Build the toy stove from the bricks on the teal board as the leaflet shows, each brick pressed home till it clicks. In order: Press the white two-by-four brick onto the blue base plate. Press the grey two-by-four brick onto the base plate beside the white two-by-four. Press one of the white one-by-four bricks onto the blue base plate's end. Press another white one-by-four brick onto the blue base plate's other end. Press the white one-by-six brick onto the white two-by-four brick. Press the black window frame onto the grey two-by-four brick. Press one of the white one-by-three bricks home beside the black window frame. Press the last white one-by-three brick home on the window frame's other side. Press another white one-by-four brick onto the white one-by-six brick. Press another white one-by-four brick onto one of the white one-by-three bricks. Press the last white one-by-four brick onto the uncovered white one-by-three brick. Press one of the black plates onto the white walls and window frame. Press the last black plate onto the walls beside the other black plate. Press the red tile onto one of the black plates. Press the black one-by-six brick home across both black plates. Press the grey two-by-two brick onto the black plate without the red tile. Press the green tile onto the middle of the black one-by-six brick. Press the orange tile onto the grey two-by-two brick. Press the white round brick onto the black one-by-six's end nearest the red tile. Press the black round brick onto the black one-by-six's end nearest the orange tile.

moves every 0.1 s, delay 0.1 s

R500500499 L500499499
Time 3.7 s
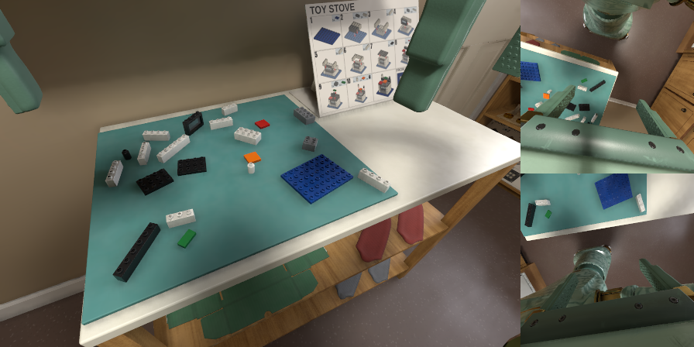C544 R538519292499600499588501547110e597503308 L456516271500600500412500452110e405486227 E472544

L499497499
L498492500500499500460
L494494500500496500460
L487502501500492500464
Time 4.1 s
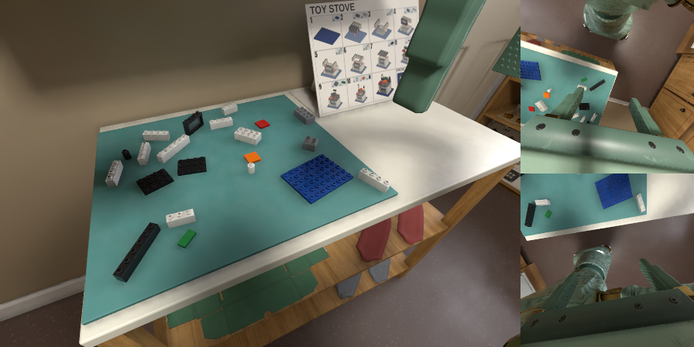C544 R538519292499600499588501547110e597503308 L455514271500600500413500451070e405485226 E472544

R500499500 L478511502500488500500
L473519502500485500500
L470524502500483500500
L469527503500482501500
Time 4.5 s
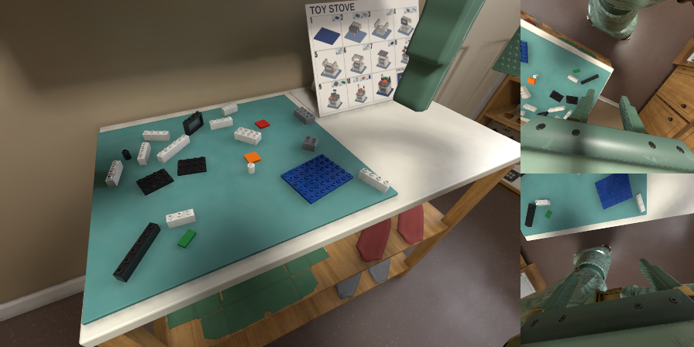C544 R538519292499600499588501547110e597503308 L445521272501600500424500435046e400489224 E472544

L469529503500482501500
L469529503501483500500
L468528502501483500500
L468528502500482500500
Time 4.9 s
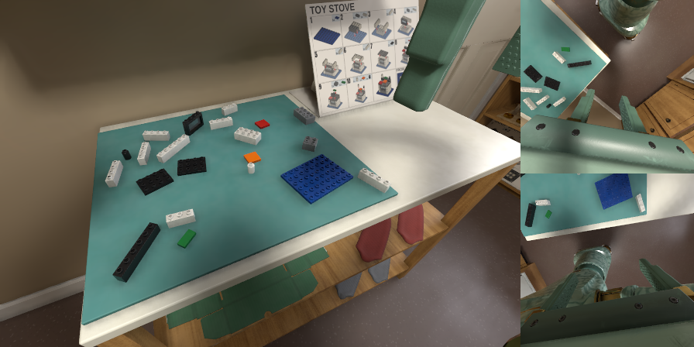C544 R538519292499600499588501547110e597503308 L431534273500600500445500417046e390499219 E472544

L469528503500482500500
L469528503500482501500
L468528502500482501500
L468529503500482500500
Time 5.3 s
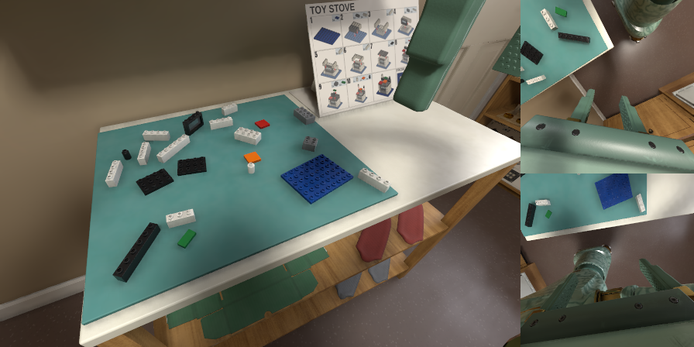C544 R538519292499600499588501547110e597503308 L417547274500600500471500404046e383508214 E472544

L469529503500482500500
L469528503500483501500
L469528503501483501500
L469530502501482500500
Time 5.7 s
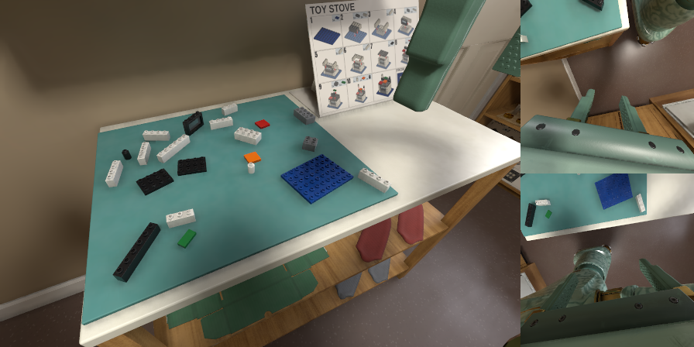C544 R538519292499600499588501547110e597503308 L403560276500600500498500400046e378516210 E472544

L472530502500484500500
L477528502500488501500
L485523501500492501500
L492517500500495500500
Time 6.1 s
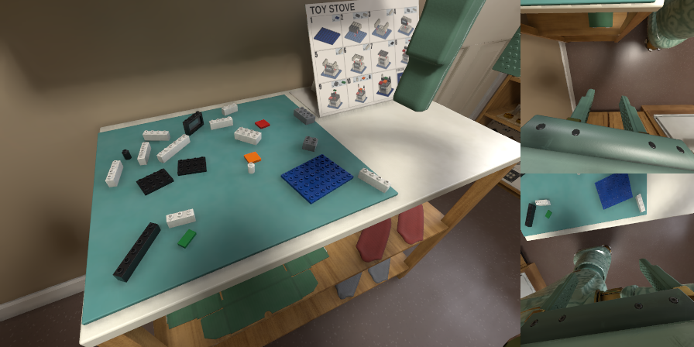C544 R538519292499600499588501547110e597503308 L391574276500600499520499402046e375524207 E472544

L497509500501498500500
L499503500
hold
hold
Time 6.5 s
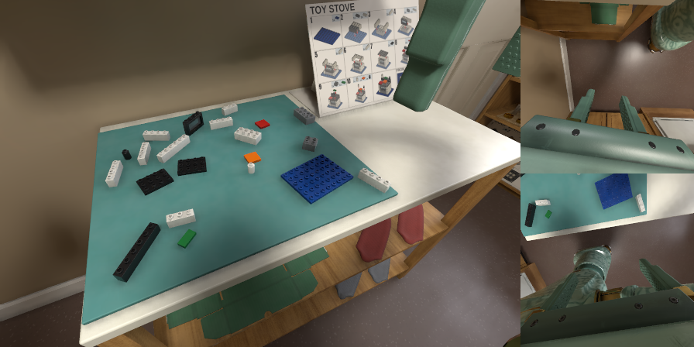C544 R538519292499600499588501547110e597503308 L390577277500600500522500403046e375527206 E472544

hold
hold
L501498499
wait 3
B501499498
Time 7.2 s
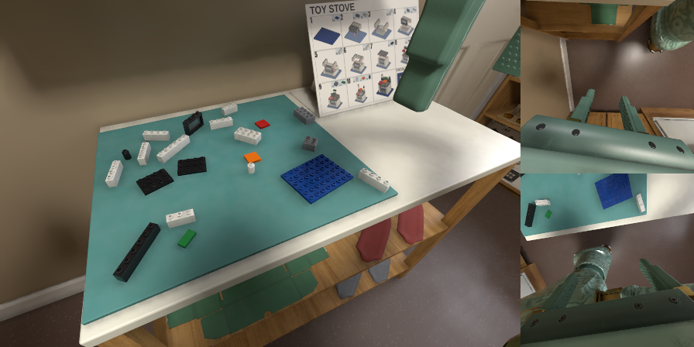C544 R538519292499600499588501547110e597503308 L390577276500600500522500403046e375527206 E472544

B503498492
B506496484
B508494477
B511492470
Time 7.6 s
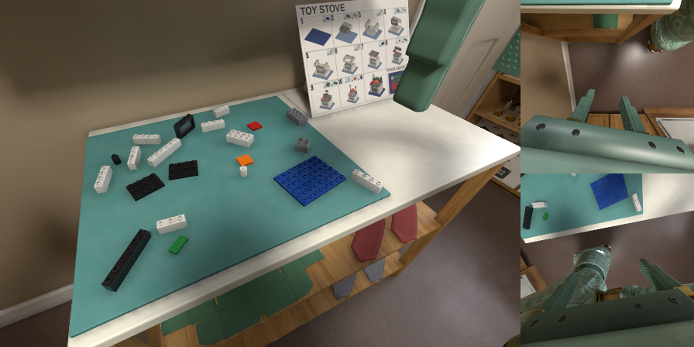C544 R538519292499600499588501547110e596503308 L390577277500600500522500403046e375527204 E472544

B514490463
B515489457
B517487452
B519486448
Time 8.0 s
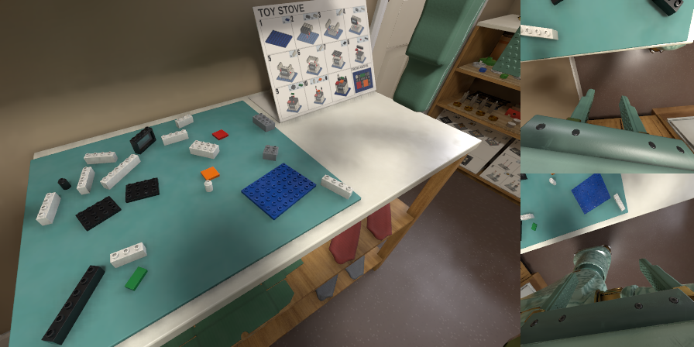C544 R538519292500600499588501547110e595503308 L390577276500600500522500403046e375527202 E472544

B520485445
B520484442
B521484441
B521484441
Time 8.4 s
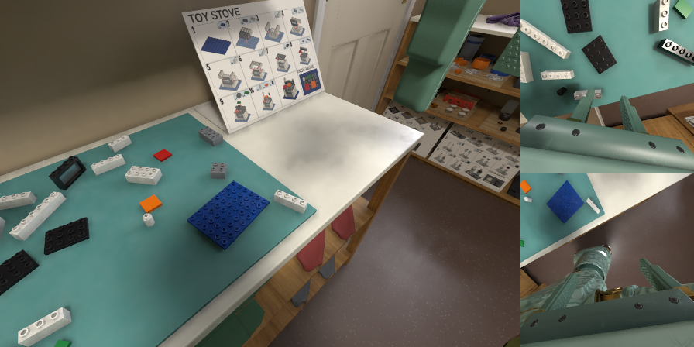C544 R538519292499600499588501547110e594503308 L390577276500600500522500403046e374527201 E472544

B520484442
B520485445
B519486448
B517487452
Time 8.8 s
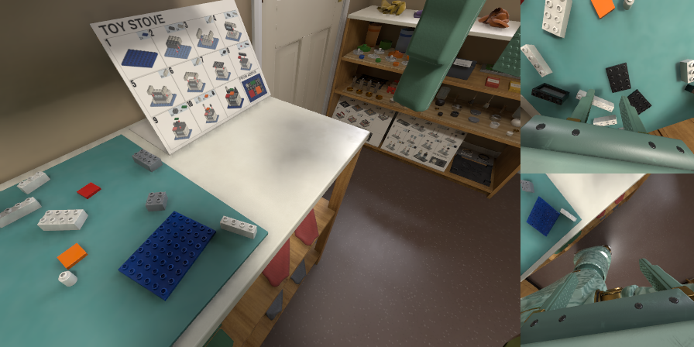C544 R538519292499600499588501547110e594503308 L390577276500600500522500403046e374527202 E472544

B515489457
B513491463
B511492470
B509494477
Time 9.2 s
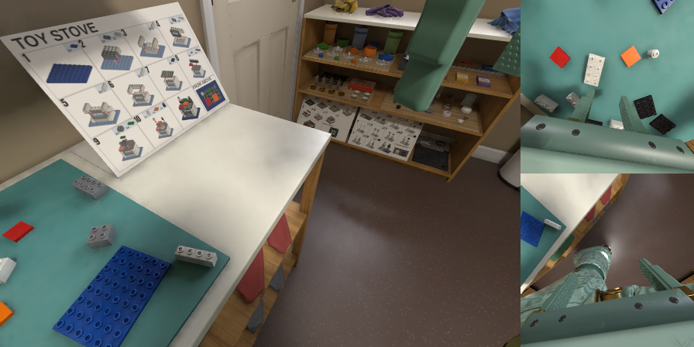C544 R538519292499600499588501547110e596503308 L390577276500600500522500403046e375527204 E472544

B506496484
B503498492
hold
hold
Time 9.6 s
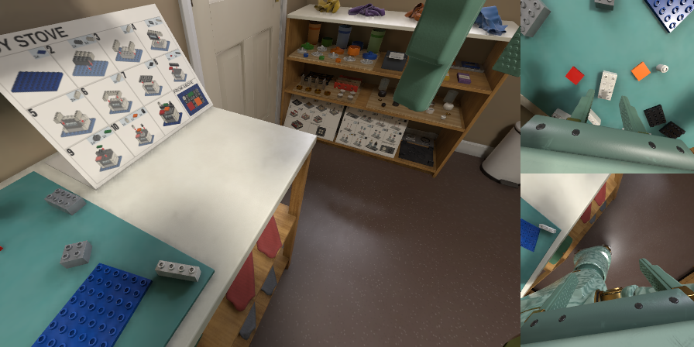C544 R538519292499600499588501547110e597503308 L390577276500600500522500403046e375527206 E472544

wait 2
E503500
E518499
E546498
E579497
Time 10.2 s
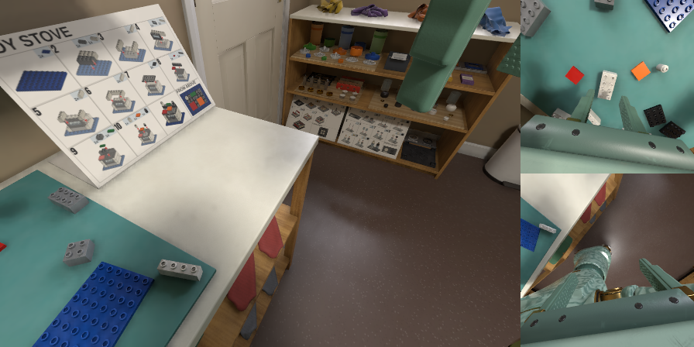C544 R539519291499600499589501546110e599503306 L391577279500600500520500402046e374527209 E473544

E610495
E631494
E642494
E640494
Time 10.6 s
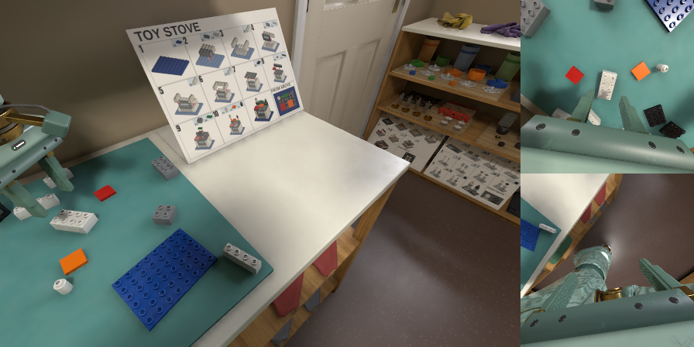C543 R561519270499600500600501505110e621503259 L421577319500600500479500402046e377527262 E497543

E626495
E600496
E565497
hold
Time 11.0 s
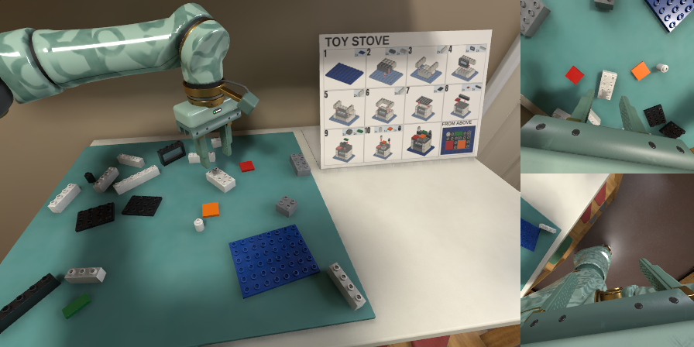C542 R574520230499600500587501450110e618504188 L482578348500600500429500429046e415528323 E530541

hold
hold
hold
hold
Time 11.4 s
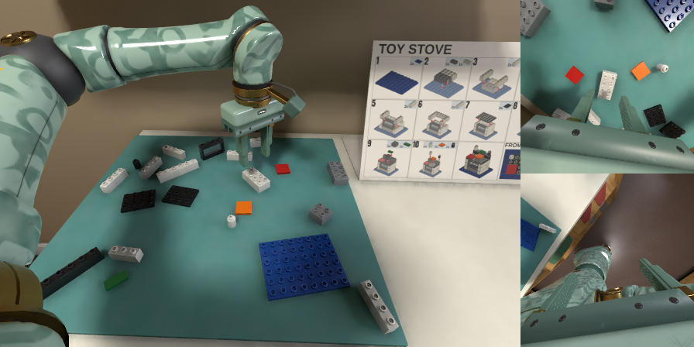C541 R574520222499600500581501441110e613504175 L496578349500600500421500438046e426528333 E537541

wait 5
L500503500
L500507500
L500510500
L500511500
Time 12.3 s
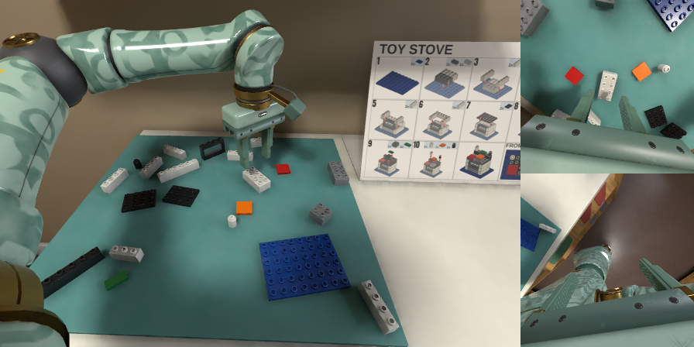C541 R574520222499600500580501441110e613504175 L496580349500600500421500438046e426528333 E537541

L500513500
L499513500
L499513500
L500513499500499500500
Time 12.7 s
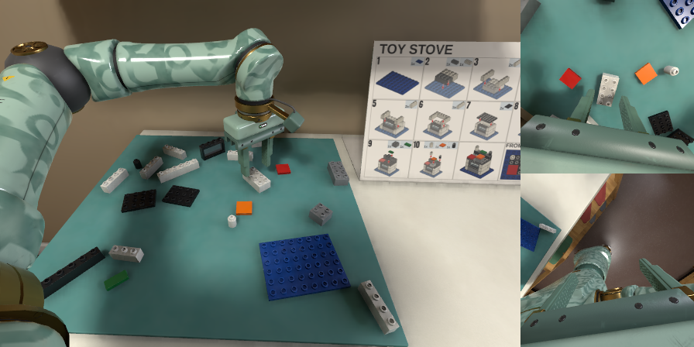C541 R574520222499600500580501441110e613504175 L496585349500600500421500438046e426531333 E537541

L500513499
L500512499
L500508500
L500504500
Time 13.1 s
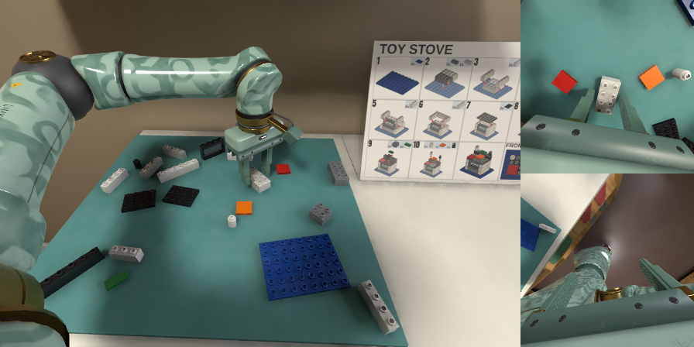C541 R574520222499600500580501441110e613504175 L496592349500600500422500437046e426534333 E537541

hold
hold
L499499499500500500471
hold
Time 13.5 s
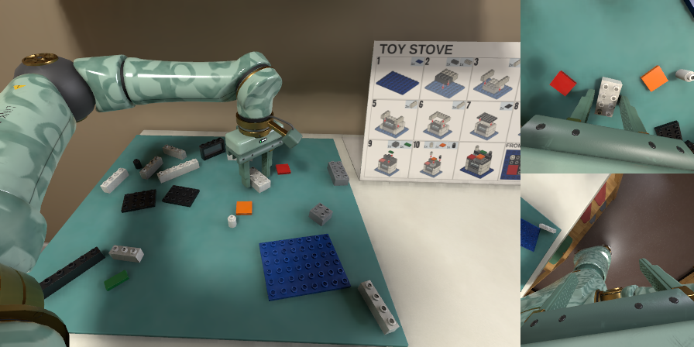C541 R574520222499600500580501441110e613504175 L496593349500600500422500437046e426534333 E537541

L500499500
hold
hold
hold
L500494498
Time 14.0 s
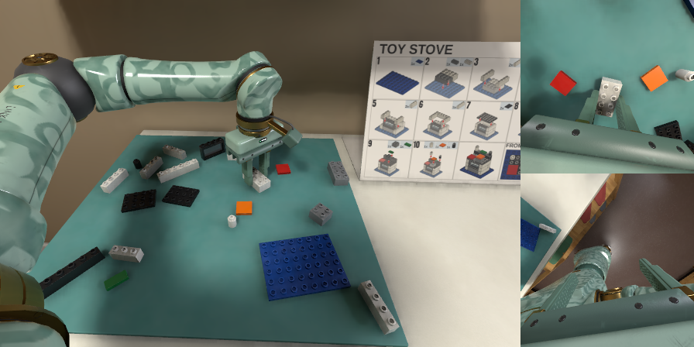C541 R574520222499600500580501441110e613504175 L496593349500600500422500437031e426534333 E537541

L501488496500498500500
L504486488500493500500
L508487479500487500500
L512489470500480500500
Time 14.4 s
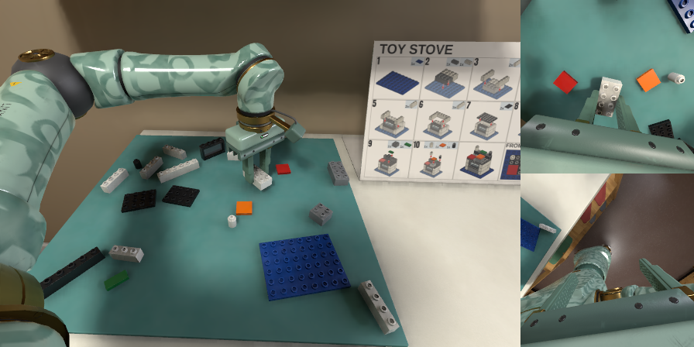C541 R574520222499600500580501441110e613504175 L497589347500600500425500434031e427533333 E537541

L515492462500474500500
L516495457500472500500
L517496456499471500500
L517496455499470500500
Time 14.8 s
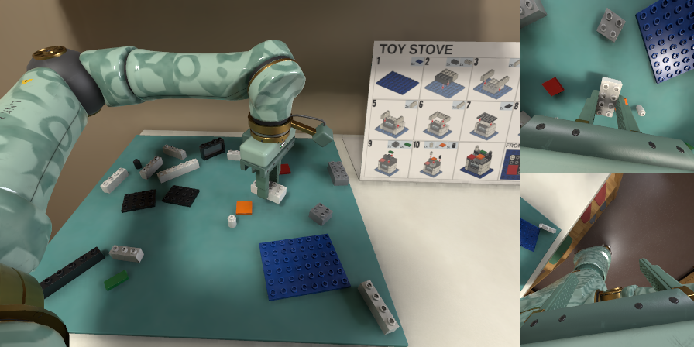C541 R574520222499600500580501441110e613504175 L504585331500600501454501411031e432533335 E537541

L517497455499471500500
L516499458499473500500
L514502463500476500500
L511507472500482499500
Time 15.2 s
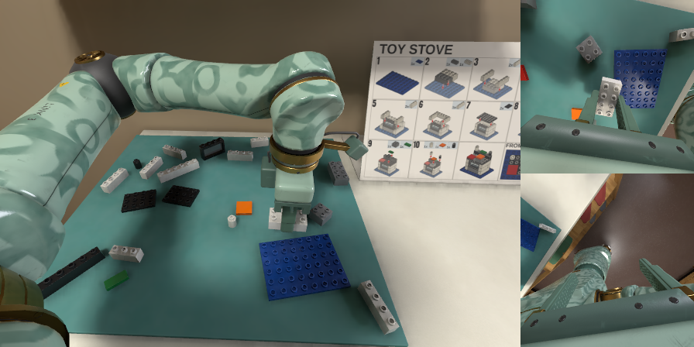C541 R574520222499600500580501441110e613504175 L512584312499600500497500400031e445535337 E537541

L508510481499487499500
L503509491499493500500
L501506497500498500500
L500503499
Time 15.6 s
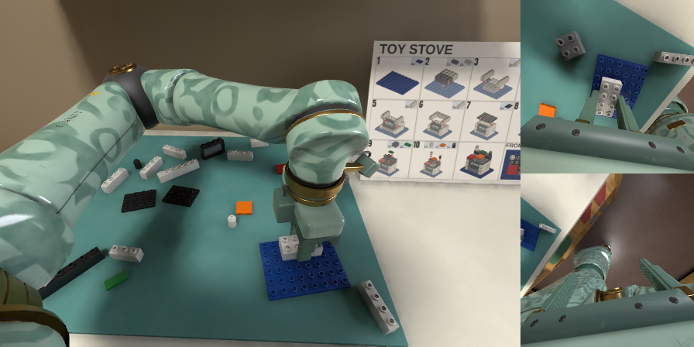C541 R574520222499600500580501441110e613504175 L515588303500600500517500402031e452539337 E537541

hold
hold
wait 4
L500501500
L500503500501501499500
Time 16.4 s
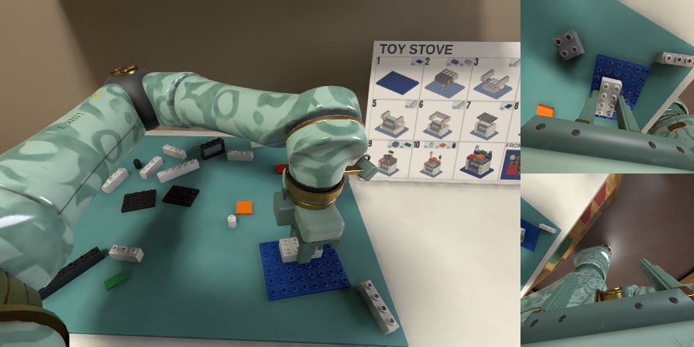C541 R574520222499600500580501441110e613504175 L516589303500600500517500402031e452539337 E537541

L500503500
L499503500500500500500
L499505500
L500507500
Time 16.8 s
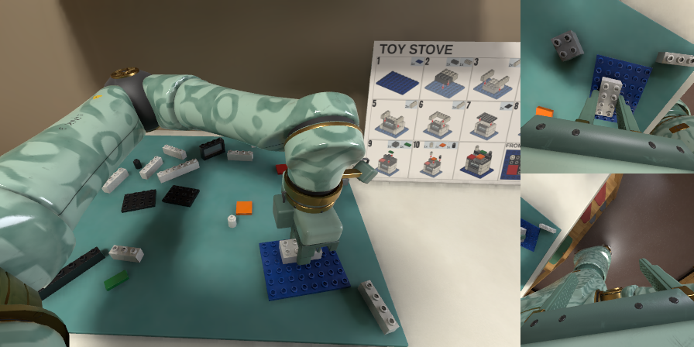C541 R574520222499600500580501441110e613504175 L516590303500600500517500401031e452540337 E537541

L500510500
L500513500
hold
hold
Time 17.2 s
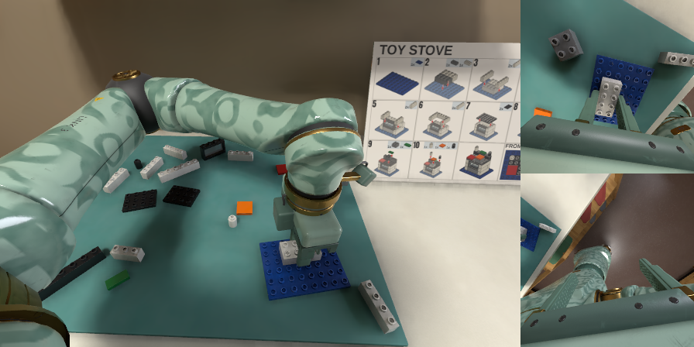C541 R574520222499600500580501441110e613504175 L516591304501600501517501401031e452541337 E537541

hold
L500505500
L499501500500500500510
L500500500500500500506
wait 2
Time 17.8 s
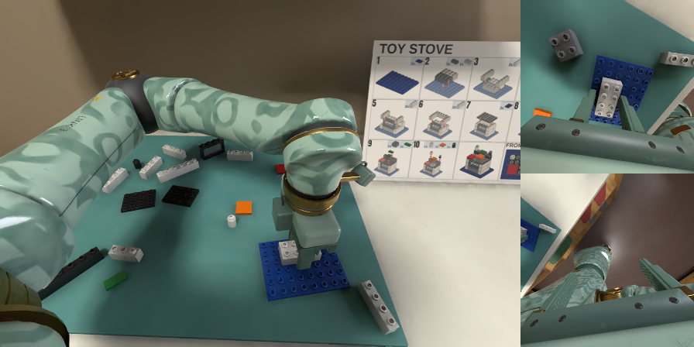C541 R574520222499600500580501441110e613504175 L516591303501600501517501401037e452541337 E537541

hold
hold
L499490500
L500482501
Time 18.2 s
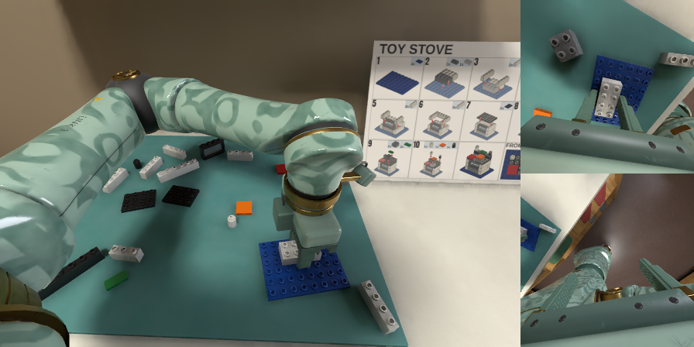C541 R574520222499600500580501441110e613504175 L516591303500600501517500401037e452541337 E537541

L505479508
L510481518500501500540
L516487529500502500540
L520493536500503500537
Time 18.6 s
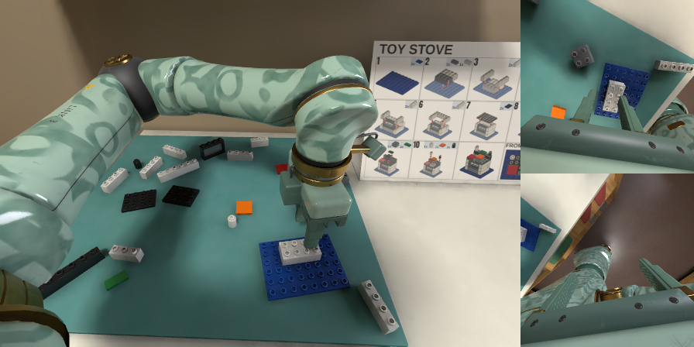C541 R574520222499600500580501441110e613504175 L519582309501600501516500401056e452535337 E537541

L522497539500503500500
L523499540500503500500
L523499541501503500500
L523499541501503500500
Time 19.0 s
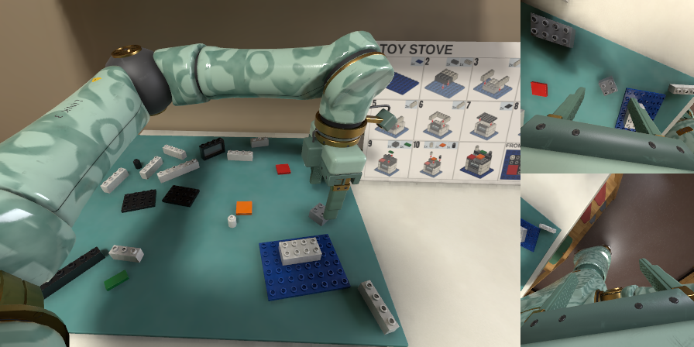C541 R574520222499600500580501441110e613504175 L529581327500600499511499401077e456532336 E537541

L523499540501503500500
L522500539501503499500
L521501537501502499500
L519503534501502500500
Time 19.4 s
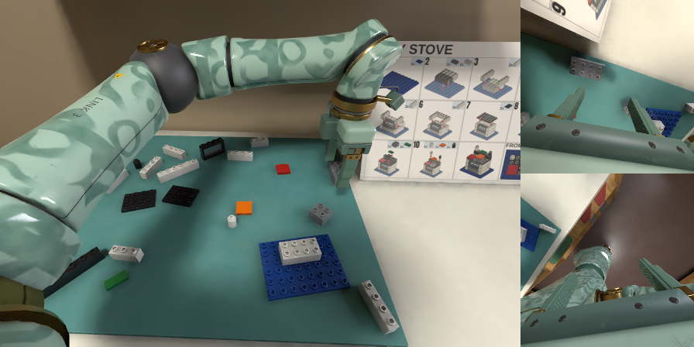C541 R574520222499600500580501441110e613504175 L538581345500600499507499400077e466530334 E537541

L515507526501502500500
L510511517
L505511509501501499500
L502508503
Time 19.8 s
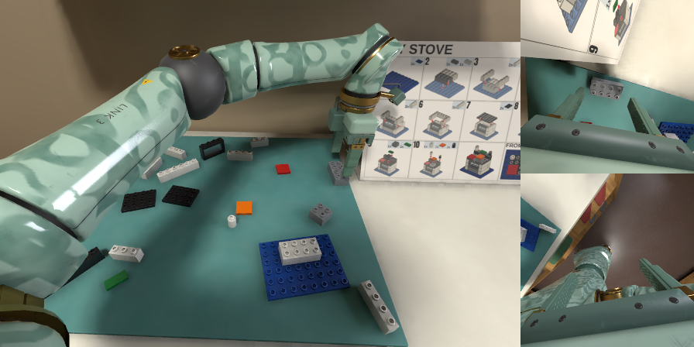C541 R574520222499600500580501441110e613504175 L544585355499600499505499400077e476531331 E537541

hold
L500501499
hold
hold
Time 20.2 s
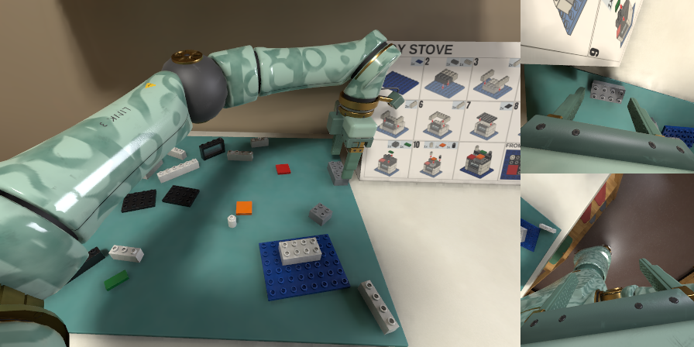C541 R574520222499600500580501441110e613504175 L544586356500600500504500400077e476533331 E537541

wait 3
L499502500
L498506499
L499508499
L499508500
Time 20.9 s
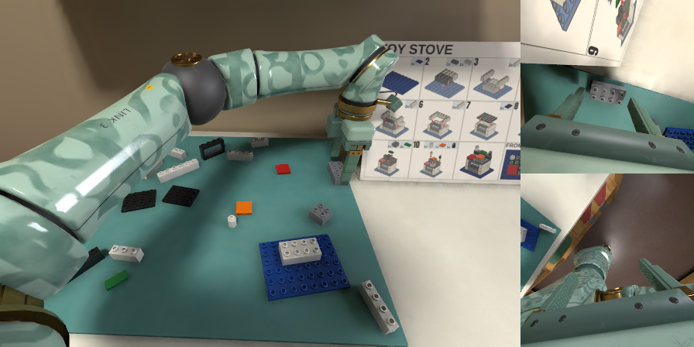C541 R574520222499600500580501441110e613504175 L544588355500600500504500400077e476534331 E537541

L499508500
L500508500
L500506499
L500503499
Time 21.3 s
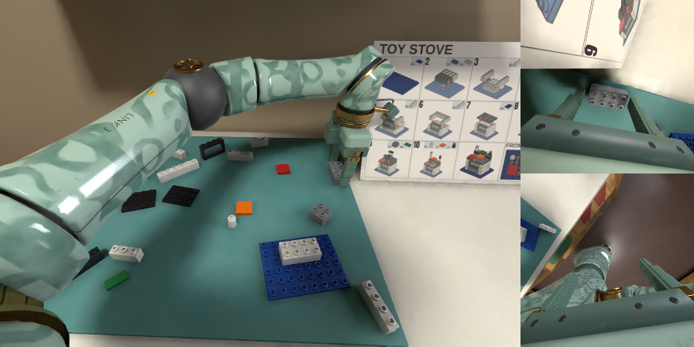C541 R574520222499600500580501441110e613504175 L544592355500600500504500400077e476536331 E537541

hold
hold
L499499500500499500471
hold
hold
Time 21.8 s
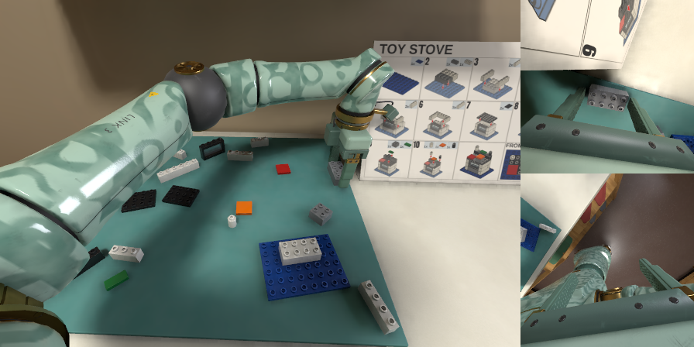C541 R574520222499600500580501441110e613504175 L544593355500600500505500400064e476536331 E537541

hold
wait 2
L499494498500501500500
L498488496500503500500
L495483489500508500500
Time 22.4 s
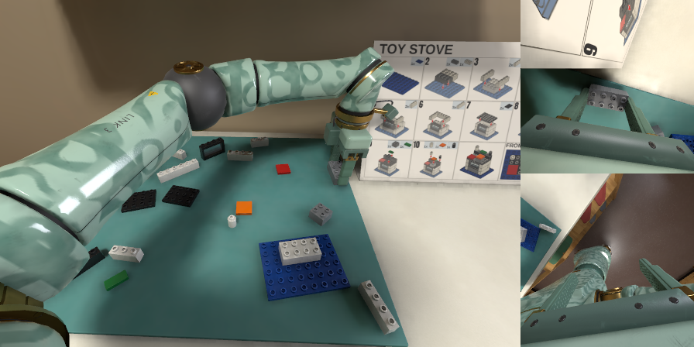C541 R574520222499600500580501441110e613504175 L544592355500600500504500400063e476536331 E537541

L491481480500513501500
L485480468500521501500
L481483460500527500500
L479488455499531500500
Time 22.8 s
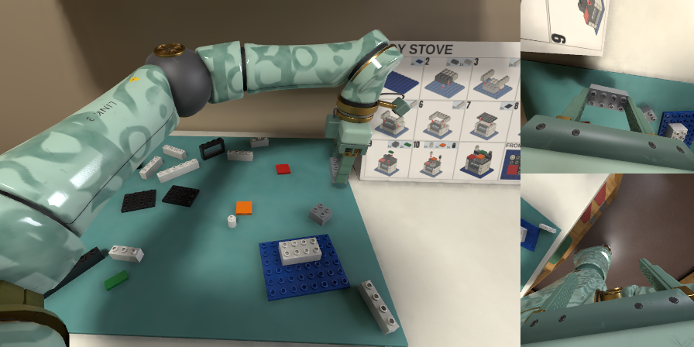C541 R574520222499600500580501441110e613504175 L540584347500600501483501401063e469530333 E537541

L478493452499533501500
L478496451499533501500
L477496451499533501500e487499502
L477496451499533501500
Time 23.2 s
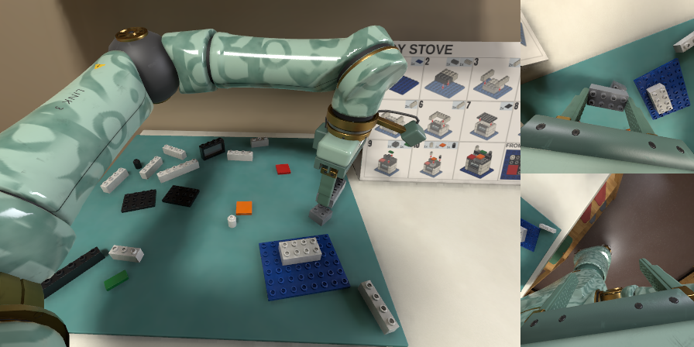C541 R574520222499600500580501441110e613504175 L531580326500600501439501421063e459527335 E537541

L478497452499533501500
L480498454499531501500
L482500459499527501500
L485506468499521501500
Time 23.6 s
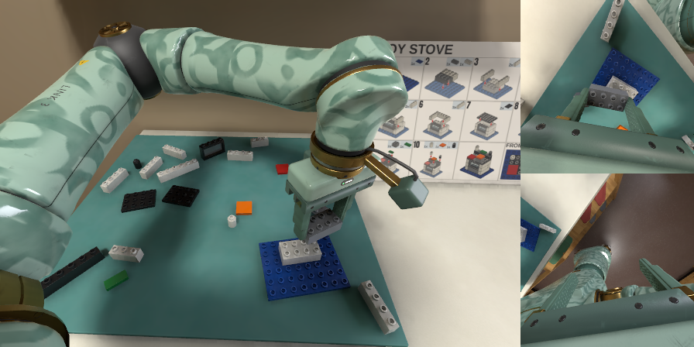C541 R574520222499600500580501441110e613504175 L522579305500600501409501460063e456525335 E537541

L490510478499515500500
L495510488499508500500
L498507496
hold
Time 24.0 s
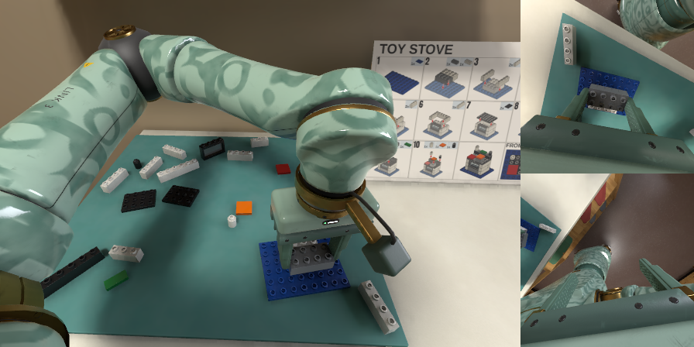C541 R574520222499600500580501441110e613504175 L517582295500600500402500482063e457527335 E537541

L500500499500500500500
L500500499
hold
hold
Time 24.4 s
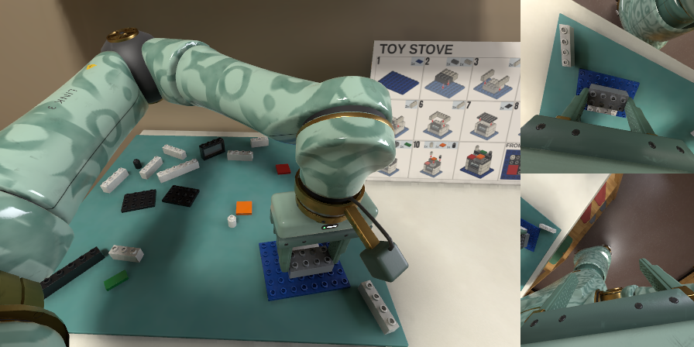C541 R574520222499600500580501441110e613504175 L517584295500600500402500482063e458527335 E537541

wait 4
L500504500500501500500
L500510500
L499512501
L499511503
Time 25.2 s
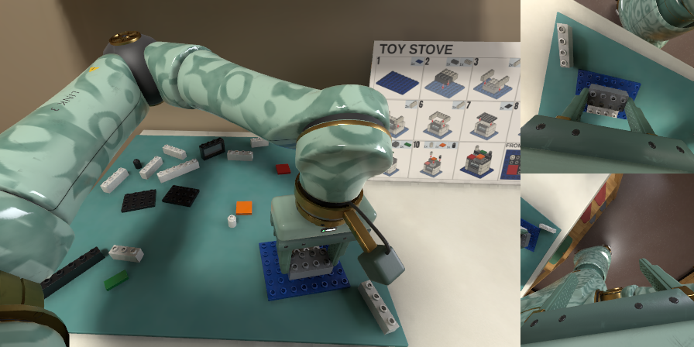C541 R574520222499600500580501441110e613504175 L517586295500600500401500483063e458528335 E537541

L499507502
L500503500
L500502499
L500502500
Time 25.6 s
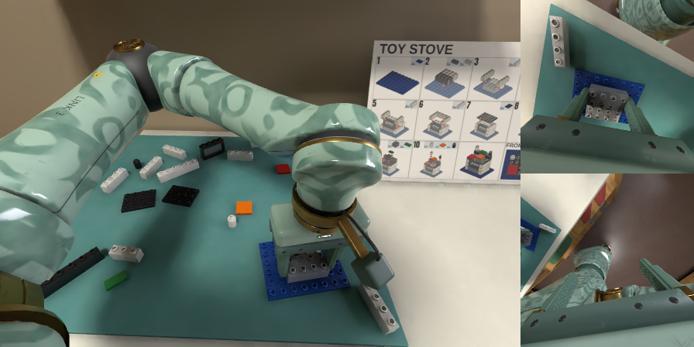C541 R574520222499600500580501441110e613504175 L517589296500600500401500483063e457531335 E537541

L499504500
L499507500
L499510499
L499513499
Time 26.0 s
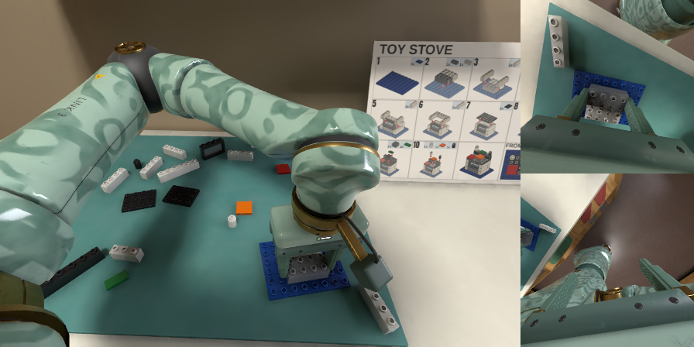C541 R574520222499600500580501441110e613504175 L517590296500600500401500483063e458531336 E537541

L499512499
hold
hold
L499505499
L499501499499501500510
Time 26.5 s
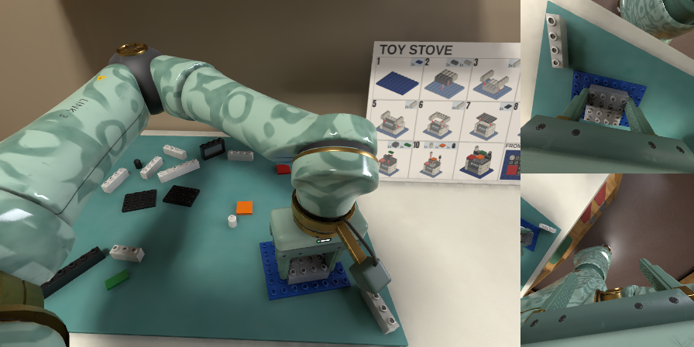C541 R574520222499600500580501441110e613504175 L517591296500600501401500483063e458532336 E537541

L499500499499501500506
hold
hold
hold
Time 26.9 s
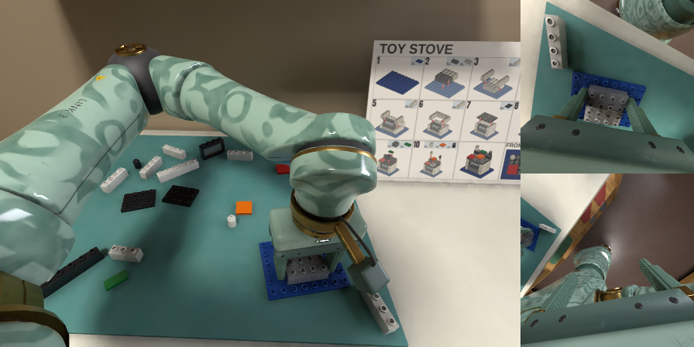C541 R574520222499600500580501441110e613504175 L517591295500600500401500484069e457532336 E537541

hold
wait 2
L500490500
L498481501500498500500
L491479509500491500500
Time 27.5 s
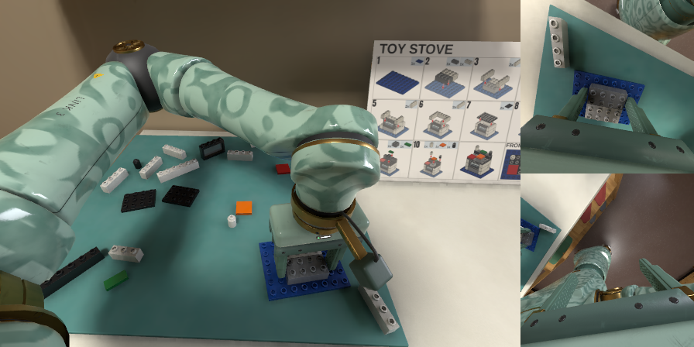C541 R574520222499600500580501441110e613504175 L517588296500600500401500484069e457531335 E537541

L483481518500483500509
L474487528500476500500
L468494533500470501500
L467498535500467501500
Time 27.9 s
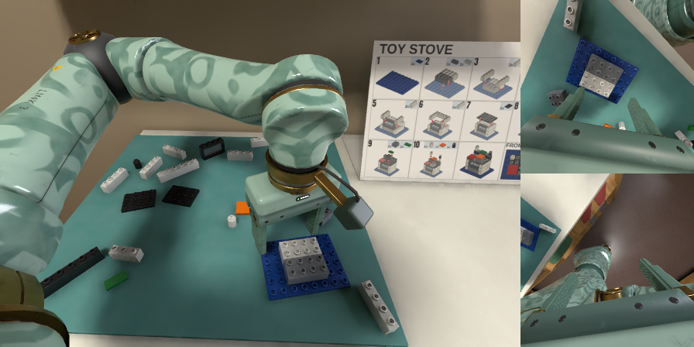C541 R574520222499600500580501441110e613504175 L508582305500600499410500455078e445528336 E537541

L466499536500467500500
L466499537501467500500
L466499537501466501500
L466500536501467501500
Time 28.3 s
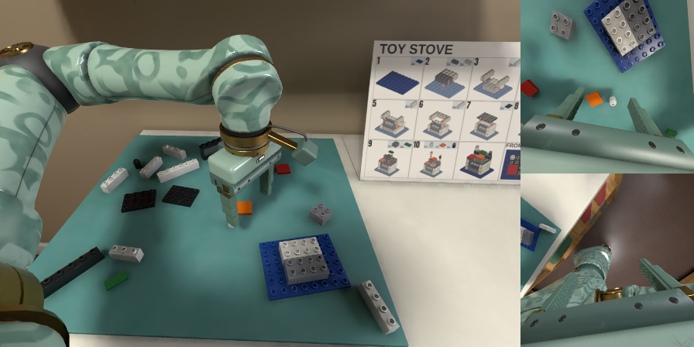C541 R574520222499600500580501441110e613504175 L493581321501600499444500417078e424531332 E537541

L466500536501467501500
L465499537500467501500
L466499537500467500500
L466500536501467500500
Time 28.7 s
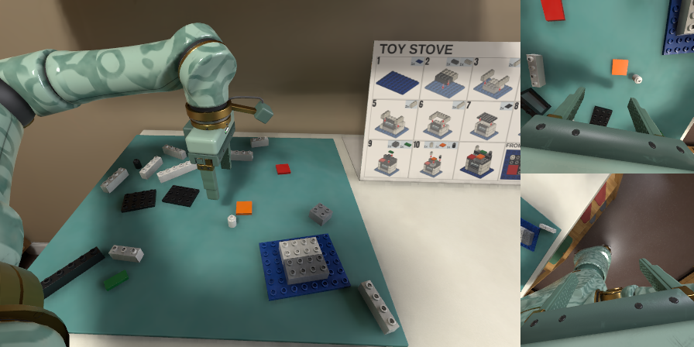C541 R574520222499600500580501441110e613504175 L478581337500600499492499400078e409534326 E537541

L466500536501467501500
L466500536501467501500
L466500537501467501500
L466499537501467501500
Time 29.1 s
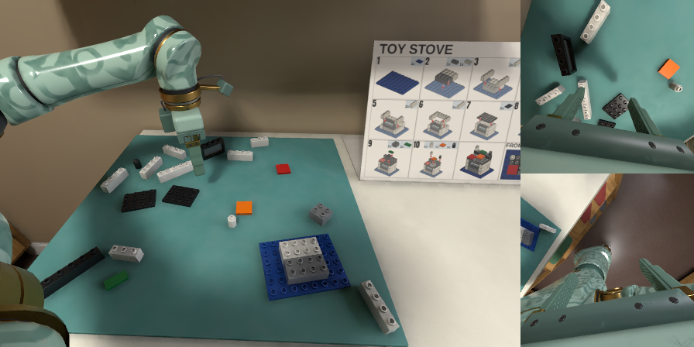C541 R574520222499600500580501441110e613504175 L462581353500600500541500409078e400537320 E537541

L466499536500467501500
L468501534500469501500
L471503531501472501500
L477507525501478501500
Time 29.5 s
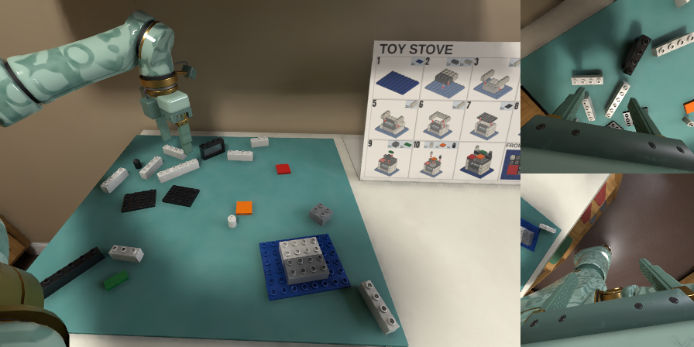C541 R574520222499600500580501441110e613504175 L448581368500600499579499439078e397538318 E537541

L484511518501484501500
L492511510501491501500
L497508504501497500500
hold
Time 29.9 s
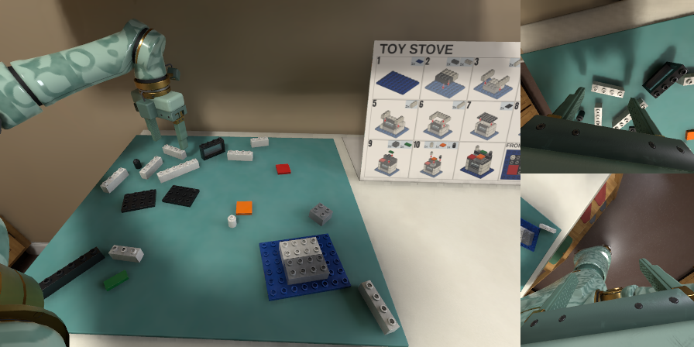C541 R574520222499600500580501441110e613504175 L442586374499600499590500457078e398539319 E537541

L500501499
L500500499
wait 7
L500500500
hold
hold
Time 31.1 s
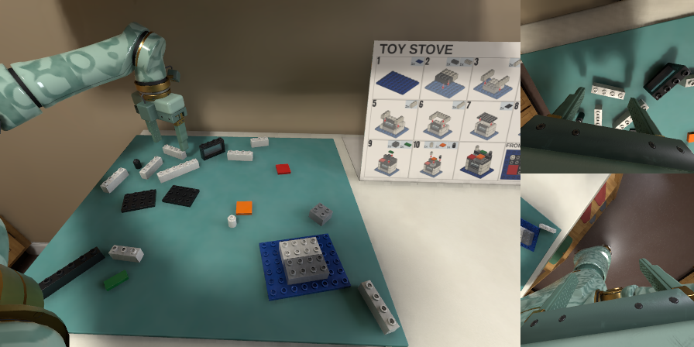C541 R574520222499600500580501441110e613504175 L442586374500600500590500456078e397539318 E537541

hold
L501503499
L501506498
L500507498
L499508499
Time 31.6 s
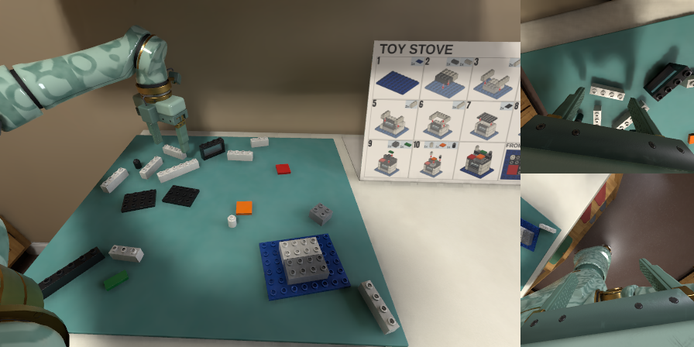C541 R574520222499600500580501441110e613504175 L442588374499600500590500456078e397539318 E537541

L500509499
L500508500
L500505500
L499503500
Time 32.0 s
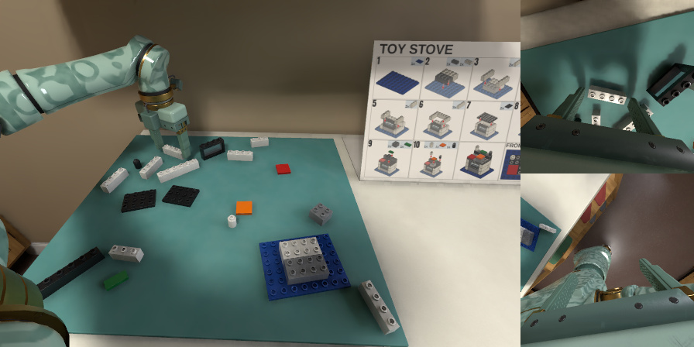C541 R574520222499600500580501441110e613504175 L442592374499600500590500456078e397540318 E537541

hold
hold
L500499499500500500470
hold
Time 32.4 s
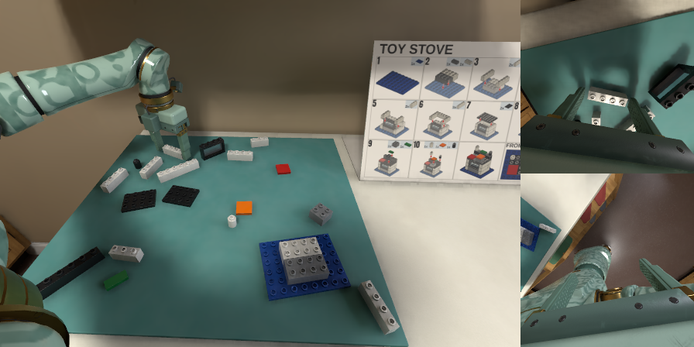C541 R574520222499600500580501441110e613504175 L442593374500600500590500456078e397540318 E537541

hold
hold
hold
hold
L500494499
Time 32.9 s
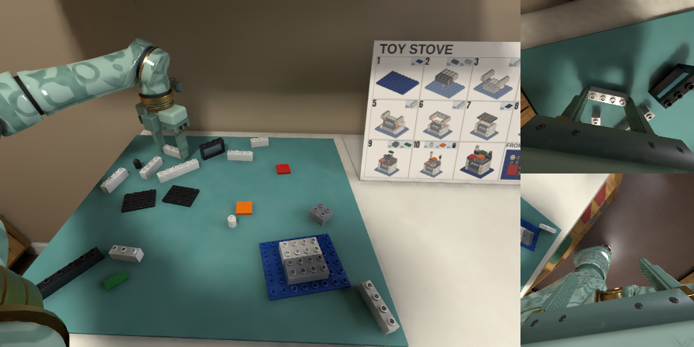C541 R574520222499600500580501441110e613504175 L442593374499600500590500456063e397540318 E537541

L501487498500501500500
L505481493500503500500
L511477486500505500500
L519479477500508501500
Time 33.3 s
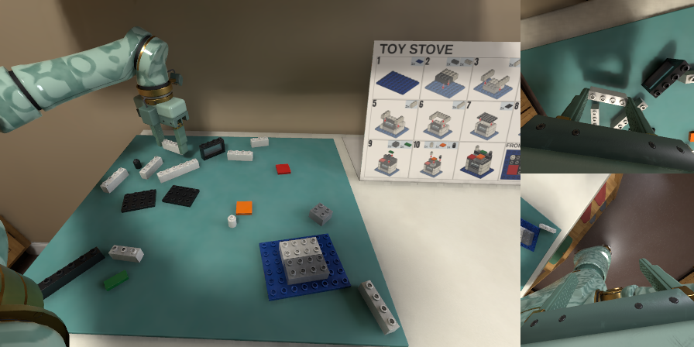C541 R574520222499600500580501441110e613504175 L444586372500600500589500454063e397539318 E537541

L526485468500511500500
L530491462499513500500e501494502
L532496459499514500500
L533498459499515500500
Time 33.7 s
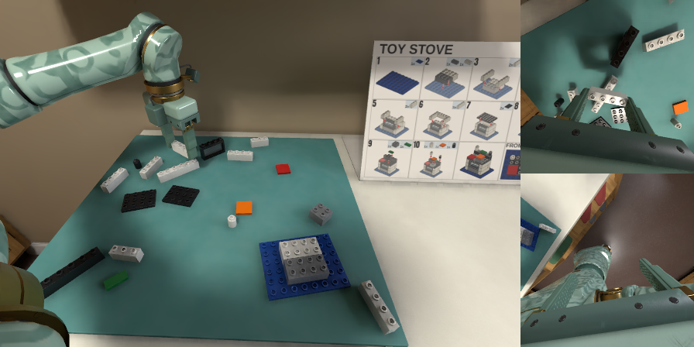C541 R574520222499600500580501441110e613504175 L456581358499600501579501439063e397538318 E537541

L533499458499515500500
L533498458499514499500
L533498458499515499500
L533498459499515500500
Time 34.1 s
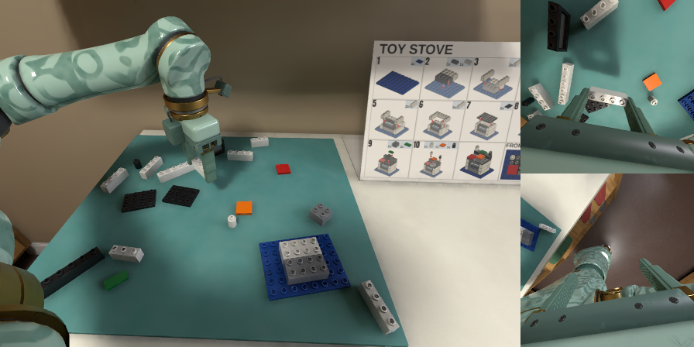C541 R574520222499600500580501441110e613504175 L471580340499600501564501423063e401536321 E537541

L534498458499514500500
L534498458499514499500e532492516
L533498458499515499500
L533498458499515500500
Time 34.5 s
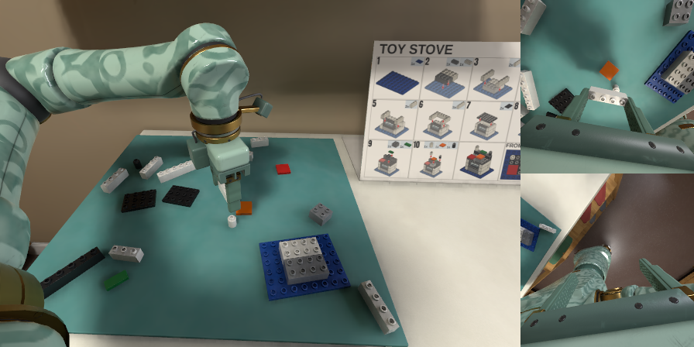C541 R574520222499600500580501441110e613504175 L486579322499600501545501411063e413534328 E537541

L534499458499514500500
L532500461499513499500
L527502465499512499500
L520507472499510499500
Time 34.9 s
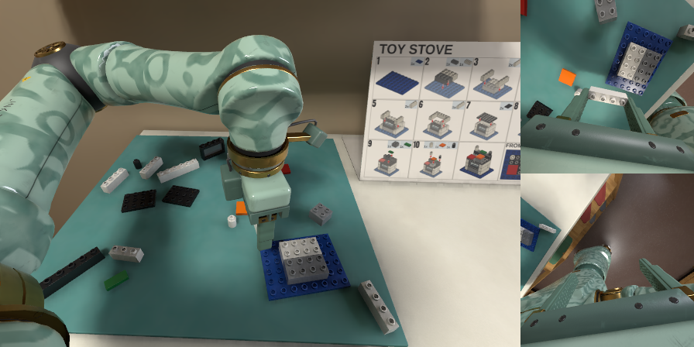C541 R574520222499600500580501441110e613504175 L500579305499600501525501403063e433531335 E537541

L514511480499507499500
L508510490
L502507496499501500500
L500504499
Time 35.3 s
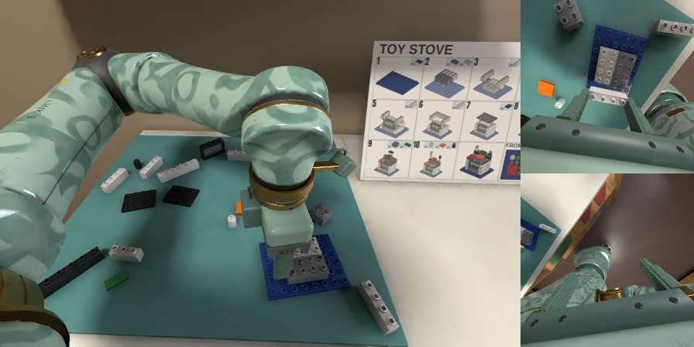C541 R574520222499600500580501441110e613504175 L505583298500600500517500401063e445533336 E537541

hold
hold
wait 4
L499500499
L499502498
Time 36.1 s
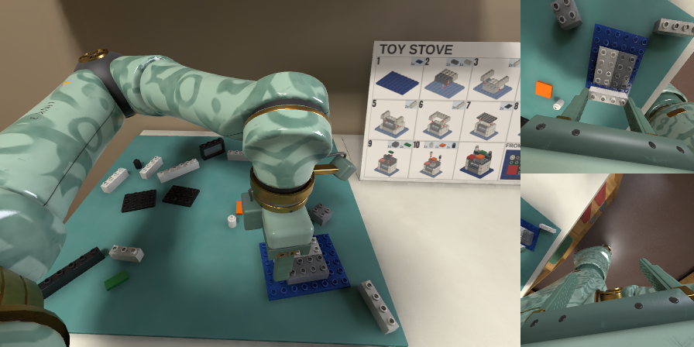C541 R574520222499600500580501441110e613504175 L505584298499600500517500401063e445534336 E537541

L499506499
L500509499
L501510500
L502510500
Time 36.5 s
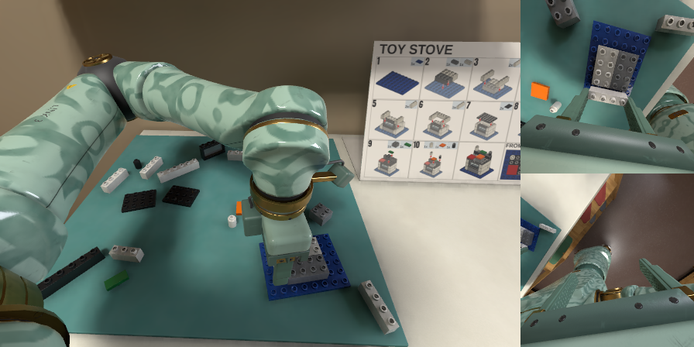C541 R574520222499600500580501441110e613504175 L505587297499600500517500401063e445535337 E537541

L502507500
L501503500
L500501500
L499502499
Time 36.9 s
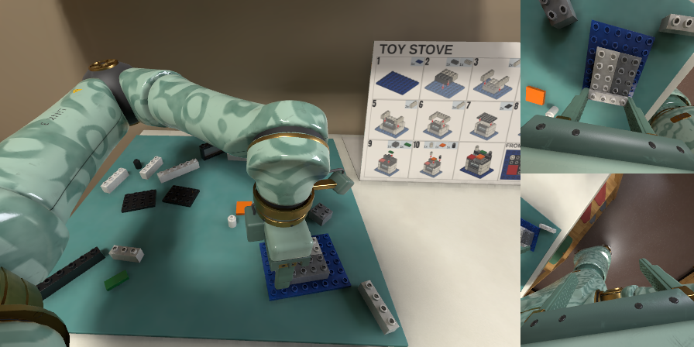C541 R574520222499600500580501441110e613504175 L506590298499600500517500401063e446537337 E537541

L499505499
L500507500
L500508500
L500507500
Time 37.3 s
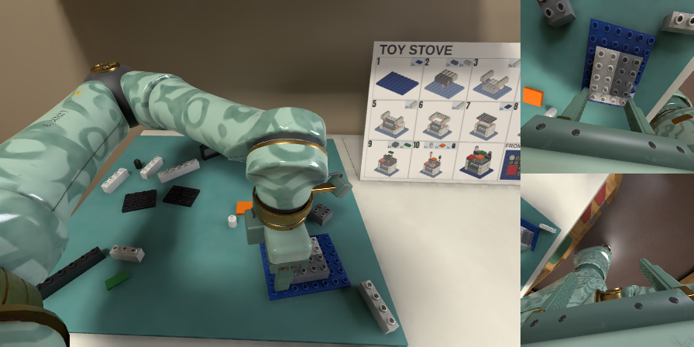C541 R574520222499600500580501441110e613504175 L506591298500600500517500401063e446538337 E537541

hold
hold
L500504500
L500501500500500500510
L500500500500500500506
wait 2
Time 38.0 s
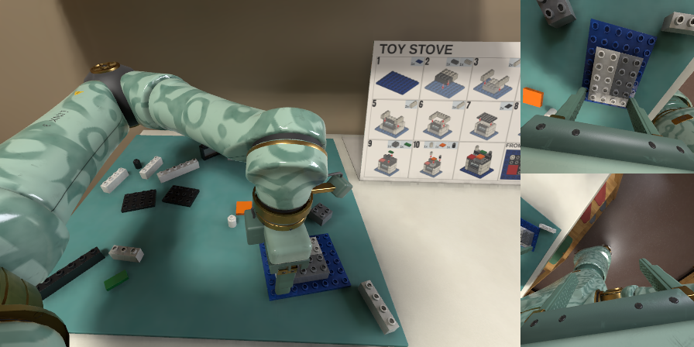C541 R574520222499600500580501441110e613504175 L506591298500600500517500401070e446538337 E537541

hold
hold
L499491499
L501482499
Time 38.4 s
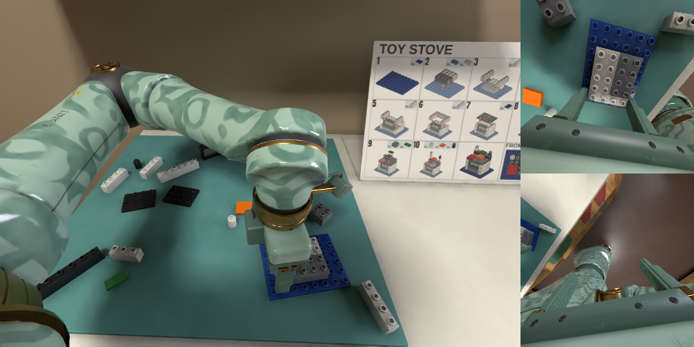C541 R574520222499600500580501441110e613504175 L506591298500600500517500401069e446538337 E537541

L510479496
L520481492500498500509
L531487487500497500500
L539494483500496500500
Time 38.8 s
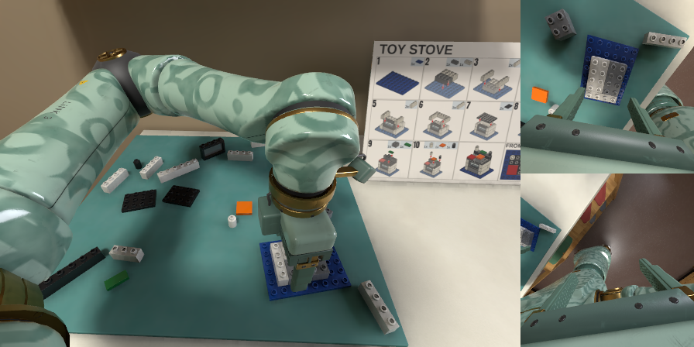C541 R574520222499600500580501441110e613504175 L512582295500600500519500402078e451533336 E537541

L542498482500496500500
L542499482500496500500
L539502484500496499500
L536504485500497499500
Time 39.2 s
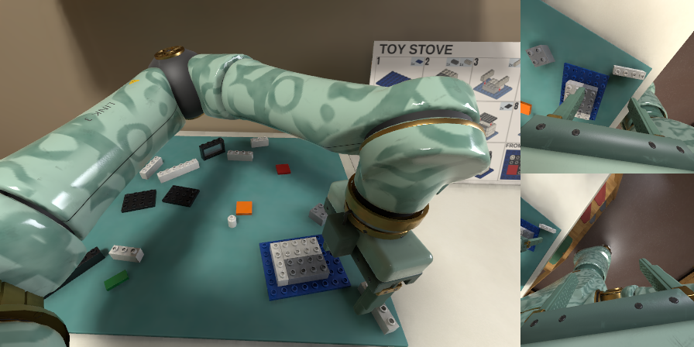C541 R574520222499600500580501441110e613504175 L531582288499600500525500403078e472532332 E537541

L528508489500498499500
L519511492501498499500
L509511496
L503508499500500499500
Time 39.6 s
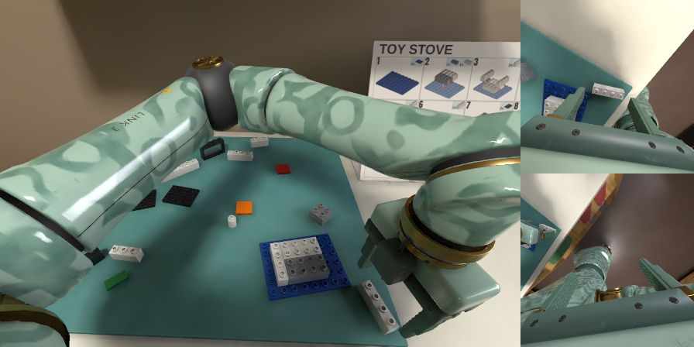C541 R574520222499600500580501441110e613504175 L542585284499600501528501404078e485533327 E537541

hold
hold
hold
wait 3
L499503499
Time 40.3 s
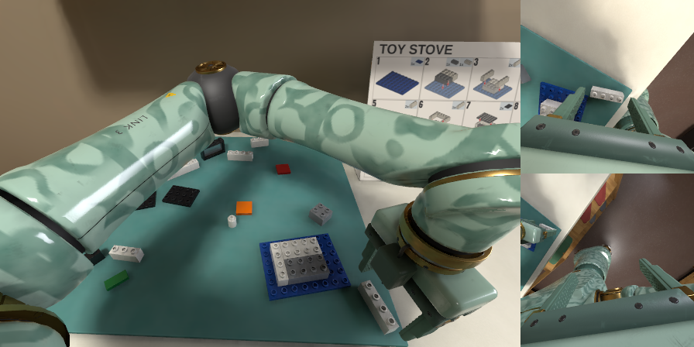C541 R574520222499600500580501441110e613504175 L542587284500600500528500404078e485535327 E537541

L499507499
L499511499
L499512499
L499509499
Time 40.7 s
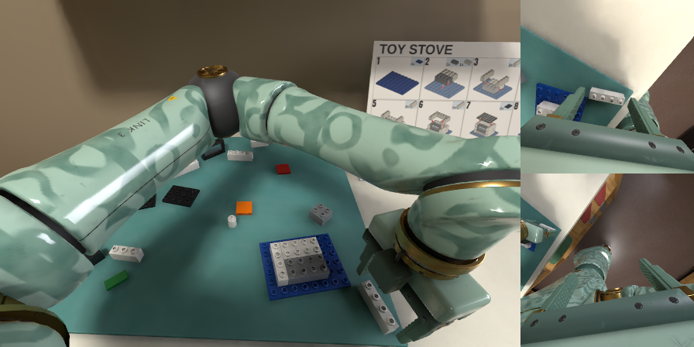C541 R574520222499600500580501441110e613504175 L542590283500600500528500404078e485537327 E537541

L500504500
L500501500
hold
L499499499500500500470
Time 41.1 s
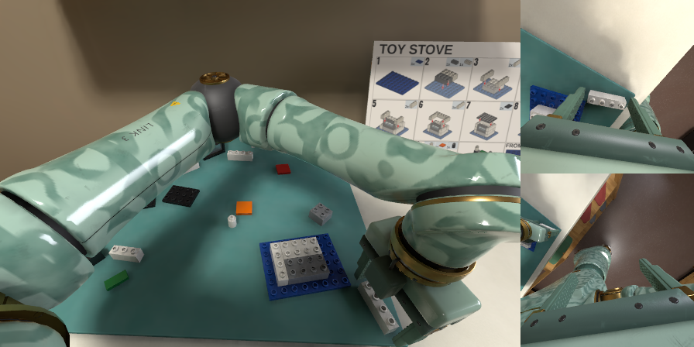C541 R574520222499600500580501441110e613504175 L542593283500600500528501404078e485538327 E537541

hold
hold
L500500500
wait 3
L499494500
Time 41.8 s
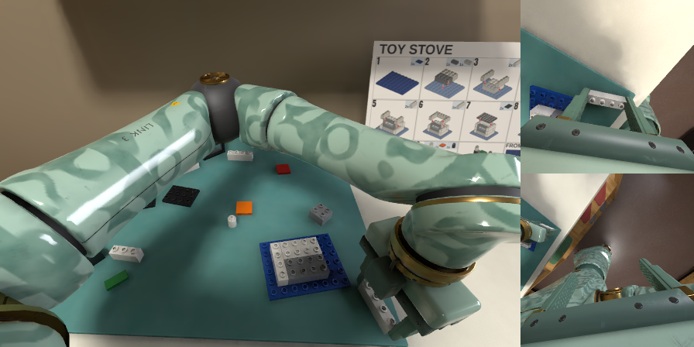C541 R574520222499600500580501441110e613504175 L542593283500600500528500404063e485538327 E537541

L498487501
L495483506500501500500
L491482511500502500500
L486481519500503500500
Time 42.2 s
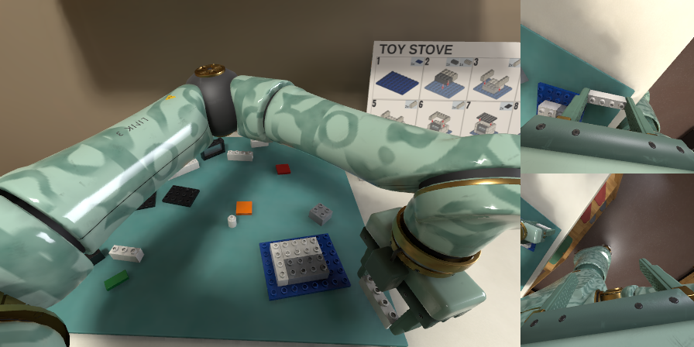C541 R574520222499600500580501441110e613504175 L541588285500600500527501404063e484535328 E537541

L481483525500505500500
L478488527500505501500
L479494527500505501500
L484501521500504501500
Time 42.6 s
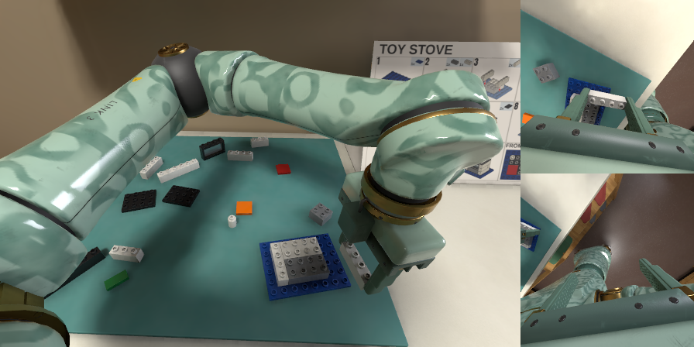C541 R574520222499600500580501441110e613504175 L533581295500600500521500402063e472530332 E537541

L489506514500502500500
L495507507500501500500
L498505502
hold
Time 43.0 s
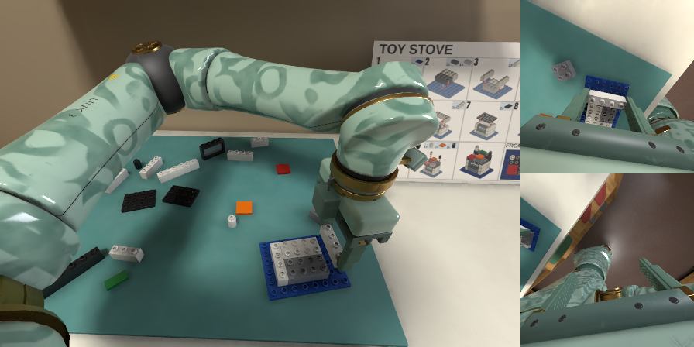C541 R574520222499600500580501441110e613504175 L528583302500600500517500401063e464531334 E537541

L500500499
hold
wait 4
L500505500
L499510500
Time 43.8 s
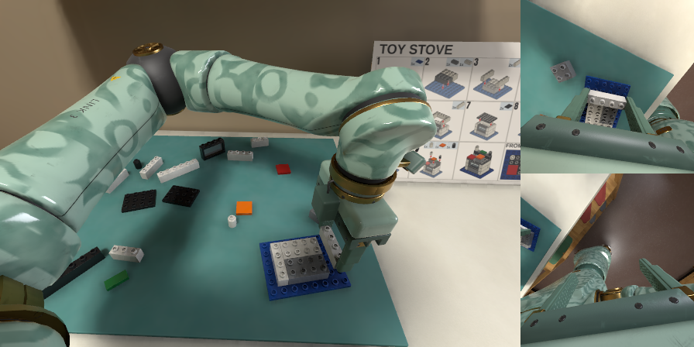C541 R574520222499600500580501441110e613504175 L528584301500600500517500401063e464531334 E537541

L498512499
L497511499
L498507500
L499503500
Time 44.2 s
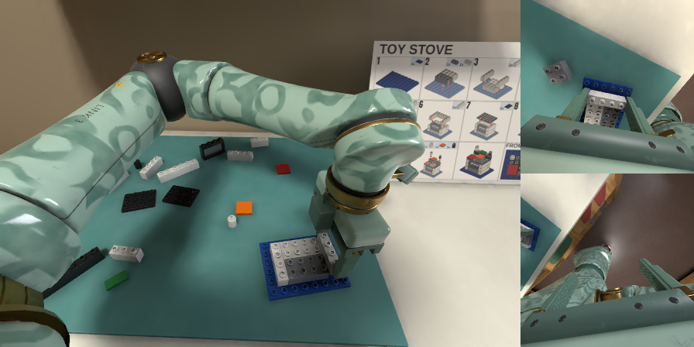C541 R574520222499600500580501441110e613504175 L527589301499600500517500401063e464534335 E537541

L499502500
L499503500
L500505499
L500507499
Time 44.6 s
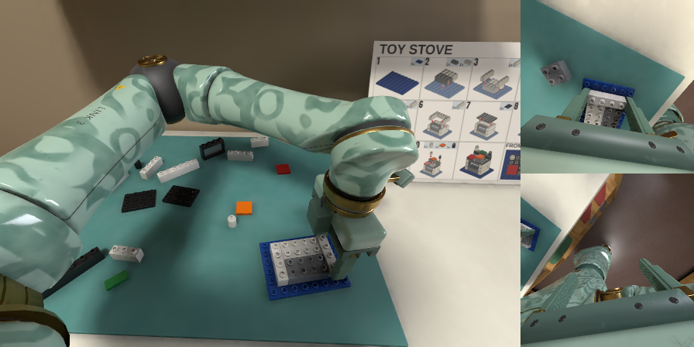C541 R574520222499600500580501441110e613504175 L527590302500600500517500401063e464535335 E537541

L500508499
L500507499
hold
L499507500
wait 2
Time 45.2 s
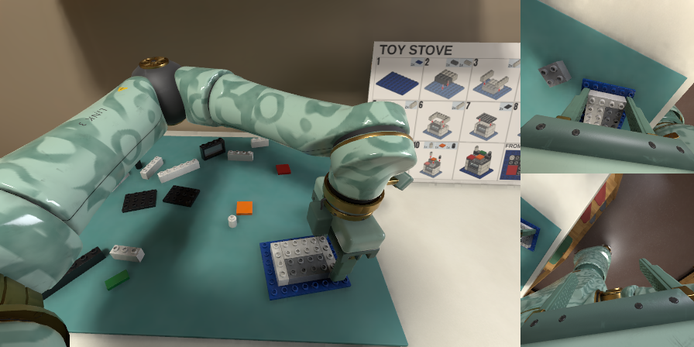C541 R574520222499600500580501441110e613504175 L527591302500600500517500401063e464536335 E537541

L500504499
L500501499500500500510
L500500499500500500506
hold
hold
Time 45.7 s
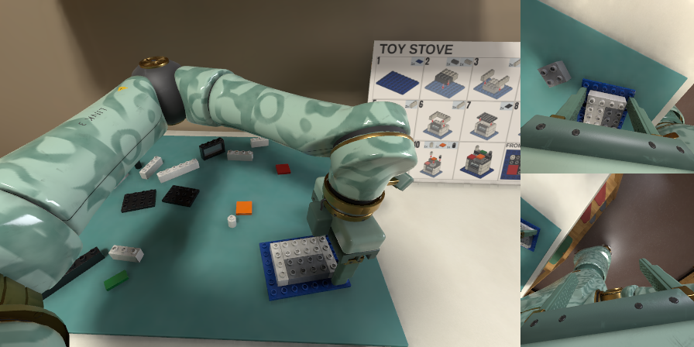C541 R574520222499600500580501441110e613504175 L527591301499600500517500401069e464536335 E537541

hold
hold
L499491500
L498482501
L489479507500498500500
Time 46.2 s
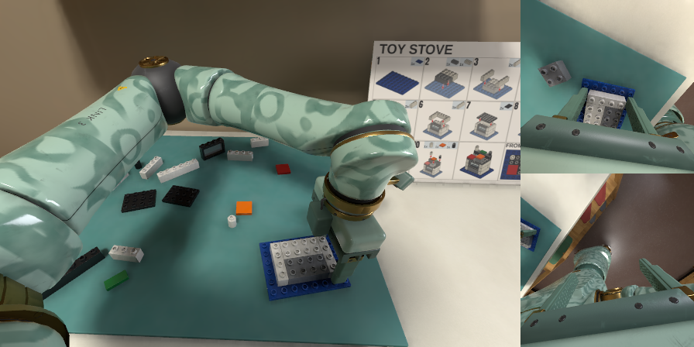C541 R574520222499600500580501441110e613504175 L527590301500600500517500401069e464535335 E537541

L479480515500496500461
L468487523500494500500
L460494529500493500500
L456498532500493501500
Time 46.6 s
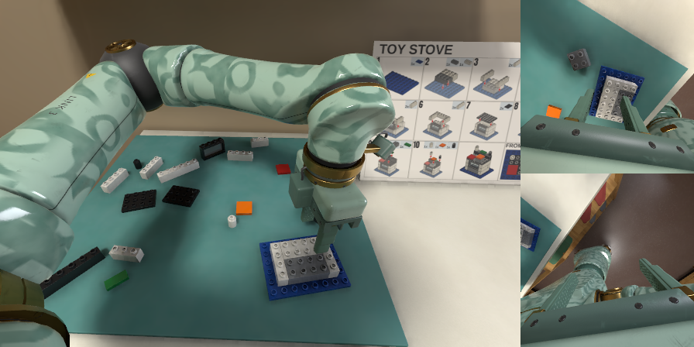C541 R574520222499600500580501441110e613504175 L519582308500600500523500403034e452531336 E537541

L455499532500492501500
L456499532500492501500
L456499532500492501500
L456499532501492500500
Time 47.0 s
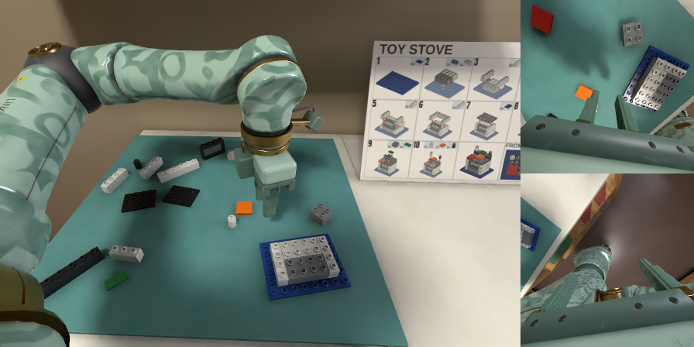C541 R574520222499600500580501441110e613504175 L499581322500600500534500406030e428531334 E537541

L455500532501492501500
L455500532500492501500
L456499533500492501500
L456499533500492501500
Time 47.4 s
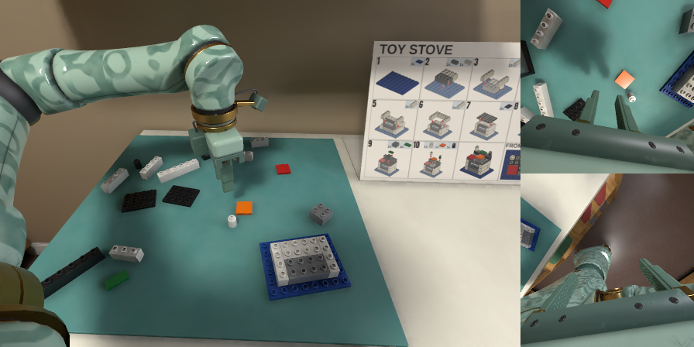C541 R574520222499600500580501441110e613504175 L479581336500600500545500411030e408534326 E537541

L456499532501493501500
L459501530501493501500
L463503527501493501500
L471507521500495501500
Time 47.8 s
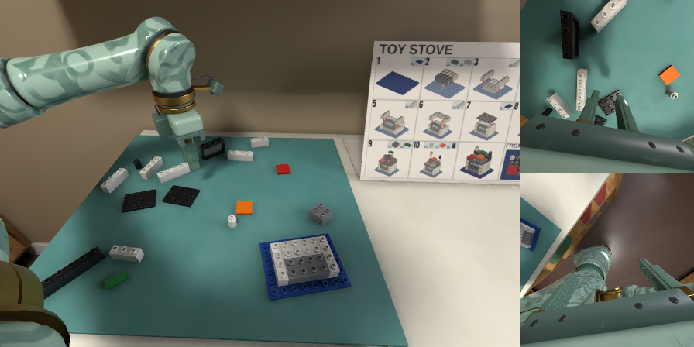C541 R574520222499600500580501441110e613504175 L460581349500600500555500417030e397537318 E537541

L479511515500496501500
L488511508
L496508503
L499504500501500500500
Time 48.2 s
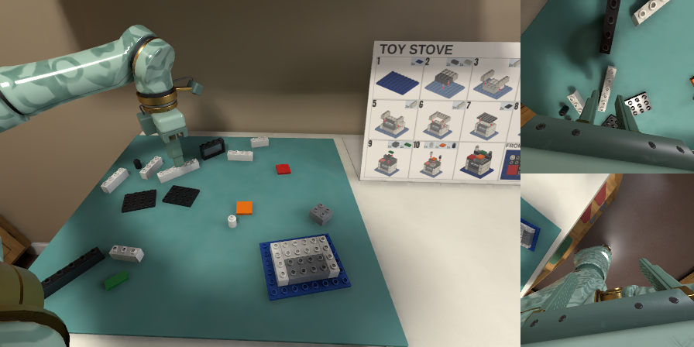C541 R574520222499600500580501441110e613504175 L451585356499600499560500420030e393539314 E537541

L500501500
hold
hold
hold
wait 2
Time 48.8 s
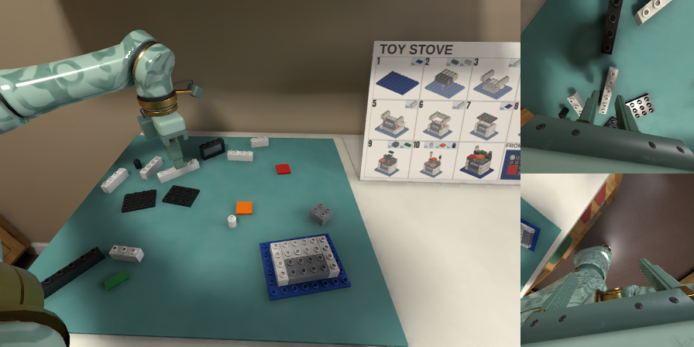C541 R574520222499600500580501441110e613504175 L450587356499600500560501420030e393539314 E537541

L500503500
L500506500
L500507499
L500508499
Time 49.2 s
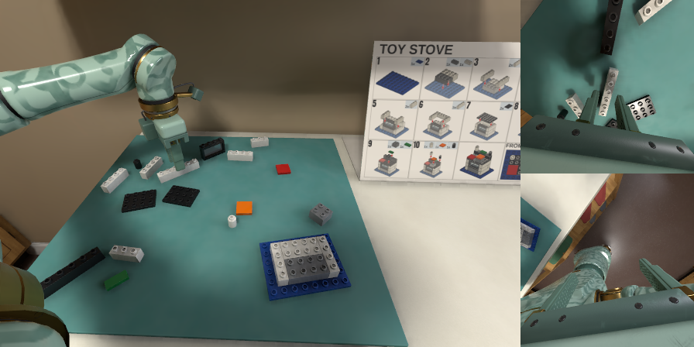C541 R574520222499600500580501441110e613504175 L451588356499600500560501420030e393539314 E537541

L500508499
L500508500
L499506500
L499503500
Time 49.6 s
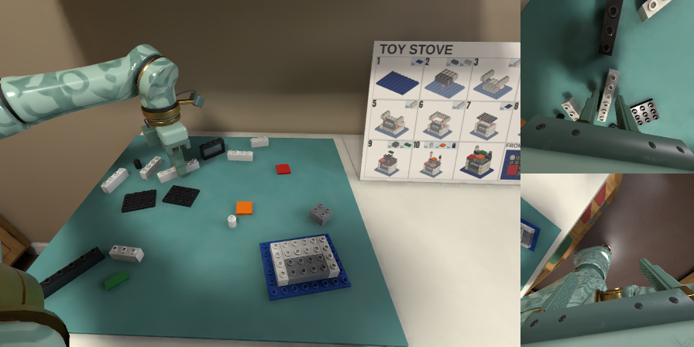C541 R574520222499600500580501441110e613504175 L451592356499600500560501420030e393540314 E537541

L500501499
hold
hold
L500499500499500500470
hold
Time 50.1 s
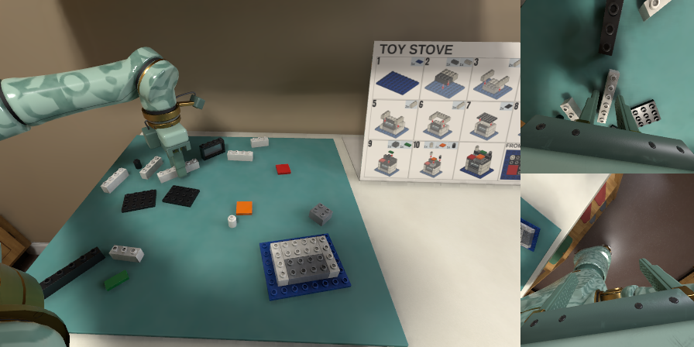C541 R574520222499600500580501441110e613504175 L451593356499600500560501420030e393540314 E537541

hold
hold
hold
hold
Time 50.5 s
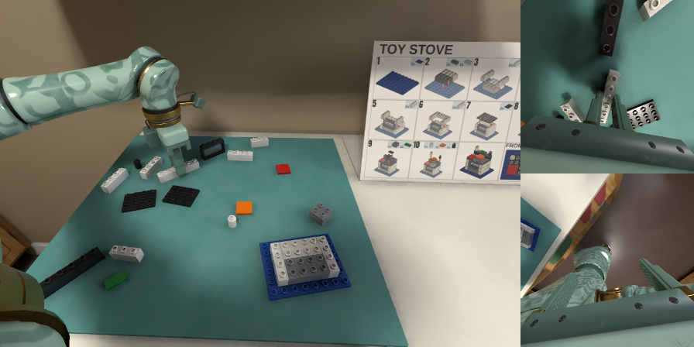C541 R574520222499600500580501441110e613504175 L451593356499600499560500420015e393540314 E537541

hold
hold
L500494499
L502488497501501500500
L508483493501502500500
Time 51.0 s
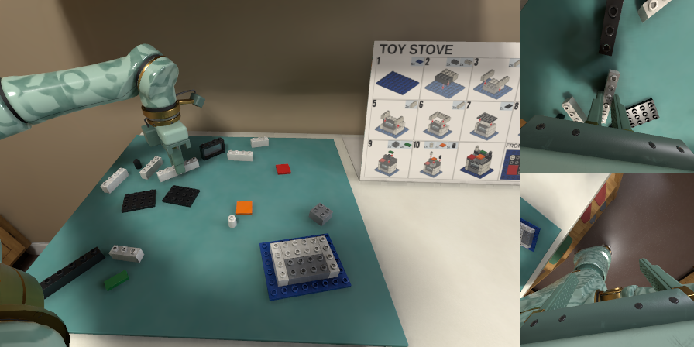C541 R574520222499600500580501441110e613504175 L451591356499600500560500420015e393540314 E537541

L515481487500503500500
L524485480499505500500
L532490474499507500500
L536494471500508500500e516490514
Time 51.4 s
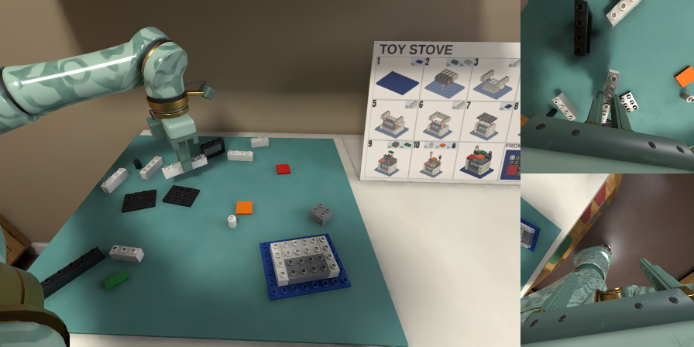C541 R574520222499600500580501441110e613504175 L459584349499600500555501416015e395538317 E537541

L537495469500508499500e520490514
L538495469500508499500
L538496469499508500500
L538496469499508500500
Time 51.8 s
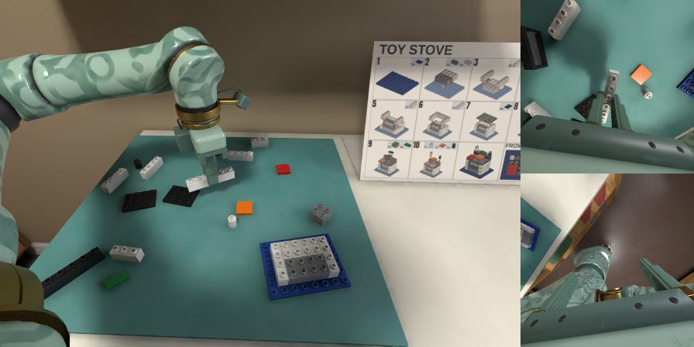C541 R574520222499600500580501441110e613504175 L476582336499600501544501410015e405535324 E537541

L538495469499507499500
L538495469499508499500
L538496469500508499500
L538496469500508499500
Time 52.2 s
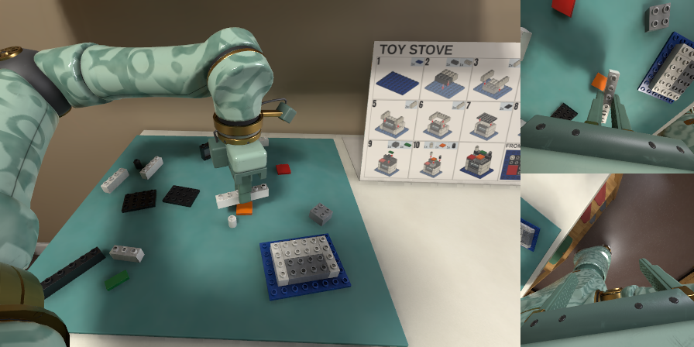C541 R574520222499600500580501441110e613504175 L493580323499600500533501406015e421532331 E537541

L538496469499508499500e546491508
L536498471499507499500e545492505
L532500475500506499500e541499503
L524505481500505499500e530504502
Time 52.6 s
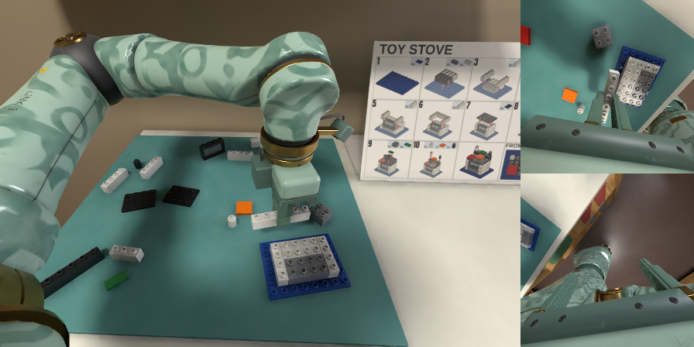C541 R574520222499600500580501441110e613504175 L510579310499600500522500402015e441528335 E537541

L516510486499504499500
L508510493
L503506498
hold
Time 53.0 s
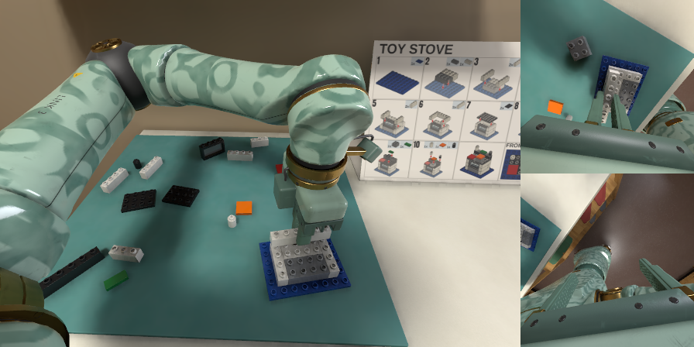C541 R574520222499600500580501441110e613504175 L516583305500600499517500402015e451530336 E537541

L500501500
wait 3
L499499499
hold
hold
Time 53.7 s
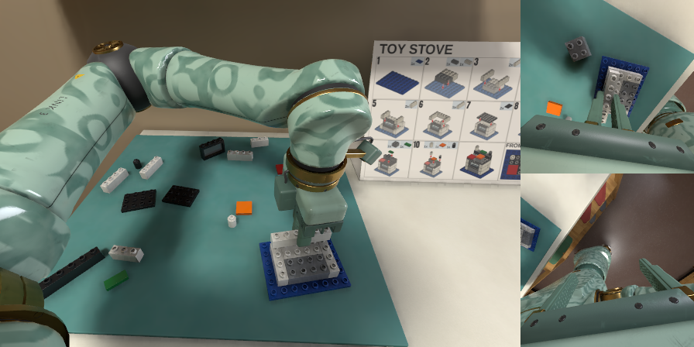C541 R574520222499600500580501441110e613504175 L516583305500600499517499402015e451531336 E537541

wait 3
L500501500501500500500
L500503500
L499504500
L499503500
L500505500
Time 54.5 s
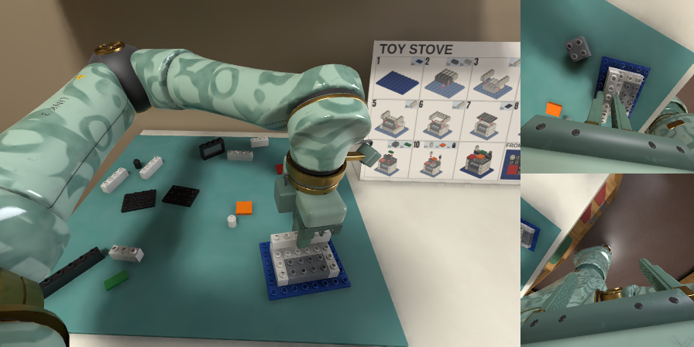C541 R574520222499600500580501441110e613504175 L516585305500600500517500402015e451531336 E537541

L500507500
L500508500
L500510500
L500509500
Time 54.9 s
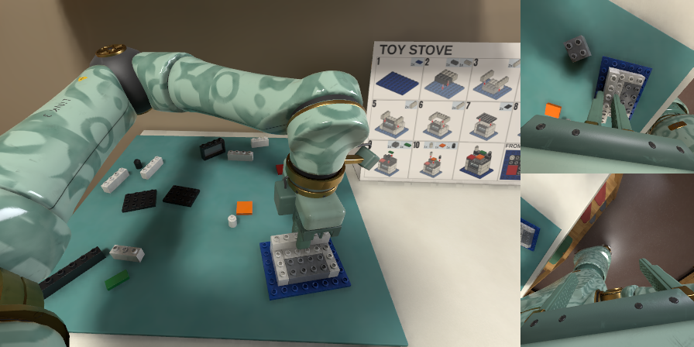C541 R574520222499600500580501441110e613504175 L516586306500600501517501402015e451532337 E537541

hold
hold
L500504500
L500501500500500501510
L500500500500500501506
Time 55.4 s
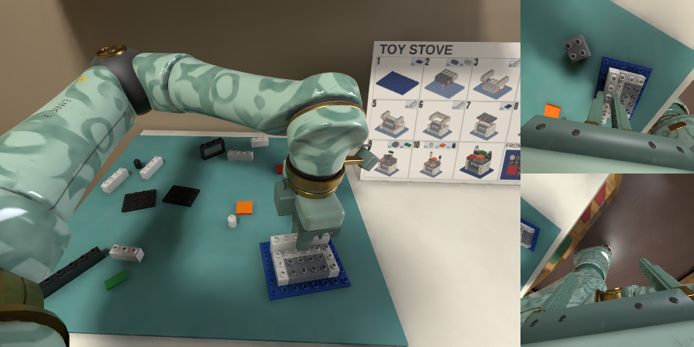C541 R574520222499600500580501441110e613504175 L516586306500600501517501402015e451532336 E537541

hold
hold
L499499499
hold
hold
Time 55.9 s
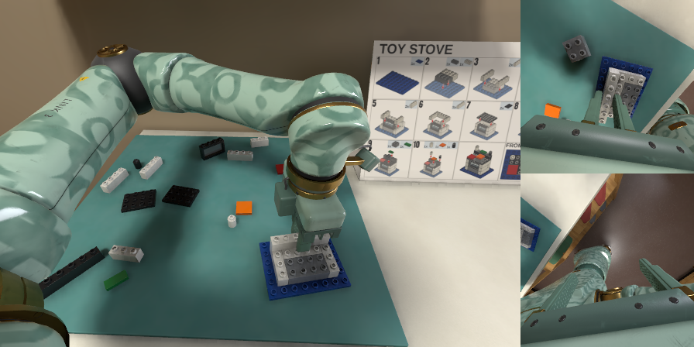C541 R574520222499600500580501441110e613504175 L516586305499600501517501402021e451532336 E537541

L500491500
L499482501
L494479508500498500500
L487481518500496500509
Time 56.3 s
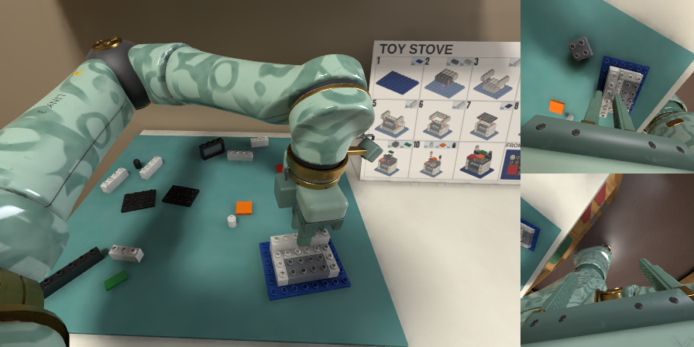C541 R574520222499600500580501441110e613504175 L515581306499600501518501402021e451530336 E537541

L480487529500494500500
L475494537500493500500
L472497540500492500500
L472499541500492500500
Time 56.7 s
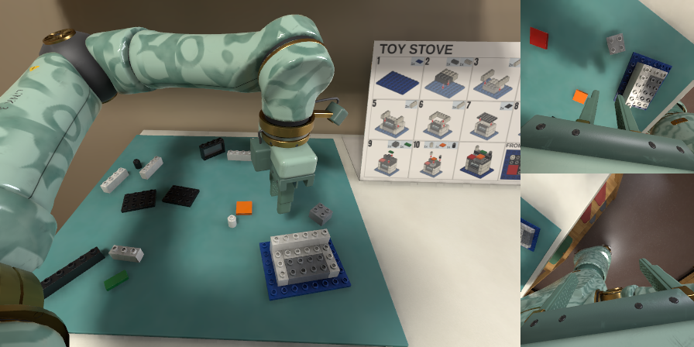C541 R574520222499600500580501441110e613504175 L506577320499600500527500404030e438527335 E537541

L473499541500492500500
L472499541501491501500
L472499540501491501500
L472499540501492500500
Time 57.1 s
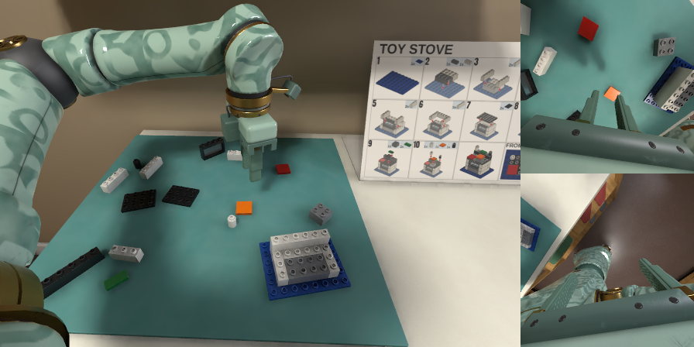C541 R574520222499600500580501441110e613504175 L493576338499600500540500408030e424529332 E537541

L473499541501492500500
L473499541500492501500
L472499541501491501500
L472500540501491500500
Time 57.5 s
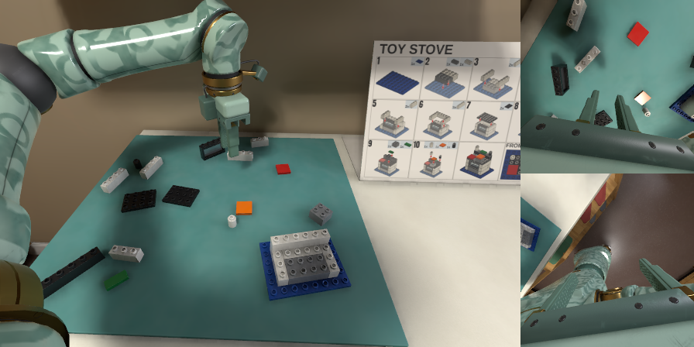C541 R574520222499600500580501441110e613504175 L481576356499600499551500414030e416530329 E537541

L474501538501492500500
L477503534501494501500
L483507527501495501500
L488511519501496500500
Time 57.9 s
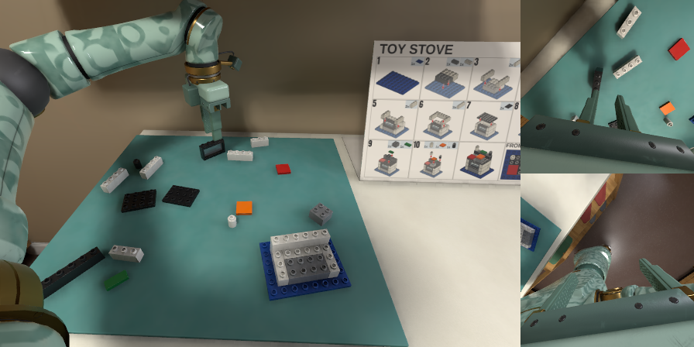C541 R574520222499600500580501441110e613504175 L470577372499600499560500420030e414531328 E537541

L494510510
L498507503
L500503500
hold
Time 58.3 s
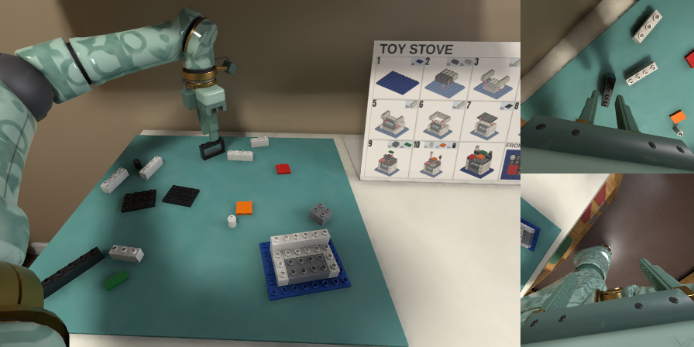C541 R574520222499600500580501441110e613504175 L467581376499600500562500422030e414532328 E537541

hold
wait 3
L500503499
L500507499
L500510499
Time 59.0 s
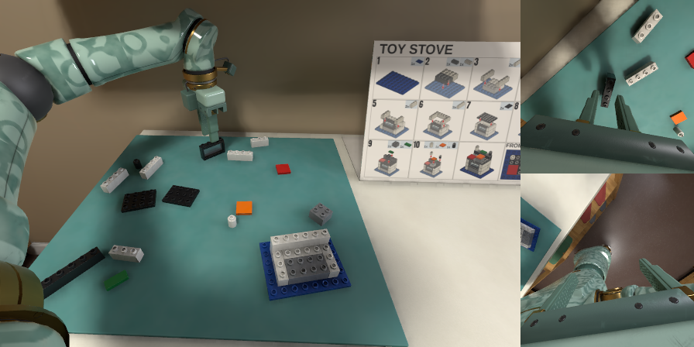C541 R574520222499600500580501441110e613504175 L467582375499600500562500422030e413533328 E537541

L500511499
L500512499
L499512499
L499508500
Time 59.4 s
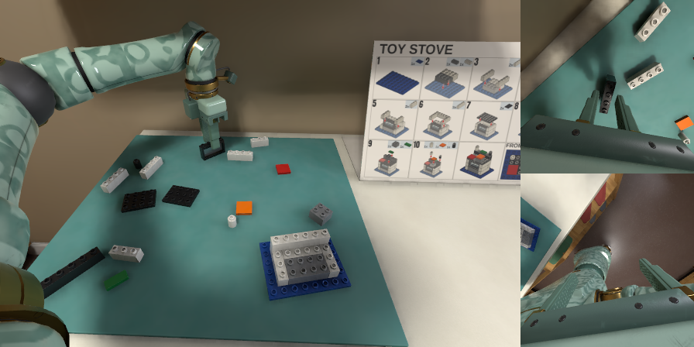C541 R574520222499600500580501441110e613504175 L468587375499600500562500422030e413535328 E537541

L500504500
hold
hold
L499500499500500500470
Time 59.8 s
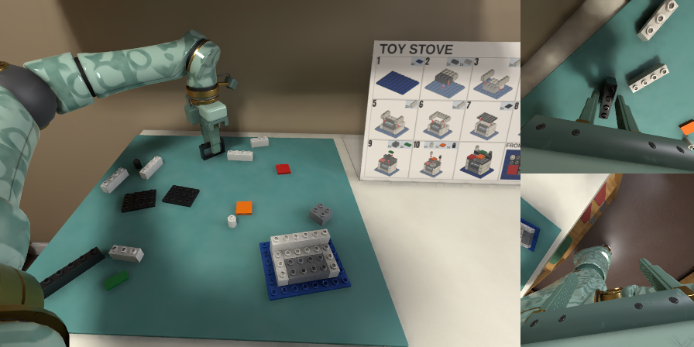C541 R574520222499600500580501441110e613504175 L468590375499600500562500422030e413536328 E537541

hold
L500499500
L500499500
hold
hold
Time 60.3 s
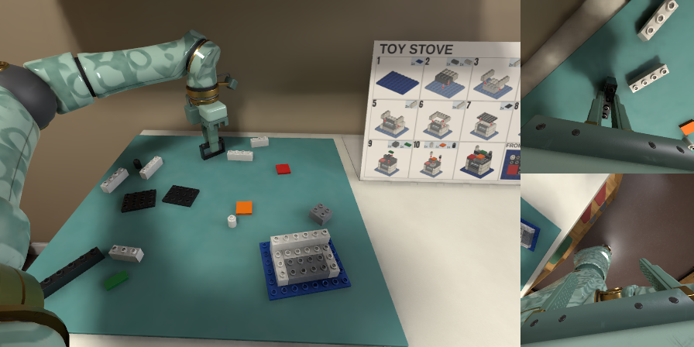C541 R574520222499600500580501441110e613504175 L467590375499600500562500422015e413536328 E537541

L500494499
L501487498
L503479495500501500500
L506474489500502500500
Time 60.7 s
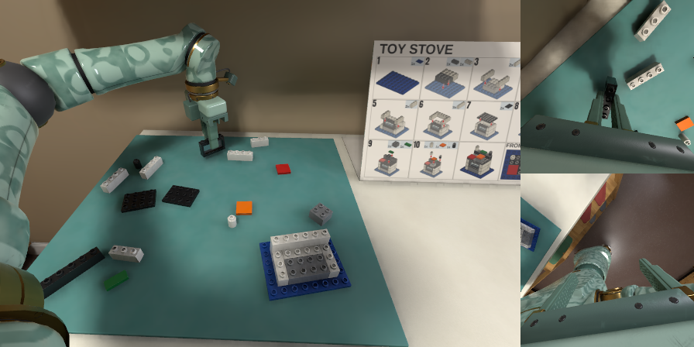C541 R574520222499600500580501441110e613504175 L468586375499600500562500422015e413535328 E537541

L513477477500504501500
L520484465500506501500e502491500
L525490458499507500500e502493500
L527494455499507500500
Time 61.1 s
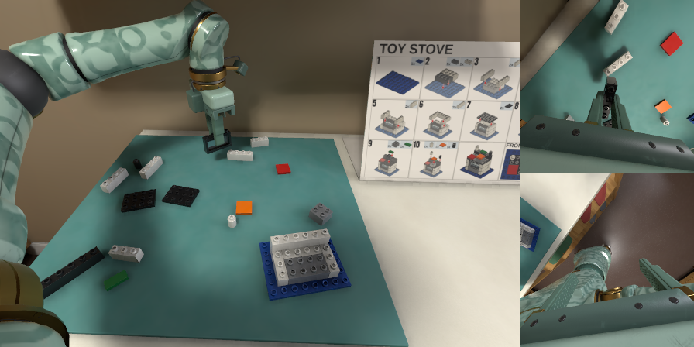C541 R574520222499600500580501441110e613504175 L475577363499600501556501417015e413531328 E537541

L527495454499508500500
L527496453499508499500
L527496453499508499500
L527496454499508500500
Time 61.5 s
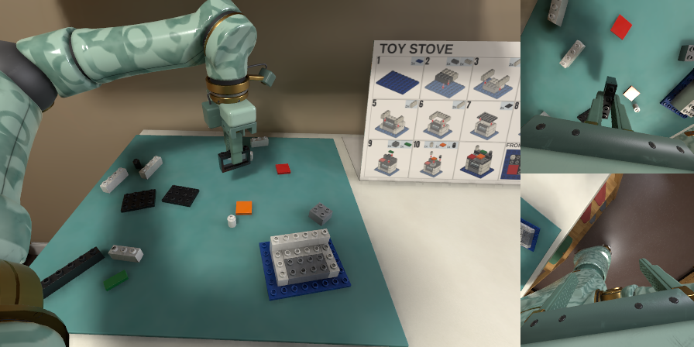C541 R574520222499600500580501441110e613504175 L487575343499600501546501411015e417529329 E537541

L527495454499508500500
L528495454499508499500
L528495454499508499500
L527496453499508500500
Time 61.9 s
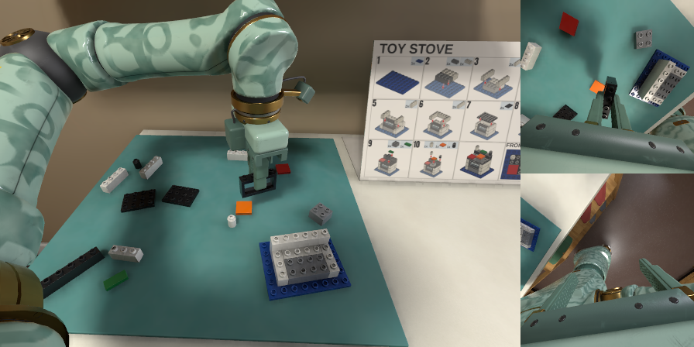C541 R574520222499600500580501441110e613504175 L500573323499600501535501406015e427527333 E537541

L527497453499508500500
L527499455499508499500
L525505458499507499500
L521510463499506500500
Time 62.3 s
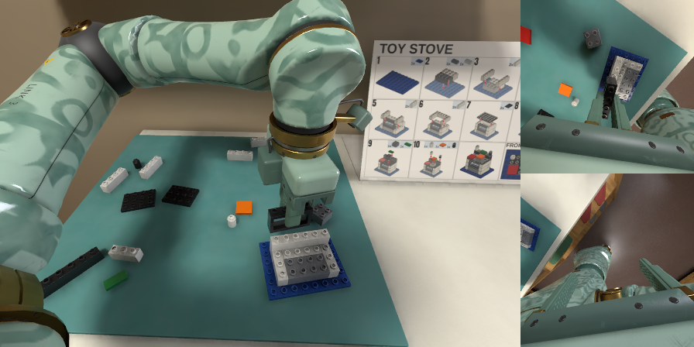C541 R574520222499600500580501441110e613504175 L512572304499600501523501403015e446525335 E537541

L515515473499505500500
L510517484499503499500
L505514492
L501508497
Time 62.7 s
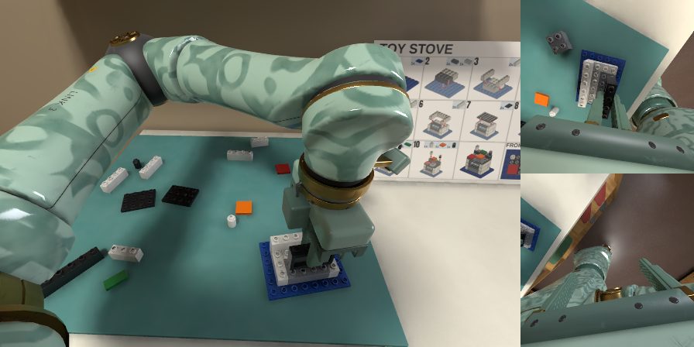C541 R574520222499600500580501441110e613504175 L518579294499600500518500402015e459528335 E537541

L500504499
hold
hold
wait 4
L499501499
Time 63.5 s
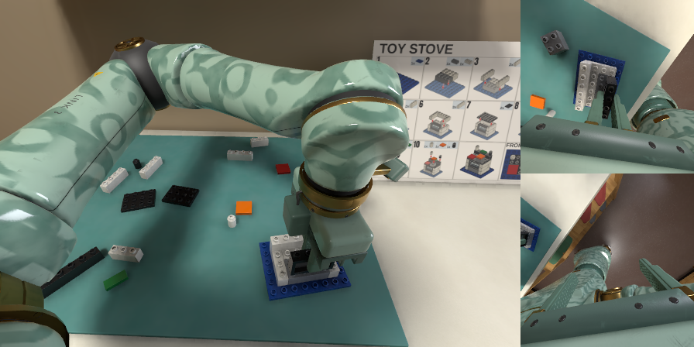C541 R574520222499600500580501441110e613504175 L518580294500600500518500402015e459530335 E537541

L498503499
L499504500
L500503500
L500505500
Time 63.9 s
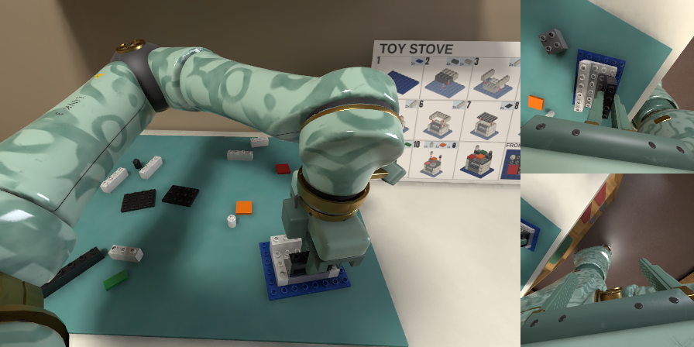C541 R574520222499600500580501441110e613504175 L518582294500600500518500402015e459531335 E537541

L499507499
L499508500
L499508500500501500500
hold
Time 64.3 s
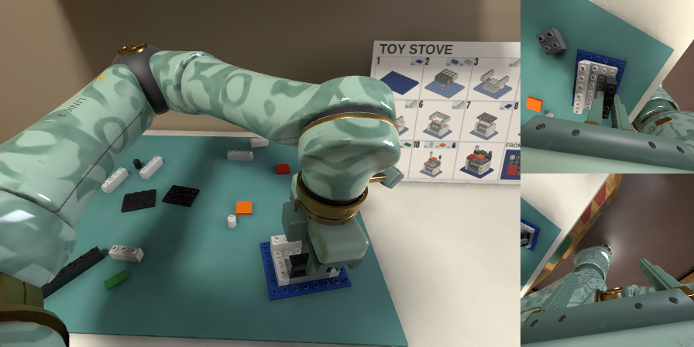C541 R574520222499600500580501441110e613504175 L518583294500600500517500402015e459532336 E537541

hold
L499503500
L499501500500500501510
L499500499500500501506
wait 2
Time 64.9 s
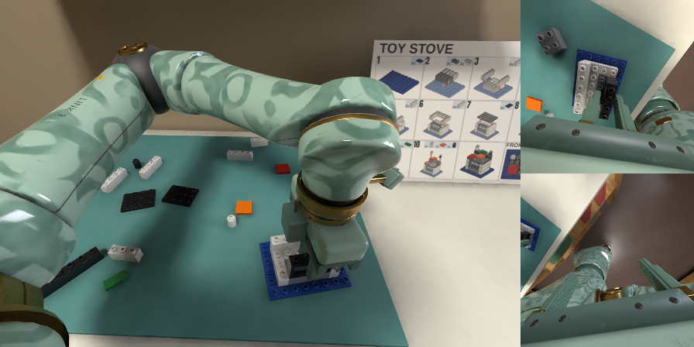C541 R574520222499600500580501441110e613504175 L518583294500600500518500402020e459531335 E537541

hold
hold
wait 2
L500490500
L499481502
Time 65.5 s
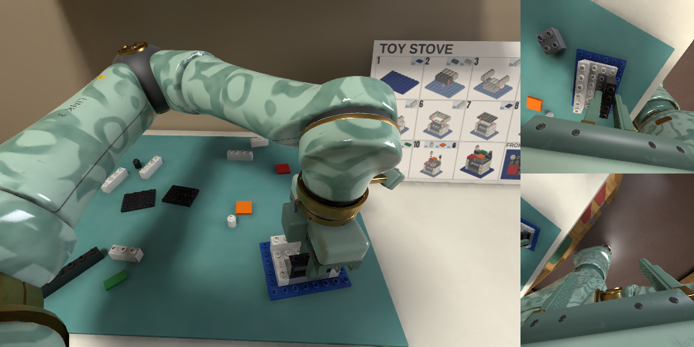C541 R574520222499600500580501441110e613504175 L518583293499600500517500402021e459531335 E537541

L498477509
L496477519500500500509
L494485533
L492494543500499500500
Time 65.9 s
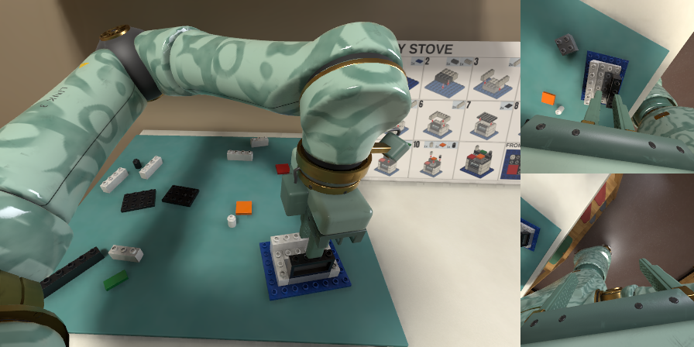C541 R574520222499600500580501441110e613504175 L517574298500600500517500402030e455526335 E537541

L491500548
L490503549
L491505549
L491505550501499500500
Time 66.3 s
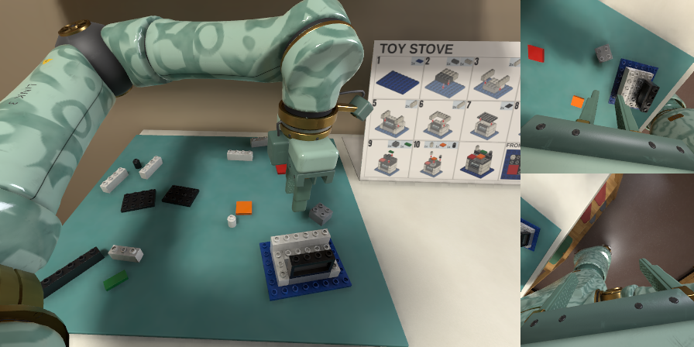C541 R574520222499600500580501441110e613504175 L513573318500600499518500402030e443525335 E537541

L491505549
L491505549
L491505549501499500500
L491505549
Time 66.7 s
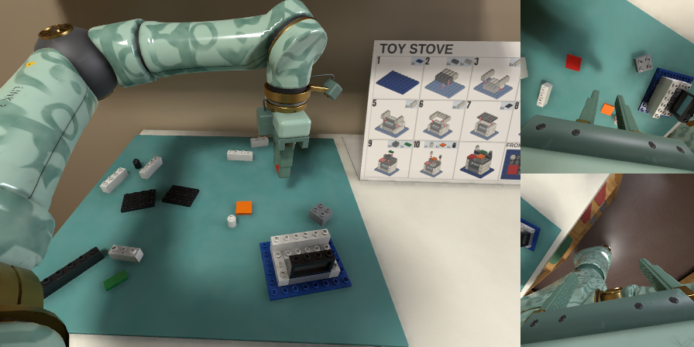C541 R574520222499600500580501441110e613504175 L509576340500600499519499402030e437526335 E537541

L491505549
L491505549
L492505549501499500500
L492506549
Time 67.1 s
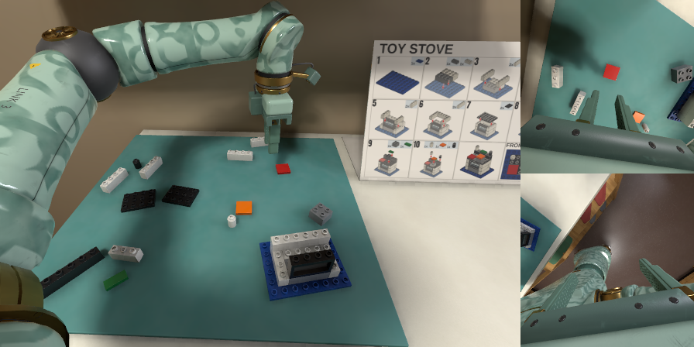C541 R574520222499600500580501441110e613504175 L504578362500600499520499402030e438527335 E537541

L492507546
L493508541
L495511531
L496514521502499501500
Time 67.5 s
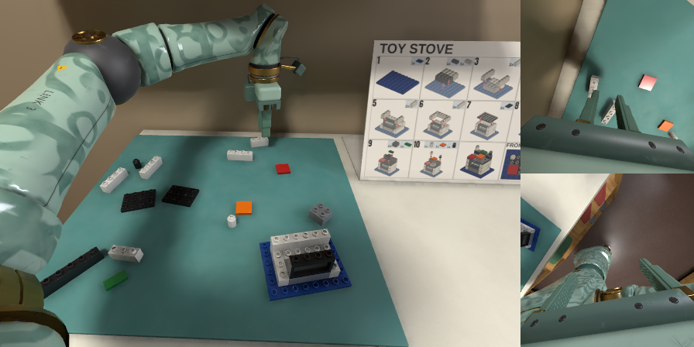C541 R574520222499600500580501441110e613504175 L500581382500600499521499402030e446528336 E537541

L498512511
L500508503501500500500
L501503500
hold
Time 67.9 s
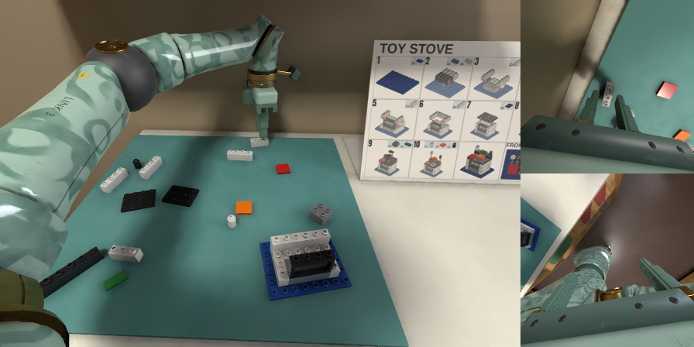C541 R574520222499600500580501441110e613504175 L499586388499600500522500402030e450531336 E537541

hold
hold
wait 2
L499503498
L499506497500499500500
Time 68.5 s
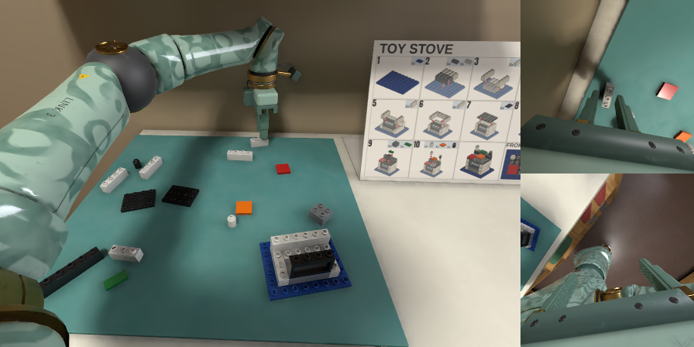C541 R574520222499600500580501441110e613504175 L499586388499600500522501402030e450531336 E537541

L499508498
L500508499
L500508499
L500508499
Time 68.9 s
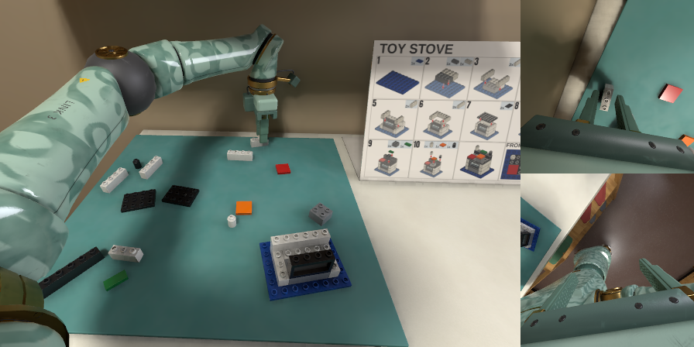C541 R574520222499600500580501441110e613504175 L499590388499600500522501403030e449533336 E537541

L499506500
L499503500
hold
hold
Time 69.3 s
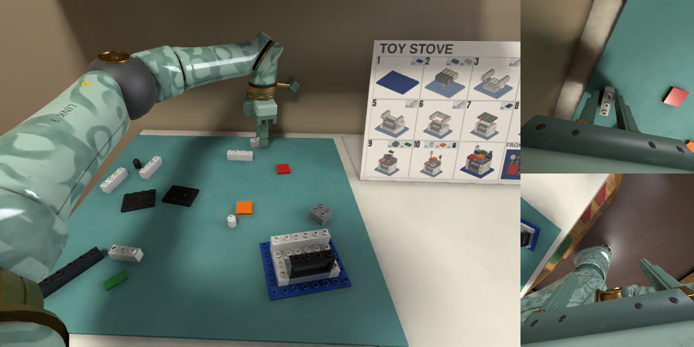C541 R574520222499600500580501441110e613504175 L499593388499600500522501403030e448534336 E537541

L500499499500500500470
hold
hold
hold
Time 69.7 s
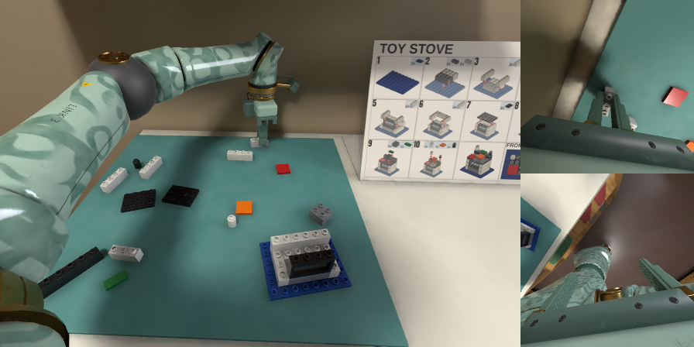C541 R574520222499600500580501441110e613504175 L499593387499600500522501403015e448535337 E537541

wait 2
L500493499
L500487497
L500481490500497500500
L501478482500495500500
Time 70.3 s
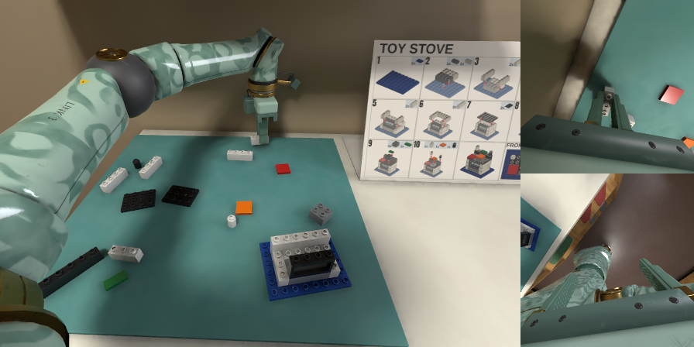C541 R574520222499600500580501441110e613504175 L499590387499600500522501403015e448533336 E537541

L503478471500492500500
L505481460499489500500
L506485452499487500500
L505489449499485500500
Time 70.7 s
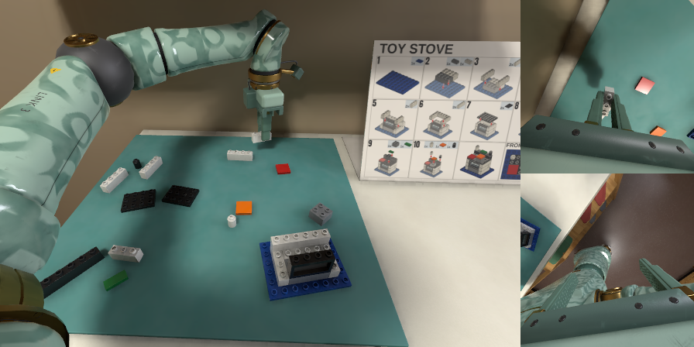C541 R574520222499600500580501441110e613504175 L501581375499600501534501406015e441528335 E537541

L505491448499485500500
L506491448499486500500
L506491448499485500500
L506491447499485500500
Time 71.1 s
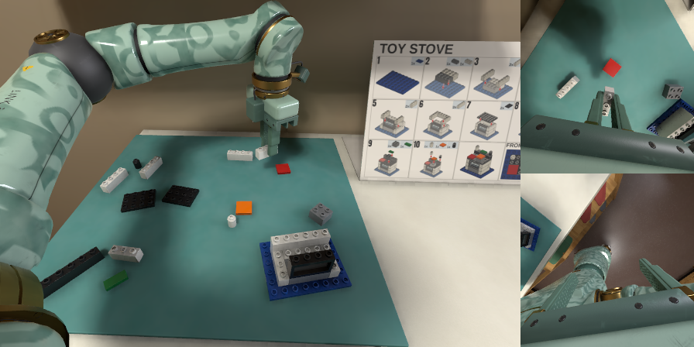C541 R574520222499600500580501441110e613504175 L504576352499600501554501416015e435527334 E537541

L506492447499486500500
L507492448499486500500
L506491448498485500500
L506491447499485500500
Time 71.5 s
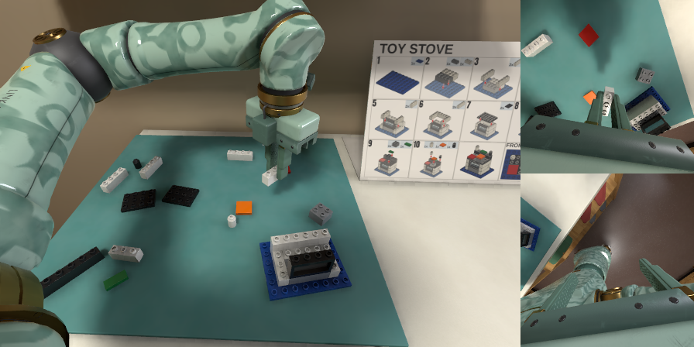C541 R574520222499600500580501441110e613504175 L507573330500600501572501430015e436527335 E537541

L506492447499486500500
L506493449499486500500
L505497456499488500500e525499500
L505502464499490500500
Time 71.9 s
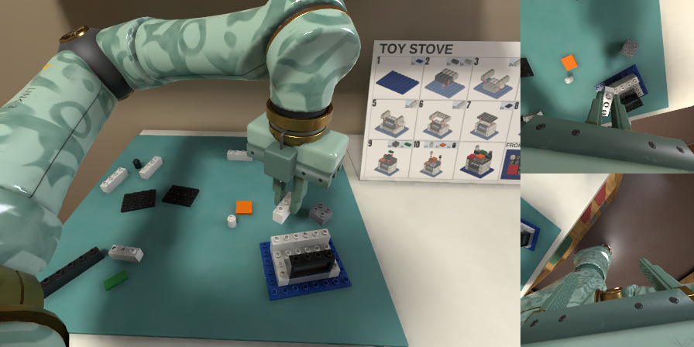C541 R574520222499600500580501441110e613504175 L510569307500600501585501448015e446527335 E537541

L503506476499493500500
L501509487499497500500
L500506495
L500502498
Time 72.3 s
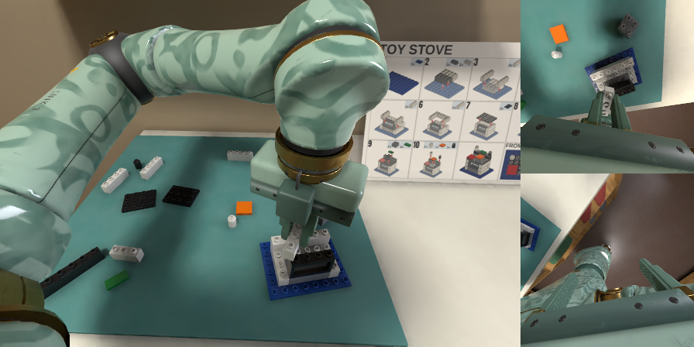C541 R574520222499600500580501441110e613504175 L512572296500600501590501457015e453528336 E537541

hold
hold
hold
B502495507
B504487519
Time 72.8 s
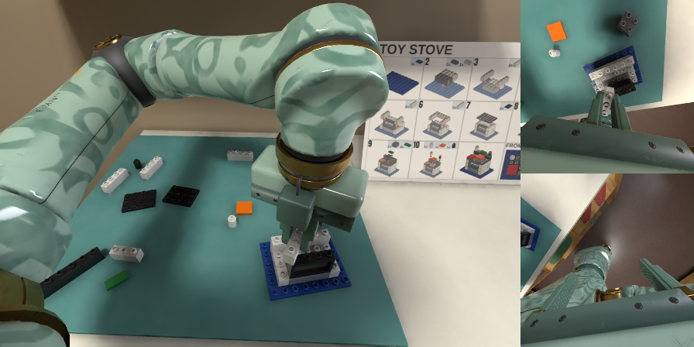C541 R574520222499600500580501441110e613504175 L512572296500600500590500457015e453529336 E537541

B507479531
B510472542
B512465553
B514459562
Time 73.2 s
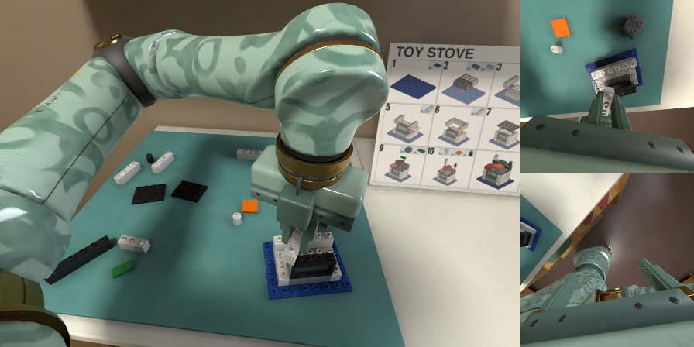C541 R574520222499600500580501441110e613504175 L512572296500600500590500457015e454529336 E537541

B516456568
B518453572
B518452573
B518453572
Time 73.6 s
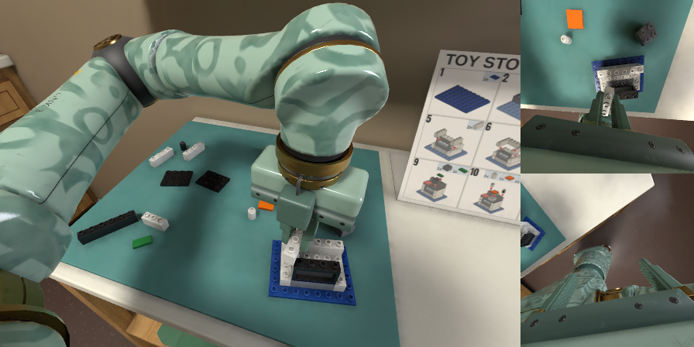C541 R574520222499600500580501441110e613504175 L512572296500600500590500457015e454529336 E537541

B517455568
B515459562
B513464554
B510471543
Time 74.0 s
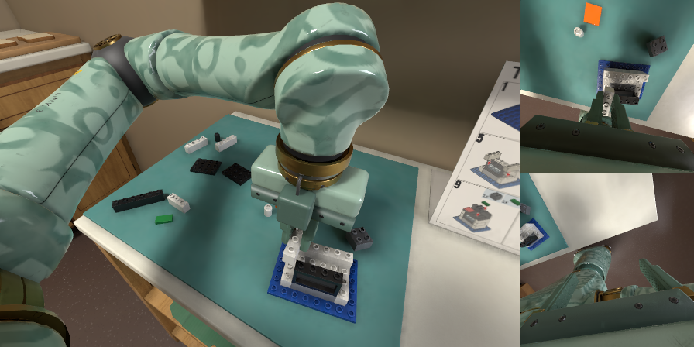C541 R574520222499600500580501441110e613504175 L512572296500600500590500457015e453529336 E537541

B507479532
B504487519
hold
hold
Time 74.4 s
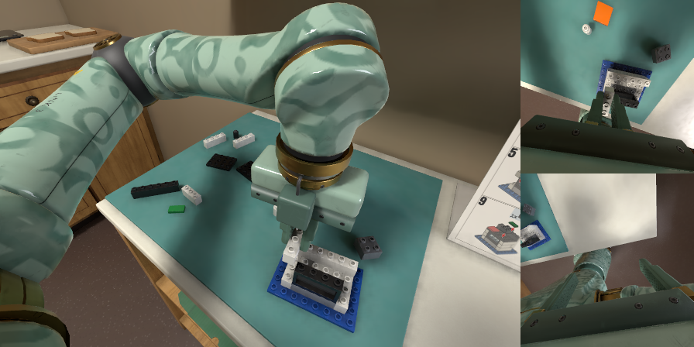C541 R574520222499600500580501441110e613504175 L512572296500600500590501457015e453529336 E537541

hold
hold
L500497499
L499495500
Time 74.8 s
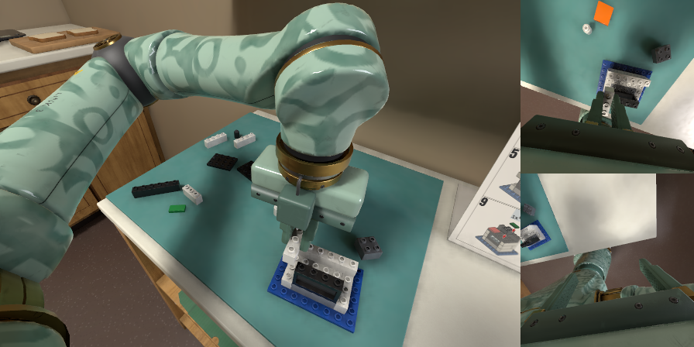C541 R574520222499600500580501441110e613504175 L512572296500600500590500457015e453529336 E537541

L498500501
L498507502
L499507501
L500504500
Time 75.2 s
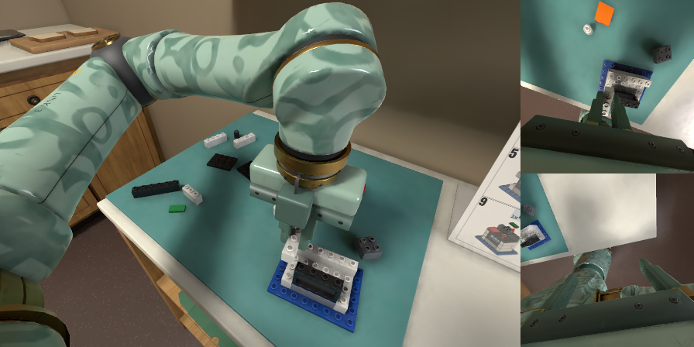C541 R574520222499600500580501441110e613504175 L511573296500600500590500457015e453529336 E537541

hold
hold
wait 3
L499500500
hold
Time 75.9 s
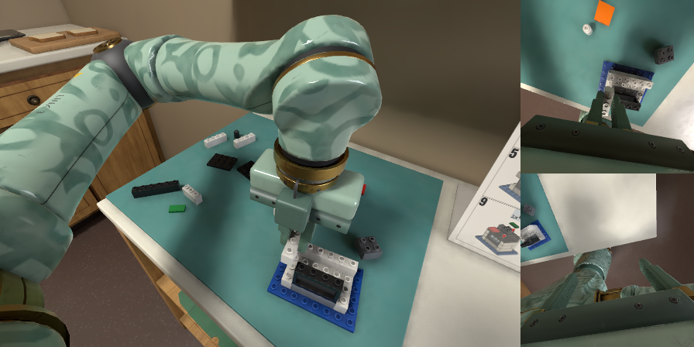C541 R574520222499600500580501441110e613504175 L511574297500600500590500457015e453530336 E537541

hold
L499499499
hold
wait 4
L500501499500499500500
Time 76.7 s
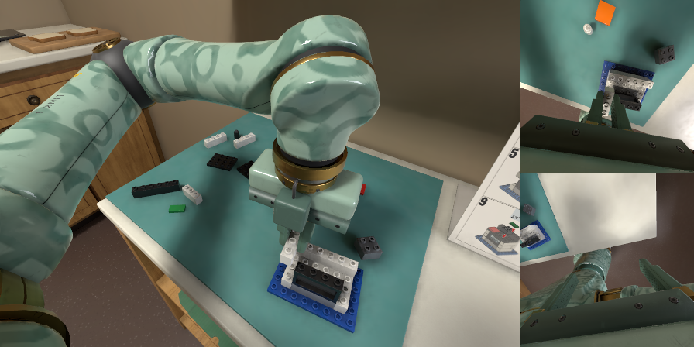C541 R574520222499600500580501441110e613504175 L511574296500600500590500457015e452530336 E537541

L501502499
L500505499
L500509499
L499511499
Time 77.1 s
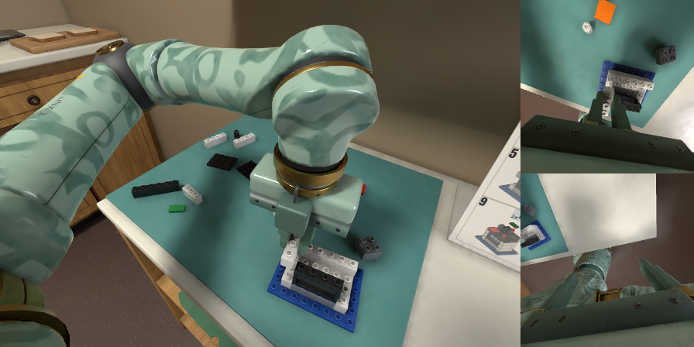C541 R574520222499600500580501441110e613504175 L511576296499600500591501458015e453531336 E537541

L499510499
L500510500
L500511500
L501511500
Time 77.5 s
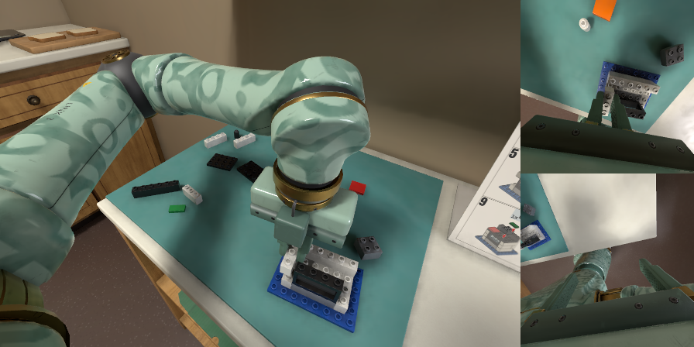C541 R574520222499600500580501441110e613504175 L511581296499600500591501458015e453534336 E537541

L503509501
L503505501
hold
hold
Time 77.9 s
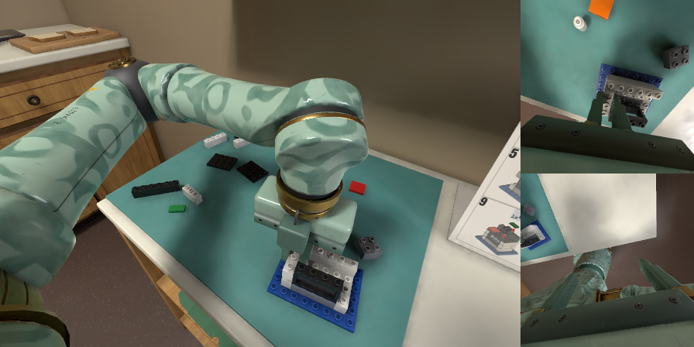C541 R574520222499600500580501441110e613504175 L512584297499600500591501458015e453536336 E537541

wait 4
L499500499
L500501499
L500502499
L500503500
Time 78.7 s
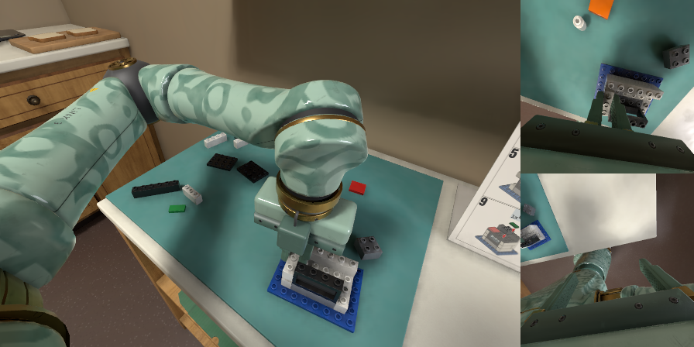C541 R574520222499600500580501441110e613504175 L513585296500600500591501458015e453537337 E537541

L499505500
L499506500
L499507499
L499506499
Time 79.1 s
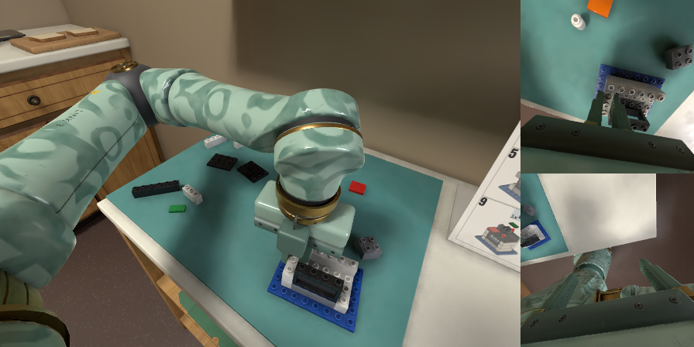C541 R574520222499600500580501441110e613504175 L513587297500600500591500458015e453538337 E537541

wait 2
L499503500
L499501500500500500510
L499500499501500500506
hold
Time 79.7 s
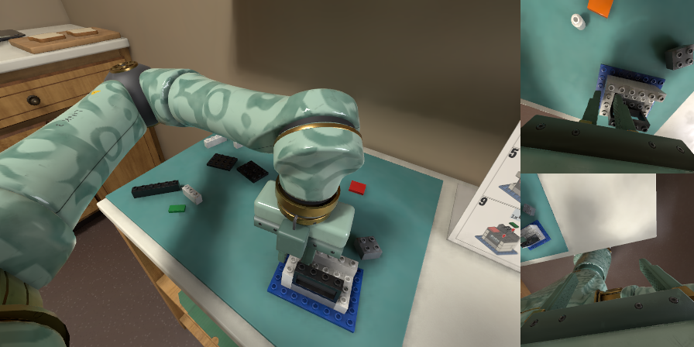C541 R574520222499600500580501441110e613504175 L512587297500600500591500458023e453538337 E537541

L500499499500500500500
L500499500
hold
hold
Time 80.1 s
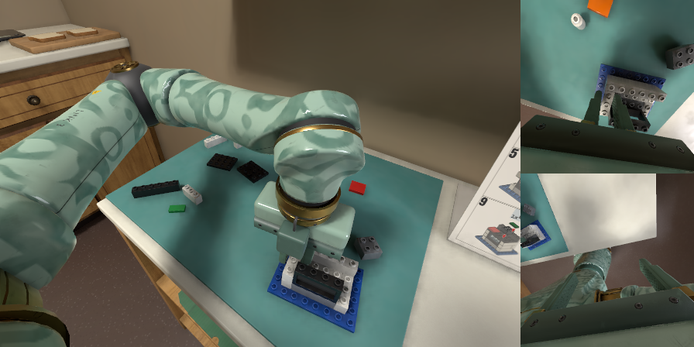C541 R574520222499600500580501441110e613504175 L512587296500600500591501458021e453538337 E537541

hold
L500490500
L499481500
L497474501500498500500
L494471504500495500509
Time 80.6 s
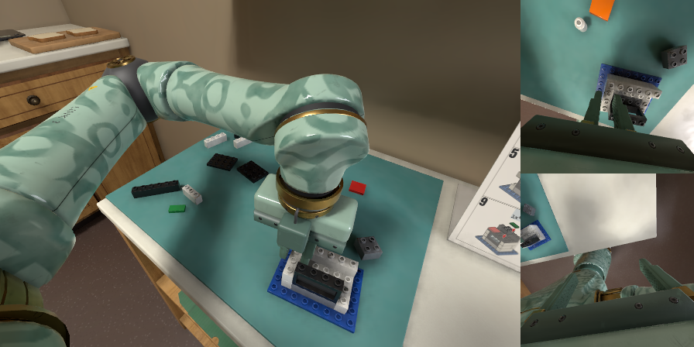C541 R574520222499600500580501441110e613504175 L512582297500600501591500458021e453535336 E537541

L482479515500487500500
L470491525500479500500
L464500529500475500500
L464504530500474500500
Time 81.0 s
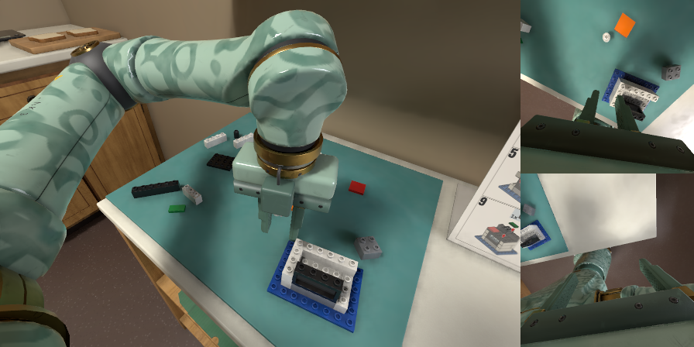C541 R574520222499600500580501441110e613504175 L505574303500600500597500476030e442531336 E537541

L464506530500474501500
L464507530500474501500
L464507530500474500500
L463507530501474500500
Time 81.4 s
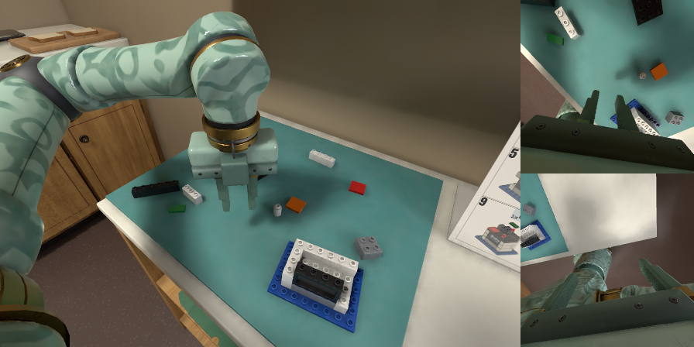C541 R574520222499600500580501441110e613504175 L489576316500600500599500516030e420535331 E537541

L463507529501473501500
L464507529500474501500
L466509527500476501500
L469511525501478501500
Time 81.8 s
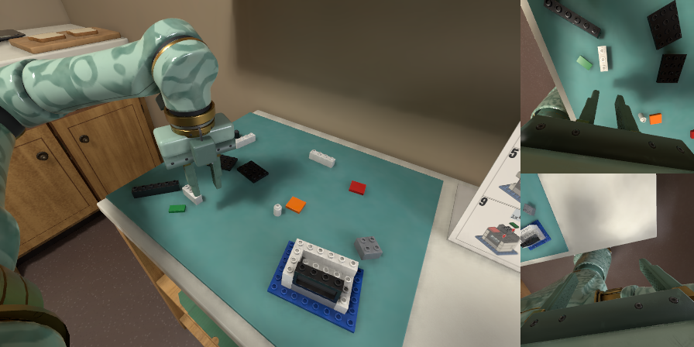C541 R574520222499600500580501441110e613504175 L473579329500600500584500553030e402538322 E537541

L477513519501483501500
L484514512500489500500
L492511506500495500500
L497507502
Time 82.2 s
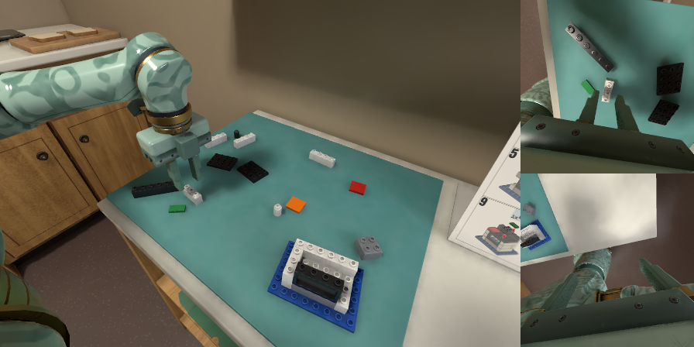C541 R574520222499600500580501441110e613504175 L462585337500600499568501574030e394540316 E537541

L500504500
hold
hold
hold
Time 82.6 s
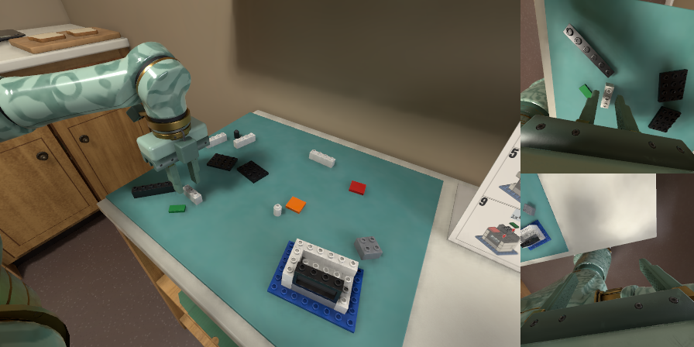C541 R574520222499600500580501441110e613504175 L461587338499600500567501574030e394540315 E537541

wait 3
L500503499
L501506499
L501507500
L500507500
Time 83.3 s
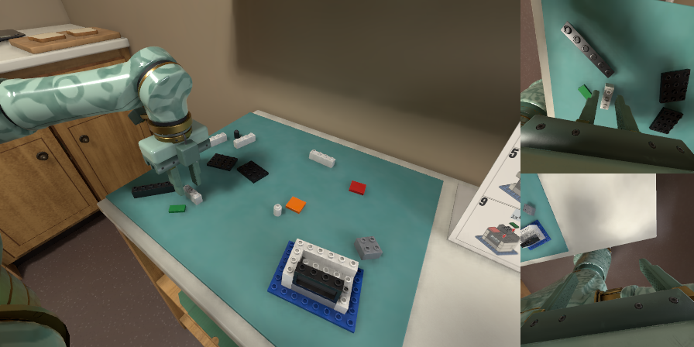C541 R574520222499600500580501441110e613504175 L462589338499600500567501574030e394541315 E537541

L499507500
L499507499
L500505499
L500503500
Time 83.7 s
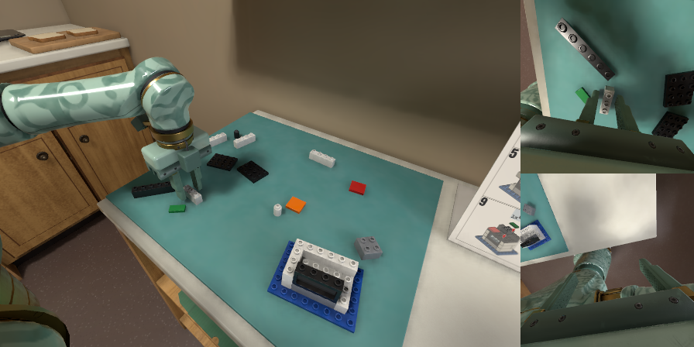C541 R574520222499600500580501441110e613504175 L462592338499600500567501574030e394541315 E537541

L500501500
hold
L500499499501500500470
hold
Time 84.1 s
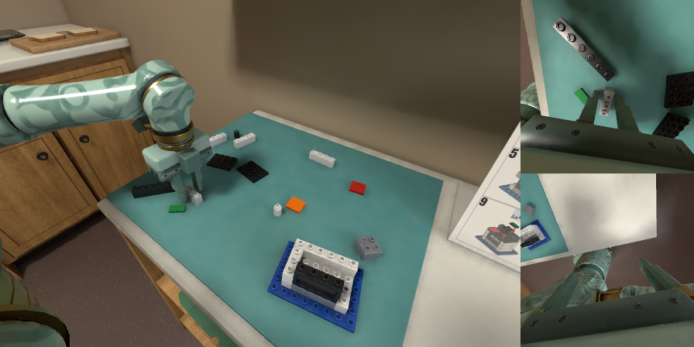C541 R574520222499600500580501441110e613504175 L462593338499600500567500574028e394541315 E537541

L500500500500500500500
hold
hold
hold
L500494499
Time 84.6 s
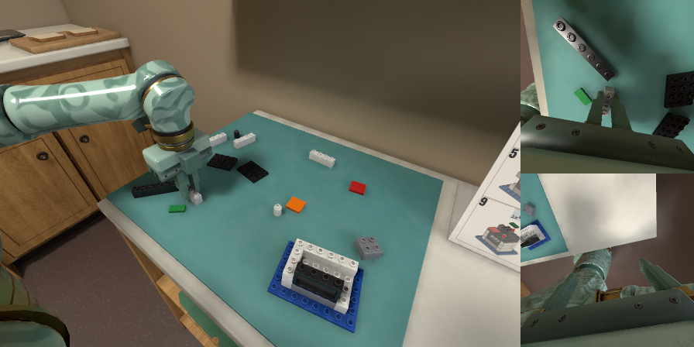C541 R574520222499600500580501441110e613504175 L462593338499600500567500574015e394541315 E537541

L502488497500501500500
L509484492500505500500
L517482487500509500500
L525483481500513500500
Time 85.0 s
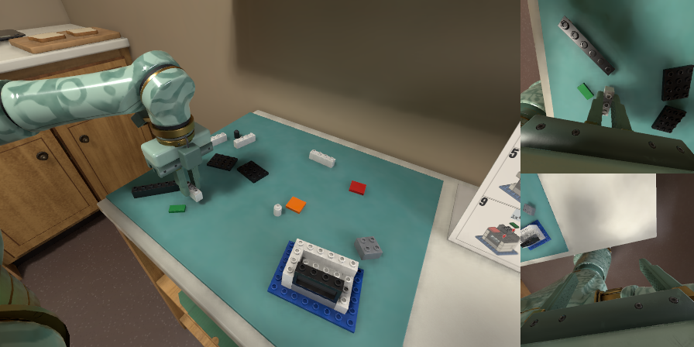C541 R574520222499600500580501441110e613504175 L464588336499600500569500572015e395541316 E537541

L531485476500517500500e525492519
L534486475500518500500
L534487474499518500500
L534488473499518500500
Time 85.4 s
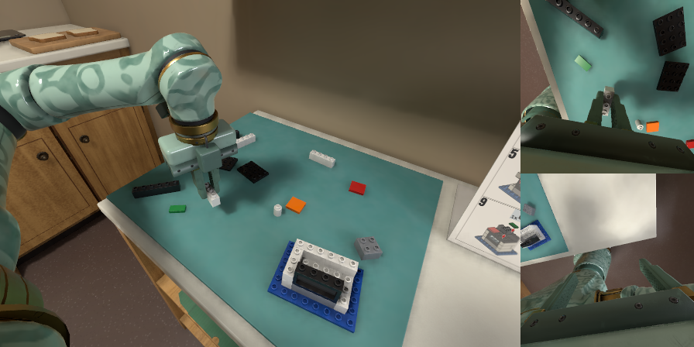C541 R574520222499600500580501441110e613504175 L477582327499600501584500554015e406538325 E537541

L534488474500518499500
L535487473500519499500
L535487473499519500500
L535488474499518500500
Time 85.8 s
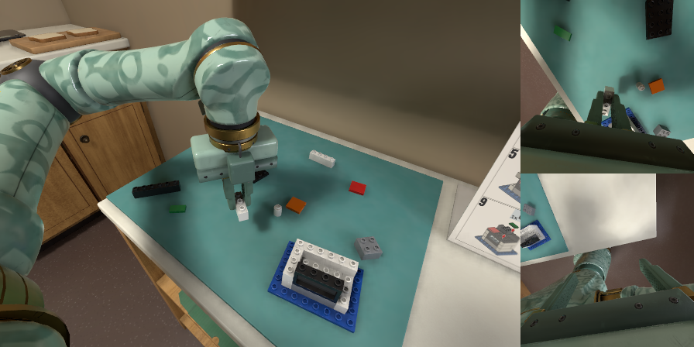C541 R574520222499600500580501441110e613504175 L492576315499600501596500527015e425535333 E537541

L534489474499518499500
L534490473500519499500
L535492473500519500500
L535494474500518500500
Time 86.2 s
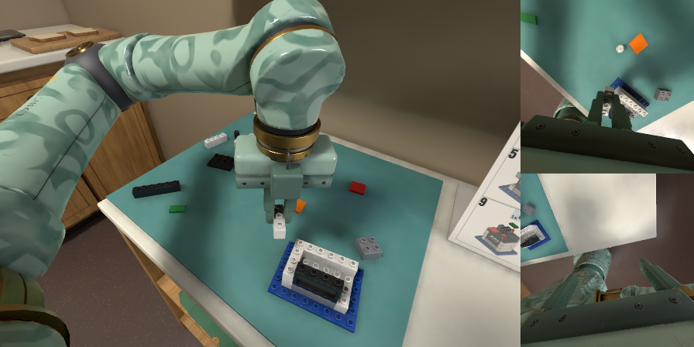C541 R574520222499600500580501441110e613504175 L508571304499600501600501499015e446531336 E537541

L534496474499518499500
L532499475499517499500
L529502478500515499500
L523506483500512499500
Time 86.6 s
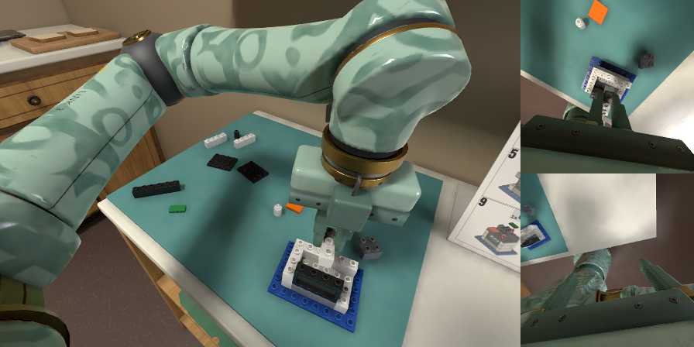C541 R574520222499600500580501441110e613504175 L523570293499600500596501471015e466527333 E537541

L516510488500508499500
L508510494500504499500
L503507499
L500503500
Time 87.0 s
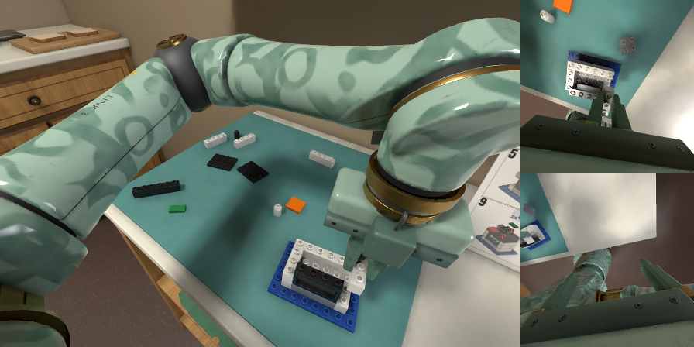C541 R574520222499600500580501441110e613504175 L531574287499600501591501459015e475528331 E537541

hold
hold
hold
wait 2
L499505500500501500500
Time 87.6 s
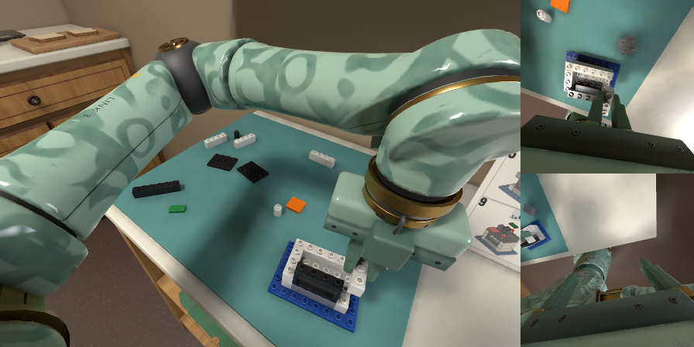C541 R574520222499600500580501441110e613504175 L531574287500600501591500459015e475529331 E537541

L499509500
L500511500
L500511499
L500510499
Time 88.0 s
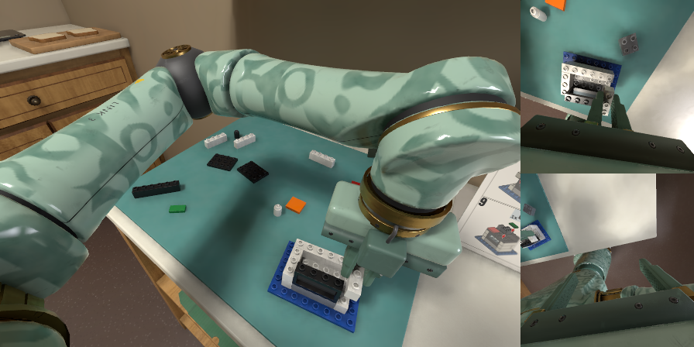C541 R574520222499600500580501441110e613504175 L531579287500600501591501458015e475531331 E537541

L499510500
L499511502
L499510503
L499506502
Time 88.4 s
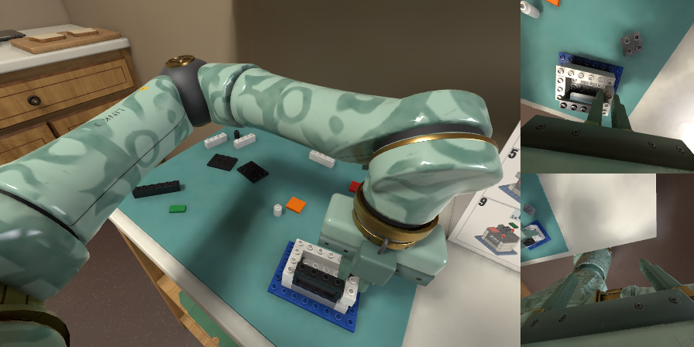C541 R574520222499600500580501441110e613504175 L531584288500600501591501458015e475534332 E537541

hold
L499499500
hold
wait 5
L500501499
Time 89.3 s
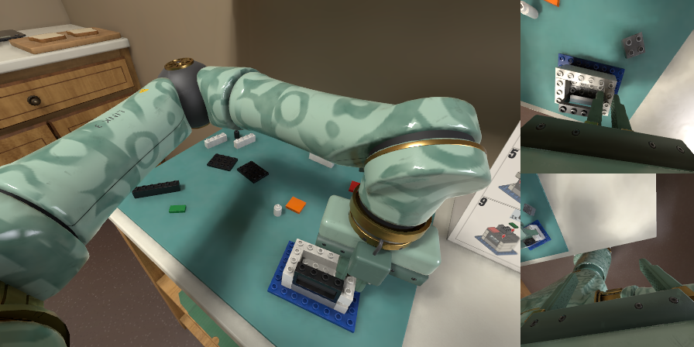C541 R574520222499600500580501441110e613504175 L531585288500600501591501458015e474535332 E537541

L500502499
L500502500
L500502500
L499505500
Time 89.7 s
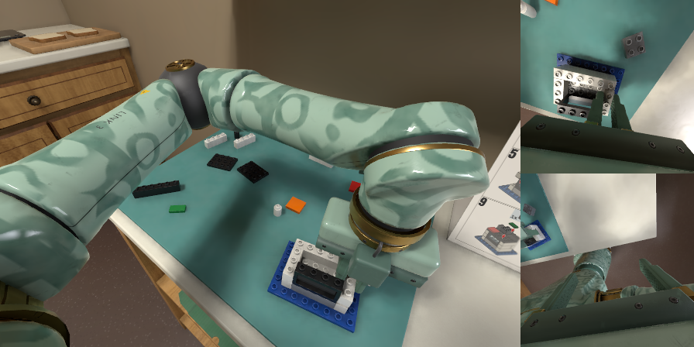C541 R574520222499600500580501441110e613504175 L531585288500600501591501458015e474536332 E537541

L499507499
L499507499
L499506499
hold
hold
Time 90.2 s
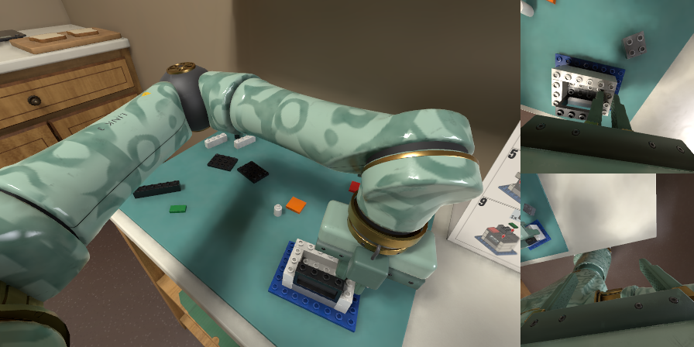C541 R574520222499600500580501441110e613504175 L531587288500600501591500458015e474537332 E537541

L499503500
L499501500500500500510
L499500499500500500506
hold
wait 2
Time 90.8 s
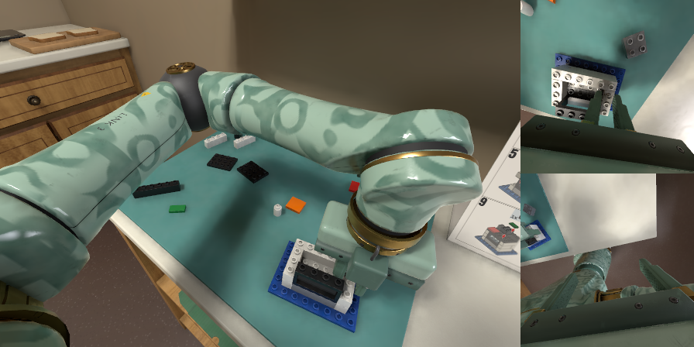C541 R574520222499600500580501441110e613504175 L531587288500600501591500458021e474537332 E537541

hold
L500491500
L500480501500501500500
L500473504500503500500
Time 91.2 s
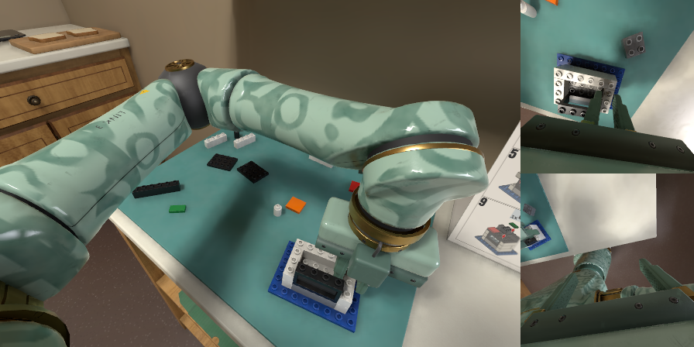C541 R574520222499600500580501441110e613504175 L531584288500600501591500458021e474536332 E537541

L500471510500507500509
L502480526500517500500
L504491541500526500500
L504500548500530500500
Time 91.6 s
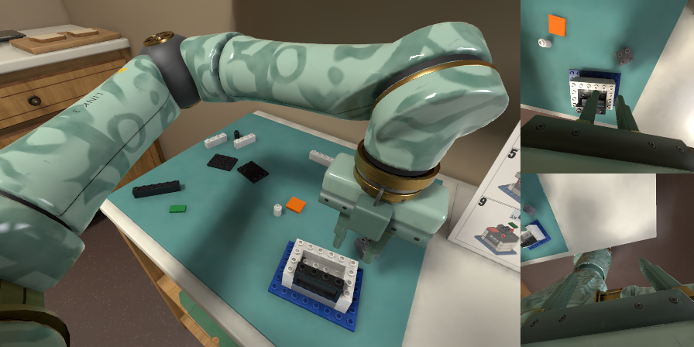C541 R574520222499600500580501441110e613504175 L532574297500600501581500441030e471528332 E537541

L504504549500531500500
L504505549501532500500
L504505549501532500500
L504505549501531500500
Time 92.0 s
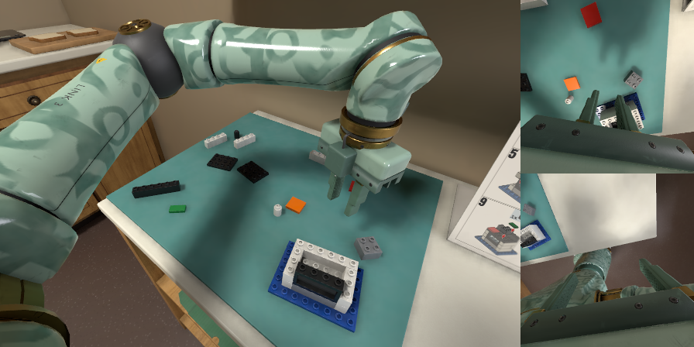C541 R574520222499600500580501441110e613504175 L533576319500600500544500410030e463525334 E537541

L504505549501531500500
L505505549500532500500
L505505549500532500500
L504505549501531500500
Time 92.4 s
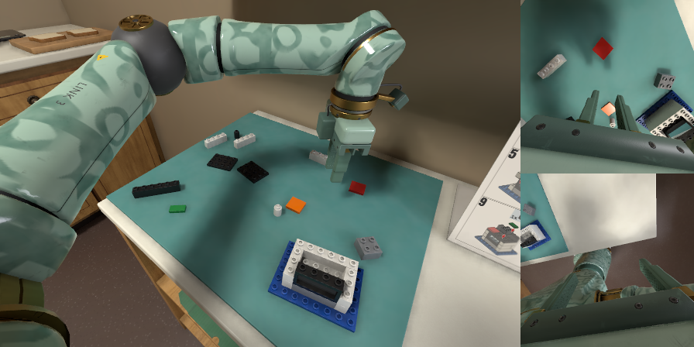C541 R574520222499600500580501441110e613504175 L535578341499600499497499400030e463523333 E537541

L504505548501531499500
L504506545501529499500
L504509541501526500500
L504512531501521500500
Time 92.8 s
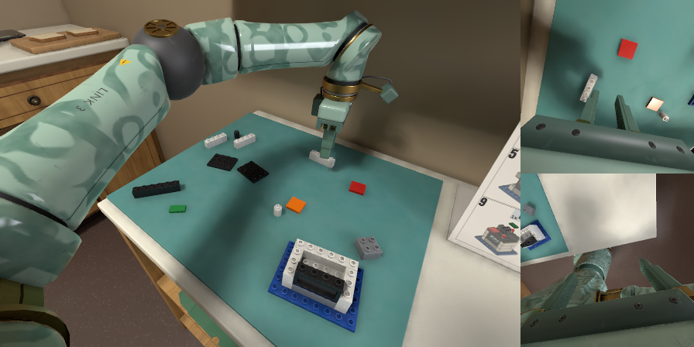C541 R574520222499600500580501441110e613504175 L536581362500600499453499412030e470524332 E537541

L503514521501514500500
L501511511501507500500
L500508503
L500504500
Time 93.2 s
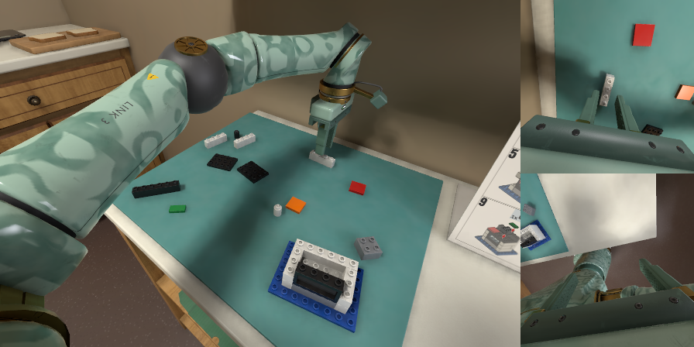C541 R574520222499600500580501441110e613504175 L537586370499600499438499422030e477529330 E537541

L500501500501500500500
hold
hold
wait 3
L500503499
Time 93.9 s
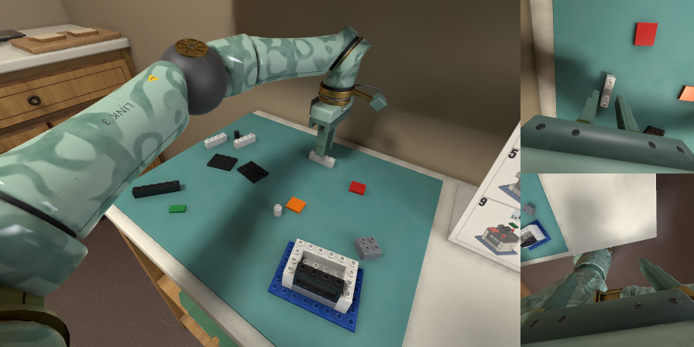C541 R574520222499600500580501441110e613504175 L537587370499600500438500422030e477529330 E537541

L500506499
L500508500
L500508500
L500508499
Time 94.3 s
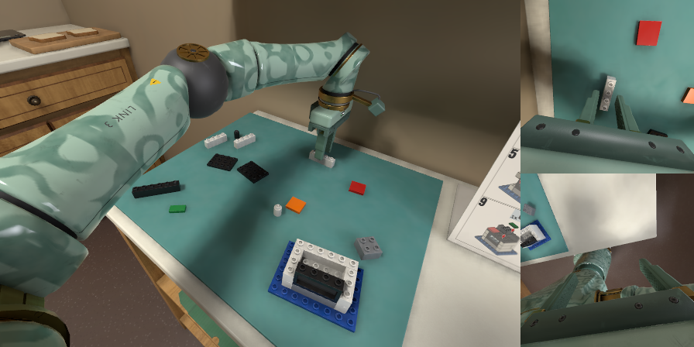C541 R574520222499600500580501441110e613504175 L537590370499600500438499422030e477531330 E537541

L500507499
L499505500
L499503500
hold
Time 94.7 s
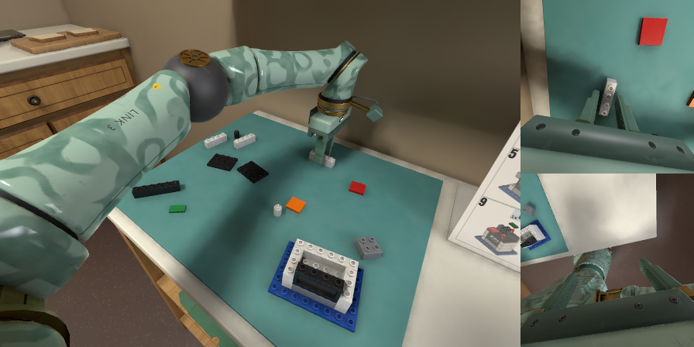C541 R574520222499600500580501441110e613504175 L537593370499600500438500422030e477532331 E537541

hold
L500499500500500500470
hold
hold
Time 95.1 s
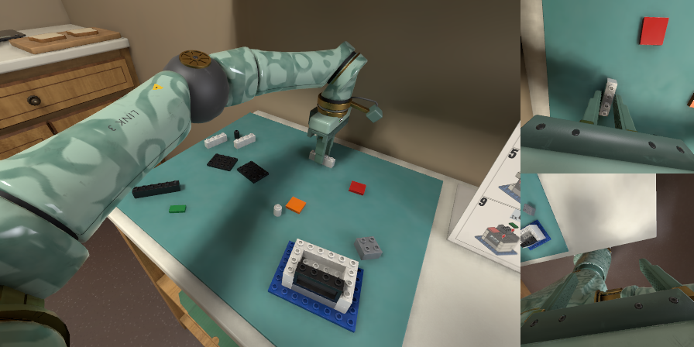C541 R574520222499600500580501441110e613504175 L537593370499600500438500422015e477533331 E537541

hold
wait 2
L499494498
L499488496
L497484488500499500500
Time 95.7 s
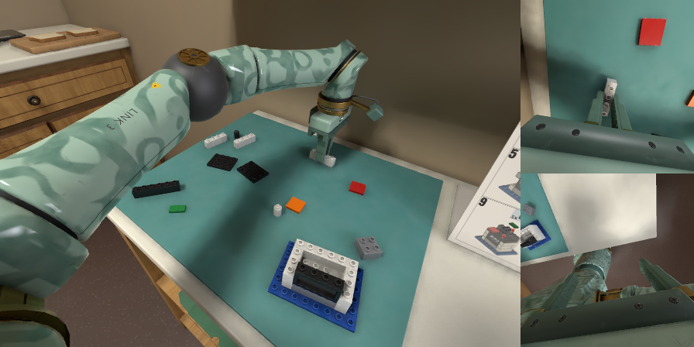C541 R574520222499600500580501441110e613504175 L537592369499600500438500422015e477532331 E537541

L495484478500498500500
L493486467500497500500
L492488458499496500500
L490489454499496500500
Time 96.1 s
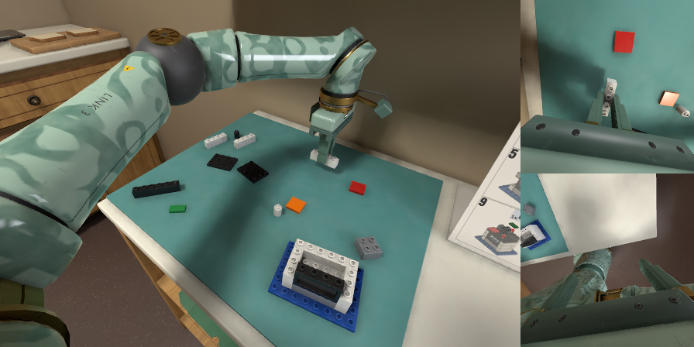C541 R574520222499600500580501441110e613504175 L535586358499600501441500420015e469527332 E537541

L490490452499495500500
L490490451499495500500
L490490451499495501500
L490491452499495501500
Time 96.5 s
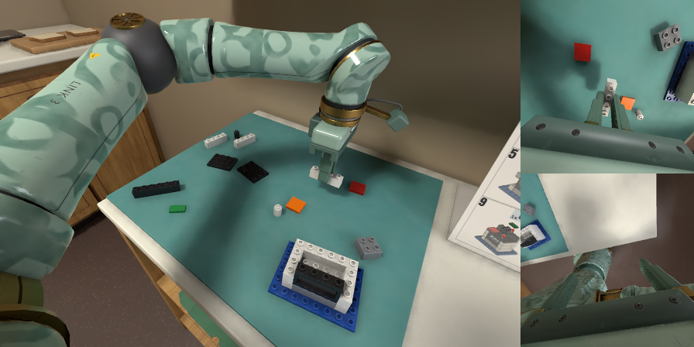C541 R574520222499600500580501441110e613504175 L531581337500600501446501416015e460523334 E537541

L490491451499496500500
L490491451499496500500
L491491452499495500500
L491493455499495501500
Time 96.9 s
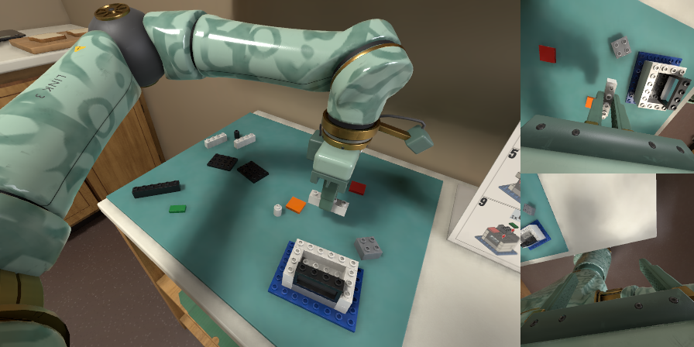C541 R574520222499600500580501441110e613504175 L528577316500600501453501412015e458521333 E537541

L492496459499496501500
L494502468
L496508477499498500500
L498509488
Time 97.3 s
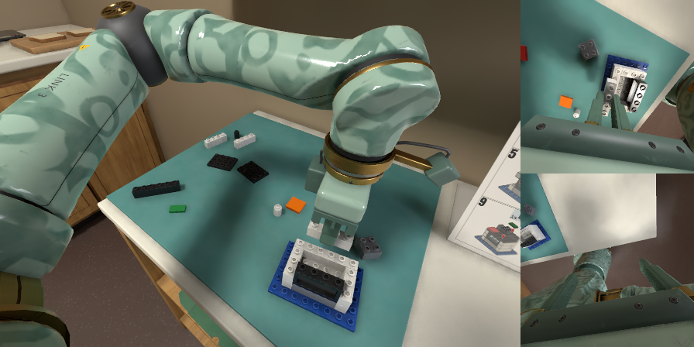C541 R574520222499600500580501441110e613504175 L525577300500600500457500410015e461520333 E537541

L499506496
L499503499
hold
hold
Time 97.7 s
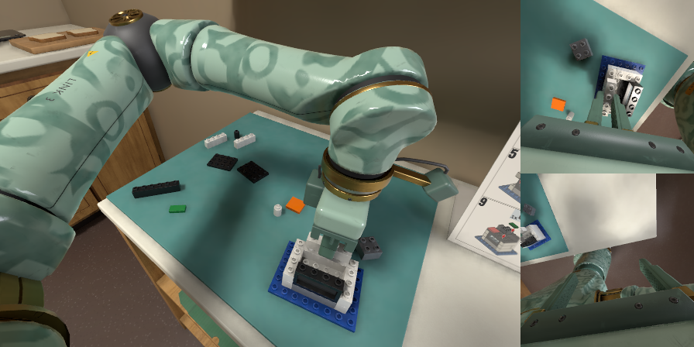C541 R574520222499600500580501441110e613504175 L524579298500600500458499409015e462522333 E537541

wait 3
L500501500
L500503501
L500504500501499499500
L499503500
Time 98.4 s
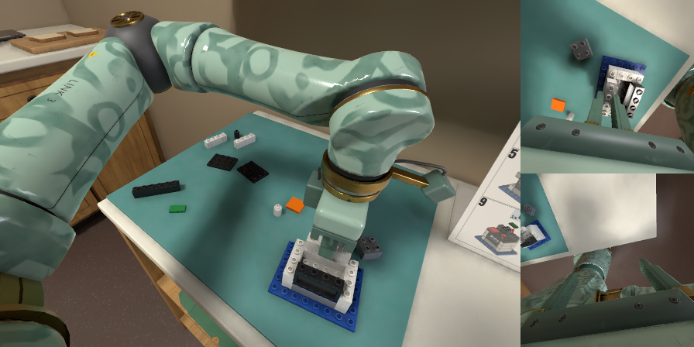C541 R574520222499600500580501441110e613504175 L525580298500600500458500409015e462523333 E537541

L499504500500500500500
L500507500
L500508500
L500508500
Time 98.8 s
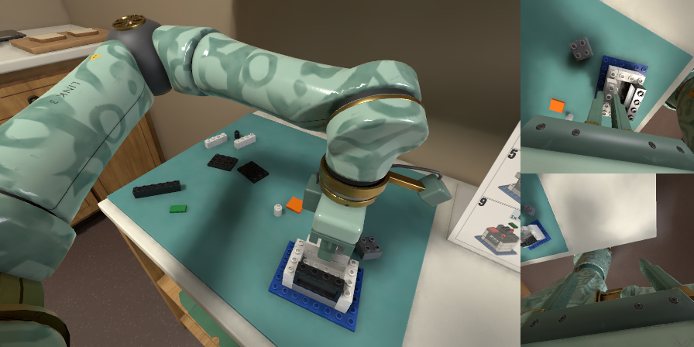C541 R574520222499600500580501441110e613504175 L525582299500600500459500409015e462524334 E537541

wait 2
L500503500
L500500500
L500497499
L499493500
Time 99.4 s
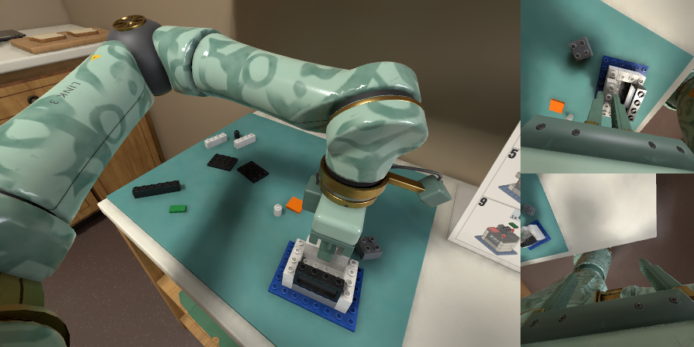C541 R574520222499600500580501441110e613504175 L524582298500600500459500409015e462524334 E537541

L496489503500499500500
L492487507500497500500
L485488512500495500500
L480489517500494500500
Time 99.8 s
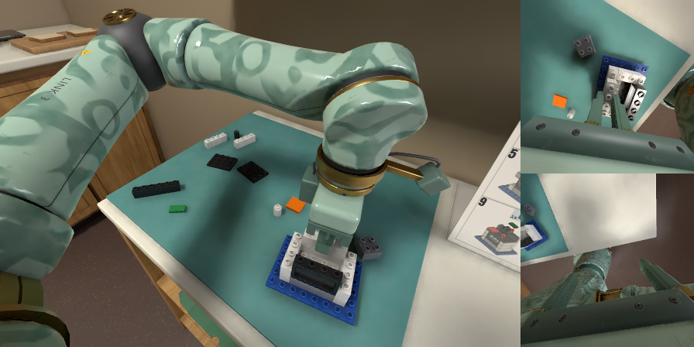C541 R574520222499600500580501441110e613504175 L523578300500600500460500408015e459522334 E537541

L474490523500492500500
L470491527500490501500
L465493531500488501500
L462494534500487501500
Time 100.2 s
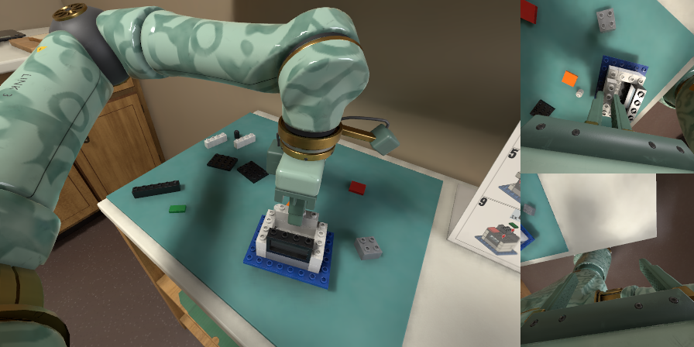C541 R574520222499600500580501441110e613504175 L512574310500600500472500404015e444521334 E537541

L461496535500487500500
L461499534501487500500
L464500532501488501500
L469501528500490501500
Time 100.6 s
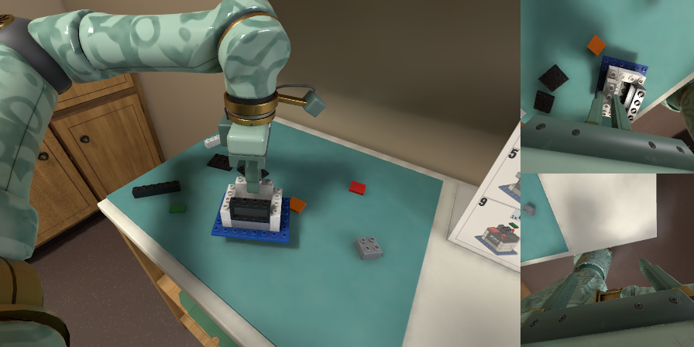C541 R574520222499600500580501441110e613504175 L495573325501600500492500400015e423524331 E537541

L475507523500492501500
L481514517501494501500
L487517511501496500500
L493515506500497500500
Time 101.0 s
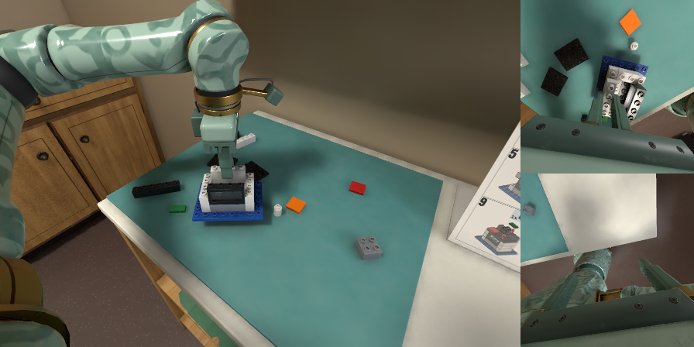C541 R574520222499600500580501441110e613504175 L483576335500600500505500400015e412528327 E537541

L497510502
L499506500
L500504500
L500503500
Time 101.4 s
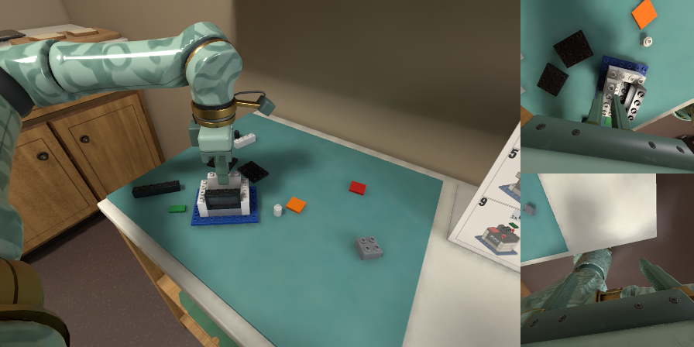C541 R574520222499600500580501441110e613504175 L481581337500600500507500400015e410530326 E537541

hold
hold
hold
L499500499500500500510
L499500499500500500506
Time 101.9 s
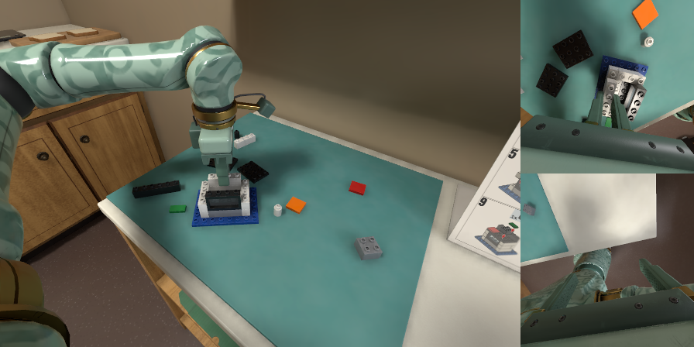C541 R574520222499600500580501441110e613504175 L481582337500600500507500400015e410531326 E537541

hold
hold
hold
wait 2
L500491500
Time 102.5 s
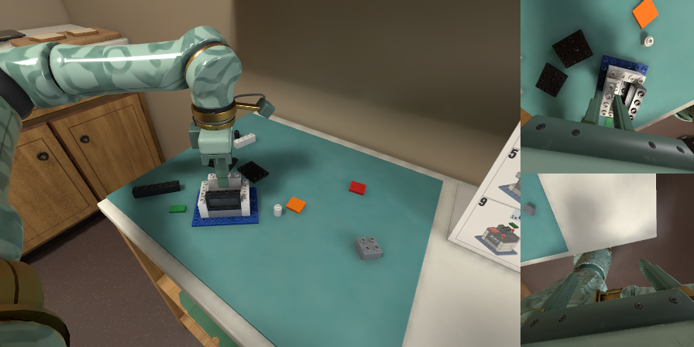C541 R574520222499600500580501441110e613504175 L481582337500600500507500400021e410531326 E537541

L500482502
L497479511500496500500
L494481523500491500509
L490489536500487500500
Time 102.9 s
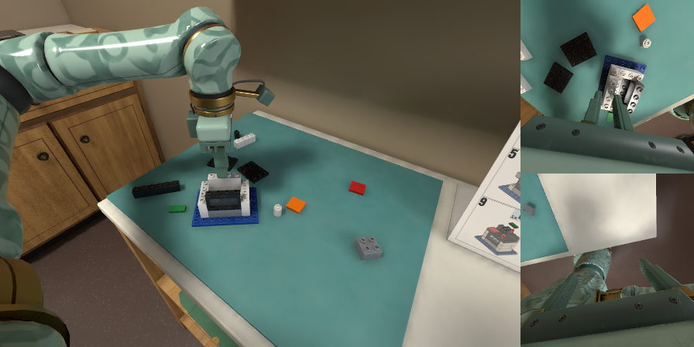C541 R574520222499600500580501441110e613504175 L480576339500600500510500400021e410529326 E537541

L488498545500484500500
L487505549500483500500
L487510549501483501500
L487511549501482501500
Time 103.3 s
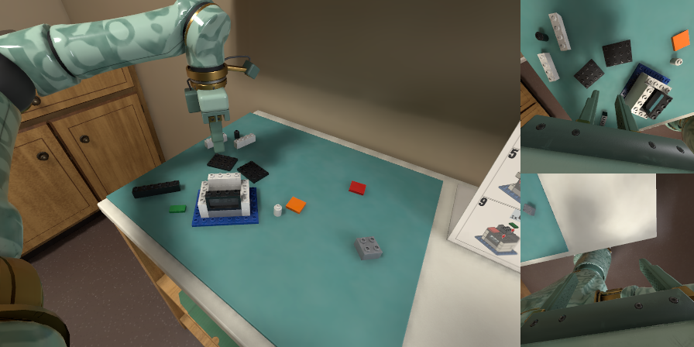C541 R574520222499600500580501441110e613504175 L475574358500600499532499405030e411529327 E537541

L487511549501482500500
L488512546501484500500
L490513540501486500500
L492515531502489500500
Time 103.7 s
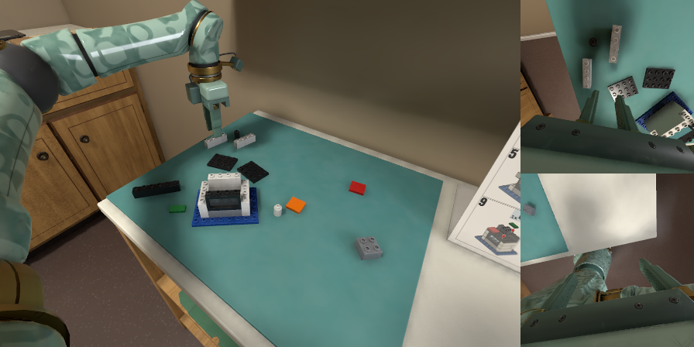C541 R574520222499600500580501441110e613504175 L470580379500600499556499417030e418530330 E537541

L494516521502493500500
L497512511501496500500
L499508504
L500504500
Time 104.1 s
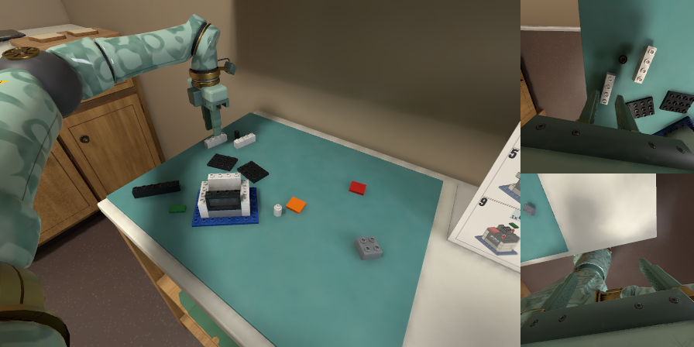C541 R574520222499600500580501441110e613504175 L467586389500600499566500425030e423532332 E537541

hold
hold
hold
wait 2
L501503500500501500500
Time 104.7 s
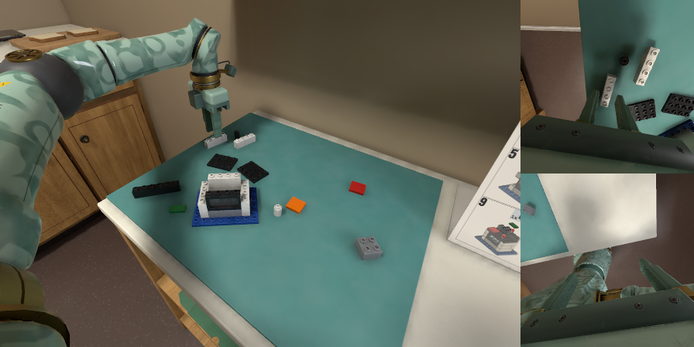C541 R574520222499600500580501441110e613504175 L467587389500600500566500425030e423533332 E537541

L502506500
L501508500500501500500
L500508500
L499508500
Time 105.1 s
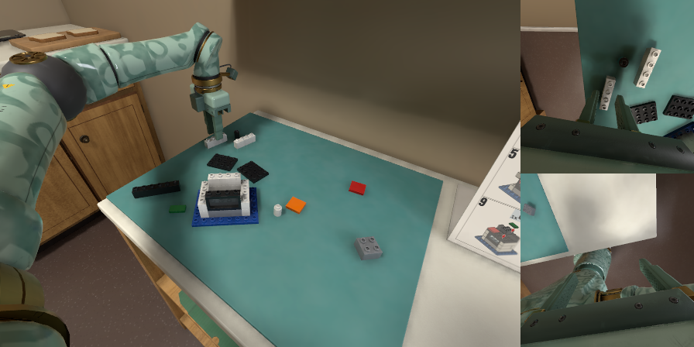C541 R574520222499600500580501441110e613504175 L467590389499600500565500424030e423534333 E537541

L500507499
L500505499
L499503500
hold
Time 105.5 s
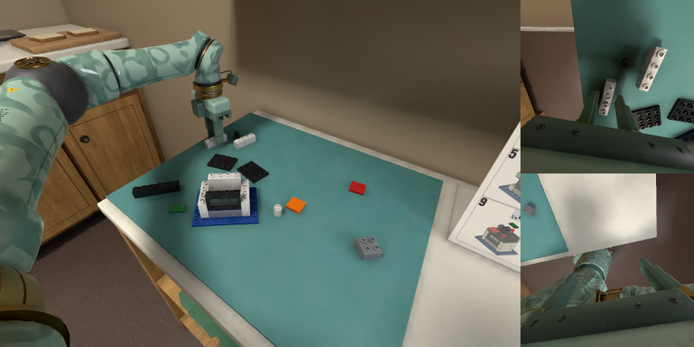C541 R574520222499600500580501441110e613504175 L467593389499600500565500424030e423535333 E537541

hold
L500499499501500500470
hold
hold
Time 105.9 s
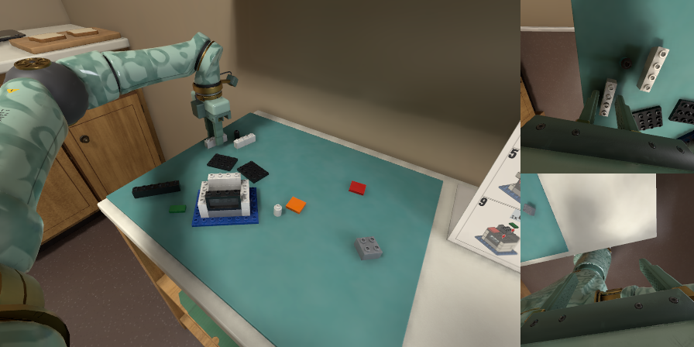C541 R574520222499600500580501441110e613504175 L467593389499600500565501424023e423536333 E537541

hold
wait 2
L500494499
L500487497500499500500
L500481490500496500500
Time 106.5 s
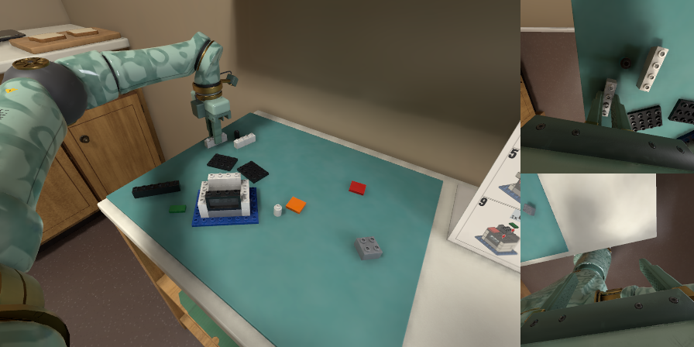C541 R574520222499600500580501441110e613504175 L467592389499600500565501424015e423535332 E537541

L500478481499492500500
L501478472499487500500
L501479466500484500500
L501481462500483500500
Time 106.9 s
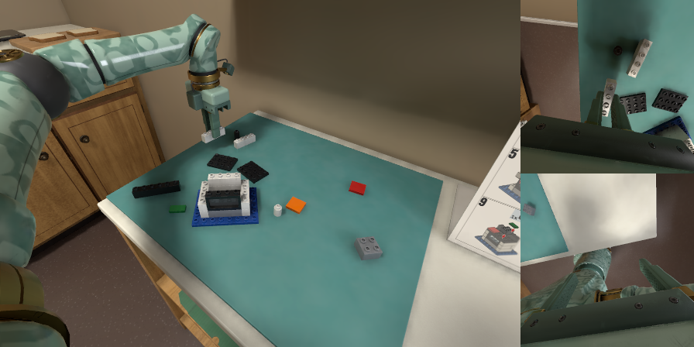C541 R574520222499600500580501441110e613504175 L468584382500600501574501432015e417532330 E537541

L502484460499482500500
L502486460498482500500
L502485460499482500500
L501485460499482500500
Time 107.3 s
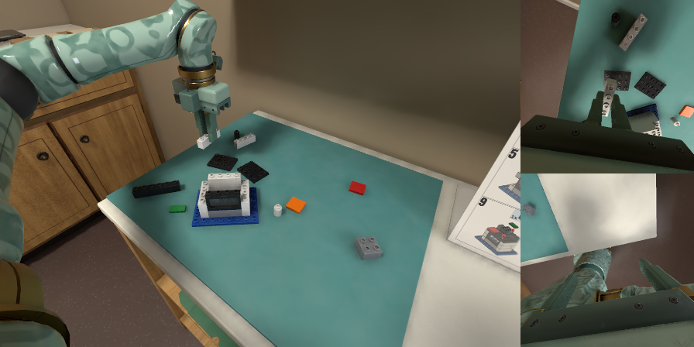C541 R574520222499600500580501441110e613504175 L469576365500600501589501454015e409532326 E537541

L501487460499482500500
L502491460499482500500
L502495460499482500500
L501498463499483500500e493499496
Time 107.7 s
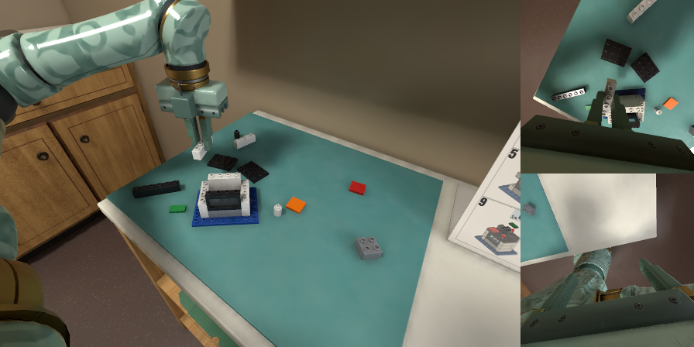C541 R574520222499600500580501441110e613504175 L470571347500600501598501480015e404532323 E537541

L501502467499485500500
L502506473499488500500
L501510480499492500500
L500509489499496500500
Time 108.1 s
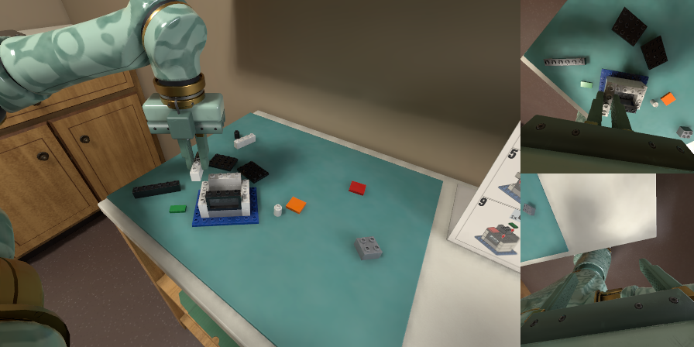C541 R574520222499600500580501441110e613504175 L471572333499600501600501503015e402533321 E537541

L500506496
L500503499
hold
hold
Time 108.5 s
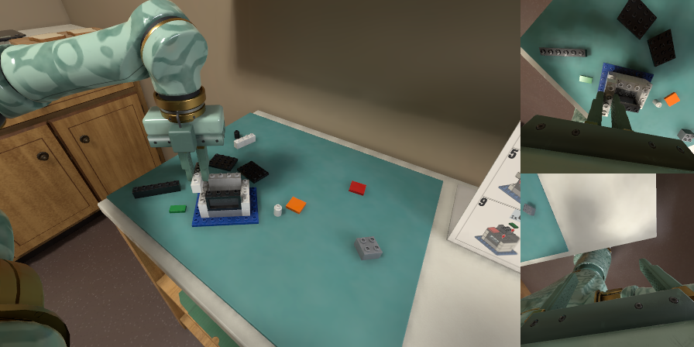C541 R574520222499600500580501441110e613504175 L471575330499600500600501507015e401534321 E537541

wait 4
L500501499
L501502499
L501505499
L500509499
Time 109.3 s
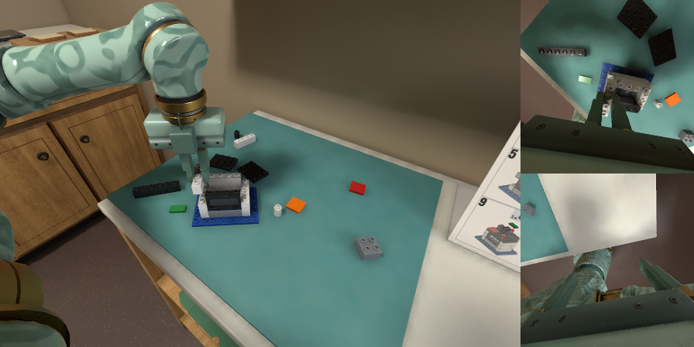C541 R574520222499600500580501441110e613504175 L471576330499600500600501507015e401534321 E537541

L501510500
L502509500
L502506500
L500503500
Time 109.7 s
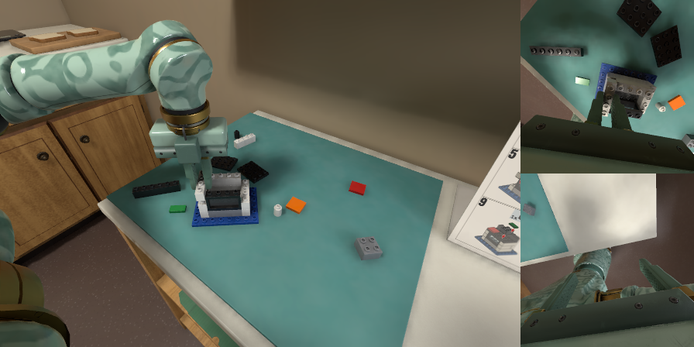C541 R574520222499600500580501441110e613504175 L472580330499600500600501507015e401535321 E537541

L499502500
L500503499
L500505499
L500506500
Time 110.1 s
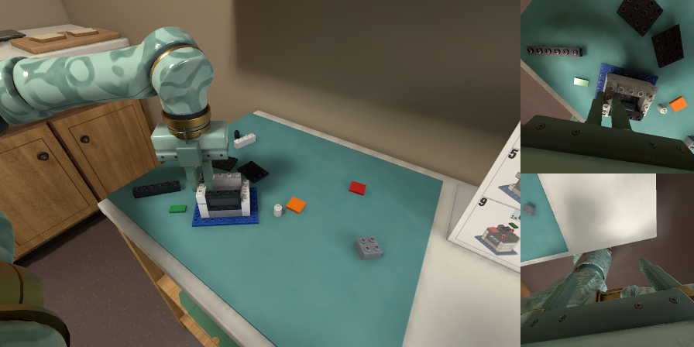C541 R574520222499600500580501441110e613504175 L472581330499600500600501507015e401536321 E537541

L500508500
L500508500
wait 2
L500504500
L500501500500500500510
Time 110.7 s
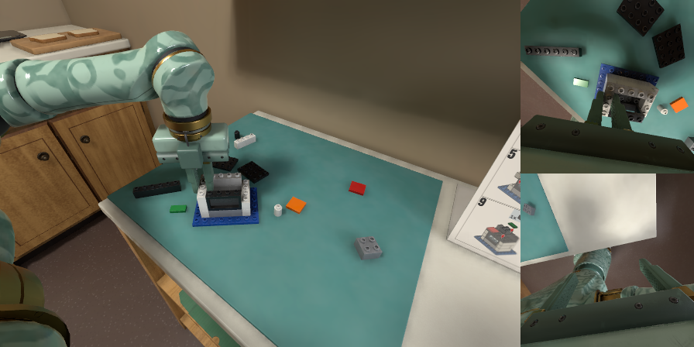C541 R574521222499600500580501441110e613505176 L472582331499600501600501507015e401536322 E537541

L500501500500500500506
hold
L499499499
hold
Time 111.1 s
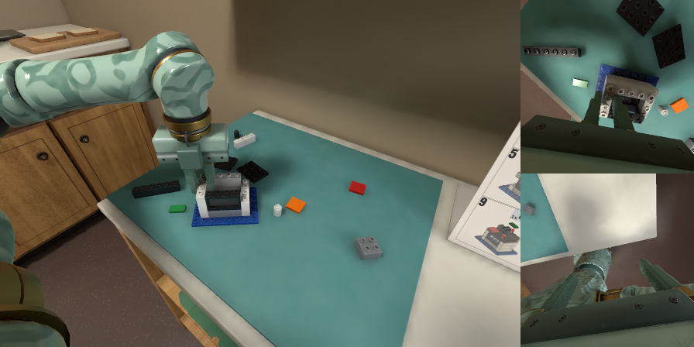C541 R574520222499600500580501441110e613504175 L472582330499600500600501507021e401536321 E537541

hold
hold
hold
L500490499
L500482501
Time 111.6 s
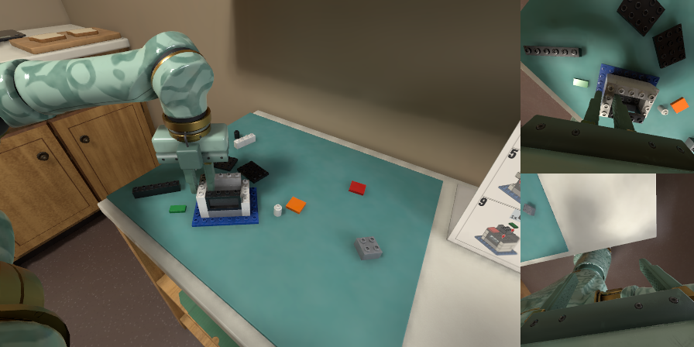C541 R574520222499600500580501441110e613504175 L472582330499600500600501507021e401536321 E537541

L503480510500504500500
L506481520500509500509
L508487529500513500500
L509495535500516500500
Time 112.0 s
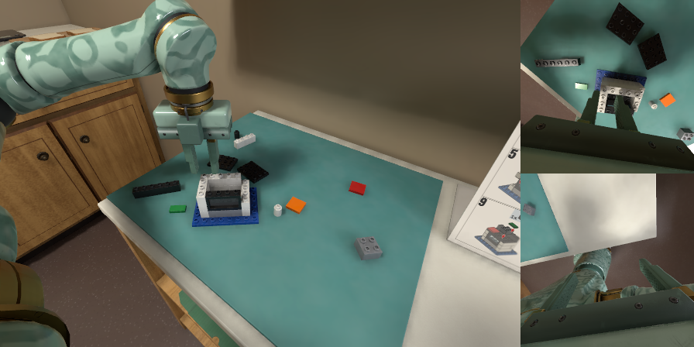C541 R574520222499600500580501441110e613504175 L474573337500600500600500497030e404533323 E537541

L510501537500518500500e516493509
L510504537501518500500e516493508
L510506538501517500500e519494509
L510507538501518500500
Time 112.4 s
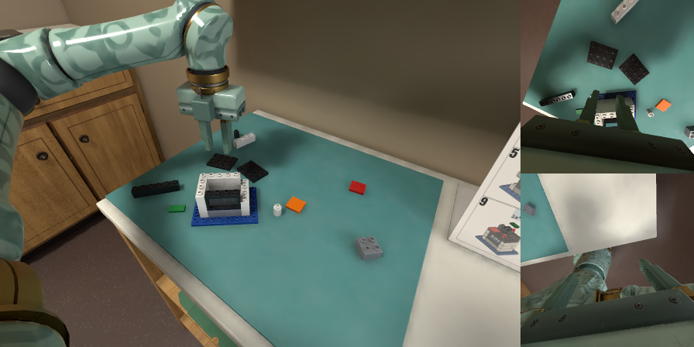C541 R574520222499600500580501441110e613504175 L478574353499600500596501471030e411530326 E537541

L510508538501518500500
L510508538501518500500
L511508538501518500500
L511508537501517500500
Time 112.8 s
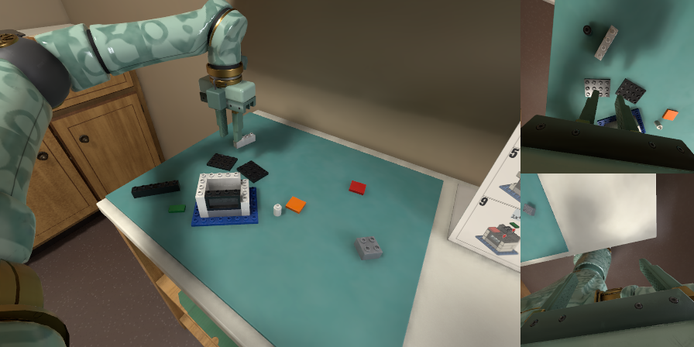C541 R574520222499600500580501441110e613504175 L482577370499600500584501446030e421528331 E537541

L510510536501516500500
L508511532500515499500
L507513525501512499500
L505515518501509500500
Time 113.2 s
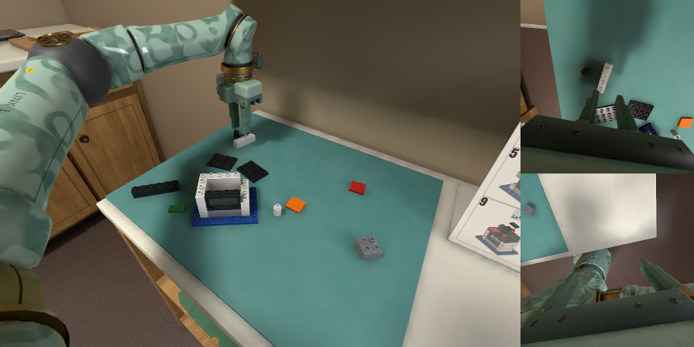C541 R574520222499600500580501441110e613504175 L486582385499600499569500427030e434528334 E537541

L502513510
L500509504
hold
L500501499
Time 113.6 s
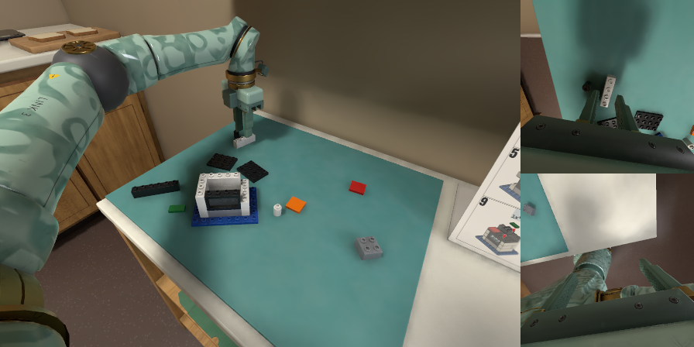C541 R574520222499600500580501441110e613504175 L487587389499600499564500423030e439531336 E537541

hold
hold
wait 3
L500502500500501500500
L500506500
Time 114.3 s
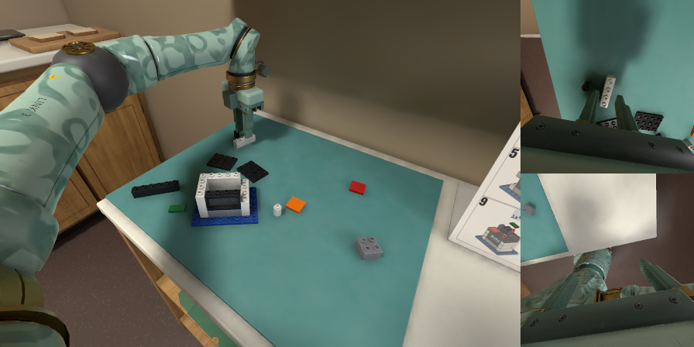C541 R574520222499600500580501441110e613504175 L487587389499600500564500424030e439531336 E537541

L500508500
L499507500
L499507500
L500507499
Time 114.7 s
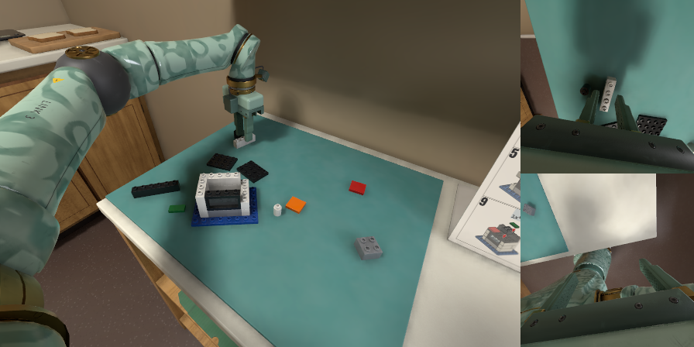C541 R574520222499600500580501441110e613504175 L487590389499600500564500423030e439533336 E537541

L500505499
L500503500
hold
hold
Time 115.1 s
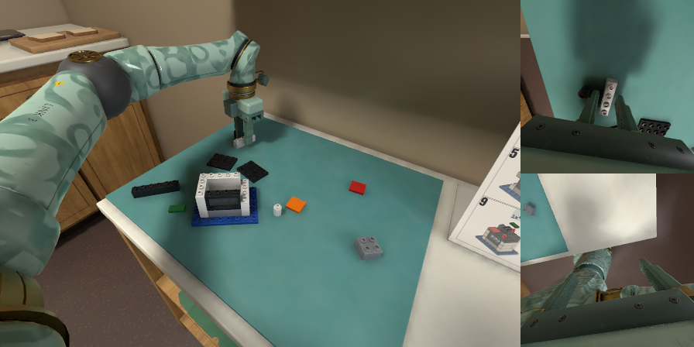C541 R574520222499600500580501441110e613504175 L487593389499600500564500423030e439534336 E537541

L499499499500501500470
hold
hold
hold
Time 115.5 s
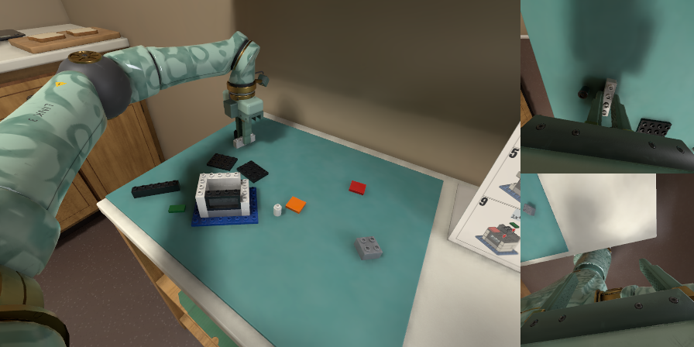C541 R574520222499600500580501441110e613504175 L487593389499600500563500422015e439534336 E537541

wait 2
L500494499500499500500
L500488497500498500500
L501482489501495500500
L501480480501491500500
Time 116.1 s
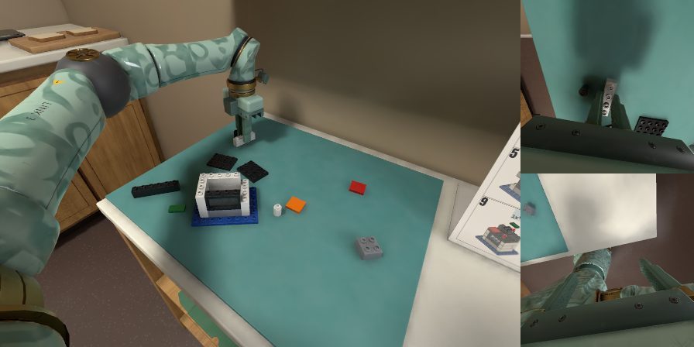C541 R574520222499600500580501441110e613504175 L487590389499600500564500423015e438533336 E537541

L501480472500487500500
L502481466499485500500
L502481463499483500500
L502482462499482500500
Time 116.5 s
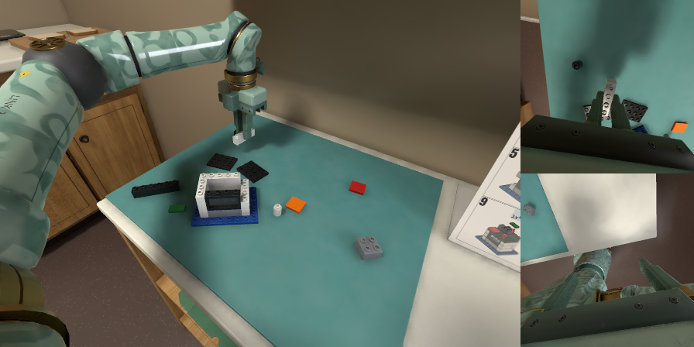C541 R574520222499600500580501441110e613504175 L488582377499600501577501436015e430529334 E537541

L503483461499482500500
L503484461499482500500
L503484461499482500500
L503485461499482500500
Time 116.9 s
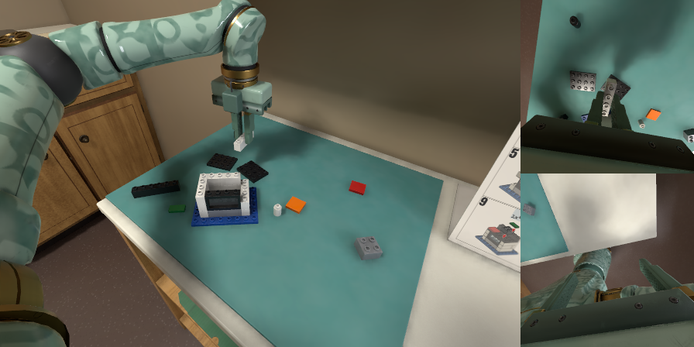C541 R574520222499600500580501441110e613504175 L490574361499600501592501460015e424528332 E537541

L502489461499482500500
L502494462499482500500
L503499464499483500500
L503502468499485500500
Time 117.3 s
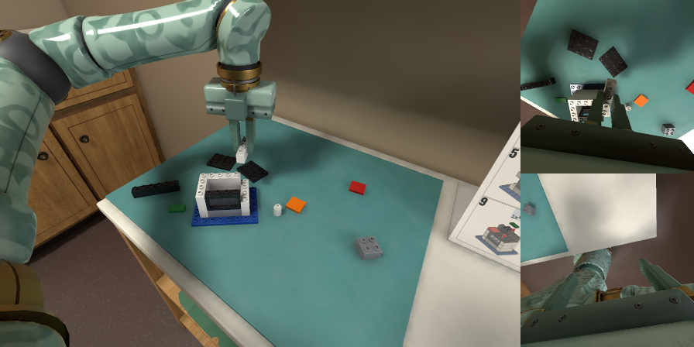C541 R574520222499600500580501441110e613504175 L491570344500600501599501487015e421527331 E537541

L502506474499488500500
L501509481499492500500
L500509490499496500500
L500507496
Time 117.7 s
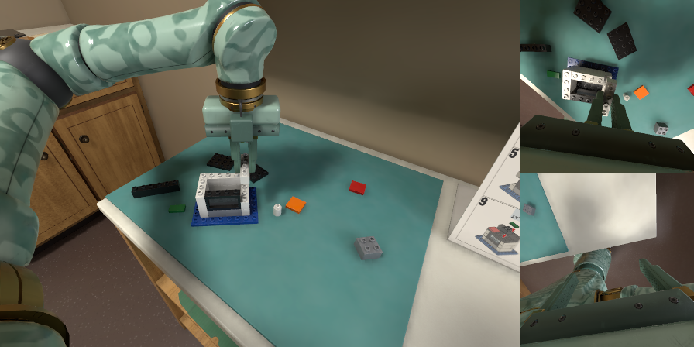C541 R574520222499600500580501441110e613504175 L492572332499600501600501505015e422529331 E537541

hold
hold
hold
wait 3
L500505500
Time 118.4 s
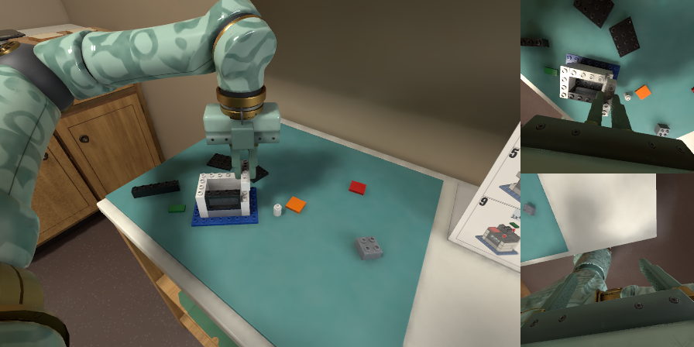C541 R574520222499600500580501441110e613504175 L492574331499600500600501506015e422530331 E537541

L500510500
L498512499500499499500
L497511499
L498507499500500500500
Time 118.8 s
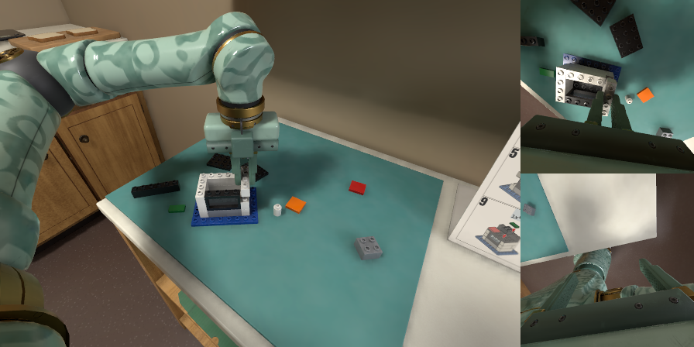C541 R574520222499600500580501441110e613504175 L492578331500600500600500507015e421532331 E537541

L499504500
hold
L499502499
L500505499
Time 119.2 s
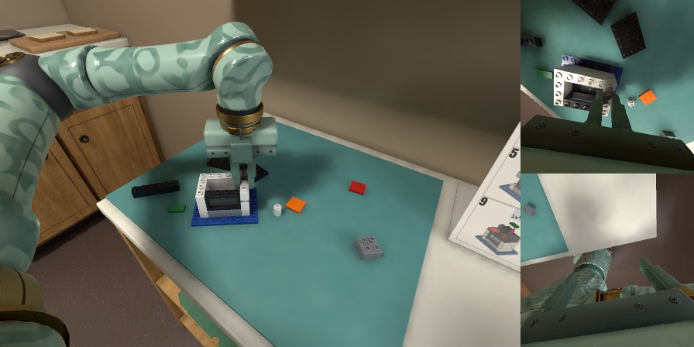C541 R574520222499600500580501441110e613504175 L492580332500600500600500507015e420533331 E537541

L500507500
L500508500
L500507500
L500507500
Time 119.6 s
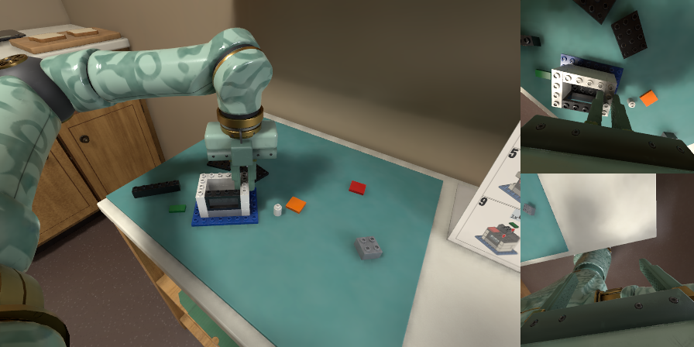C541 R574520222499600500580501441110e613504175 L492582332500600500600500507015e420534332 E537541

hold
hold
L500504500
L500501500500500500510
L500501500500500500506
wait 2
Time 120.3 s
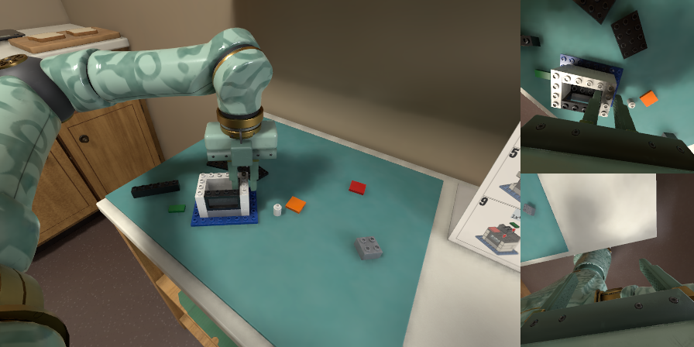C541 R574520222499600500580501441110e613504175 L492582331500600500600500507021e420534331 E537541

hold
hold
L500490499
L499482501500499500500
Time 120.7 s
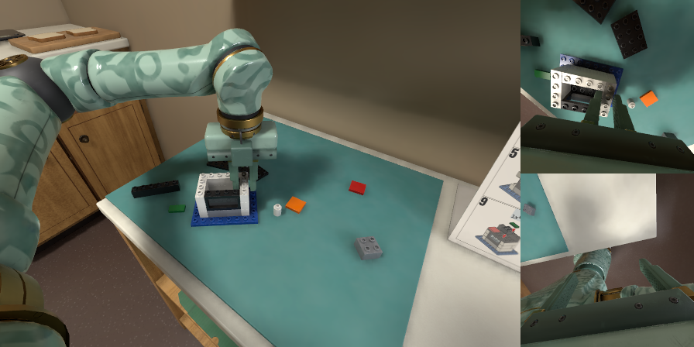C541 R574520222499600500580501441110e613504175 L492581331500600500600500507021e420534331 E537541

L495480508500492500500
L491482516500484500540
L488488525500477500540
L486493531500471500524e491497496
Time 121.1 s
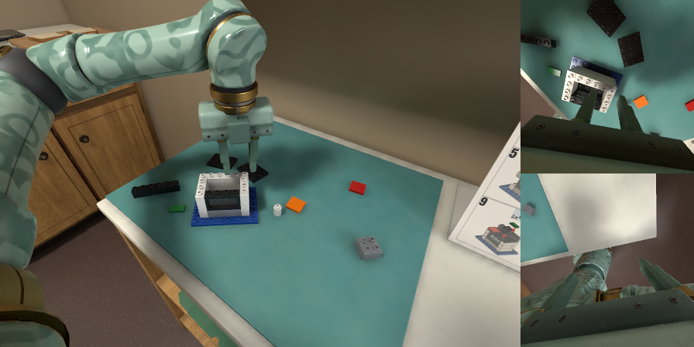C541 R574520222499600500580501441110e613504175 L489573337500600500597500524053e419531331 E537541

L485498532500469500500
L485500532500469500500
L484507532500469500500
L485514532501470500500
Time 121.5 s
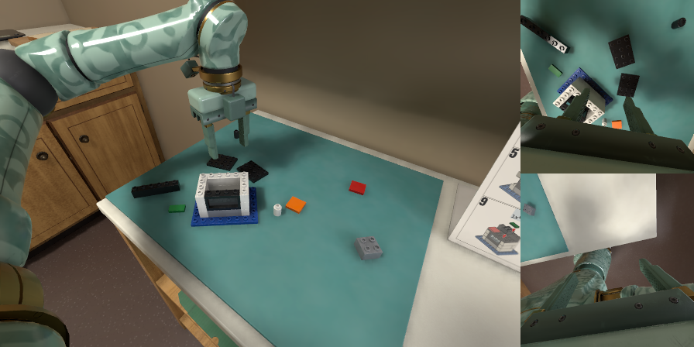C541 R574520222499600500580501441110e613504175 L482573351500600499575500566061e415531329 E537541

L486519531501471501500
L487521527501474501500
L490520521501480500500
L493518515501486500500
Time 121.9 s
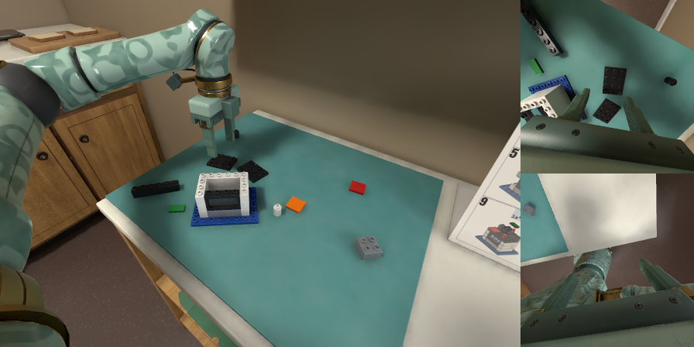C541 R574520222499600500580501441110e613504175 L476582364499600500542501591061e414535329 E537541

L496513508501492500500
L499509502
hold
hold
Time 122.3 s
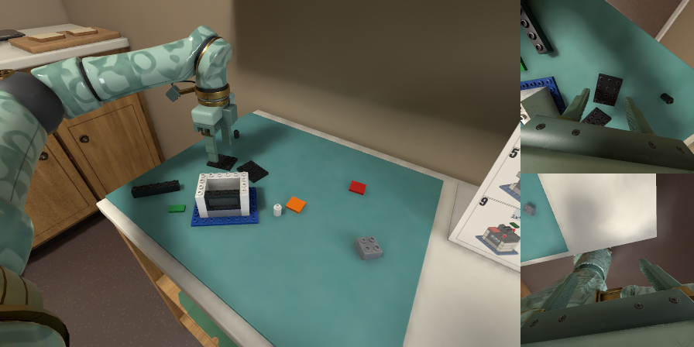C541 R574520222499600500580501441110e613504175 L474587367499600500532500595061e414538329 E537541

hold
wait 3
L500503500
L501507500500501500500
L501509499
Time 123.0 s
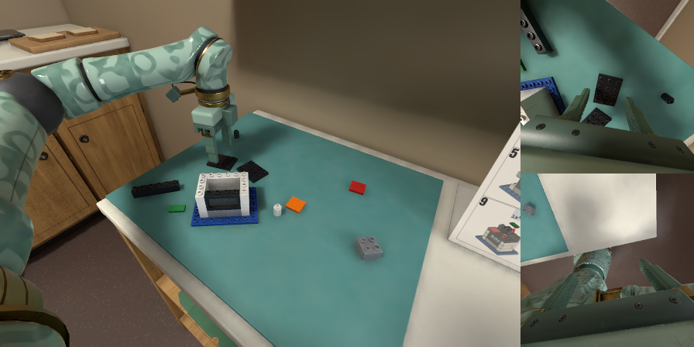C541 R574520222499600500580501441110e613504175 L475588367499600501532500595061e414539329 E537541

L500510499
L499510500
L500509500
L500507499
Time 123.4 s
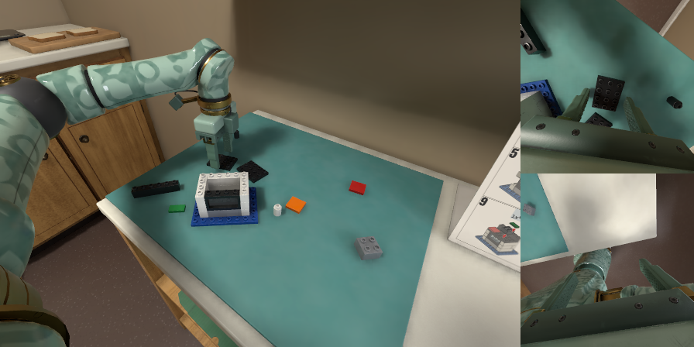C541 R574520222499600500580501441110e613504175 L475592367499600500533500594061e414540329 E537541

L500504499
hold
hold
L500499500500500500471
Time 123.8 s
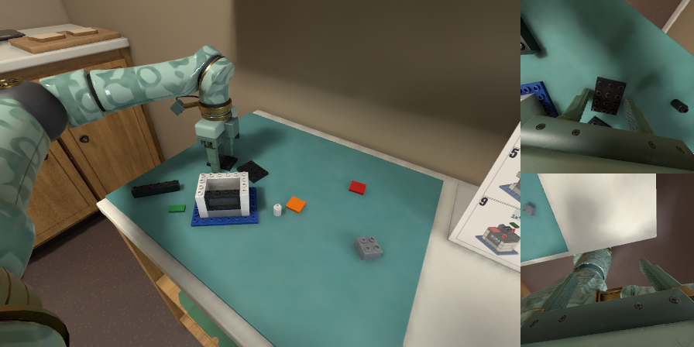C541 R574520222499600500580501441110e613504175 L475594367499600500533500594061e414541329 E537541

hold
hold
hold
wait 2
L499494499500501500500
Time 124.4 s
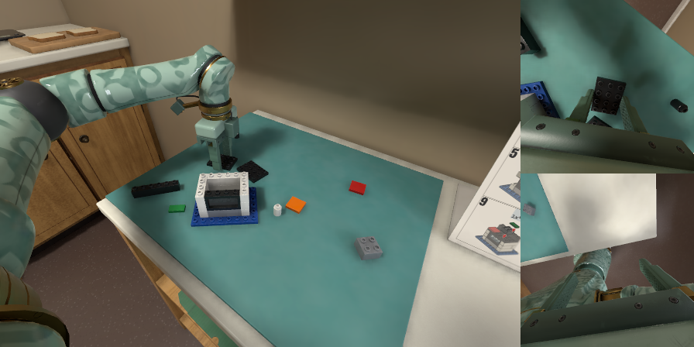C541 R574520222499600500580501441110e613504175 L475594367499600500533500594047e414541329 E537541

L499487497500502500500
L500480492500507500500
L500474485500513500500
L500467478499519500500
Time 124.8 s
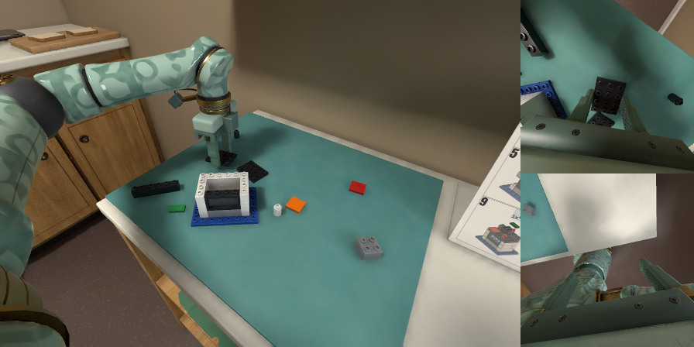C541 R574520222499600500580501441110e613504175 L475589365499600501538500592047e413539329 E537541

L500463471499525500500
L500468467499530500500
L499476465499532500500
L499486463500532501500e491490494
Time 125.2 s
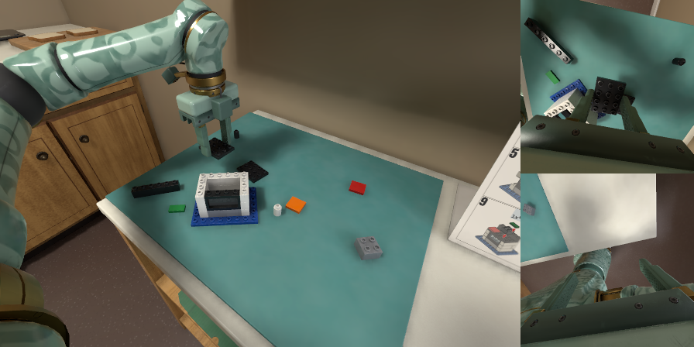C541 R574520222499600500580501441110e613504175 L475575354500600500569500572047e410534327 E537541

L500494463500532501500e493493495
L500499466499531500500
L500502470499528500500
L500506476499522500500
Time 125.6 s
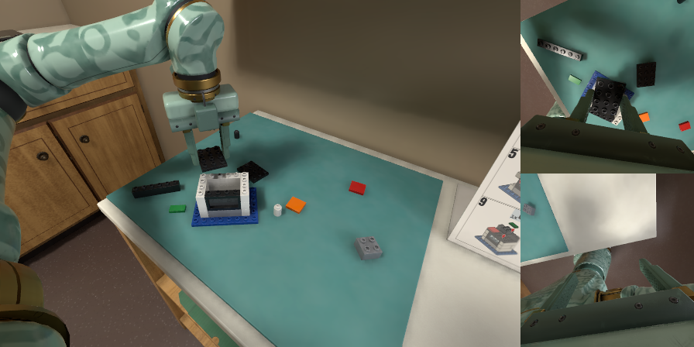C541 R574520222499600500580501441110e613504175 L475571339500600501595500532047e407532325 E537541

L500509481499516500500
L500509490499508500500
L500507497
L500503499500501500500
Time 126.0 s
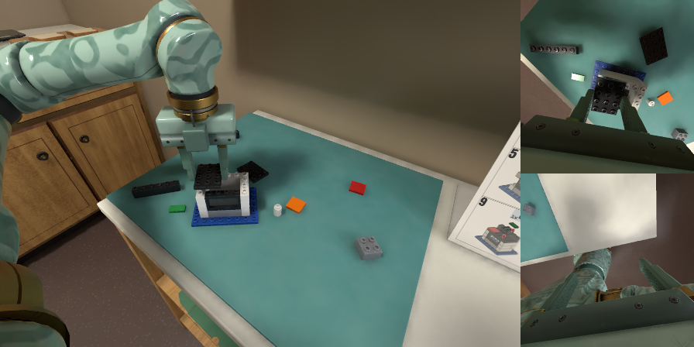C541 R574520222499600500580501441110e613504175 L476575331500600500600500507047e405533324 E537541

hold
hold
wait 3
L500502499
L499505499501500500500
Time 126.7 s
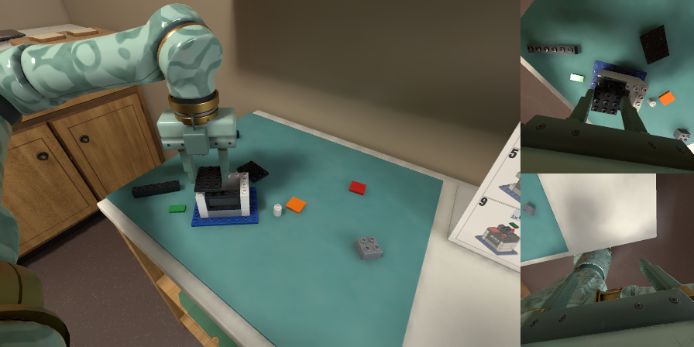C541 R574520222499600500580501441110e613504175 L476576330500600500600500506047e405533324 E537541

L499504499
L500503499
L500505500
L500507500
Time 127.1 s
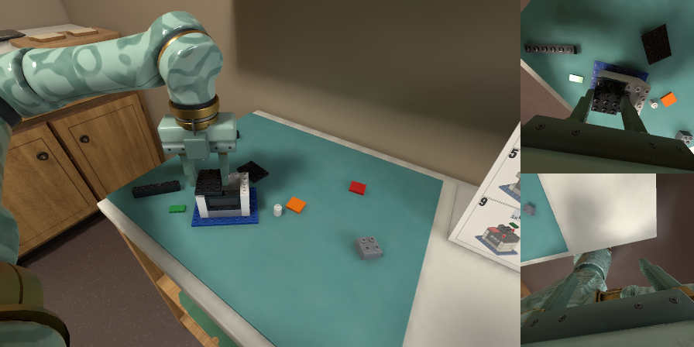C541 R574520222499600500580501441110e613504175 L476578330500600501600500506047e405534324 E537541

L499510500
L499513500
L500512500
hold
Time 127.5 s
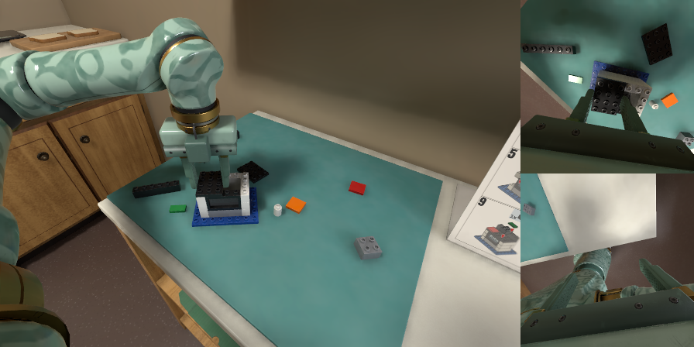C541 R574520222499600500580501441110e613504176 L476579331500600501600500506048e405535324 E537541

hold
L499505500
L499501500499500500510
L499500500499500500506
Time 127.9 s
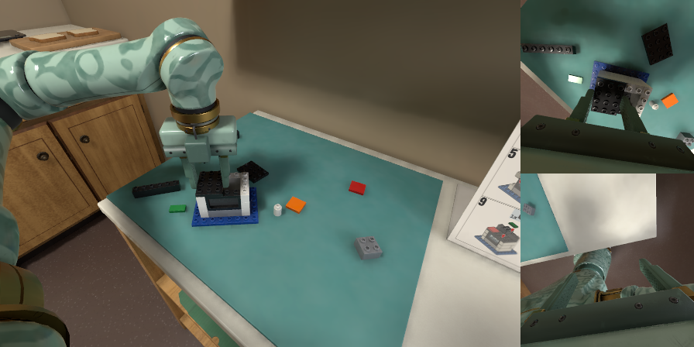C541 R574520222499600500580501441110e613504175 L476579330500600501600500507047e405535324 E537541

hold
L500499499
hold
hold
hold
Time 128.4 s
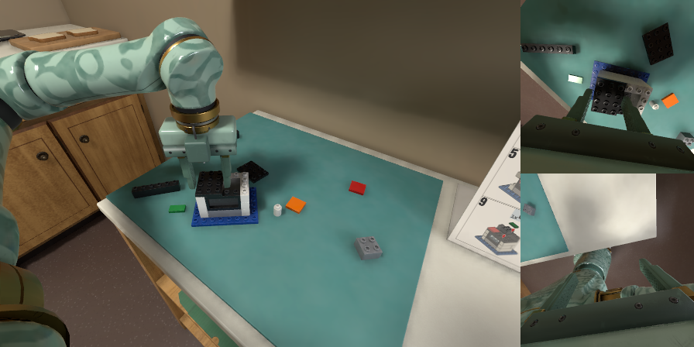C541 R574520222499600500580501441110e613504175 L476579330500600501600500507053e405535324 E537541

L500494499
L501487501500501500500
L505483508500507500500
L510483516500515500525
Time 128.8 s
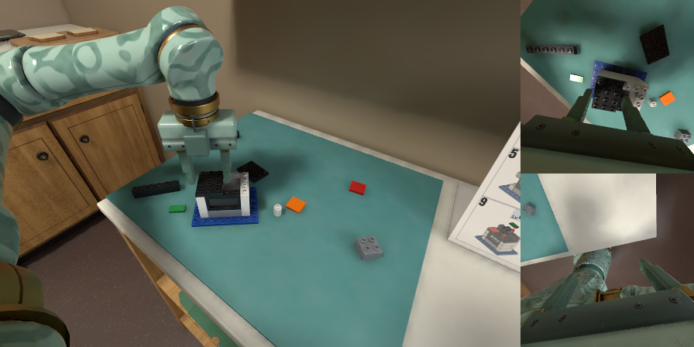C541 R574520222499600500580501441110e613504175 L476575331500600501600500504053e405534324 E537541

L517489524500523500500
L522495531500528500500
L524501535500531500500
L523507535501532500500
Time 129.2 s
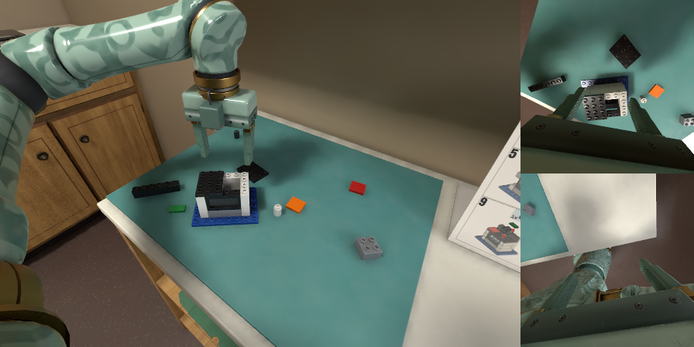C541 R574520222499600500580501441110e613504175 L484571343500600500595500468078e413530328 E537541

L521518531501529500500
L518528526501524500500
L513529520501518499500e513506505
L508524513501512499500
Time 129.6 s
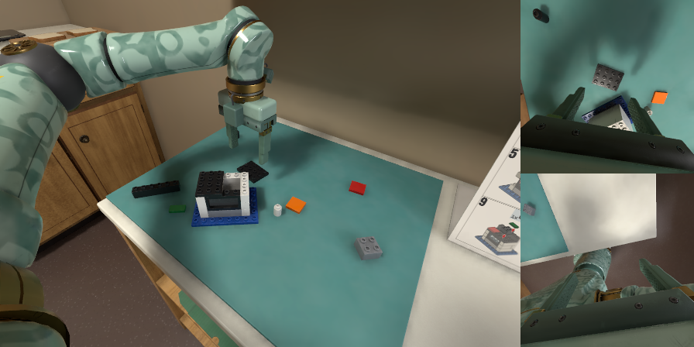C541 R574520222499600500580501441110e613504175 L493580356499600500574501432078e424530332 E537541

L504516506501506500500
L501510502
L500504500500500499500
hold
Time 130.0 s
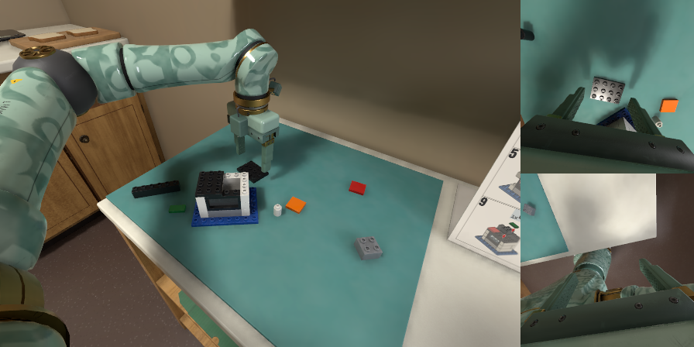C541 R574520222499600500580501441110e613504175 L494587359499600500568501427078e427532334 E537541

L499500499
hold
hold
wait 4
L500503500
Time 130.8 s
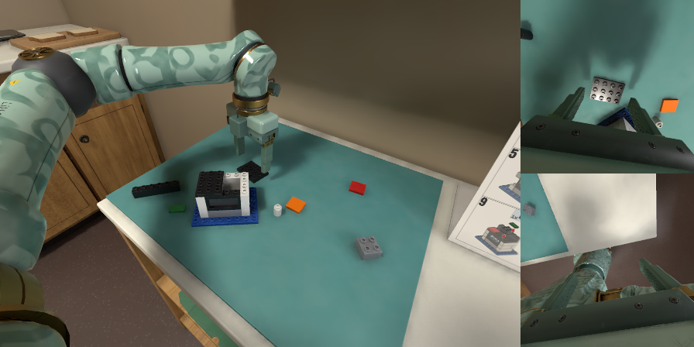C541 R574520222499600500580501441110e613504175 L494587358500600500568500427078e427533333 E537541

L500506500
L500509500
L500510500
L500511500
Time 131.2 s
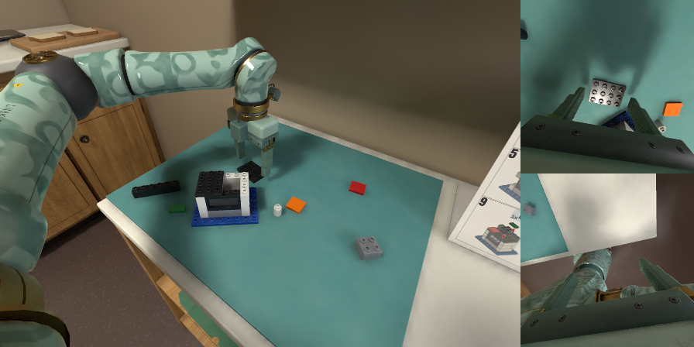C541 R574520222499600500580501441110e613504175 L494590359500600500568500427078e427534334 E537541

L500510500
L500507500
L499504499
hold
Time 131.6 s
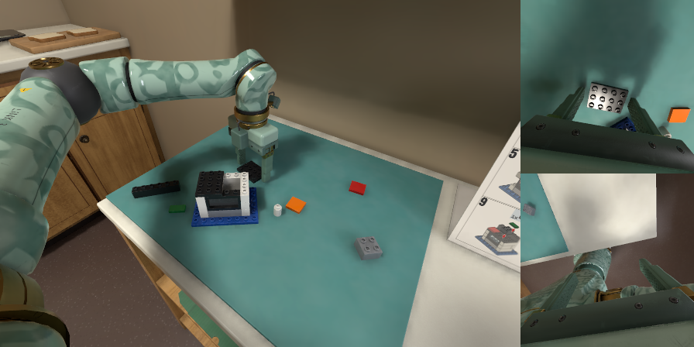C541 R574520222499600500580501441110e613504175 L494594359500600500568500427078e427536334 E537541

hold
L500499500500500500470
hold
hold
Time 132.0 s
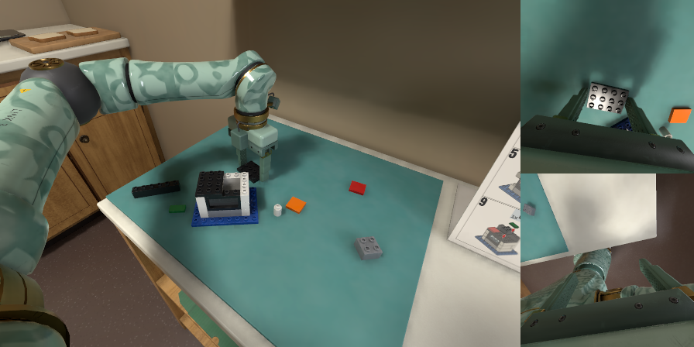C541 R574520222499600500580501441110e613504175 L494595359500600500568500427063e427536334 E537541

hold
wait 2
L500494499500501500500
L499487498
L499478496500503500500
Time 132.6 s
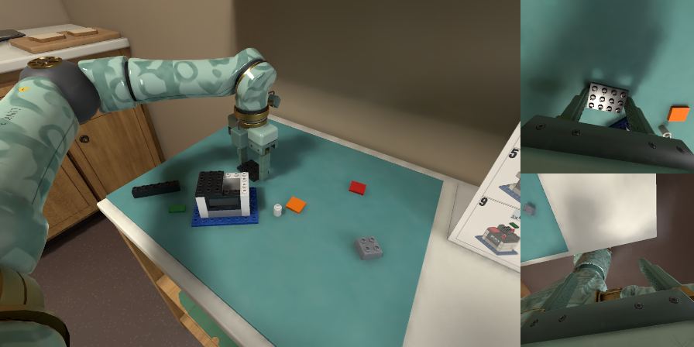C541 R574520222499600500580501441110e613504175 L494593358500600500567500426063e427536334 E537541

L498471493500505500500
L497462489500507501500
L496457484500511501500
L494466473500518500500
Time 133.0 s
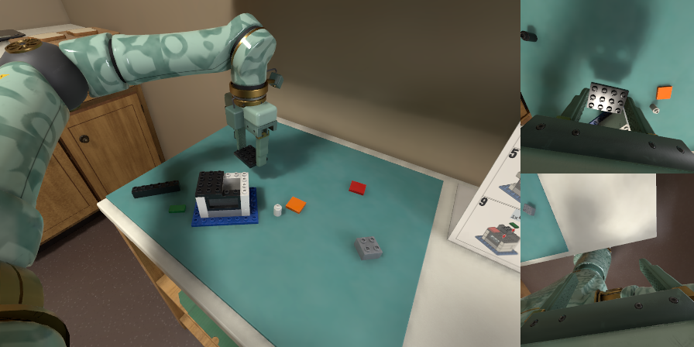C541 R574520222499600500580501441110e613504175 L493578355500600500560501420063e426530333 E537541

L491479462499525500500
L490490460499528501500
L491497462499527501500
L493503469499521500500
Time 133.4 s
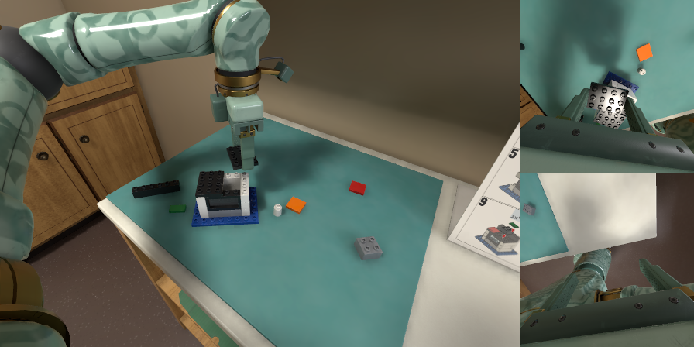C541 R574520222499600500580501441110e613504175 L490570339499600501527501404063e420525330 E537541

L495508477499515500500
L497509488499509500500
L499507496
hold
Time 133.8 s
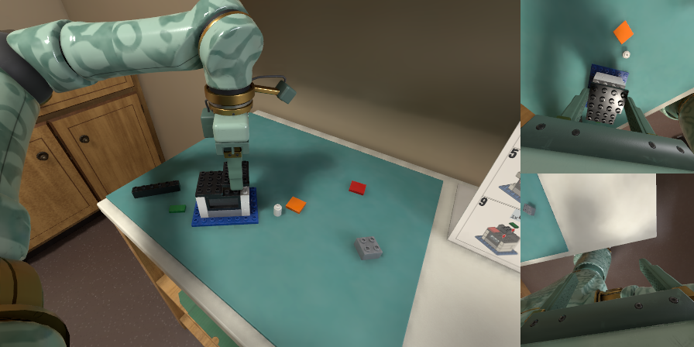C541 R574520222499600500580501441110e613504175 L488573331500600500507500400063e417526329 E537541

L500501499
hold
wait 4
L499500500
L498502501
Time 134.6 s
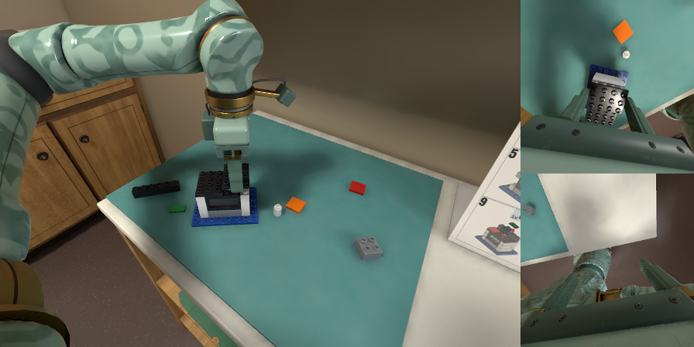C541 R574520222499600500580501441110e613504175 L489574331500600500507500400063e417527329 E537541

L498505500
L499506500
L500505500
L500503500
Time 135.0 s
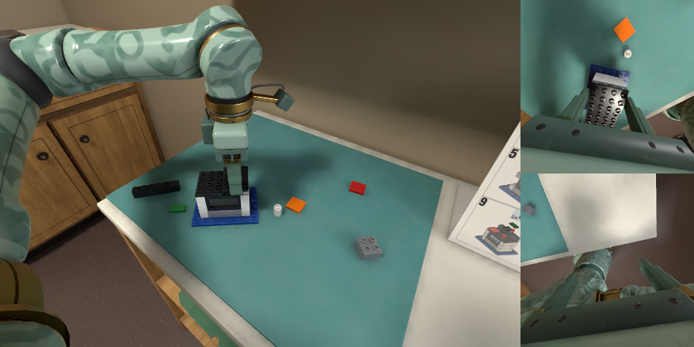C541 R574520222499600500580501441110e613504175 L488577332500600500507500400063e417528329 E537541

hold
L500502499
L500505499
L500507500
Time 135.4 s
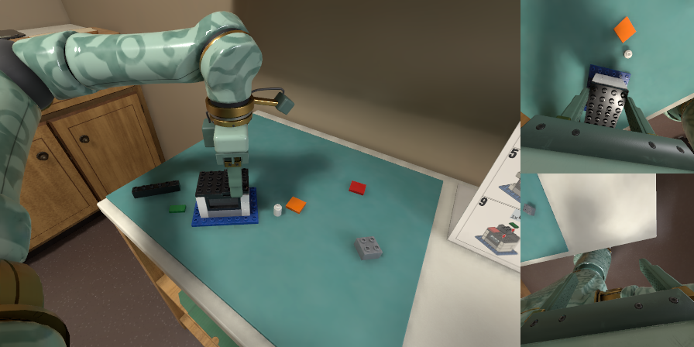C541 R574520222499600500580501441110e613504175 L488578331500600500507500400063e417529329 E537541

L499510500
L499513500
hold
L499509500499499500500
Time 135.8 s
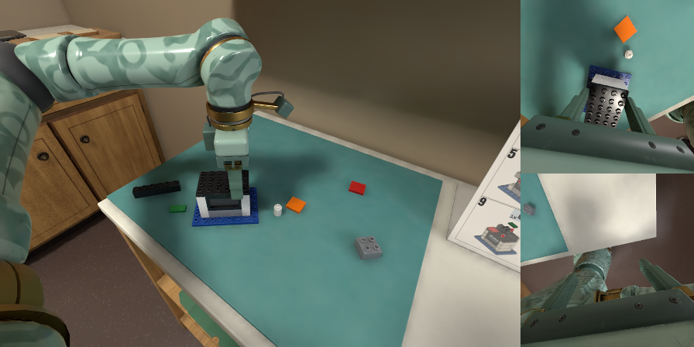C541 R574520222499600500580501441110e613504176 L488579332500600500507500400063e416529330 E537541

hold
hold
L500505500
L500501500500499500510
L500500500500499500506
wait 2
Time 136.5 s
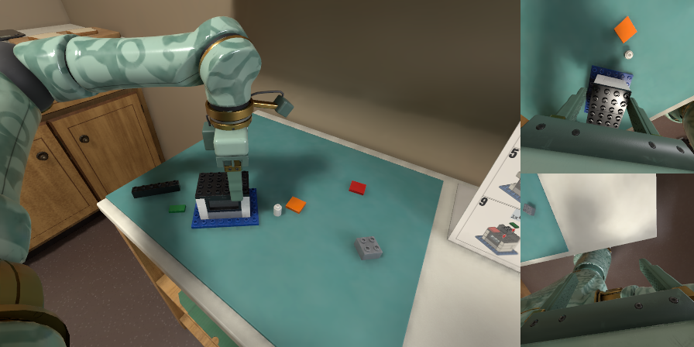C541 R574520222499600500580501441110e613504175 L488579331500600500508500400069e416529329 E537541

hold
hold
L499493500
L501487500500501500500
L510483501500503500500
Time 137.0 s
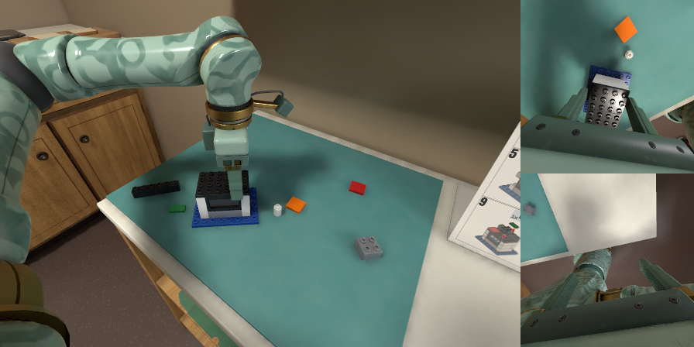C541 R574520222499600500580501441110e613504175 L488578332500600500508500400069e416529329 E537541

L522483504500505500477
L535490507500508501500
L546498509500511500500e546489510
L551505509500512500500e548493508
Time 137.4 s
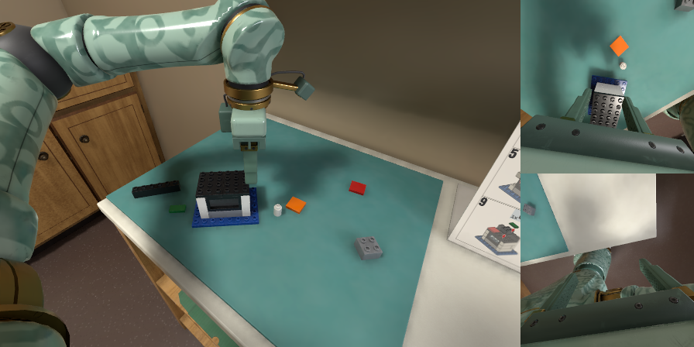C541 R574520222499600500580501441110e613504175 L498572334500600500500500400045e426525332 E537541

L551509510500513500500e550496505
L551510510500513499500e551499502
L551510510501512499500e550503499
L552511510501512499500
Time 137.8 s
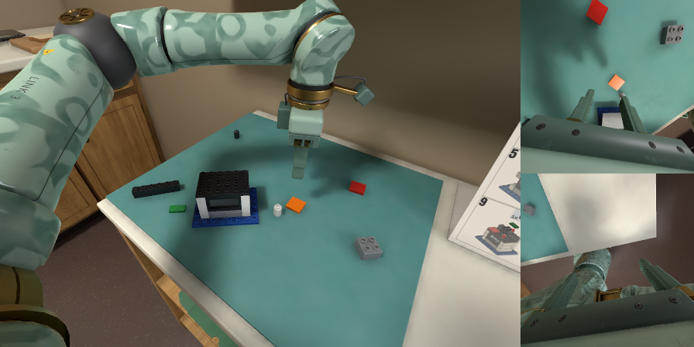C541 R574520222499600500580501441110e613504175 L520575339499600499481499402046e449522335 E537541

L551511510501513499500
L547512509501512499500
L543512508501511499500
L533514507501508499500
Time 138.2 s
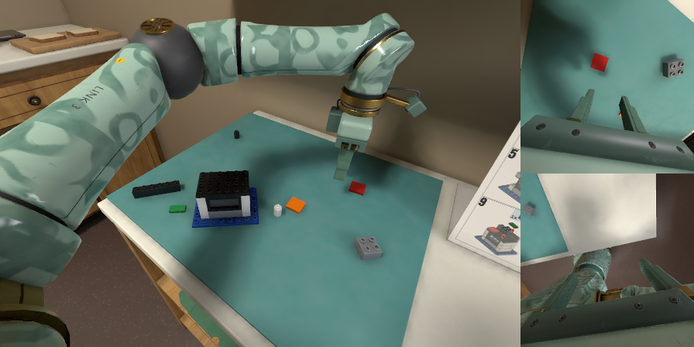C541 R574520222499600500580501441110e613504175 L542580343499600499463499407046e472525331 E537541

L522516505501505499500
L511513503501503499500
L503509501
hold
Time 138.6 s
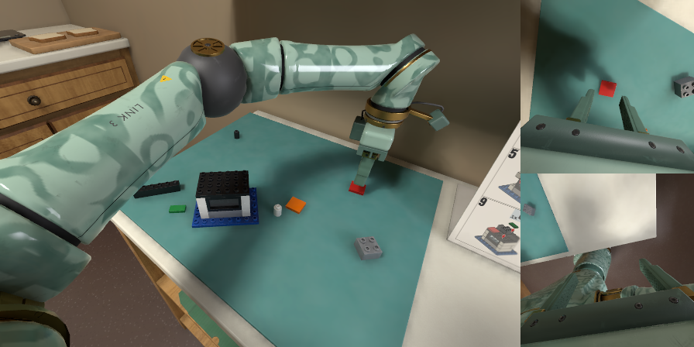C541 R574520222499600500580501441110e613504175 L553586346499600500455500411046e484529327 E537541

hold
L500499500500500500500
hold
hold
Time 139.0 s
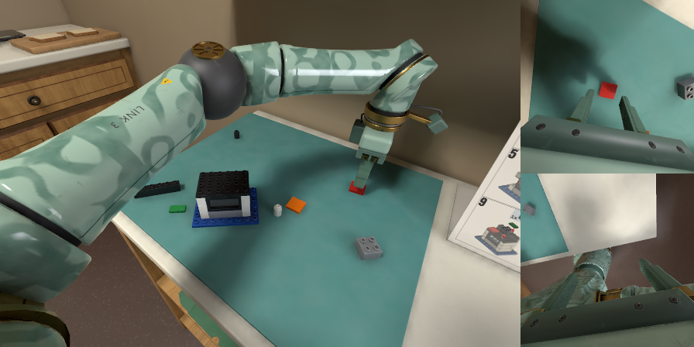C541 R574520222499600500580501441110e613504175 L553588346499600500455500411046e484529327 E537541

hold
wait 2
L499503499
L498507498
L499509499
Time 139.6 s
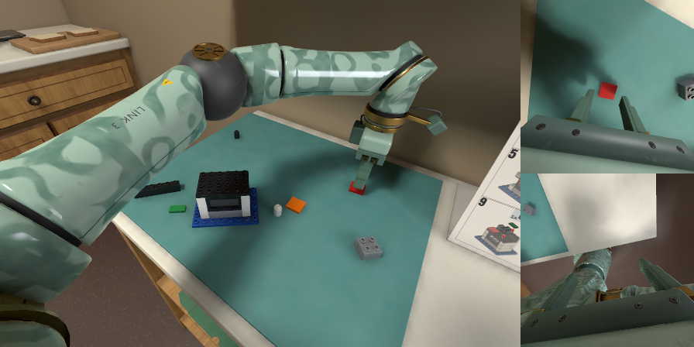C541 R574520222499600500580501441110e613504175 L553589345499600500454500411046e484530327 E537541

L499509500
L499509499
L500509499
L500506500
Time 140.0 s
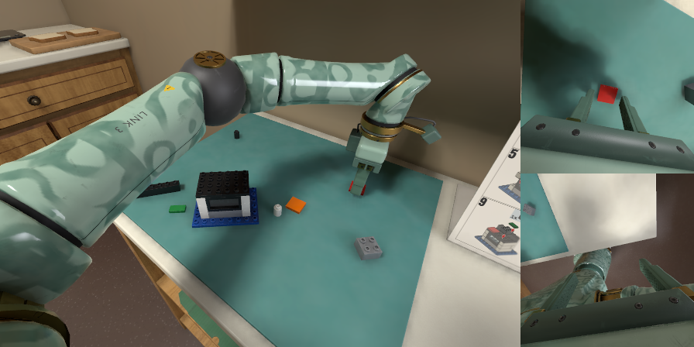C541 R574520222499600500580501441110e613504175 L553593345499600500455500411046e483532328 E537541

L500503500
hold
L499500499
L499500499500500500470
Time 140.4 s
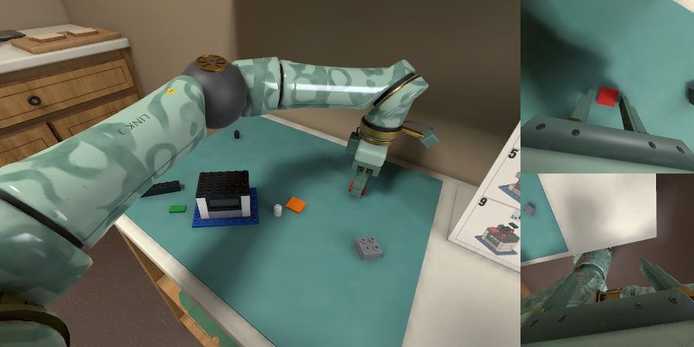C541 R574520222499600500580501441110e613504175 L553595345499600500454500411046e483533328 E537541

hold
hold
hold
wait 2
L499493499
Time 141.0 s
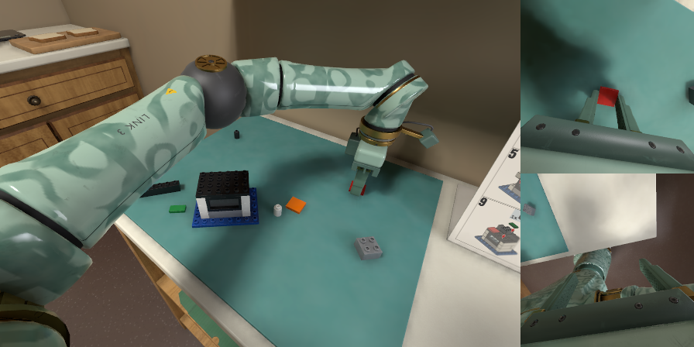C541 R574520222499600500580501441110e613504175 L553595345499600500454500411031e483533328 E537541

L497487499500499500500
L489483497500498500500
L480482496500496500500
L469482494500494500500
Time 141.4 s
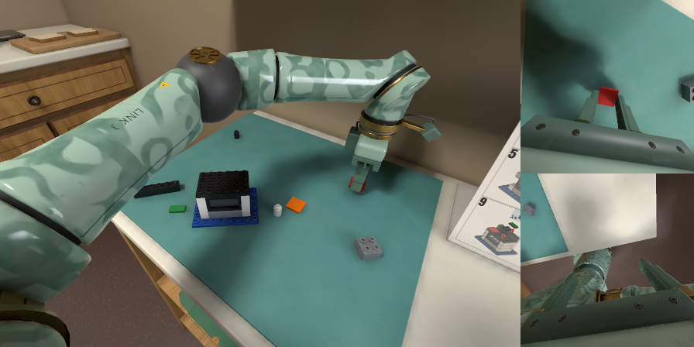C541 R574520222499600500580501441110e613504175 L551590345499600500456500410031e481530329 E537541

L460482491499492500500
L455482489499491500500
L453483489499491501500
L453484489499491501500
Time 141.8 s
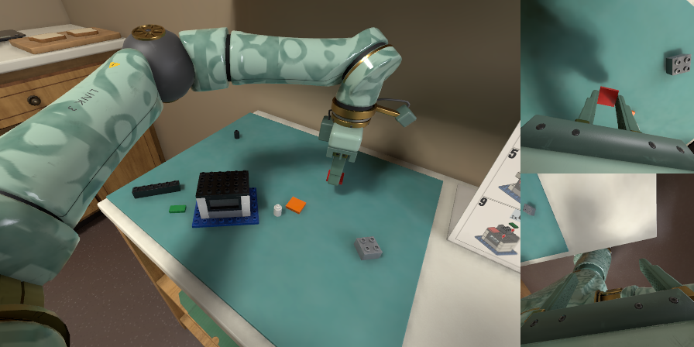C541 R574520222499600500580501441110e613504175 L535582341500600501466501406031e463525334 E537541

L454484489500491501500
L453484489500491501500
L453485490499491501500
L453486490499491501500
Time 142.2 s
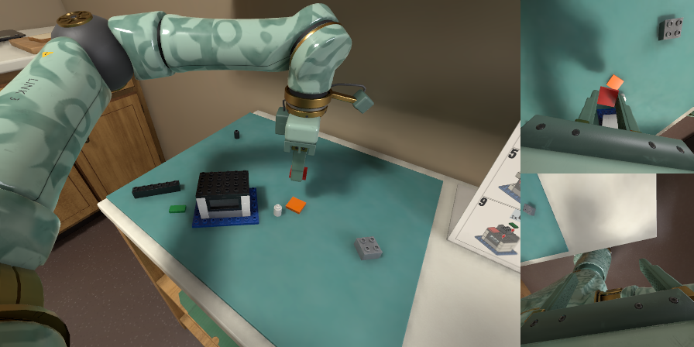C541 R574520222499600500580501441110e613504175 L514575336500600501479501402031e442522334 E537541

L452488489499490501500
L451492489499490501500
L452496489500491501500
L455499489500491501500
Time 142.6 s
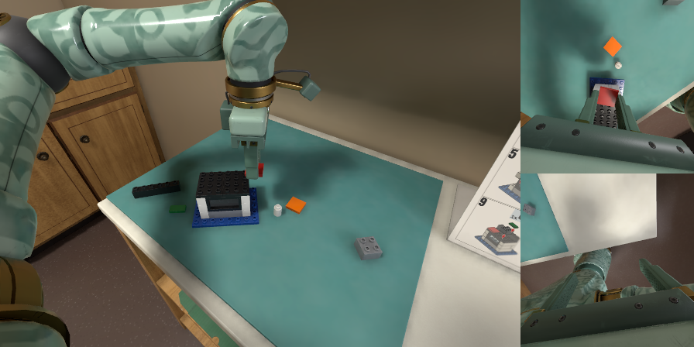C541 R574520222499600500580501441110e613504175 L493570331500600500494500400031e422523330 E537541

L460501490499492501500
L469506493499494501500
L478510495500496501500
L489510497500498501500
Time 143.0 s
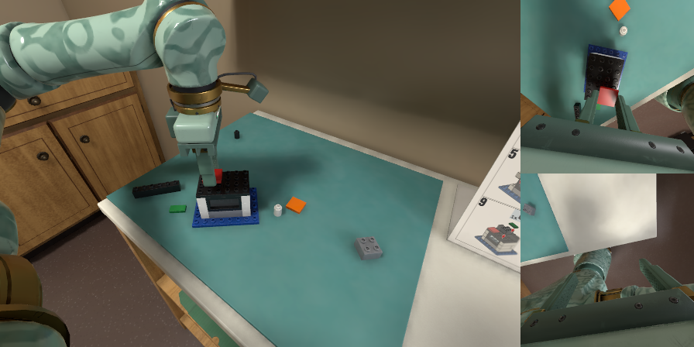C541 R574520222499600500580501441110e613504175 L477571327500600500505500400031e406528323 E537541

L496506499
L499503500
hold
hold
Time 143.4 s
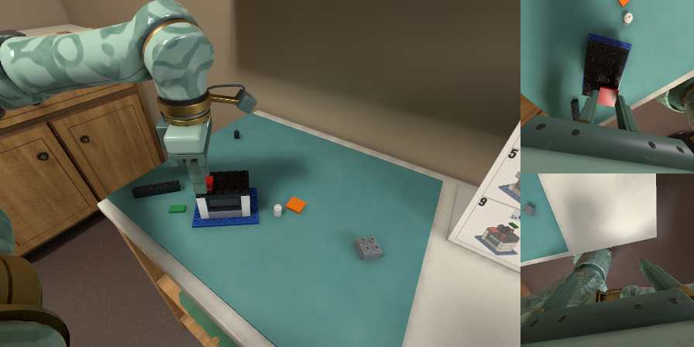C541 R574520222499600500580501441110e613504175 L474574326499600500507500400031e403530322 E537541

L500499500
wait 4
L500501499500499499500
L501502498
L500502498500499500500
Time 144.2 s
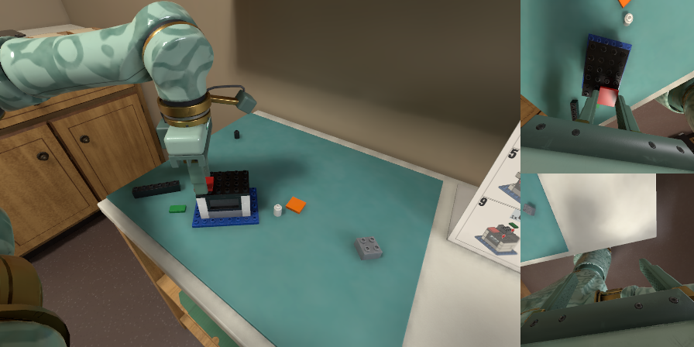C541 R574520222499600500580501441110e613504175 L474575326500600500508500400031e403531322 E537541

L500502499
L500502500
L500502500
L500504500
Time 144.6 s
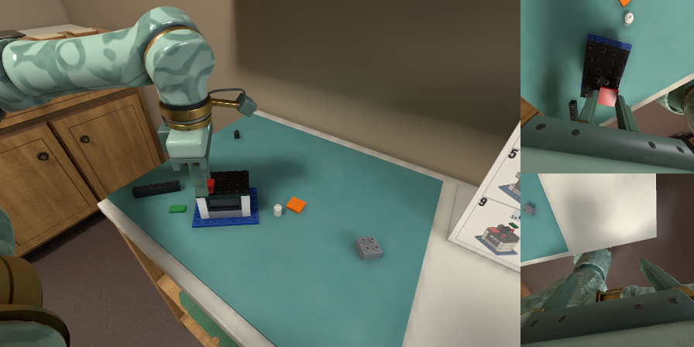C541 R574520222499600500580501441110e613504175 L474576326500600500508500400031e403531322 E537541

L499506499
L499506499
hold
hold
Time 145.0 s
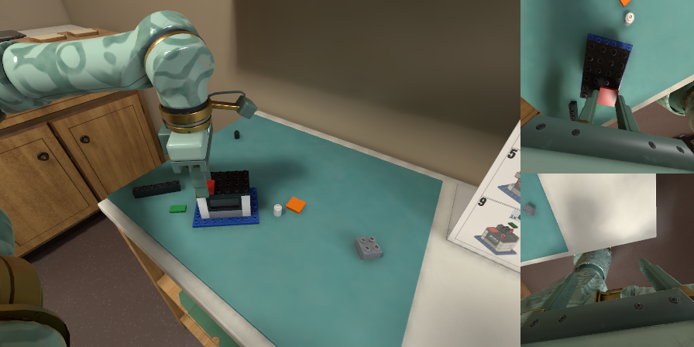C541 R574520222499600500580501441110e613504175 L474577326500600501508501400031e403531322 E537541

L499502499
L499500499499500500510
L500499499499500500506
hold
L500499500499500500500
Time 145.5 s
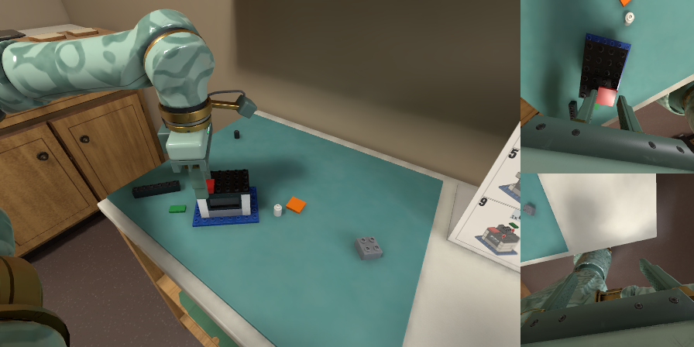C541 R574520222499600500580501441110e613504175 L474576326500600500508500400037e403531322 E537541

hold
hold
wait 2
L499495499
L499491499500500500463
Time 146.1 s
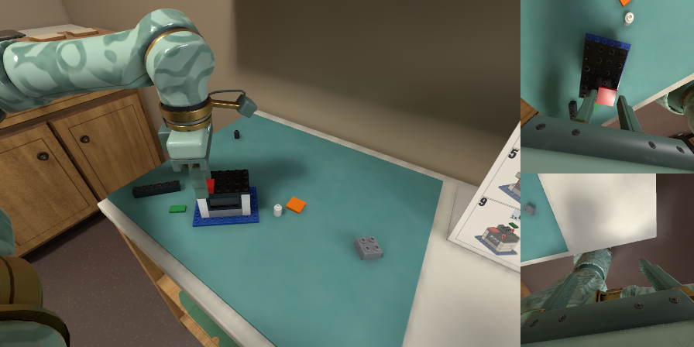C541 R574520222499600500580501441110e613504175 L474576326500600500508500400037e403531322 E537541

L500493500
L501498500
hold
hold
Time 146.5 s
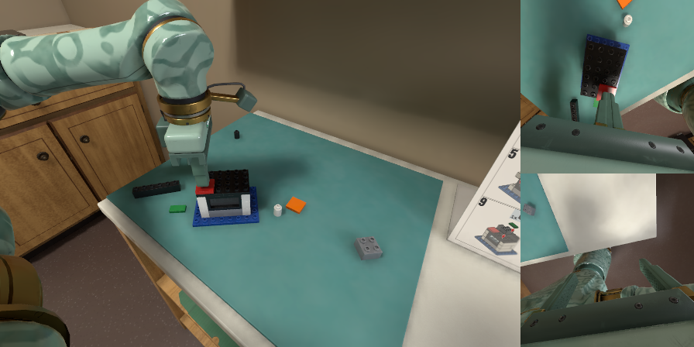C541 R574520222499600500580501441110e613504175 L474574326500600500508500400000e403530322 E537541

L500503499
L500506500
L500507500
L500507499
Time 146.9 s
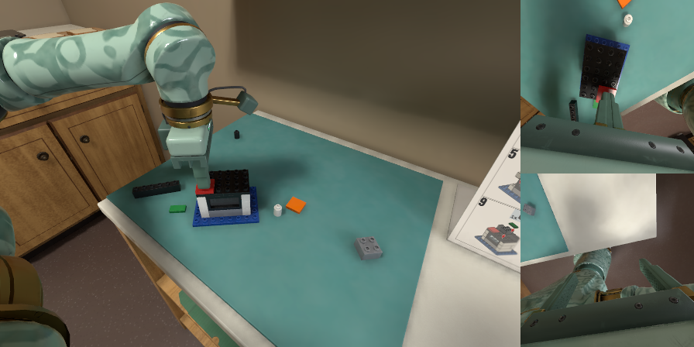C541 R574520222499600500580501441110e613504175 L474575326500600500508500400000e403531322 E537541

L499507499
hold
hold
hold
L499500499
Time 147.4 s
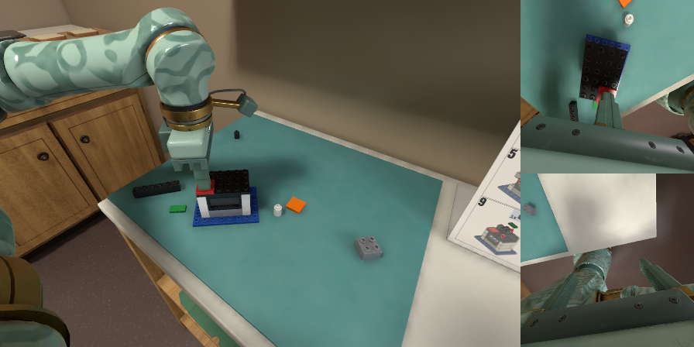C541 R574520222499600500580501441110e613504175 L474576326500600500509500400000e403531322 E537541

L498494500499500500530
L491488504500498500500
L481486508500497500500
L471492514500495500500
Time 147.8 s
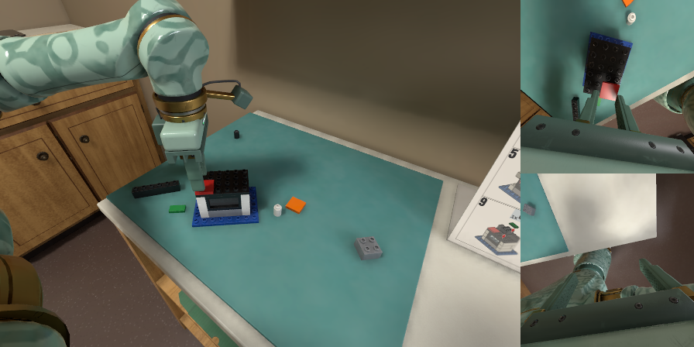C541 R574520222499600500580501441110e613504175 L471573327500600500510500401030e402531321 E537541

L464500518500494500500
L462511518500494501500
L462519518500493501500
L466522517500494501500
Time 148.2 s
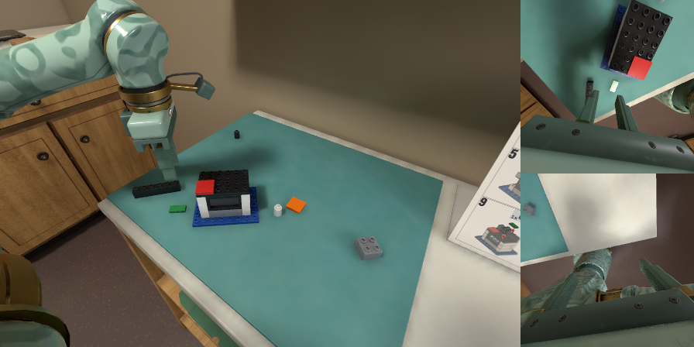C541 R574520222499600500580501441110e613504175 L456575335500600499519499402030e392537313 E537541

L470523514501495501500
L478521510501496500500e489513484
L485518506e493510489
L492513504500499501500e497506495
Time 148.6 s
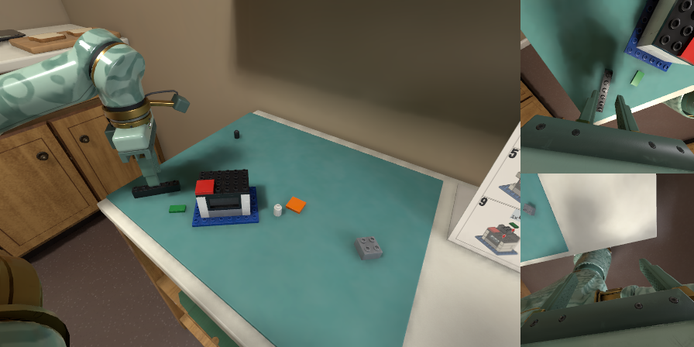C541 R574520222499600500580501441110e613504175 L444584340500600499526499403030e384544304 E537541

L498508501
L500504500
hold
hold
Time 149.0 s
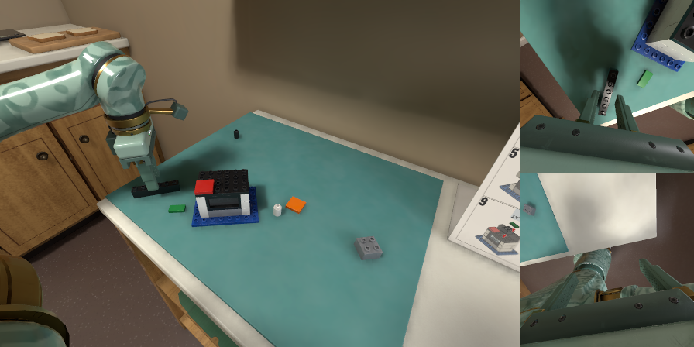C541 R574520222499600500580501441110e613504175 L443588341499600499527499404030e383545303 E537541

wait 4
L499503499
L499506498
L499509498501501500500
L499511499
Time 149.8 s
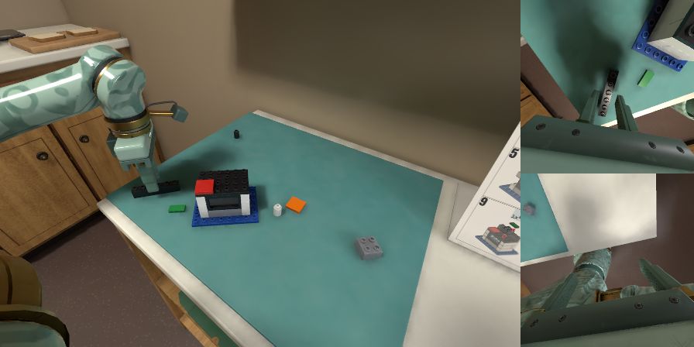C541 R574520222499600500580501441110e613504175 L443589340500600499527500404030e383545302 E537541

L500509500
L500504500
hold
hold
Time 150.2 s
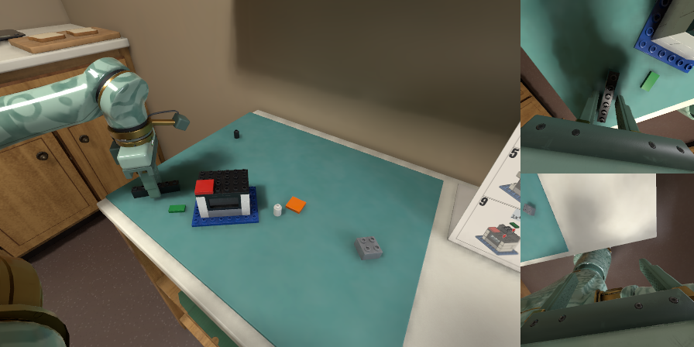C541 R574520222499600500580501441110e613504175 L443593340499600500526500403030e383546302 E537541

L500500500500500500470
hold
hold
hold
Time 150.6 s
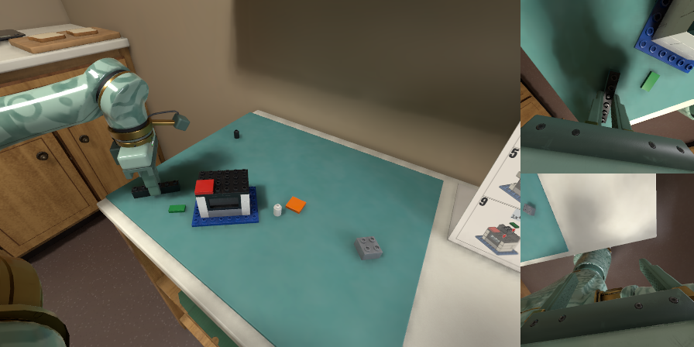C541 R574520222499600500580501441110e613504175 L443593340499600500526500403015e383546302 E537541

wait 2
L500494499
L501487499
L505480499
L510474499500501500500
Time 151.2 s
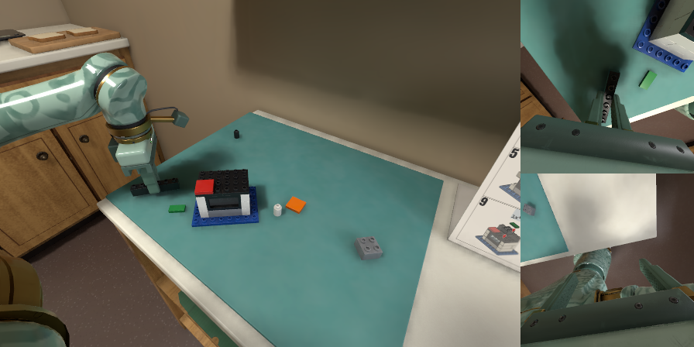C541 R574520222499600500580501441110e613504175 L443590340499600500526500403015e383546302 E537541

L515466498500502500500
L520462497499503500500
L526466496499504500500
L533472496500505500500
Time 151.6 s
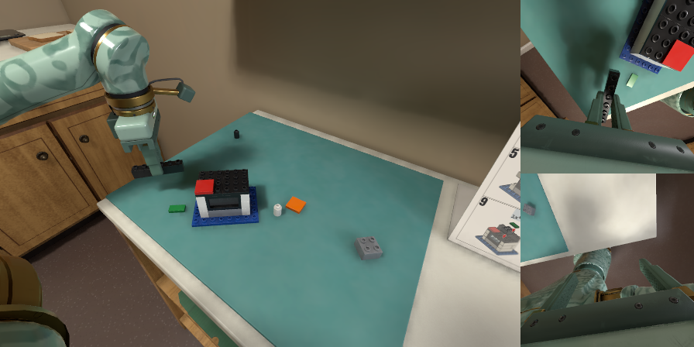C541 R574520222499600500580501441110e613504175 L449576340500600500523500403015e388540309 E537541

L540483495500505500500e528478524
L545493494500506499500e532479523
L544499494500506499500e532483521
L540502495500505499500e530488519
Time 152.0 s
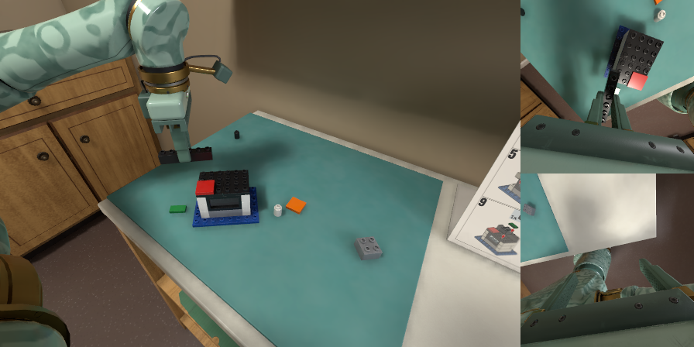C541 R574521222499600500580501441110e613504175 L467568338499600500515500401015e400532320 E537541

L530507497500504499500e523493514
L520511498500503499500
L510509498
L503506499
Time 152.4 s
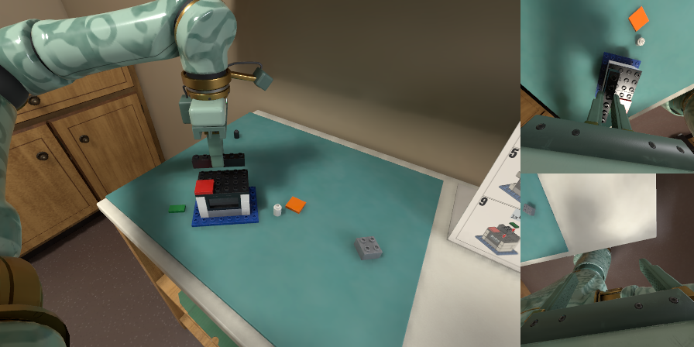C541 R574520222499600500580501441110e613504175 L480571337499600500509500400015e411527326 E537541

hold
L499501500
hold
hold
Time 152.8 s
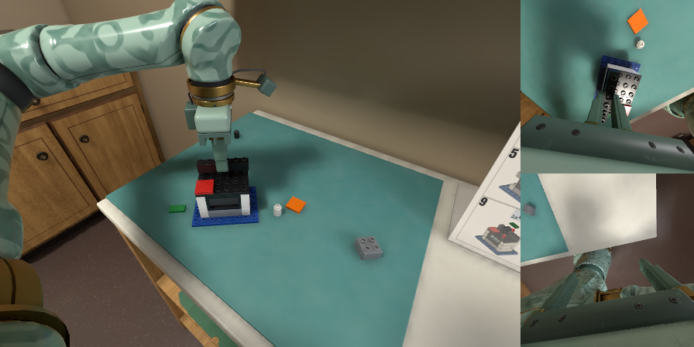C541 R574520222499600500580501441110e613504175 L481573337500600500508500400015e411528326 E537541

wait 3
L499500500
L498501501500499500500
L498503501
L499503500
L500502500
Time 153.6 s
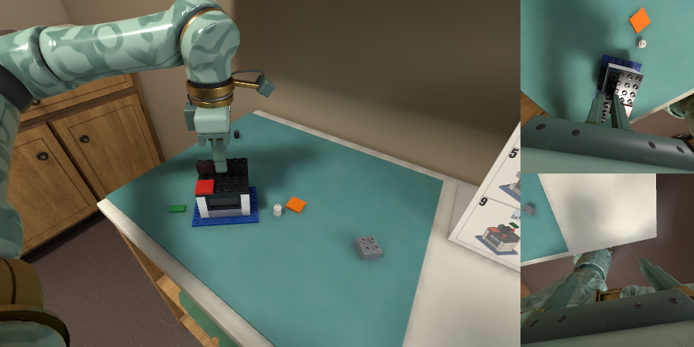C541 R574520222499600500580501441110e613504175 L481573337500600500509500400015e410529326 E537541

L500502500
L500505499
L500507499
L500509499
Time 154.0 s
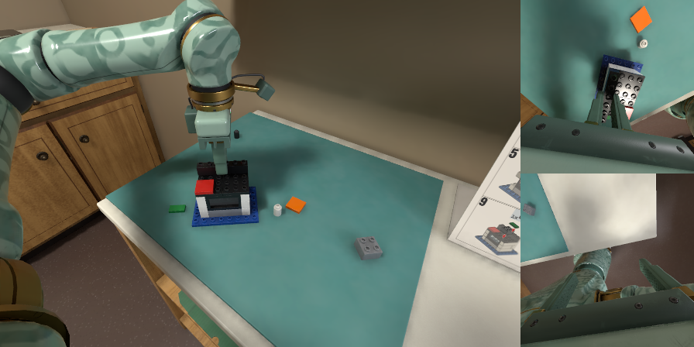C541 R574520222499600500580501441110e613504175 L481575337500600500509500400015e410529326 E537541

L499511500
hold
hold
hold
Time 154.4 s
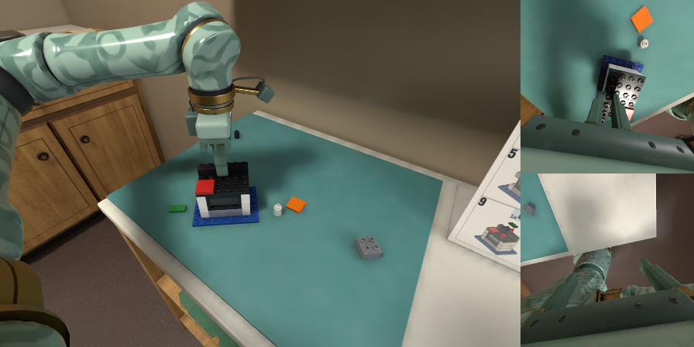C541 R574520222499600500580501441110e613504176 L481576338500600500509500400015e410530327 E537541

L499504499
L499501499500500500510
L500500499500500500506
hold
hold
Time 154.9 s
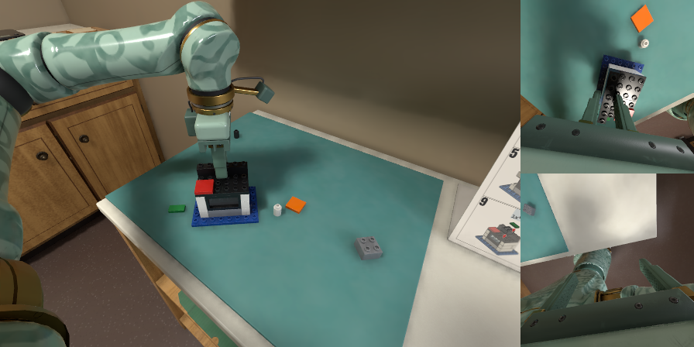C541 R574520222499600500580501441110e613504175 L481576337500600500509500400021e410530326 E537541

L499499500
hold
hold
hold
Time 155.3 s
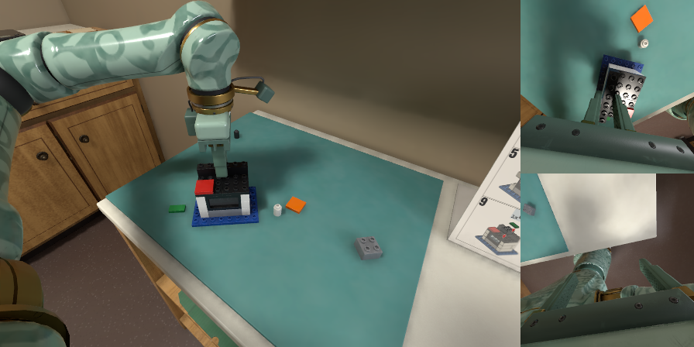C541 R574520222499600500580501441110e613504175 L481576337500600500509500400021e410530326 E537541

hold
L500491500
L502482499
L510479494
L520481489500500500525
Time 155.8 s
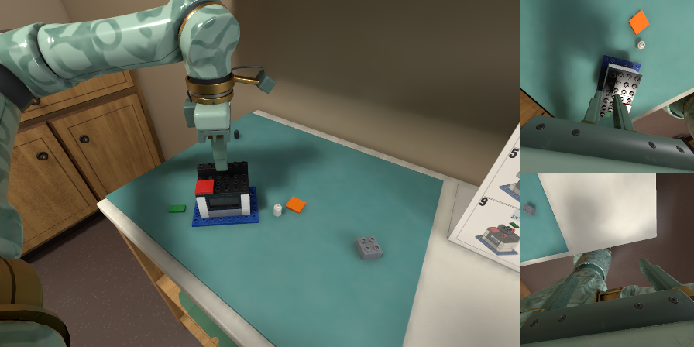C541 R574520222499600500580501441110e613504175 L482570337500600500509500400021e411528326 E537541

L532489484
L540497480500499500500
L543503478
L544506478499499500500
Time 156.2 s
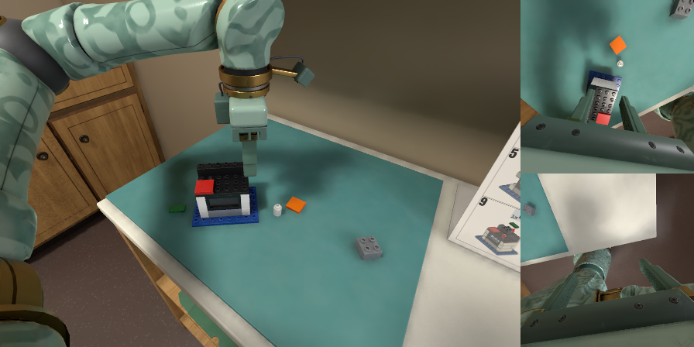C541 R574520222499600500580501441110e613504175 L497567330500600501510501401046e423523331 E537541

L543510479
L542513479500499499500
L543514479
L543514479
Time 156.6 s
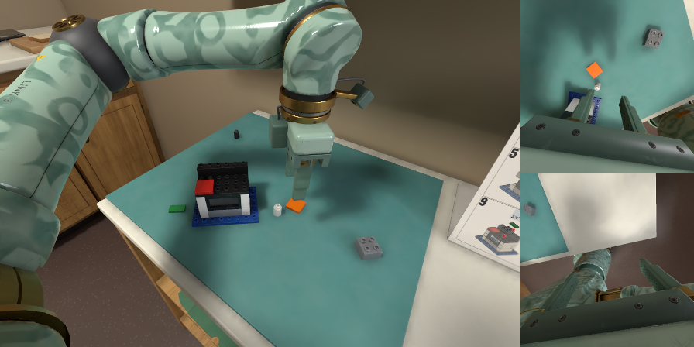C541 R574520222499600500580501441110e613504175 L516571320499600500512500401046e444524335 E537541

L542515479500499499500
L541515479
L538516480
L534517483500499499500
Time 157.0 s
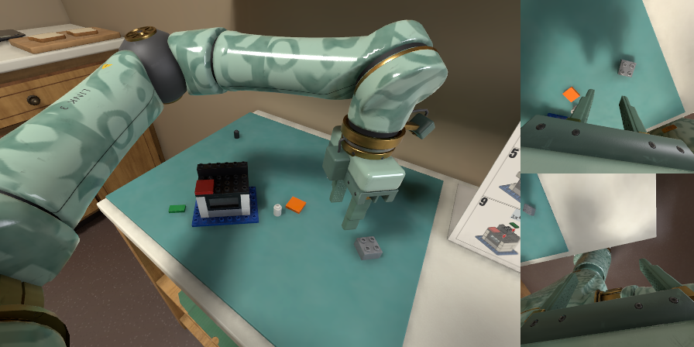C541 R574520222499600500580501441110e613504175 L535578312499600500513500401046e464527334 E537541

L526517488
L517517492
L508513496
L502508498
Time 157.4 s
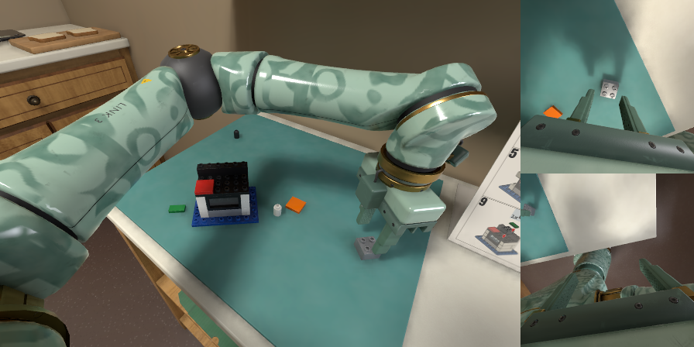C541 R574520222499600500580501441110e613504175 L545585307499600500513500401046e477531331 E537541

hold
L500501500
hold
hold
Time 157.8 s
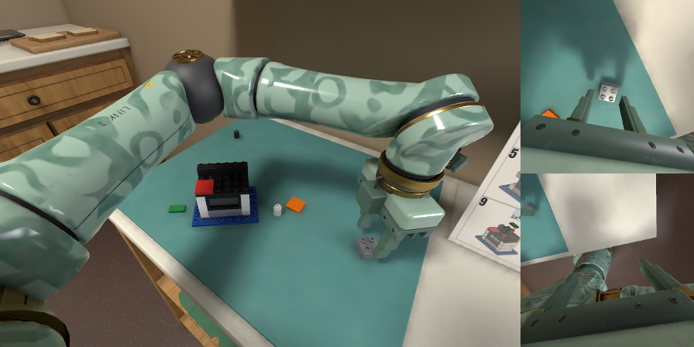C541 R574520222499600500580501441110e613504175 L545587307500600500513500401046e477532331 E537541

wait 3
L499502499
L499506498
L500508499
L500508500
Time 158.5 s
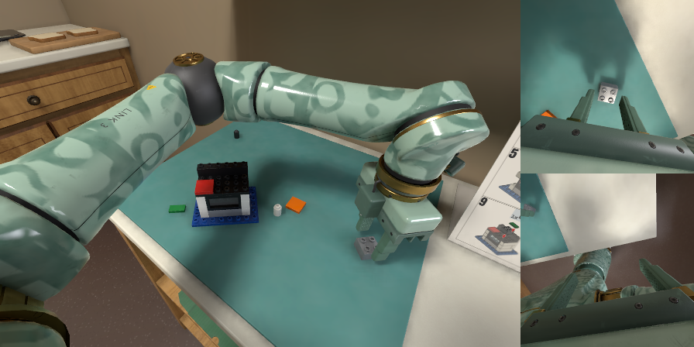C541 R574520222499600500580501441110e613504175 L545589306500600500513500401046e477533331 E537541

L500507500
L499507499
L499506499500500501500
L500503500
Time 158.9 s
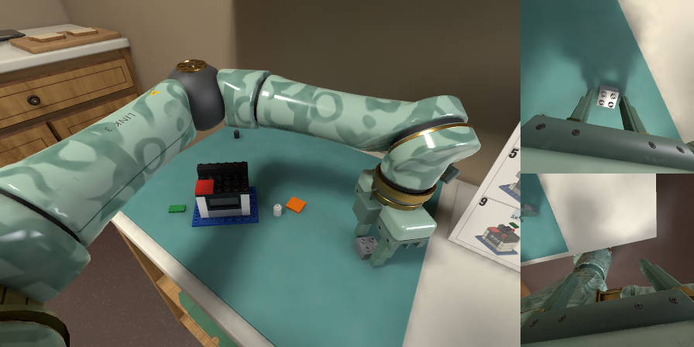C541 R574520222499600500580501441110e613504175 L545592306500600500513500401046e477536331 E537541

hold
hold
L499500500500500500470
hold
hold
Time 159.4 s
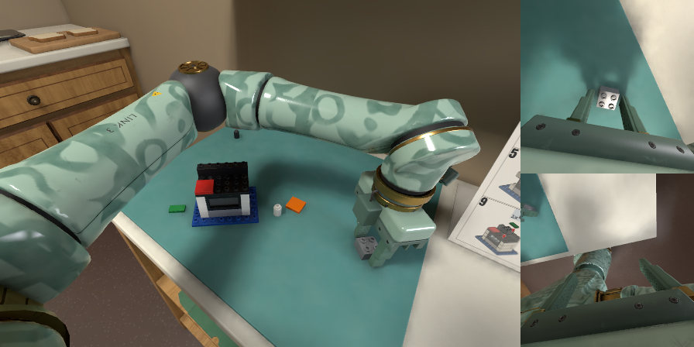C541 R574520222499600500580501441110e613504175 L545593306499600500513500401036e478536331 E537541

hold
hold
L500499499
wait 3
L498494500
L496487501
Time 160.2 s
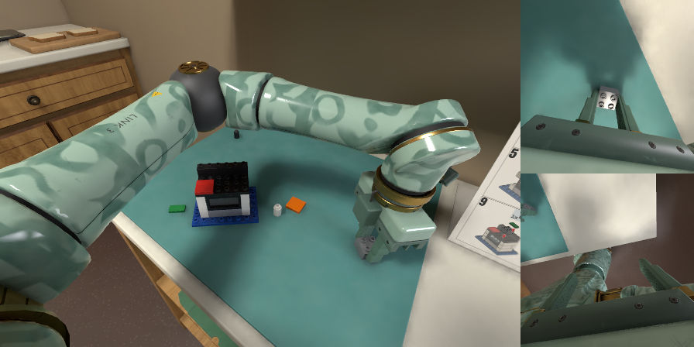C541 R574520222499600500580501441110e613504175 L545593306499600500513500401031e478536331 E537541

L489482504
L480480507
L469479510500501500500
L461479514
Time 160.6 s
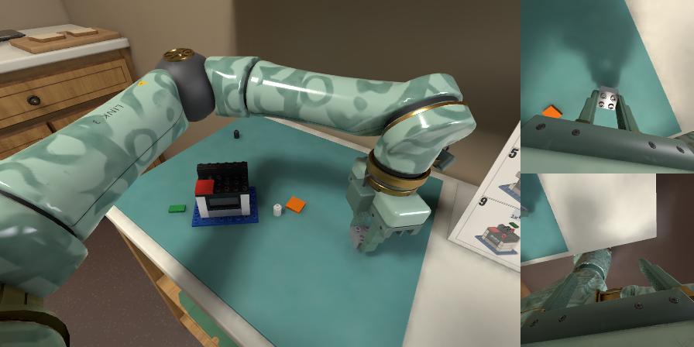C541 R574520222499600500580501441110e613504175 L540586308500600500513500401031e473532332 E537541

L456480516
L454480516500501501500
L453480517
L453481517500501501500
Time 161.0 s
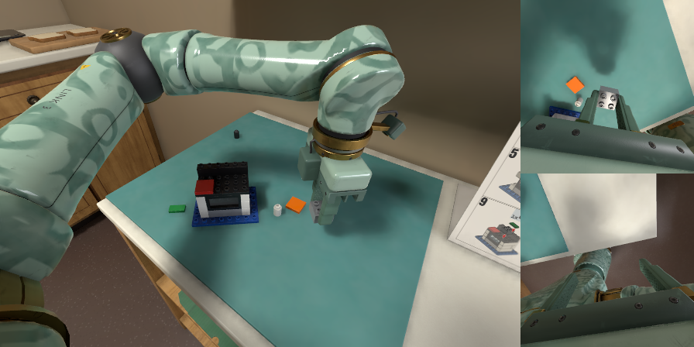C541 R574520222499600500580501441110e613504175 L522577315500600500512500401031e453527335 E537541

L453481517
L453482516
L456486515500501501500
L460490514
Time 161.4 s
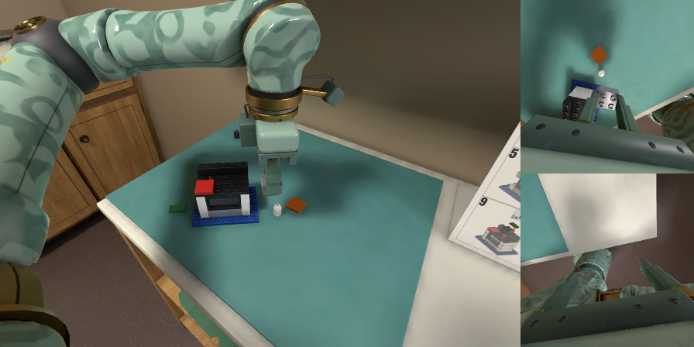C541 R574520222499600500580501441110e613504175 L501569322500600500511500401031e430524333 E537541

L468498512
L477505509
L487507504
L496506501
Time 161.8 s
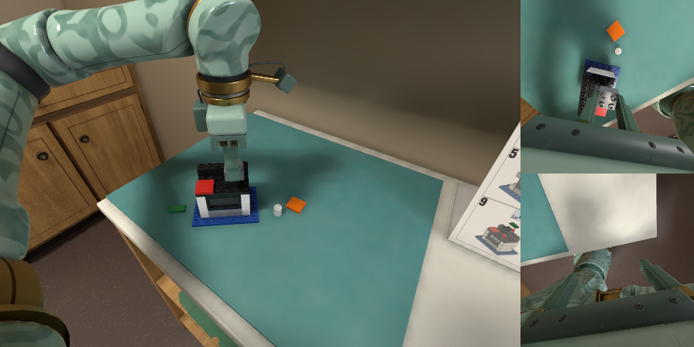C541 R574520222499600500580501441110e613504175 L487568327500600500510500400031e416525328 E537541

hold
L500501500
hold
hold
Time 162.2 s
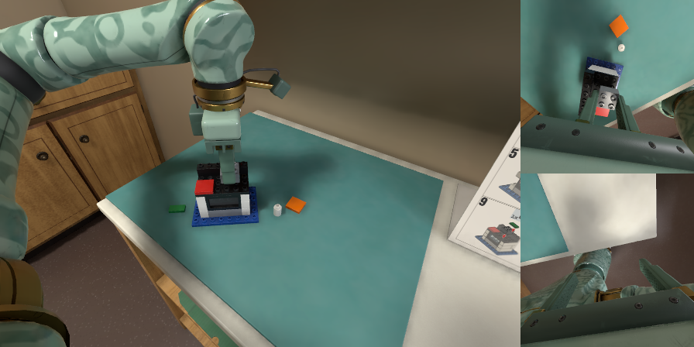C541 R574520222499600500580501441110e613504175 L486570328499600500510500401031e415526328 E537541

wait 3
L500503499500501500500
L500506499
L500508500499500500500
L499507500
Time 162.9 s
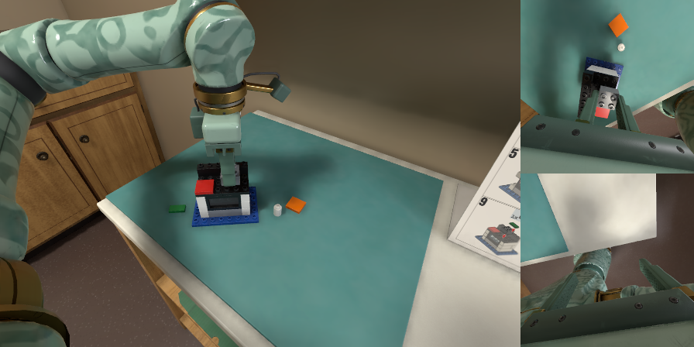C541 R574520222499600500580501441110e613504175 L486571327499600500509500400031e415527328 E537541

L499505499500500500500
L500503499
L500502500
L500502500
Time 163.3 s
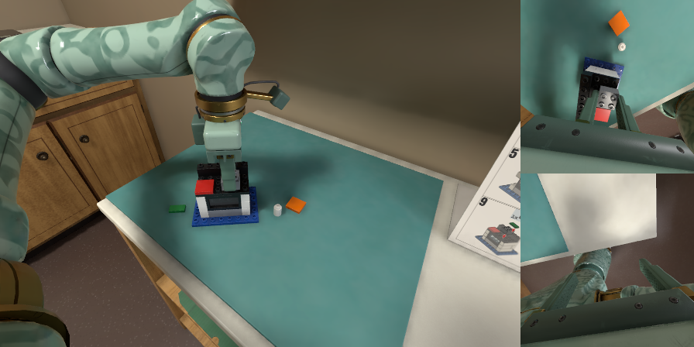C541 R574520222499600500580501441110e613504175 L486574327499600499509500400031e415528328 E537541

L500504500
L499506499
L499507499
L499508500
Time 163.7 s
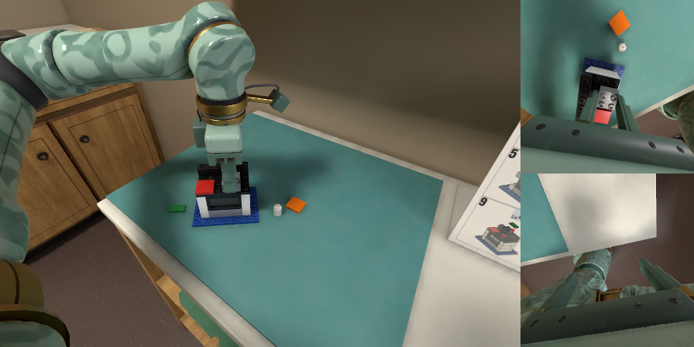C541 R574520222499600500580501441110e613504175 L486575328500600500509500400031e415529329 E537541

hold
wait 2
L499503500
L499500500500500500510
L499500500500500500506
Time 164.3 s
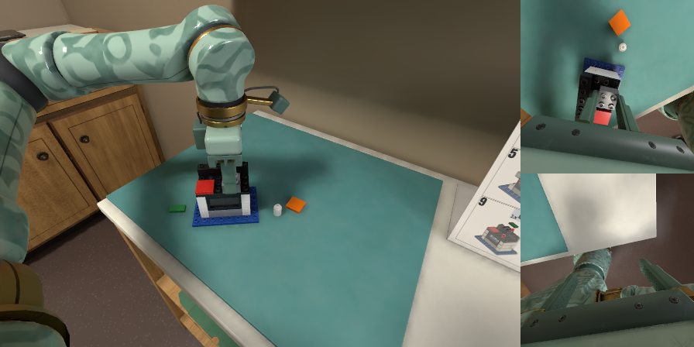C541 R574520222499600500580501441110e613504175 L486576328500600500509500400031e415529329 E537541

hold
L500499499
hold
hold
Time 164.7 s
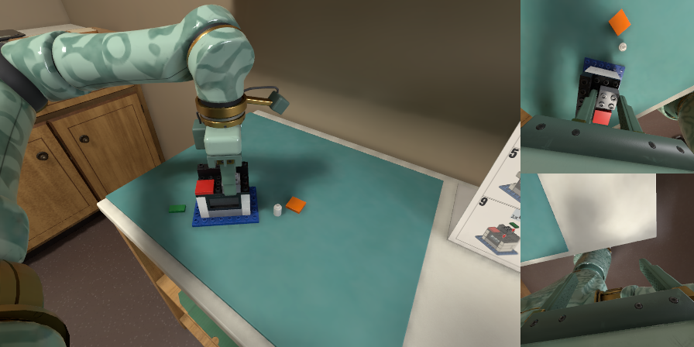C541 R574520222499600500580501441110e613504175 L486576327500600500509500400037e414529328 E537541

hold
L500490500
L498481500
L488479500
L476481500500500500493
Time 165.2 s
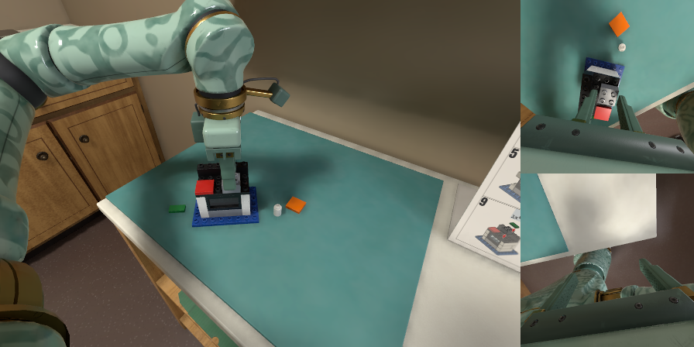C541 R574520222499600500580501441110e613504175 L486571328500600500509500400037e415528328 E537541

L463488501500501500500
L456496501
L458509501
L465521501
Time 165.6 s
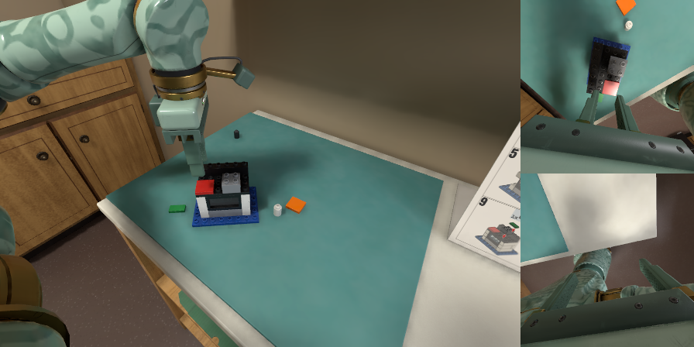C541 R574520222499600500580501441110e613504175 L471566328500600500508500400030e402530321 E537541

L474531501
L483536500500501501500
L489532500
L492524500
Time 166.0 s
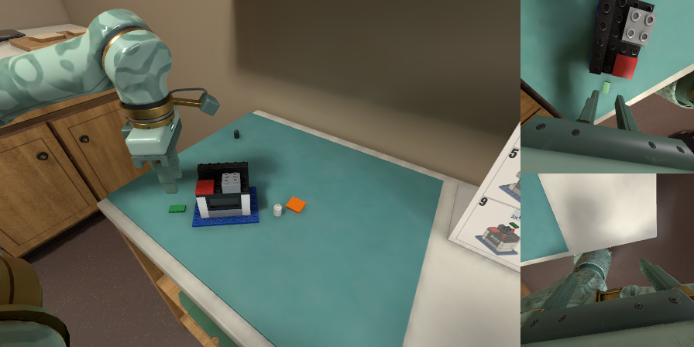C541 R574520222499600500580501441110e613504175 L459579328500600500508500400030e391538312 E537541

L495516499
L498509500
L500503500
hold
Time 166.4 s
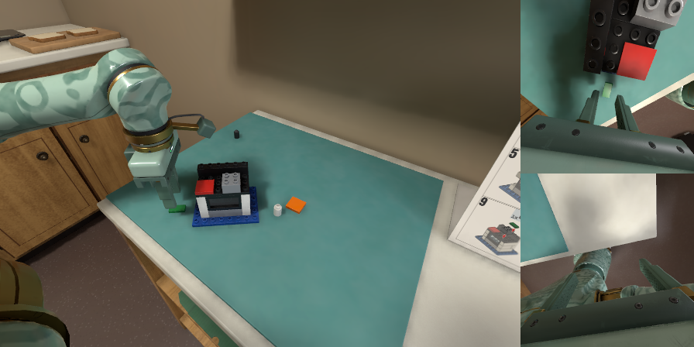C541 R574520222499600500580501441110e613504175 L457587328499600500507500400030e388541309 E537541

hold
hold
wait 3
L499503500
L499507500
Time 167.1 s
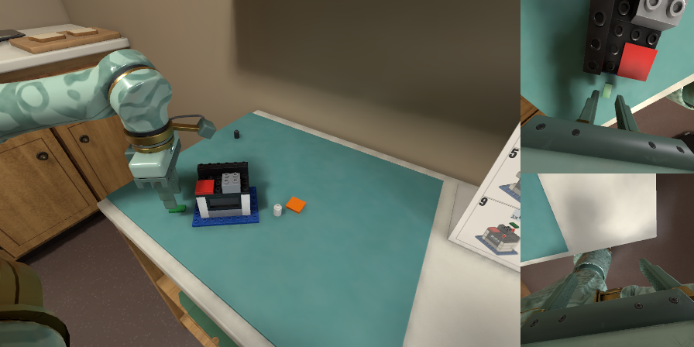C541 R574520222499600500580501441110e613504175 L457587328499600500507500400030e388541309 E537541

L500509499
L500510499
L500510500
L499510500
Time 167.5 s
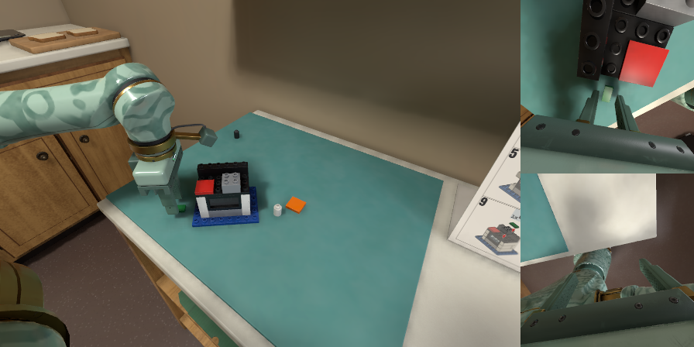C541 R574520222499600500580501441110e613504175 L457592328499600500508500400030e388541309 E537541

L499507499
L500503499
hold
hold
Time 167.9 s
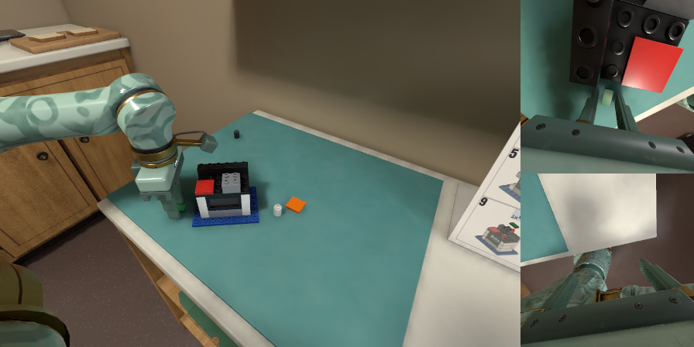C541 R574520222499600500580501441110e613504175 L457594328499600500508500400030e388542309 E537541

L500500500500501500470
hold
hold
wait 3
L500493499
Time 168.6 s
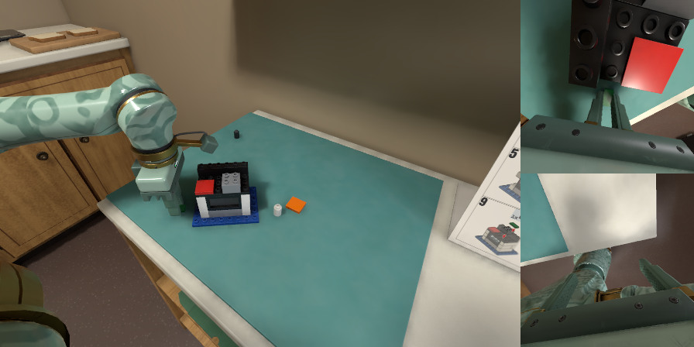C541 R574520222499600500580501441110e613504175 L457594328499600500507500400015e388542309 E537541

L500487499
L502481500
L505475502
L507468502
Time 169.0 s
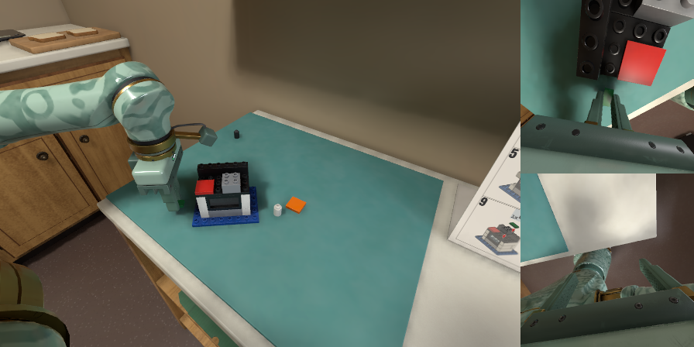C541 R574520222499600500580501441110e613504175 L457589328500600500507500400015e388541309 E537541

L508463503
L508460503499499500500
Re500500499 L511460504e515481513
L521471507
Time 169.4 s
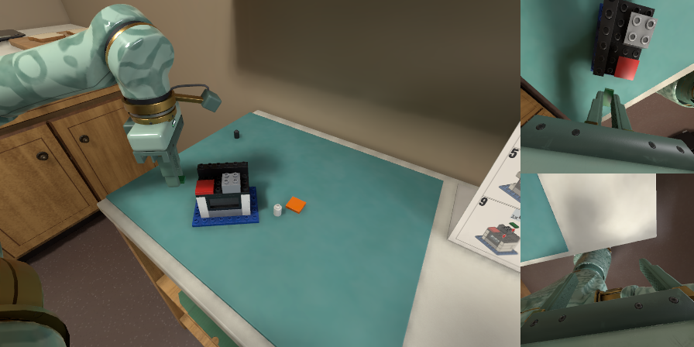C541 R574520222499600500580501441110e613504175 L461573330500600500507500400015e393537314 E537541

L531484510
L535495512
L533501512501499500500
L525506508501499499500
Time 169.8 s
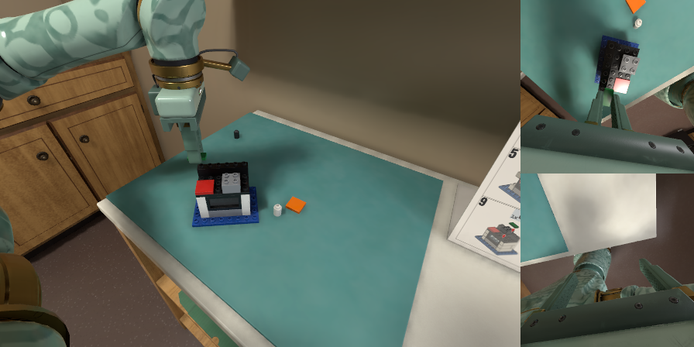C541 R574520222499600500580501441110e613504175 L473565334499600499508499400015e405528323 E537541

L517510505
L508509503
L502506501
hold
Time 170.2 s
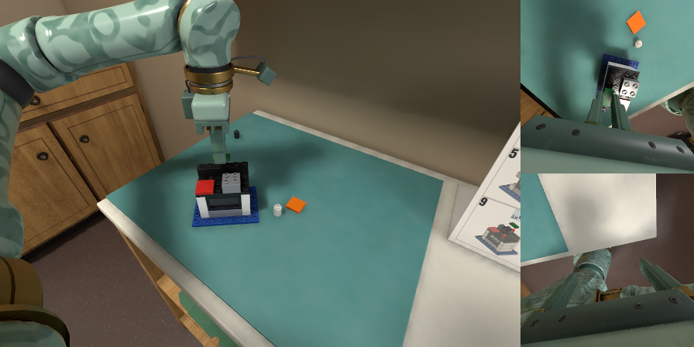C541 R574520222499600500580501441110e613504175 L481569337499600499508500400015e411527326 E537541

hold
hold
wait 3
L500502499
L500505499
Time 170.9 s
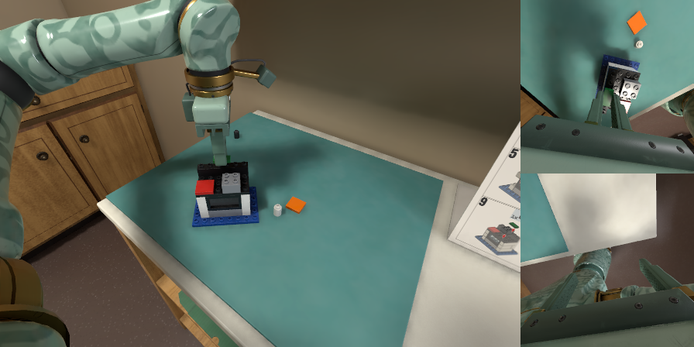C541 R574520222499600500580501441110e613504175 L481569337500600500508500400015e411528326 E537541

L499505500500499500500
L499503500
L500504500
L500506499
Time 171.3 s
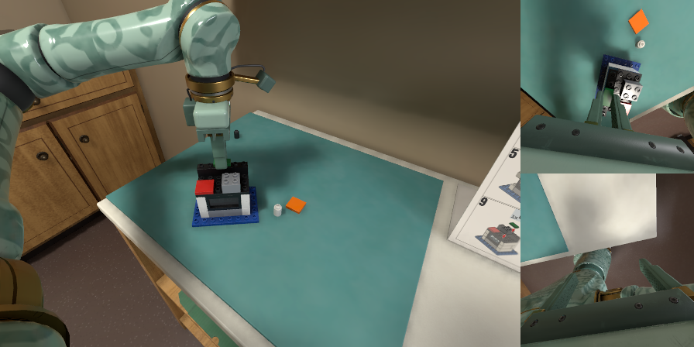C541 R574520222499600500580501441110e613504175 L481571337500600500509500400015e411529326 E537541

L500506499
L500505499
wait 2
L500503499
L500501499500501500510
L500501499500501500506
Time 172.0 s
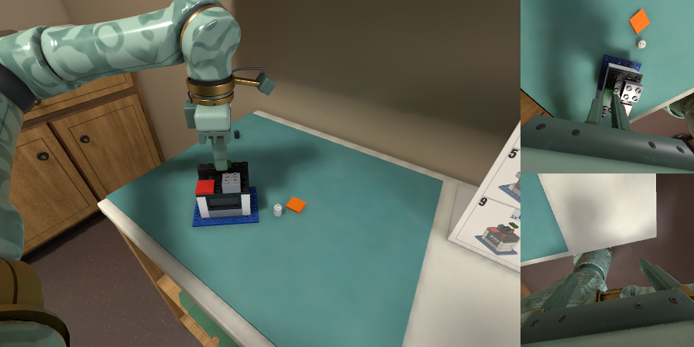C541 R574520222499600500580501441110e613504175 L481572337500600500509500400015e411529327 E537541

hold
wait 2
L500499500
hold
hold
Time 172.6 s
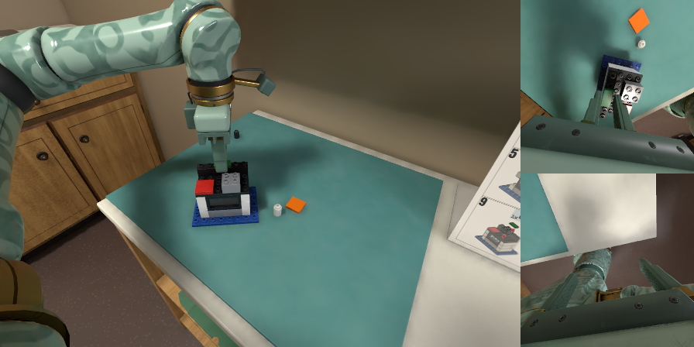C541 R574520222499600500580501441110e613504175 L481572337500600500509500400021e411529327 E537541

L500493499500499500500
L502488499500498500525
L509486498500493500500
L518488497500486500500
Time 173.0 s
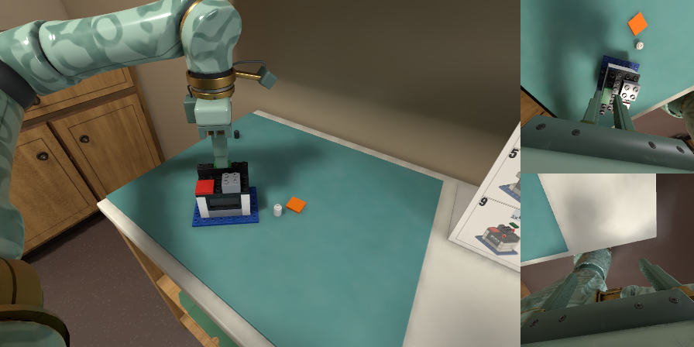C541 R574520222499600500580501441110e613504175 L482569337500600500512500401038e412528327 E537541

L528494495500480500500
L535500494500476500500
L538504494500473500500
L538506494500472500500
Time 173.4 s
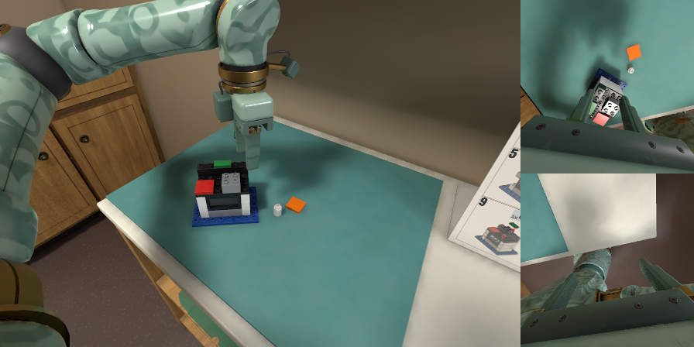C541 R574520222499600500580501441110e613504175 L495567335499600500543500410046e423526331 E537541

L536513494500474499500e533505508
L532521494501476499500
L527527496501480500500
L522530497500484499500
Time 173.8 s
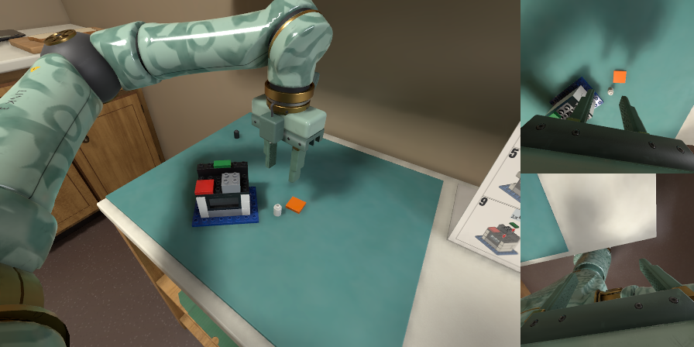C541 R574520222499600500580501441110e613504175 L511574333499600500574501433046e438528335 E537541

L515527497500489499500
L509521498500493499500
L505514499
L501509499501499500500
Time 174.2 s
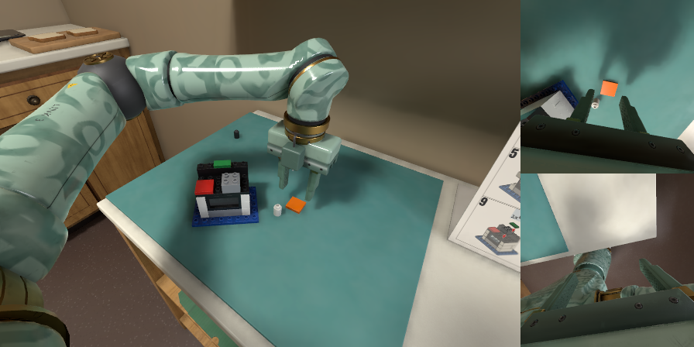C541 R574520222499600500580501441110e613504175 L517585332499600499584500445046e445535337 E537541

hold
hold
L500499500
hold
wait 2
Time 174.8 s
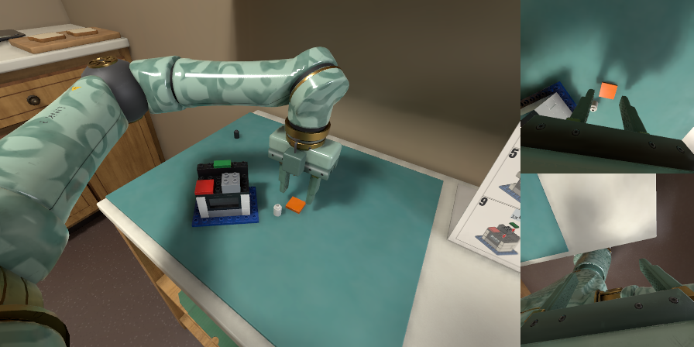C541 R574520222499600500580501441110e613504175 L517587332499600500584501445046e446536337 E537541

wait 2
L500503499
L500507499
L500509499
L500510499
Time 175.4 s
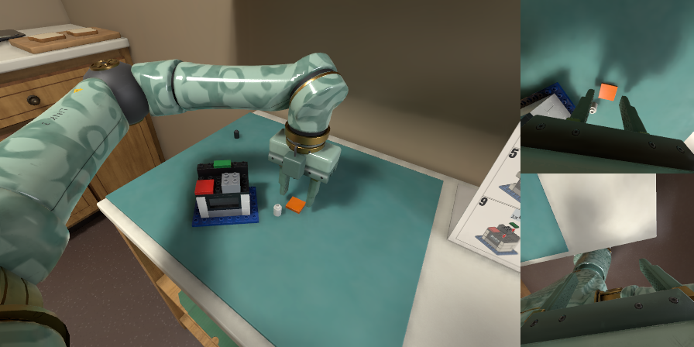C541 R574520222499600500580501441110e613504175 L517589332499600500584501446046e446537337 E537541

L500510499
L500510500
L500507500
L500504500
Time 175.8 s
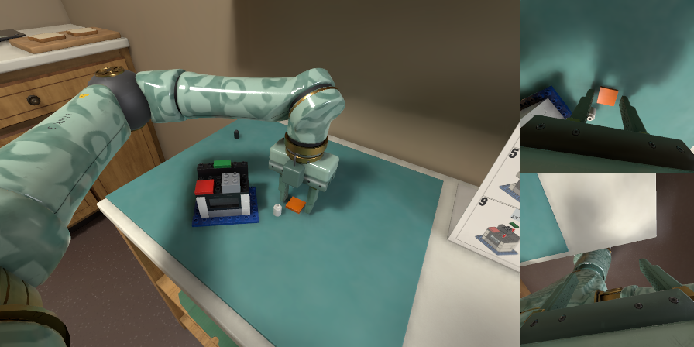C541 R574520222499600500580501441110e613504175 L517594332499600500584501445046e446540337 E537541

hold
hold
L499499499499500500470
hold
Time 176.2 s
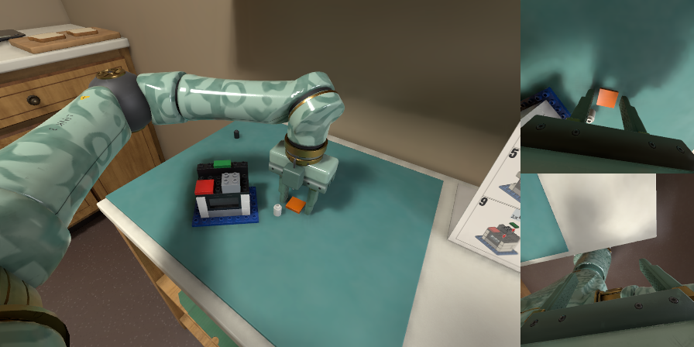C541 R574520222499600500580501441110e613504175 L517595332499600500584501445046e446540337 E537541

hold
hold
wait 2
L500494500
L499487499
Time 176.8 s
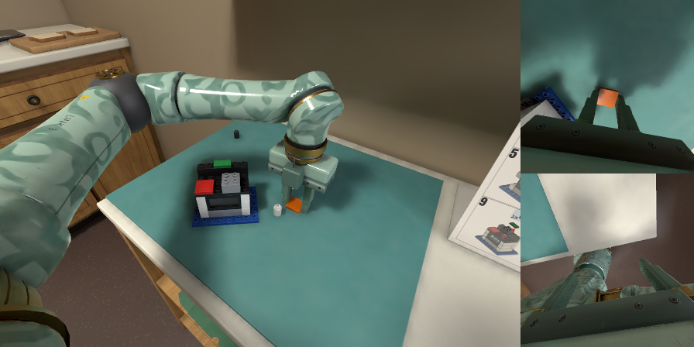C541 R574520222499600500580501441110e613504175 L517594332499600499584500445031e446540337 E537541

L496480499501498500500
L492474499501495500500
L485469498500491500500
L479465497499488500500
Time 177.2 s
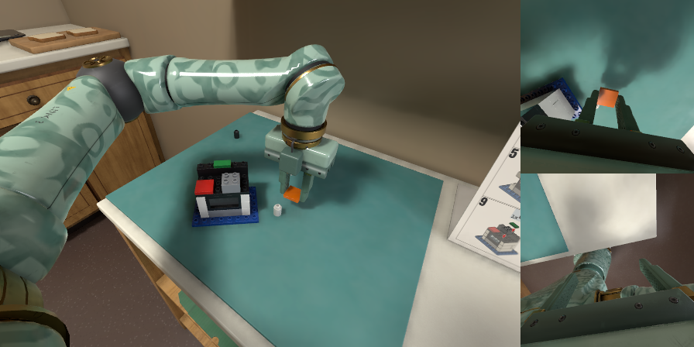C541 R574520222499600500580501441110e613504175 L515584331499600500587501450031e444536337 E537541

L476463497499486500500
L475465496500485501500
L474474496500484501500
L474483496500484500500
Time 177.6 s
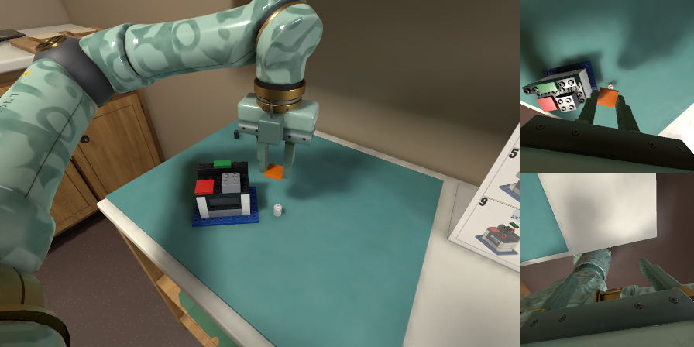C541 R574520222499600500580501441110e613504175 L504569330500600500596500470031e435529335 E537541

L474490497500484500500
L474494497499484501500
L475498497499485501500
L478502497500487501500
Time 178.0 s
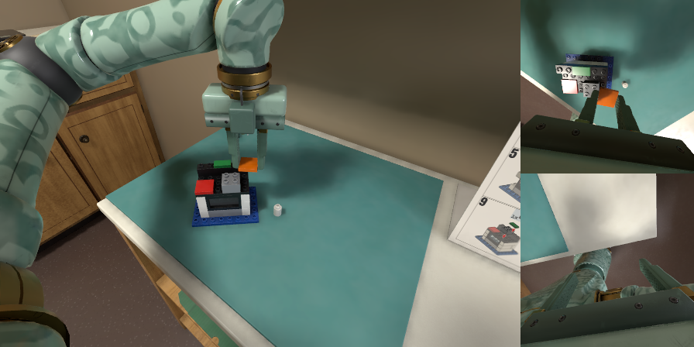C541 R574520222499600500580501441110e613504175 L493565328500600500600500495031e425529332 E537541

L483506497500490500500
L488508498500492500500
L493507499
L497505500
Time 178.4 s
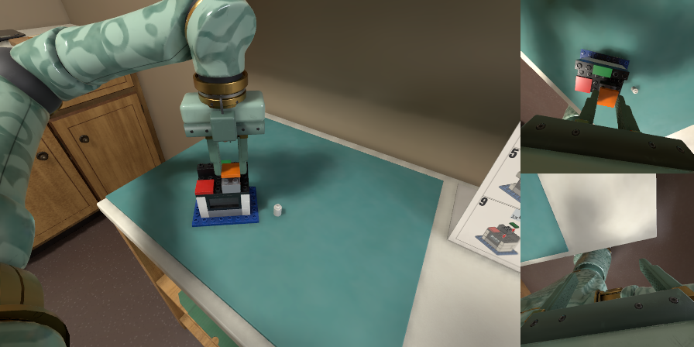C541 R574520222499600500580501441110e613504175 L486568327500600500600500509031e417531330 E537541

L500503500
hold
hold
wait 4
L500502499
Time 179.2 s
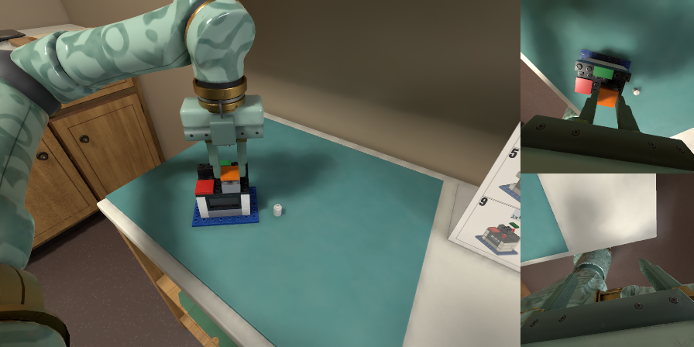C541 R574520222499600500580501441110e613504175 L486569328500600500600500509031e416532330 E537541

L500504499
L500503499
L499502499
L499504500
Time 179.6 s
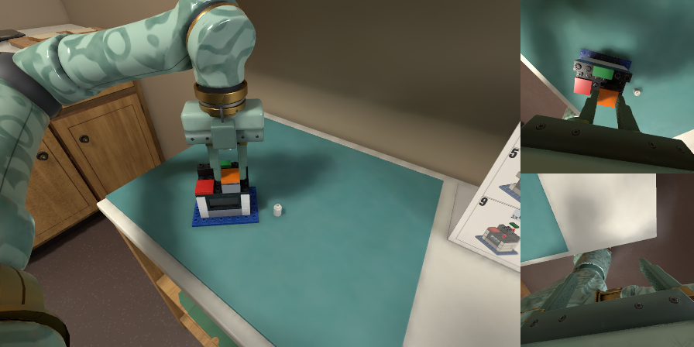C541 R574520222499600500580501441110e613504175 L486571327500600500600501509031e416533330 E537541

L500507500
L500508500
L500508500
hold
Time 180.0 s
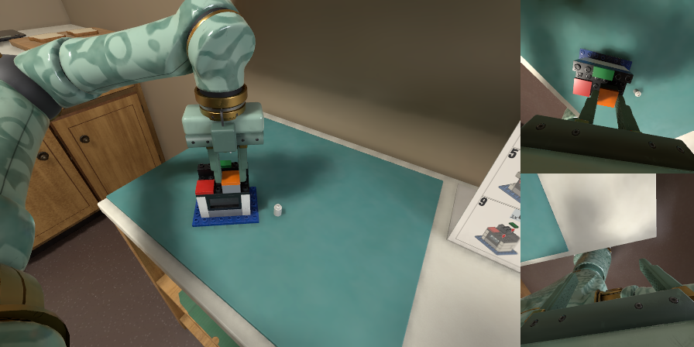C541 R574520222499600500580501441110e613504175 L486572328500600500600500509031e416533330 E537541

hold
L500504500
L500501500500500500510
L500501500500500500506
hold
L499499499
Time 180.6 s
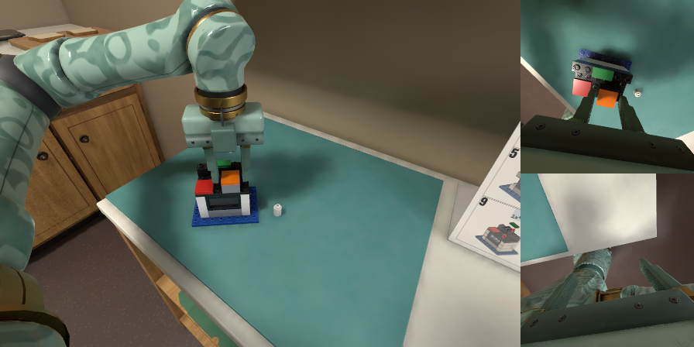C541 R574520222499600500580501441110e613504175 L486572327500600500600500509037e416533330 E537541

hold
hold
L500493500
L501488499500498500493
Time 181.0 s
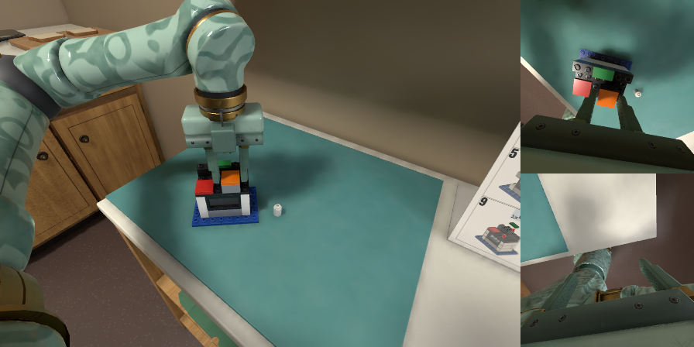C541 R574520222499600500580501441110e613504175 L486572327500600500600500509037e416533330 E537541

L506487499500494500500
L511489499500491500500
L516492499500487500500
L519494499500483500500
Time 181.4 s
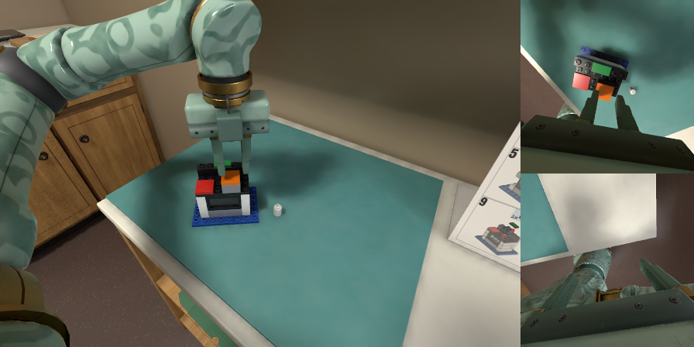C541 R574520222499600500580501441110e613504175 L489567327500600500599500517030e419531331 E537541

L521496499500482500500
L521500499500482500500
L521508499500482500500
L521518499500482500500
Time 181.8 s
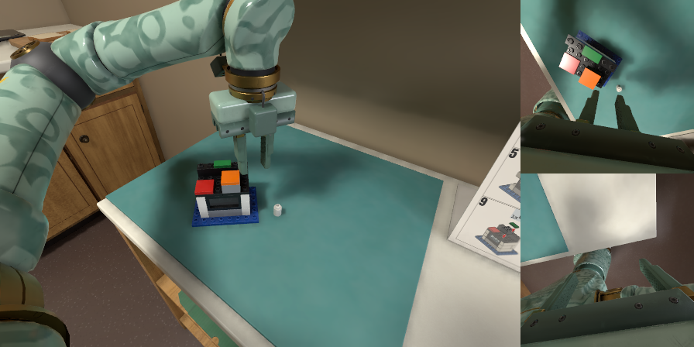C541 R574520222499600500580501441110e613504175 L498566327499600500590501543030e429531334 E537541

L518529500500485500500
L514537499501488499500
L509535499501491499500
L506527499500494499500
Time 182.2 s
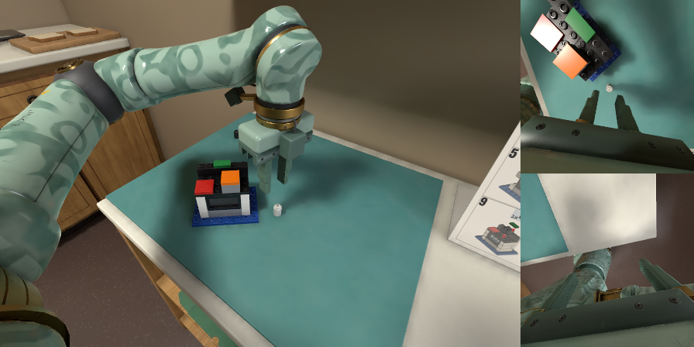C541 R574520222499600500580501441110e613504175 L506578327499600500577501563030e437538336 E537541

L503517499
L501509500
L500504500
hold
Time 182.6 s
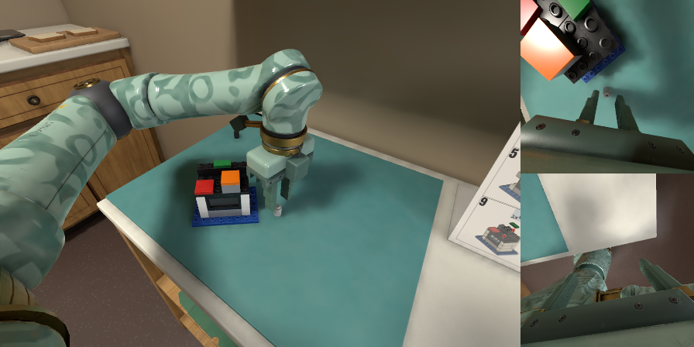C541 R574520222499600500580501441110e613504175 L508587327500600500574500567030e437544336 E537541

hold
hold
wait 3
L500503499
L500506498
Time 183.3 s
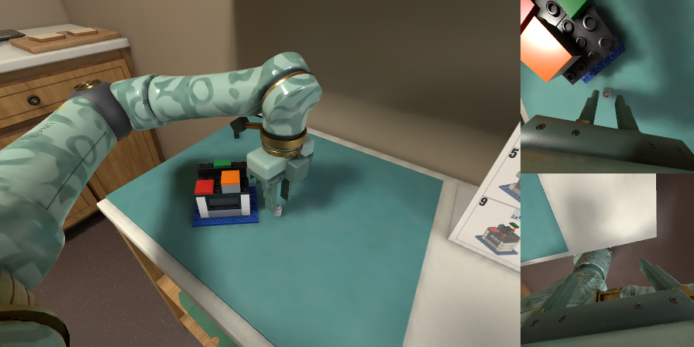C541 R574520222499600500580501441110e613504175 L508587327500600500574500567030e437544336 E537541

L500510498
L500512499
L499509500
L499504500
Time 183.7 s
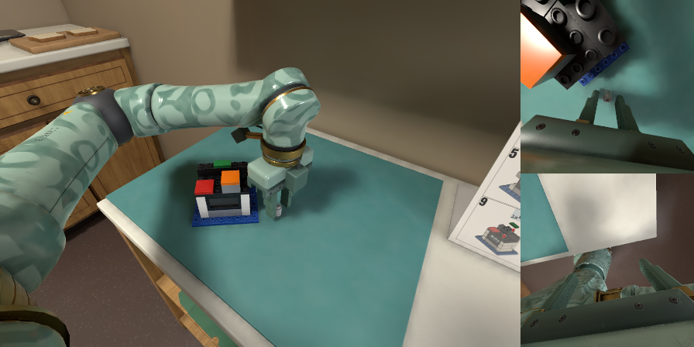C541 R574520222499600500580501441110e613504175 L508592326500600500574500567030e437546336 E537541

hold
hold
L500499500500500501470
hold
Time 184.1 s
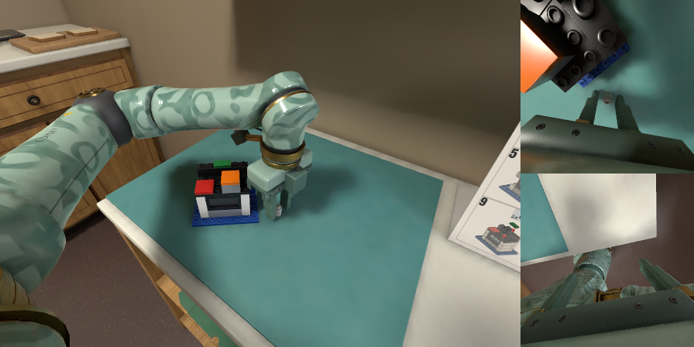C541 R574520222499600500580501441110e613504175 L508593327500600500574500567028e437547336 E537541

hold
hold
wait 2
L499494499
L498487500
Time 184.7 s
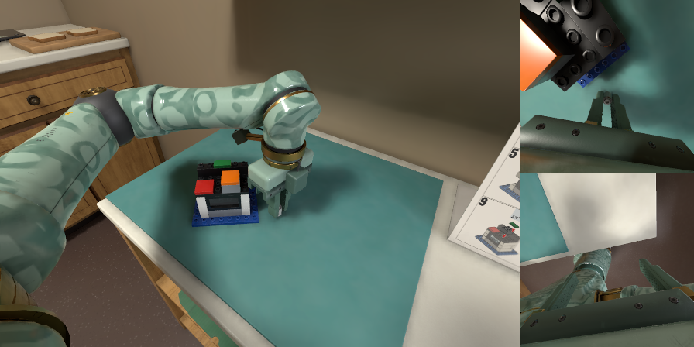C541 R574520222499600500580501441110e613504175 L508592327499600500574501567015e438547336 E537541

L496479501
L492472502
L488463502500501500500
L485456503500502500500
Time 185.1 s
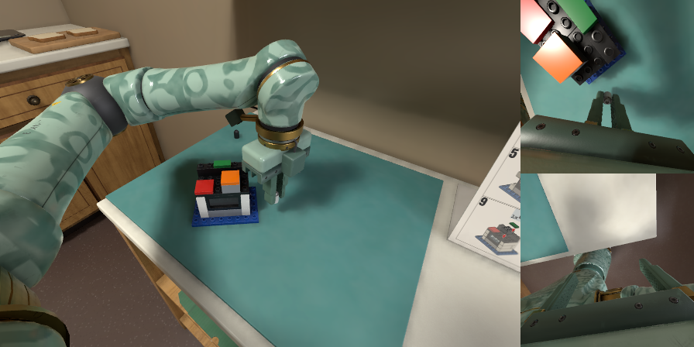C541 R574520222499600500580501441110e613504175 L505582327499600500574501567015e436542336 E537541

L479455505500502500500
L472460507500502500500
L462475510500504501500
L454491512500505501500
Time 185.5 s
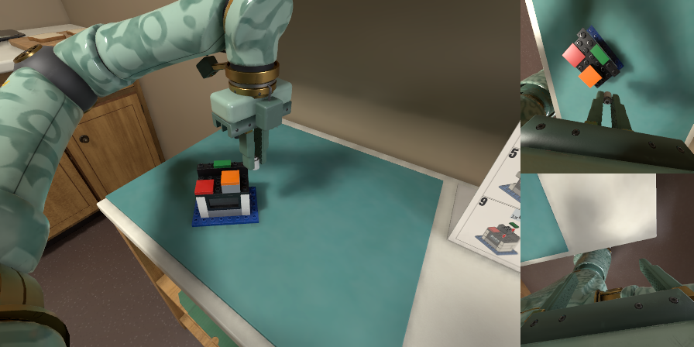C541 R574520222499600500580501441110e613504175 L495564330500600500577500564015e428532334 E537541

L453499512500504501500
L457502511500504501500
L468507509500503501500
L478511506500502501500
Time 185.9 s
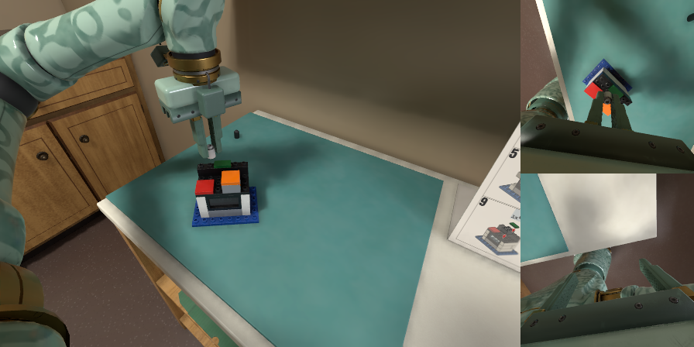C541 R574520222499600500580501441110e613504175 L476564335500600500581500559015e410532326 E537541

L488510503
L496507500
L499504499
L500501500
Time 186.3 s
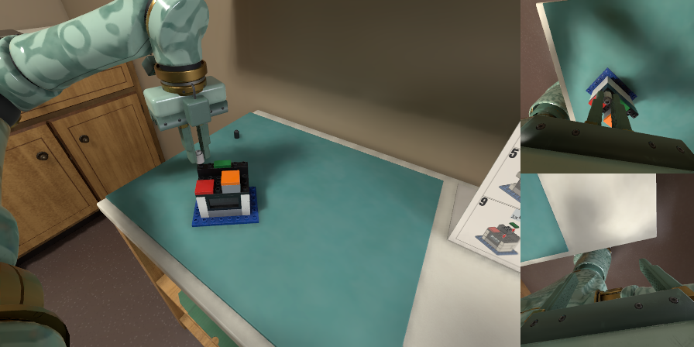C541 R574520222499600500580501441110e613504175 L471568336499600500581501558015e404534323 E537541

hold
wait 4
L500502500
L500504500500500499500
L500504500
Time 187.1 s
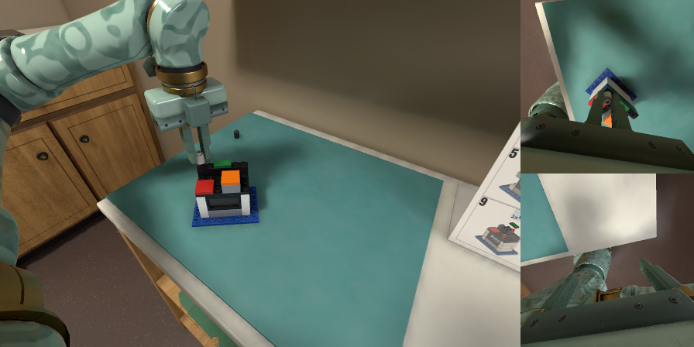C541 R574520222499600500580501441110e613504175 L471568336499600500581501558015e404534323 E537541

L499503499
L499504499
L500506500
L500505500
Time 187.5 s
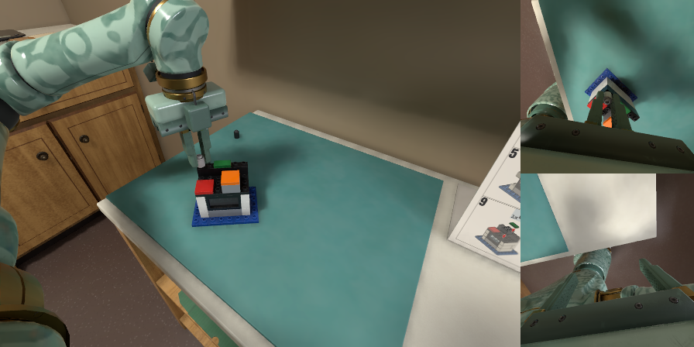C541 R574520222499600500580501441110e613504175 L471570336500600500581500558015e403535323 E537541

L500504500
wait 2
L500502500
L500500500500500500510
L500500499500500500506
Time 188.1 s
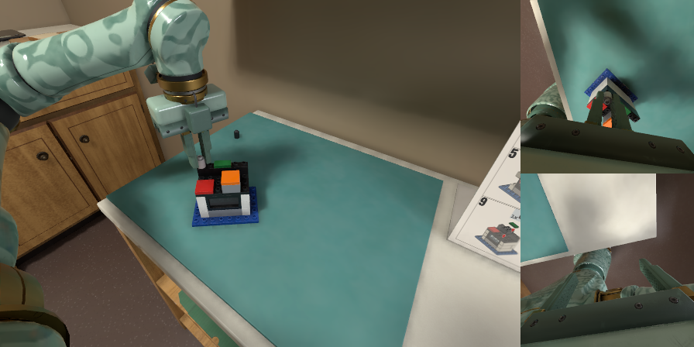C541 R574520222499600500580501441110e613504175 L471570336500600500581500558015e404535323 E537541

hold
hold
hold
hold
L499491500
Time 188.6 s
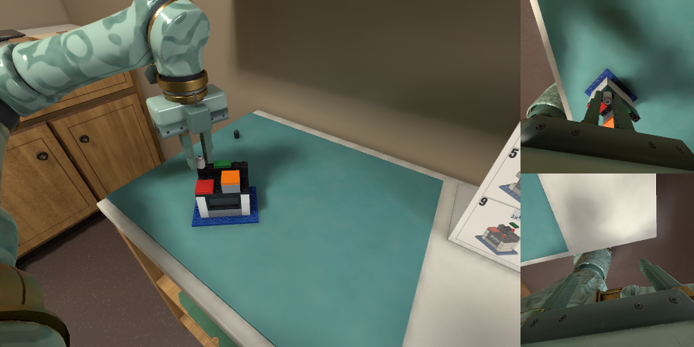C541 R574520222499600500580501441110e613504175 L471571336500600500581500558021e404535323 E537541

L500483502
L502482511
L504488523500499500509
L506500535500498500500
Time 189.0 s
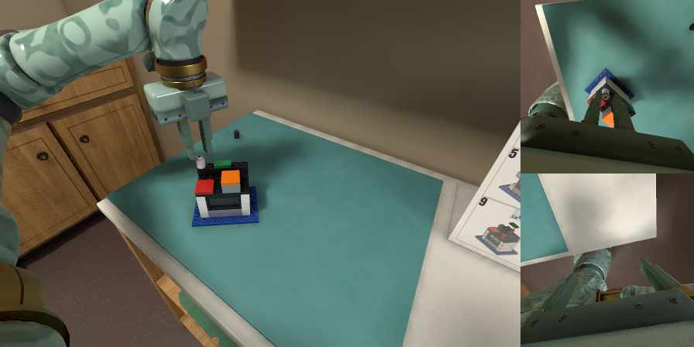C541 R574520222499600500580501441110e613504175 L472565338500600500581500558021e405533324 E537541

L508511544501497500500
L509513549501497500500
L508510550501497500500
L508510549501497500500e524495510
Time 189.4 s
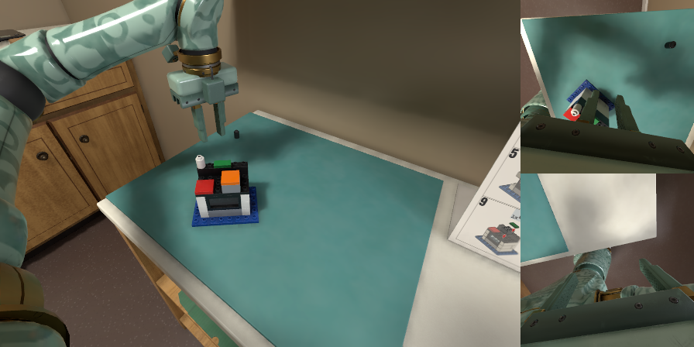C541 R574520222499600500580501441110e613504175 L475568357500600499579501561030e412533328 E537541

L508514549501497500500e526499510
L509517548e529503510
L509520547501498500500
L508519544502497500500
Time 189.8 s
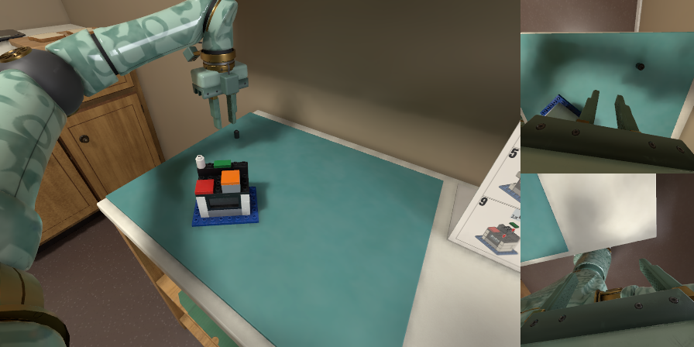C541 R574520222499600500580501441110e613504175 L478574378499600499577501564030e425532333 E537541

L506520538502497500500
L504520529
L503519520
L502514510
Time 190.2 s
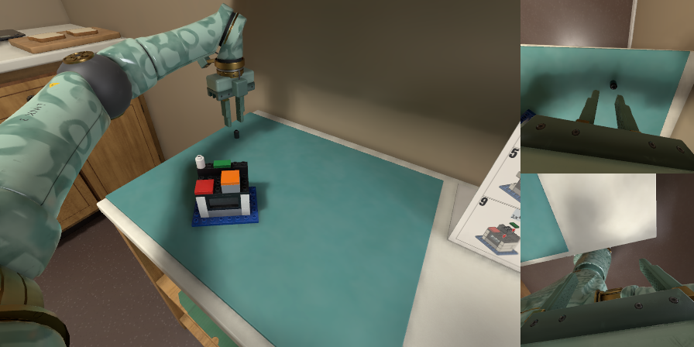C541 R574520222499600500580501441110e613504175 L481582395499600499574501567030e440535336 E537541

L501509503501499500500
hold
hold
hold
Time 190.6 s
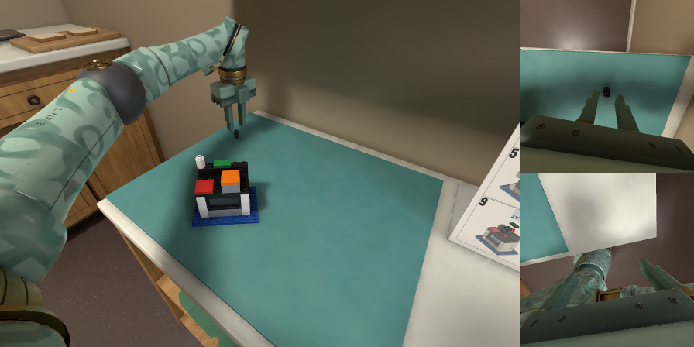C541 R574520222499600500580501441110e613504175 L481587398499600500574501567030e444537337 E537541

hold
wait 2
L500503499
L500506498
L499508498
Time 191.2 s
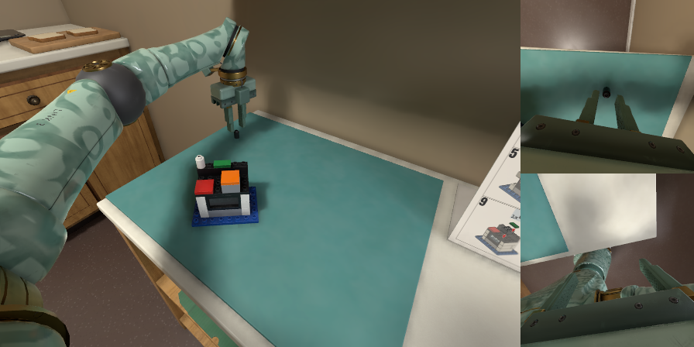C541 R574520222499600500580501441110e613504175 L481588397499600500574501568030e443537337 E537541

L499508499
L500507500
L500507500
L500505499
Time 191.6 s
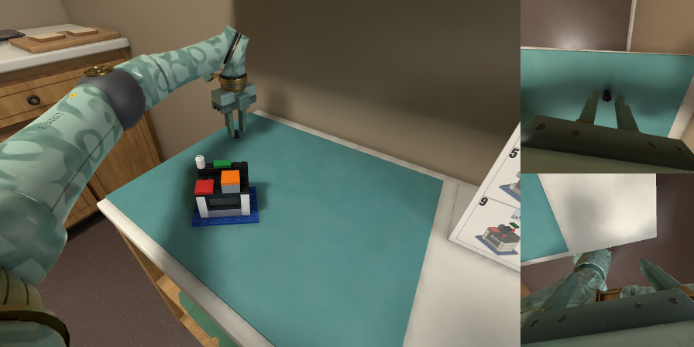C541 R574520222499600500580501441110e613504175 L481592397499600500574501567030e442539337 E537541

L499503499
hold
hold
L500499500500500500470
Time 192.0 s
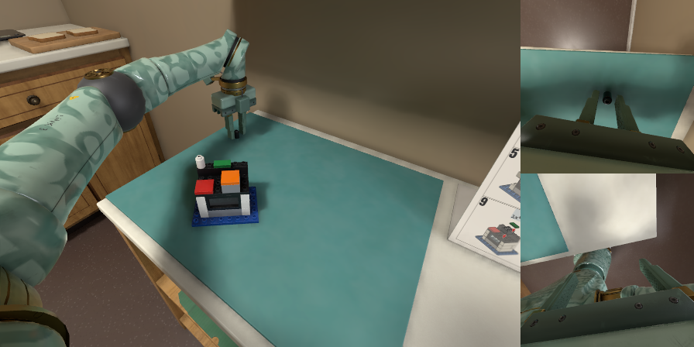C541 R574520222499600500580501441110e613504175 L481593397499600500574501567030e442540337 E537541

hold
hold
hold
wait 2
L500494498
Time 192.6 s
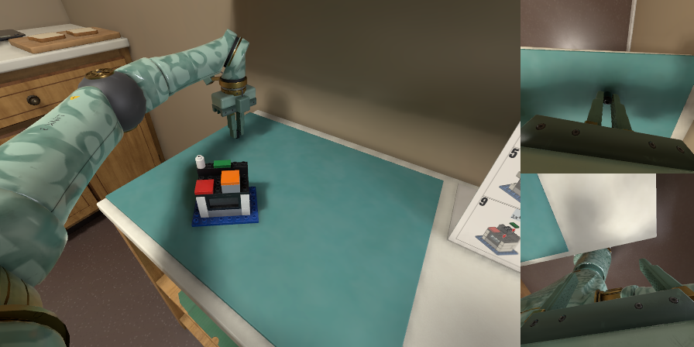C541 R574520222499600500580501441110e613504175 L481593397499600500574501567015e442540337 E537541

L500487496
L501482489500501500500
L502480480500502500500
L504478469500502500500
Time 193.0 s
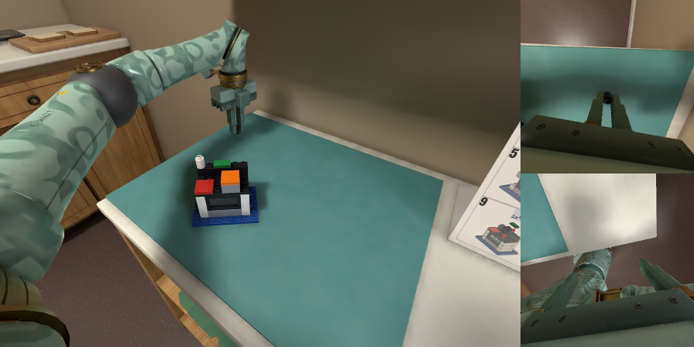C541 R574520222499600500580501441110e613504175 L482587394499600500575500567015e440538336 E537541

L505477460499502500500
L506478455499503500500
L507478453499503500500
L507479452499503500500
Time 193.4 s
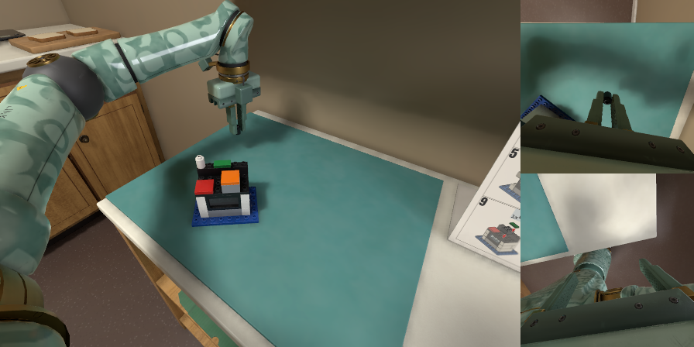C541 R574520222499600500580501441110e613504175 L485578376499600501577500564015e429535334 E537541

L507480452499503500500
L507483451498503500500
L507487451498503500500
L506487455499503500500
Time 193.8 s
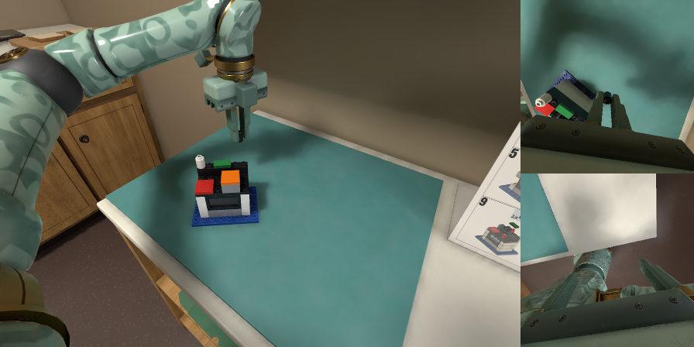C541 R574520222499600500580501441110e613504175 L488570355499600501580500560015e423532332 E537541

L505486460499502500500
L505492469499502500500
L504501478
L502506488499501500500
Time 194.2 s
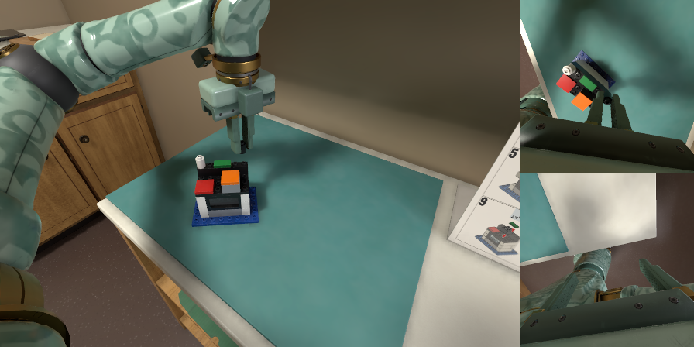C541 R574520222499600500580501441110e613504175 L491566340499600501582500558015e422531332 E537541

L500506496
hold
L500500499
hold
hold
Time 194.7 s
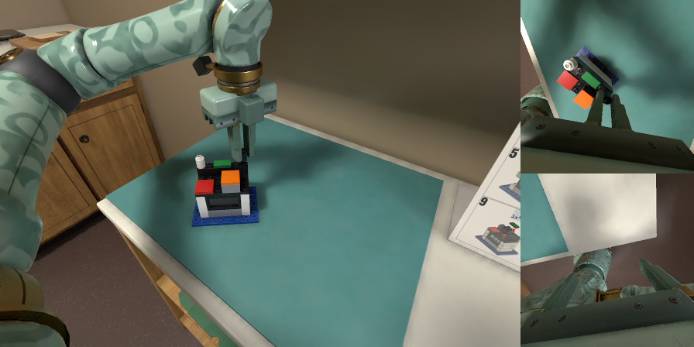C541 R574520222499600500580501441110e613504175 L491568338499600500582500557015e422532332 E537541

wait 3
L500502500
L500504500
L499503500
L499502500
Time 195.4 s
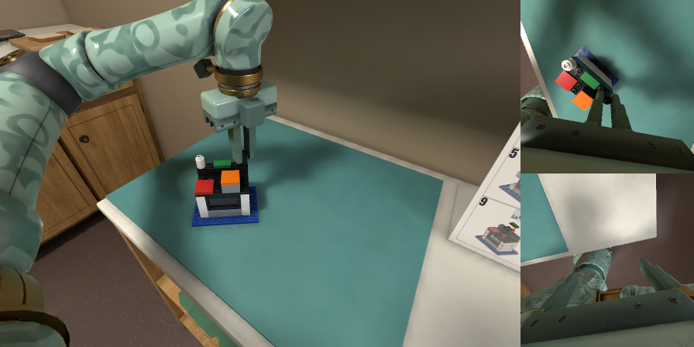C541 R574520222499600500580501441110e613504175 L491569338499600500582501557015e422533332 E537541

L500504499
L500507499
hold
hold
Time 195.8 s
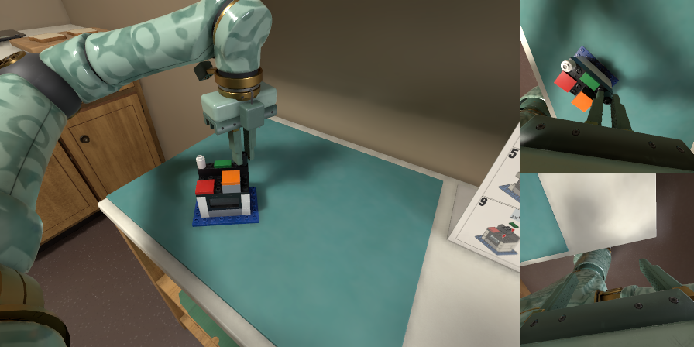C541 R574520222499600500580501441110e613504175 L491570338500600501582500557015e422533332 E537541

hold
L500507499
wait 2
L500503499
L500500499
L500498499
L500496500
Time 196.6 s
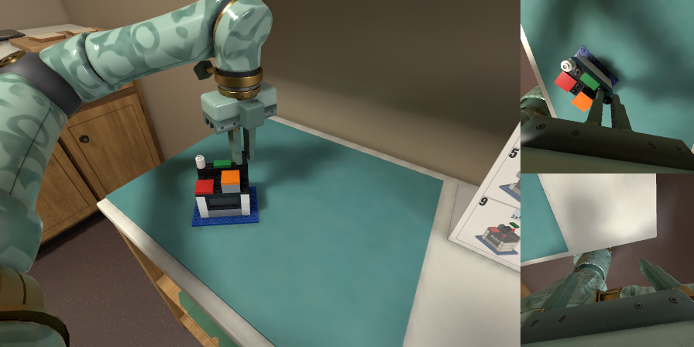C541 R574520222499600500580501441110e613504175 L491570338499600500582500557015e422533332 E537541

L499496500
hold
hold
hold
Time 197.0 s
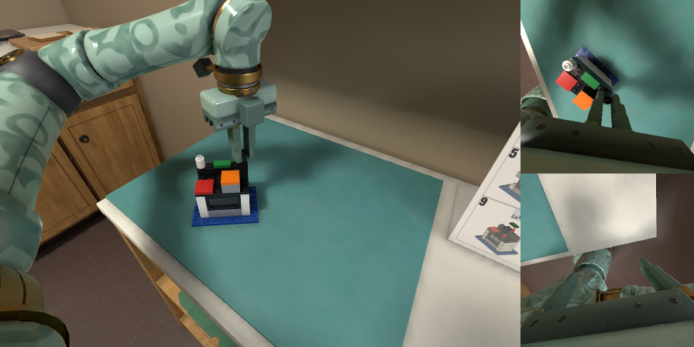C541 R574520222499600500580501441110e613504175 L491569338499600500582500557015e422533332 E537541

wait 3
L500501499
L500502499
L500502499
L500502499
L500505500
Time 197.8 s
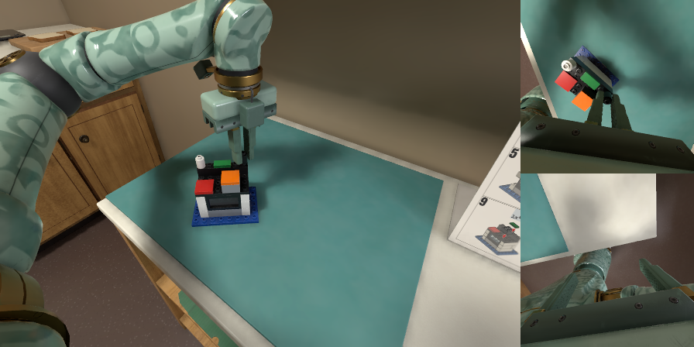C541 R574520222499600500580501441110e613504175 L491569338499600500582500557015e422533332 E537541

L500507500
hold
L500504500
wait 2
L499502500
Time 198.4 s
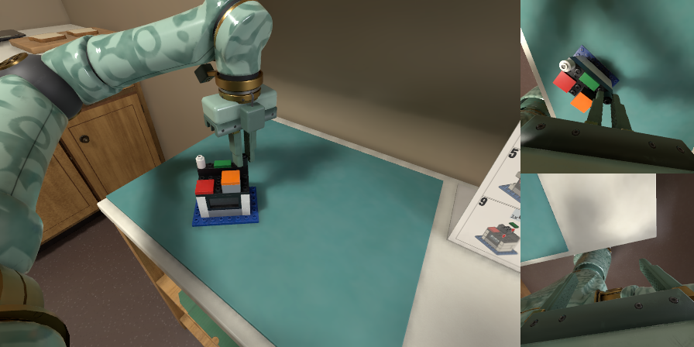C541 R574520222499600500580501441110e613504175 L491571338500600500582500557015e422534332 E537541

L499501500500500500510
L500501500500500500506
hold
hold
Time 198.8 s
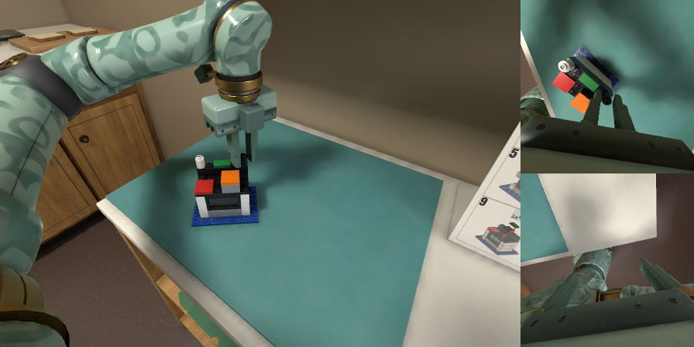C541 R574520222499600500580501441110e613504175 L491571338500600500582500557021e422534332 E537541

L499499499
hold
hold
hold
L500490500
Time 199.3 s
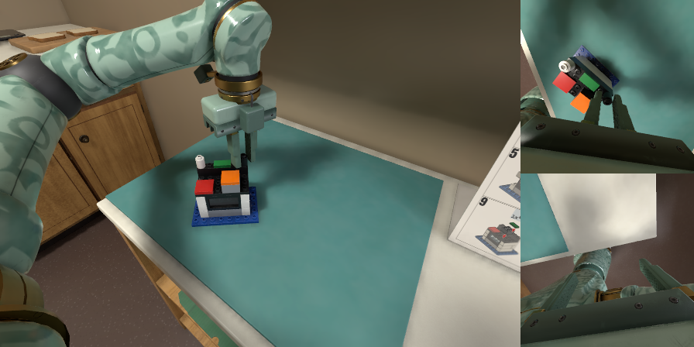C541 R574520222499600500580501441110e613504175 L491571338500600500582500557021e422534332 E537541

L499481499
L497475493
L493473487500500500540
L488472480500500500540
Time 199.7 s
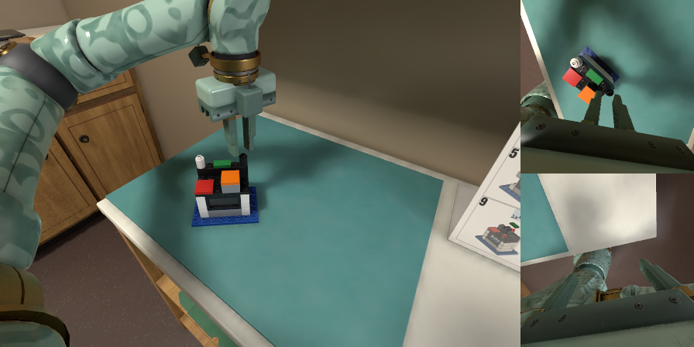C541 R574520222499600500580501441110e613504175 L490562336500600500582500557021e422530332 E537541

L484472473500500500540
L483473470500500500540
L483475469499500500540
L484480471499500501520
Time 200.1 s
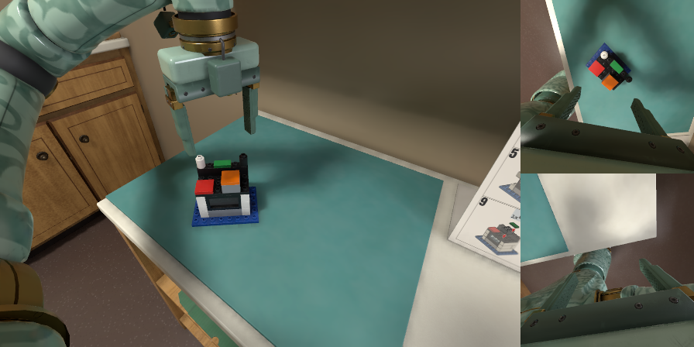C541 R574520222499600500580501441110e613504175 L484550324500600501582499557102e418525329 E537541

L485487475
L489495482
L493501488
L497503494
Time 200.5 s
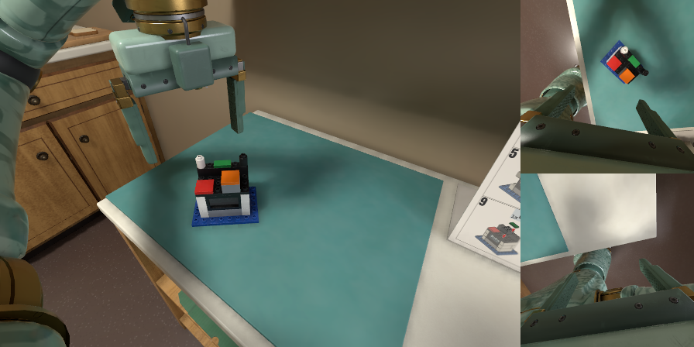C541 R574520222499600500580501441110e613504175 L478546315500600501582500557110e415522327 E537541

L499501498
hold
hold
hold
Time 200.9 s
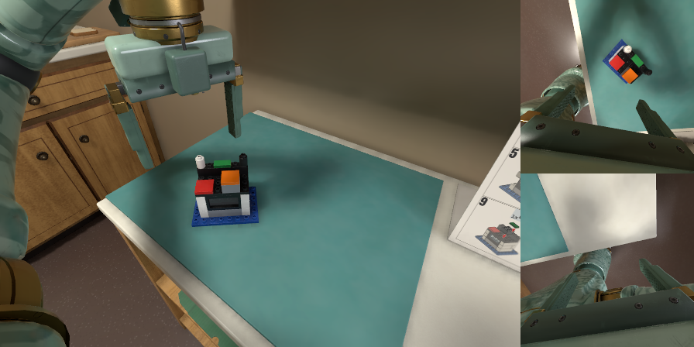C541 R574520222499600500580501441110e613504175 L478546314500600500582500557110e415523327 E537541

hold
hold
hold
hold
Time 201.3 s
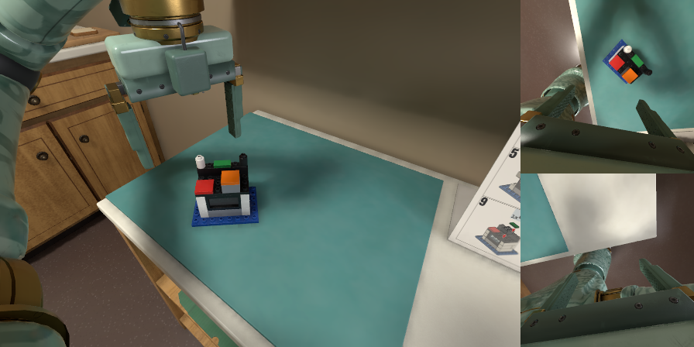C541 R574520222499600500580501441110e613504175 L478546314500600500582500557110e415523327 E537541

done
